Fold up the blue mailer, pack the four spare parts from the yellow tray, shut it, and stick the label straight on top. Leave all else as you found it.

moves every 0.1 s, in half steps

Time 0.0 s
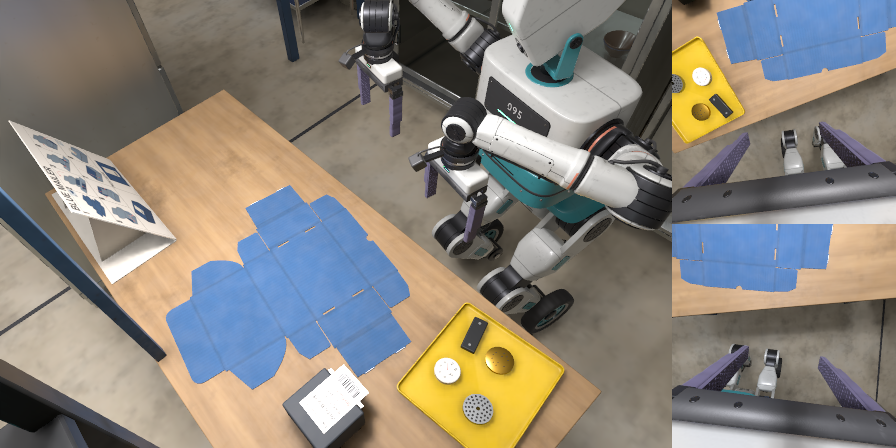C554 R508705478500600500452500588128e521651551 L541712406500600500452500588128e606657369

hold
R500496500 L500496500
R500488500e500488500 L500488500e500488500
R500476500e500474500 L500476500e500474500
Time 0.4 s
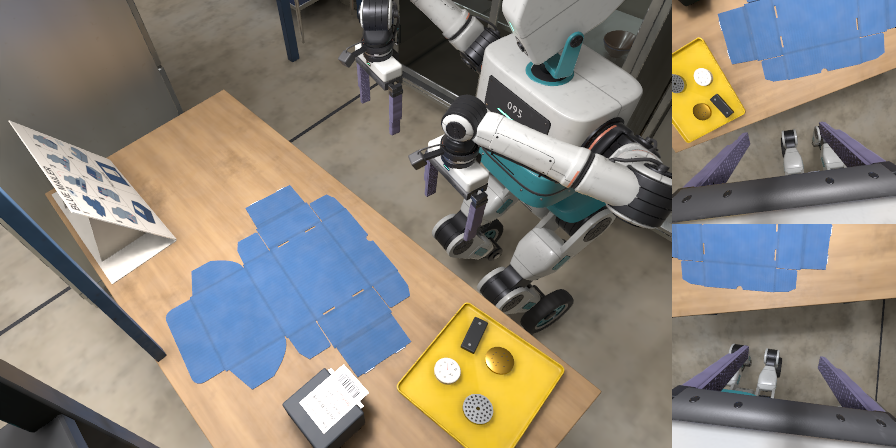C554 R508703478500600500452500588128e521650551 L541710405500600500452500588128e606656369

R500466500e500464500 L500466500e500464500
R500456500e500460500 L500458500e500460500
R500448500e501456498 L500448500e499456502
R500452500e501456498 L502452501e499456502
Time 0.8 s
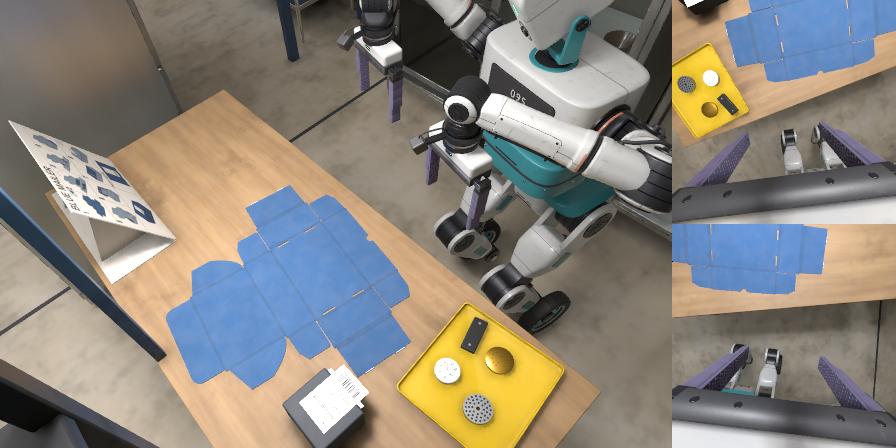C554 R508693478500600500452500588128e521641551 L541700405500600500452500588128e606647369

R500456500e501458498 L500456500e500458500
R500460500e500460500 L500458500e500460500
R500462500e500460500 L500462500e500460500
R500462500e500460500 L500462500e500460500
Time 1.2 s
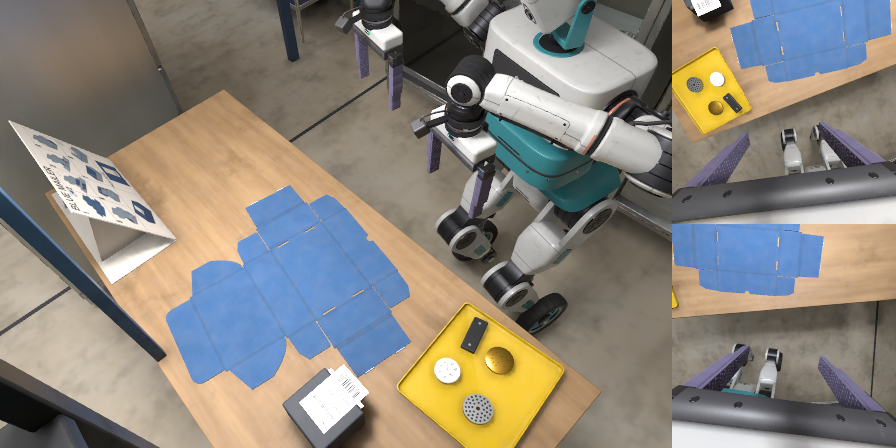C554 R508684478500600500452500588128e521632551 L542691405500600500452500588128e606638369

R500460500e500460500 L500460500e500460500
R500460500e500460500 L500458500e500460500
R500460500e500460500 L500460500e500460500
R500460500e500460500 L498462499e500460500
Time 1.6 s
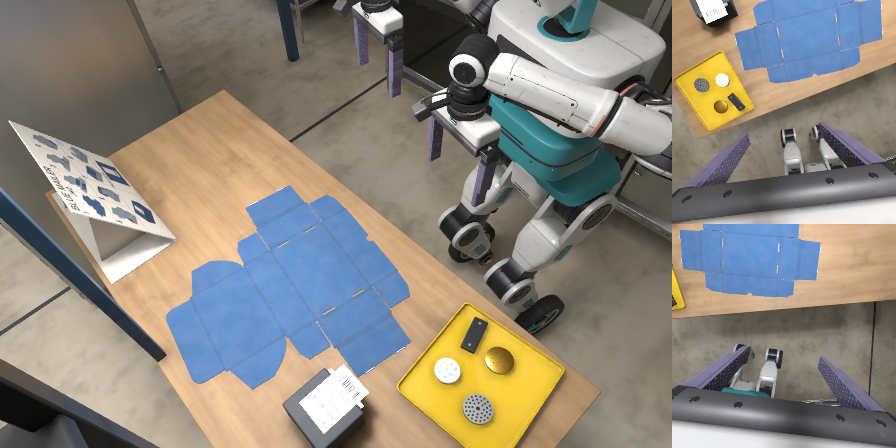C554 R508675478500600500452500588128e521623551 L542682405500600500452500588128e606629369

R500462500e500460500 L500462500e500460500
R500462500e500460500 L500462500e500460500
R500462500e500460500 L500462500e500460500
R500460500e500460500 L500460500e500460500
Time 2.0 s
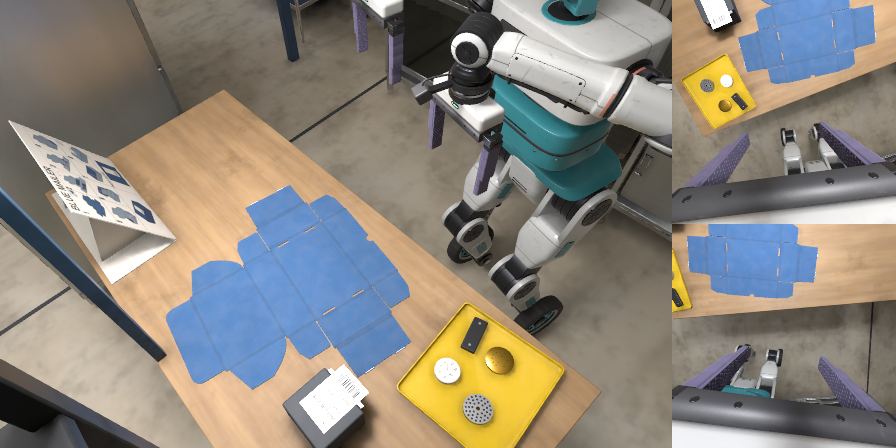C554 R508666478500600500452500588128e521614551 L541673405500600500452500588128e606620370

R500464500e499462502 L500464500e498462499
R500472500e498464501 L500472500e499464498
R500486500e498478501 L500486500e501478498
hold
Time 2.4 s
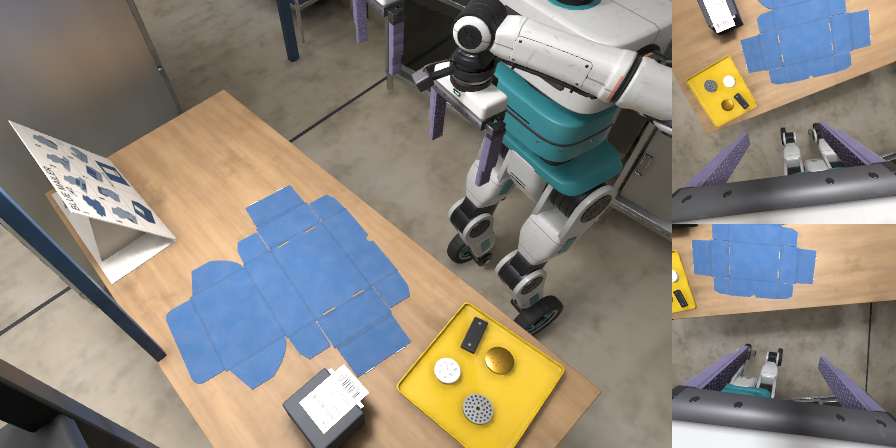C554 R508661478500600500452500588128e521606551 L541668406500600500452500588128e606612369

L500500500
hold
hold
hold
B501500497
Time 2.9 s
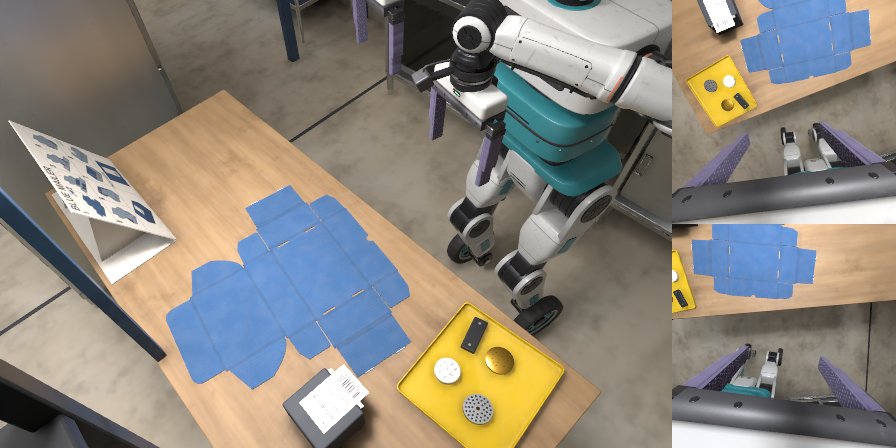C554 R508661478500600500452500588128e521607551 L541668406500600500452500588128e606613369

B503500489
B507500476
L498500501 B511500463
R498500501 B514499451
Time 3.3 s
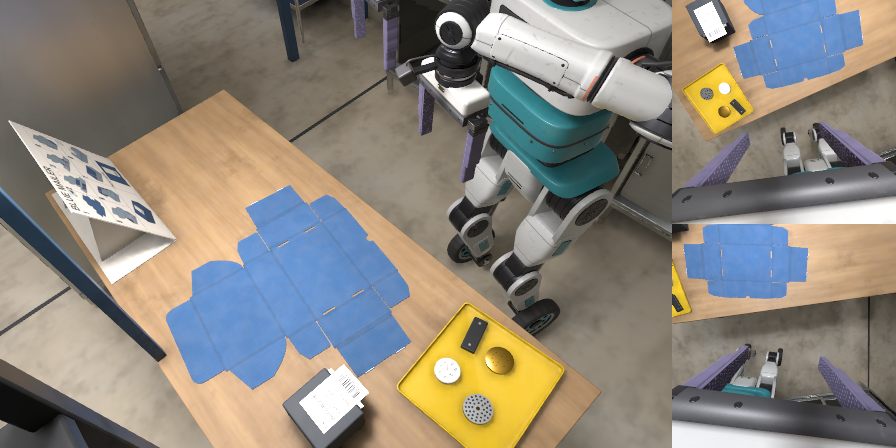C554 R505661484500600500458500591128e523607556 L534668410500600500458500591128e596613369

B516499442
R499500504 L499500502 B519499434
R501500502 L499500502 B520499429
B521498427
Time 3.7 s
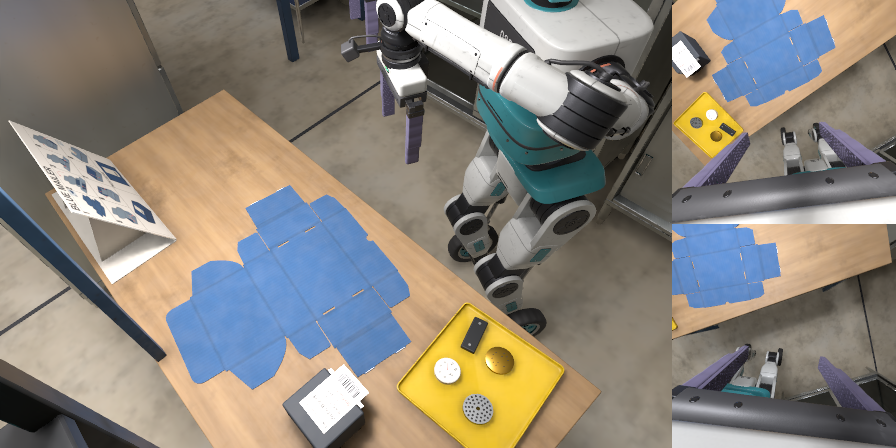C554 R500661504500600500477500597128e532607571 L513668425500600500477500597128e566613373

B521498427
B520499430
B518499435
B516499442
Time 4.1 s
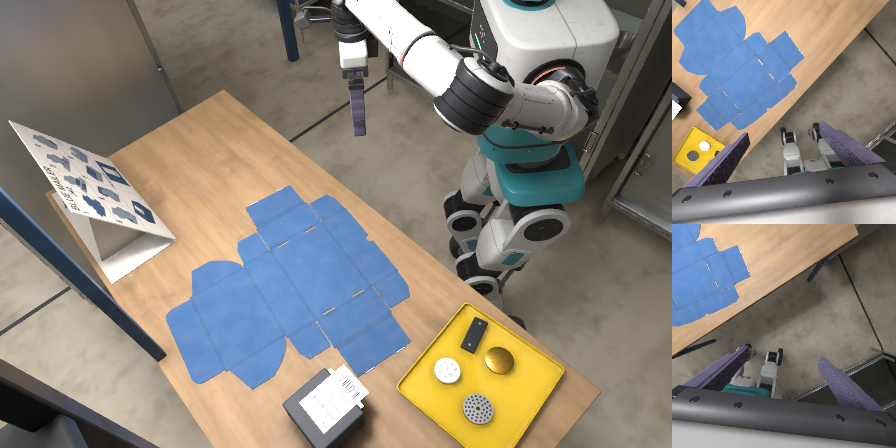C554 R498661525500600500498500600128e544607584 L494668446500600500498500600128e534613383

B513499452
B510500463
R501498498 B507500476
L501498496 B503500490
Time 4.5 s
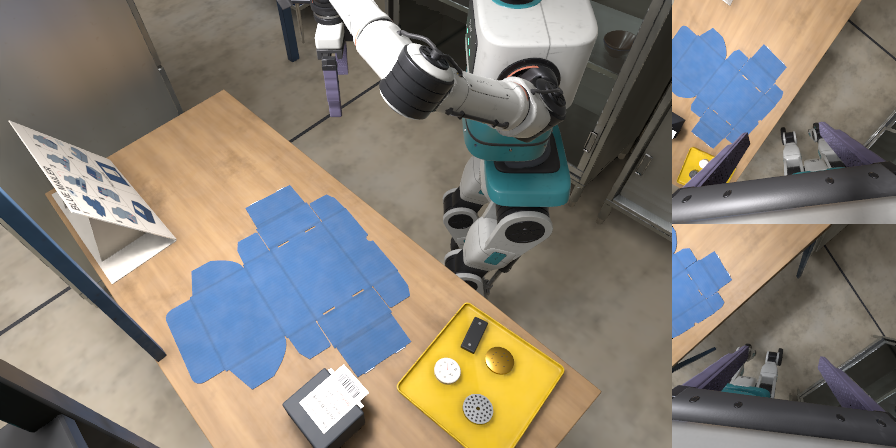C554 R500661537500600500510500599128e552607590 L486668459500600500510500599128e518613392

R499500498 L501500496 B506500504
B516500519
B530501535
R492504498 L492504498 B543502548
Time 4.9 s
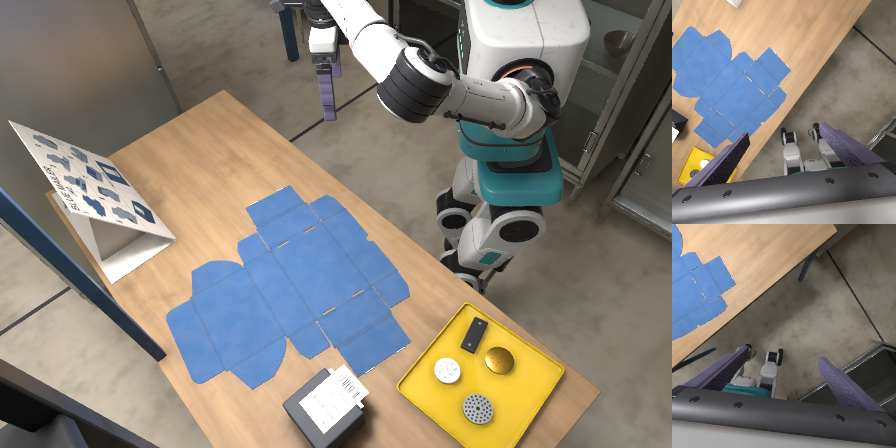C554 R494661534500600500507500600128e539607588 L483668455499600500507500600128e516613388

L495502496 B553503558
R497500497 B558503564
B560503567
R501500498 B559504567
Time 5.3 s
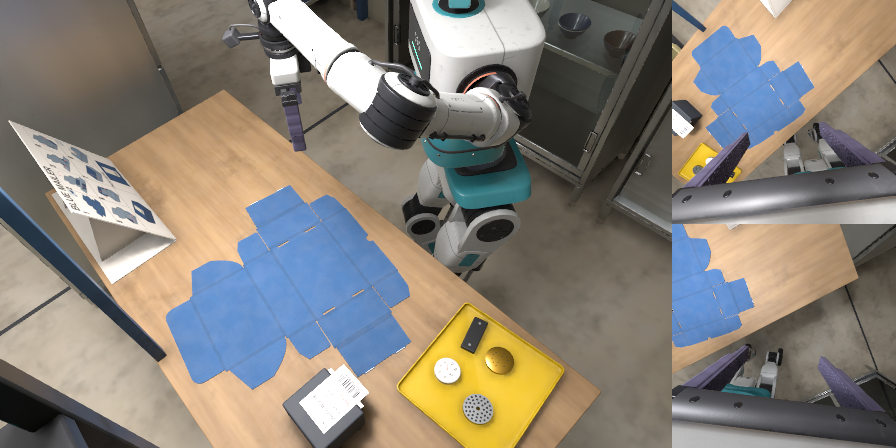C554 R457661512500600500486500599128e494607575 L463668432500600500485500599128e511613375

B554504562
B546503553
B536501542
B524501528
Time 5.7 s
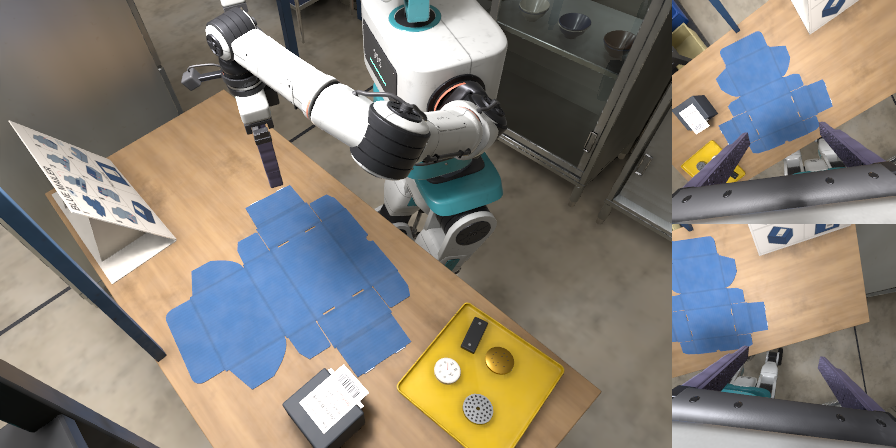C554 R432661488501600500469500595128e459607557 L451668411500600500469500595128e508613363

R503498505 B511500513
L503498503 B500500509
B493500520
B489500538
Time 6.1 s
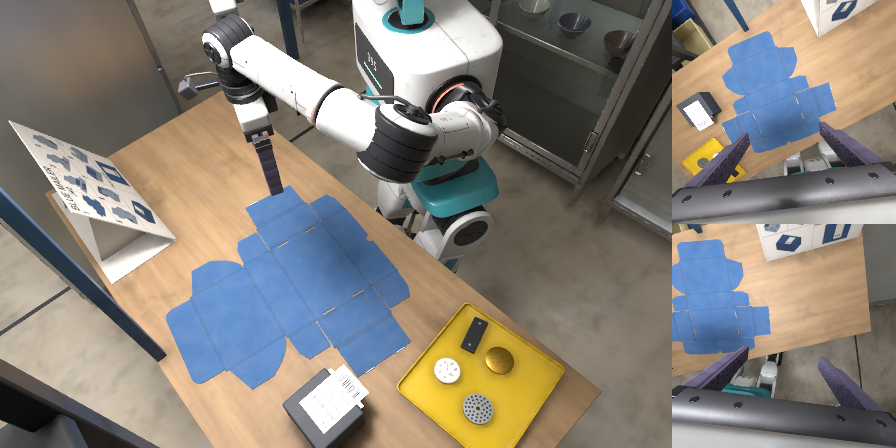C554 R430661483500600500464500593128e453607553 L453668407500600500464500593128e512613361

R501500496 B487499553
R501500496 L501500496 B485499561
L502500499 B484499564
B485499561
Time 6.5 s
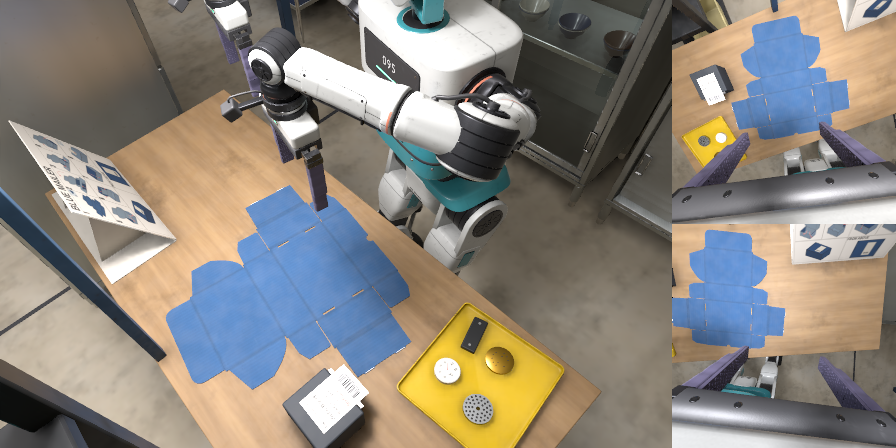C554 R436661466500600500448500586128e447607539 L473668394500600500448500586128e539613361

B487499554
B490499541
L498500501 B494500525
hold
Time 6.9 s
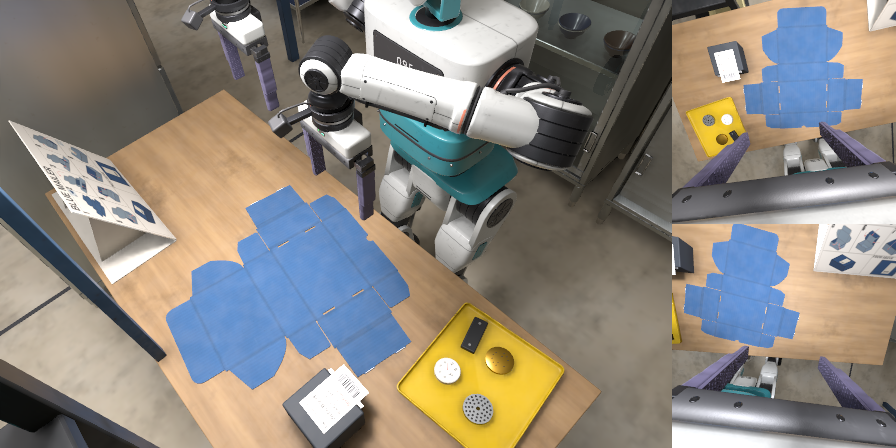C554 R443661455500600500438500579128e443607528 L488668389499600500438500578128e558613363

R498502501 L496500501
hold
hold
hold
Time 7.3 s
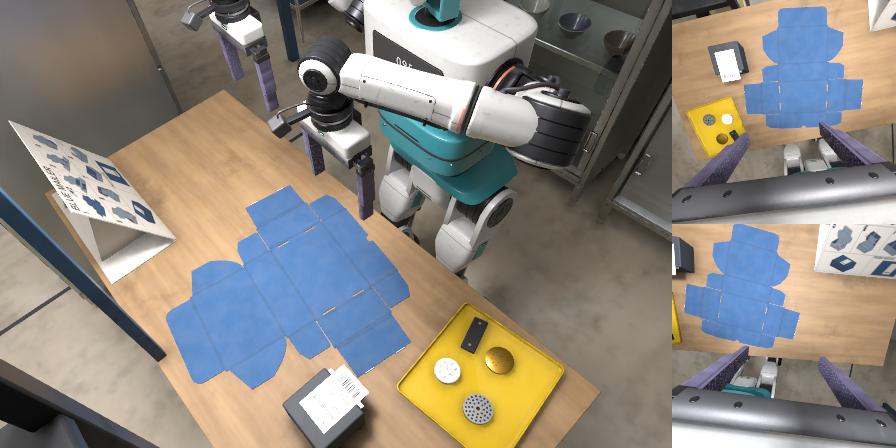C554 R442661455500600500438500578128e443607529 L488668389500600500438500578128e558613364

hold
hold
R512550501498502499489 L514546496502502501489
R525600501498504499478 L527592491502504501478
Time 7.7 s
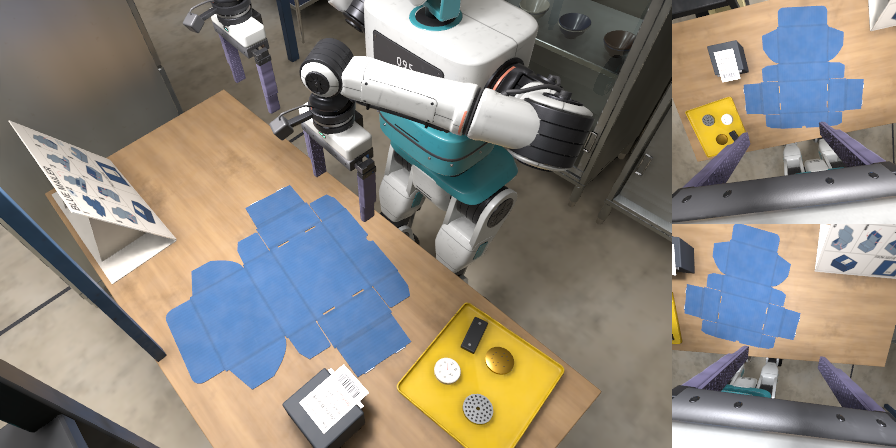C554 R444666455500600499438501579128e442608529 L489672388500600500438499579128e559615362

R530616498499504498500e481528509 L533608486501504502500e535544464
R529614500497504497466e482524503 L532606488501502502466e535542470
R529614502e480528497 L532606490504502501500e531546471
R529614502496502499489e478530488 L532606490504504501489e528548475
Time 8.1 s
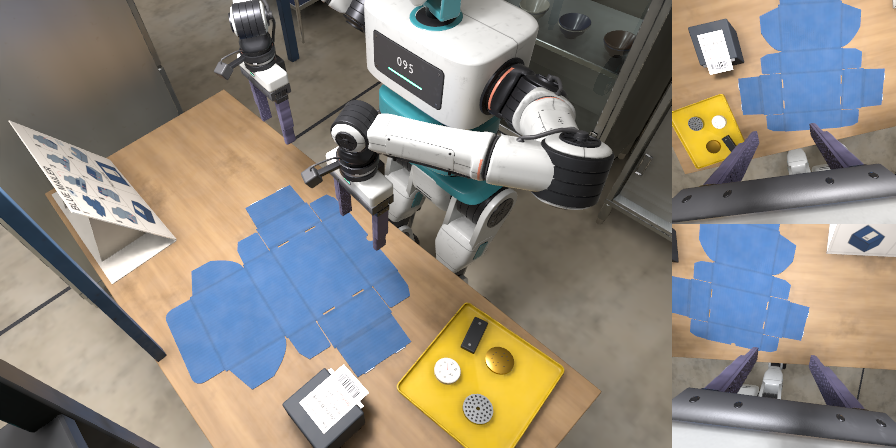C554 R450692455501600498440502580094e438614530 L496696386498600502440497580094e566625355

R529614500497504497500e478532481 L532606488501504502500e527548476
R529614500497504497489e478532473 L532606488501504502489e526550480
R529614500496504499500e481534466 L532606488504504501500e523550484
R529614500496504499489e475546464 L532606488504504501489e523548486
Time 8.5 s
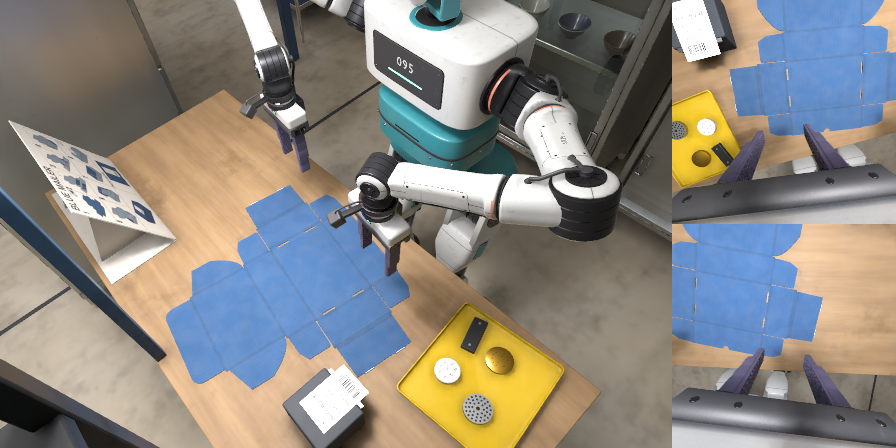C554 R456714455503600497442504582072e433622523 L503717384497600504442495582072e572636350

R529614502e468572466 L532604488501504502500
R529614502496504499489e470586465 L532604490501504502489
R527614499496504499500e473594472 L532606490
R527606501496504499500e484586469 L530598488501502502500
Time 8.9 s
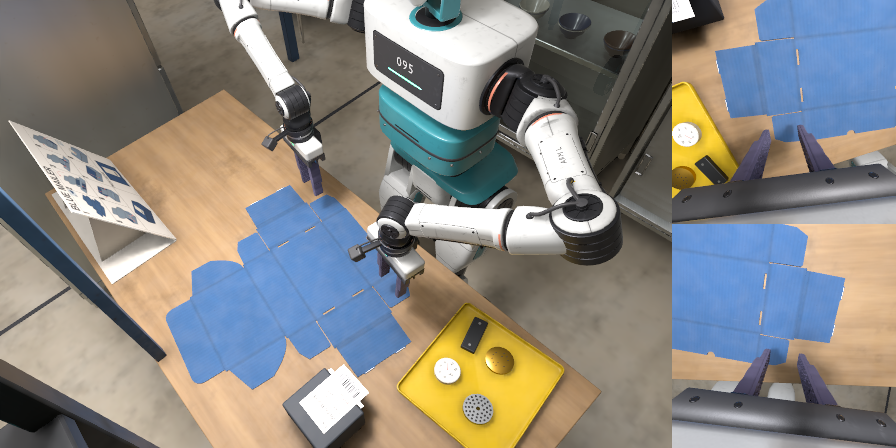C554 R462740455504600495445506583050e426640515 L510741381497600506445493583050e575647348

R516564500 L519560493501502502500
R504518499498500499500 L507518498
hold
hold
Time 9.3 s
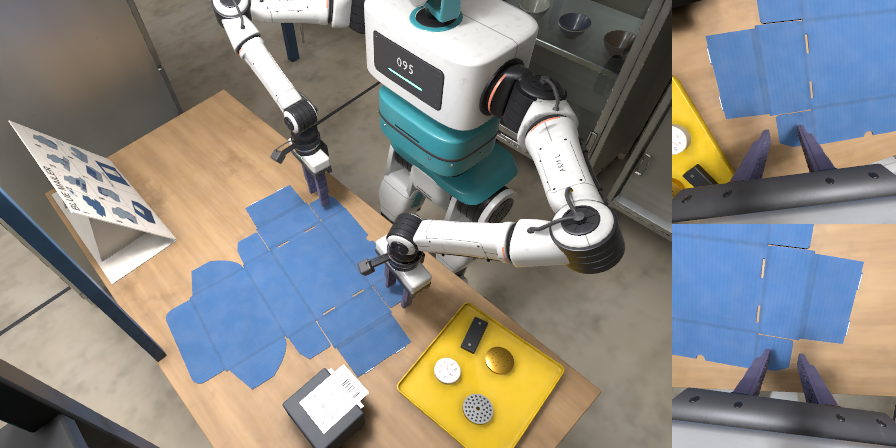C554 R466751455504600493446508584050e426646513 L513752380495600507446492584050e577650347

hold
hold
R502514499 L497512503
R504526495 L495526509
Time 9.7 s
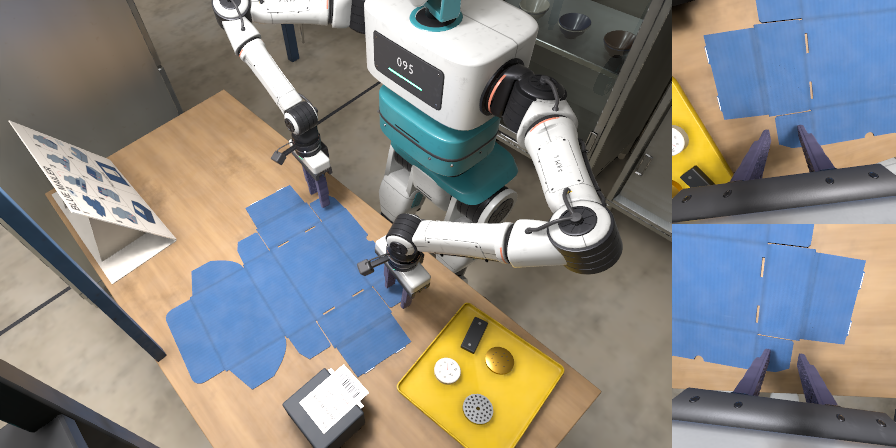C554 R466754455504600493446508584050e426646512 L513753381496600507446492584050e576651347

R504526493 L495526509e492524498
R506516493e498524493 L496518507e498524501
R507508491e499526498 L496508507e494512500
R505504491e499518498 L493504510
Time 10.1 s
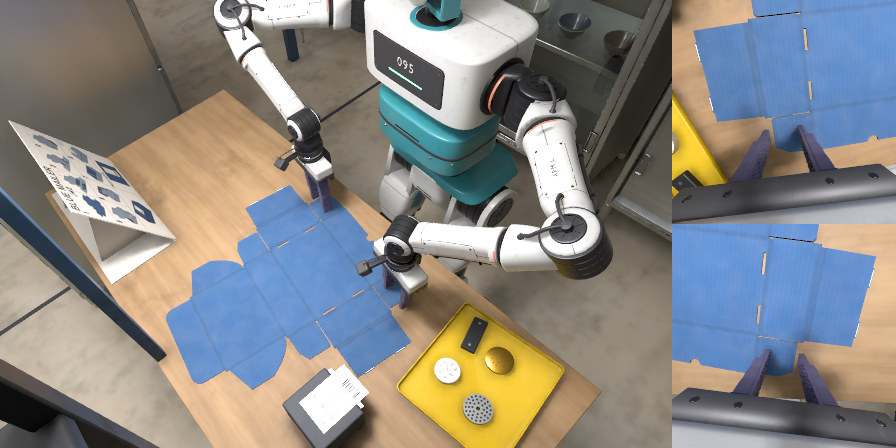C554 R467756454504600494446507584051e425651510 L512756382496600506446493584050e574655347

R508502488e500510494 L492504514502502501500
R508502486e500506494 L492504512
R505498489 L493500509
R504494495 L493494509
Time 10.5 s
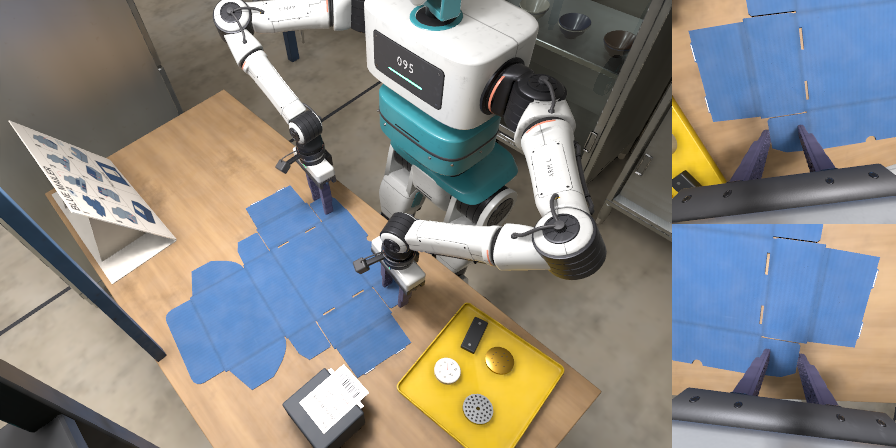C554 R467756452504600495446506584051e425652508 L511756383497600505446494584051e572654347

R504484495 L493486509
R505476491 L495476511
R508470488 L492470512
R511466484 L492468514
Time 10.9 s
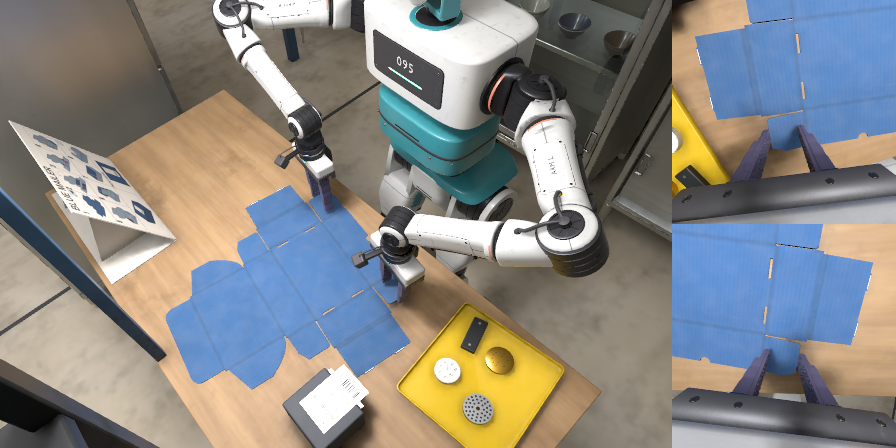C554 R468751452503600495446506584051e425650509 L511751384497600505446494584051e573653347

R512466480 L488466520
R515468477 L485468523
R515472475 L485472525
R516478473 L484478527
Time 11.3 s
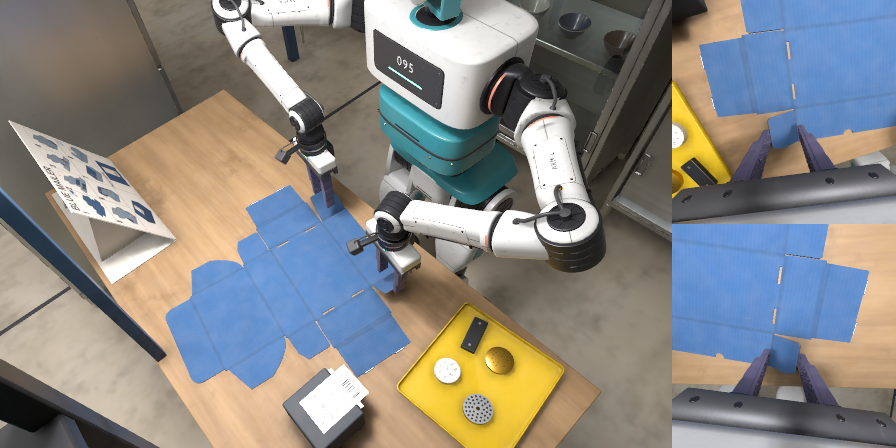C554 R469745449503600495446506584051e426646507 L509745387497600505446494584051e571650348

R515486477 L486488521
R508494486 L492496514
R497500503491500495500 L503500497509500505500
R485506523488500492500 L515506477512500508500
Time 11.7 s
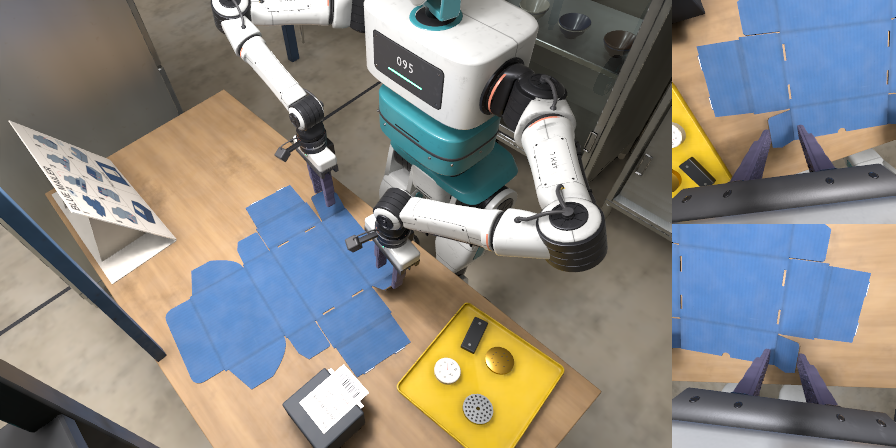C554 R470743448505600492446510584050e426645507 L509743387495600508446491584050e571649348

R478524535486500490500 L522524465514500510500
R480540536484500489500 L522540467516500511500
R488550522486500492500 L512550480514500508500
R496548505490500493500 L504548495510500507500
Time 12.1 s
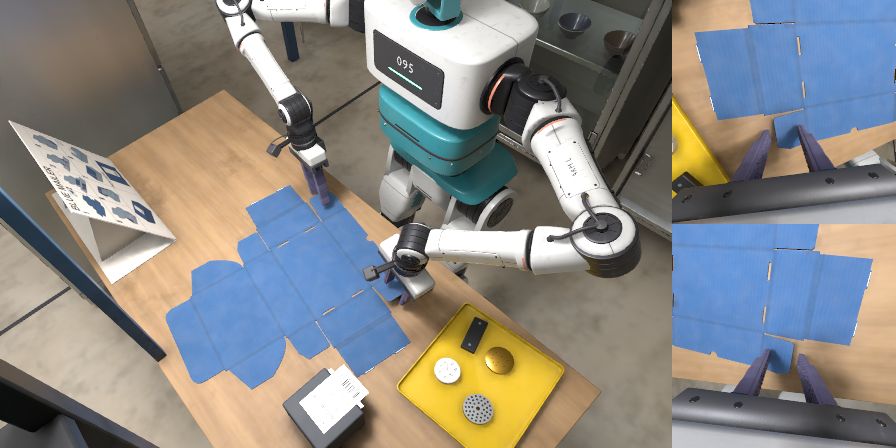C554 R466750454511598482447521582050e425652525 L512750382489598518447479582050e585655348

R501530498495500496500 L500530500
L500510500501500502500
R500500500
Re501496498
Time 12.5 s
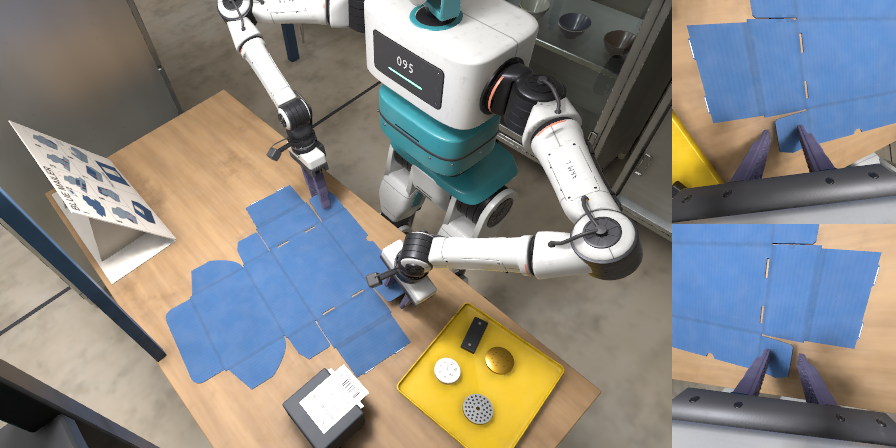C554 R466754454513597480448524582050e425655526 L512754382487597520448476582050e586657348

Le496496499
hold
hold
hold
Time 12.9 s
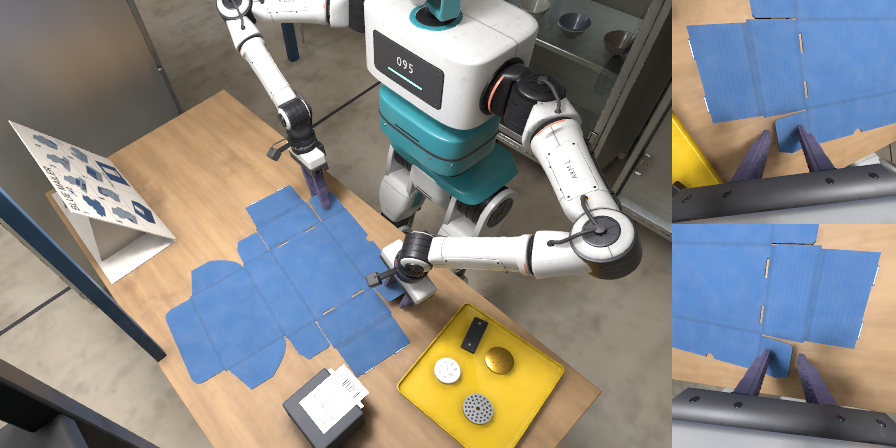C554 R466754454513597480447524582050e425654525 L512754382487597520448476582050e585656348

hold
R507494490 L493494510
R514488481 L486486521
R511482482 L488482520
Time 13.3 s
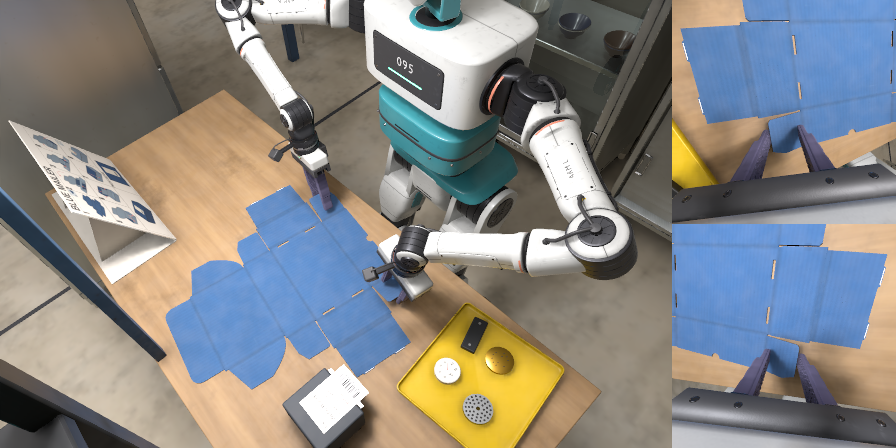C554 R468752451513597480448524582050e425653523 L510752385487597520448476582050e584656347

R508478486 L492478514
R511474484498500499500 L489474516502500501500
R512472480 L489472518
R512474478 L486474521
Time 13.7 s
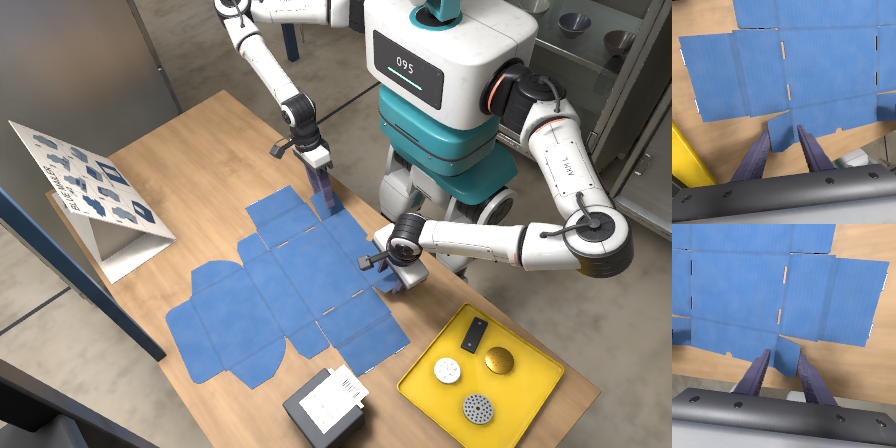C554 R470747448513597480448524582050e425651520 L508747388487597520448476582050e582654347

R515476475 L485478525
R518480472 L482480526
R517482469500500500495 L482482528500500500495
R516486471 L482486528
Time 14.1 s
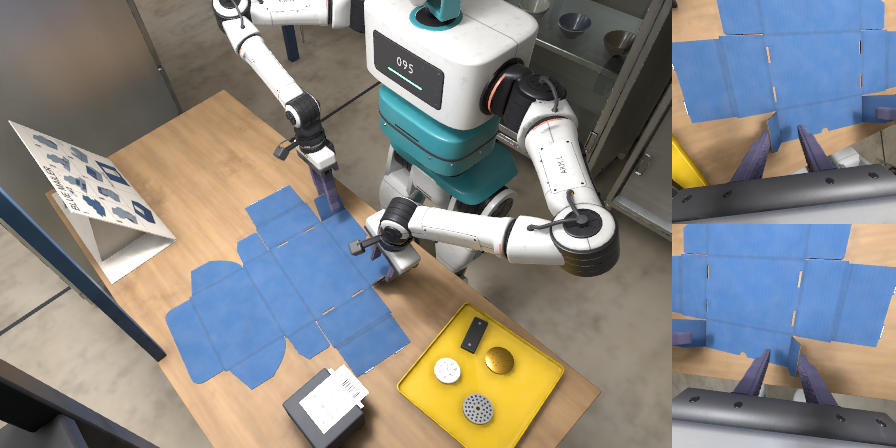C554 R474743443513597480448524582050e425649513 L505743393487597520448476582050e577652347

R516490473498500499500 L484490527e470488502
R519500470495500496500 L482500528504500501500
R522508467493500494500 L478510533509500505500
R522518465490500493500 L478518535512500508500
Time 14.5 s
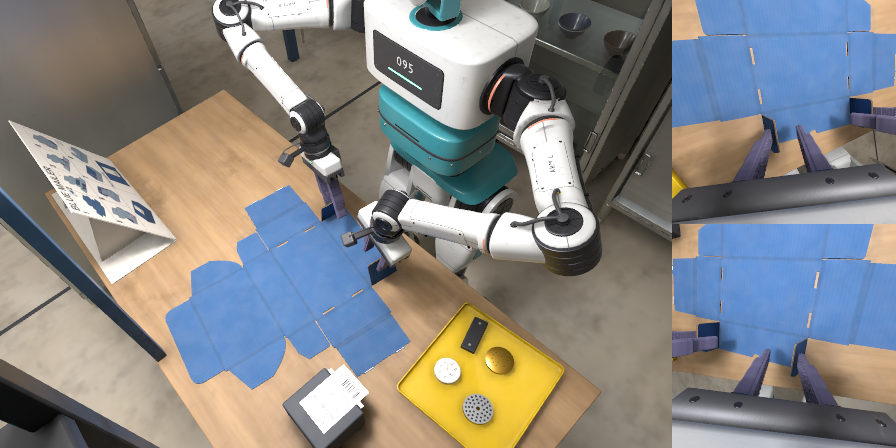C554 R478742436515596478448527581050e426650507 L501742400486596523448473581045e571652348

R520524466484500491500 L480522534514500510500
R518528474480500488500e496534515 L484528529520500512500
R512532480478500488500e497538526 L488532522521500514500e513522499
R508534486482500489500 L492536512516500511500e519532499
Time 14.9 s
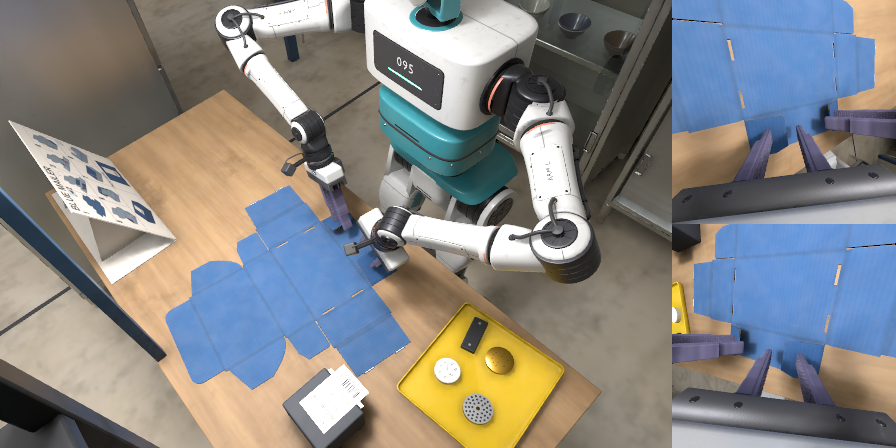C554 R482749430523590464451543576045e425657509 L497749406477590536452457576045e571657347

R504532493490500493500 L494532507510500507500e515534500
R502522499 L498520501
R500508500500500500500 L500508500500500500500
R496488505511500505500 L504488493491500493500
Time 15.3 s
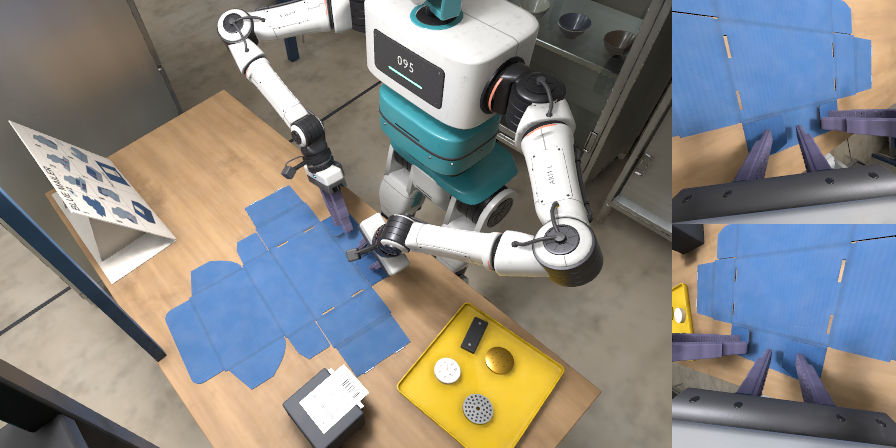C554 R482751429524589462452545575044e425661511 L496751407475589538452455575044e573661348

R492466514522500512500 L508466486481500486500
R487460523525500515500 L515460477475500485500
R483472531525500515500 L518472472473500484500
R478486533525500515500 L520488466473500484500
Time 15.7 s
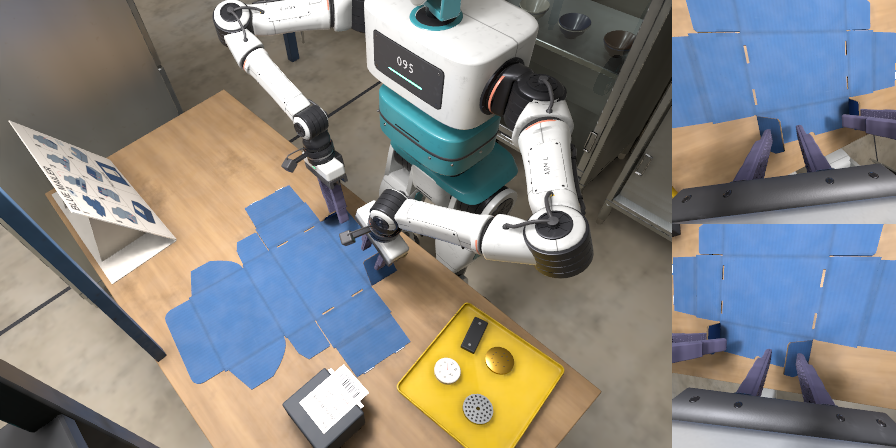C554 R480745434515596477448528581045e426651504 L499745402485596523448473581045e568654348

R471496531525500515500 L515496461475500485500
R446500502520500512500 L478502450482500489500e456480510
R419504471510500507500 L436504439490500493500
R402508464505500504500 L425508427
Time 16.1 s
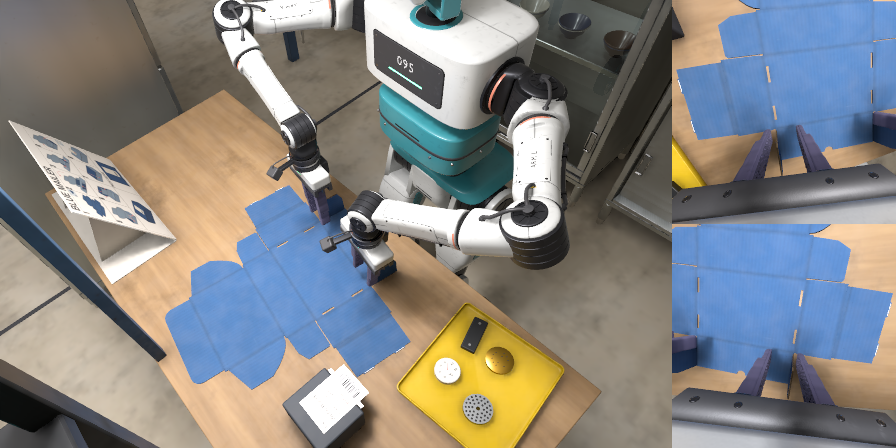C554 R465745433506599491447511584045e427648500 L492745389494599509446489584045e559650350

R397512475504500501503 L433512421499500498503
R397512482 L441512415498500499500
R396514486499500502500e497510510 L441514413496500501500
R396514486 L439514413
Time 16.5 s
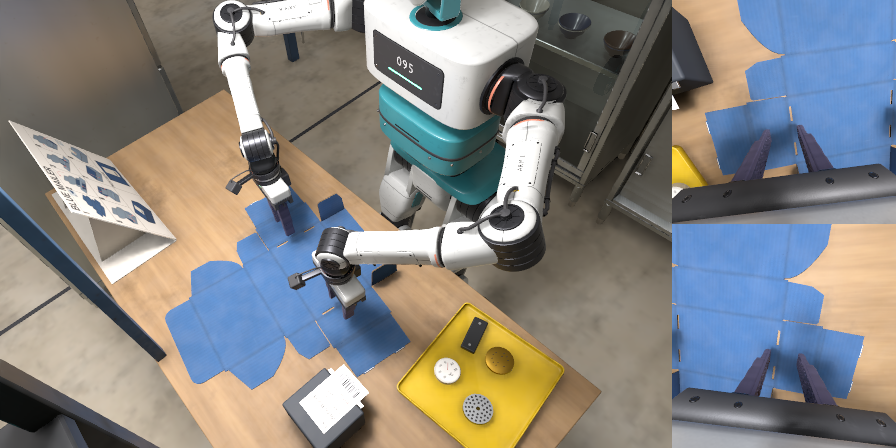C554 R442748429506600492446510584048e427651502 L479748370496600508446491584048e552654351

R396514486501500502500 L441514413
R396514486 L441514413498500499500
R404514488501500502500 L446516419
R440510492499500502503 L466508451
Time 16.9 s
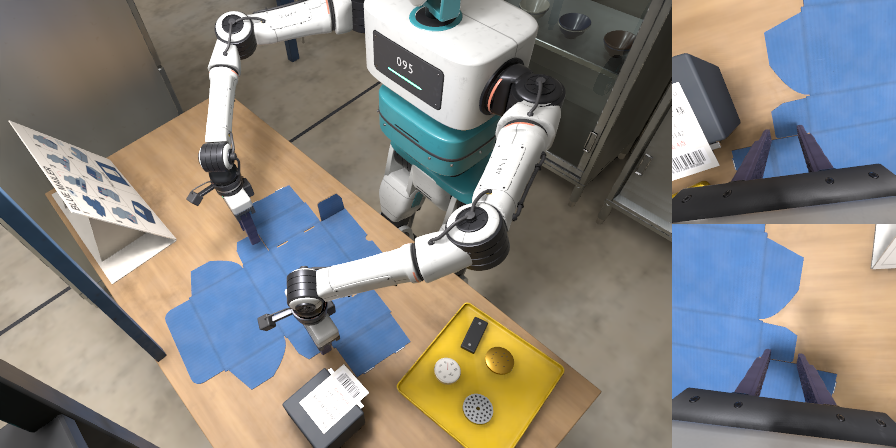C554 R420751426505600493447508584048e427656500 L467751352497600508446491584048e542660356

L488502482498500501503
hold
R500498500
L501500498498498501500
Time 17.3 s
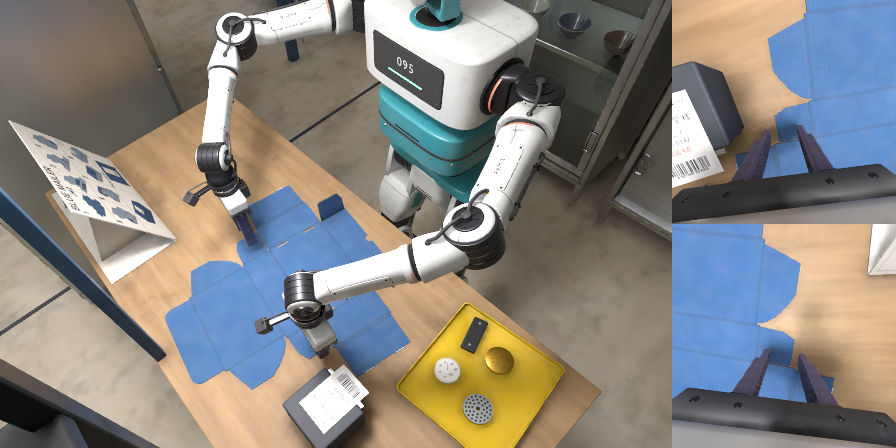C554 R420751425505600493446508584051e427656499 L467751351496600507446492584051e540661357

L500500500498498501503
L500500500500500500500
hold
hold
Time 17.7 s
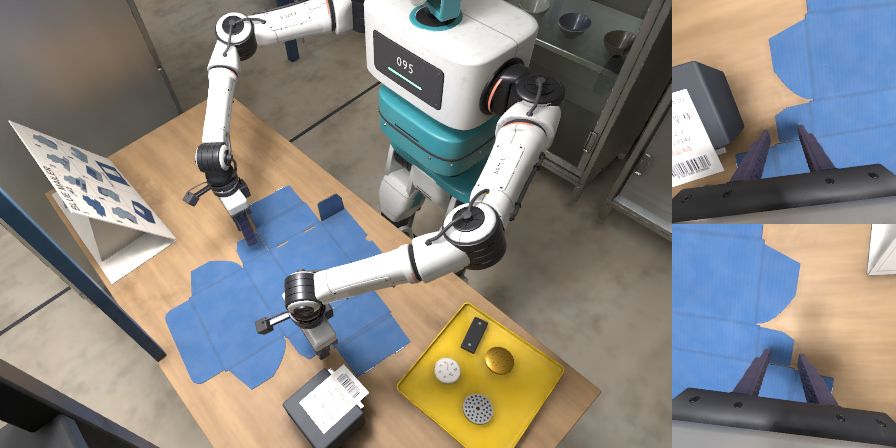C554 R420751425505600493446508584051e427656500 L467751351496600507446492584051e540660357

hold
R501516498 L497516503
R499530496 L495530505e485510508
R500530494 L495530505
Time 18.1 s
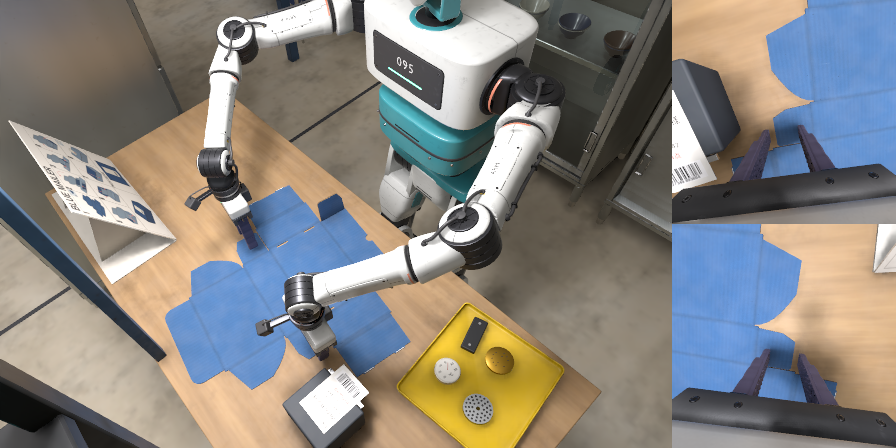C554 R420755425505600493446508584051e427658498 L466755352496600507446492584051e539662358

R502518494 L495518505
R504508493 L495508509
R507502490 L493506510
R508502488 L492506514
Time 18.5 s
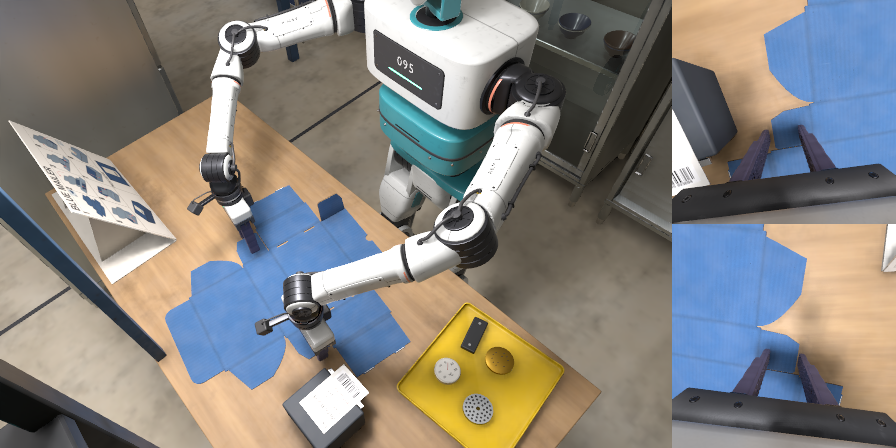C554 R421756423504600493446508584051e428660496 L465756353497600506446493584051e537662359

R507502490500500500500 L491504516501502502497
R504498493 L492500514
R503492497 L495496509504500501500
R504484493498498499497 L495486509
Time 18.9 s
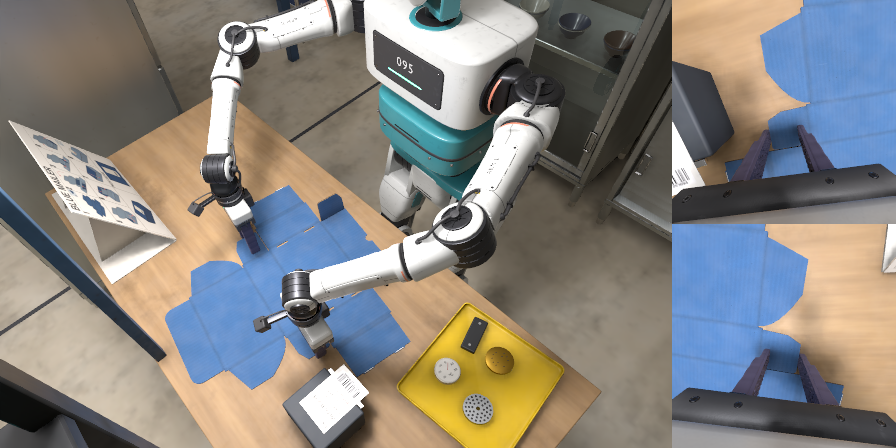C554 R421756423504600494446507584052e428659495 L465756354496600506446493584049e537662359

R505476491498498499497 L495476511
R507470490 L492470512
R510468486 L489468516
R512466480 L488466522
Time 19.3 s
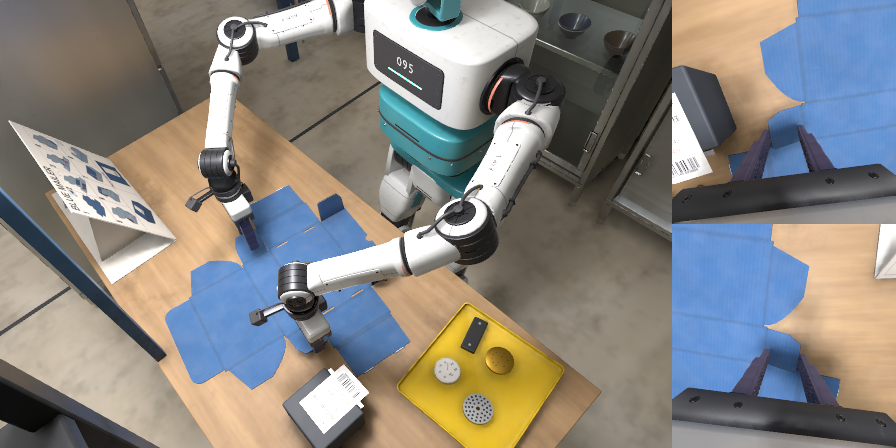C554 R422749422503600495446506584052e428656495 L464749355496600505446494584050e537659358

R515466477 L487468525
R515472475 L484472527
R518478474 L484478527
R515486477 L487488523
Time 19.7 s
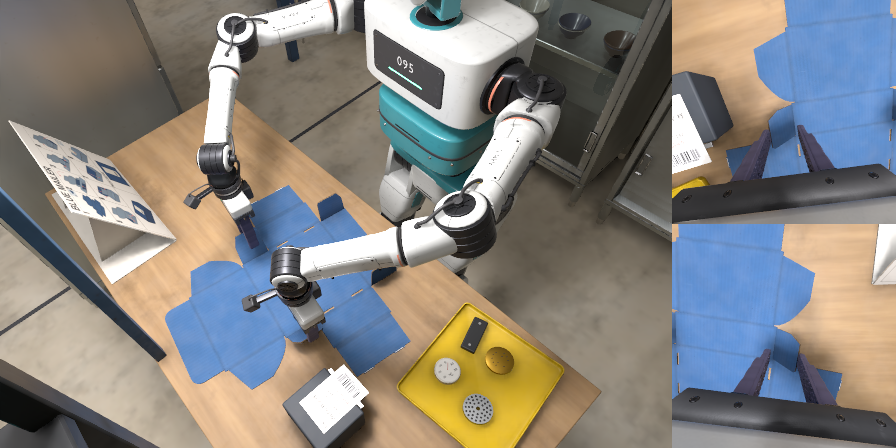C554 R424743418503600495446506584049e429653493 L462743359496600505446494584049e536656359

R510496486 L491496516
R498502506493500496500 L503502497507502504500
R485508523488500492500e485504548 L514508479512502508500
R478524535486500490500e483516562 L522524465514500508500
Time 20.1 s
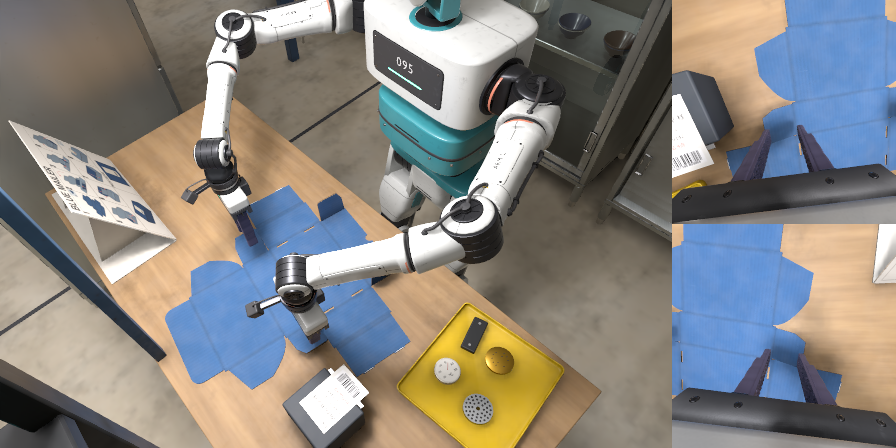C554 R422744421506599489446512583049e428653497 L463744356493599511447487584049e539657357

R478540535484500489500e486526558 L522540465514498510500
R488550522486500492500 L514552481514500508500
R496548505488500492500 L504548495512500508500
R501530498 L498528499
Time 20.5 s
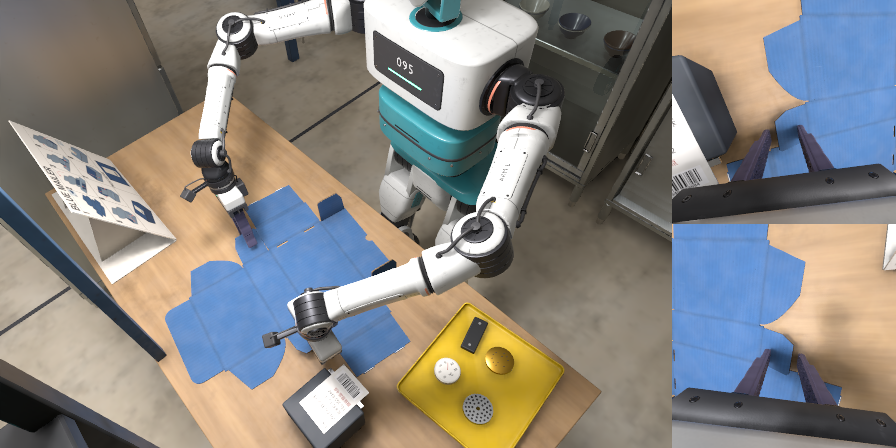C554 R420754425513597480447524582049e426660506 L466754352487597520447476582049e544665355

L500510500
hold
L500500500500500500500
hold
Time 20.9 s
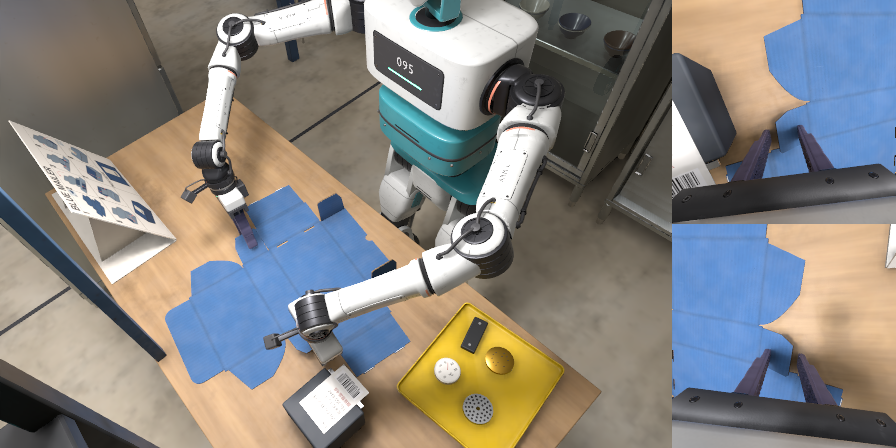C554 R420754424513597480447524582049e426661506 L466754352487597520447476582049e544665355

hold
R507494490 L495496511
R512486478 L488490522
R512480480 L488482520
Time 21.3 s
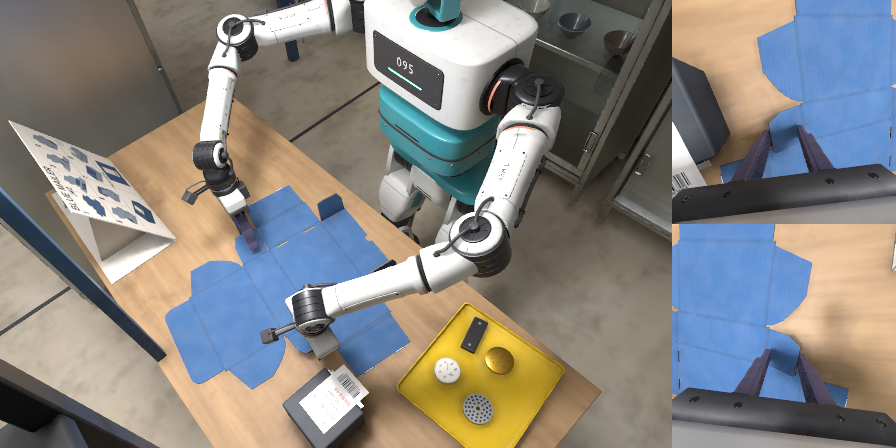C554 R422752422513597480447524582049e426660505 L464753355487597520447476582049e543665356

R508478488 L492476512
R511474484 L491474516
R512474480 L489474518
R514476479 L485474523
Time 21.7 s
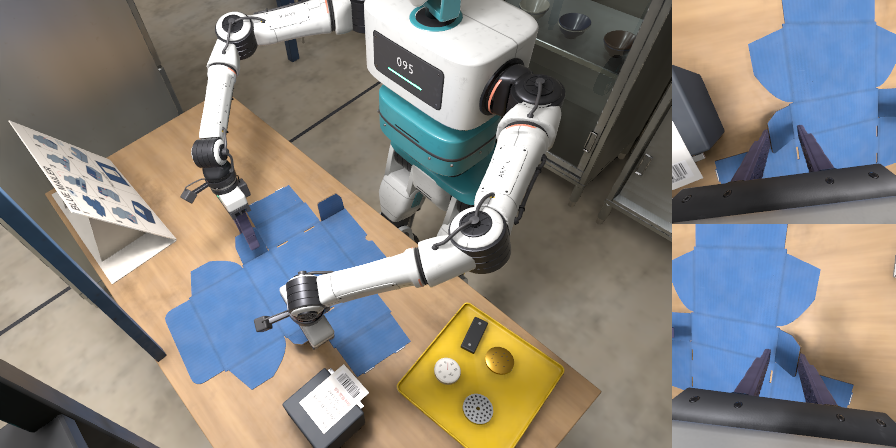C554 R424747418513597480447524582049e426658502 L462747358487597520447476582049e543662356

R515478477 L485474525
R516480473 L484478527e486480506
R516482471500500500496 L482482528502500501496e483486508
R516484471 L482486528
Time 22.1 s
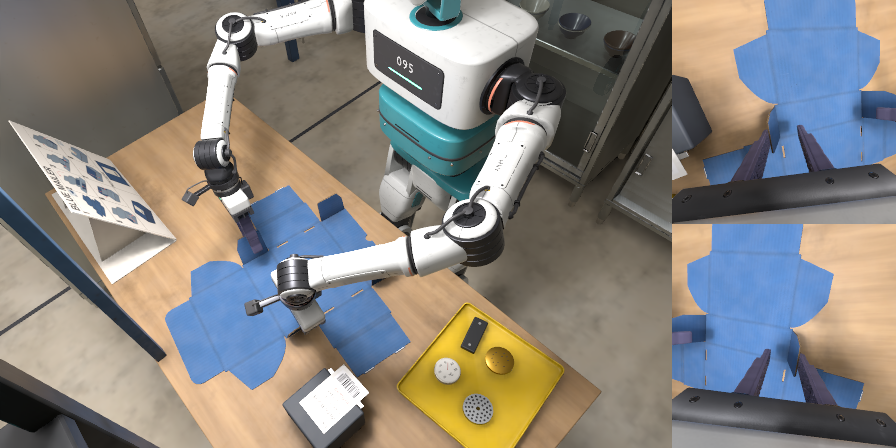C554 R428742412513597480447524582046e427655498 L458743365487597521447476581049e540658357

R516490473498500499500 L484490527
R519498470497500497500 L481498530503500503500
R522510467493500496500 L478508535507500504500
R522520465488500492500 L478518533510500507500
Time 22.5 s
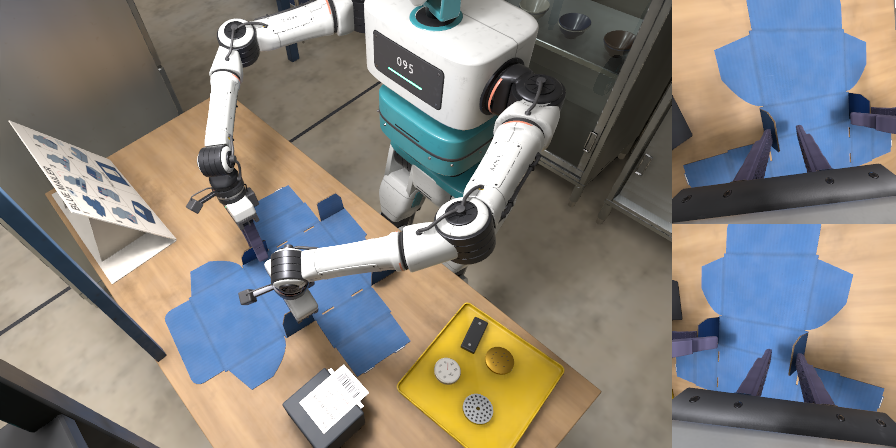C554 R432743405515596476448528581045e429657494 L454743371485596524448472580045e537659359

R519524468484500491500 L479526531514500510500
R518530474480500488500 L484530529520500512500
R514534479479500486500 L486532521522500512500
R508534486484500489500 L492536512516500511500
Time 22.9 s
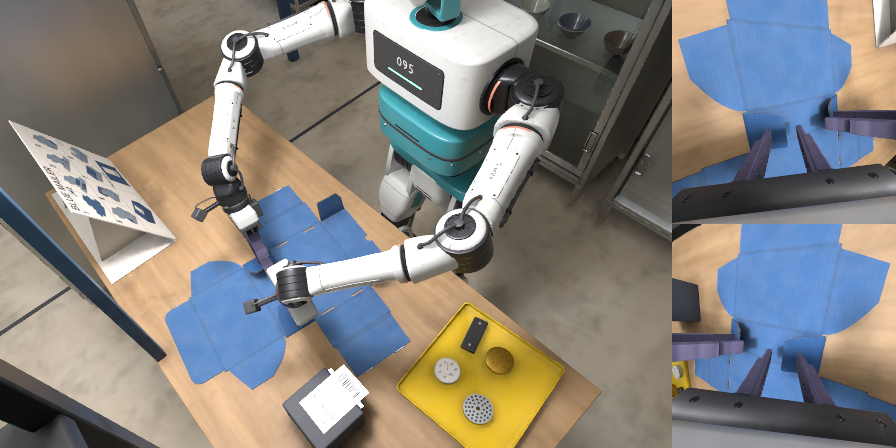C554 R436749400524590464451544576045e429665495 L450749377477590537451457576045e538667359

R502532492489500495500 L496534507510500507500
R501520496 L499520504505500504500
R498508499500500500500 L499510502500500500500
R494488507511500505500 L504490495490500493500
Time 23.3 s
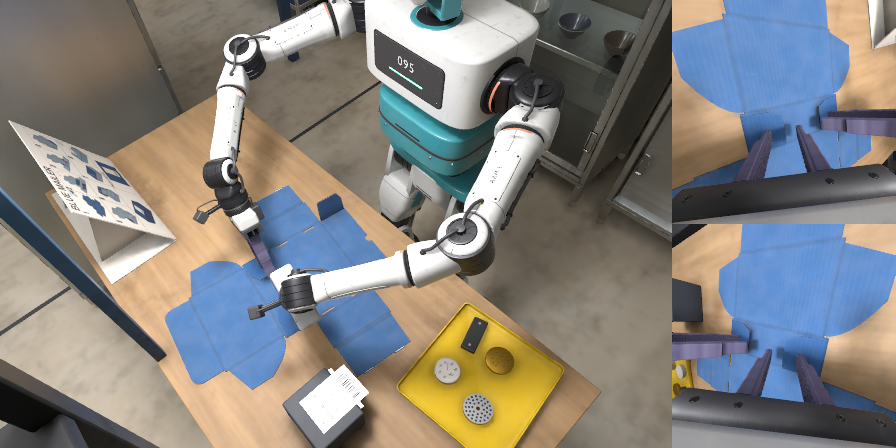C554 R436751400525589462452546575044e429668497 L450751377475589538452455575044e538671359

R490466514522500512500 L508468486479500486500
R487460523525500515500 L515460477475500485500
R484470529526500518500e507448475 L518470472475500485500
R478488533526500518500e507458475 L522488465476500483500
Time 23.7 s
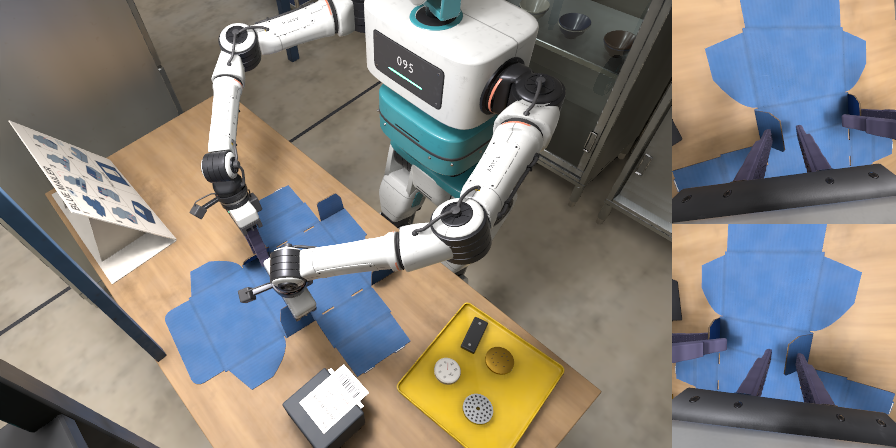C554 R433745404515596477448527581045e430658491 L453745373485596523448473581045e536661360

R483496539525500515500e508470479 L528496468476500483500e490486506
R519502551518500509500e499474504 L551500495482500489500e518468486
R554502561510500507500 L578502519489500495500
R540506580 L589506500495500496500
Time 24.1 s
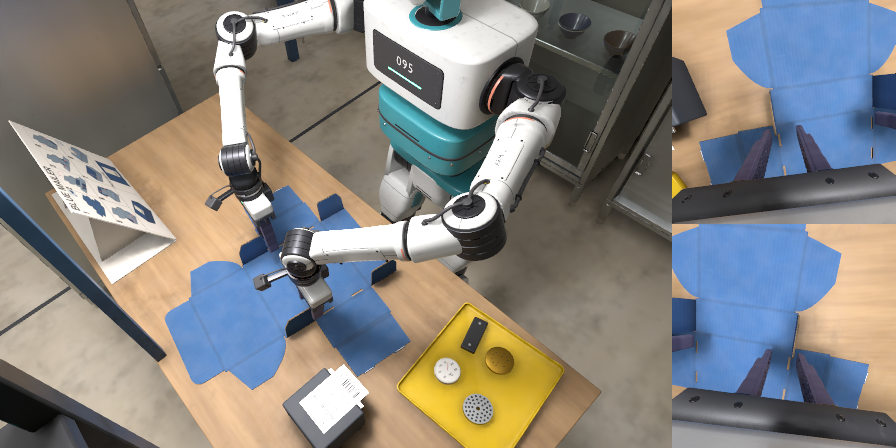C554 R438745417505599490446511583045e429652492 L467745372494599509446489584045e540654357

R508512591504500501503 L588514468499500498503
R488516596 L581514446499500498500
R481514598 L579514439499500498504
R477514599502500501500 L579514439e570498480
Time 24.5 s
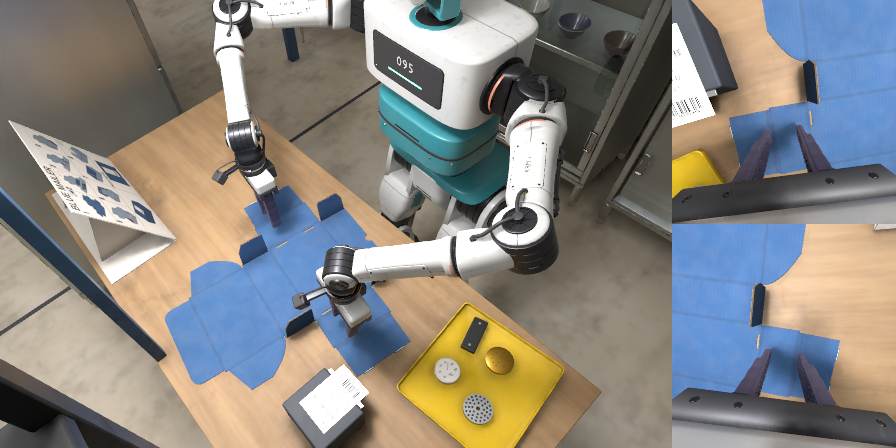C554 R435748439505600491446510584048e425650511 L485748360494600507446491584049e557654350

R477514597e498496582 L579516439501500498504e566498485
R479514598e504498584 L578514437499500498500
R479514590504500501500e507498579 L572512441
R488510557 L545508465
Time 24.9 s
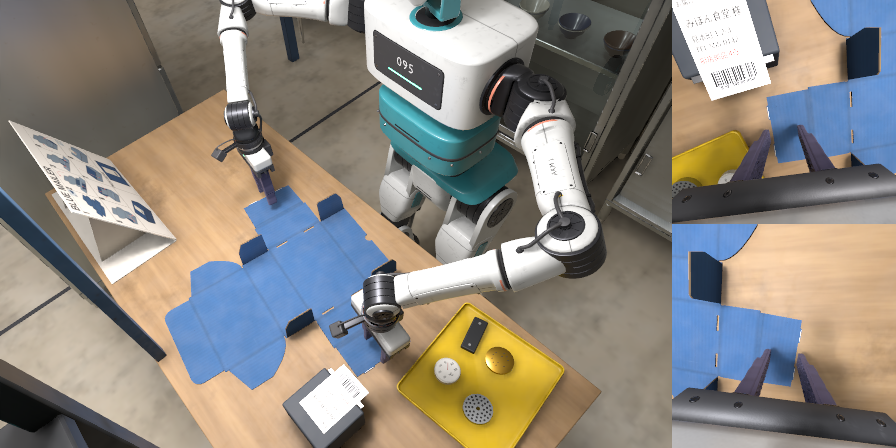C554 R430751459504600493446508584048e426650530 L501751347495600507446492584050e572653347

R497502518502500499503
hold
R498502499 L498500499
L500500500
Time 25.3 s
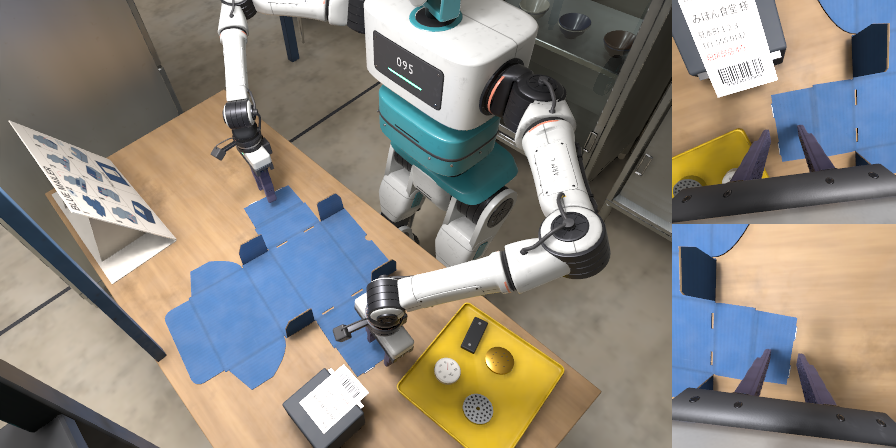C554 R430751460505600493446508584051e426650532 L502751347496600507446492584050e574654347

R501500498500500500503
hold
hold
hold
R498516499 L499516502
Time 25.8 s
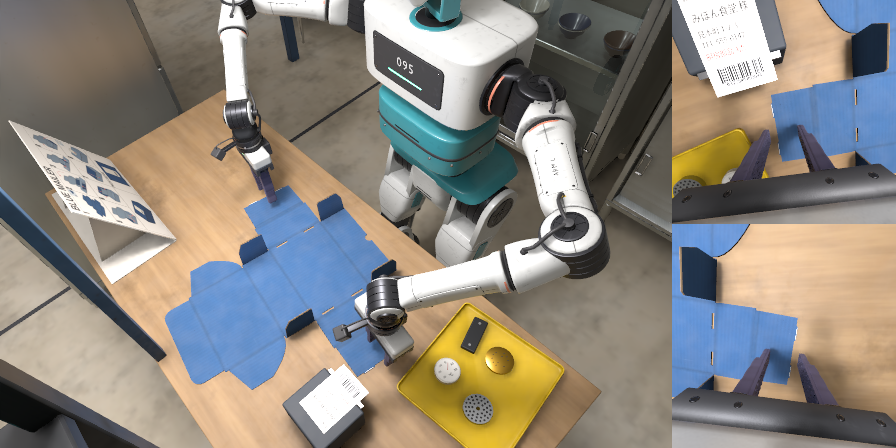C554 R430751460505600493446508584051e426650531 L502751347496600507446492584050e574654347

R499530498 L499532504
R499528496500498500500 L496530505
R502518492 L496518505
R507510491 L494506507
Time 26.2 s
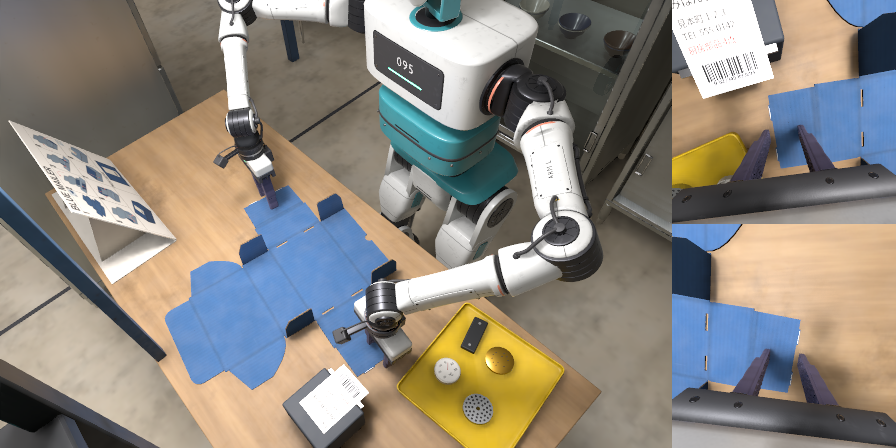C554 R430756458505600493445508583051e425653529 L501756348496600506446493584050e572656347

R507504490 L492506512
R508502486500500500500 L489506516
R508502486 L489504518
R505498491 L492500514
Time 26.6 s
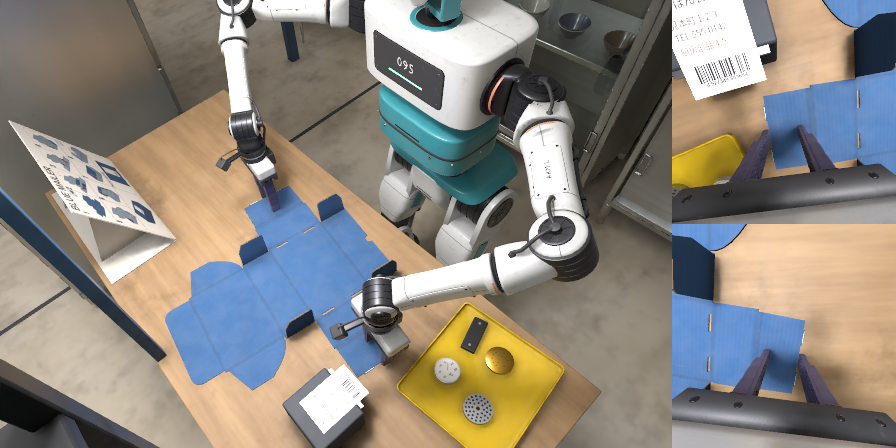C554 R431756457504600495445506584051e425653526 L500756349496600505445493584051e570656348

R504492495 L495494511
R504482493496500499497 L495486511
R507474491 L493476510
R508468488 L492468512
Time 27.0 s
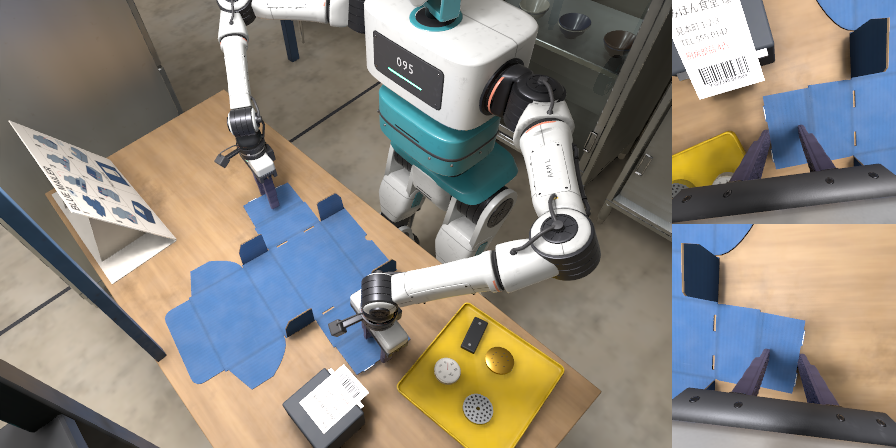C554 R431753457503600495446506584052e425651527 L500753350497600505445494584051e571655348

R509464484 L489464518
R512462478 L485462523
R518464474 L482464526
R518470472 L482470528
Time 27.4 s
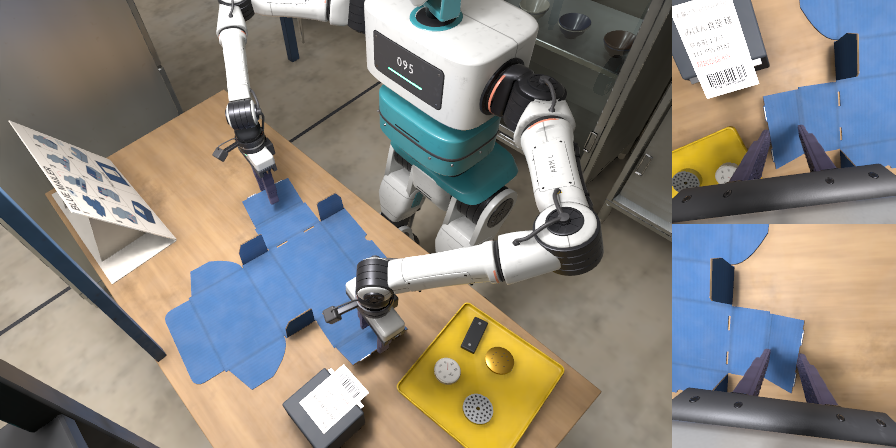C554 R433745454503600495446506584050e425648526 L498745353497600505445494584051e571652348

R518476472 L481476530
R515486475 L485486525
R511494484 L489494516
R496500505493500494500e502502523 L503502497509500505500
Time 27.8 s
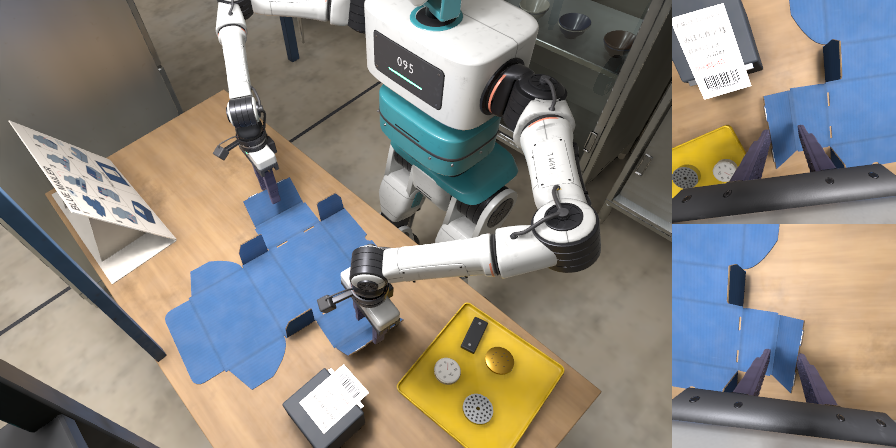C554 R435741451503600494445507584049e425646524 L496741355496600506446493584051e570650348

R485508525488500492500 L515508475512500508500
R477526537484500491500 L523526463514500510500
R477546539484500489500 L525544463516500511500
R485556523486500490500 L515556477514500508500
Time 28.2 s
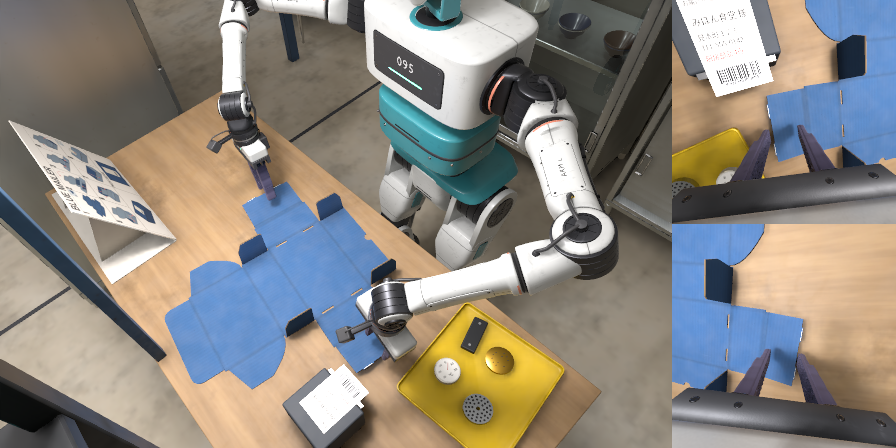C554 R430748458511598484447519582049e427651537 L501748348490598517446480582050e577655347

R494554507490500493500 L502554492510500507500e500524500
R498532499493500496500 L499534502505500505500
R500510500 L499510502501500502500
R500500500499500502500 L500500500
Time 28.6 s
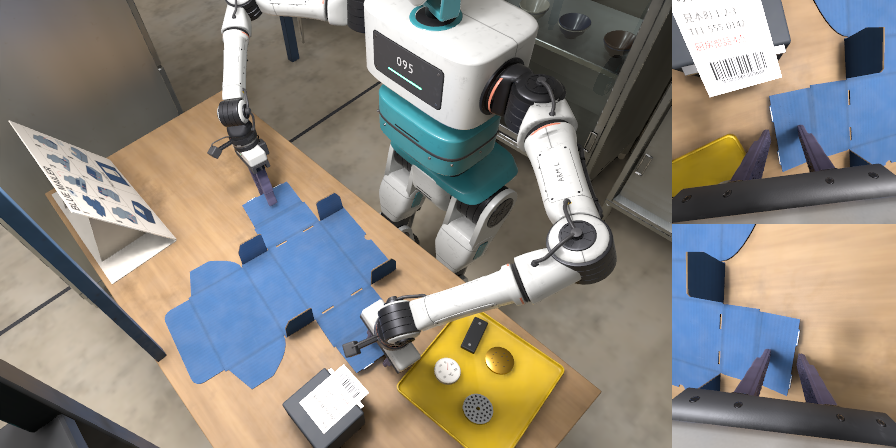C554 R430754459514597480447525581049e427655539 L501754348487597520447476581050e577658347

hold
hold
R504500493 L495500509
R508498486 L491498518
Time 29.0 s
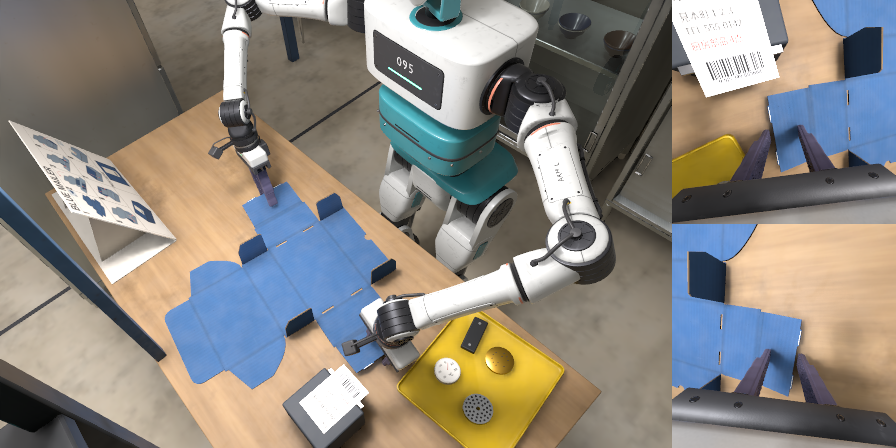C554 R430754458513597480447524581049e427655539 L501754350487597520447476581050e577658347

R508486486e497488487 L489486516
R508472488 L492470512
R511464484 L491462516
R514462479 L488460522
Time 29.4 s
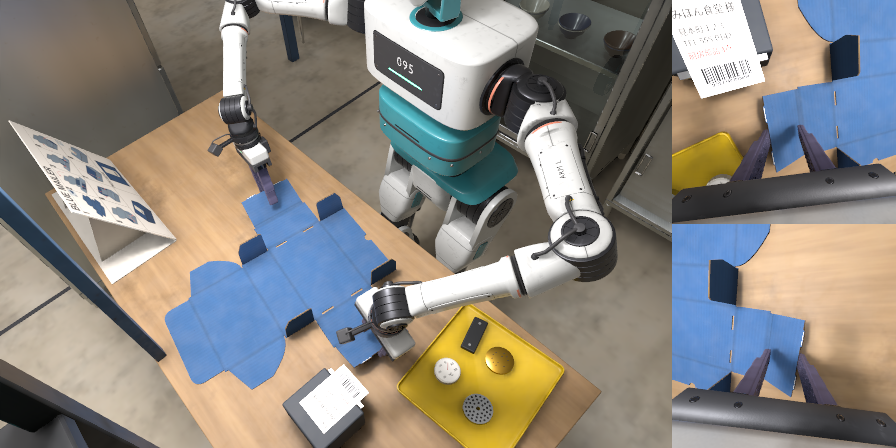C554 R432748455512597480447523581049e427652537 L499748352487597519447477581051e577656347

R518464474 L482464526
R521466469 L481466532
R524470465 L477470539
R522478465500500500487 L477478539500500500485e477482502
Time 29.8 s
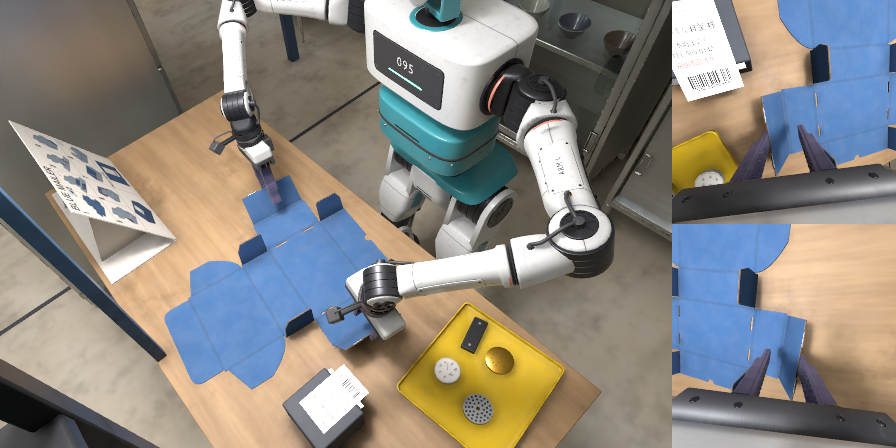C554 R437741448513597480447523581049e426649533 L494741359487597519447477581050e575653347

R512496478507500504500 L485498523493500494500
R501514496514500508473 L497514503486500490471
R497522503518500511500 L504522495482500489500
R496520505518500511500 L504522495482500489500
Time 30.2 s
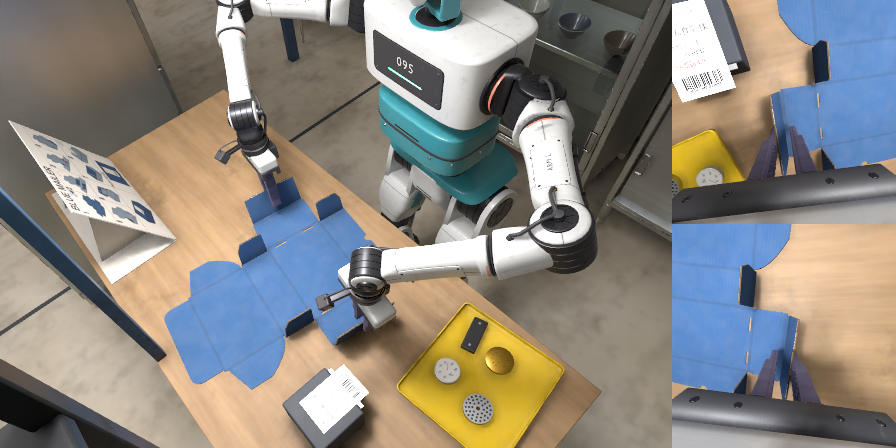C554 R437744447506599491446511583022e425647523 L494743360494599509446489583022e569650348

R497512503510500507500 L503514497490500493500
R499504502
hold
R500500500500500500478 L500500500500500500478
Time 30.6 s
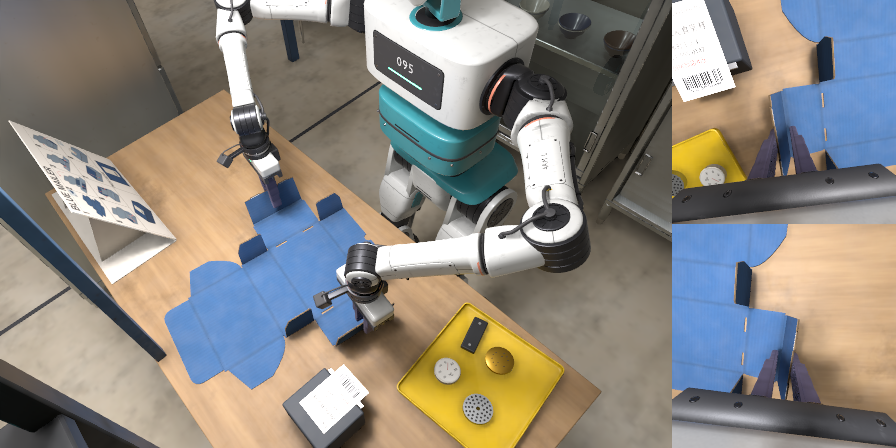C554 R437744448504600494446507584022e425647520 L494745360496600506445493583022e566650348

hold
hold
hold
hold
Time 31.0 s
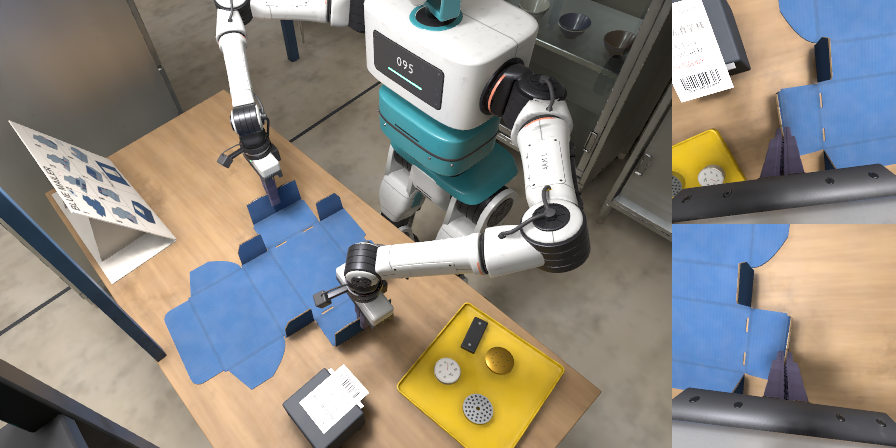C554 R437744447504600493445508583002e425647520 L493744360496600507445492583001e566650348

hold
hold
hold
R500478500506500502500 L500478500497500497500
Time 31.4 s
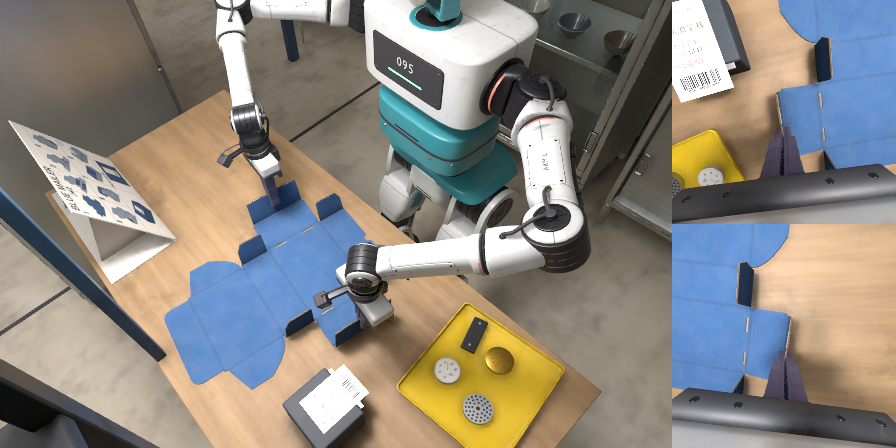C554 R437744447505600493445508583001e425647520 L494744360496600507445492583001e566650348

R503456497505500504500e504472485 L496456505495500496500
R509448490505500504500e505466481 L492446512495500496500
R514450481503500503500e506470479 L488450520497500497500
R518454472502500501500 L482456528498500499500
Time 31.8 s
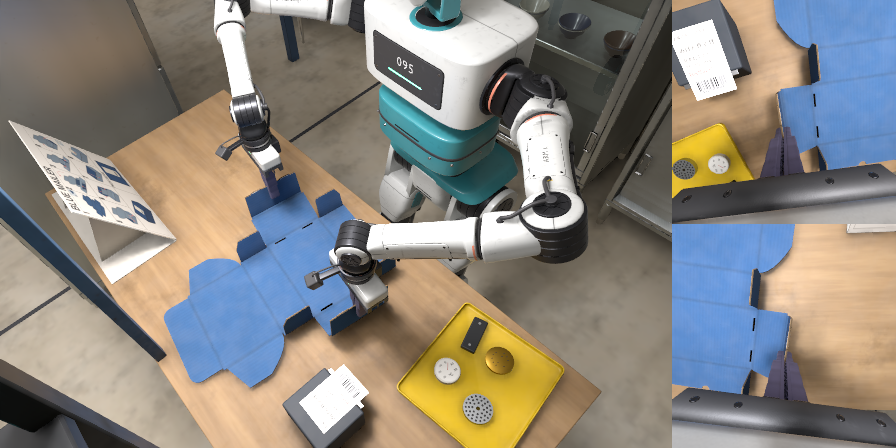C554 R439734445502600497445504584001e426641517 L492734362498600503445496584001e564645349

R522458465502500501500 L478460533498500499500
R523464463502500501500 L475464537498500499500
R526470459502500501500 L474470541498500499500
R529480456502500501500 L471480544498500499500
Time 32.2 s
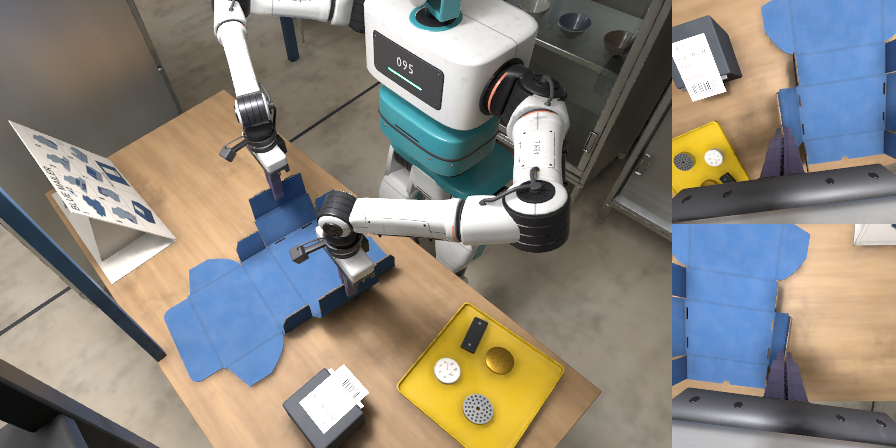C554 R445726436500600500445500584001e428637508 L486726371500600501445499584001e558641351

R529486454502500501500 L471486546498500499500e458480517
R529494454502500501500 L471492546498500499500e455486519
R526500457502500501500 L471498544498500499500e460492518
R518500472 L482502526e474500511
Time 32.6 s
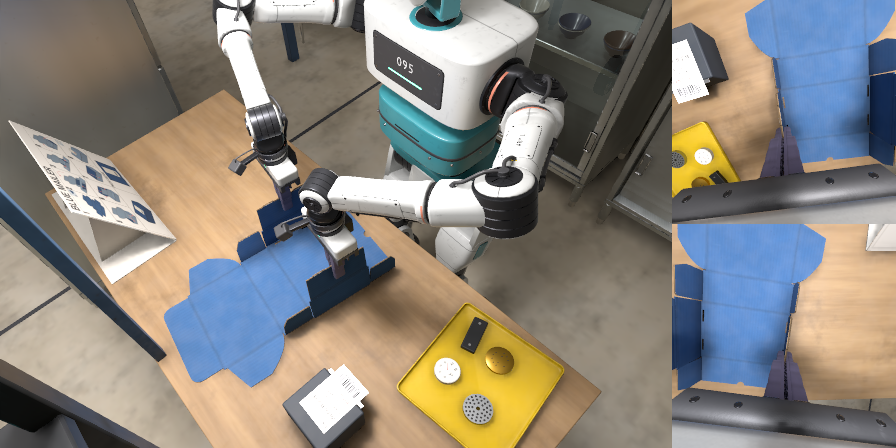C554 R450724427499600503445497584001e431636495 L480725381502600498445502584001e548638355

R504498493498500499510 L496500505501500502510
R488498522493500496506 L512498478505500505506
R474498543490500493515 L526498459509500507515
R467504551488500492500 L532504451512500508500
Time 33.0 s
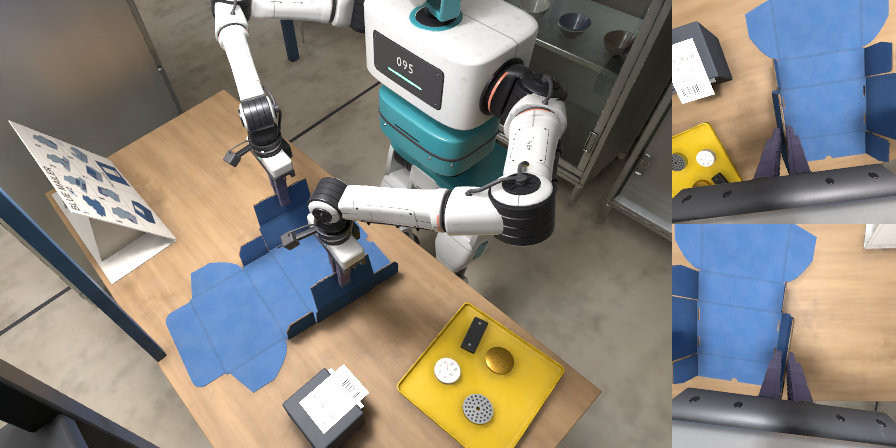C554 R447724432502600497445504584008e429636502 L484724375498600503445497584010e553639353

R468512549486500492520 L532512451514500508518
R470522548486500490500e488522588 L530522452516500511500
R471518544484500489525e495520584 L529520456516500511539
R478476533 L522478467511500505500
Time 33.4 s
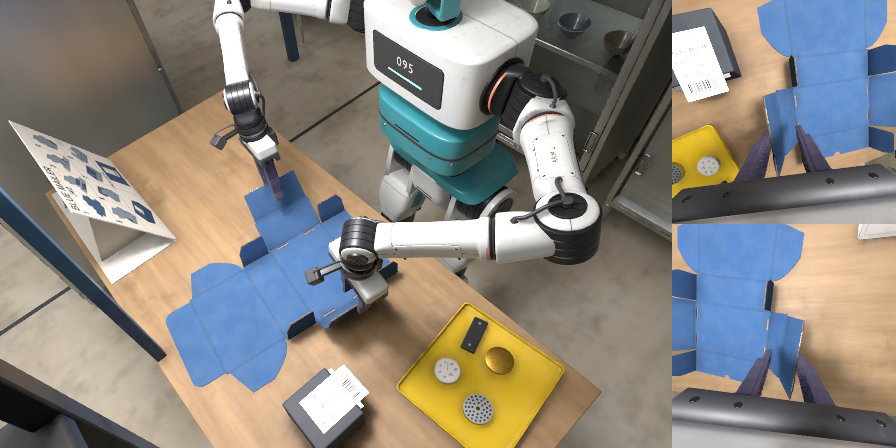C554 R440727442509599486446517583045e426641522 L491727365491599514446483583044e569645348

R489438524499504498506 L512436478504496501508
R509452511502522499500 L499446504507476496500
R527488501504544499507 L489480526515456490506
R535504495504554499500 L480496534518448486500e476494504
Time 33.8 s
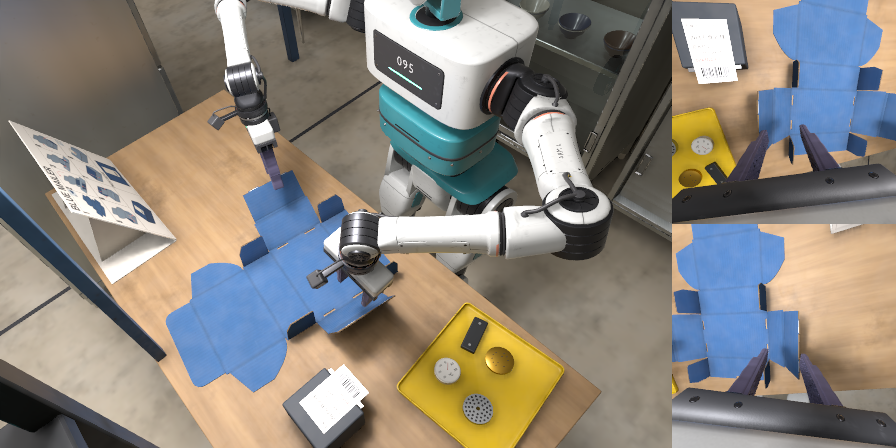C554 R443719444506599485466516593058e427637527 L489718367491598520428480567057e571643349

R535506493502554499507 L480498536520446487506e478492504
R537506496502554499500 L479498538520444489500
R537506496504556499507e504476470 L479500540520444489507
R537508496504556499500 L476506541520446489500
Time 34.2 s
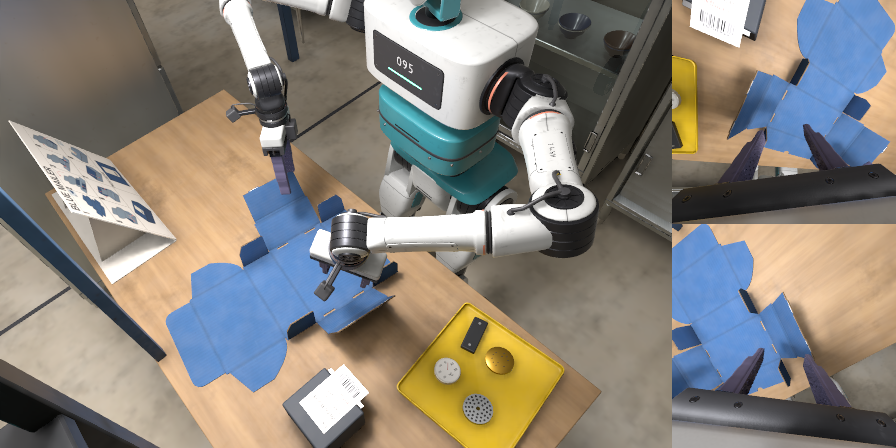C554 R451721443501599486508513599072e428633522 L485718376489594531406480527070e566642349

R540510499502554499506 L474512543519446491506
R540514499502554499500 L470522548517446490500
R541516501502556499507 L469530554520446489507
R545522502502556499500e509488453 L466540555520446489500e474510503
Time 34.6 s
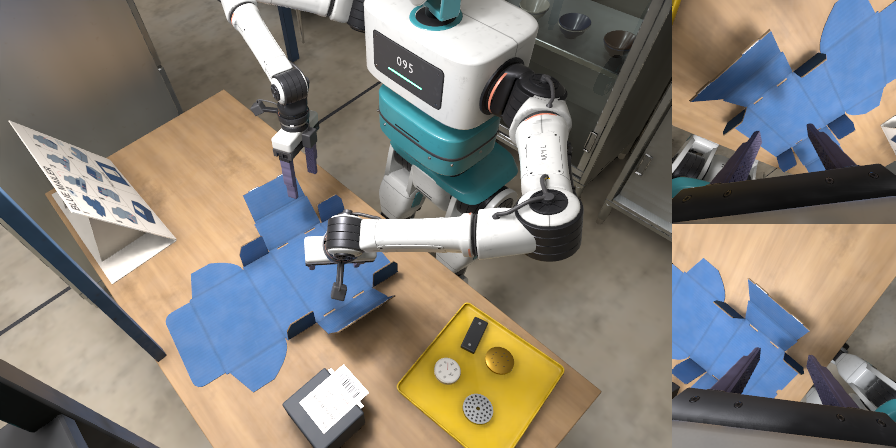C554 R461724443496599489548511587085e429631513 L478724386482591538402487484083e563644350

R549528503502554499507e511490445 L464546556520446489506e471510507
R548534505504554499500 L464556556519446491500
R548544507502554499503 L467572551517452492500
R536568504501542498500 L479594531510470494500
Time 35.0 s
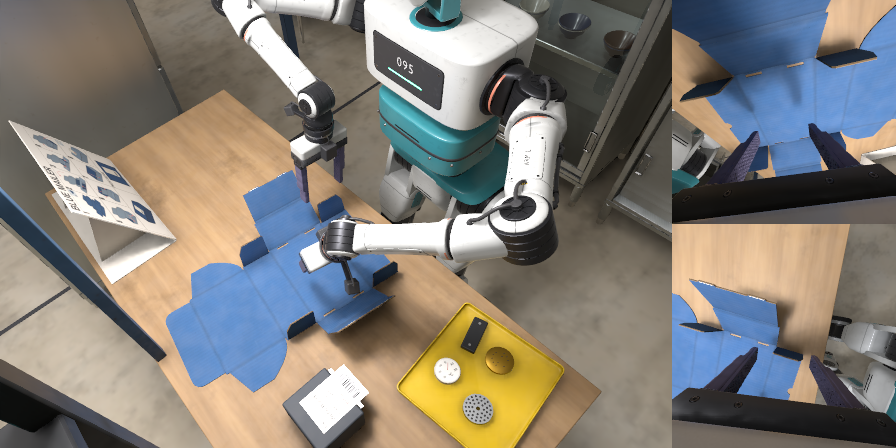C554 R471733445493600494578509562095e432630500 L470738398474587542414499449089e555649351

R524584503501528498500 L490602512505486497500
R512556501 L497568503
R504516499500504500500
L501500498
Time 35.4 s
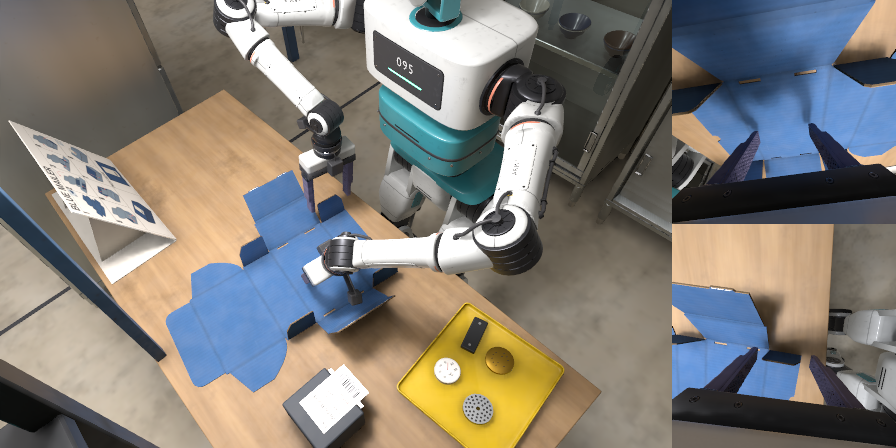C554 R473743445493600495584509554095e432637493 L469750399473587542416501445089e551656352

hold
R500500500
hold
R501506496 L503510497
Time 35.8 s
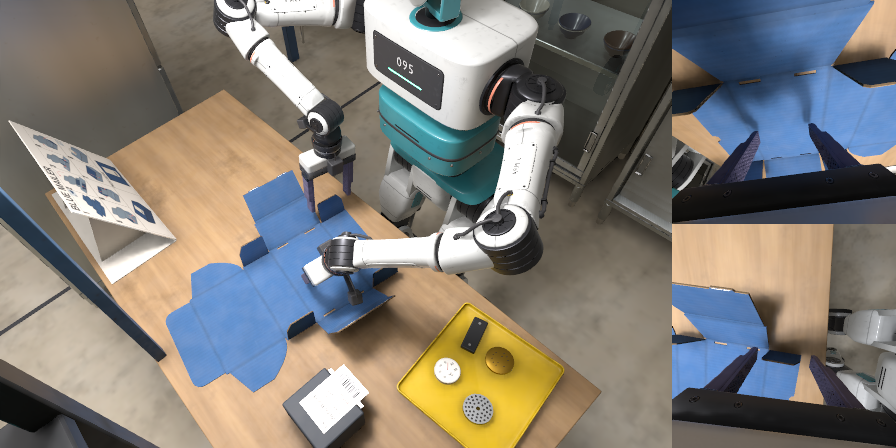C554 R473743445493600495584509554095e432637493 L469750398473587542416500446089e552656352

R501518490 L507528491
R497520487 L507540490
R493510488 L504538495
R488502490e503498497 L504530501e492510506
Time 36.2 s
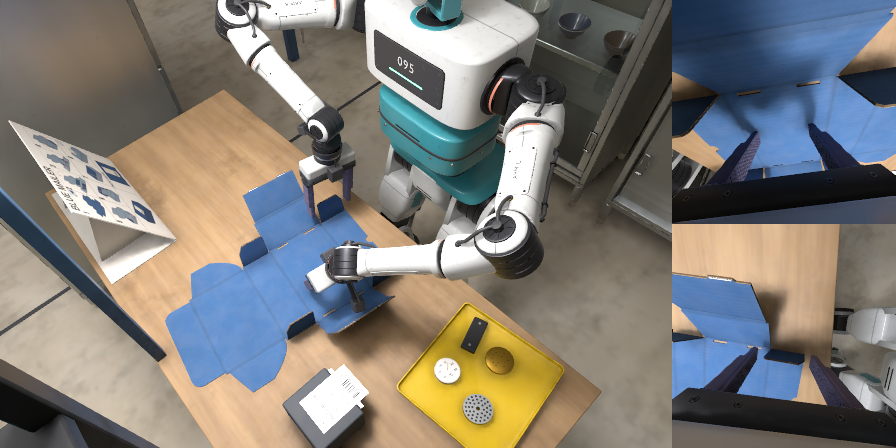C554 R473746442493600495583509554095e432640491 L470755397472586543416500446089e552660352

R482502489e499494504 L508532502499502498500
R477490485
R474470482497500503500
R465460478496500505500
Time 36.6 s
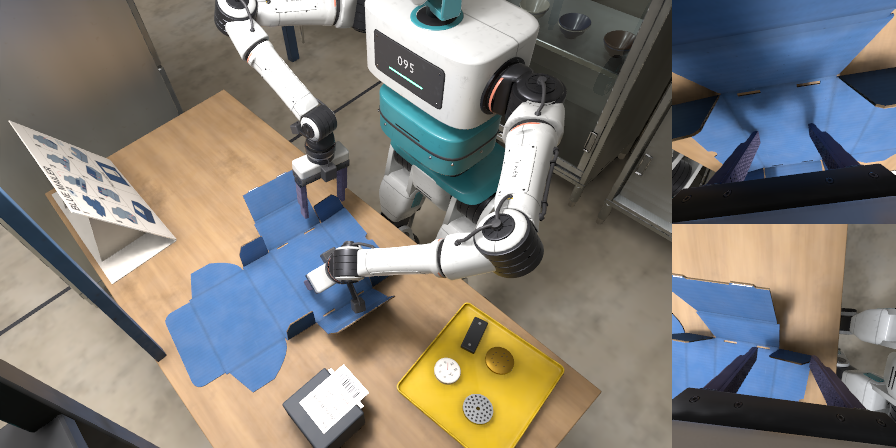C554 R469742440492600494583510555096e432637492 L470755397472586543416500446089e552660352

R457462474496500505500
R449470467496500507500
R446478462495500509500
R442488461495500509500
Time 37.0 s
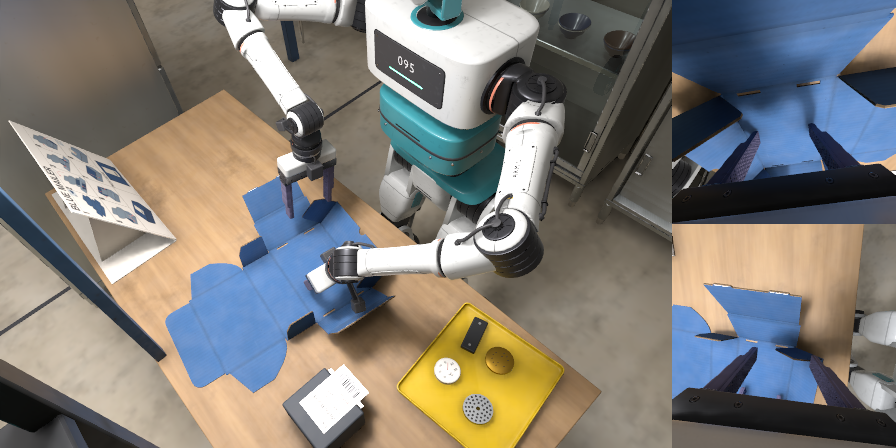C554 R460735434489599493583513555096e432634495 L470755397472586543416500445089e552660352

R442498461495500509500
R442512461495500509500e503502488
R446522464493500509500
R459526476
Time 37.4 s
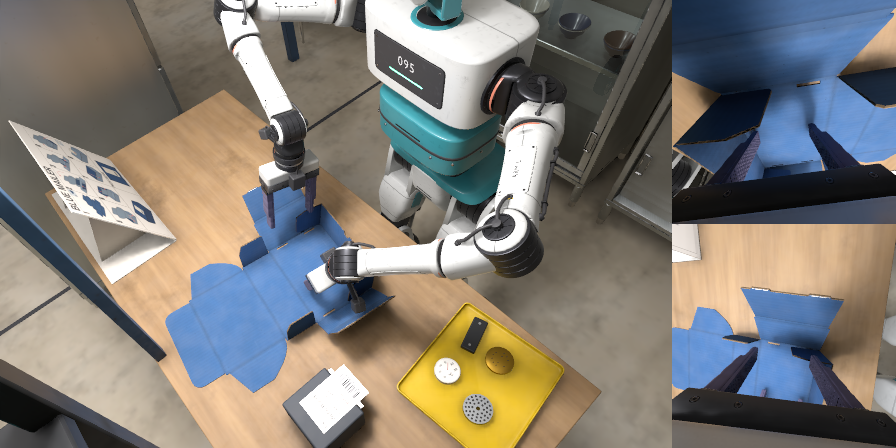C554 R450735426486598490582518554095e432635494 L470755397472586543416500445089e552660352

R478522488496502505500
R501498502499502502508
R522464517503500497500
R517450515507500490522
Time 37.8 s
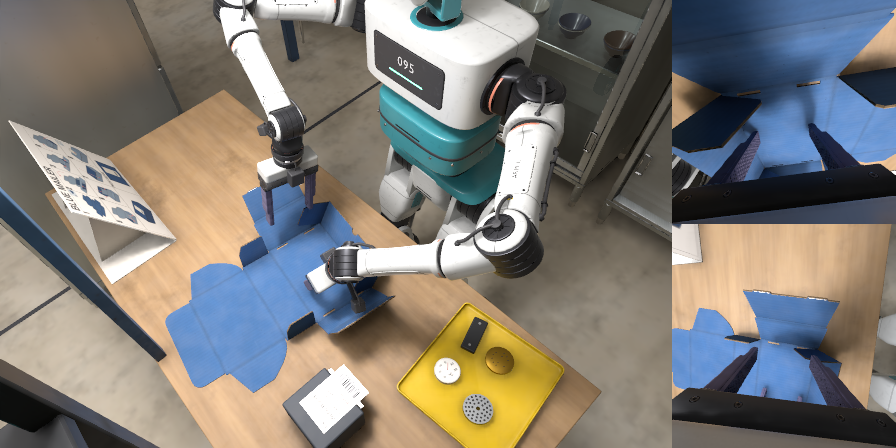C554 R451732427487599491583516554095e432634495 L470755397472586543416500445089e552660352

R503468505514500479500
R478490490518500474533 L506532502
R457500474517500476500
R438504460511500482500
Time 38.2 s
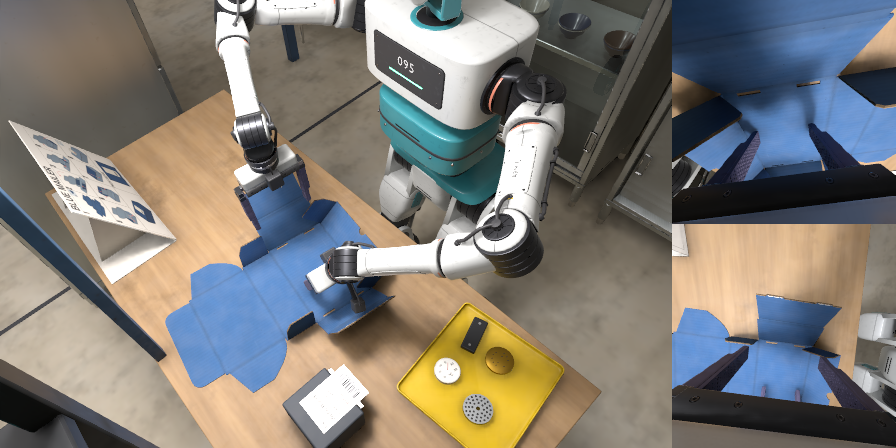C554 R447727426504600503584496555128e431637494 L470755397472586543416500445089e552660352

R424508452505500491500
R420520451 L504530501
R427538455 L504530501499500498500
R449562467
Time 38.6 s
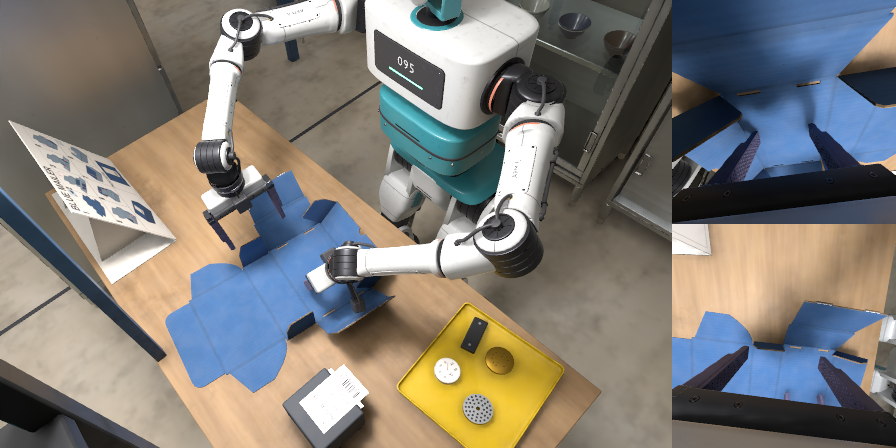C554 R430733415509599505583490555128e434646484 L470755397472586543416500445089e552660352

R476586483 L502530499
R497578497
R509540507e497506503
R516510511 L501532498
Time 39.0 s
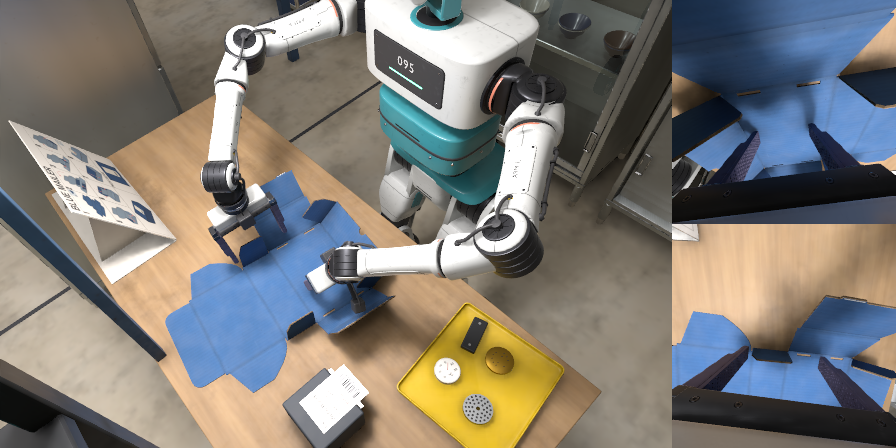C554 R431745415508600505583491555128e435654481 L470755397472586543416500445089e552660352

R518502511
R518494511 L499532498497498497500
R521478514503500497500
R531470517506500493500
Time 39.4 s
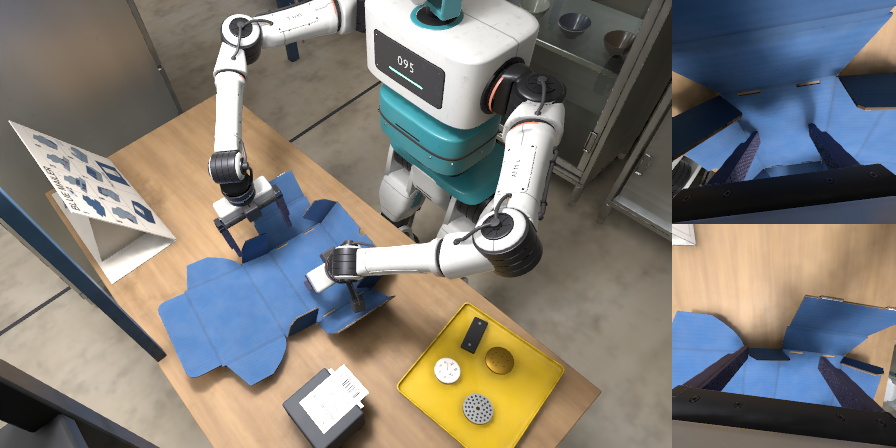C554 R434741417507600504584492554128e433650485 L470755397472586542416500445089e551659352

R536472520507500491500
R537474523505500491500
R541478526505498491500
R543484526507498491500
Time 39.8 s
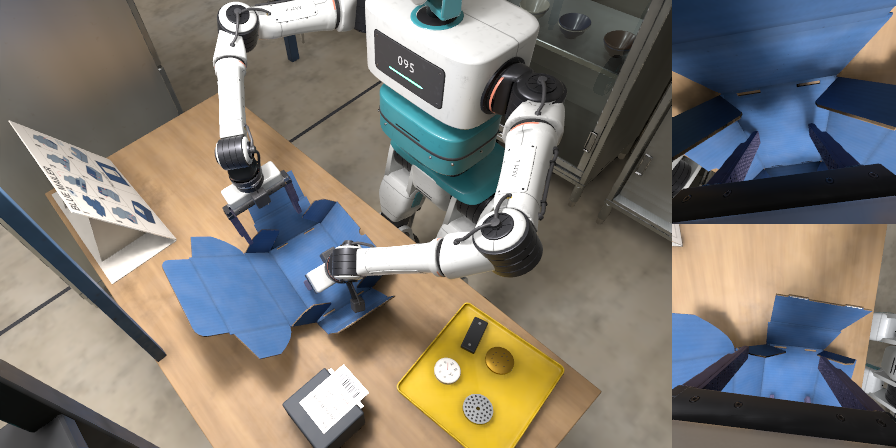C554 R442735422510599506583488555128e432645489 L470755397472586542416500445089e551659352

R545490525507500491500
R545498525
R543504524506500493500
R543510524507500491500
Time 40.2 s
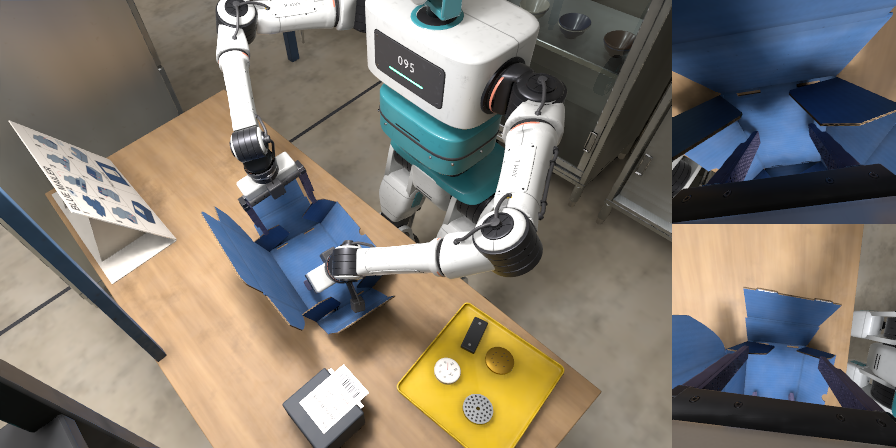C554 R451734428513599508583485554128e431643492 L470755397472586542416500445089e551659352

R543516524e499498504
R532520519504500493500 L501530498
R514518508 L502530499498500499500
R503514503
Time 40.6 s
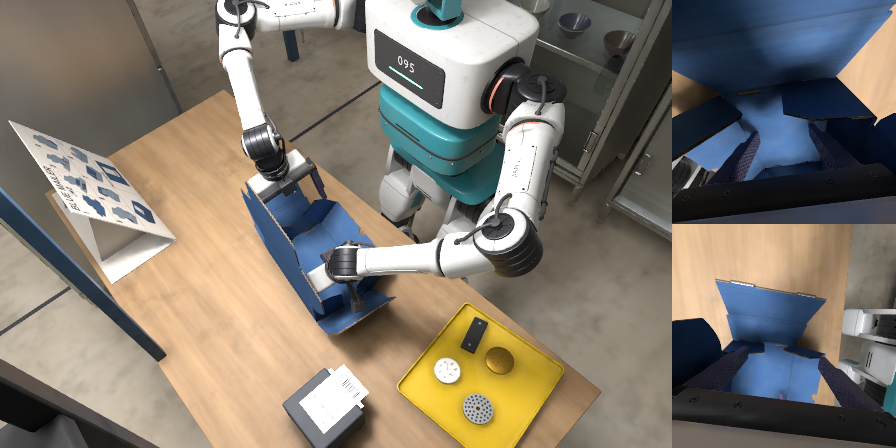C554 R456735431515598509583483553127e431642493 L470755397472586542416500445089e551660352

R500514500
hold
hold
R498518501499496502500
R496522501496496505500
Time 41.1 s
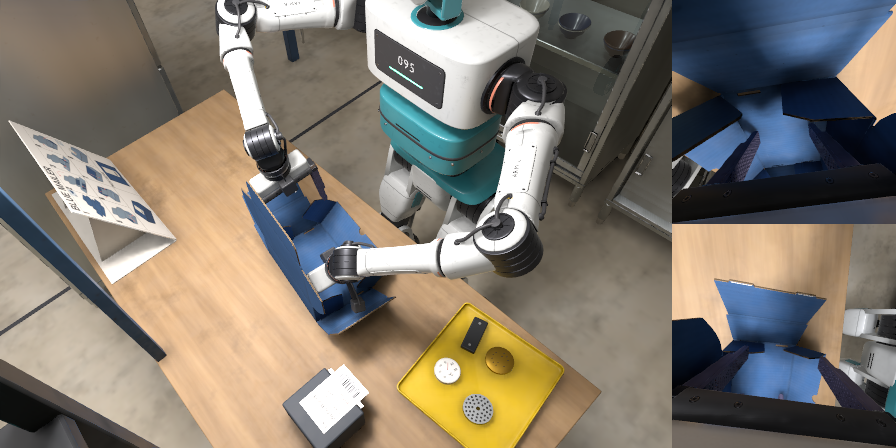C554 R457736431513599508583485554127e431642493 L470755397472586542416500445089e552660352

R494524500496496507500
R492524500498496506486
R488522497
R484522491502498499469
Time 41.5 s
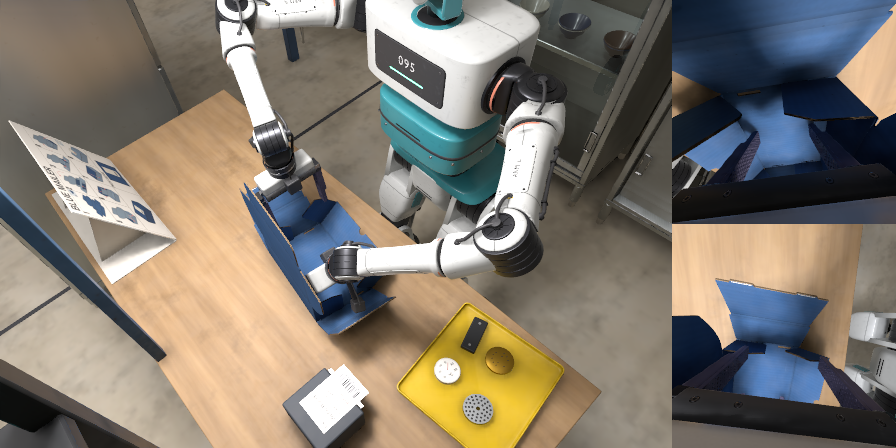C554 R456737431508600505582491556127e431641493 L470755397472586542416500445089e551660352

R480524488503500497500
R478526488501502496468
R480528490500502500500
R482526491499502502485
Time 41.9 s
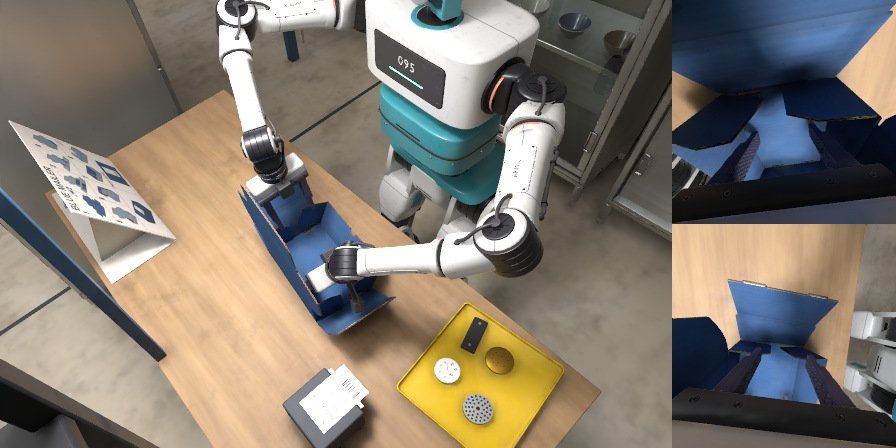C554 R454737429511599507582487556080e431643492 L470755397472586542416500445089e551660352

R478526490499502504500
R482524491496502507487
R478526490492502514500
R480524490491502518500
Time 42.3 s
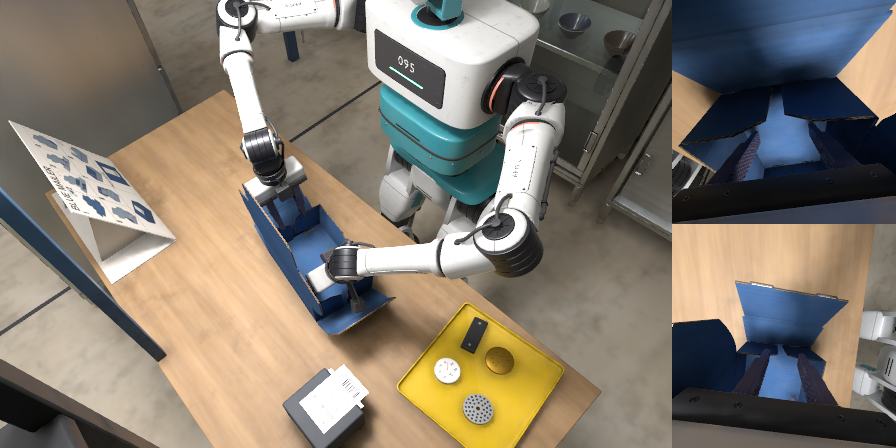C554 R451738427506600503583493555051e431642492 L470755397472586542416500445089e552660352

R483524493495500511500
R487524496499500504500
R488524499500500500500
hold
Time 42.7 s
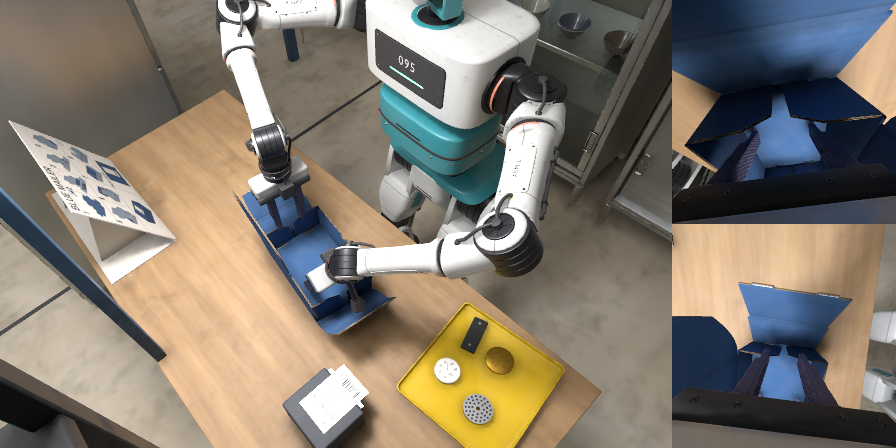C554 R450738426500600499584501555051e431641492 L470755397472586542416500445089e551660352

R490526499 L505524497
R490526499501500496500 L516492480
R490526499499500496500 L528452460
R493526502499500496500 L524414453
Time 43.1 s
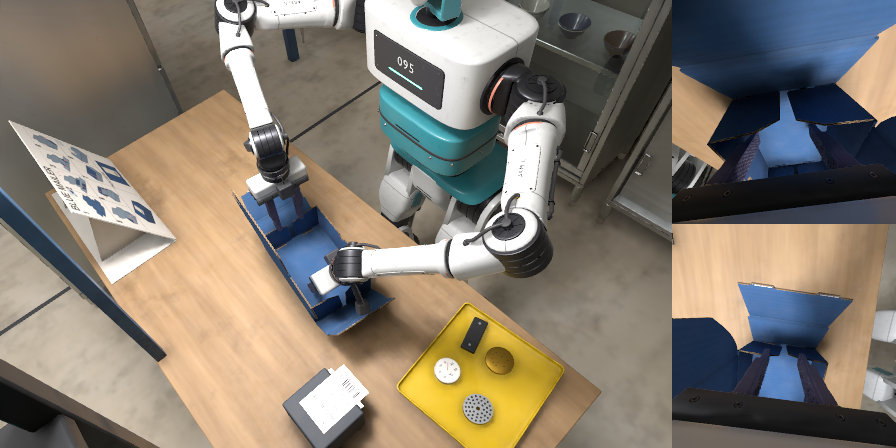C554 R449738426501600498584501555050e431641494 L473750393473587542416500445089e557657350

R495528503497500495500 L525406455
R495528503497500495500 L525408455e554456492
R495530503499500496500 L525412453501500498495e549454497
R497530503499500496500 L530428446492498492500e533460501
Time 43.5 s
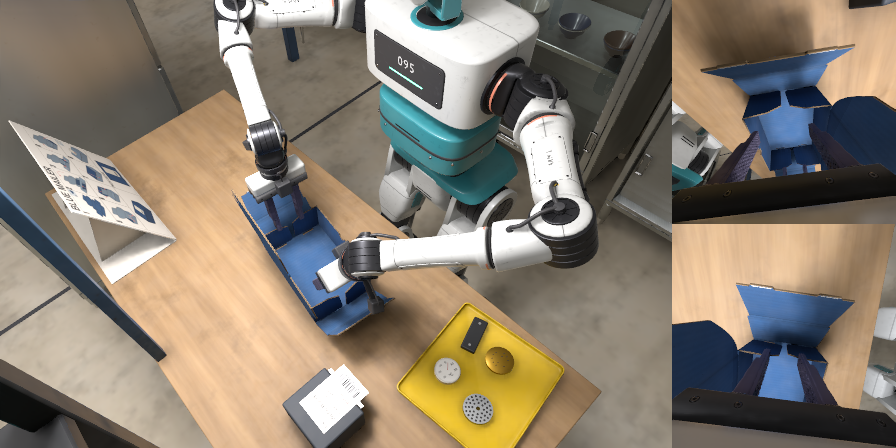C554 R449738426503600494584501555050e430641496 L479731384472587541416499445089e569647348

R497530503500500494500 L532448438483496485489e522460504
R497532503498500493500 L530470438476492481500
R497532503497500495500 L528486437473490478493
R496532505499500496500 L527492439472492475500
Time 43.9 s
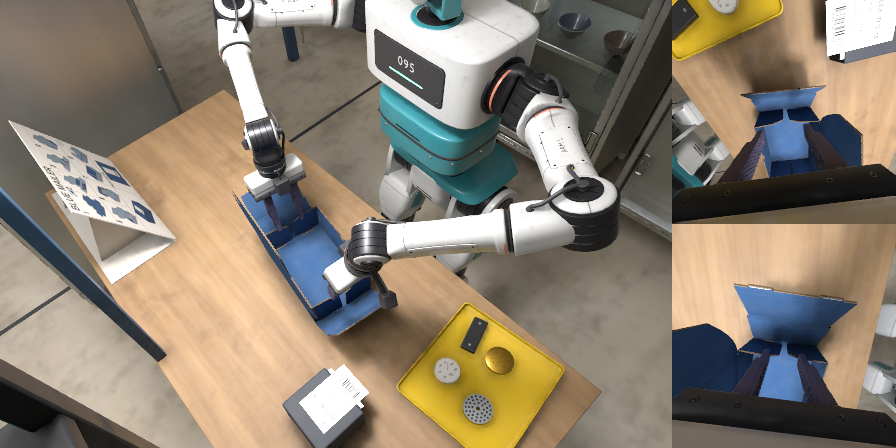C554 R450738426506599490584501555050e428642499 L488721370482595525420500440071e572638349

R496532505499500496500 L528492437472492475493
R496532505499500496500 L530492436469490477500
R496532505499500496497 L533496434470490479500
R496534505499500496500 L536516429480494484500e502506499
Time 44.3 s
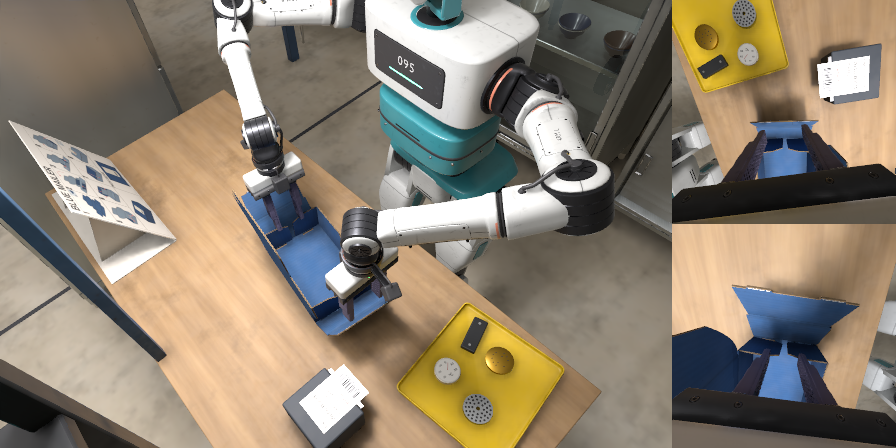C554 R450738425508599487584501555050e428643502 L494719358496600505424500435064e569632351

R496534505499500496500 L536542429488498490500
R496536505501500496500 L525576455
R498536506501500496500 L503592488e493552488
L481564522e477540494
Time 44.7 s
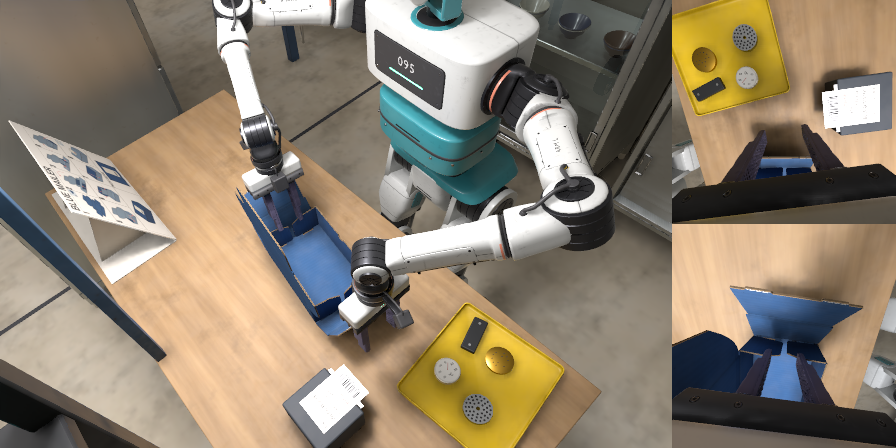C554 R450739425510598483583501555045e427644505 L501732347502600497425500434064e570641349

R498532508 L469522545
L462502556
L462500556500496500500
L466490549501484498500
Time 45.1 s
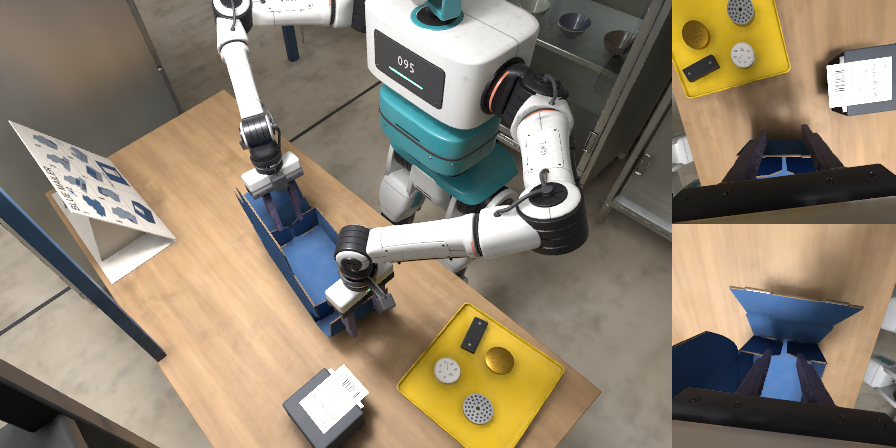C554 R450739425510598482583501555045e427645505 L494735358502600497426499433064e562642350

L470478541501472498505
L467480543501464502500
L467488543501462502508
L467492545500468500500
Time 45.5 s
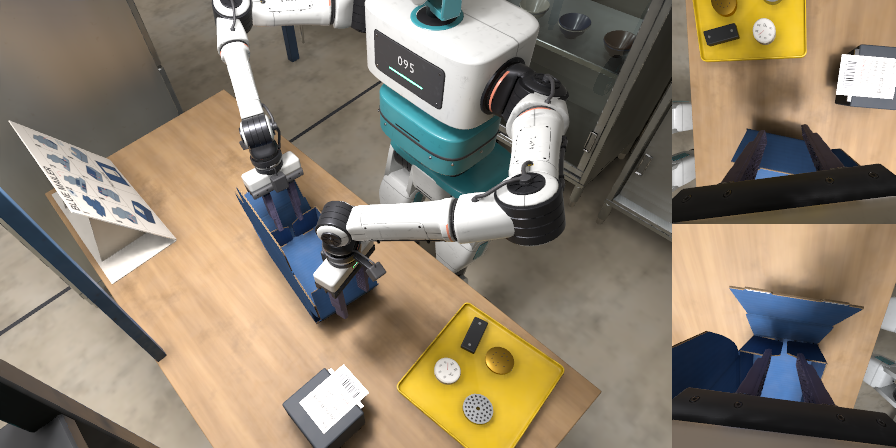C554 R450739425510598482583501555045e427645505 L488730367504600498444500417068e554639353

L464500546500474500500e457488519
L463512550499484502500
L464520548499492504509
L469524535495498511500
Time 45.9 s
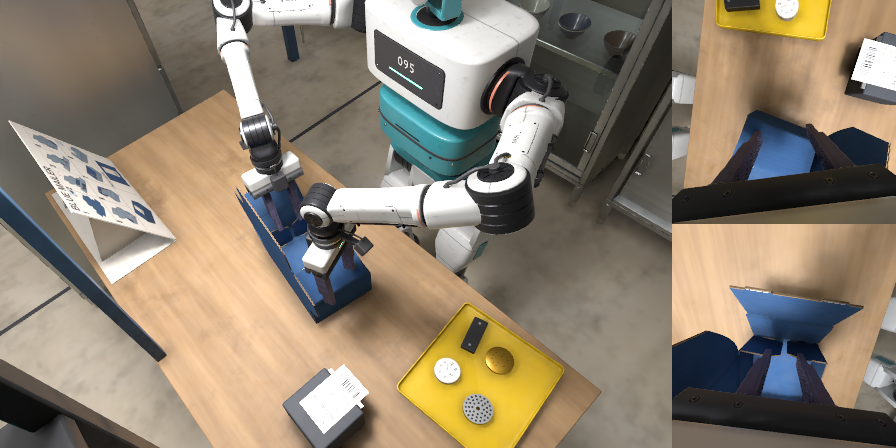C554 R450739425510598482583501555045e427645505 L480731378503600497456499410081e545638357

L479526517488502522500
L488524505484504527500
L494518498484504527500
L497518495483506524500
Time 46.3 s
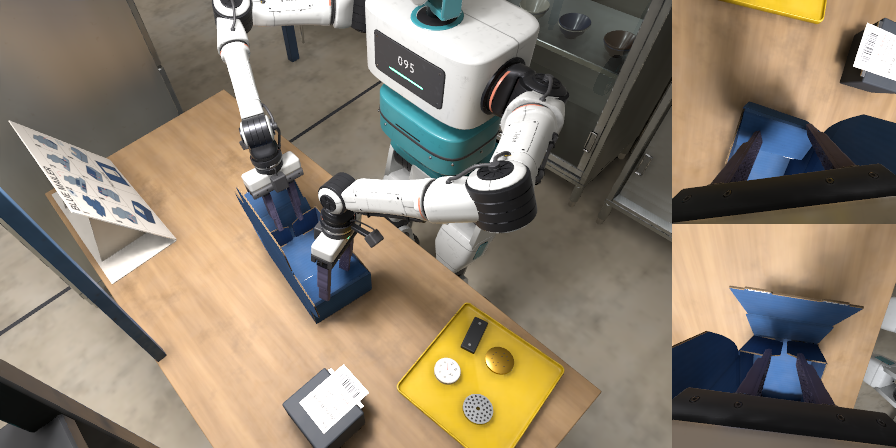C554 R450739425510598482583501555045e427645505 L478735380487598487455483412081e546637356

L500522494484510520500
L502522492490510512500
L505522491495510503497
L503522490495514495500
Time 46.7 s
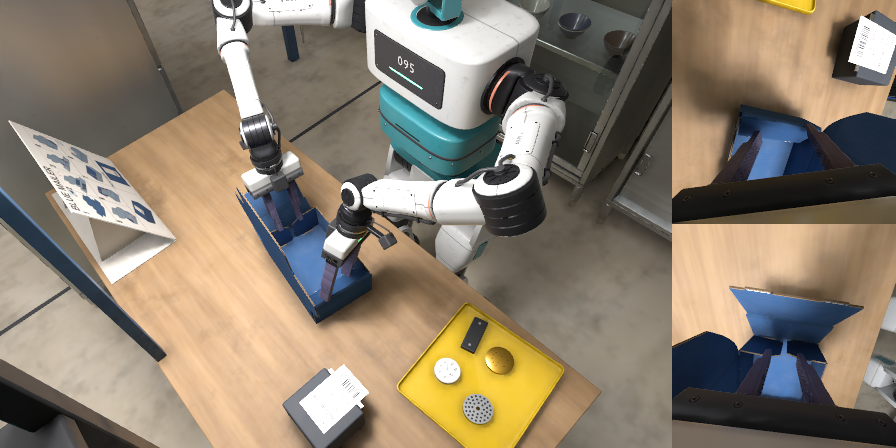C554 R450739425510598482583501555045e427645505 L478738380473594480452468418081e549637355

L506524487494518490500e502520494
L505524489493518494500e504524493
L506524487492518498500
L506520485489516501500
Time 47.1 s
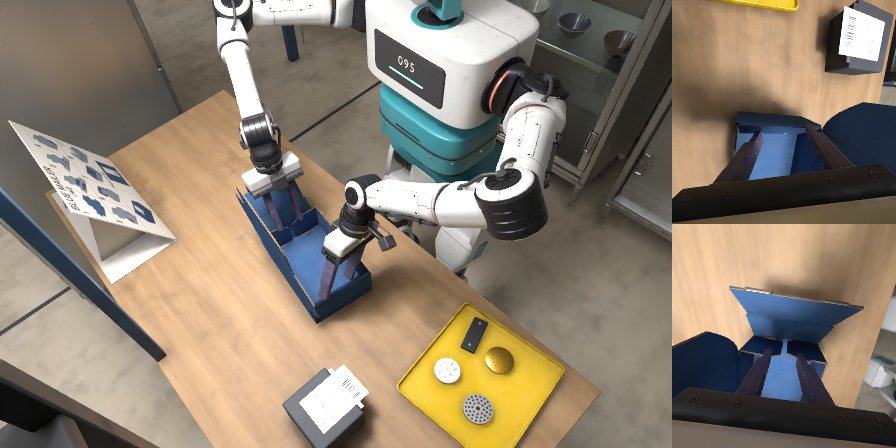C554 R450739425510598482583501555045e427645505 L478739380470593477441463428078e549639354

L507516483488514505503e515520490
L508512479486512506500e518522488
L510508478486512506500
L513510475487508503500
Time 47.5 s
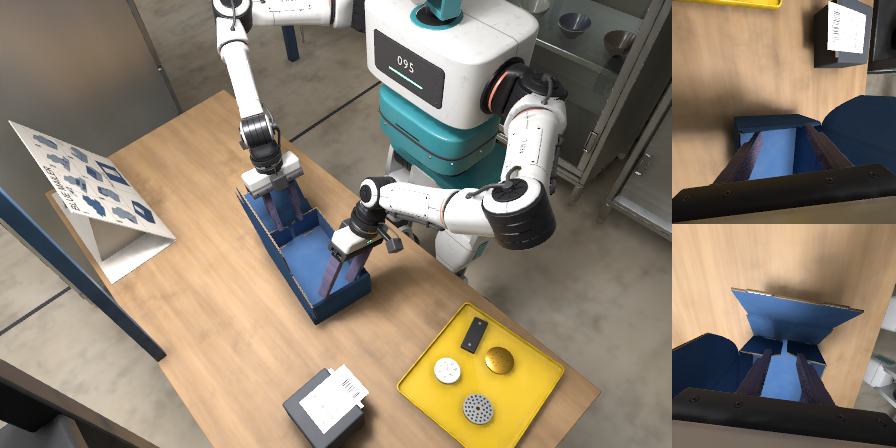C554 R450739425511598482583501555046e427645505 L479739379461588473438454436078e553643352

L514510473490504497500e514512494
Le512512493
L510510478
hold
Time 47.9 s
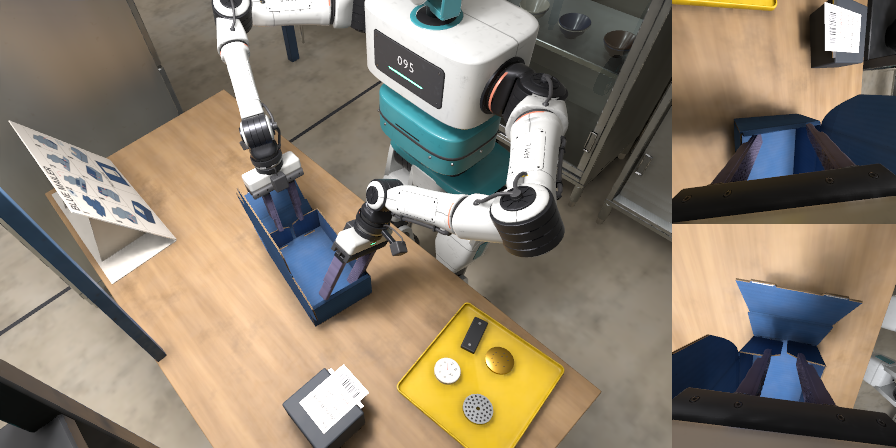C554 R450739425511598482584501555046e427645505 L479739378458587473438451439081e555645351

hold
hold
hold
hold
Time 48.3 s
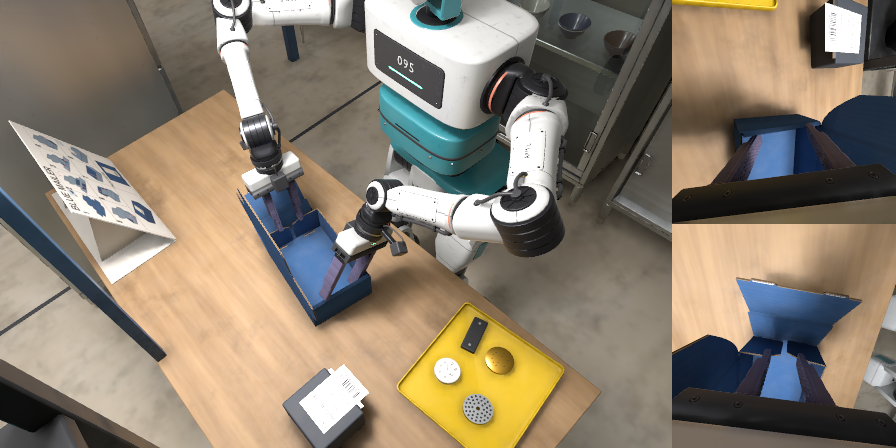C554 R450739425511598482584501555046e427645505 L479739378458587473438451439081e556645351

hold
hold
hold
hold
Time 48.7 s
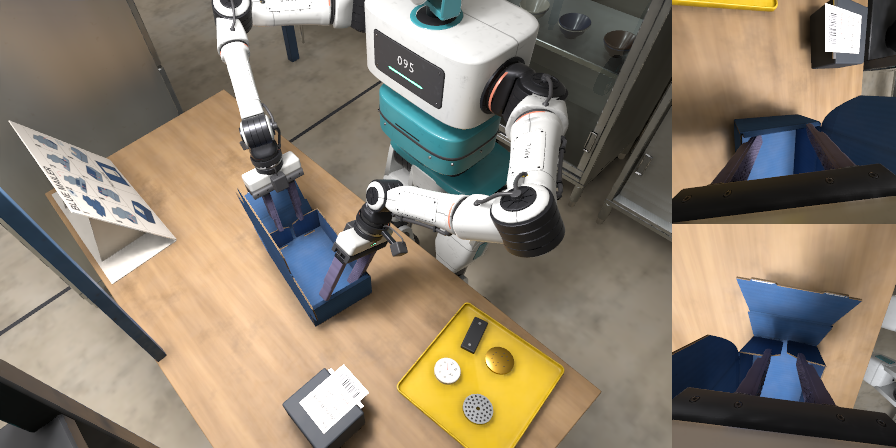C554 R450739425511598482584501555046e427645505 L479740378458587473438451439081e556645351

L507510481496500491500
L507514481497500489500
L509518482496500491500
L511526482
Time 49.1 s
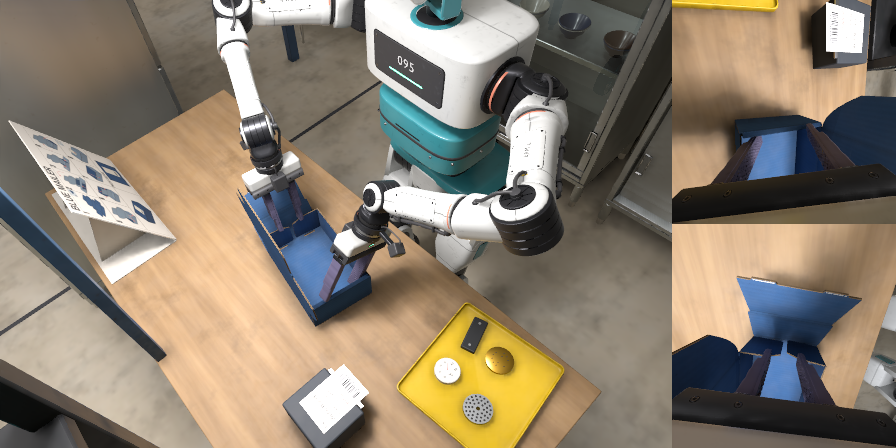C554 R450739425511598482584501555046e427645505 L479740378461588474436453438081e555644351

L511532482496500493500
L513536483
L516544481
L516548481
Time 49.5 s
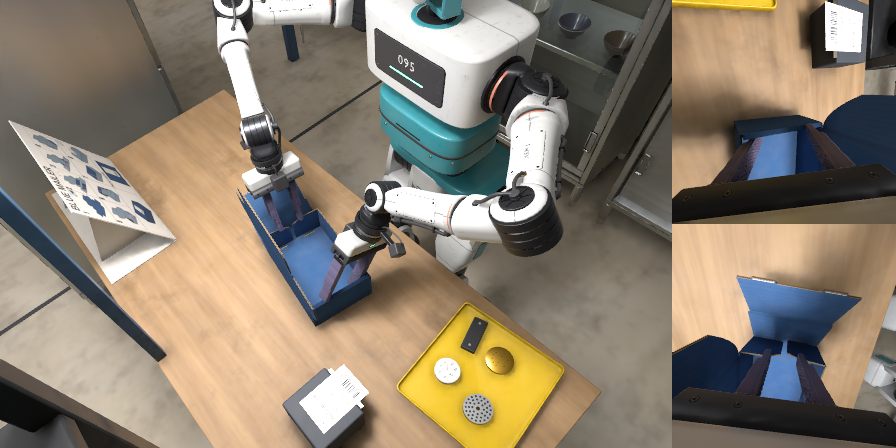C554 R450739425511598481584501555046e427645505 L479741378459587473436452440081e555645351

L517548482e499524498
Le498524499
Re501510490
hold
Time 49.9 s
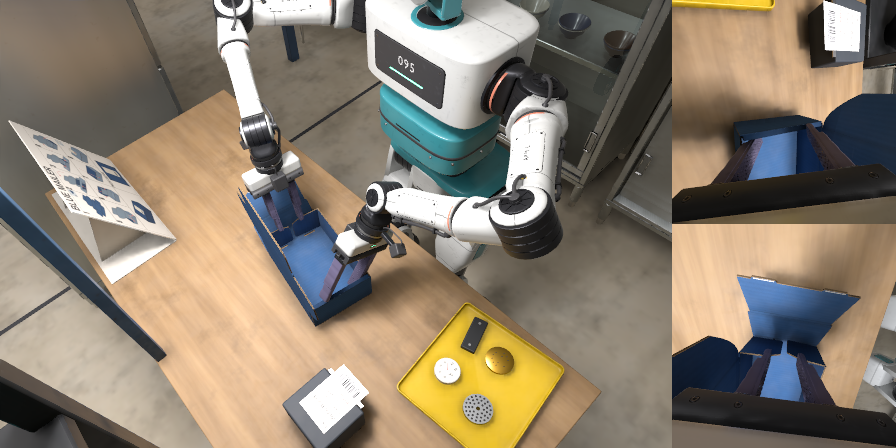C554 R450739425511598482584501555046e427645505 L479741378458586472436450441081e555647351

hold
R493536509 L510528478503496488500
R493540509 L505514474500498492503
L503506474497498495503
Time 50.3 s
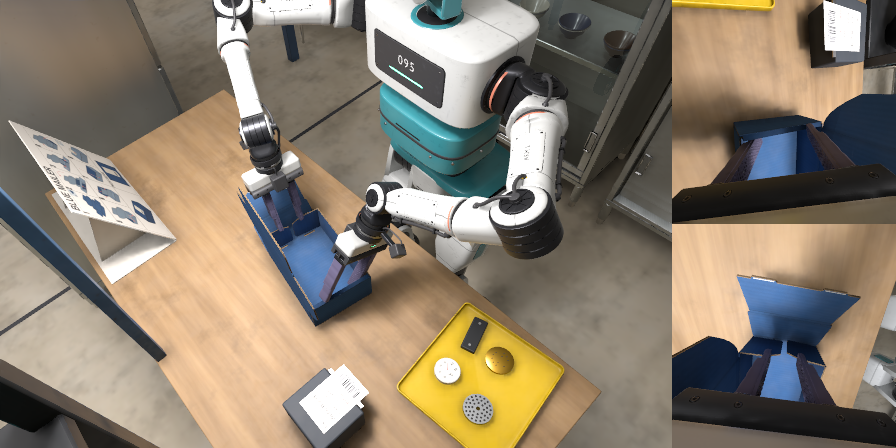C554 R450739425511598482584500555046e427645505 L479741377458587472436450441081e555647351

L504500478496500499500
L506498479
L508500479498498493497
R493540509506500502500
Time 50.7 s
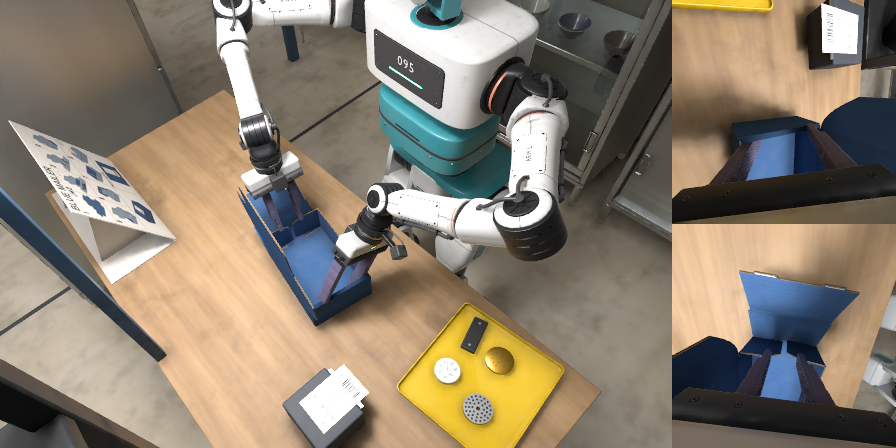C554 R450739425512598482584500555046e427645505 L479740376458586472437450441084e557646351

hold
hold
hold
hold
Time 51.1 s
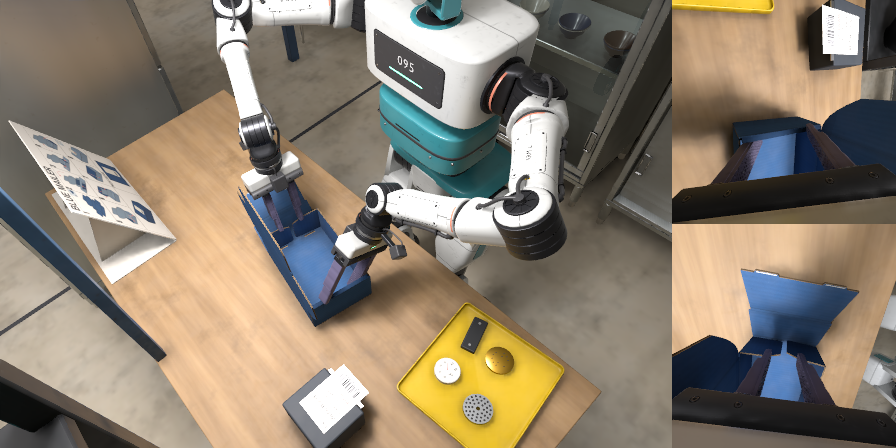C554 R450739425512598482584500555046e427645505 L479740376458587472437450440081e557646351

L507506481498502491500
L507510481501502490500
L509514482499500489500
L511520482
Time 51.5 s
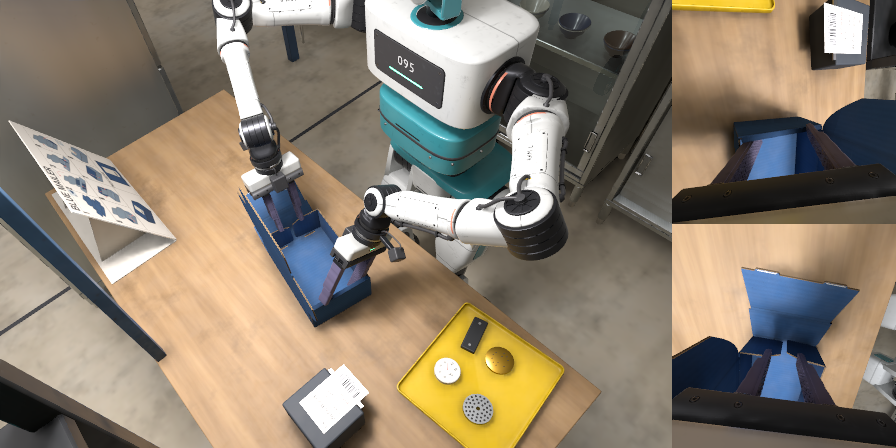C554 R450739425512598482584500555046e427645505 L479741376460588474436453440082e557646351

L511526482
L513534483
L514540481498500491500
L516546481
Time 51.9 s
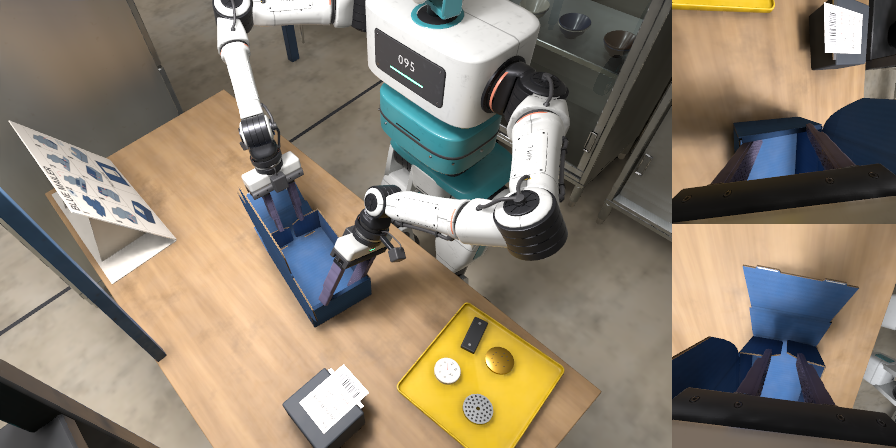C554 R450739425512598481584501555046e427645505 L479741376459587473436452440081e557647351

L516546481499500489500
hold
hold
R492500512 L514542487507500491500
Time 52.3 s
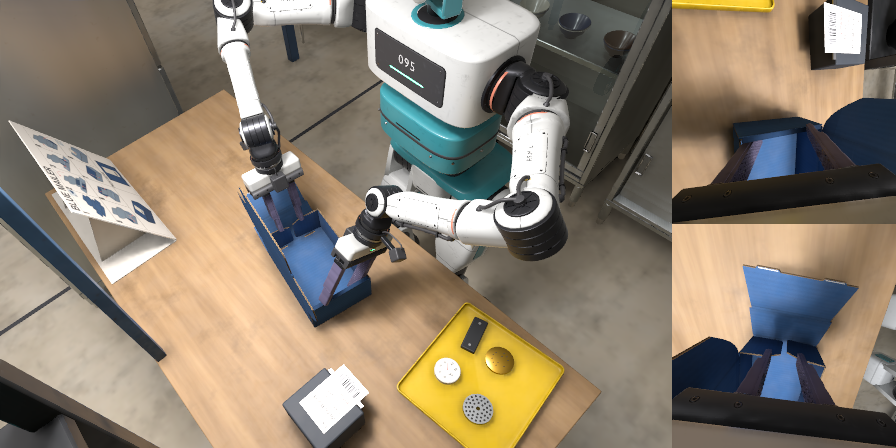C554 R450739425512597481584501555046e427645505 L479742376458587473436451440081e557647351

R491460516 L510540493512500495500
R492424508e506454524 L507538498516500496500
R490414507 L503536503518500497500
R493450504 L504534501512500493497
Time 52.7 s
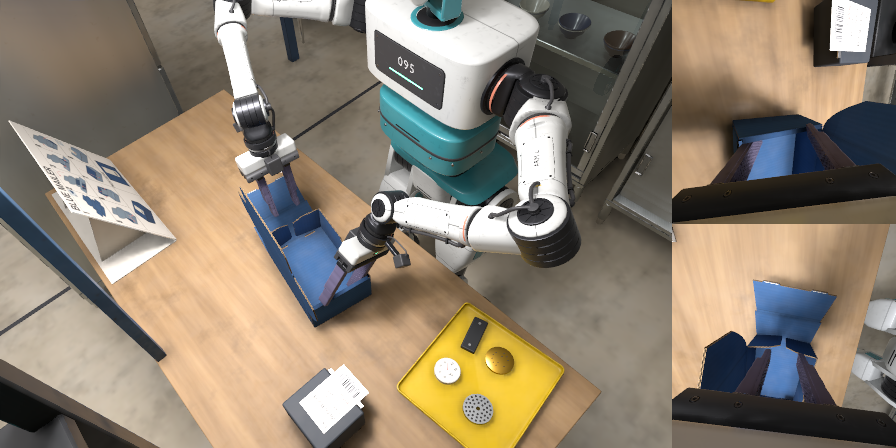C554 R449725428511598484584500555047e428638510 L479742376453586479439451437082e562649349

R496486499
R497502497 L506534500508500488500
hold
hold
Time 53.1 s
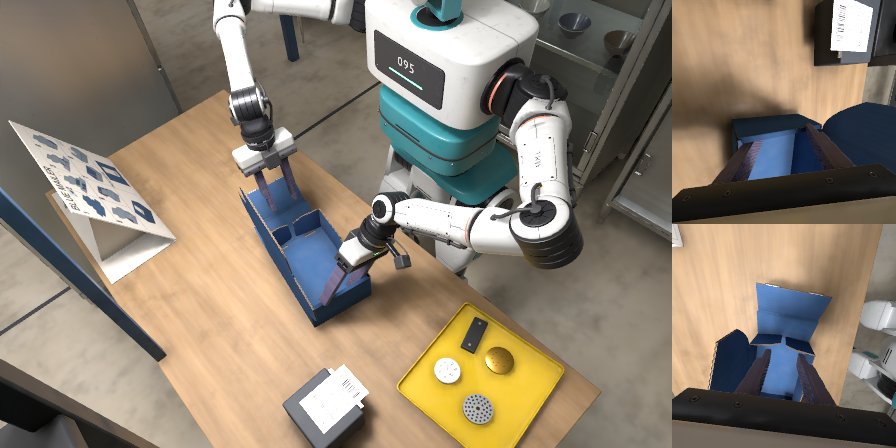C554 R448723429511598484584500555047e428637510 L479741376453586479440452437080e563649349

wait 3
R495506496
R493506496
R495506496
hold
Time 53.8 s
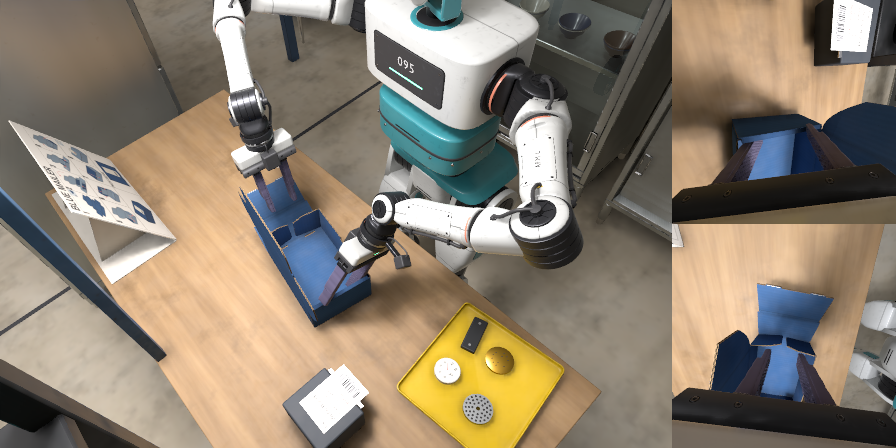C554 R448723428511598484584500555047e428637510 L479741376453586479440451437080e563649349

hold
hold
R478504527511506505505
R459506557522512512510
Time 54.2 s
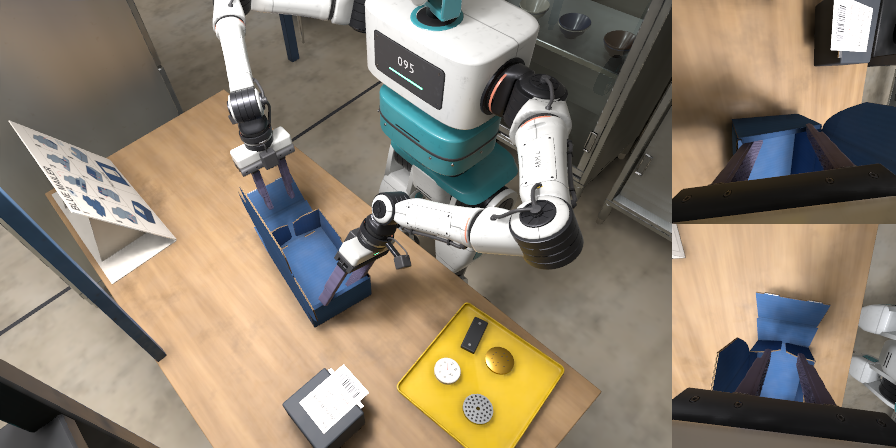C554 R445724433507599489585499552047e428636510 L479741376453586479440451437080e563649349

R453506566525514515500
R453506566527512516506
R452506568527512516500e506478500
R452508570525512515500
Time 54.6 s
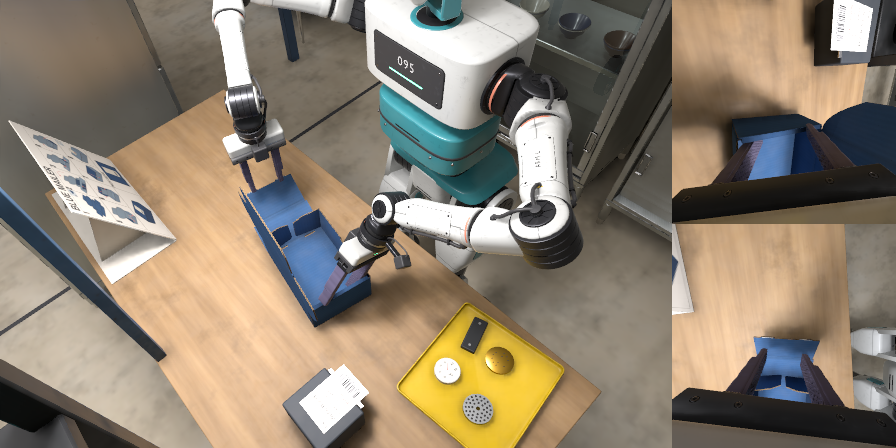C554 R435724448495600508590501544061e429632512 L479741376453586479440452437080e563649349

R451516572520510512500
R454532568513506506500
R469560543
R488578513e486550506
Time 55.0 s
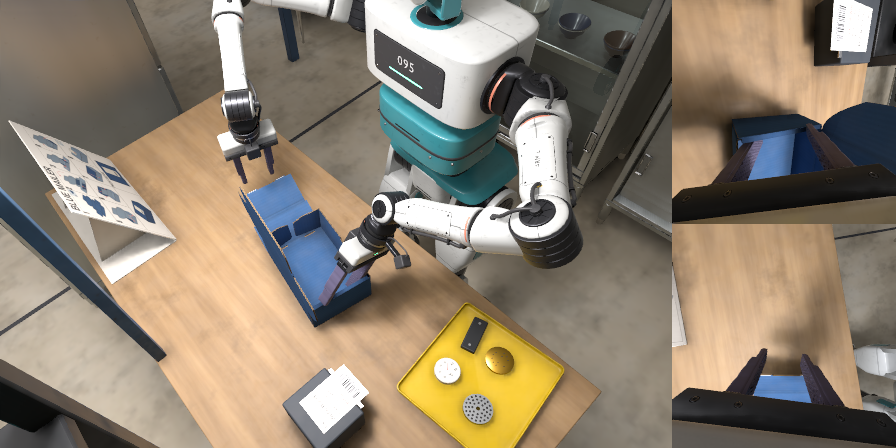C554 R427734460491598516591502540061e428635517 L479741376453586479440451437080e562649349

R510554478494500498500
R527520449489500495500
R534504439488500492500
R535502435486500490500
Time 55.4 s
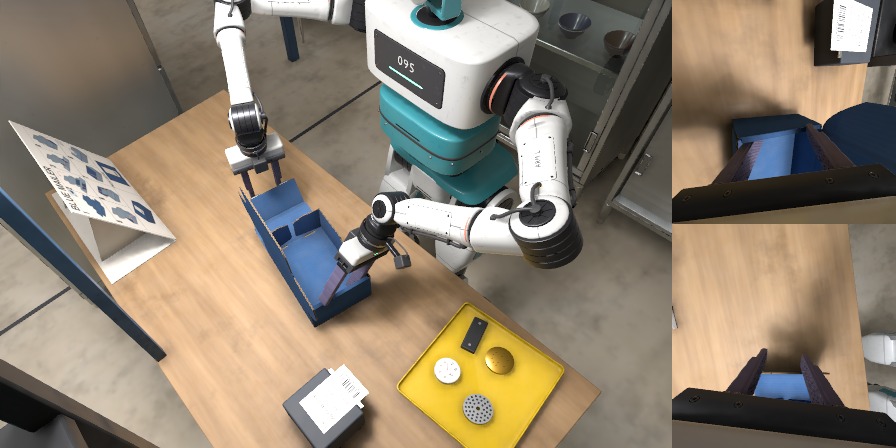C554 R433738450495600508592501540061e426641513 L479741376453586479440451437080e562649349

R533494441490502493500
R530484446493506496504
R526476451495518496500
R524472457498530499508
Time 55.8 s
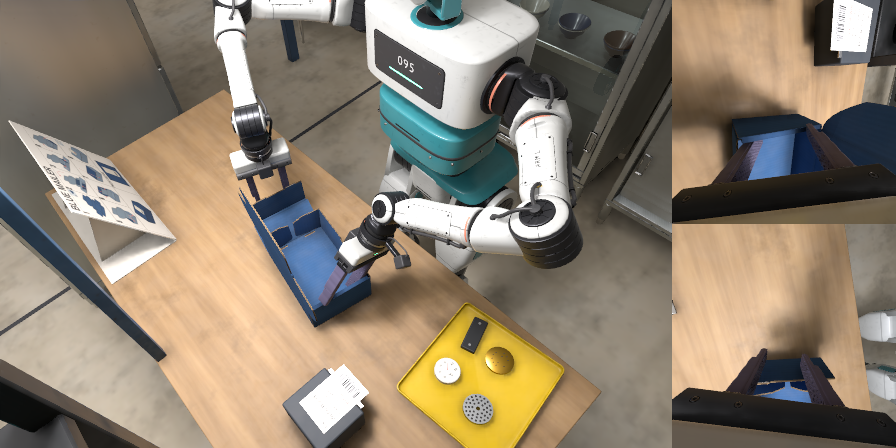C554 R439733441499600505595500532061e427640507 L479741376453586479440451437080e562649349

R527478449498536499500
R528490445496536499506
R528502445496532501500e513494454
R527502447498526501500e516494450
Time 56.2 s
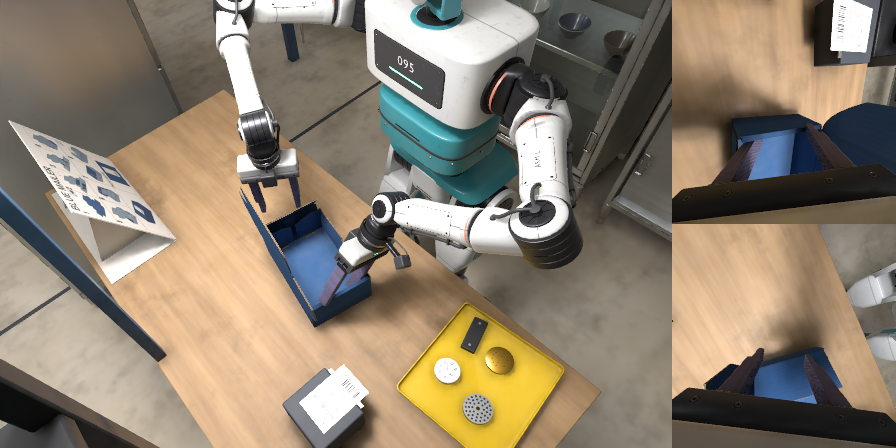C554 R446730430500600505600500508073e430638497 L478741376453586479440451437080e562649349

R526512445498516499500e517504447
R525520447498506501508
R516524459492502512500
R506526472488500522500
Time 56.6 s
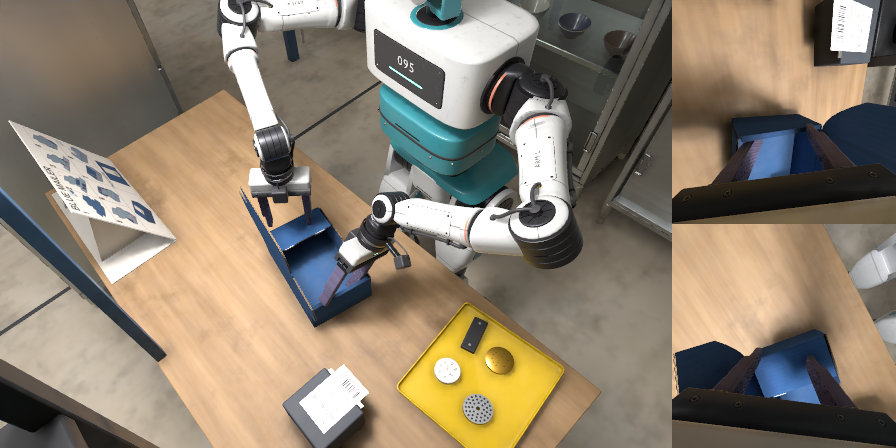C554 R451734421494600501600506503081e434639487 L478741376453586479440451437080e562649349

R500524485484496527500
R497518495482494526500
R494518498485492525500
R493522502489490524500
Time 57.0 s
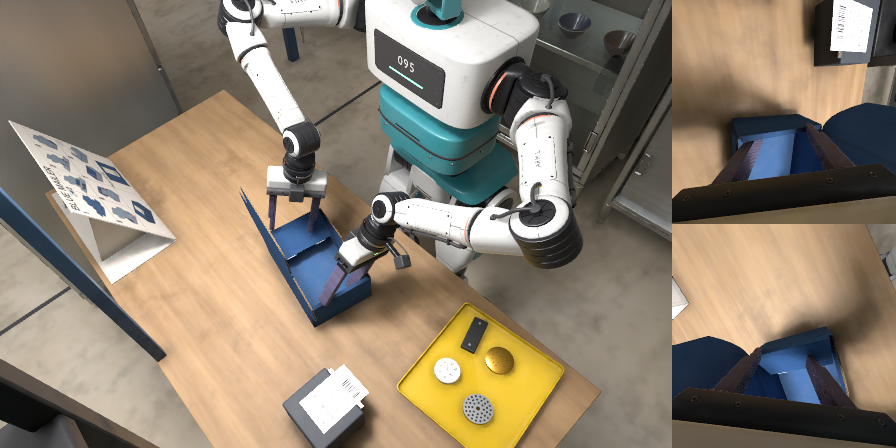C554 R451737420474596488596526506081e436635485 L478741376453586479440451437080e562649349

R493522504495490517500
R492522508500490506497
R491522510506486502500
R489524511510482501500
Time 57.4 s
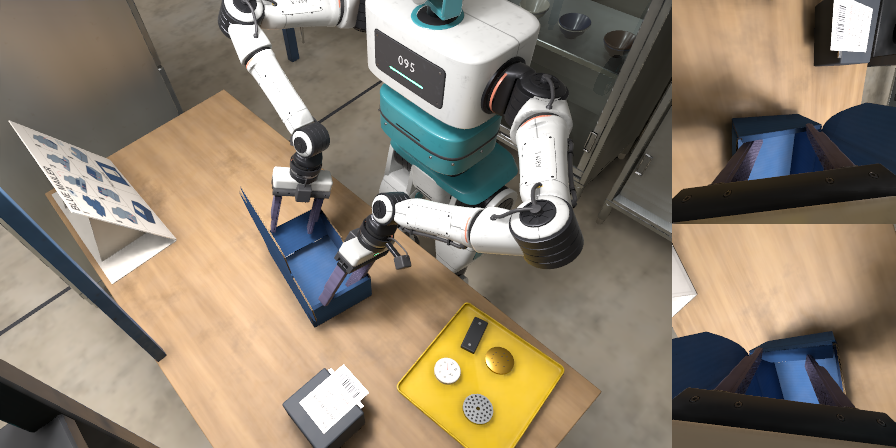C554 R451739420470594484593532515078e436635484 L478741376453586479440451437080e562649349

R490526512510482503500
R489524511506484508500
R488522513503486511500
R486518515502488515503
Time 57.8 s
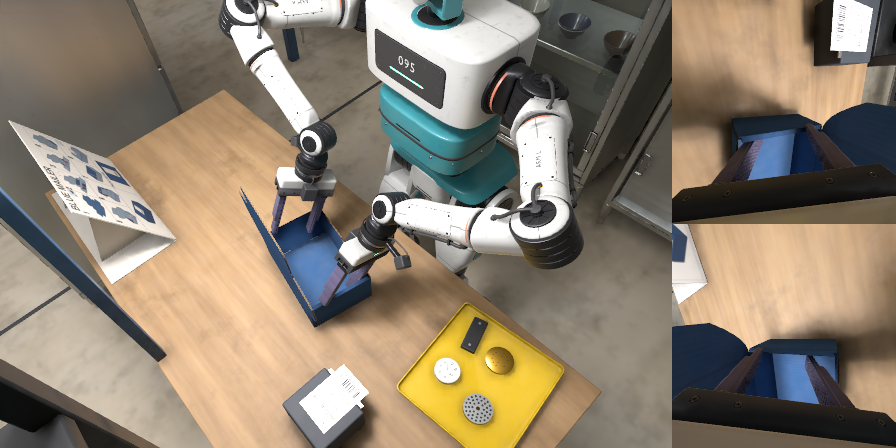C554 R451740420464591479588540525078e437634483 L478741376453586479440451437080e562649349

R485512517502488517500e510494488
R486508519502488517500
R486508521505490512500 L512536495
R481510522509494507500 L515536490
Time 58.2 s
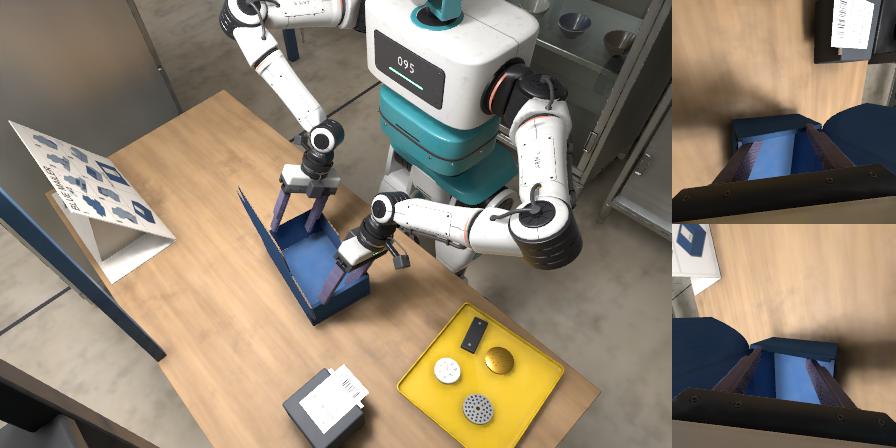C554 R450740421458587473582549531081e438633481 L478741377452586480439452437080e562650349

R481510524
hold
hold
hold
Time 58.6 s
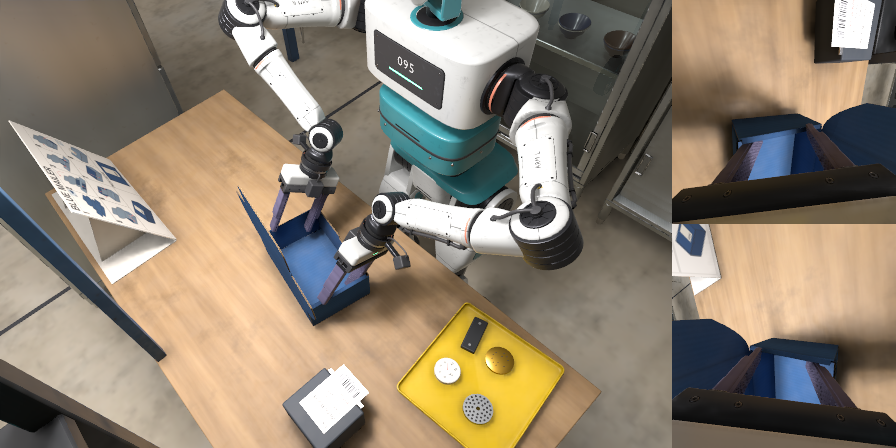C554 R450740422459587473582549531081e438633482 L478741377452586480440452437080e563650349

hold
hold
hold
hold
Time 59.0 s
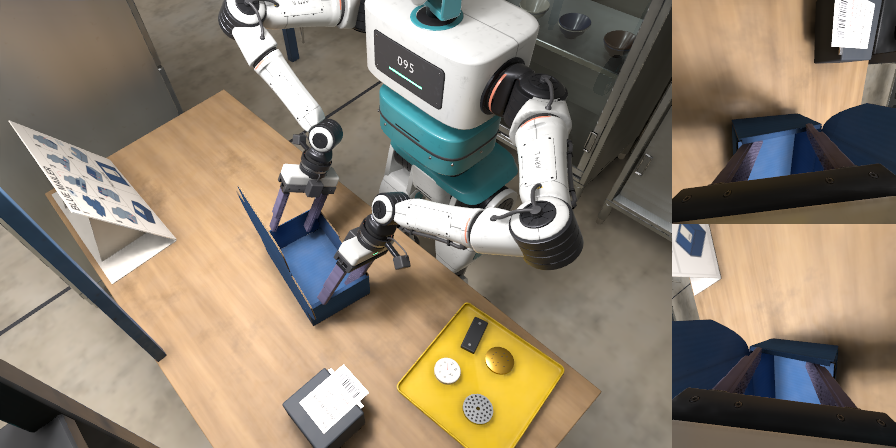C554 R450740422458587473582549531081e438633482 L478741377452586480440452437080e563650349

R487506517
hold
hold
hold
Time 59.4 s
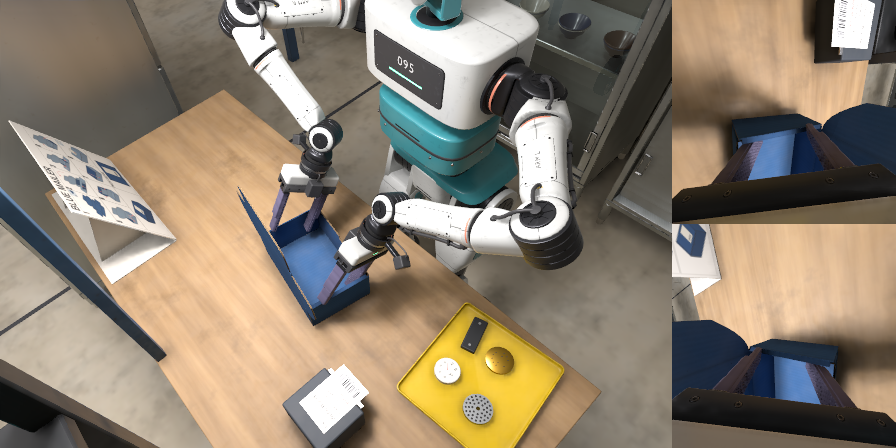C554 R450740422458587473582549531081e438633482 L478741377452586480440452437080e563650349

hold
hold
hold
hold
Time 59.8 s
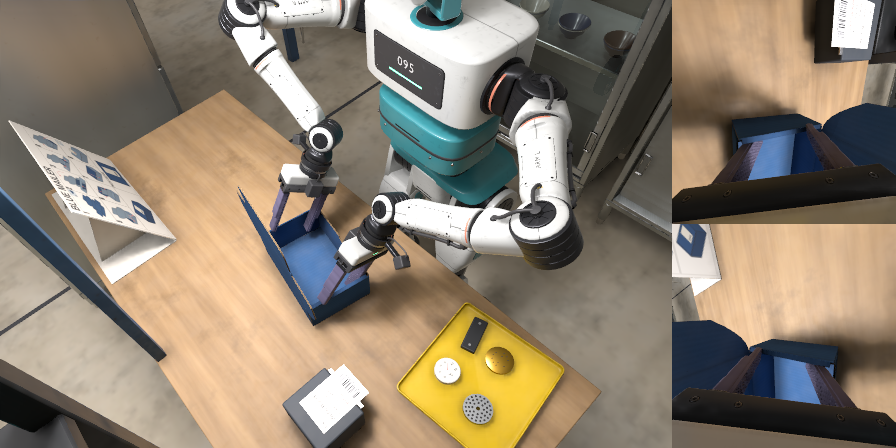C554 R450740422458587473582549531081e438633482 L478741377452586480440452437080e563650349

hold
hold
hold
hold
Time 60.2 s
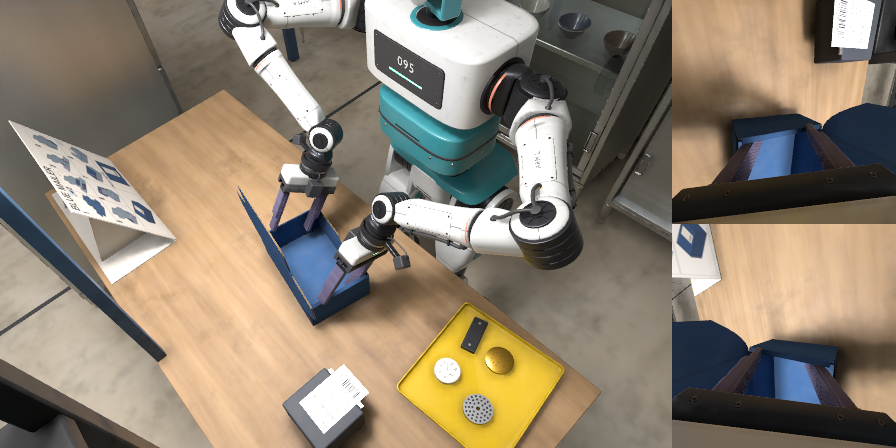C554 R449740422458587474582549531081e438633482 L478741377452586480440452437080e563650349

hold
hold
R488508513510500501500
R488510513511500497500
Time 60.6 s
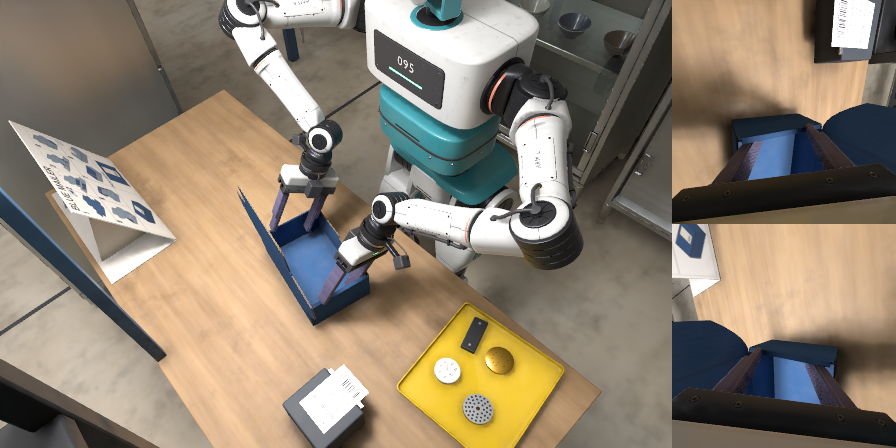C554 R449741422459588475582547531081e438634482 L478741377452586480440452437080e563650349

R489516516
R489522516e491520504
R491530518e489530503
R491536518508498500500e488534505
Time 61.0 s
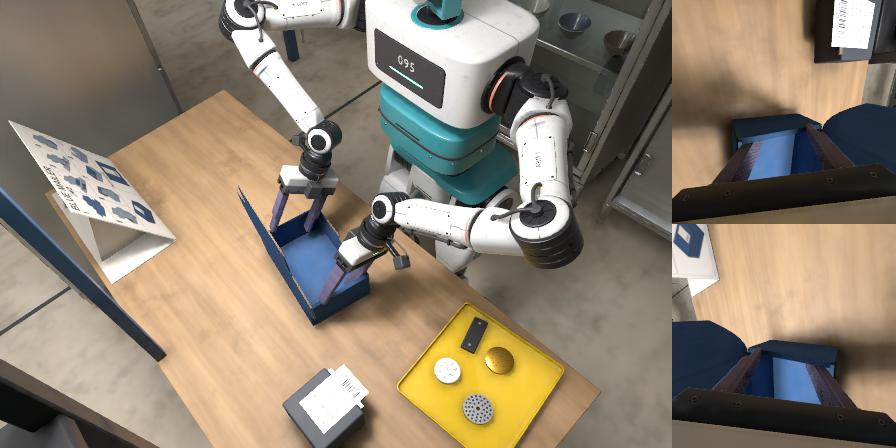C554 R449741422458587475582548531082e437636483 L478741377452586480440452437080e562650349

R490542520
R492546523511500497497
hold
R492542523
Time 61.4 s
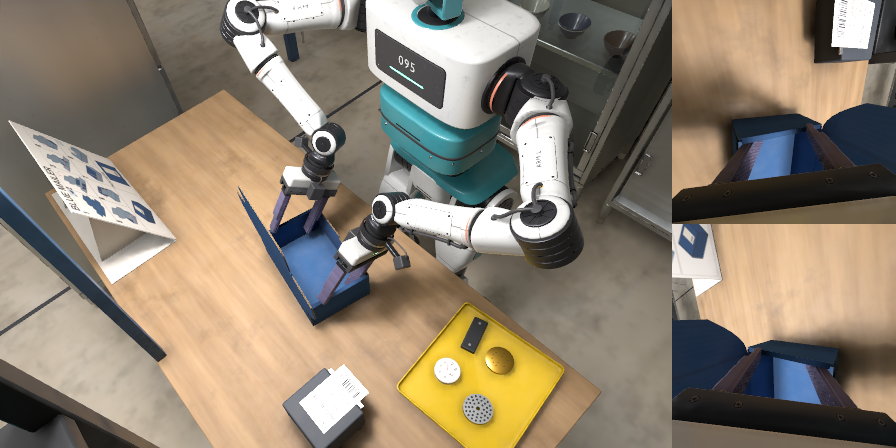C554 R449742422456586474580551531082e437638482 L478741377452586480440452437080e562650349

R492542523513500489500
hold
R492542523513500489497
R492542523513500489497
R492542523513500489497
R492542523513500489497
R492542523513500489497
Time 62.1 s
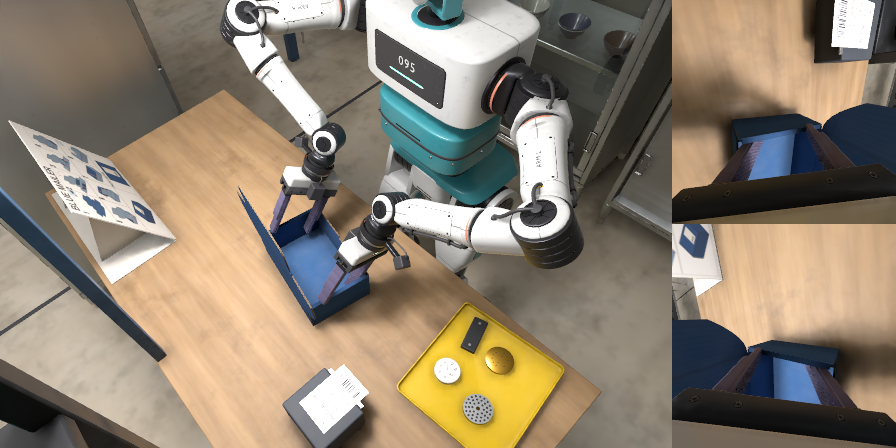C554 R449742422456586474580551531082e437638482 L478741377452586480440452437080e562650349

R494540521512500487497
R499540512501500482497
R505538504492500477497 L515534490
R506528502498500479500 L512526493
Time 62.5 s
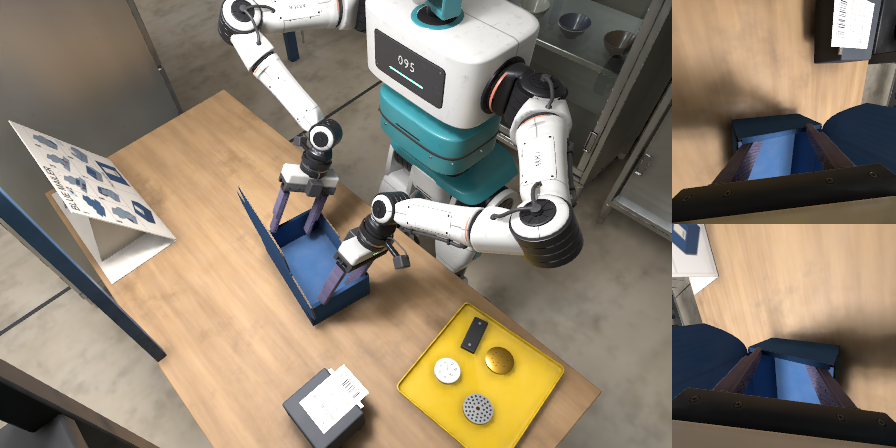C554 R449742422459585466582550527081e434640486 L478741377452586480440452437080e562650349

R506520502 L511516497e491486504
R508510502508498486500 L508508502e489480503
R509496498 L507494506
R513466499 L508462508
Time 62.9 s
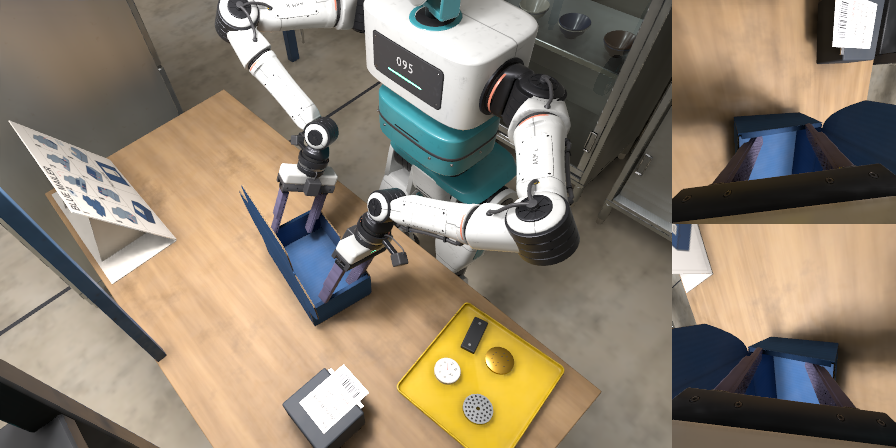C554 R451740421464588469585545529079e434638488 L479740378457588482438456436079e561647349

R512434501 L507430504
R511420505e510442525 L510418503
R506418508502500499497e512440530 L515426500499504496500
R486410529506500500500e507440558 L538466469495522488500
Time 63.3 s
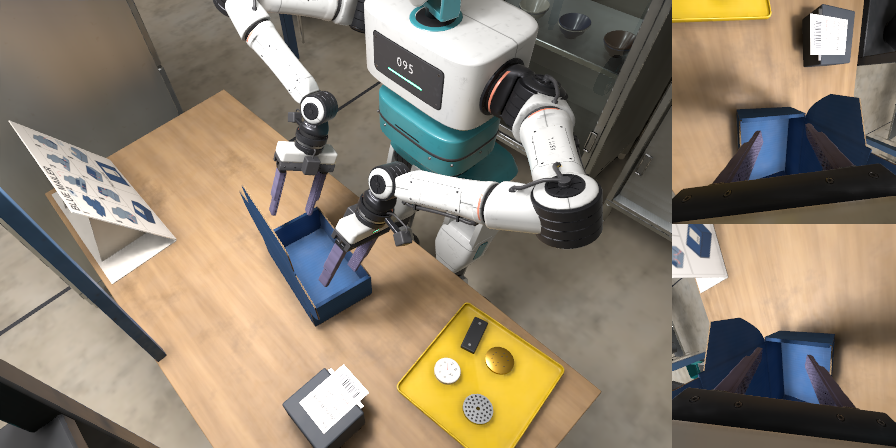C554 R453724422465589469585544529079e435627494 L481724379458589482436457436079e567638350

R465402552508500502500e503442588 L563510437491540481500
R454400562512498503491e506450599 L573528423489546478500e591526492
R451400563513500504489e511458594 L576530421487548478500e587540495
R447398562515500504500 L576530421486550477500e574536502
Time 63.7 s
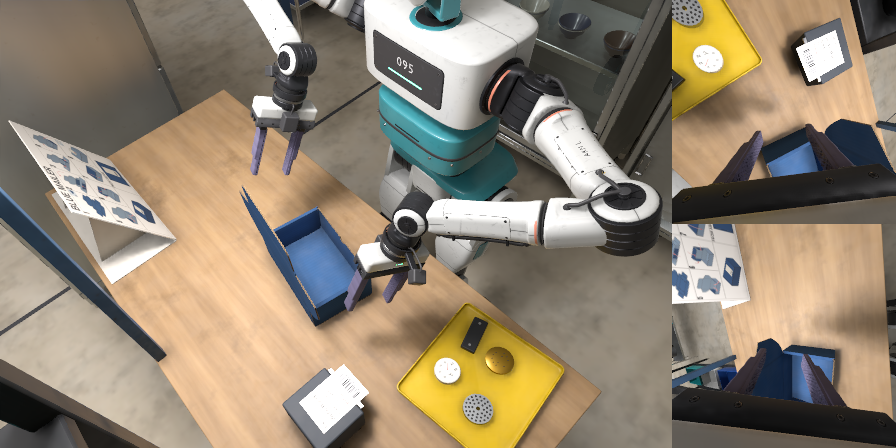C554 R442699436463590476584543533065e436615515 L498728361468594488411466469079e587642349

R447398562517500505495 L576530421486550475500e561538504
R449398565517502505500 L574528419486548475500e554528507
R452404561517504505500 L571528424487544478500
R470442540 L544516454491528487500
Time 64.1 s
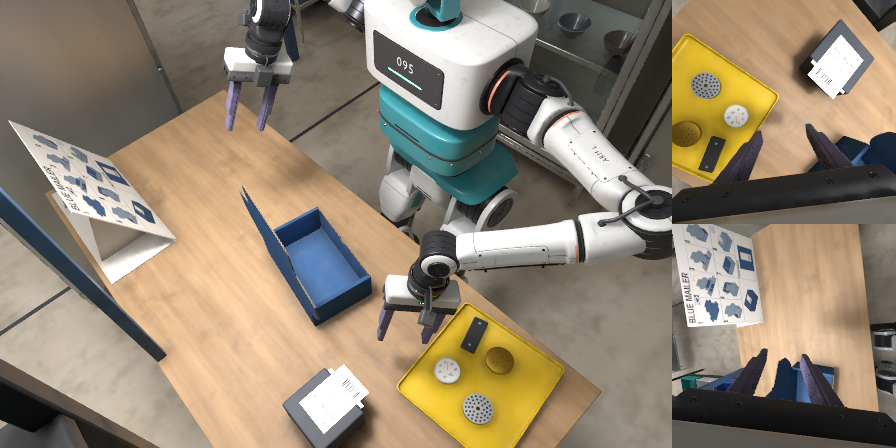C554 R432678449461591486583541537060e440611530 L514734345480597489402480504079e599648351

R488482513506502502500 L514506485
L501502498499502498500
hold
R499502502
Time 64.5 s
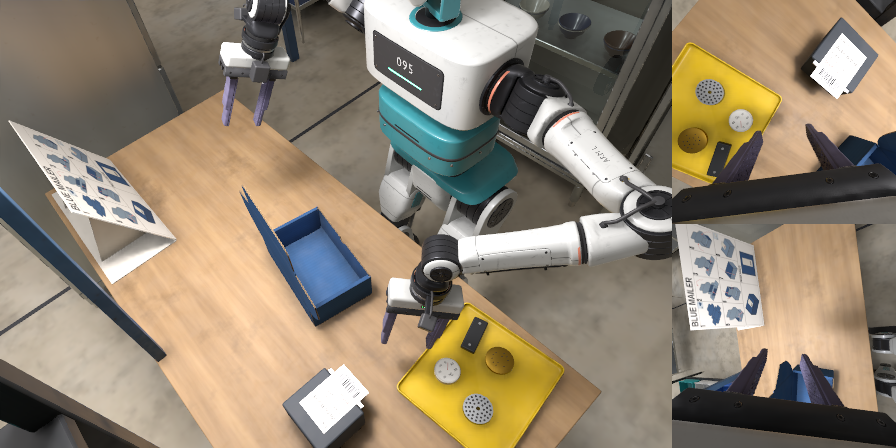C554 R431677450460591488583541538060e441610531 L515734345481597489402481506079e600648351

B499500501
B494500511
B487500526
R504500499 B481499536
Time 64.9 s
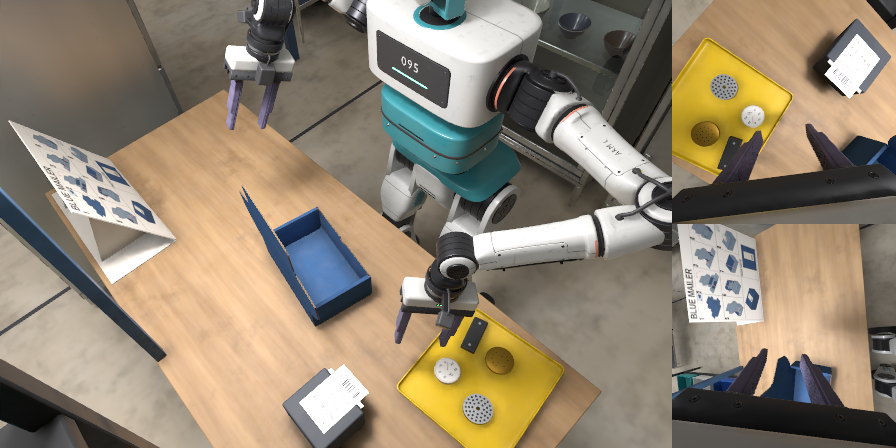C554 R436677446461591486581541542060e441610528 L525734345482598488402482501079e607648355

R504498499 B482499533
B489500519
R496502501
hold
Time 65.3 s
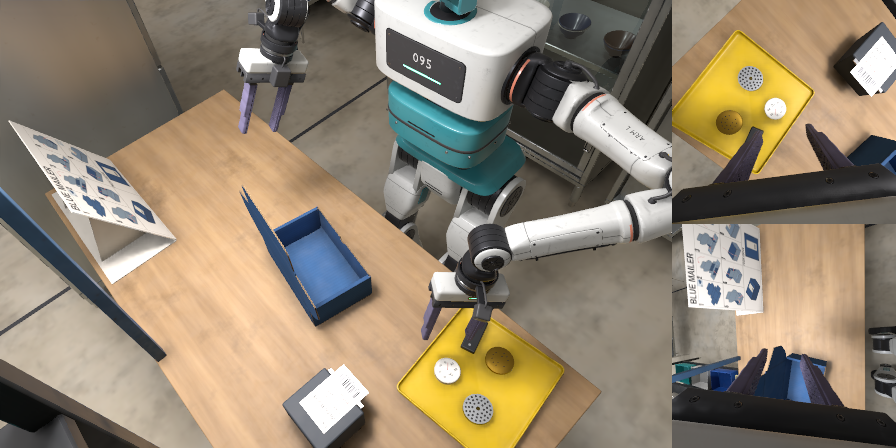C554 R441677443462591484579541546060e442610524 L535734347482597487402481496079e619649362

hold
hold
hold
hold
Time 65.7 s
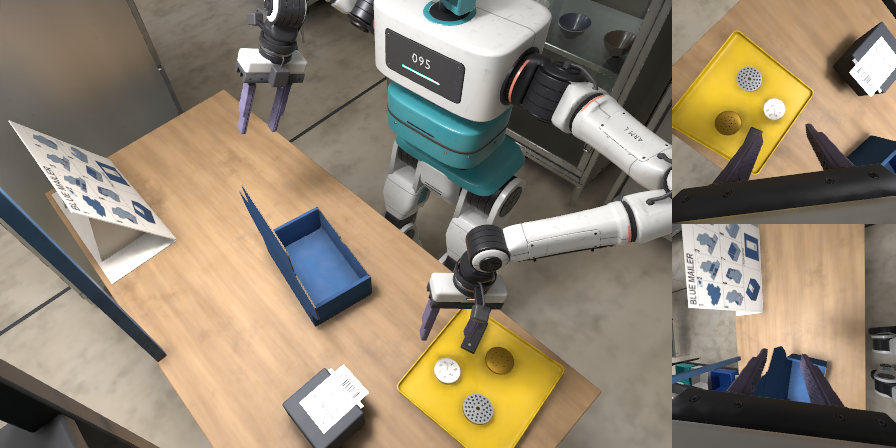C554 R441677443462591484579541546060e442610525 L534734347482597487402481496079e619648362

L504512476494528490503
L510522451491558481505
L510528443489568478500
L509526446489562478500
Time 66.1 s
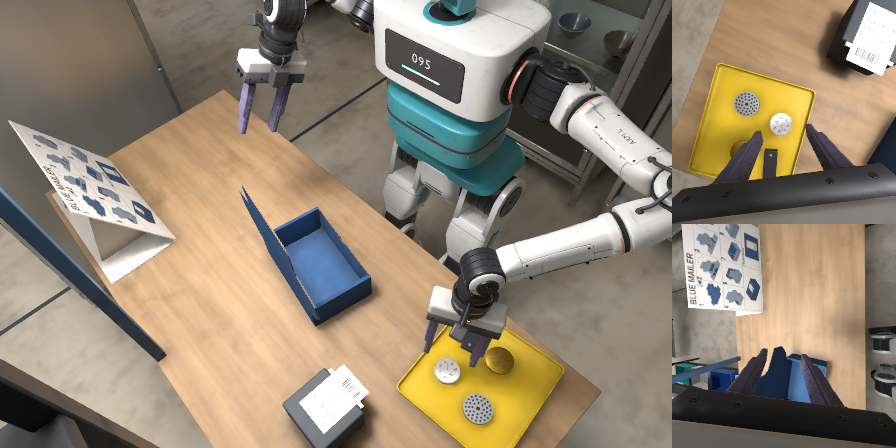C554 R441677443462591484579541546060e442610525 L536739337490599486407495536084e614648360

L505514466491538487500
hold
hold
L500500500500500500500
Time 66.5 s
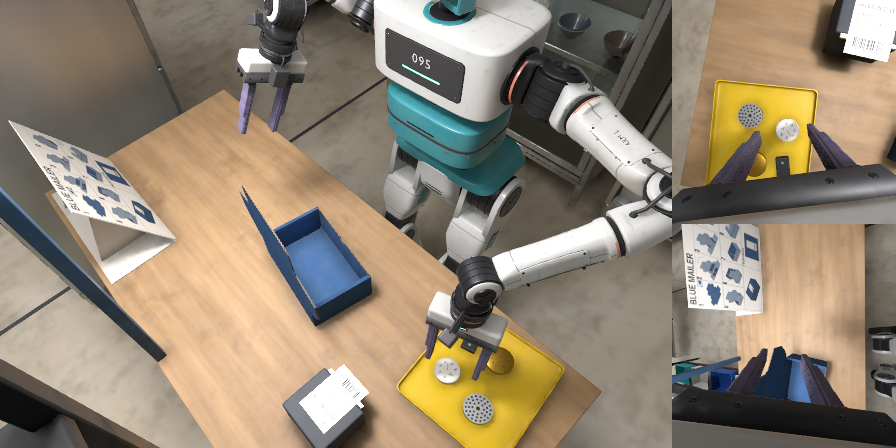C554 R441677443462591484579541546060e442610525 L537740334492598485411500546084e611648359

hold
hold
hold
L496524501500500500497
L491550504500500500496
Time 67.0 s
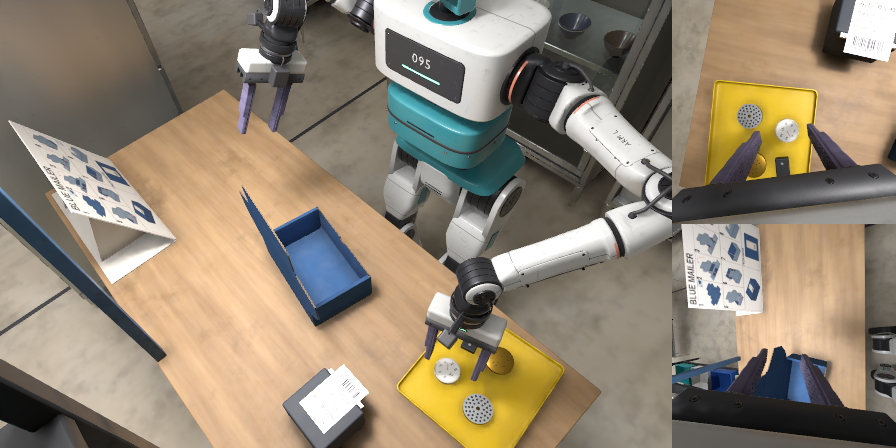C554 R441677443462591484579541546060e442610525 L536742334492599485412500547084e610649359

L491560504e481528493
L494556500e487534494
L498540499e488518497
L499522502e494506498
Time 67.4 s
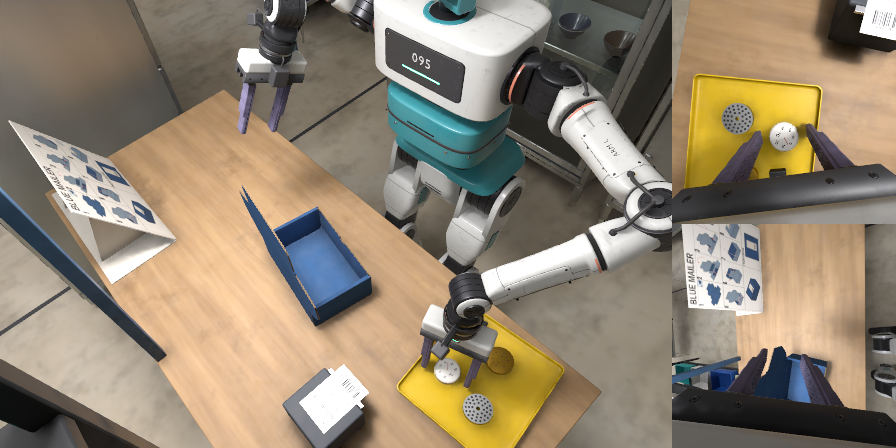C554 R441677443462591484579541546060e442610525 L535754335492599485412500547080e606654357

L500510500
hold
hold
L500500500500500500460
L500500500500500500460
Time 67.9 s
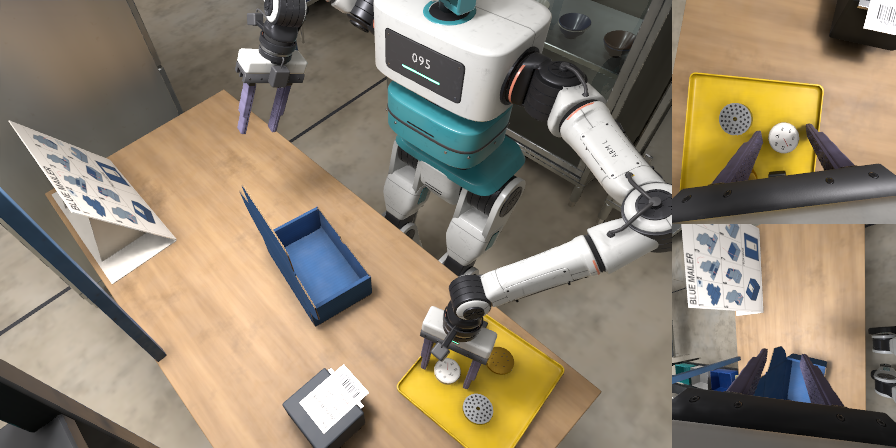C554 R441677443462591484579541546060e442610525 L535755335492599485412500547080e606655357

L500500500500500500460
hold
L500500500500500500460
L500500500500500500460
L500500500500500500490
L500500500500500500490
L500500500500500500490
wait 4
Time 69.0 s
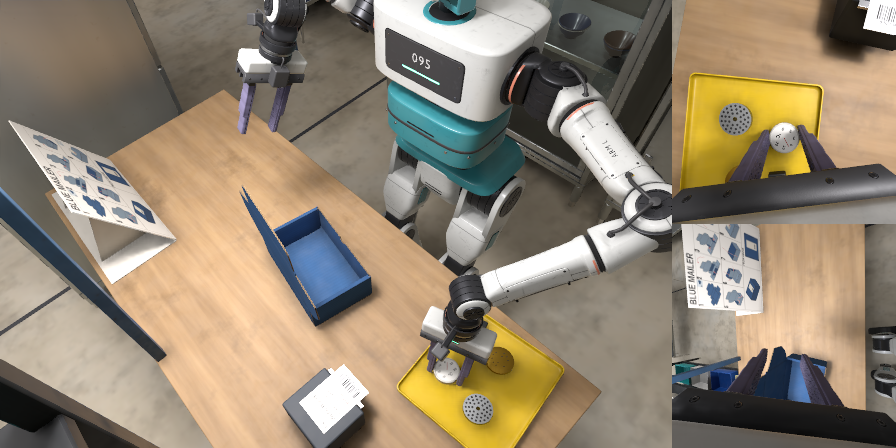C554 R441677443462591484579541546060e442610525 L535755335492599485412500547052e606655357

L500460500
L496426507
L470430541502510501500
L444454576504520501500
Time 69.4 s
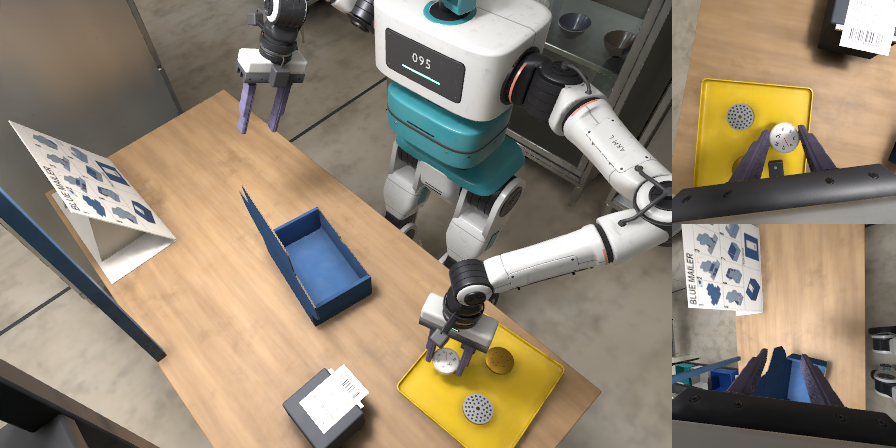C554 R441677443462591484579541546060e442610525 L532744338491599486413499549052e608651358

L429464590504524501500
L429466592506526502500e444478493
L427466590505526504500e437476495
L425468589503526503500e430480497
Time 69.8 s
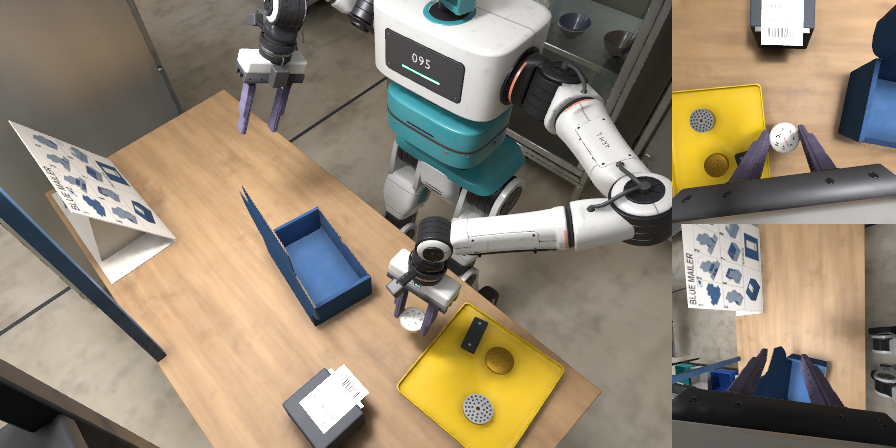C554 R441677443462591484579541546060e442610525 L516736358487599491424496565052e596647356

L423472589501526502500e421484501
L422474588501524502500e413484507
L420476588501524502500e409488512
L420480586499524502500e408488518
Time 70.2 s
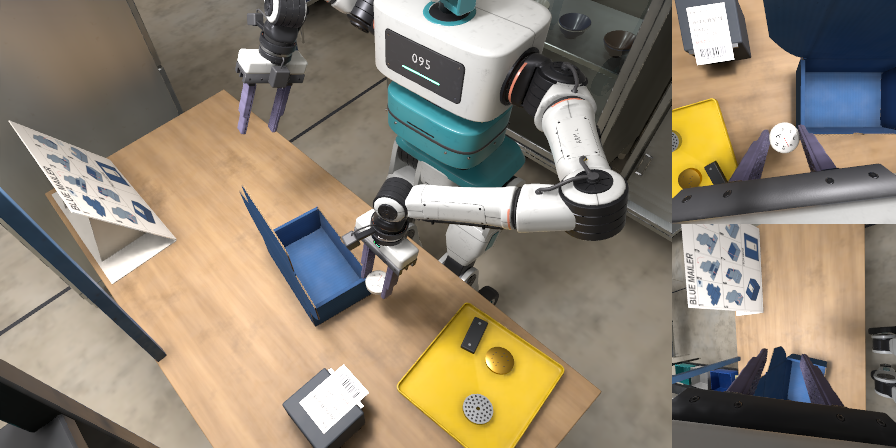C554 R441677443462591484579541546060e442610525 L498730378485599494438496578052e577643357

L420486586498524501500e406488526
L422492588498524501500
L422496588498522501500
L422500588498522499500
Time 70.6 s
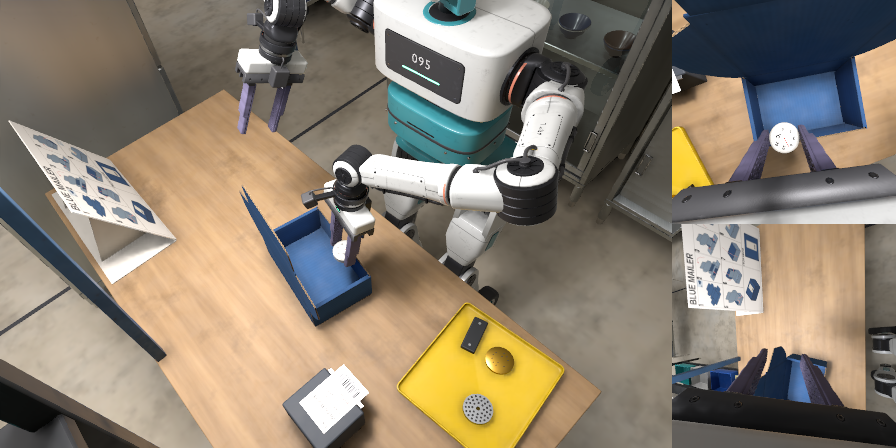C554 R441677443462591484579541546060e442610525 L481728397484599494453497588052e554642365

L422506588496522499500
L428508582496518501500
L455506550498510501500
L486502515499504502500
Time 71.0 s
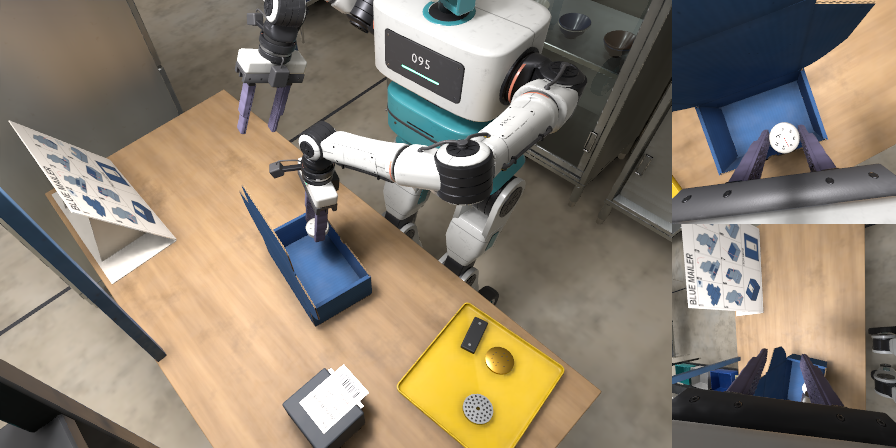C554 R441677443462591484579541546060e442610525 L466729413485599494465501594052e537644376

hold
hold
hold
hold
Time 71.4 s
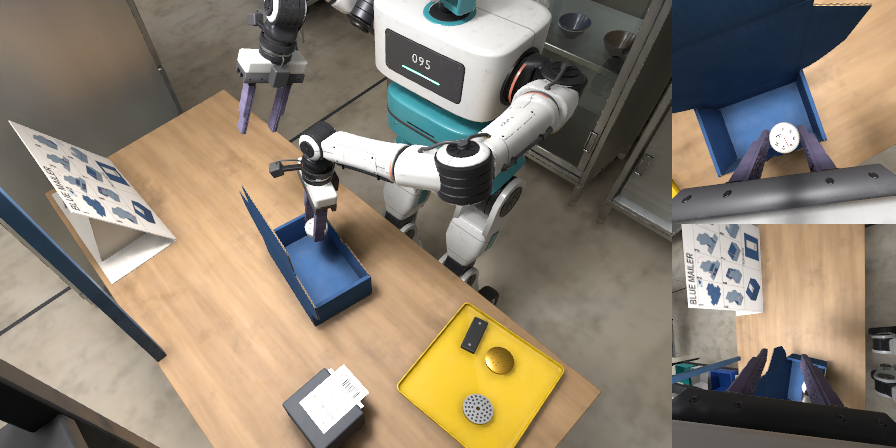C554 R441677443462591484579541546060e442610525 L466729413484598494465500594052e537645376

L501530502
L501558502500498500500e488524507
L499570502
L500568500
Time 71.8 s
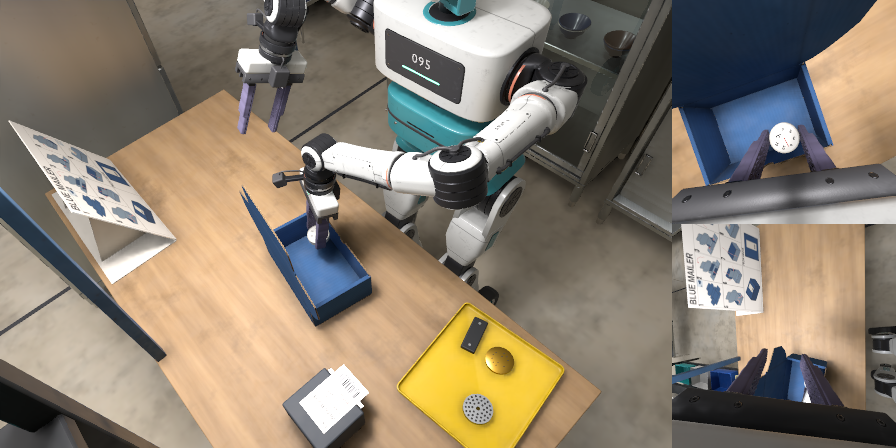C554 R441677443462591484579541546060e442610525 L466740414484599494464500593052e535649377

L500568500
L500564500
L500550500
L500532500500500500511
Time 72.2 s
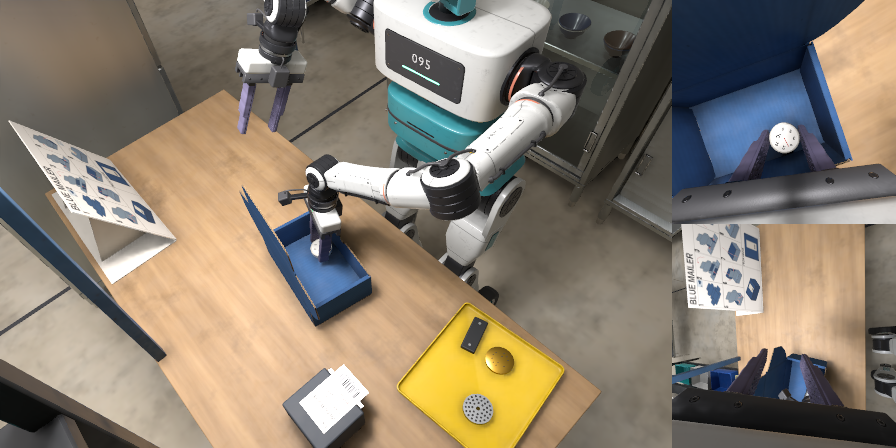C554 R441677443462591484579541546060e442610525 L466752413484599494464500593052e534657378

L500514500
L502504501
hold
L500498500
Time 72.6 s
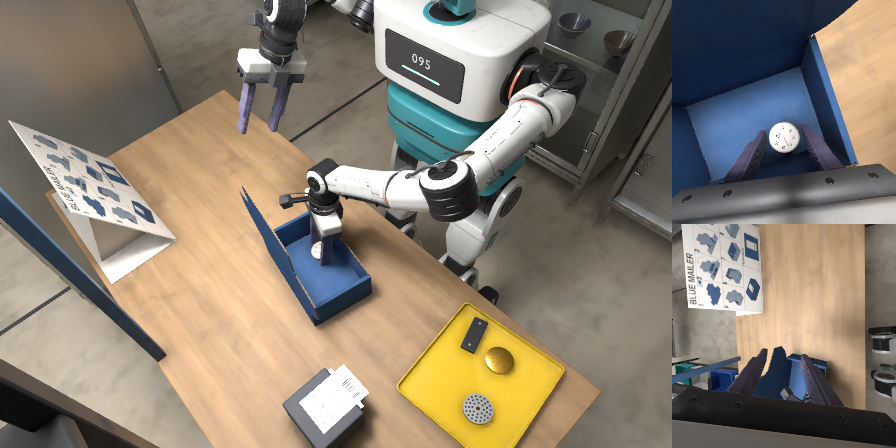C554 R441677443462591484579541546060e442610525 L466755414484599494464500593063e533658378

L498488499
L500472500
L500440500
L500412500
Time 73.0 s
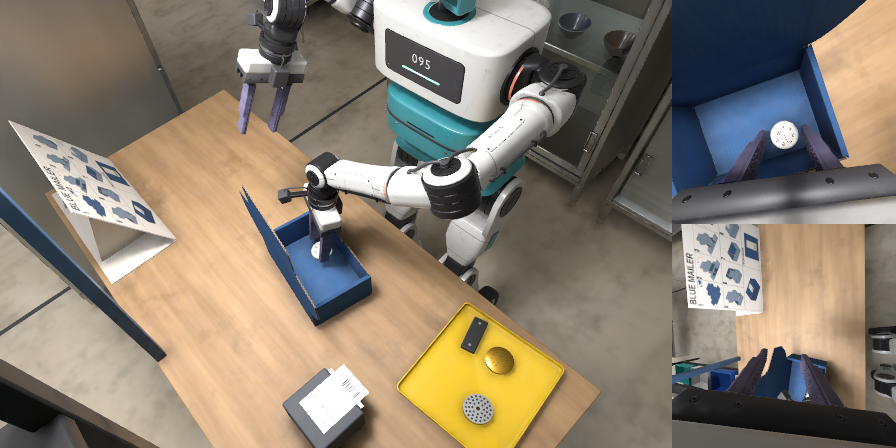C554 R441677443462591484579541546060e442610525 L466751414484599494464500593063e534654378

L500400500
L506406493500498500503
L538438459500492500500
L571474424501486498505e578470445
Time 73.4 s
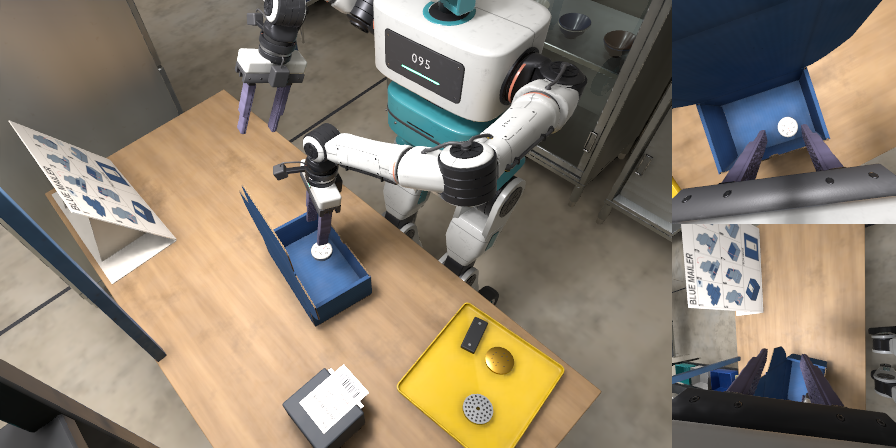C554 R441677443462591484579541546060e442610525 L470729410484598493462500592063e541644373

L586494406501484498500
L585498403501484498500
L583502403499484498500
L582504400499484498505
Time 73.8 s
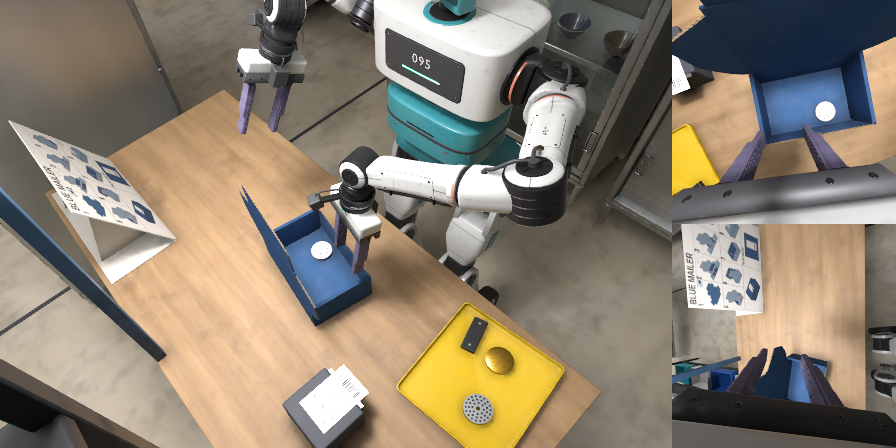C554 R441677443462591484579541546060e442610525 L488728389485598491451500587068e563641361

L580508398501484498500e604502471
L578510399500484500500
L578514399498484499500
L576516399499486498505
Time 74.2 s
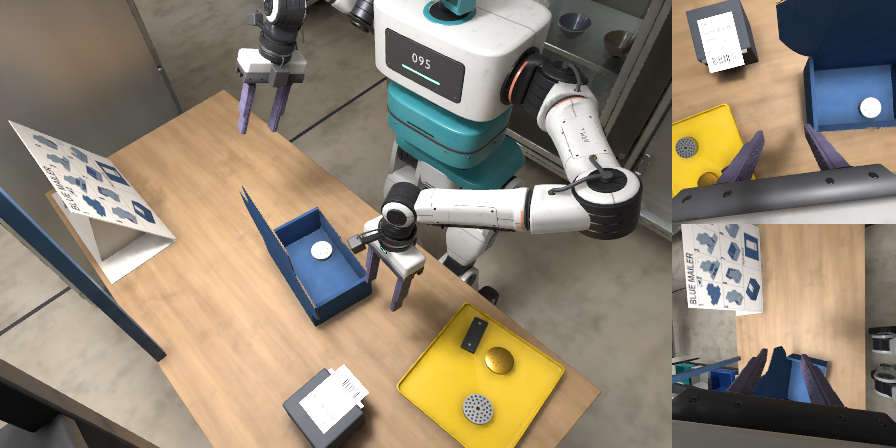C554 R441677443462591484579541546060e442610525 L506730367486598490441500580073e586643356

L576516399499486498500
L576518399498484499500e578514505
L576520399500484500500e570510509
L576518399500486500505
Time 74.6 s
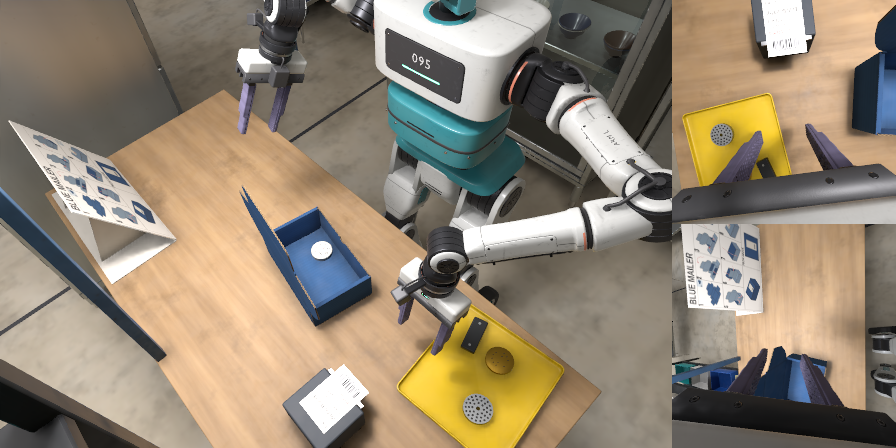C554 R441677443462591484579541546060e442610525 L524734344487598489432500573078e604647358

L577518401498486499500
L579520404498486499500
L579520404500486500500
L575520411500488500500
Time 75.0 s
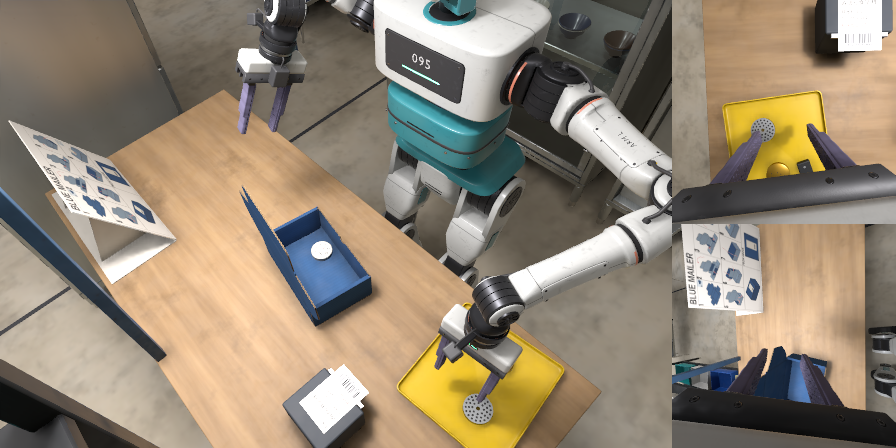C554 R441677443462591484579541546060e442610525 L541739323488599488425499566083e615651360

L546512446499492498500
L516502481499496498503
L498498499498500499500
hold
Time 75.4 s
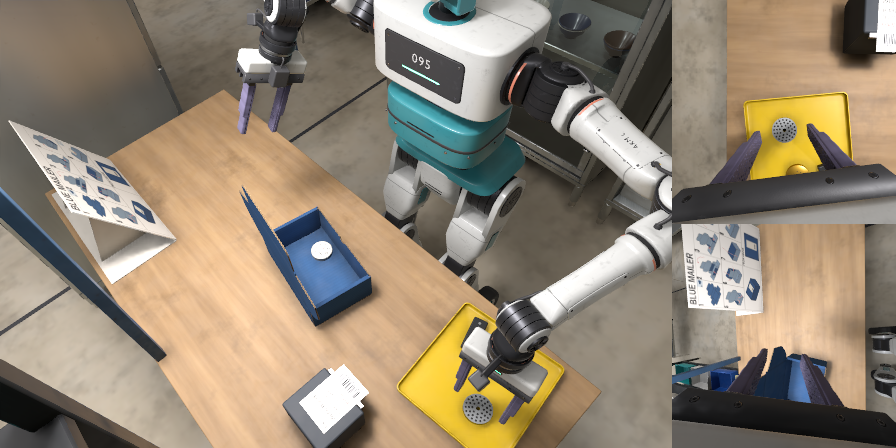C554 R441677443462591484579541546060e442610525 L548740316489599487422500563083e617653361

L500500500
hold
hold
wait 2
L500524500
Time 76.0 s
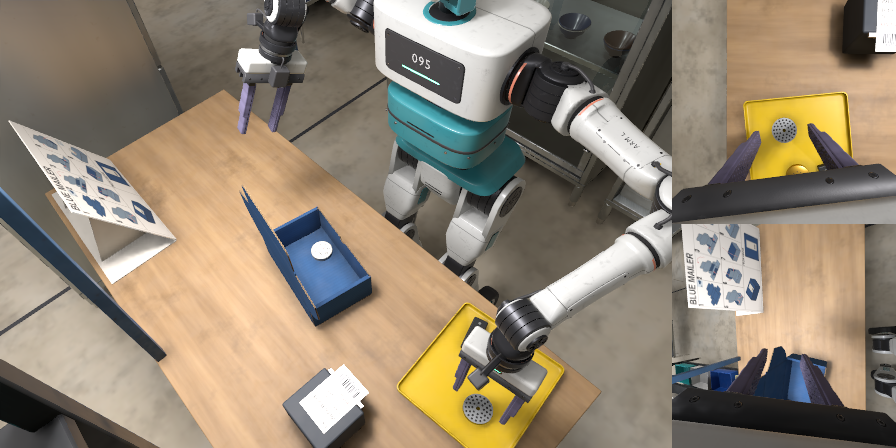C554 R441677443462591484579541546060e442610525 L548740316489599487422500563086e617652361

L501550498
L501560498e479510492
L501556498e481510493
L500540500e490506497
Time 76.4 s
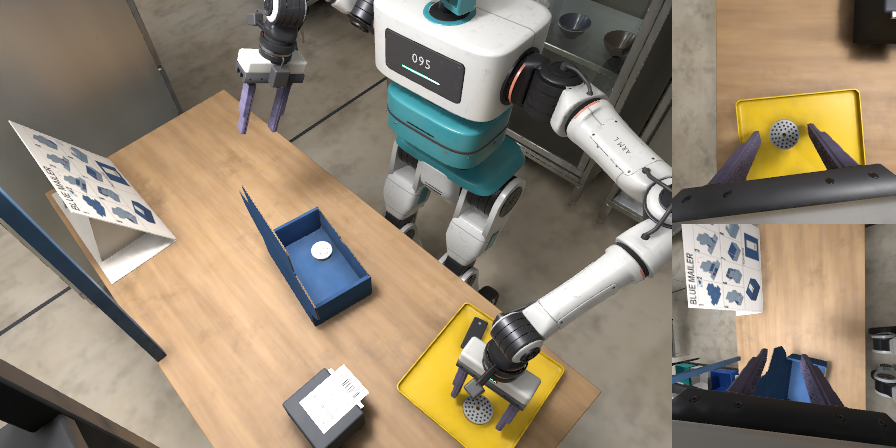C554 R441677443462591484579541546060e442610525 L547752315489599487422500563086e614655360

L502524501
L500510500
hold
hold
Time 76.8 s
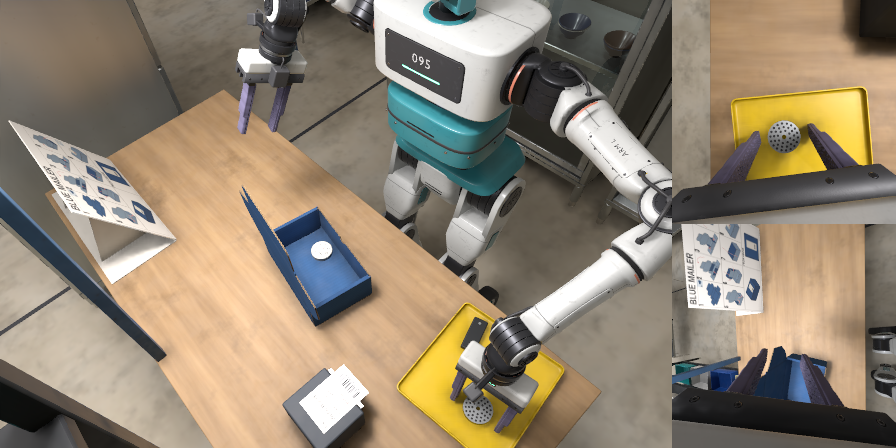C554 R441677443462591484579541546060e442610525 L548755316489599487422500563086e613655359

L500500500500500500460
L500500500500500500460
L500500500500500500460
L500500500500500500460
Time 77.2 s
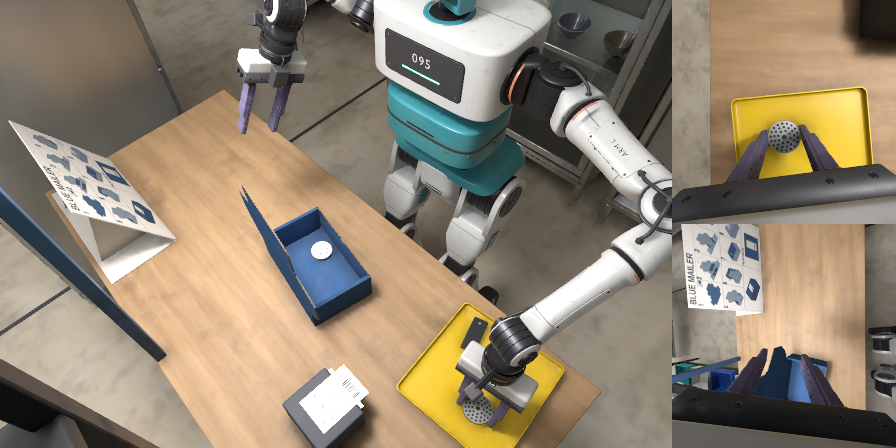C554 R441677443462591484579541546060e442610525 L548755316489599487422500563057e613655359

L500500500500500500460
L500500500500500500490
L500500500500500500490
L500500500500500500490
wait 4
L500460500
L495426505
L457438534
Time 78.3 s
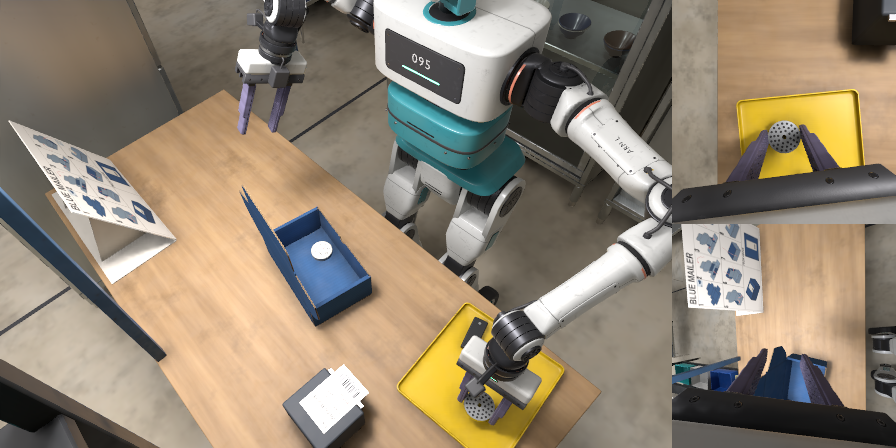C554 R441677443462591484579541546060e442610525 L547747316489598486422500563057e615654360

L420470563502502499500
L402480575502504499500
L401478578502506501500e435482486
L405474580502506501500e432478490
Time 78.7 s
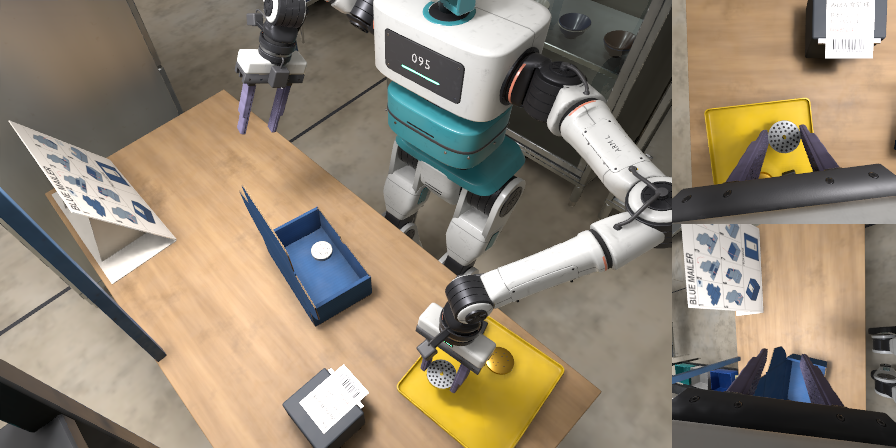C554 R441677443462591484579541546060e442610525 L528741331489599488424500565057e604650357

L408470578502506501500e423476493
L408470578502508501500
L407468580502510501500
L409470581502512501500
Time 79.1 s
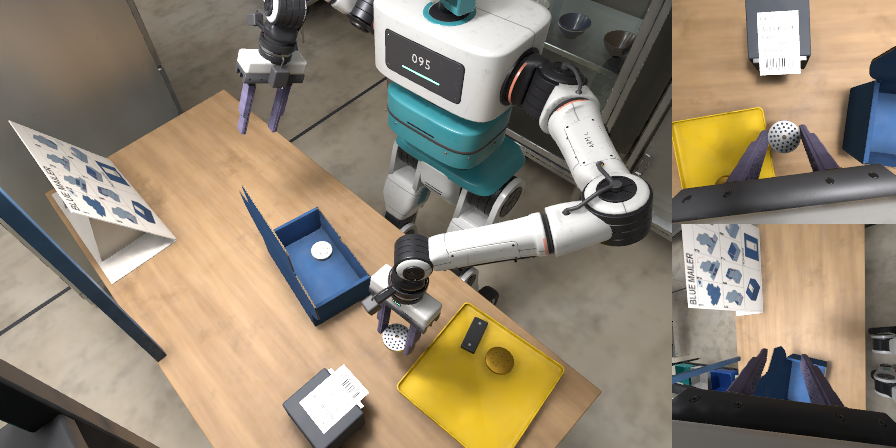C554 R441677443462591484579541546060e442610525 L507735348489599489428499569057e586646356

L409474581499514502500
L407476580499514502500
L407480580499516502500e408484526
L407486580499516502500
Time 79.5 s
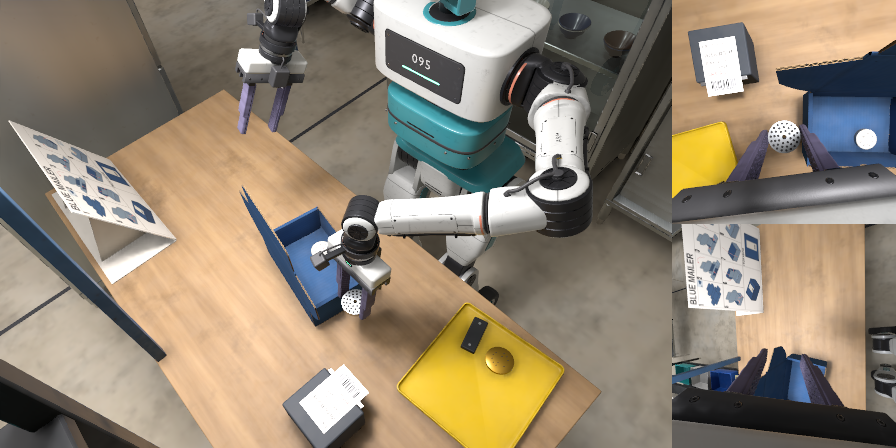C554 R441677443462591484579541546060e442610525 L486730366488599491436499577057e566643360

L407490580498518501500
L407498582498518501500
L412504577499516502500
L445504547499510502500
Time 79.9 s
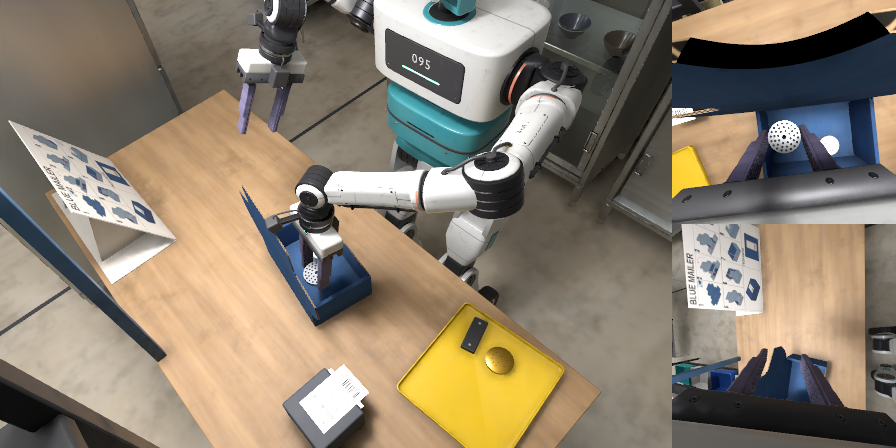C554 R441677443462591484579541546060e442610525 L465729384487599491447500585057e545645370

hold
L501498498
hold
L500504500
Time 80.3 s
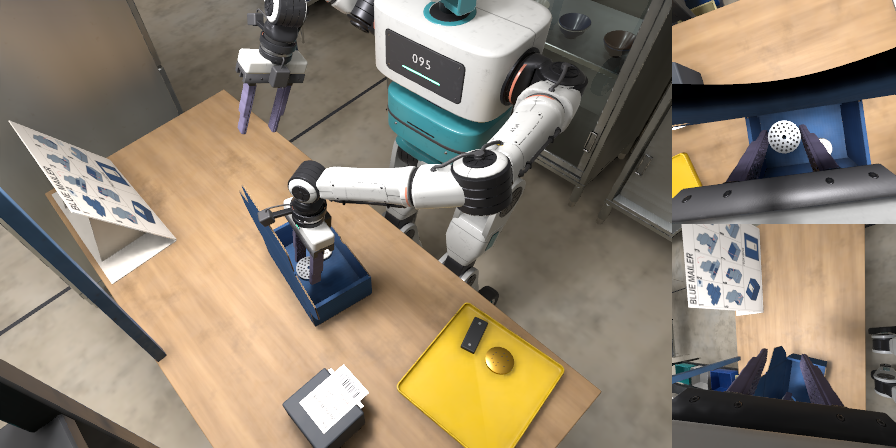C554 R441677443462591484579541546060e442610525 L463729385485599491448500585057e543645371

L501528498
L501556498
L501568498
L500568500
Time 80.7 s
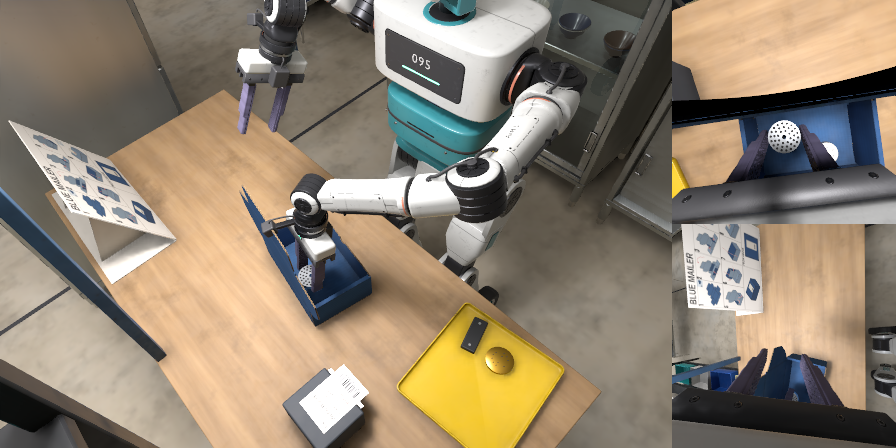C554 R441677443462591484579541546060e442610525 L463740385486599491448500585057e542651371

L500566500
L500564500
L500550500
L500532500499500502511
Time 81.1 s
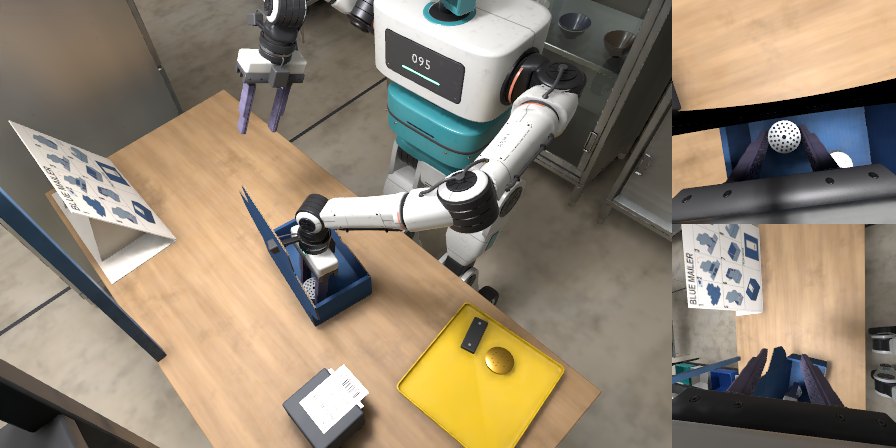C554 R441677443462591484579541546060e442610525 L463753385486599491448500585057e540659373

L502514501
L502502501500500500500
hold
L500498500
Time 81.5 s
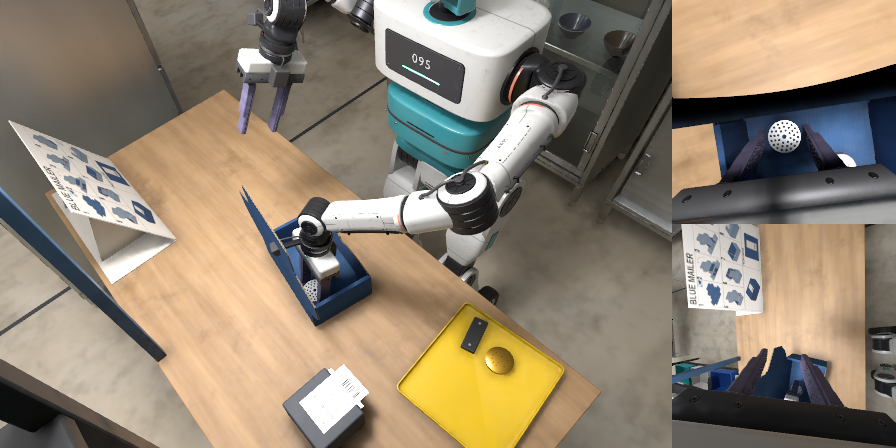C554 R441677443462591484579541546060e442610525 L463755385485598491448500585068e540660372

L500488500
L500472500
Re499500502 L500440500e505460495
L500412500e510442494
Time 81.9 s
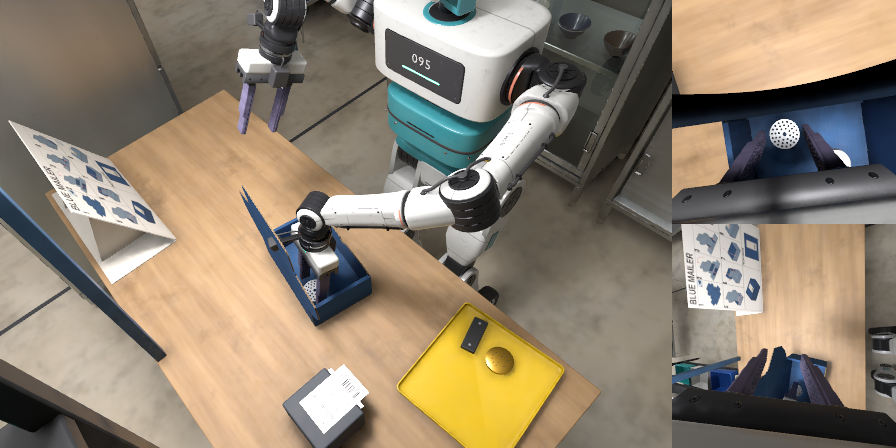C554 R441677443462591484579541546060e442610525 L463748385485598491448500585068e541655372

L500400500
L509406496502498499497
L550438483502488501500
L593474470504478501500
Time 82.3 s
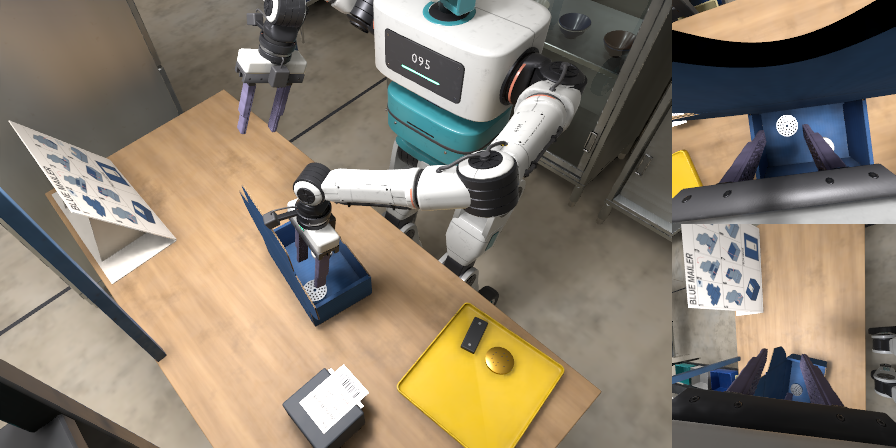C554 R441677443462591484579541546060e442610525 L468729384485598491445499583068e548644368

L614496463506474502500
L616502462504474499494
L616508462504476499500
L615512459502476499497e609498474
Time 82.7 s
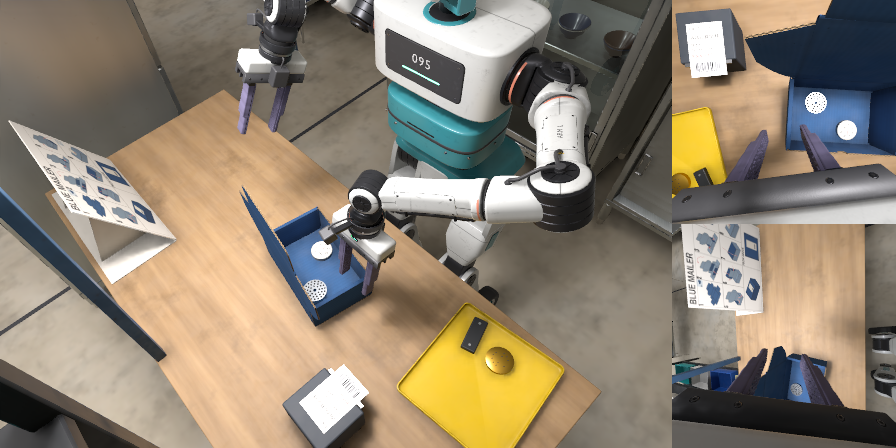C554 R441677443462591484579541546060e442610525 L493729376485598491430496571059e572642359

L616516457502476499500e608502484
L614520455501480496497
L614524455499482496500
L614526455499484496497
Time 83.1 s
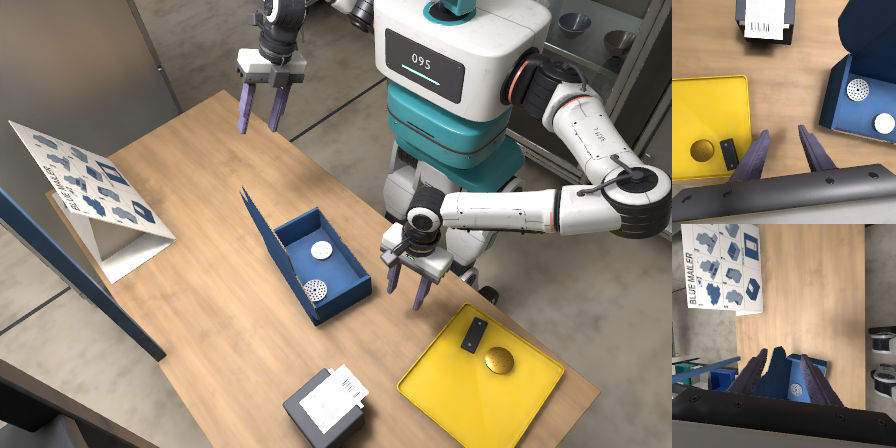C554 R441677443462591484579541546060e442610525 L518733366487599489419496559053e597644357

L614526457499486498500
L612526456497488497500
L611526458495492495500
L604524460497494495500
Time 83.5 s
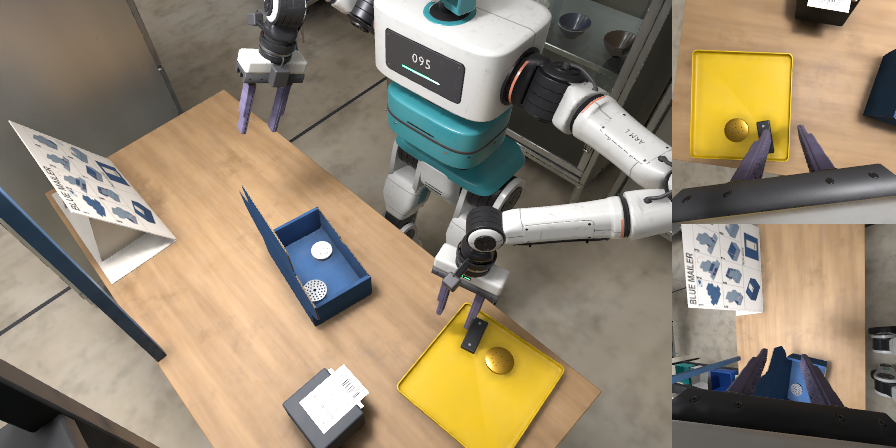C554 R441677443462591484579541546060e442610525 L544738357490598486415498552050e623651364

L565514476499494498500
L522504494499498498497
L500500500499500498497
L498500499
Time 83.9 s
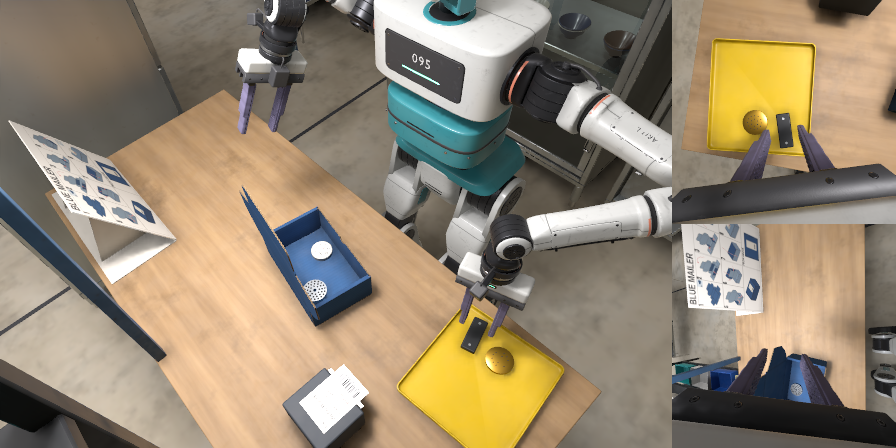C554 R441677443462591484579541546060e442610525 L552740354491599485413500550050e631654368

hold
hold
hold
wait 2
L498526499
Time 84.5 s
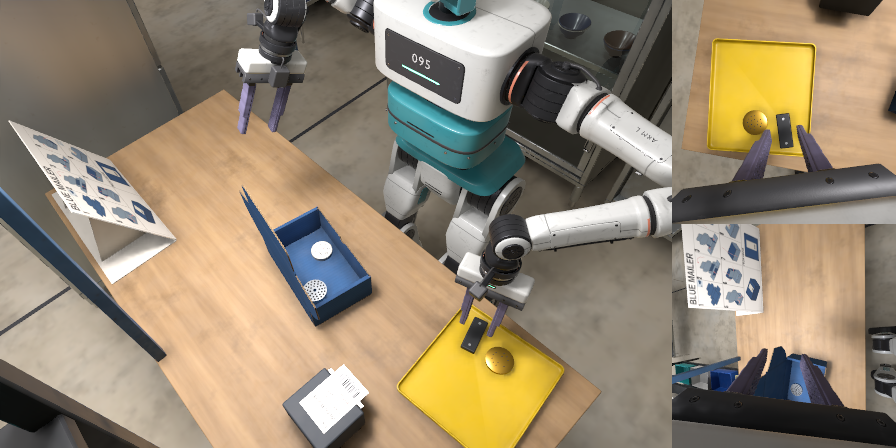C554 R441677443462591484579541546060e442610525 L552740354491599485413500550047e631654368

L498550499
L499558502
L499556502e482514489
L499540502e488514492
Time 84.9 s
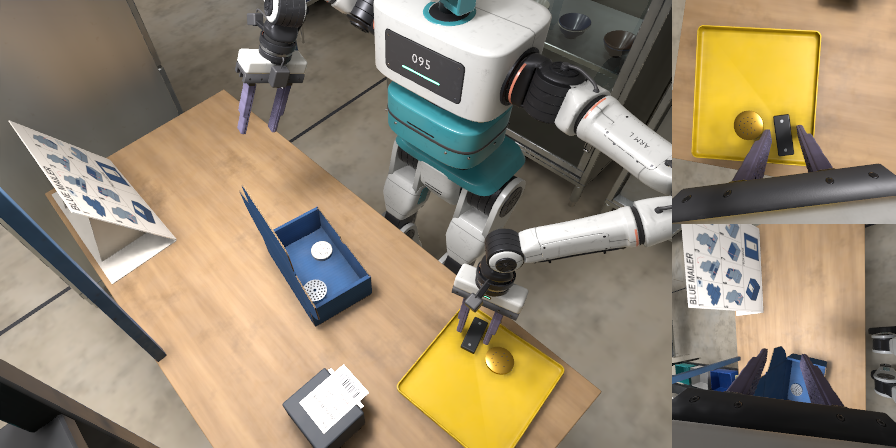C554 R441677443462591484579541546060e442611525 L552752354492599485413500550047e626656365

L500522500
L500510500
hold
hold
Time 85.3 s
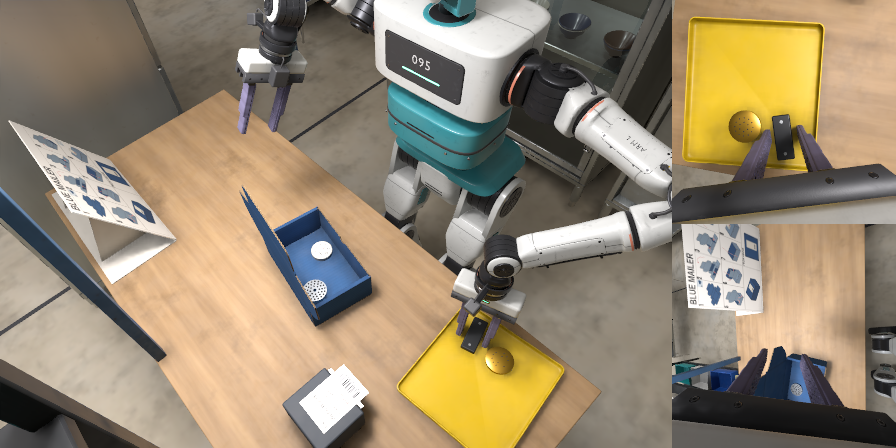C554 R441677443462591484579541546060e442611525 L552755354491599485413500550047e626657365

R500500500 L500500500500500500460
L500500500500500500460
L500500500500500500460
hold
L500500500500500500469
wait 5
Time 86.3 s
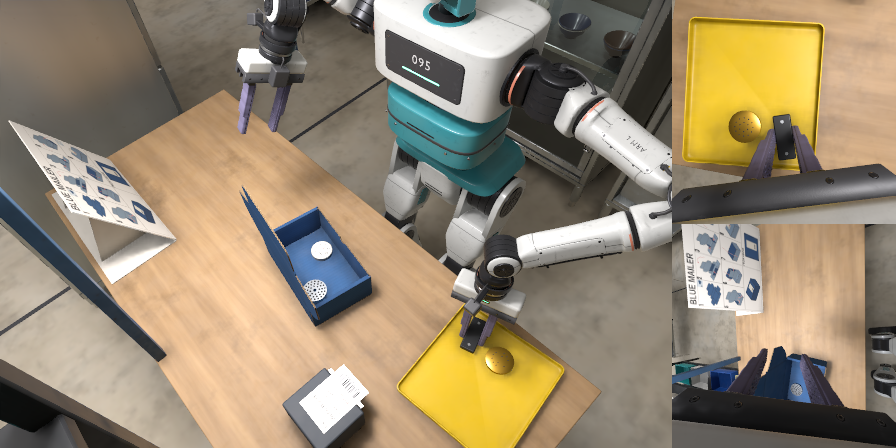C554 R441677443462591484579541546060e442611525 L552755354491598485413500550030e626657365

L500460500
L493426504500502500500
L458436526500514500500
L418460548501528498500
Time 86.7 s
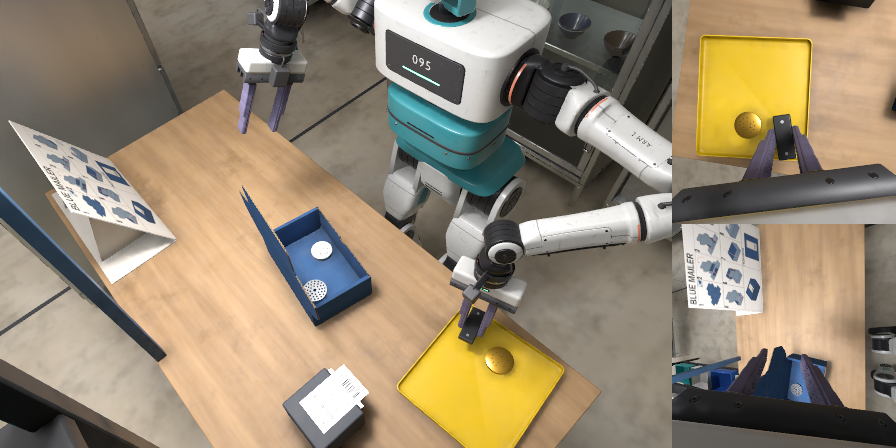C554 R441677443462591484579541546060e442611525 L548744357490598485416499554030e626655365

L400468560499536498500
L400468561500538500500
L404466561501538502500
L402466560501538502500
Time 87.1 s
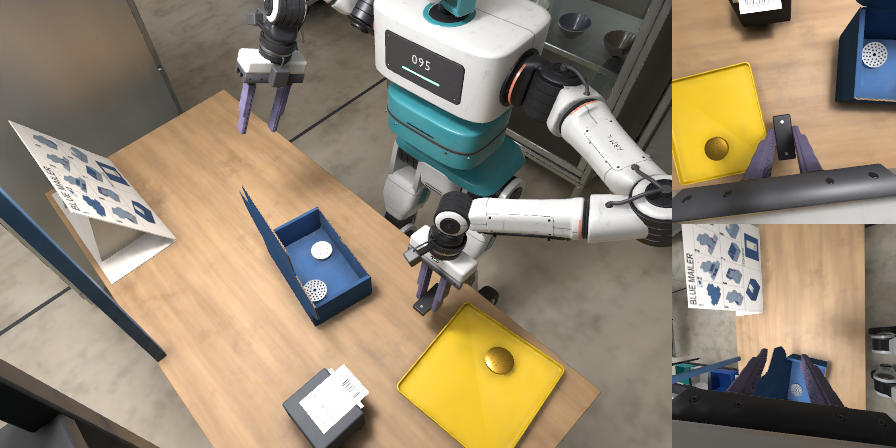C554 R441677443462591484579541546060e442611525 L526737370487599488434501575030e604650357

L400466560499540502500e396472492
L400468560500540500500e394472500
L401470558500540500500e398480507
L401478558501540502500e400490516
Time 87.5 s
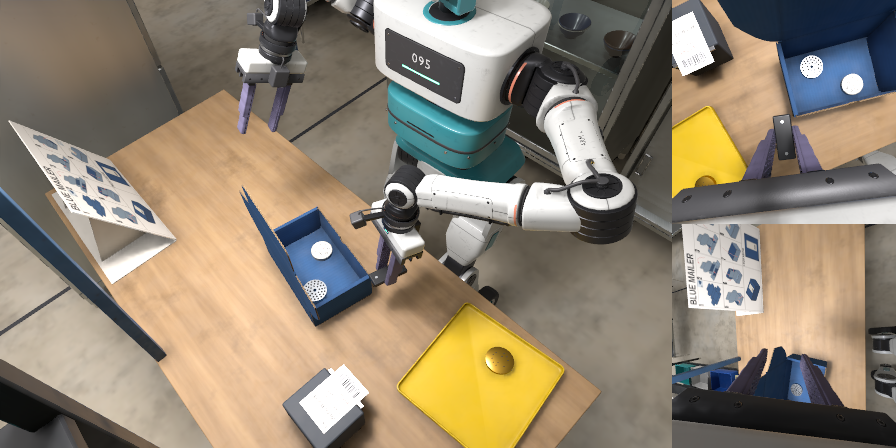C554 R441677443462591484579541546060e442610525 L504730383485599492460501592030e580645357

L397484557501540502500
L397492557501540502500
L395504556499538502500
L403512550499532502500
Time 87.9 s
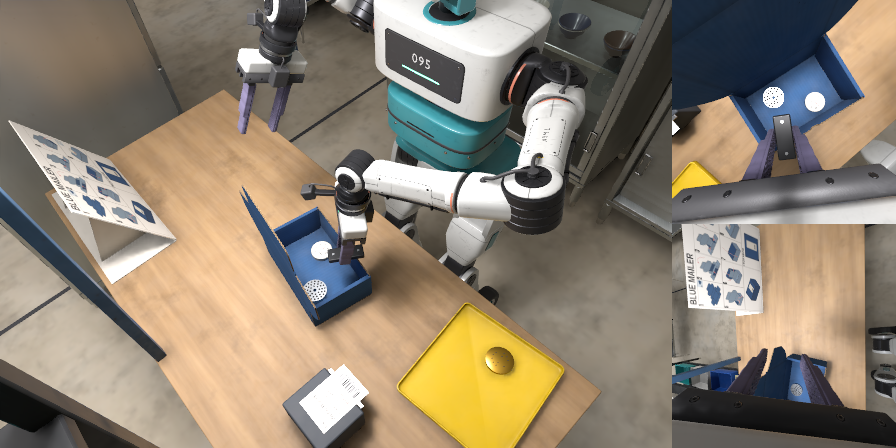C554 R441677443462591484579541546060e442610525 L480728395483599498490500599030e557646363

L441508531501518502500
L481502509
L499500498499500502500
hold
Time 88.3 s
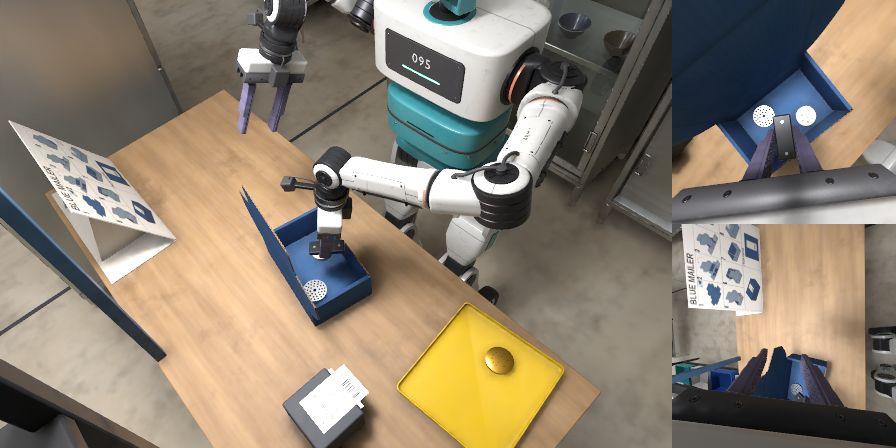C554 R441677443462591484579541546060e442610525 L473729399482598500498500600030e550648366

L501506498
L502530499
L502556499
L501568498
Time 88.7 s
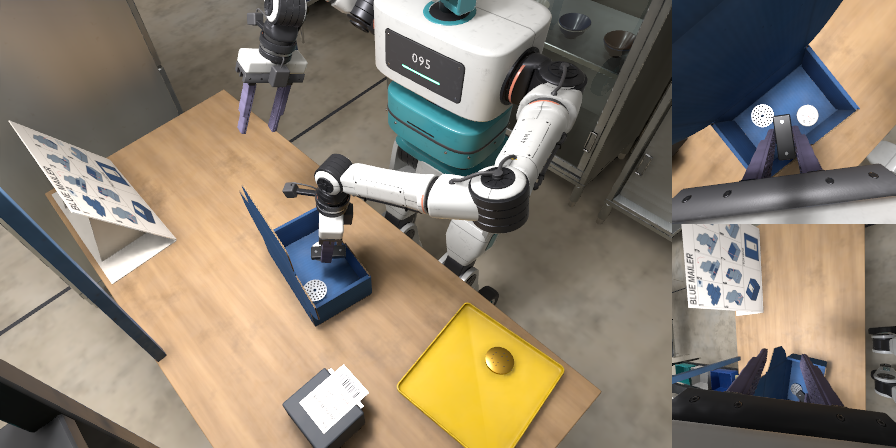C554 R441677443462591484579541546060e442610525 L473736399483599500498500600030e549651366

L500568500e491532504
L500568500e490530506
L500566500e492534506
L500550500e495530505
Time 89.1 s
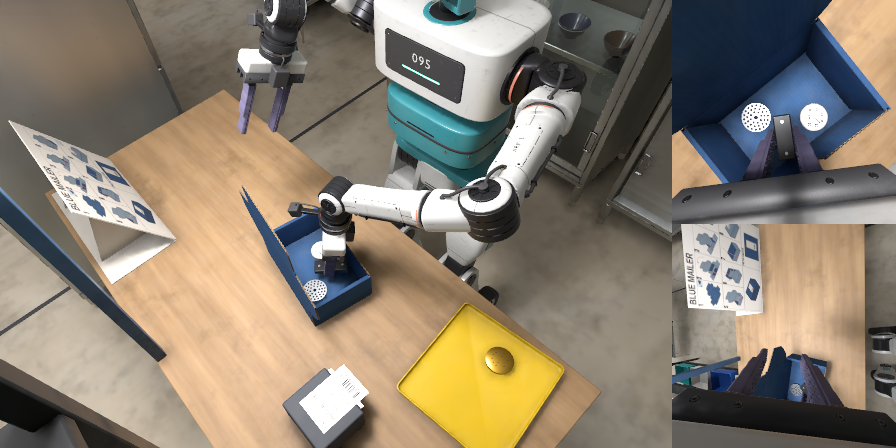C554 R441677443462591484579541546060e442610525 L473751399483599500498500600030e547659367

L500532500500500500511e497516503
Le498506501
L500502500
hold
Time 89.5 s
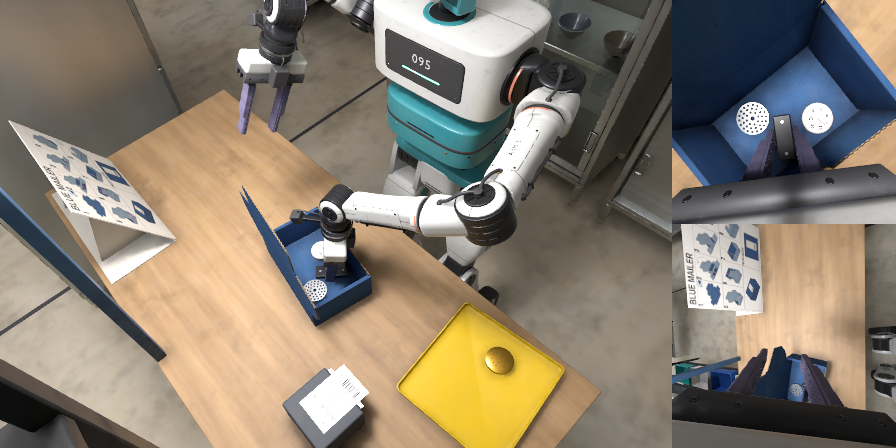C554 R441677443462591484579541546060e442611525 L473755399483599500498500600039e547661368

hold
hold
L500498500
L500488500
L500472500
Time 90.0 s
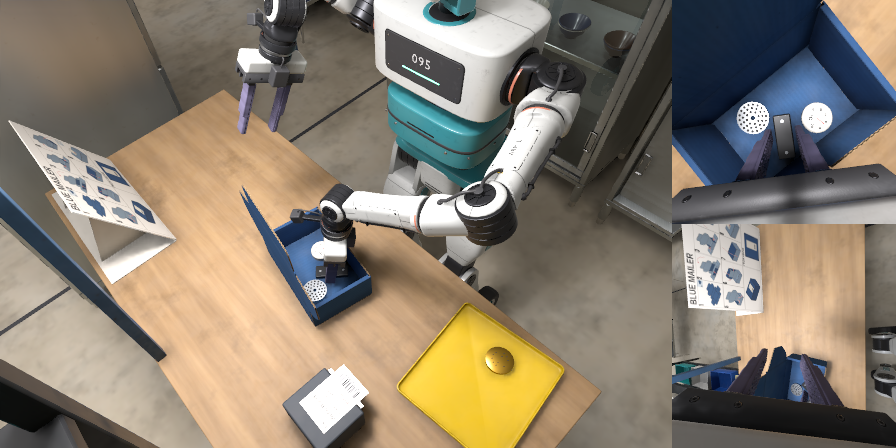C554 R441677443462591484579541546060e442610525 L473754399483599500498500600041e547660368

L498442499
L498412499
L500398500
L509404496500498500506
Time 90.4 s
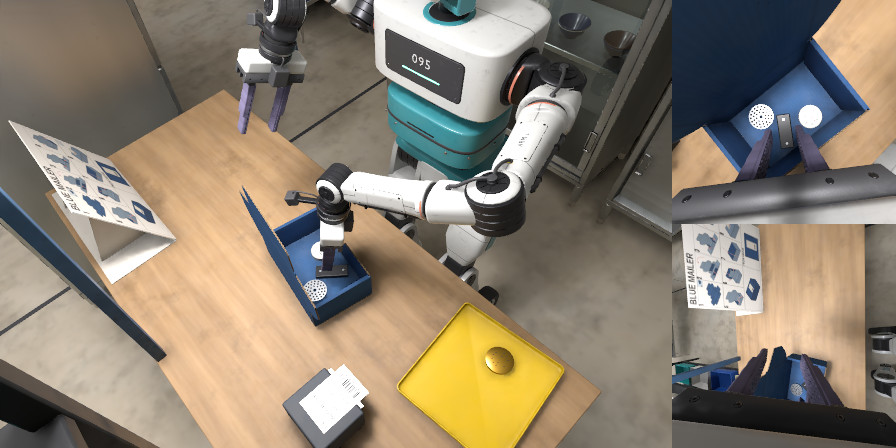C554 R441677443462591484579541546060e442610525 L473737399483598500498500600041e549651366

L546442475501490498500
L586482451503480497511
L604500440503476497500e602486460
L607504436501476496514
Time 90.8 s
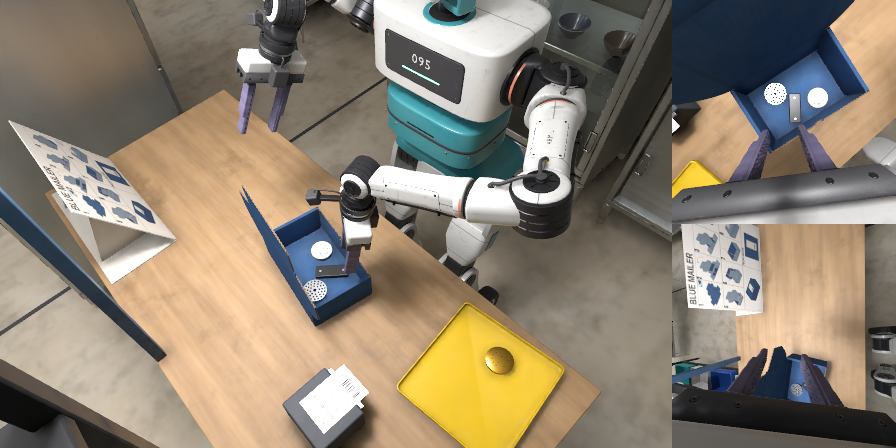C554 R441677443462591484579541546060e442610525 L489729390484599499485499599052e566646360

L605506436501476496500
L603510435501478496505
L602512433501478496500
L602512431501480498506
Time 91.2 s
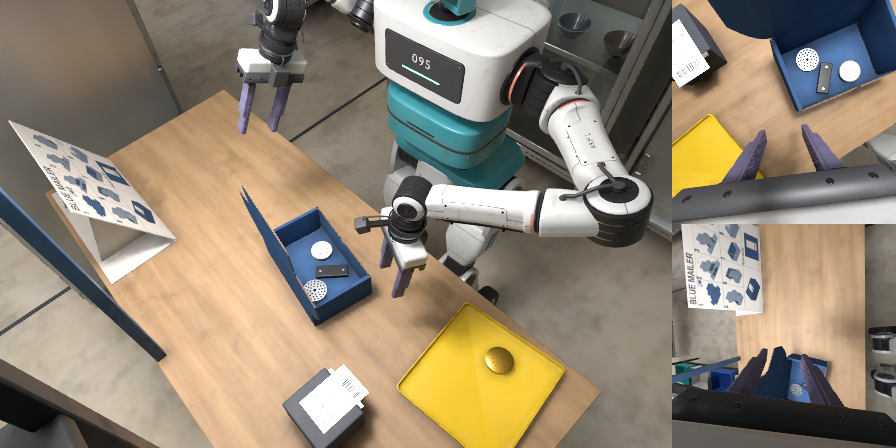C554 R441677443462591484579541546060e442610525 L512731376485599497468499595064e591647356

L600514430499482498500e615512511
L598516430499482498506e604510521
L596518429499482498500
L596518429498482499506
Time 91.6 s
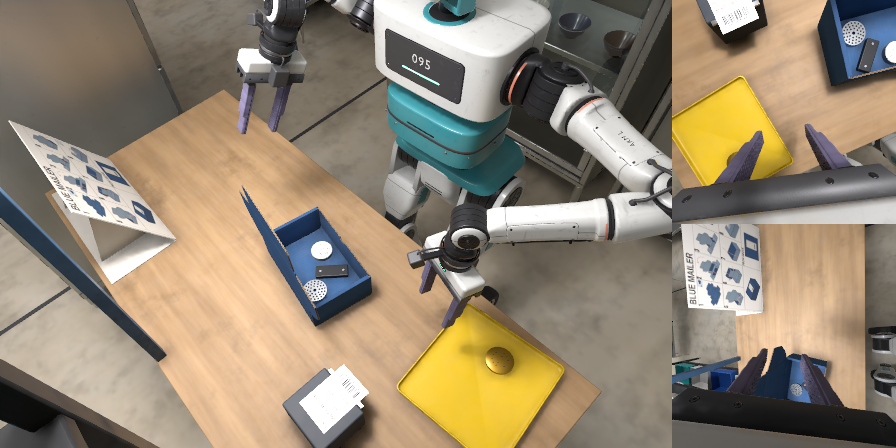C554 R441677443462591484579541546060e442611525 L534734360486599494455499589076e616651361

L598520430498484499500
L596520429498486501506
L595520427498486501500
L589520433498488501500
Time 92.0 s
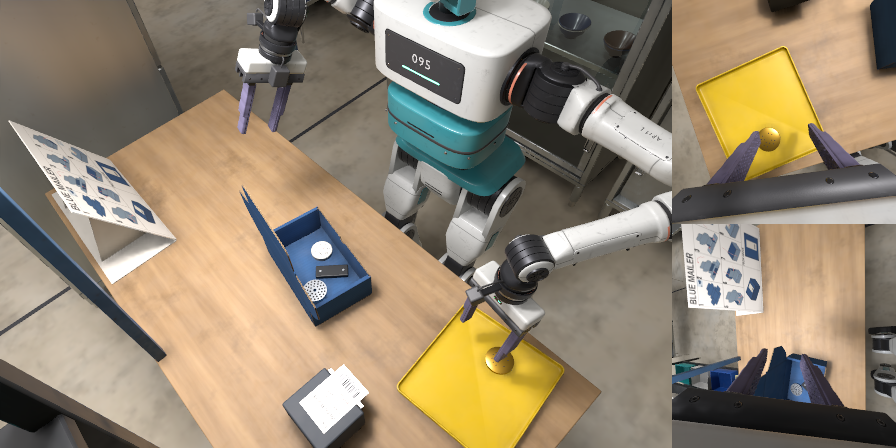C554 R441677443462591484579541546060e442611525 L556739345486599492445499584088e636657372

L555512459
L518502486498498499500
hold
hold
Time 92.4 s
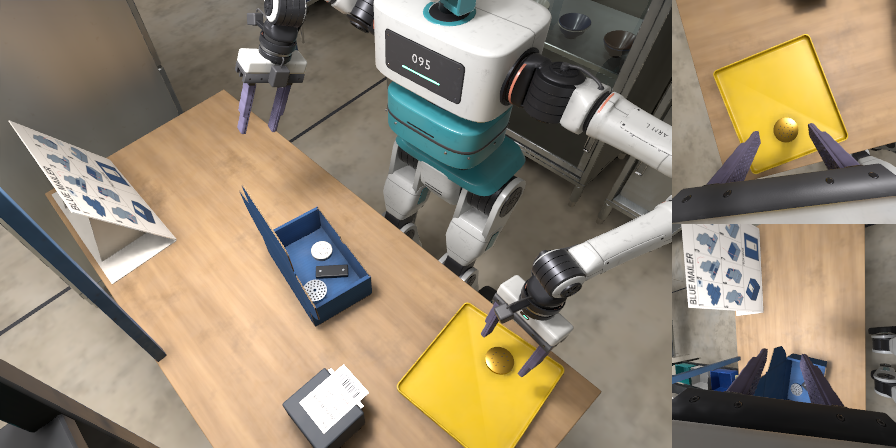C554 R441677443462591484579541546060e442610525 L563740340485598491443499582088e641658375

hold
hold
L498500501
hold
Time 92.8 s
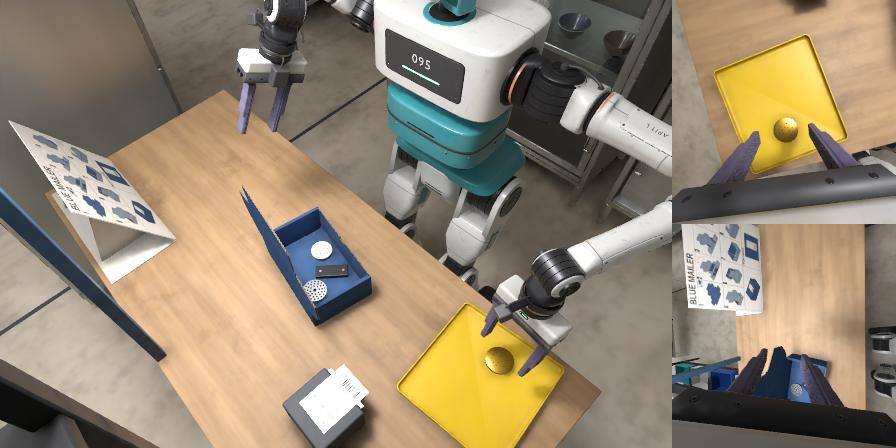C554 R441677443462591484579541546060e442610525 L563740340486598490443500582088e640658375

L498500499
hold
hold
hold
L501526502
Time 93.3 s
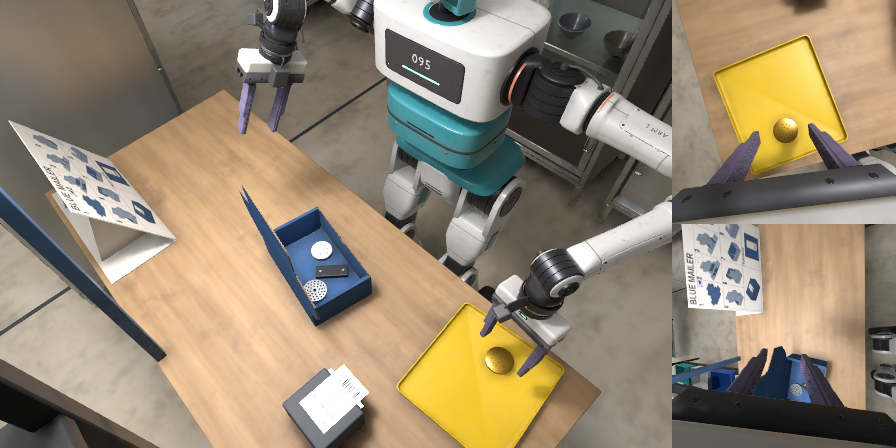C554 R441677443462591484579541546060e442610525 L563740340486598490443500582088e640658375

L503552503
L501560502
L499554502
L500540500
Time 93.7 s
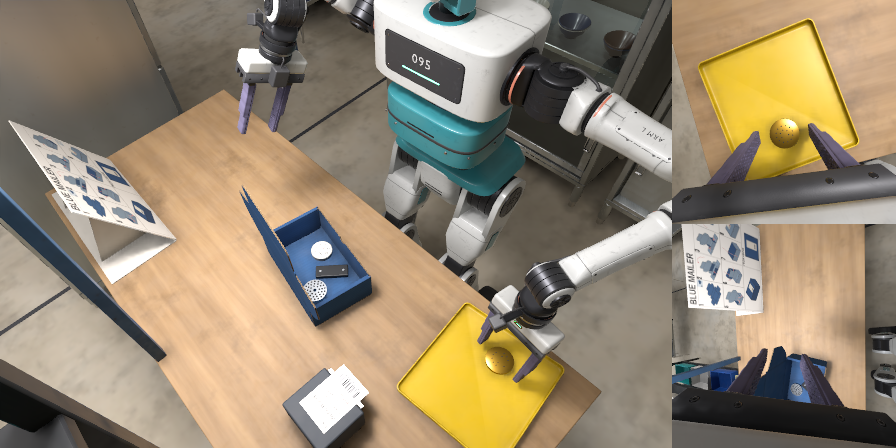C554 R441677443462591484579541546060e442610525 L563752340486599491443500582088e638658373

L500524500
L500510500
L502502501
hold
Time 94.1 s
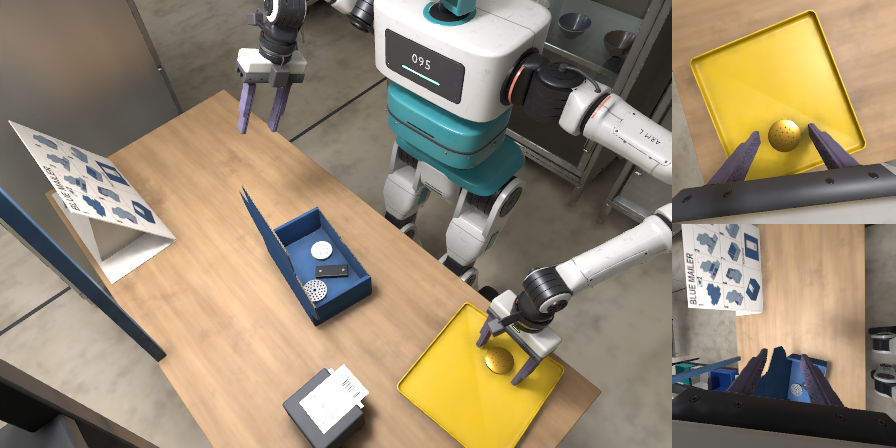C554 R441677443462591484579541546060e442610525 L563755340486598490443500582088e637658372

L500500500500500500460
L500500500500500500460
L500500500500500500460
hold
hold
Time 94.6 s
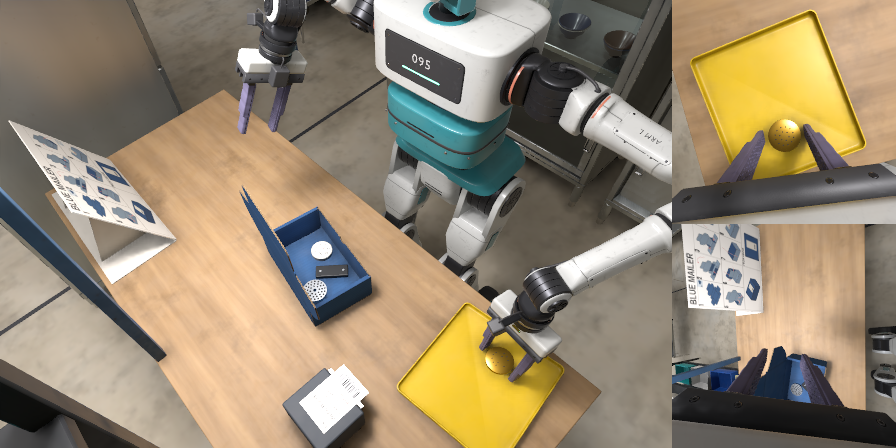C554 R441677443462591484579541546060e442610525 L563755340485598490443500582060e637658372

L500500500500500500460
L500500500500500500490
L500500500500500500490
L500500500500500500490
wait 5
L500462500
L495428505
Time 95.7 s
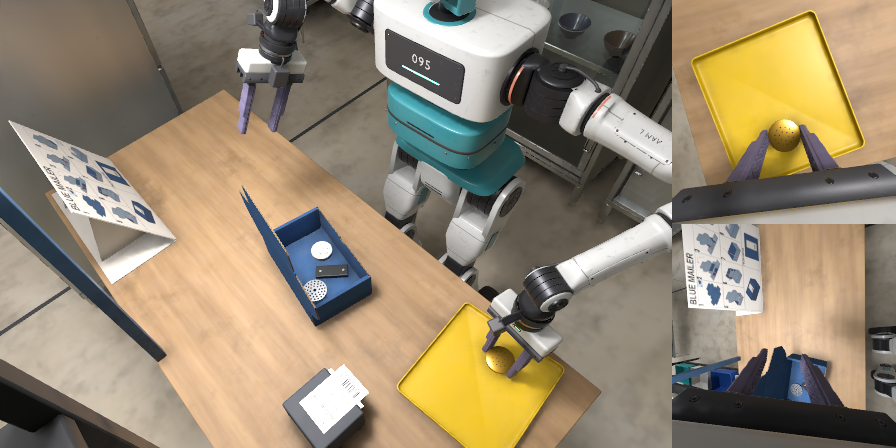C554 R441677443462591484579541546060e442610525 L563752340486598490443500582056e638658373

L460436531
L424464556499500498500e450486463
Re500496500 L405476565e425478448
L405476567501502498500e418478450
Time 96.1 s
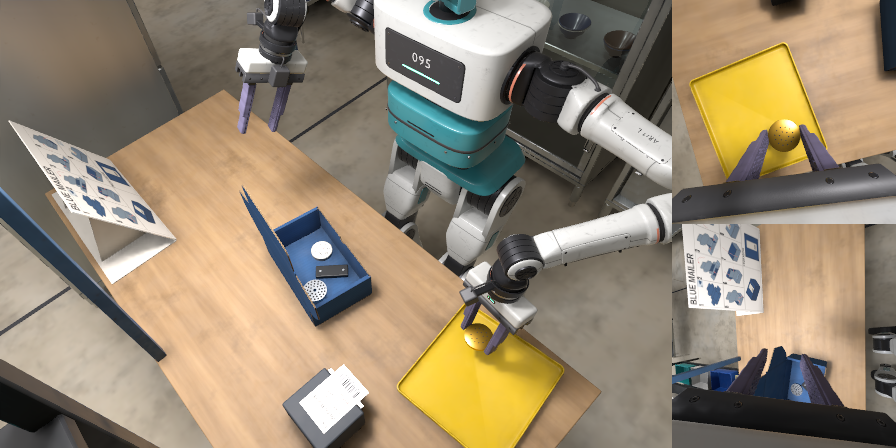C554 R441677443462591484579541546060e442610525 L549742350487599489443501582056e630655367

L407474566e408476456
L405474565502502501500
L404474563
L404474563502502501500
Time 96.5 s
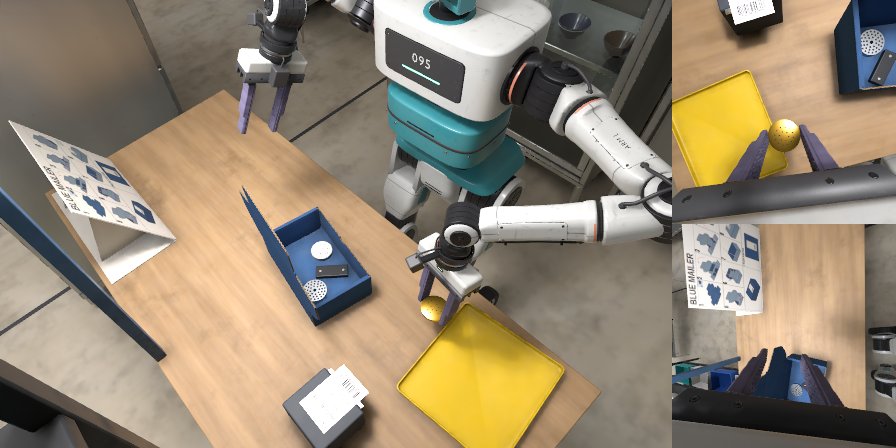C554 R441677443462591484579541546060e442610525 L528736364488599490444501583056e608650358

L402474560500502500500e383476486
L403476558500502500500e383476496
L401478558e386482506
L399478557501502502500e392488514
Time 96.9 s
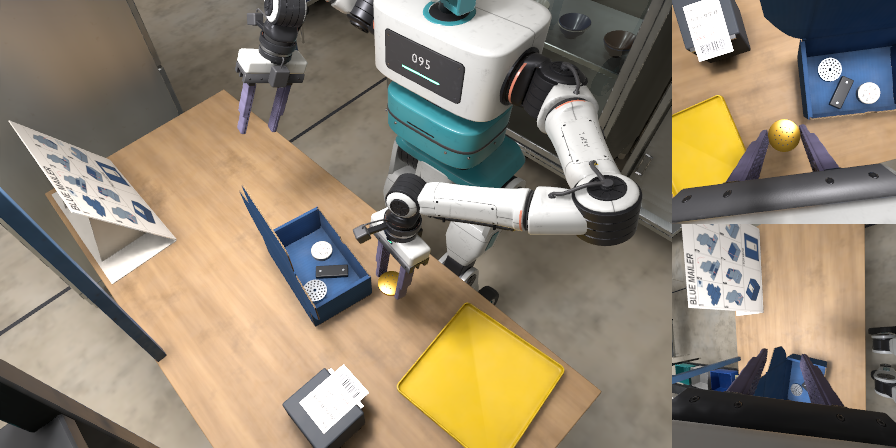C554 R441677443462591484579541546060e442610525 L506731377488599490445502583056e581646356

L399480557e394492522
L398484555499504502500e396494531
L398490555e398496540
L396494554
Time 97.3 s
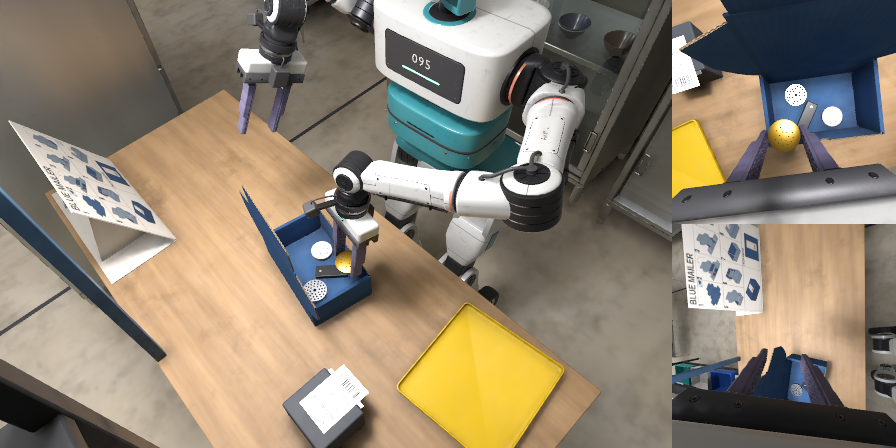C554 R441677443462591484579541546060e442610525 L483728389488599490446502584056e557644363

L396498552501502504500
L394502552
L395508550501502504500
L402510546499502504500
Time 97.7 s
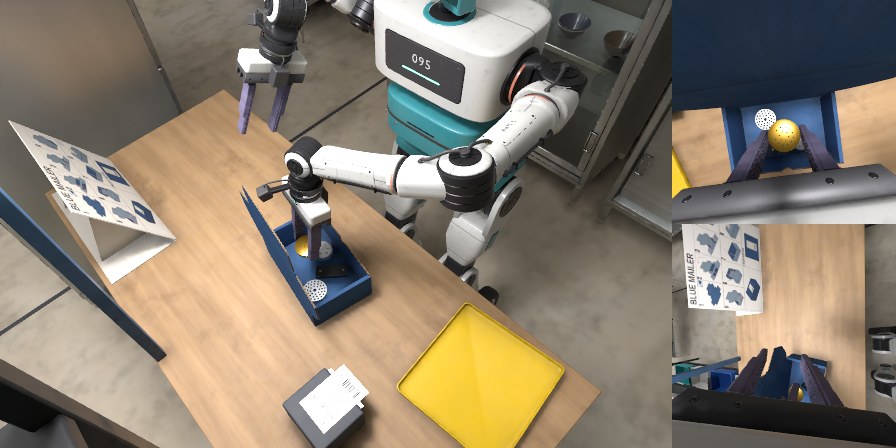C554 R441677443462591484579541546060e442610525 L459728401487599492447500585056e536648377

L441508527499502504500
L479502507
hold
hold
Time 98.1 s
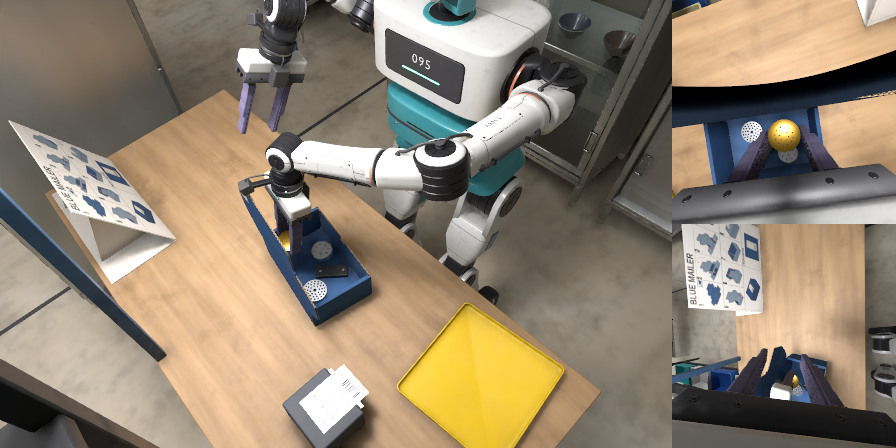C554 R441677443462591484579541546060e442610525 L452729405485599491448500585056e530650382

hold
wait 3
L501500498
hold
hold
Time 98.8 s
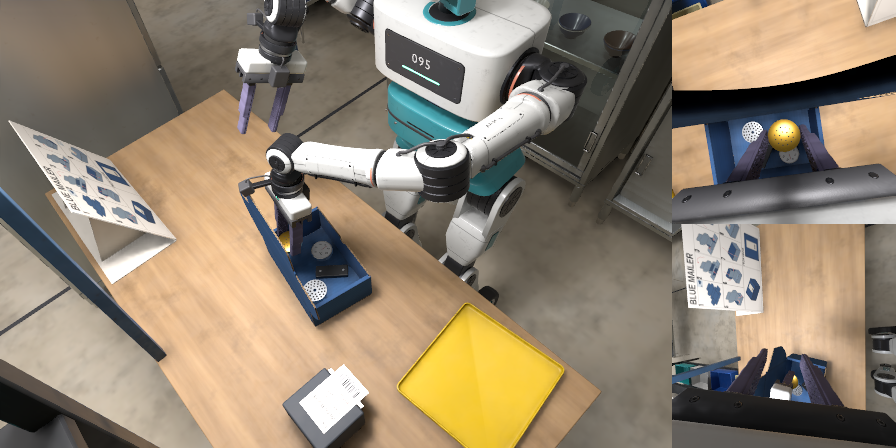C554 R441677443462591484579541546060e442610525 L452730404485599491448500585056e530650382

hold
L502528501
L501558502
L499570502
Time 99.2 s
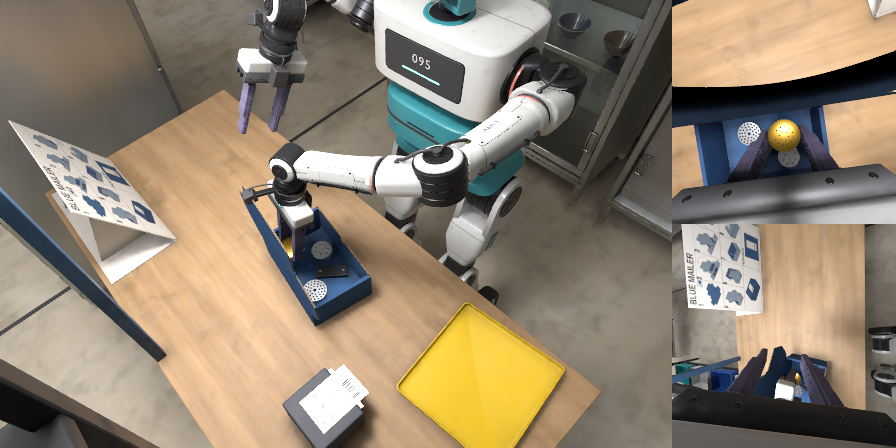C554 R441677443462591484579541546060e442610525 L452738404486599491448500585056e530653383

L500568500
L500566500
L500564500
L500548500
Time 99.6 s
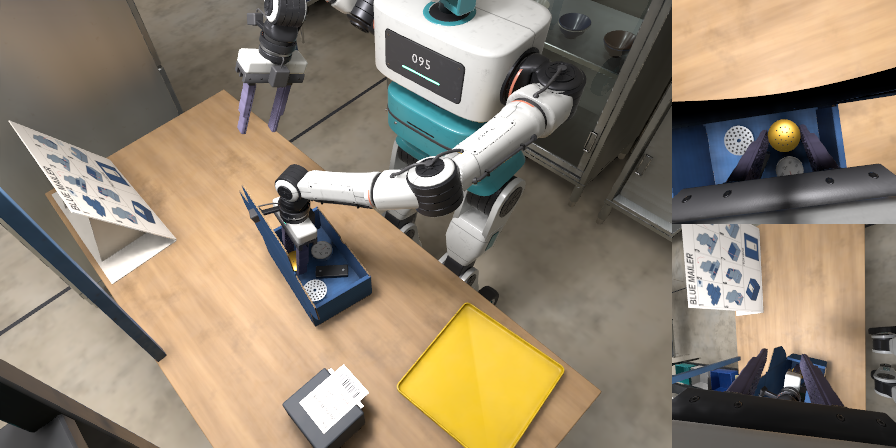C554 R441677443462591484579541546060e442610525 L452751404486599491448500585056e528662384

L500532500499500502511
L500514500
hold
L500500500
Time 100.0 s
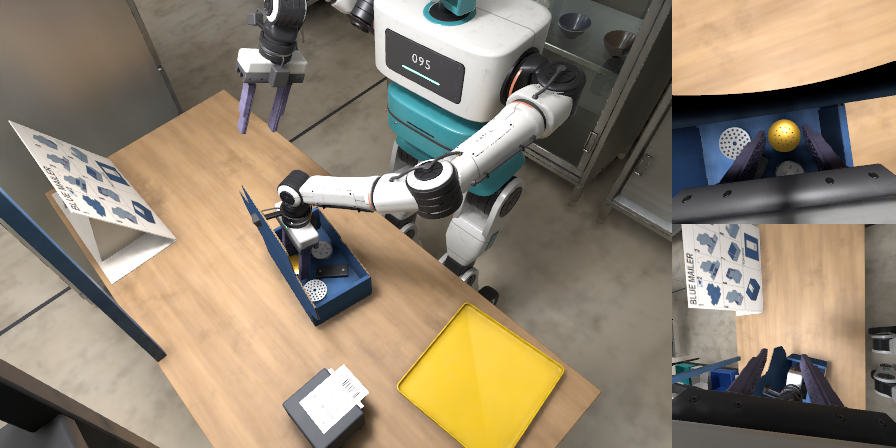C554 R441677443462591484579541546060e442610525 L452755404485598491448500585067e528664385

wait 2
L500498500
L500488500
L500472500
L500440500
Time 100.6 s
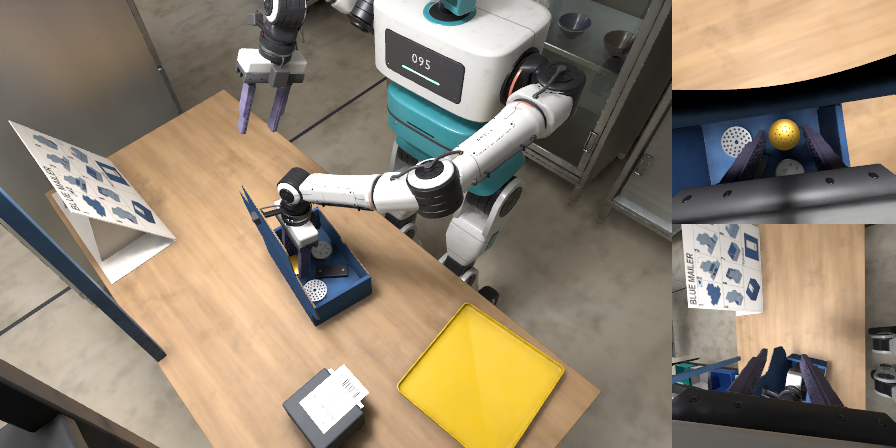C554 R441677443462591484579541546060e442610525 L452752404485598491448500585067e529663384

L500412500
L500400500
R498502499 L505400495500496500500
R486510492502500499500 L534410474501474504500
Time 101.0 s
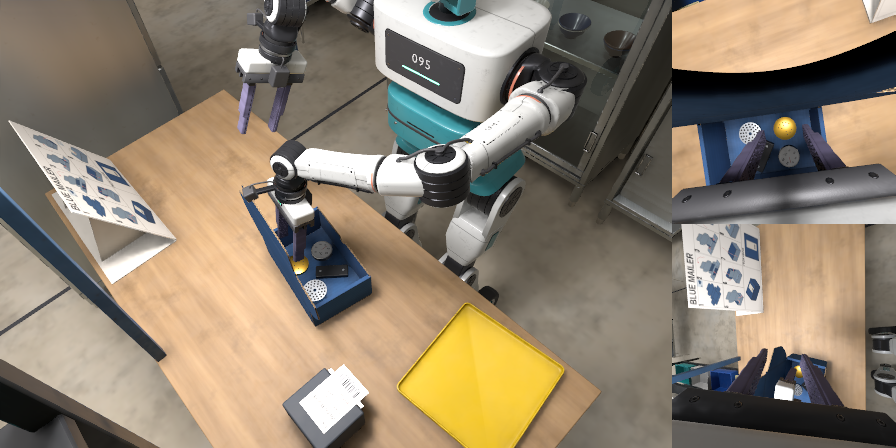C554 R441677443462591484579541546060e442610525 L452731404484598491447500585067e531651381

R474518482504500495500 L564420449501450511500e567434444
R470522479509500490500 L575426432501442513500e581440441
R471524484514500485500 L572426427501444511497e582450450
R476526483515500483500 L566424425504446507500
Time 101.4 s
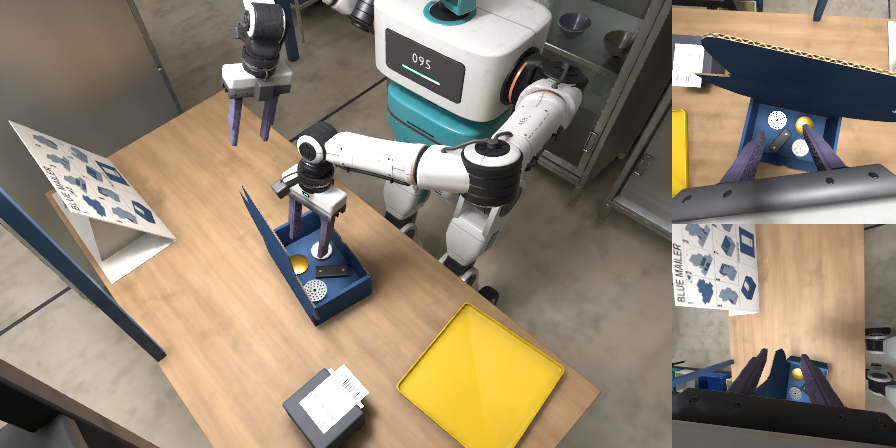C554 R435682439469595491581532549060e440613519 L467714391480597484419493558067e548638370

R479528478515500483500 L563424422505446505496
R485528473514500487500 L558424417507444504500
R490528470511500489500 L553426413508442502500
R494530469511500489500 L539434411509438498500
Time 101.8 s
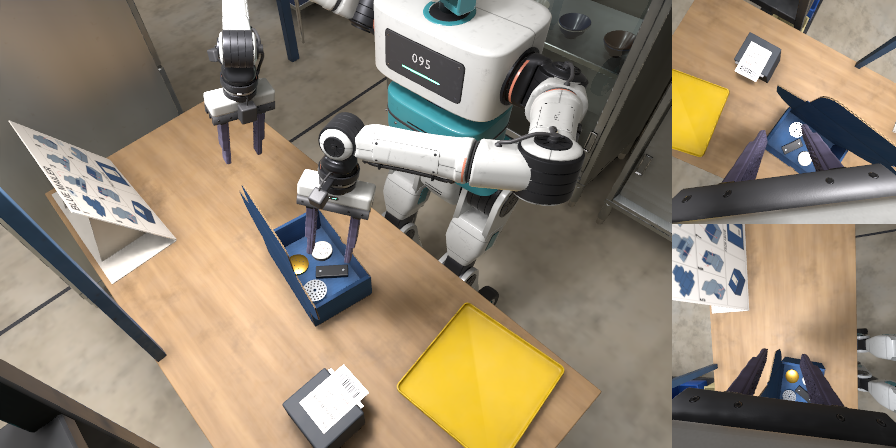C554 R431688434480598502584517551060e439617507 L480697373483597481403487519063e563631364

R494530469510500488500 L522446415509436496500
R495530467509500490500 L493474429508434492500
R495528467508500492500 L466502449508436488496
R495526472507500491500 L444530476506448487500
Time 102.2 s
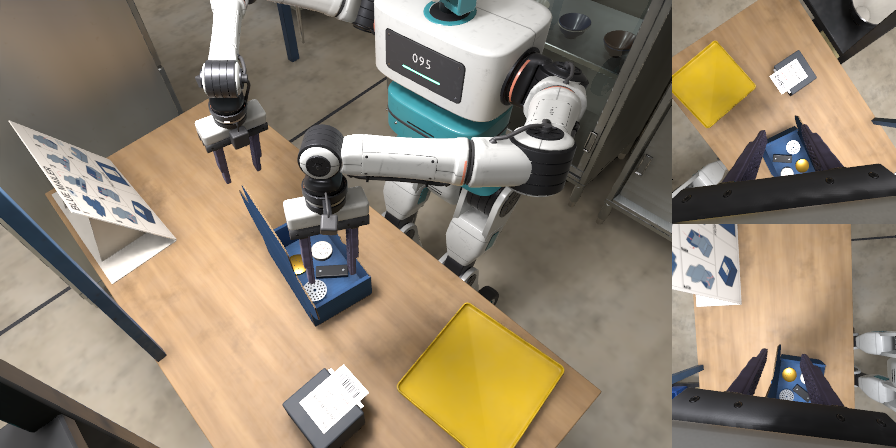C554 R430695426488599510585505552060e439622495 L480690358498599484405493469063e556630368

R496524476506500493500 L433550496503460488500
R499518481505500495500 L440548506501470490500
R501508488 L467528505
R501502496
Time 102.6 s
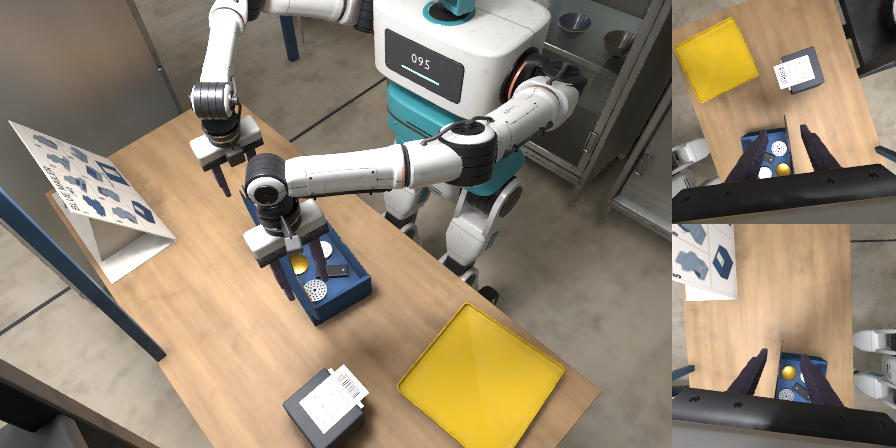C554 R430699422492599514586499552060e440625488 L469699358509599487415501448059e537637378

hold
L498500499499500502500
hold
hold
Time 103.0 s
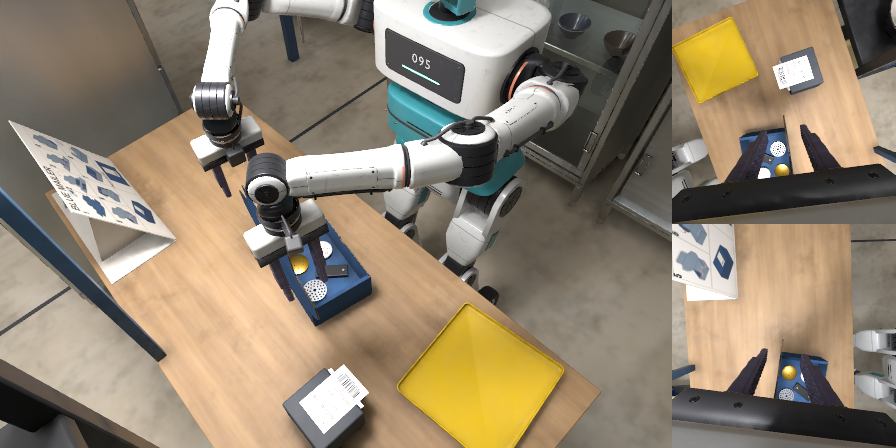C554 R430698422492599513586500552060e440625488 L469698358508599487415500448059e537637378

hold
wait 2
R499496502
R501496502
hold
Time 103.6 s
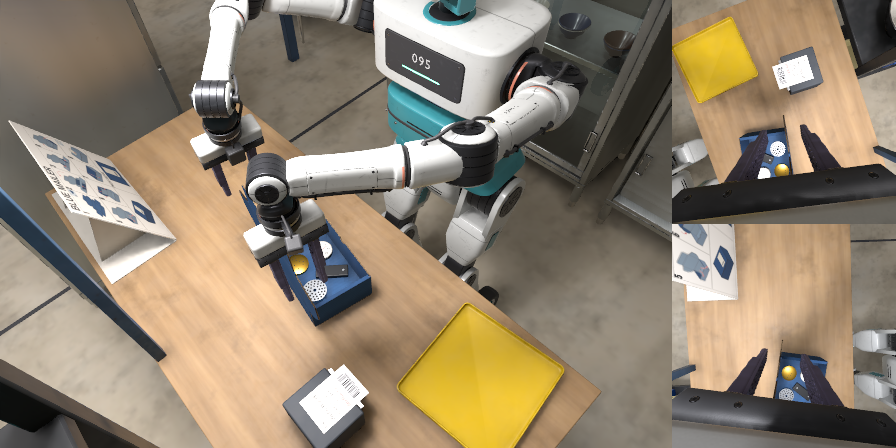C554 R430698423492599513585500552060e440625488 L469699358508599487414500448059e537637378

hold
hold
R499524504500500500492 L505524497500498500493
R496548505499500502485 L508548494500498500485
R495558505 L508558494499498502500
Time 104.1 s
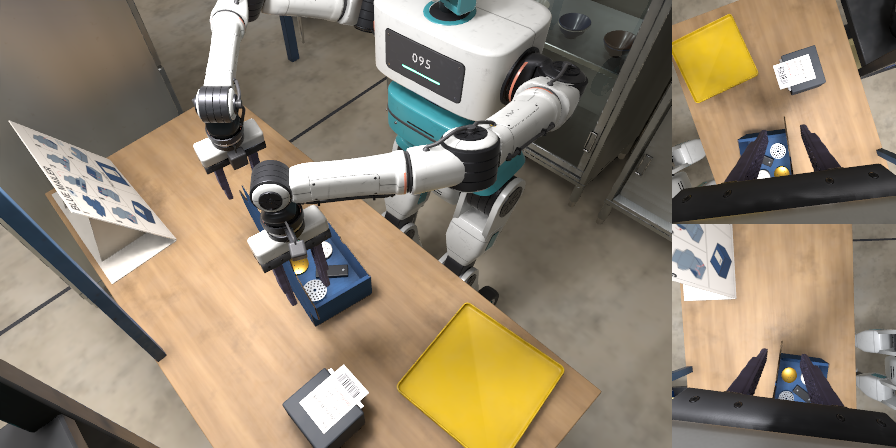C554 R430703423491599513586501552052e439627489 L470704357508599487415500447059e539639376

R496552505 L506552493498496501500
R498532506 L505530495
L502510501
hold
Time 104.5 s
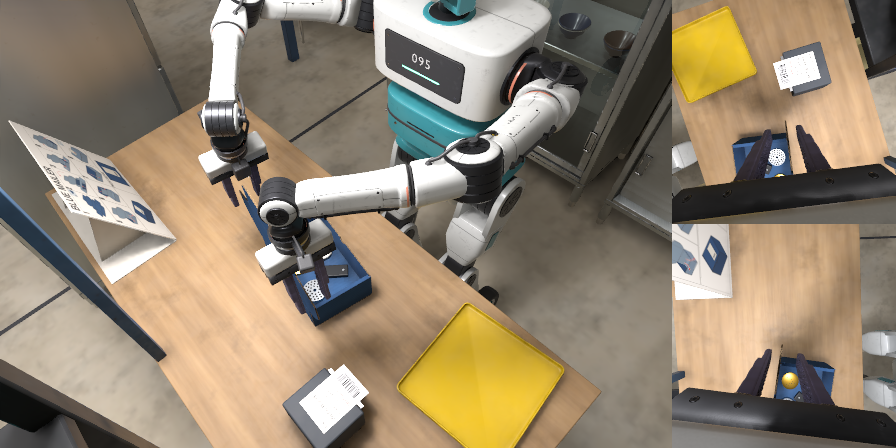C554 R429711424491599513586501552045e438630489 L470711356508599486416499446044e540642374

R501498498500502500460 L500500500502500501460
R501498498500502500460 L500500500502500501460
R500500500500500500460 L500500500500500500477
hold
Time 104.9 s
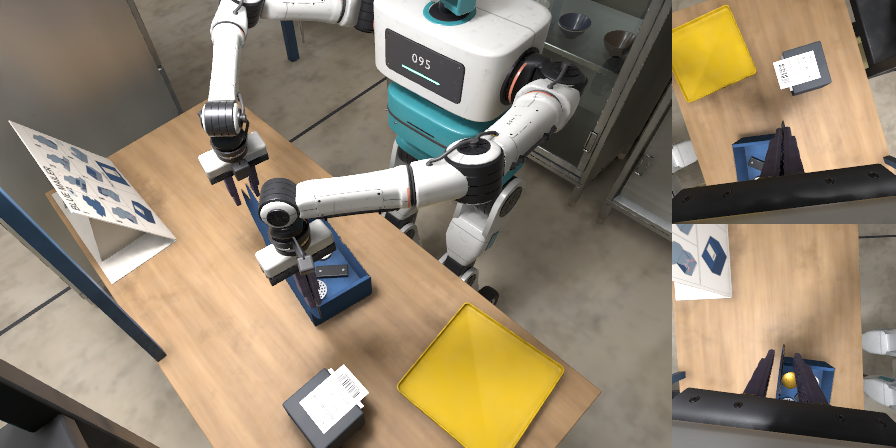C554 R429710424491599513586501551024e438630489 L470711356507599486416499446002e540642374

R500500500500500500476
hold
hold
hold
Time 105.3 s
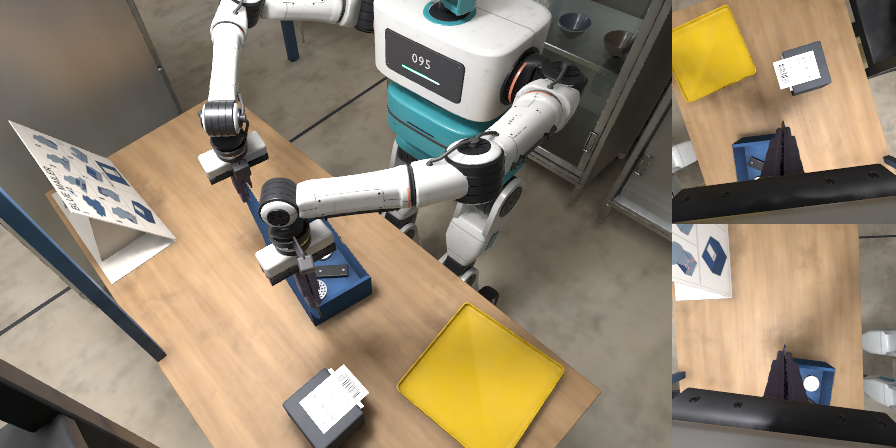C554 R429710424491599513586501551002e438630489 L470711356507599486416499446001e540642374

hold
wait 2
R508500502498516499500e504490501 L505500505500484500500
R513502504498532499500 L510500509500468500500
R515502504498538499500 L511502511500462500500e499494502
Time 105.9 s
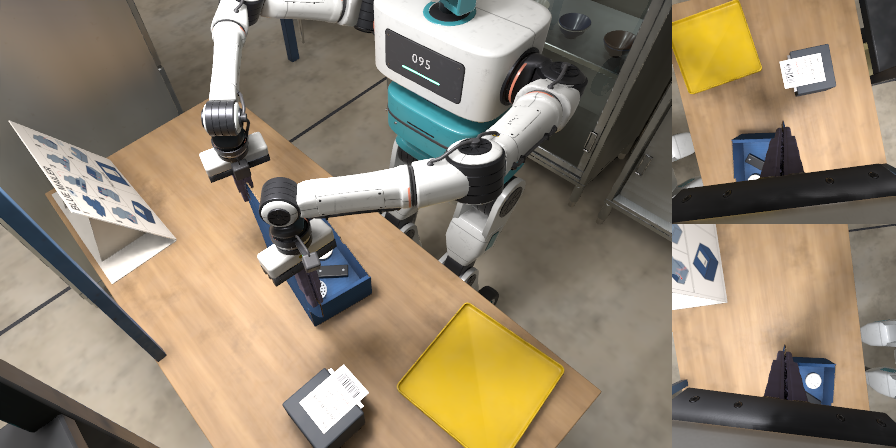C554 R431710425492599514591501540001e439629489 L472711357508599487423498436001e540642374

R516502502498538499500 L511502513500462500500e499490502
R516504502498538499500 L511502513500462500500
R518504503498538499500 L511504513500462500500
R518504501498540499500 L510504515500460500500
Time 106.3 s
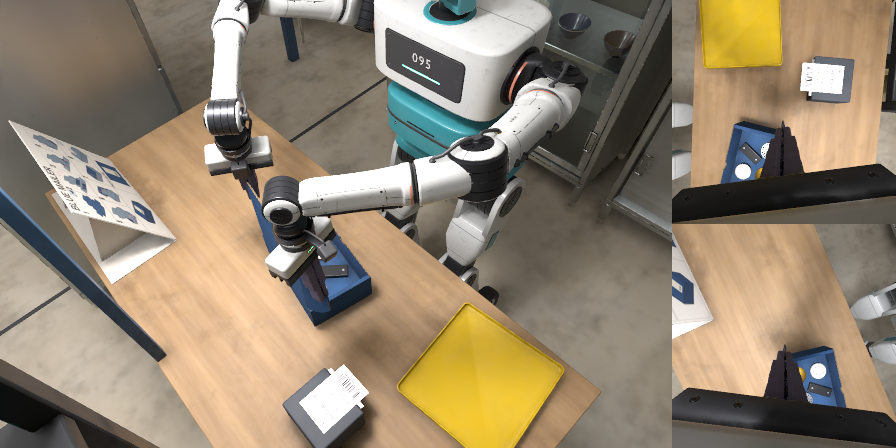C554 R434711426496599515599502513001e439628489 L474711360511599490444498417001e541640373

R519506499496540501500 L508504517499460502500
R519506499495538503500 L508504517499462502500
R519506497495538503500 L507504519499462504500
R519506497495538503500 L509506519501462504500
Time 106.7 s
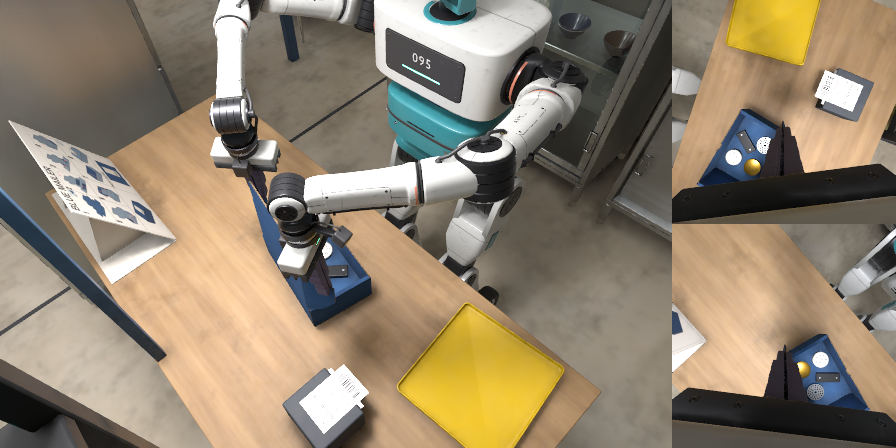C554 R438711426498599513598504483001e439626490 L476711363510599493471496404001e544639372

R519506497495538503500 L509506519501462504500
R520508495493538502500 L507506519500462506500
R520508495491538504500 L507508521500462508500
R520510495490538506500 L507508521500464508500
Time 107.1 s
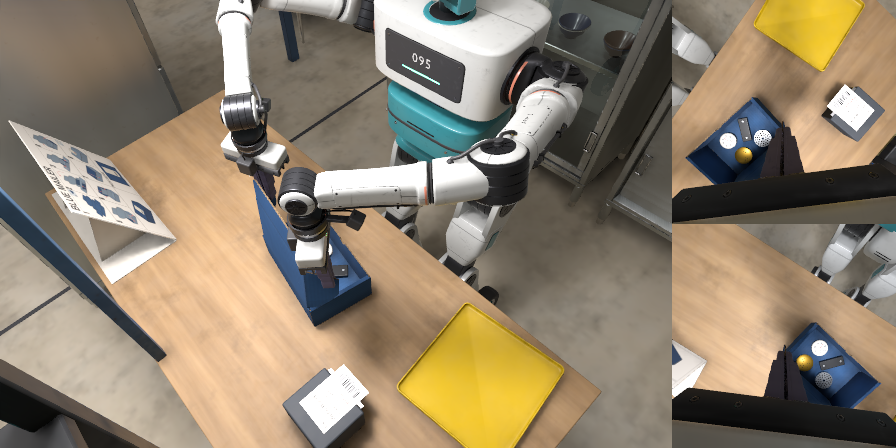C554 R443712426498600509589505456001e439624492 L478712368506600494500494400001e548638369

R520510495490538506500e506482508 L507508521502464509500
R518510495490538506500e509480507 L507508521501464511500
R518510495488536505500 L507508521501464511500
R518510495488536507500 L505510520501464513500
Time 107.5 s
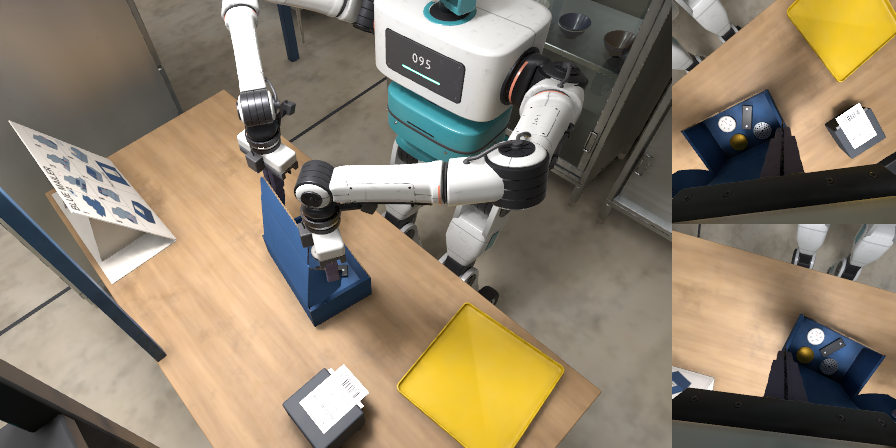C554 R448713425495600502573505432001e441620493 L479714372499600495528495404001e554637366

R518512495486536506500 L505512520502466515500
R518514495484534506500 L503512518502466515500
R516514494483534508500e498498508 L503512518502466515500
R516516496483532510500e499500504 L506516516501470519500
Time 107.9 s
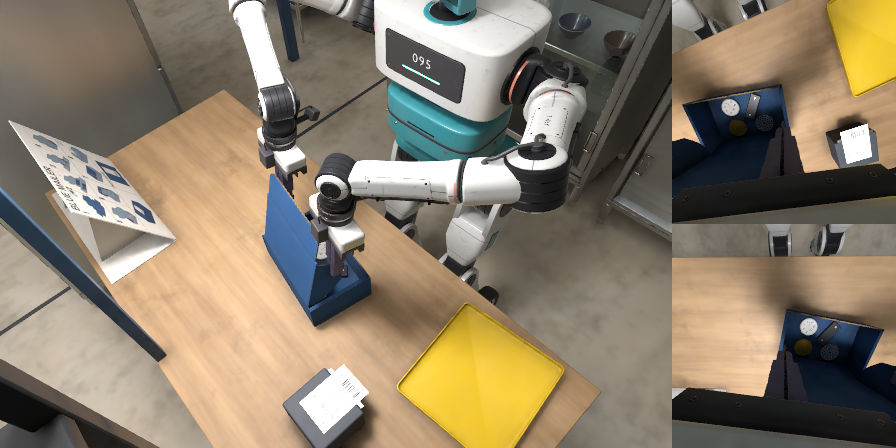C554 R452715424488599493553500415001e442617495 L480716377487599492552500415001e560636364

R517520498482528514500e502498501 L510520515499474520500e534492489
R521528506480518519500e504498493 L517526515493482525500
R523534513481510524500e503506480 L523534515490490528500
R523538515482502526500e503518466 L524538511488496528500
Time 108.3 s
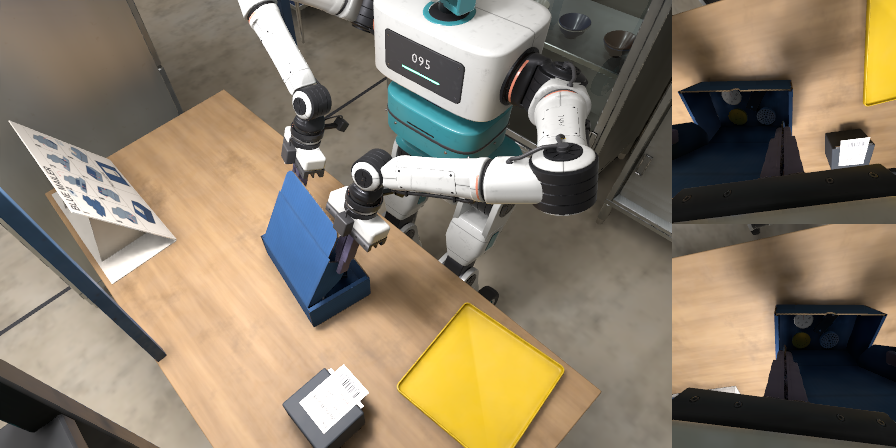C554 R457720424471593479541492409001e444616492 L483721380467593483562507422001e569635361

R519540516484498527500e509524453 L523540508485500525500
R513538512489498524500e503534453 L519538505486502519500
R507534510493498519500e494548461 L514534502490504514500
R506532508494496515500e490556468 L512532501491504510500
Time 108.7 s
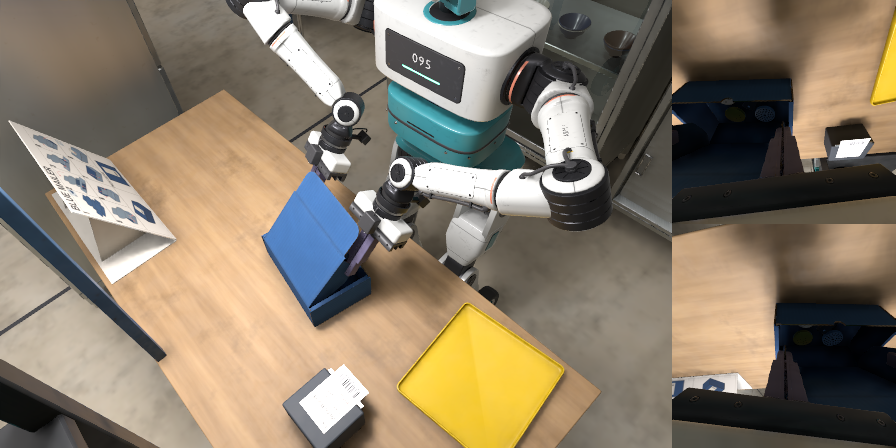C554 R459726426454583469544491411001e446623481 L486727382451582472560509420002e573641358

R506528508497498512516e489556474 L512530501493504509516
R505520505499498504500 L508522500497502503500
hold
R501508502504500495500
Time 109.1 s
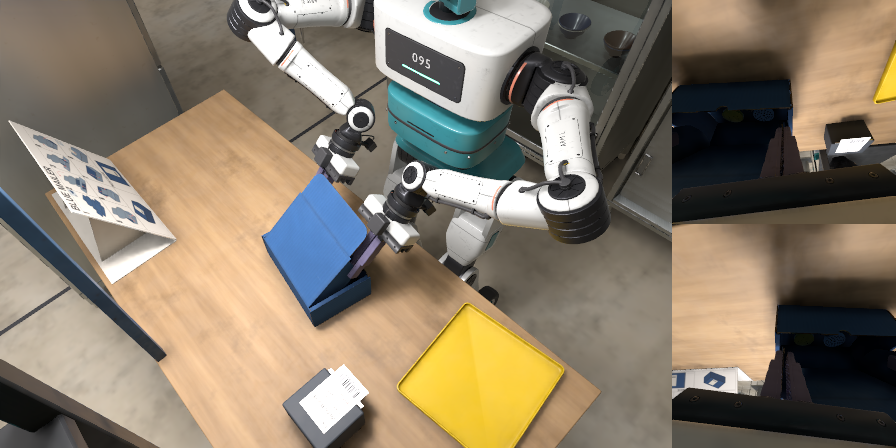C554 R460730428446576464547491412017e445630477 L487730382443575467557508419005e574646357

hold
L501500498503500497500
R501494504501498498508 L504494501502502499505
R509464519506488500500e478488542 L522468502499514496500
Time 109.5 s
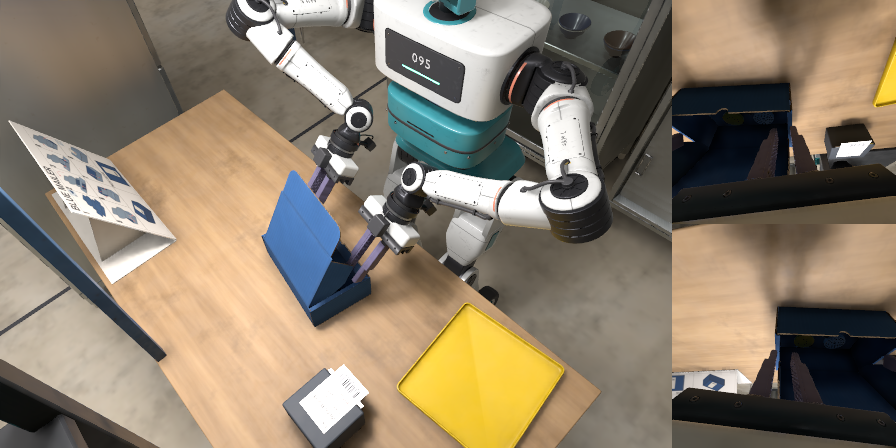C554 R461731427448578465547492412025e444630478 L488731382445577469557508418023e575645357

R512434530513474499515e473466575 L540444499496528493509
R493434533516460500500e474446607 L537452485495542488500e604472498
R470452527521452500514e477450628 L525474472496552486510
R461466520521450498500e477476635 L514486464496554486500
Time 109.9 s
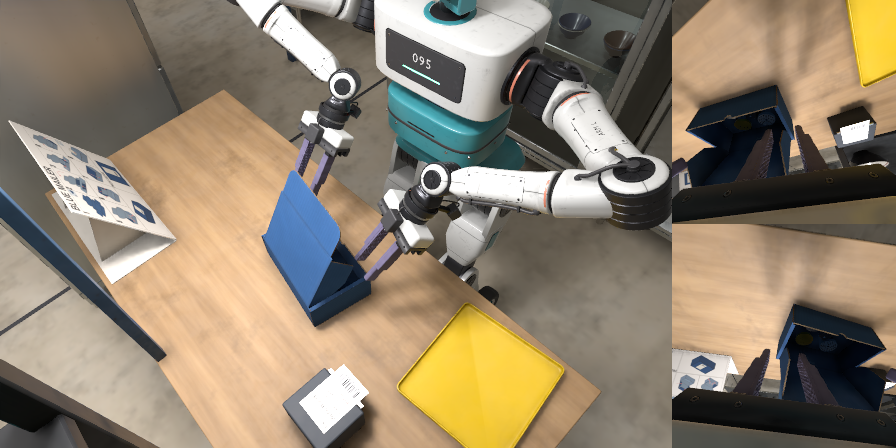C554 R460719434456581461566500425051e438621500 L495722380444580481536503407041e595638358

R459470520521450498515e479502627 L509488467495552488509
R460470516521452500500e490506605 L504492472493552488500e523488506
R462468508521450500500 L499496475493552488500e509516496
R464466496521448500514e500508554 L495502480495554488509e493526494
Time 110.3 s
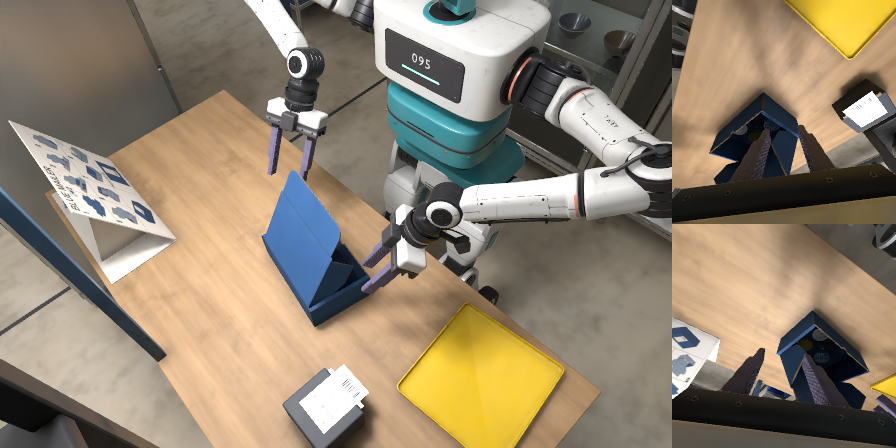C554 R450711437474589462591509460070e435621524 L496719373448586502492497400050e601636359

R465466484523446500500e494518523 L488508484494558486500e469520491
R463466475525446499515e494512492 L480510488494560486509e446514491
R463466469523446498500e496500468 L476512489494558486500
R464466465523444500514 L474514491493558488509
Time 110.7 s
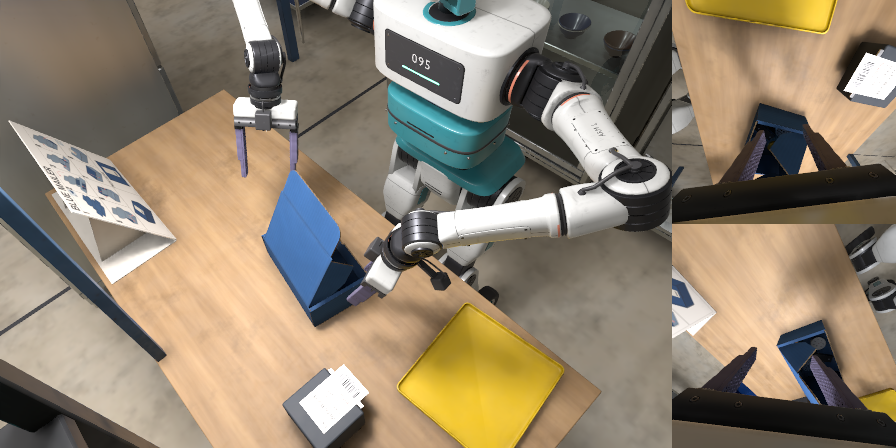C554 R442703432489595470599511501099e434623524 L492721369462591518450496414068e590640357

R465464463523444500500 L472518494493558488500
R464464465523444500515 L471528500493556488507
R464464465523446500500 L467540507494550490500
R472472474516458500500 L475538510496534493500
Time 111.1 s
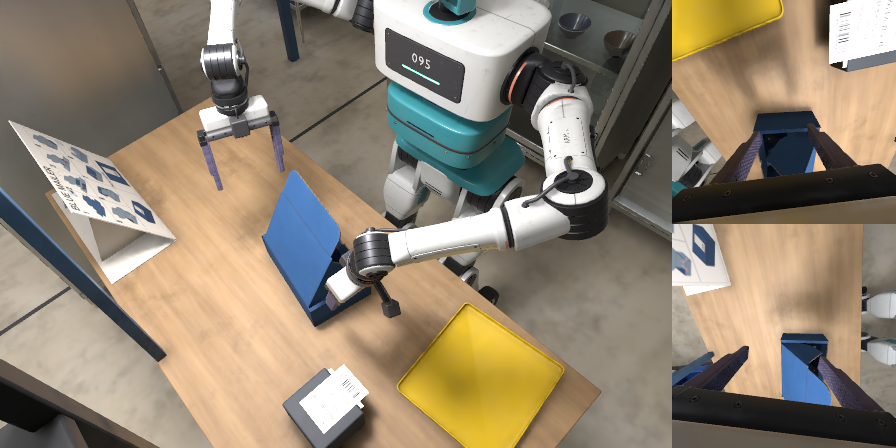C554 R434694424500599486590507544128e435623509 L486727370481594527418500442084e571645358

R487486488506480500500 L489520503497516497500
R496496499
R499500502499500502500 L500498500
hold
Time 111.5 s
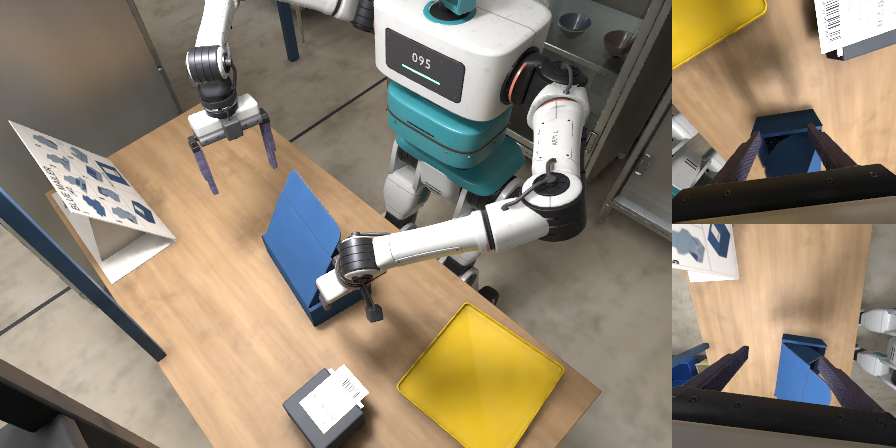C554 R433693423501599489585505552128e435623505 L484730370484595527414500448084e567647359

R510500478 L498504501
R533500443 L496512507500498500500
R548502416 L495518509
R553500407e535498410 L495520509
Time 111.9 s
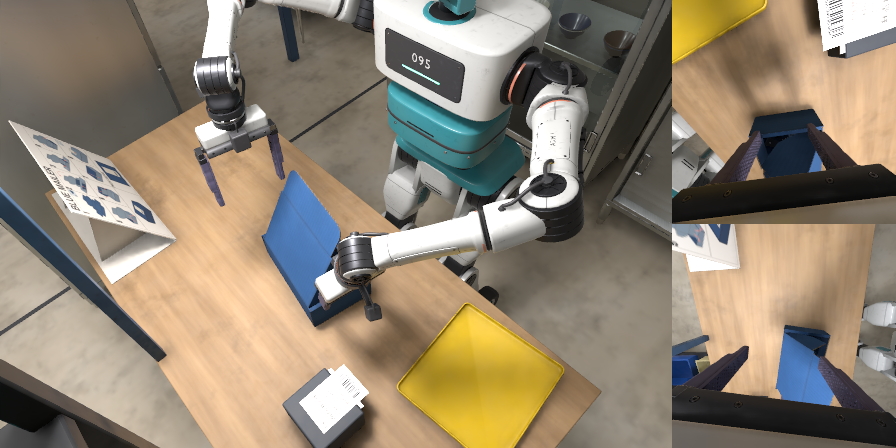C554 R439693412501599489585505552128e439623494 L483732371484595527415500447084e566647359

R552500409e544498410 L495520509
R549500412499498502500 L496520507
R551508437 L498522501
R550520483 L500524500
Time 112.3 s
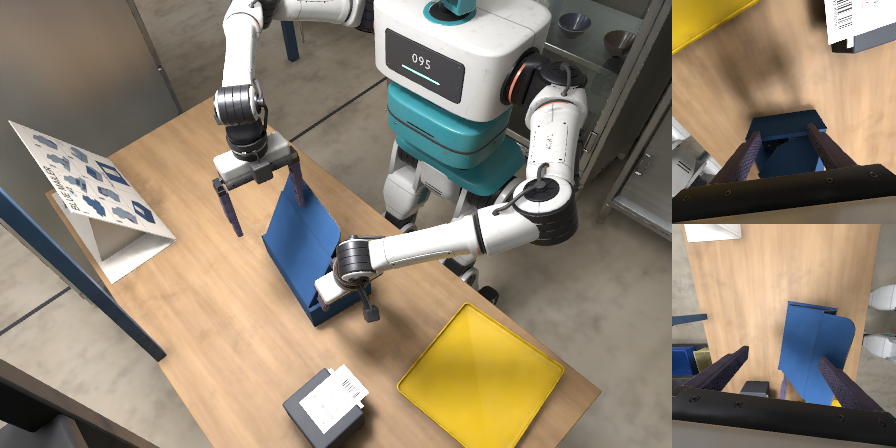C554 R451694394501599490585505553128e448624476 L482737373484595527415500447084e565650359

R548526515 L501522502
R548528528 L503526503
R550536530 L505530504
R552544531501500498500
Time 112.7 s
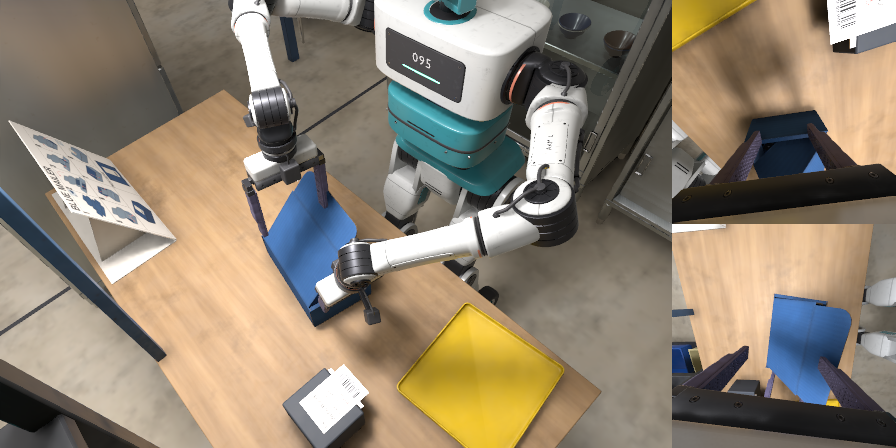C554 R462700399500599488585506552127e447623480 L482737373483595528415500447084e565651359

R550550530
R546552527
R543556524e501502498
R539562523
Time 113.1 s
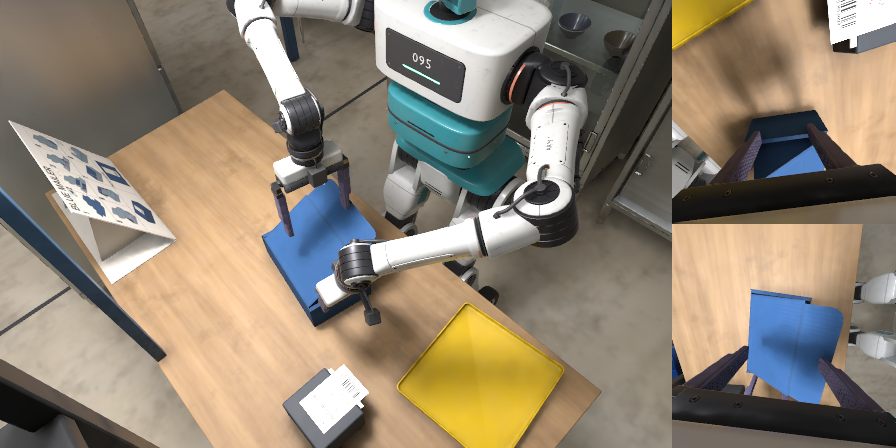C554 R473711406500599488585506552127e446623480 L482737373482594528415500447084e565651359

R534566520500500500500
R529568516499500502500
R522570512497500503500
R512574508496500505500
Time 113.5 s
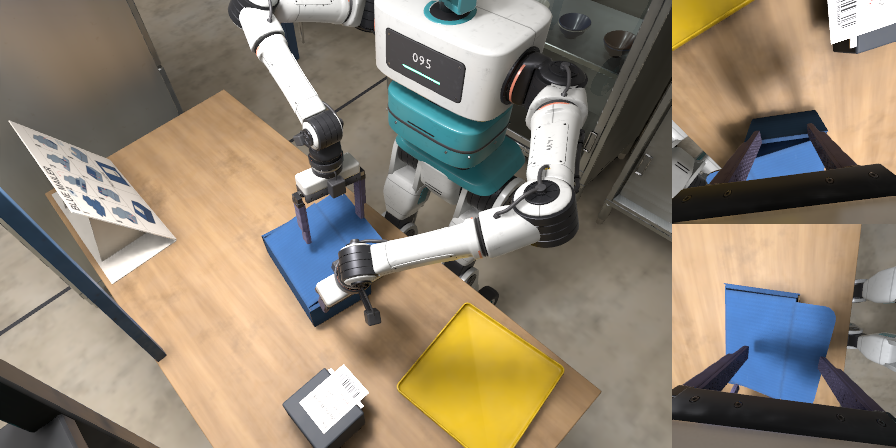C554 R479724410499599488585507552128e446627477 L482737373482594528415500447084e565651359

R503566503495500509500
R498550499492500512500
R493534496489502516500
R489524495488502520500
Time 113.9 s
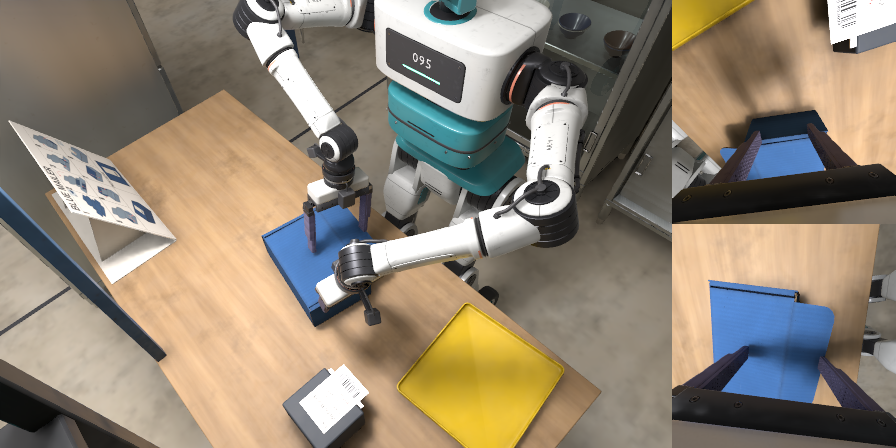C554 R480737411489598481584519550128e449628472 L482737373482594528415500447084e565651359

R486522492489502524500e538486467
R482522491489504524500e539490465
R487518494488502520500
R496512499492502512500
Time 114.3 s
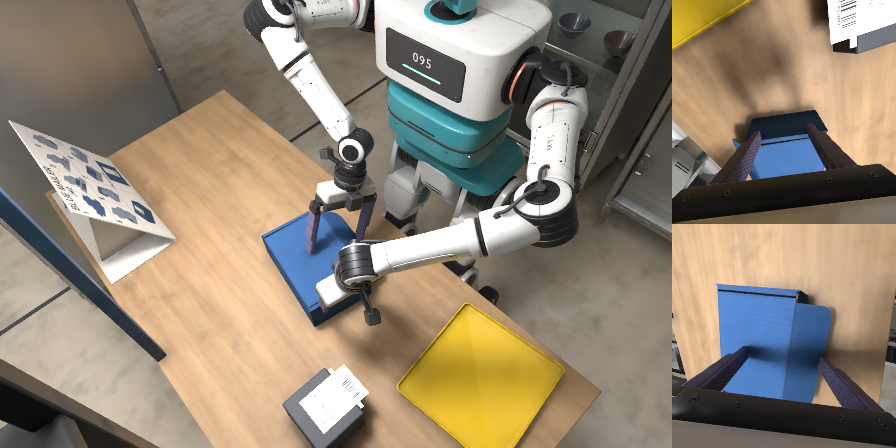C554 R478741410475593473581536546128e456626466 L482737373482594528415500447084e565651359

R503508503496502507500
R505508504498500506500
R504508501496500505500
R497506497495500503500
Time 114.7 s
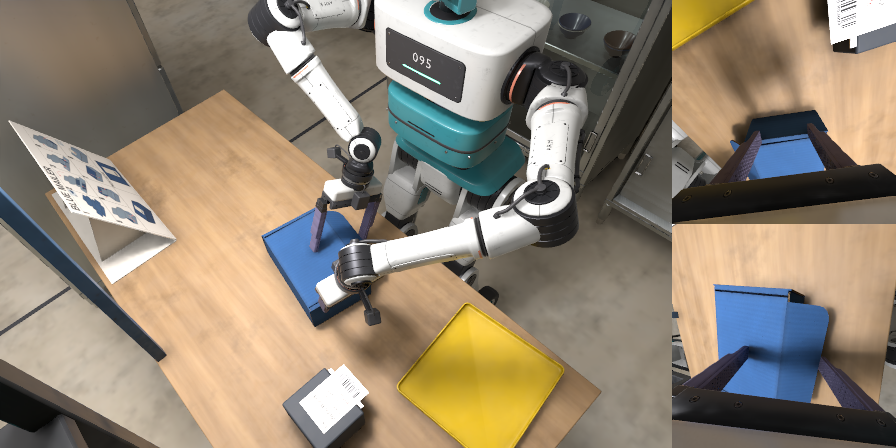C554 R480742411471591471580540545128e458627464 L482737373482594528415500447084e565651359

R490504493494500500500
R488506492494502498500
R484498491494502500500
R480484490
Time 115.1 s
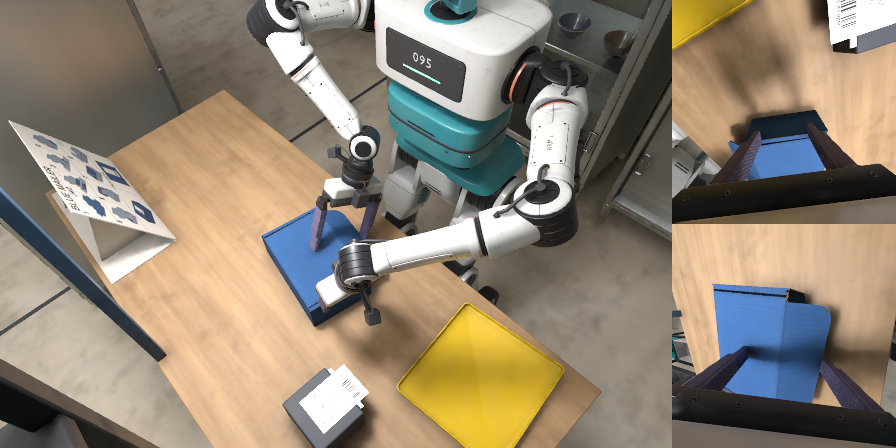C554 R479742411472590466580542544128e457627465 L482737373482594528415500447084e565651359

R477472487
R477468487500502500500
R475470485502502499500e497476518 L505530504497500497500
R474472482504500495500e494478521
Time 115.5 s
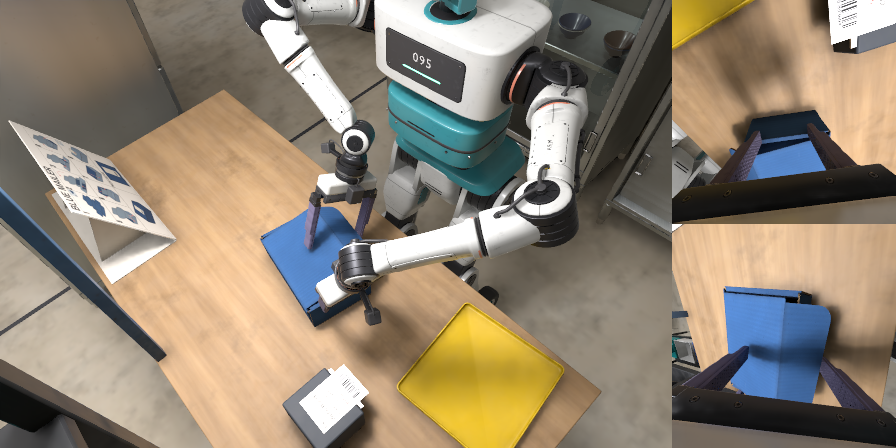C554 R477737409473591467581540544128e456623469 L482737373482594528415500447084e565651359

R472474482504500493500
R470478479505500491500
R467484478504500493500
R465488478504500495500
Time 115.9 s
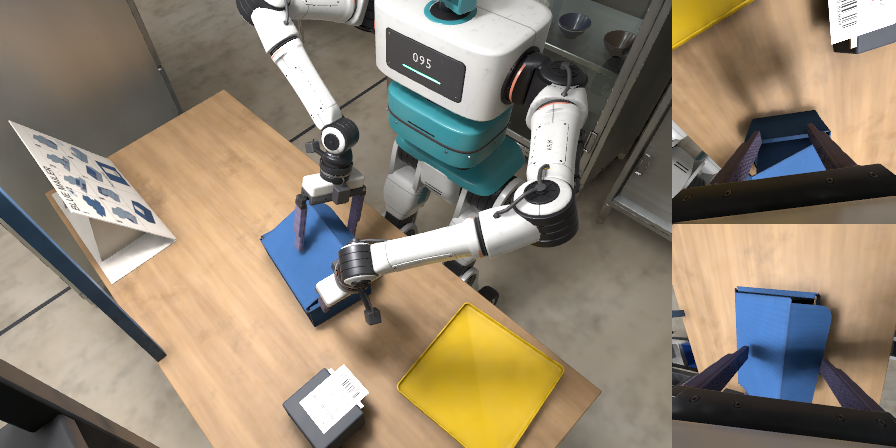C554 R472732406480594471583532547128e452622473 L482737373482594528415500447084e565651359

R465490478
R465490478
R472492482498502499500
R482494489
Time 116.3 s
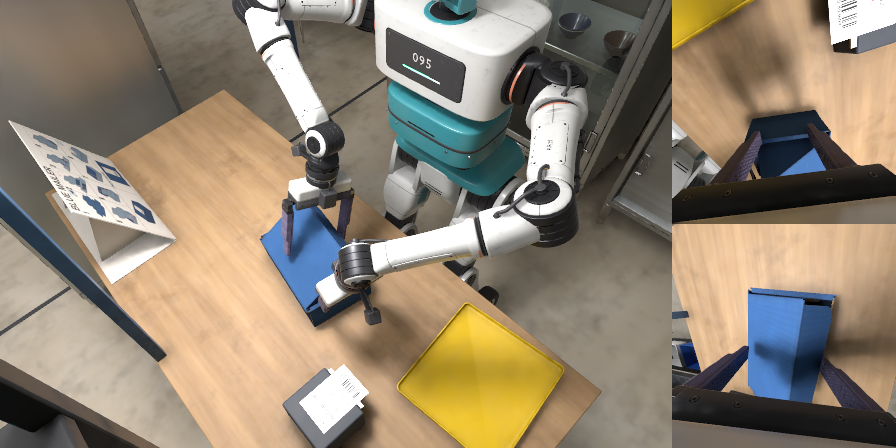C554 R467730403482594472583530547128e450623475 L482737373482594528415500447084e565651359

hold
hold
hold
R502498501495498511480e507494496
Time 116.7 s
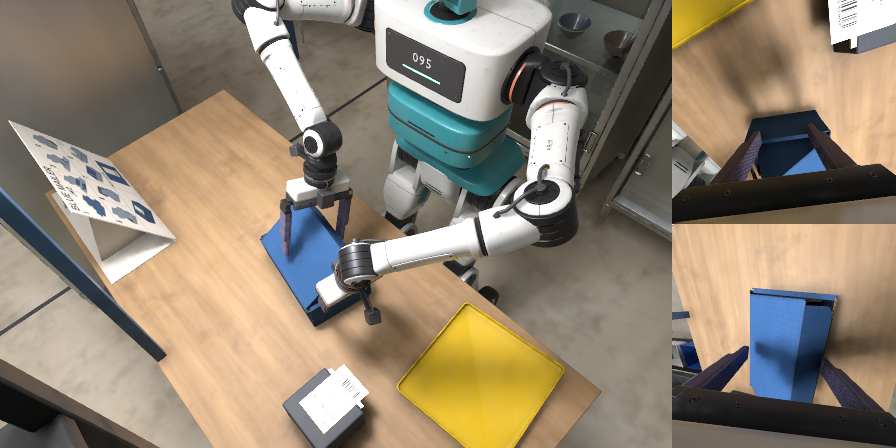C554 R466730403481594471583531546128e449623475 L482737373482594528415500447084e565651359

R511496505488494520460e510492493
R517496507485494523500e516490488
R515496506486494519460e521490485
R508502502497496503481
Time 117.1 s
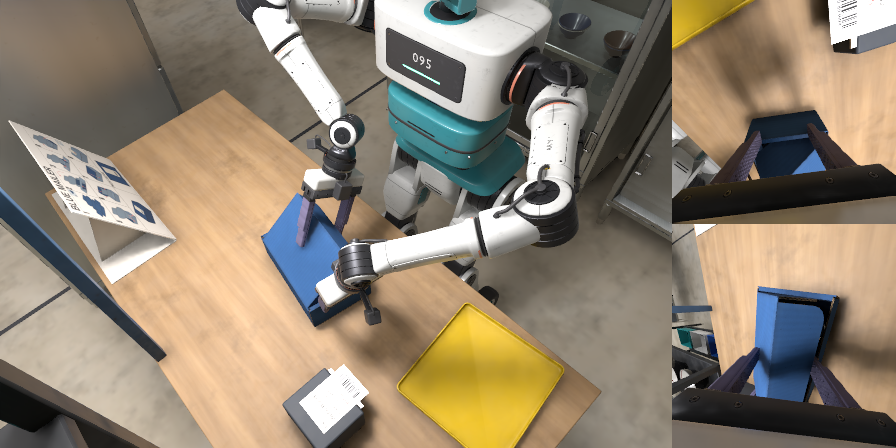C554 R469729404469587461575547546088e453621473 L482737373482594528415500447084e565651359

R506514502510498486492
R502518499514500479500
R508528502518500472500
R508536502519500468500
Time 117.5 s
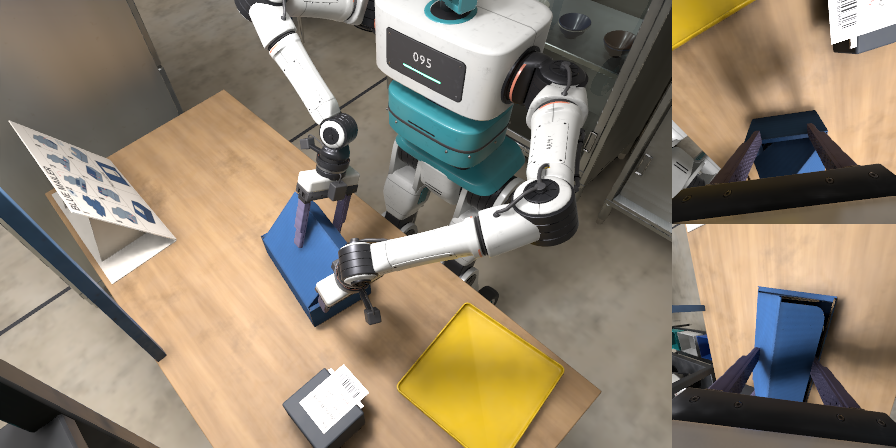C554 R468727404475591466578539549088e451621475 L482737373482595527415500447084e565651359

R511540505522502465500
R518544509523502461504
R523542513524502457510
R522536512524500459510
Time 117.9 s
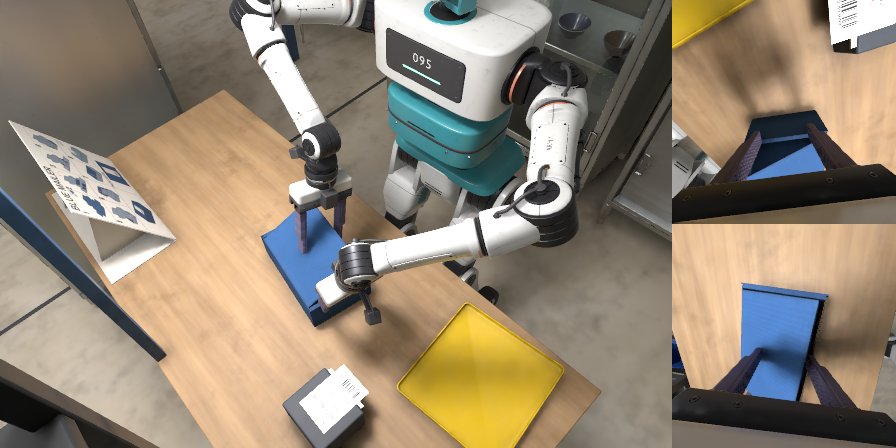C554 R470732405492597478583519552082e447627476 L482737373482594528415500447084e565651359

R516522509520500466515
R516522509514500473500
R511522505510502480500
R509520505508500488500
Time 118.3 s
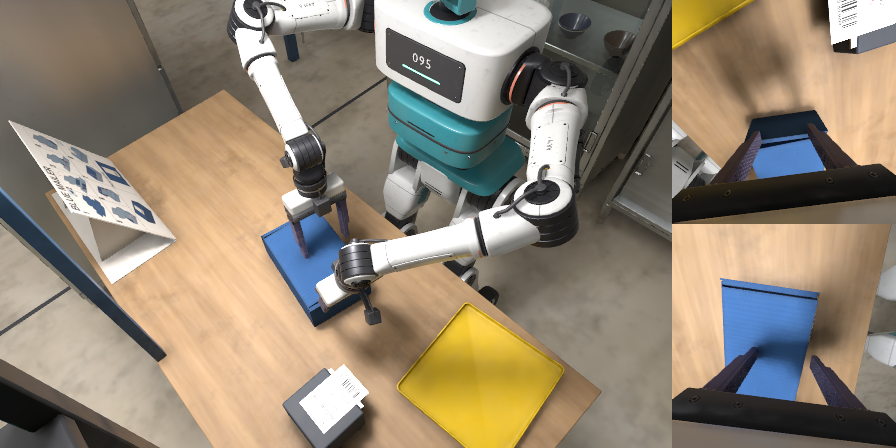C554 R473736406506599486585502553097e443635477 L482737373482594528415500447084e565651359

R505516504504500493500
R503516503504500493500
R503518503
hold
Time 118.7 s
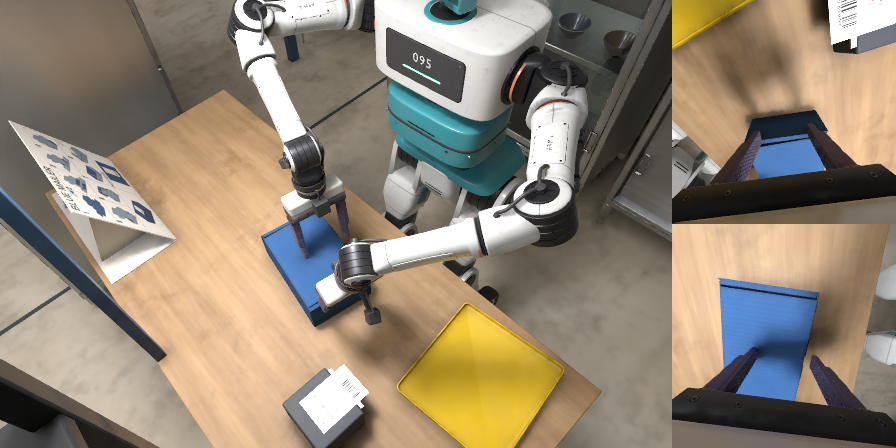C554 R473736406507599486585501553097e442636477 L482737373482594528415500447084e565651359

hold
R505494504 L509502498
R505470504 L512476495
R502448499 L509450490e513466499
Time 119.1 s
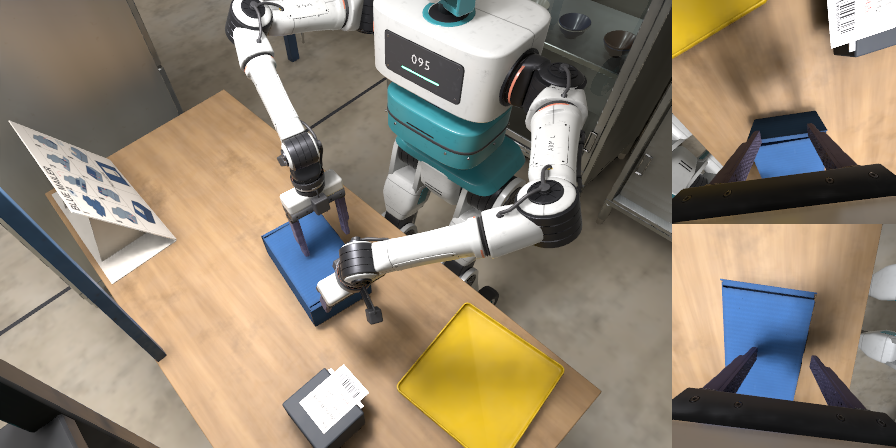C554 R473732406508599488585499553097e442635478 L484734372484595527415500447084e567650359

R500442508501500496481 L504438487495500503494e515462500
R486456552 L496464468487496509500e521472498
R473470598501500498462e470460593 L486490446479492517487
R468476622e468466616 L479498440473492522500
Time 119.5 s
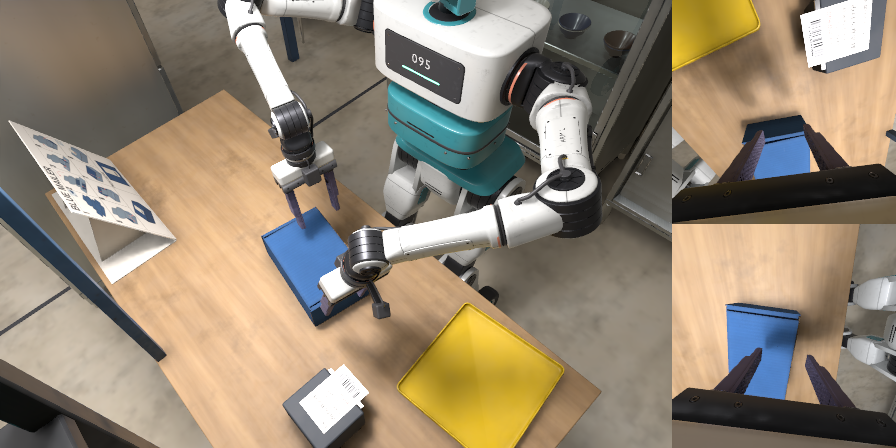C554 R469722421510599488585498553069e438628490 L482727363474595515418486445071e571643358

R470476624502500501460 L479496440469490522492
R468476624502500501500 L477496440469490521500
R468476624502500501480 L479498440469492521491
R469476626502500499500 L479496442469492521500
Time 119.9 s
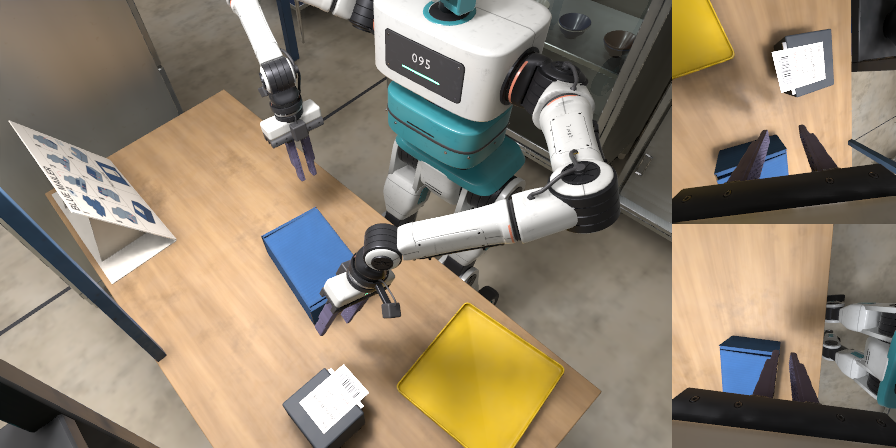C554 R462717448509599487585499553020e433626520 L478726350459591490426460446054e576640358

R472478617e505544640 L483494450472492519500
R482488572e506536585 L490496470482494512500
Re502512523
R498502501
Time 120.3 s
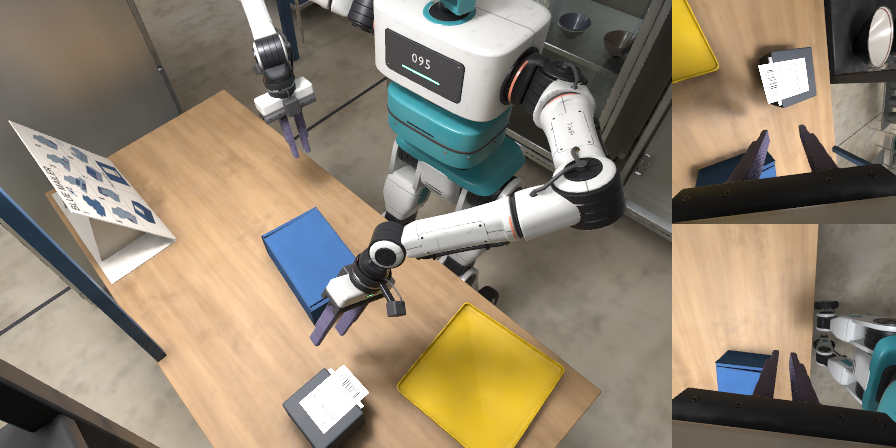C554 R459714460510599488585498553020e434632540 L476725344453586479431450448054e577639358

hold
R499500502
hold
hold
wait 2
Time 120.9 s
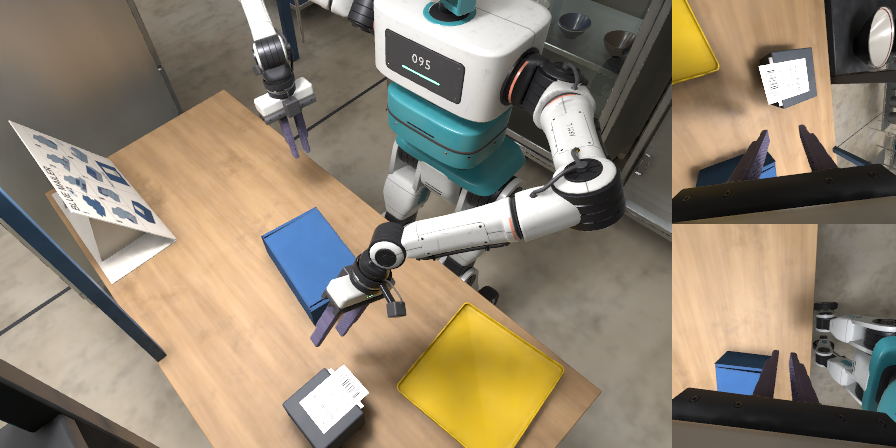C554 R458714461510599488585498553020e433632540 L476726344453586479431450448054e577639358

B497500505
B490500518
B483499532
L504498499 B481499537
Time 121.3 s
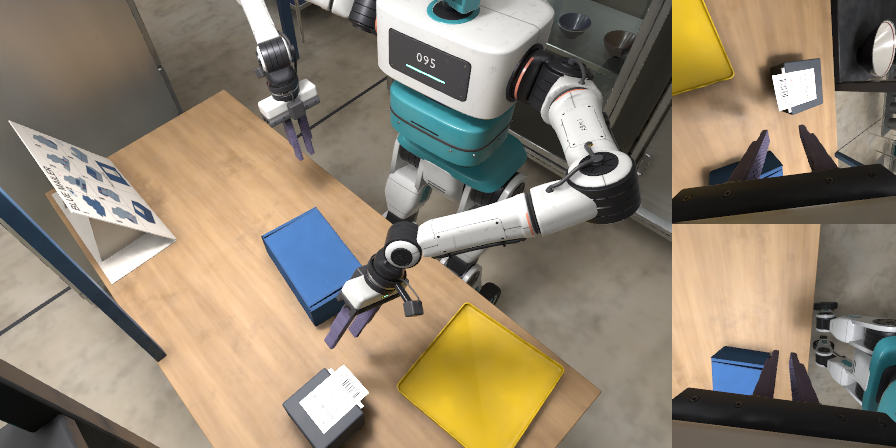C554 R462714458511599489582498557020e433632536 L486726343455586477433450444054e586639362

R502500501 B485500527
hold
R498502499 L496502501
R498502501500500500500
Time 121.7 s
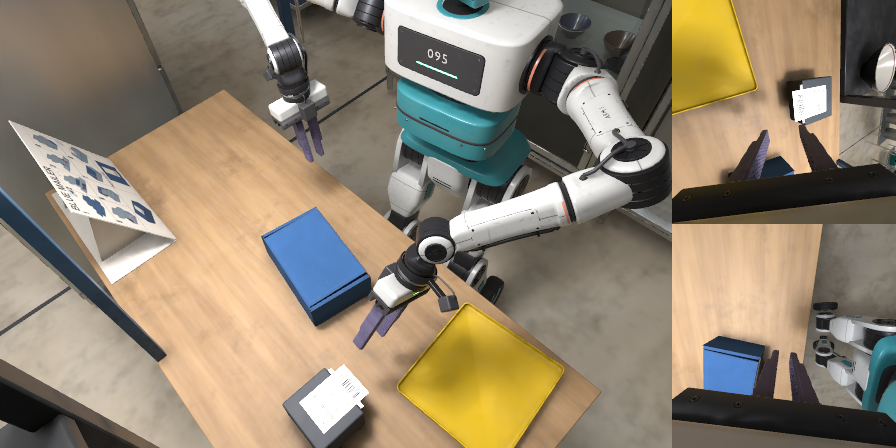C554 R467714457511599490579498561020e434632533 L496725343455586474437450441054e595639367

hold
hold
hold
hold
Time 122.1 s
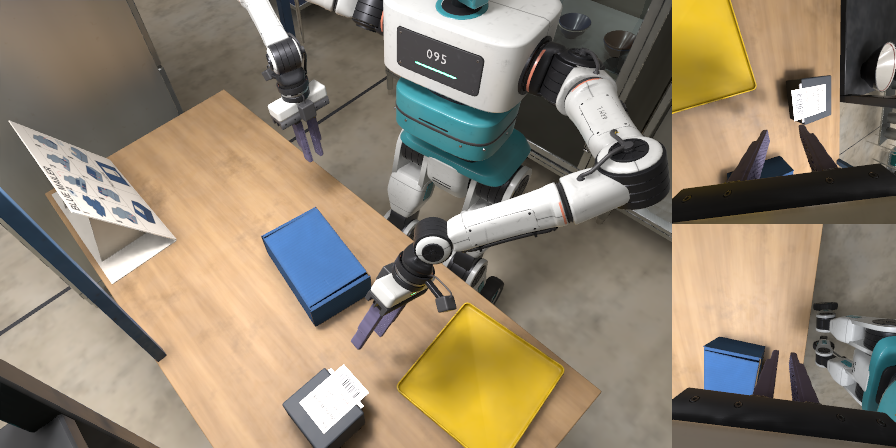C554 R467714457511599489579498561020e434632533 L495726343456586475436450441054e595639367

L489496457480494511485
L476492414458490524500
L476492423463492523500
L488494461480496511500
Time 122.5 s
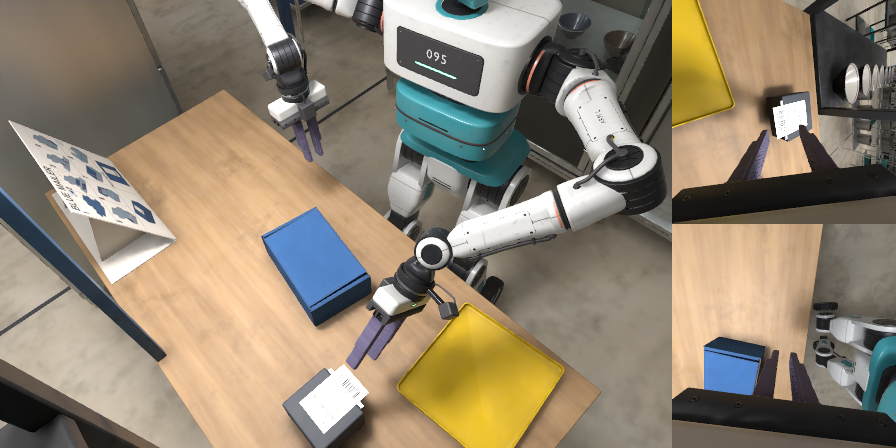C554 R467714457511599489579498561020e434632533 L492724330448573455446432451054e594643366

hold
hold
hold
hold
hold
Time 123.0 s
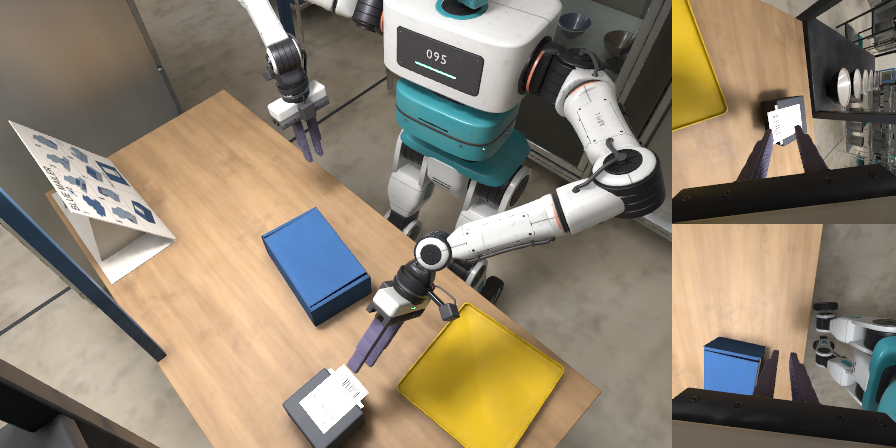C554 R467714457511599489579498561020e434632533 L492724329448571453447430453039e594643366

L494522498499502502500
L489544495
L488552492500502500500
L486548492500504500500
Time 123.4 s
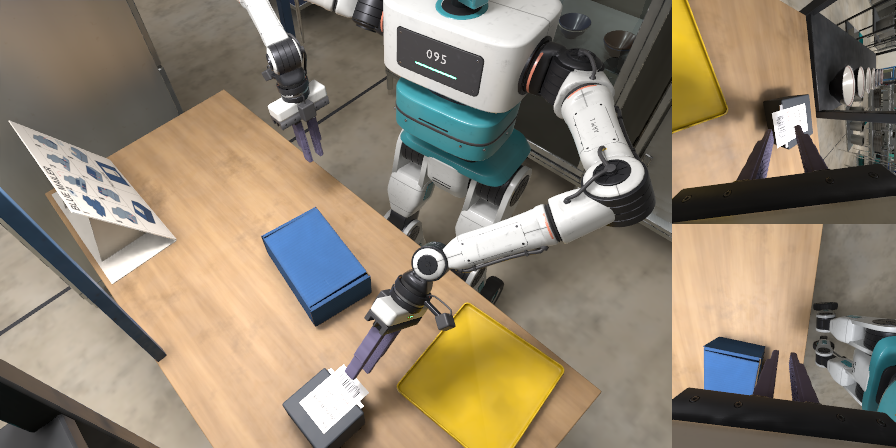C554 R467714457511599490579498561020e434632533 L490732328447571453447429453039e592649365

L479538486
L472522480
L481496486e489512501
L495476495
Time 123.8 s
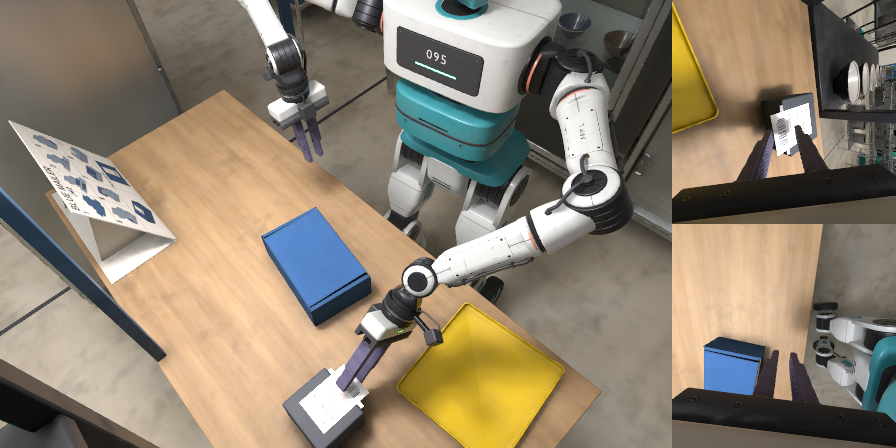C554 R467714457511599490579498561020e434632533 L485736324446571454446429454040e587653366

L502478499
hold
hold
L500500500500500500460
hold
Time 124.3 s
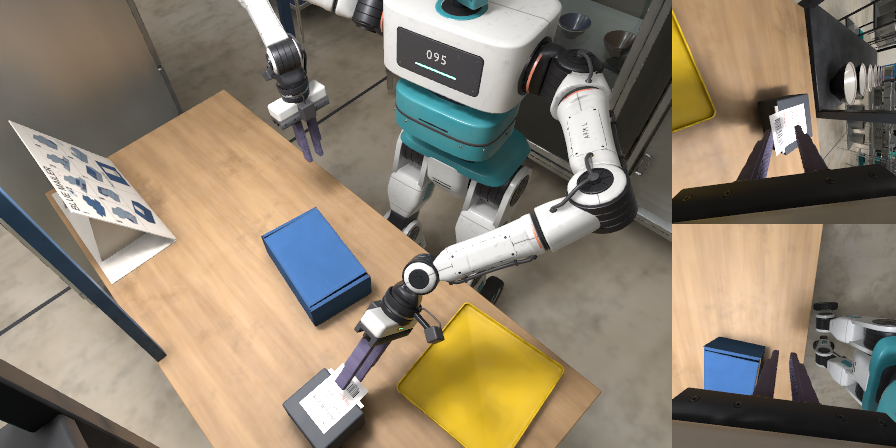C554 R467714457511599489579498561020e434632533 L485734324446571454446429454039e588652365

L500500500
hold
hold
hold
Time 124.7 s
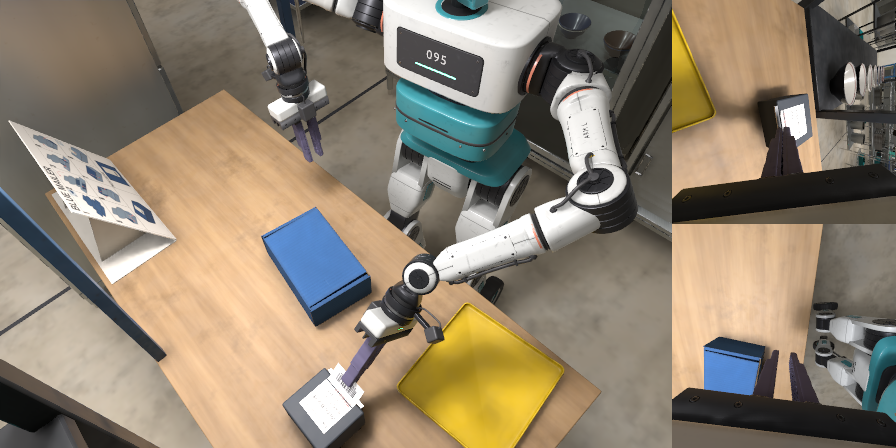C554 R467714457511599489579498561020e434632533 L485734324446571454446429454000e588652365

hold
hold
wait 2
L495472496
L490444491498500501500
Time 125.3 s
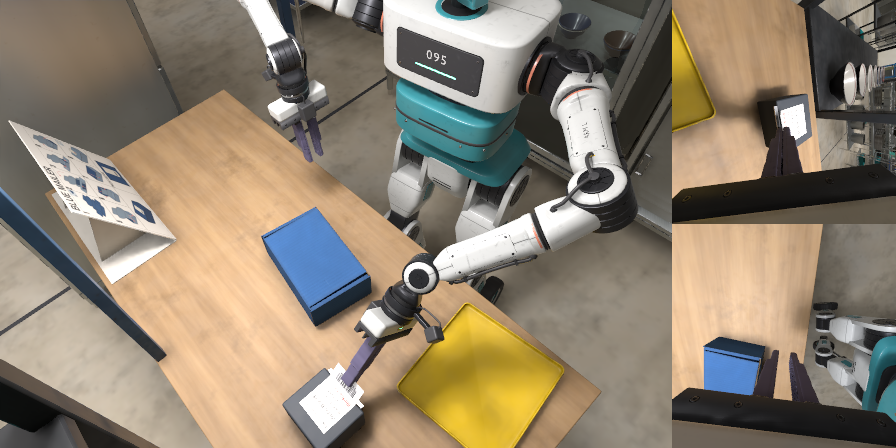C554 R467714457511599490579498561020e434632533 L485732324446571454446430454000e588651366

L485430487494500507500
L486434490493500510500
L490430491490500512500e516478500
R497500495500496500500 L491434502491500510500
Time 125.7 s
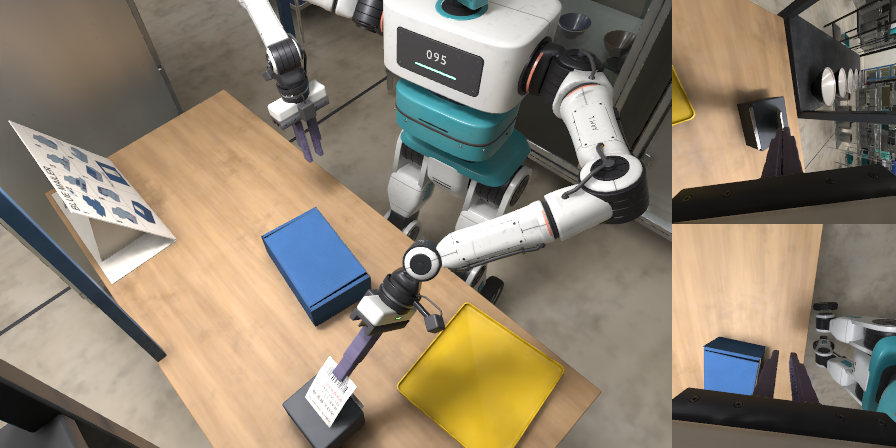C554 R467714457511599490579498561020e434632533 L482716322442565450451424458000e591645366

R486502469499472504500 L486460552494502507500
R473504441500448506500 L478490602499504502500
R468506429502438507500 L475502622500506500500e476494504
R468506429500436506500 L473502625501506498500
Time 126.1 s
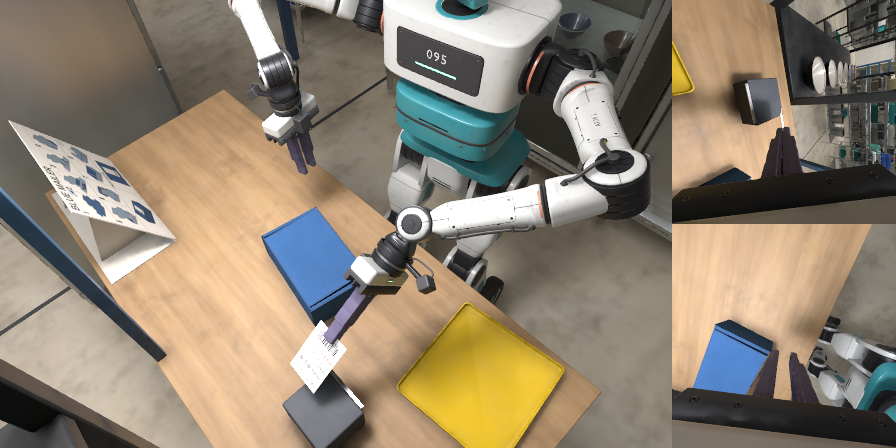C554 R462715446510599494555500583020e433631520 L478711340439562451452421461000e590644366

R466506428498436508500 L475500628501506498500
R466506426498436508500e507502423 L475502626502506499500
R466504426500436508500 L473504625502506499500
R466504426500436508500 L473502625501506498500
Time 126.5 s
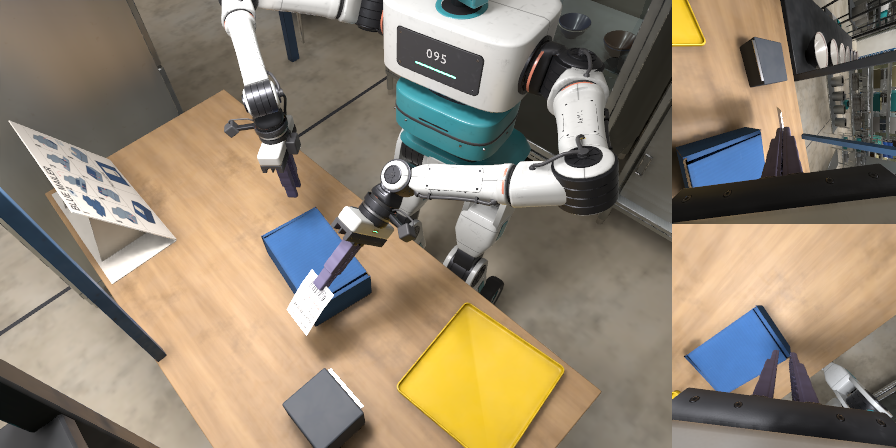C554 R455716430507600498509501600020e435632503 L472711368437563454449422463000e578643369

R464506428500436508500 L475500626501506498500e423494531
R464506428498436508500 L473500625501506498500e419492538
R465506426498436508500 L473500625501506498500e417500543
R467504431498440508500 L478502616502506499500e425504546
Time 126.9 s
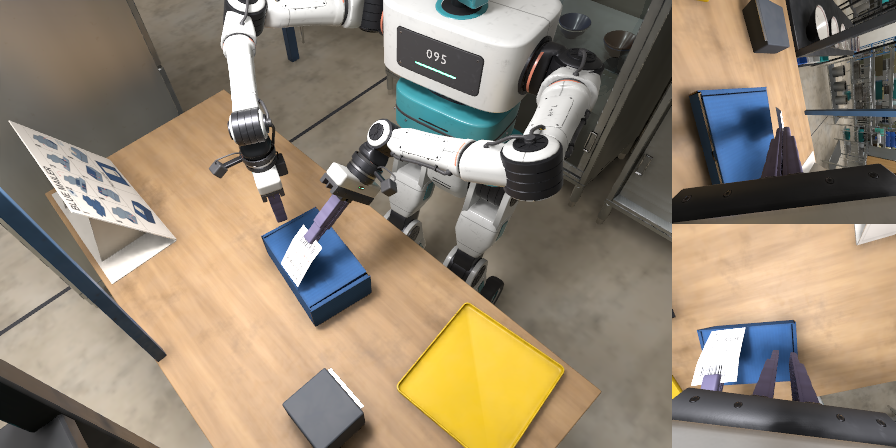C554 R447718414503600500461501592020e439637487 L466711396436564457447423465000e560643376

R481502457498462506500 L487502571
L496500524
R498500499
hold
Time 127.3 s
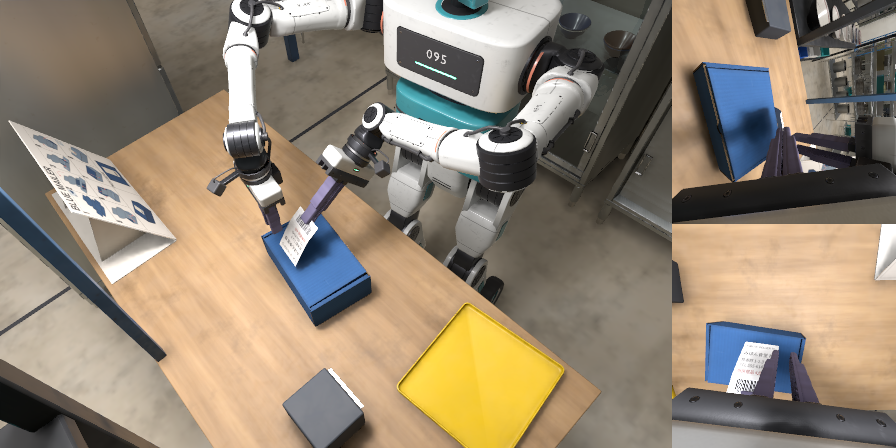C554 R445718408500600500446500584020e441638482 L464711405436564458446423465000e554643380

hold
hold
R513508485 L501522498
R525518470 L502542499
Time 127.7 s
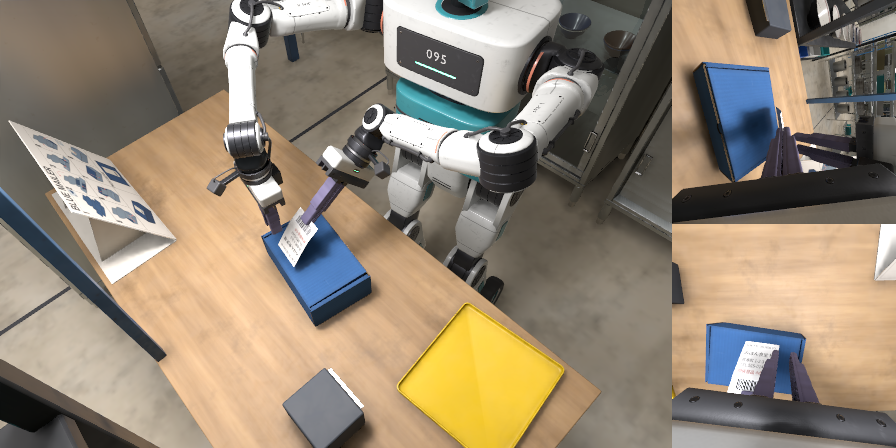C554 R446718407500600500446500584020e442639481 L464713405436564458446424465000e554644380

R531524465 L508548502
R528524466 L514546508
R522528473 L517544513
R518536480 L520544512
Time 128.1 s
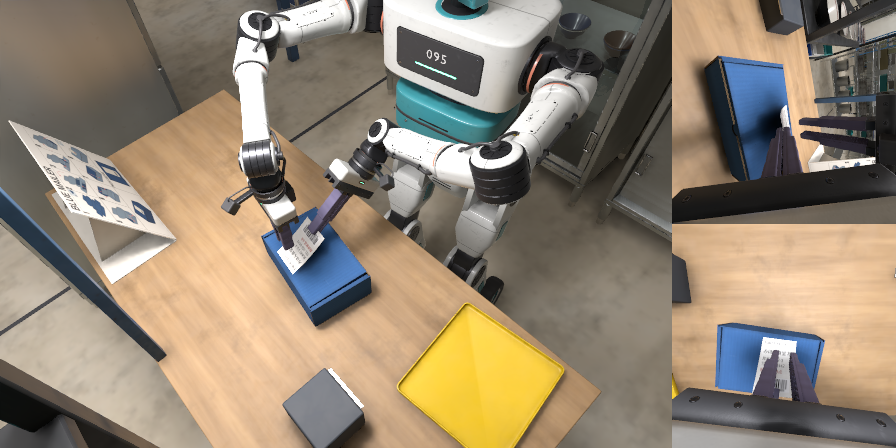C554 R452724400500600500446500584020e446642473 L467724407436564458446423465000e552651380

R510544488 L518544511
R503546497 L516542511
R500542500 L509526507
R500532500
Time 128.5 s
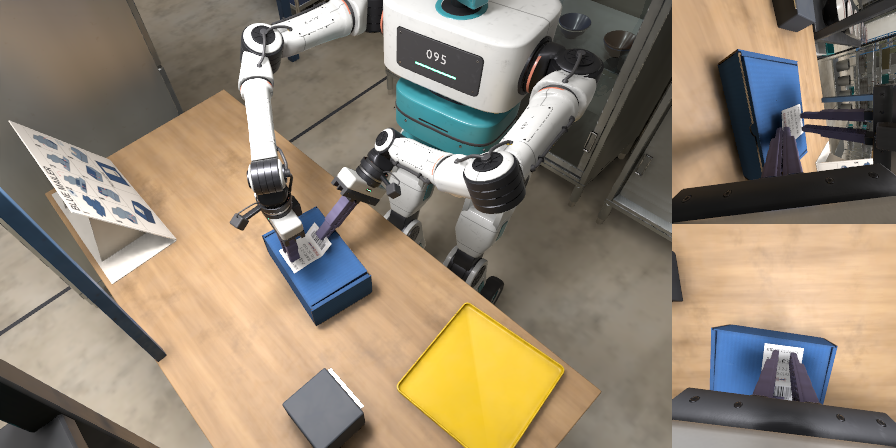C554 R453734398500600500446500584020e447648471 L470731409435564458447423465000e552657380

R500524500
R500518500 L501504502501502498510
R500516500
hold
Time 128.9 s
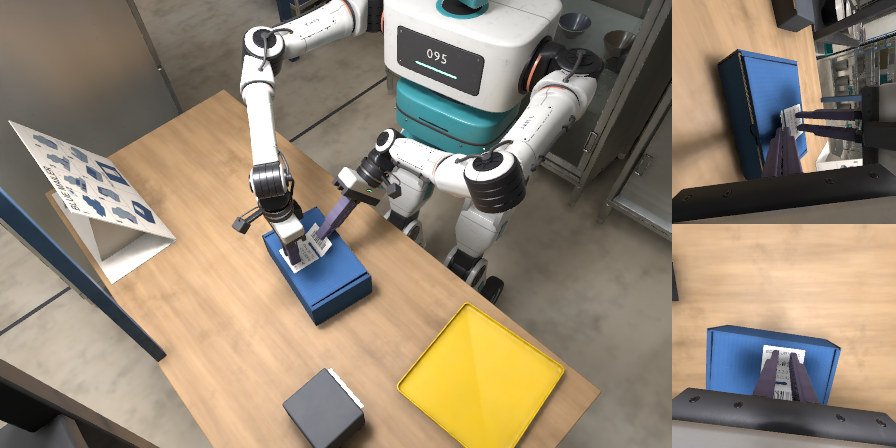C554 R453736398500600500446500584020e447649470 L470732409435563458447423466000e552657380

L501504502
hold
hold
L503498503
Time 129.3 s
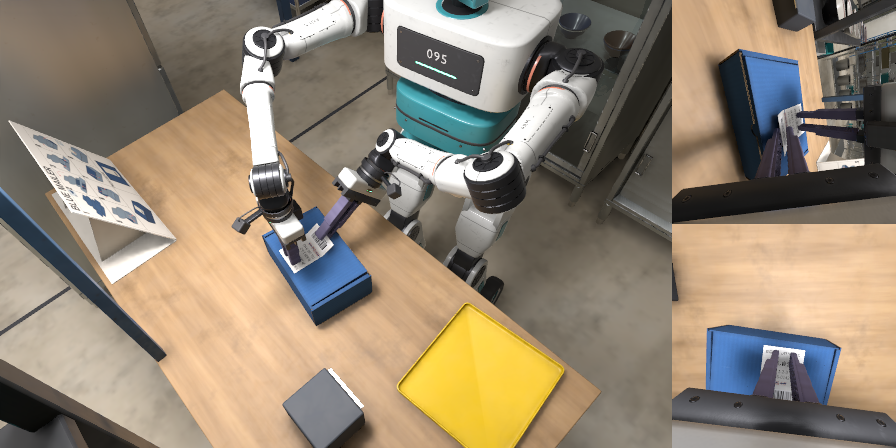C554 R453736398500600500446500584020e447649470 L470732409435564458446423466009e552657380

L514486508
R500512500e502494499 L530474512
R500498500e502488501 L539470494500498500500e521472483
R507486506 L547478472e541474472
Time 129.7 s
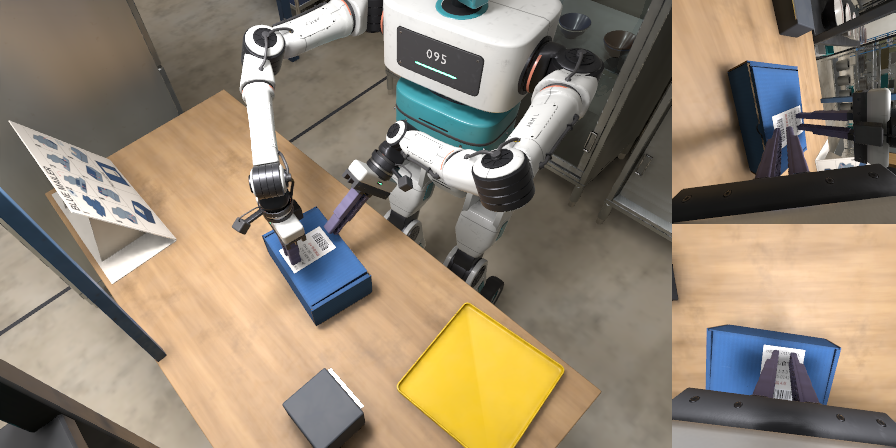C554 R454736399501600500446500584020e447648470 L477727409435564459446423465010e554654379

R533488522 L553486444e568478459
R557502534 L552492431e581478456
R543518524 L532498453e556486472
R514522510 Le514494494
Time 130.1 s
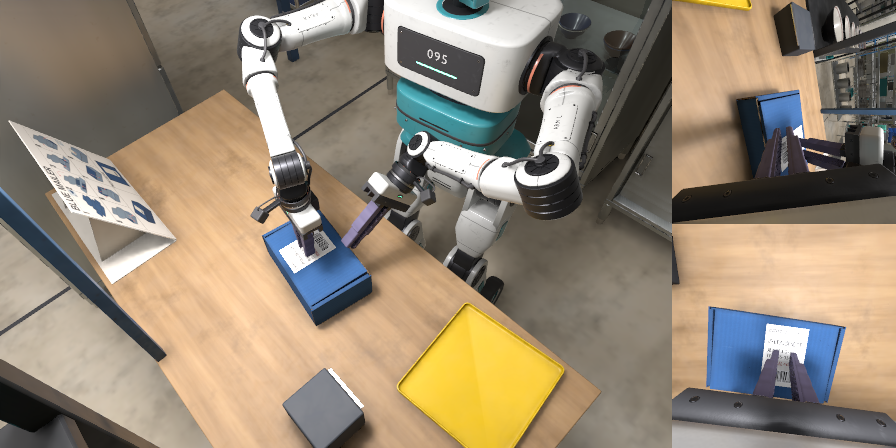C554 R462736404499600499446500584020e445645473 L486725398435564459446423465010e569649371

R505522504
R505520505 L498502499
R505506505
R512492510
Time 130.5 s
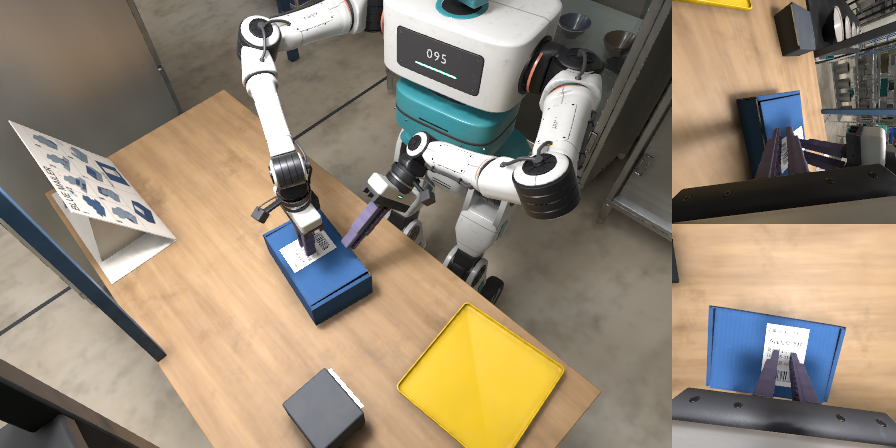C554 R462736404500600500446500584020e445644473 L486726398436564459446423465010e568649371

R533494522
R554502531
R539516523
R514524510
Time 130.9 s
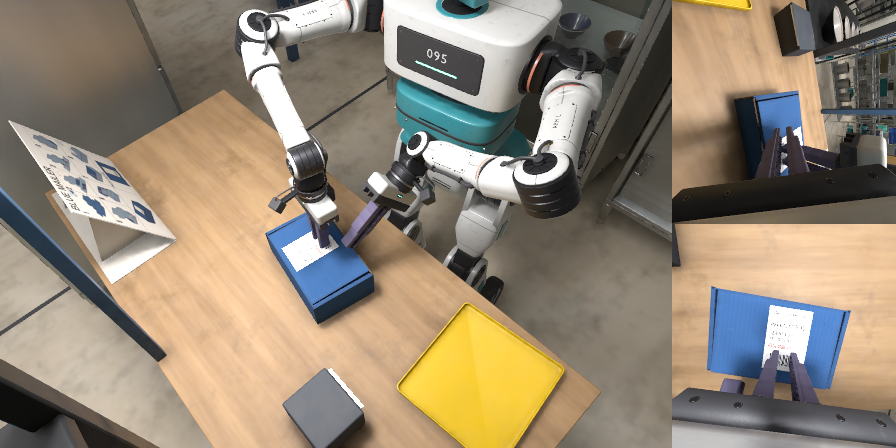C554 R470735409499600499446501584020e445642475 L486725398435564458446423465010e568649371

R505526505
R505524505502500499500
R505508505
R504486507502500499509 L501498498500500500519
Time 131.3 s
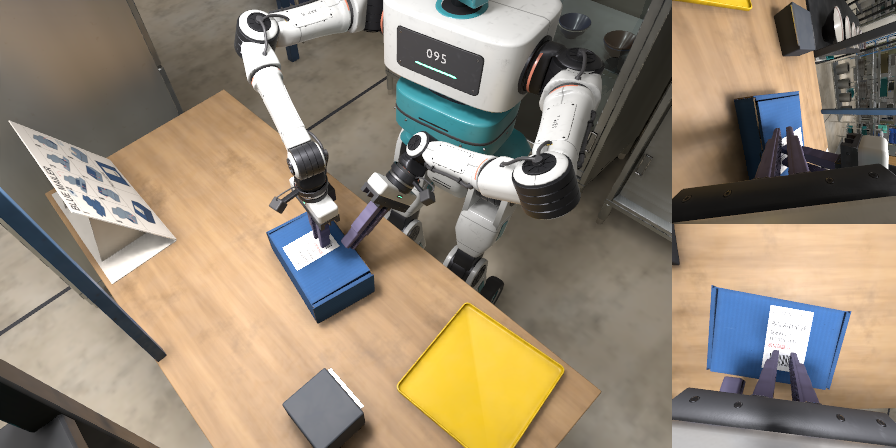C554 R471735409500600500446500584020e445642475 L486726398436564458446423465010e568649371

R492452514 L505486491
R479426523500500500530 L511474484500500500540
R469428537 L513470483
R459438551500500500538 L512472480500500500526
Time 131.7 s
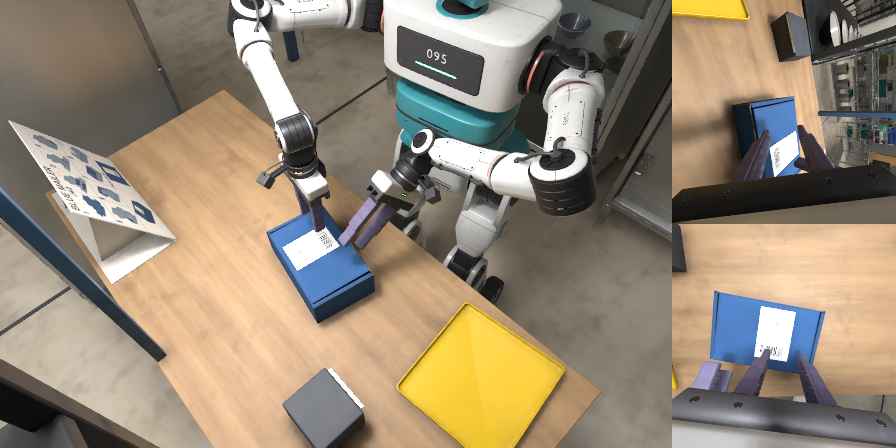C554 R465721416500600500446500584060e441636483 L488720395435564459446423465060e573646370

R453444557e478468571 L510472480
R456448554 L511472482
R474468532 L507482490
R493490510
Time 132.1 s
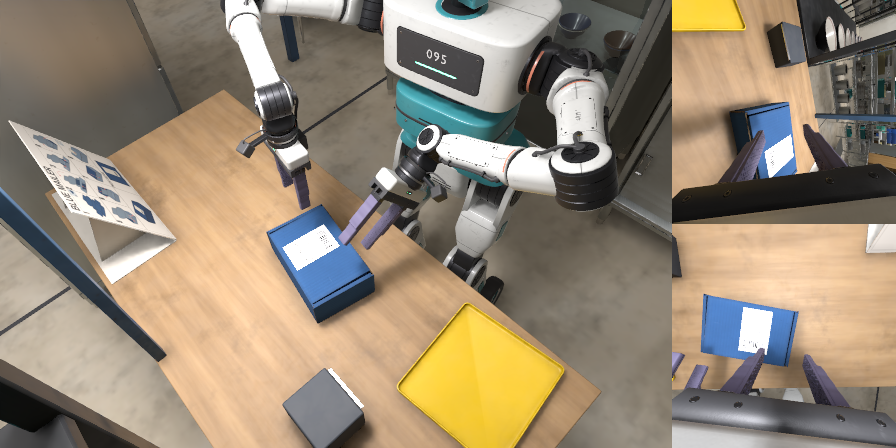C554 R458712425500600499446501584070e437631496 L490716392435564459446423465070e579642369

hold
hold
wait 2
L500500500
R499502498
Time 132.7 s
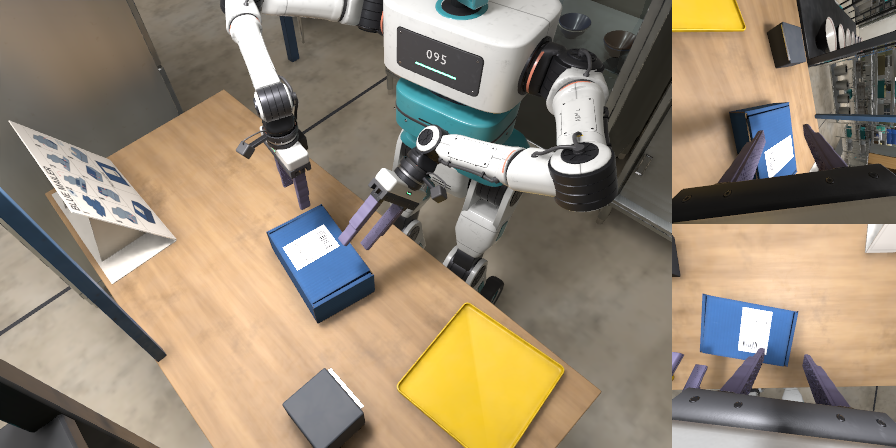C554 R458712425500600500446500584070e437631496 L490716392435564458446423465070e579642369

hold
hold
hold
R527522491500502500486
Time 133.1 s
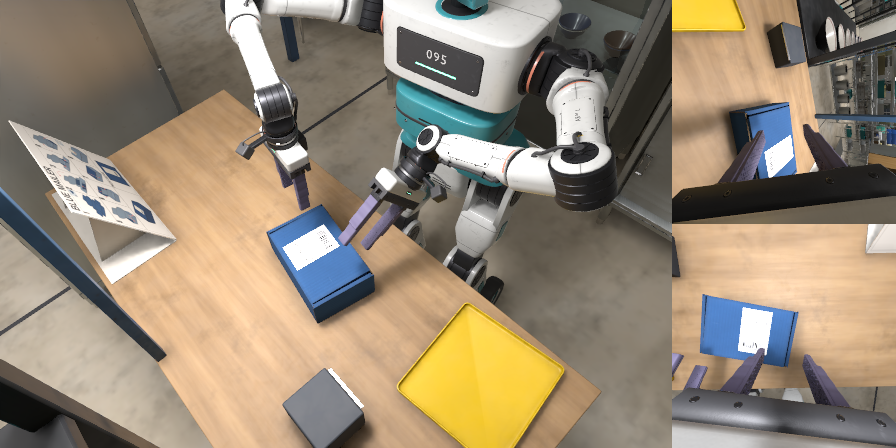C554 R458713424500600500447500585070e437631496 L490716392435564458446423465070e579642369

R555546482500502500473
R564556480500502500500
R559556481500502500469
R541564487
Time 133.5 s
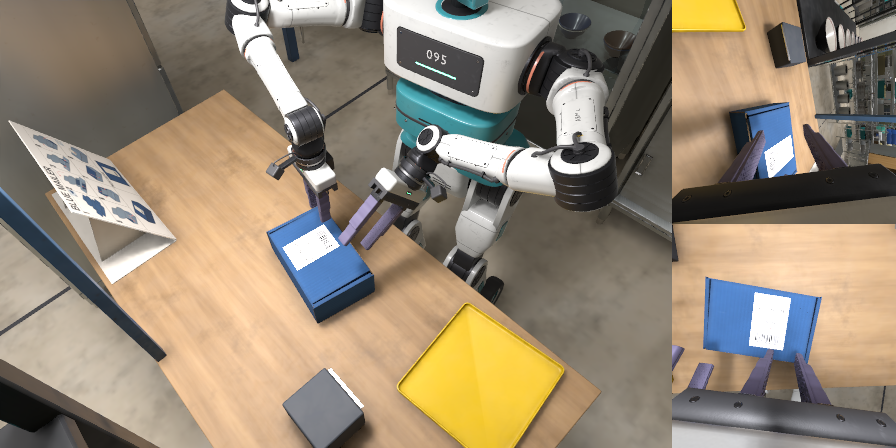C554 R472725420499600500448499585039e440634486 L490716392436564458446423465070e579642369

R523568492498502499500e506526472
R511552497
R504528499
R500516500
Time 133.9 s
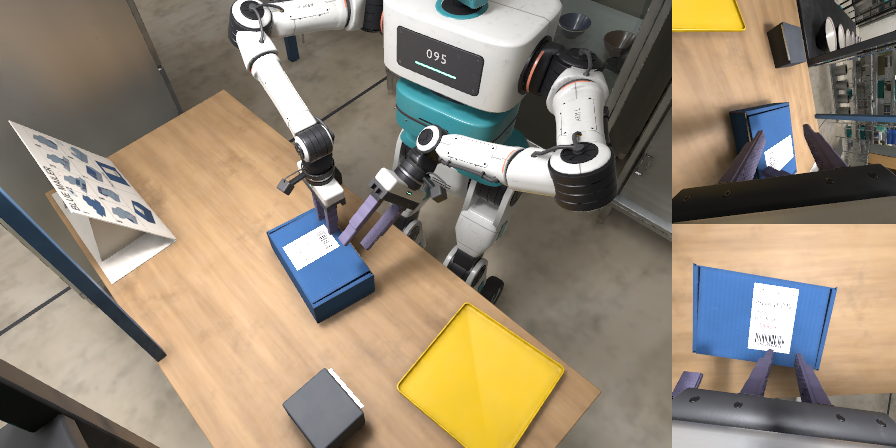C554 R474735420500600500448500586039e441639481 L490716392435564458446423465070e579642369

R498512499
R498514499
R498518499
R498522499
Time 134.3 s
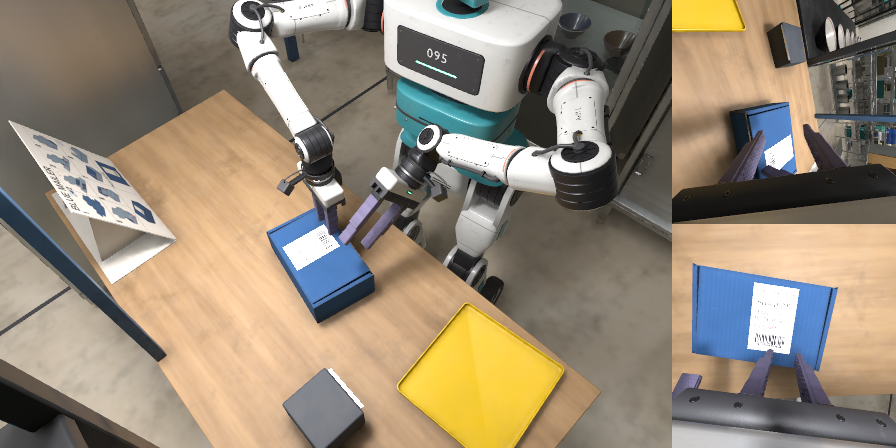C554 R474735420500600500448500586039e441640481 L490715392435564458446423465070e579642369

R498526499
hold
hold
R500508500
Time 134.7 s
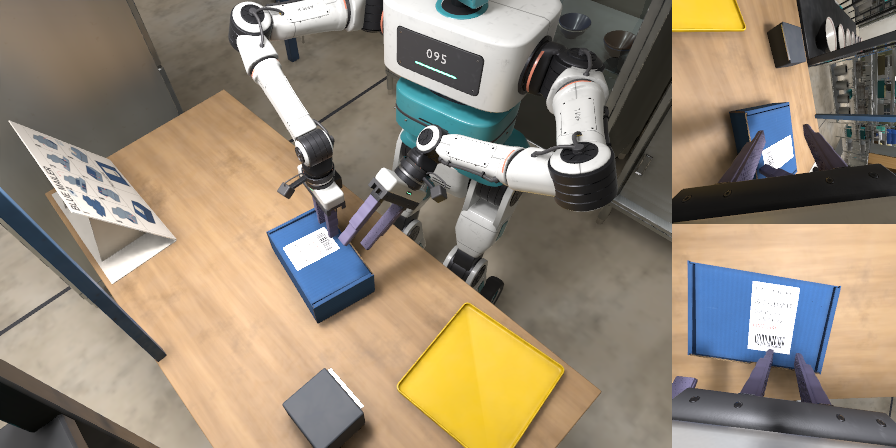C554 R474738420500600499448501586039e441641481 L490716392435564458446423465070e579642369

hold
R500506500
R500500500
R500492500
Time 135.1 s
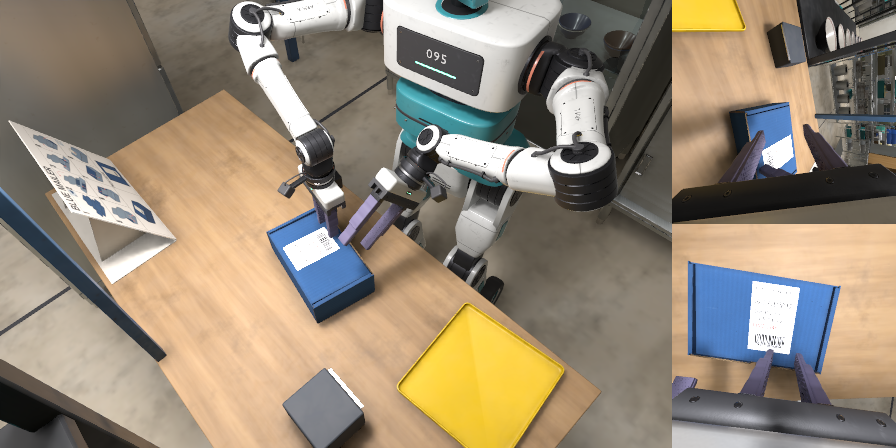C554 R474738420500600499449501586039e441641481 L490716392435564458446423465070e579642369

R500480500
R498466501502500501504
R494446507
R486426515500500500517
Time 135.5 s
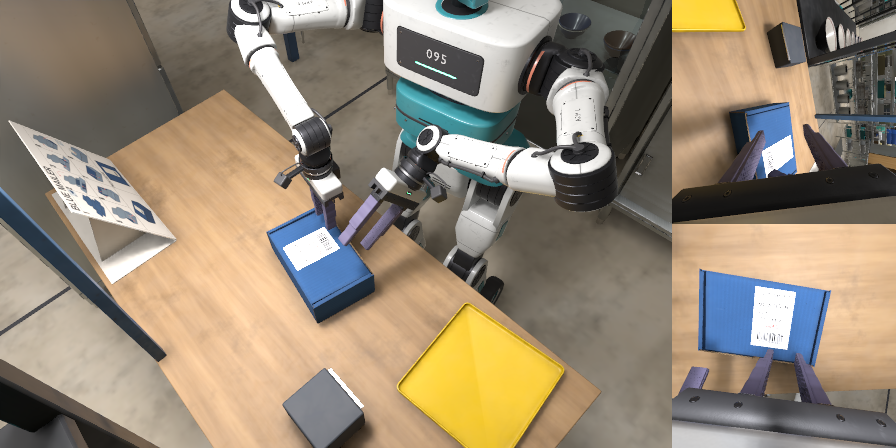C554 R473730420500600500449500586039e441637483 L490716392435564458446423465070e579642369

R471428531
R457440544501500498513e482472564
R451446551e485472569
R454450547e486482567
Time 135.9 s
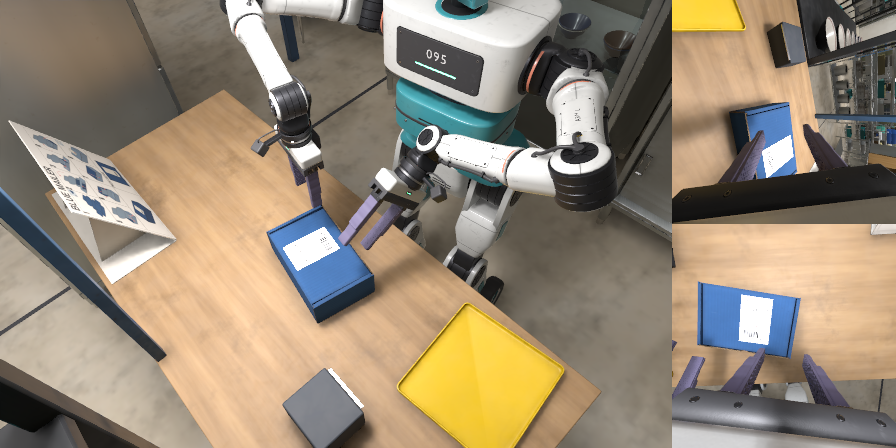C554 R463714430500600499448501586069e437630497 L490716392435564458446423465070e579642369

R473470530
hold
hold
hold
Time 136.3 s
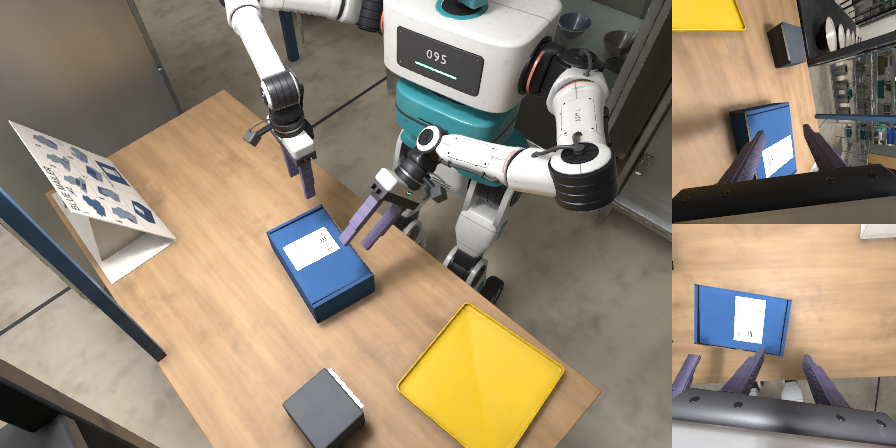C554 R461712432500600500448500586069e436630502 L490716392435564458446423465070e579642369

hold
hold
hold
hold
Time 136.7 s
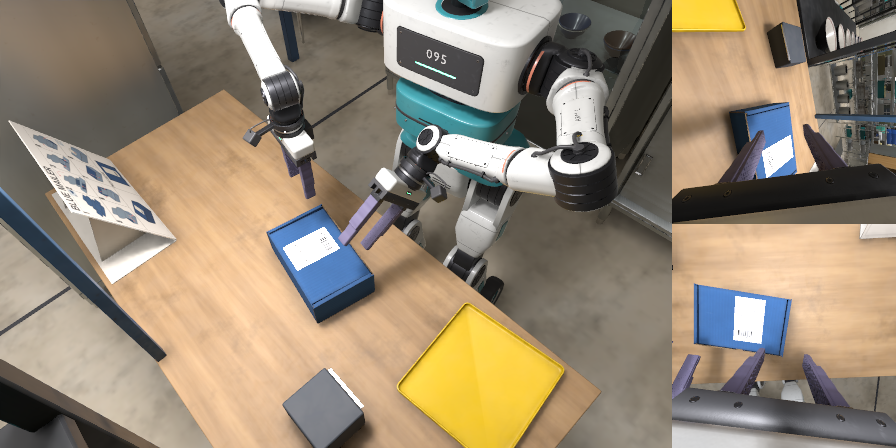C554 R461712432500600500449500586069e436630502 L490716392435564458446423465070e579642369

hold
hold
hold
hold
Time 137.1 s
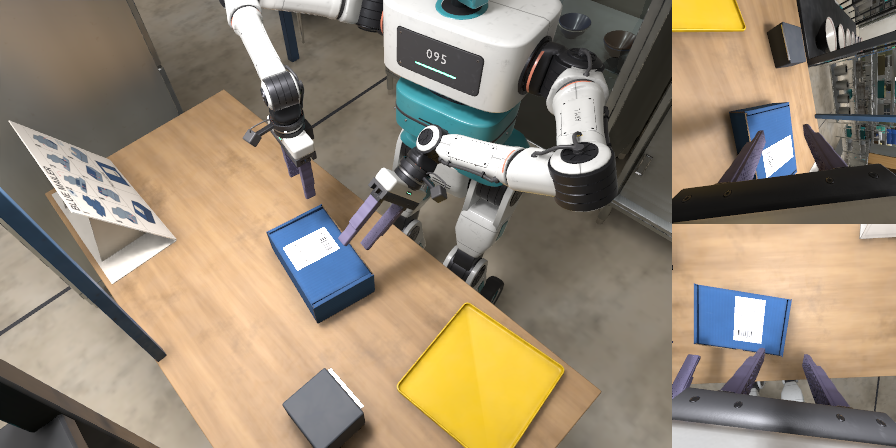C554 R461712432500600500449500586069e436630502 L490716392435564458446423465070e579642369

done
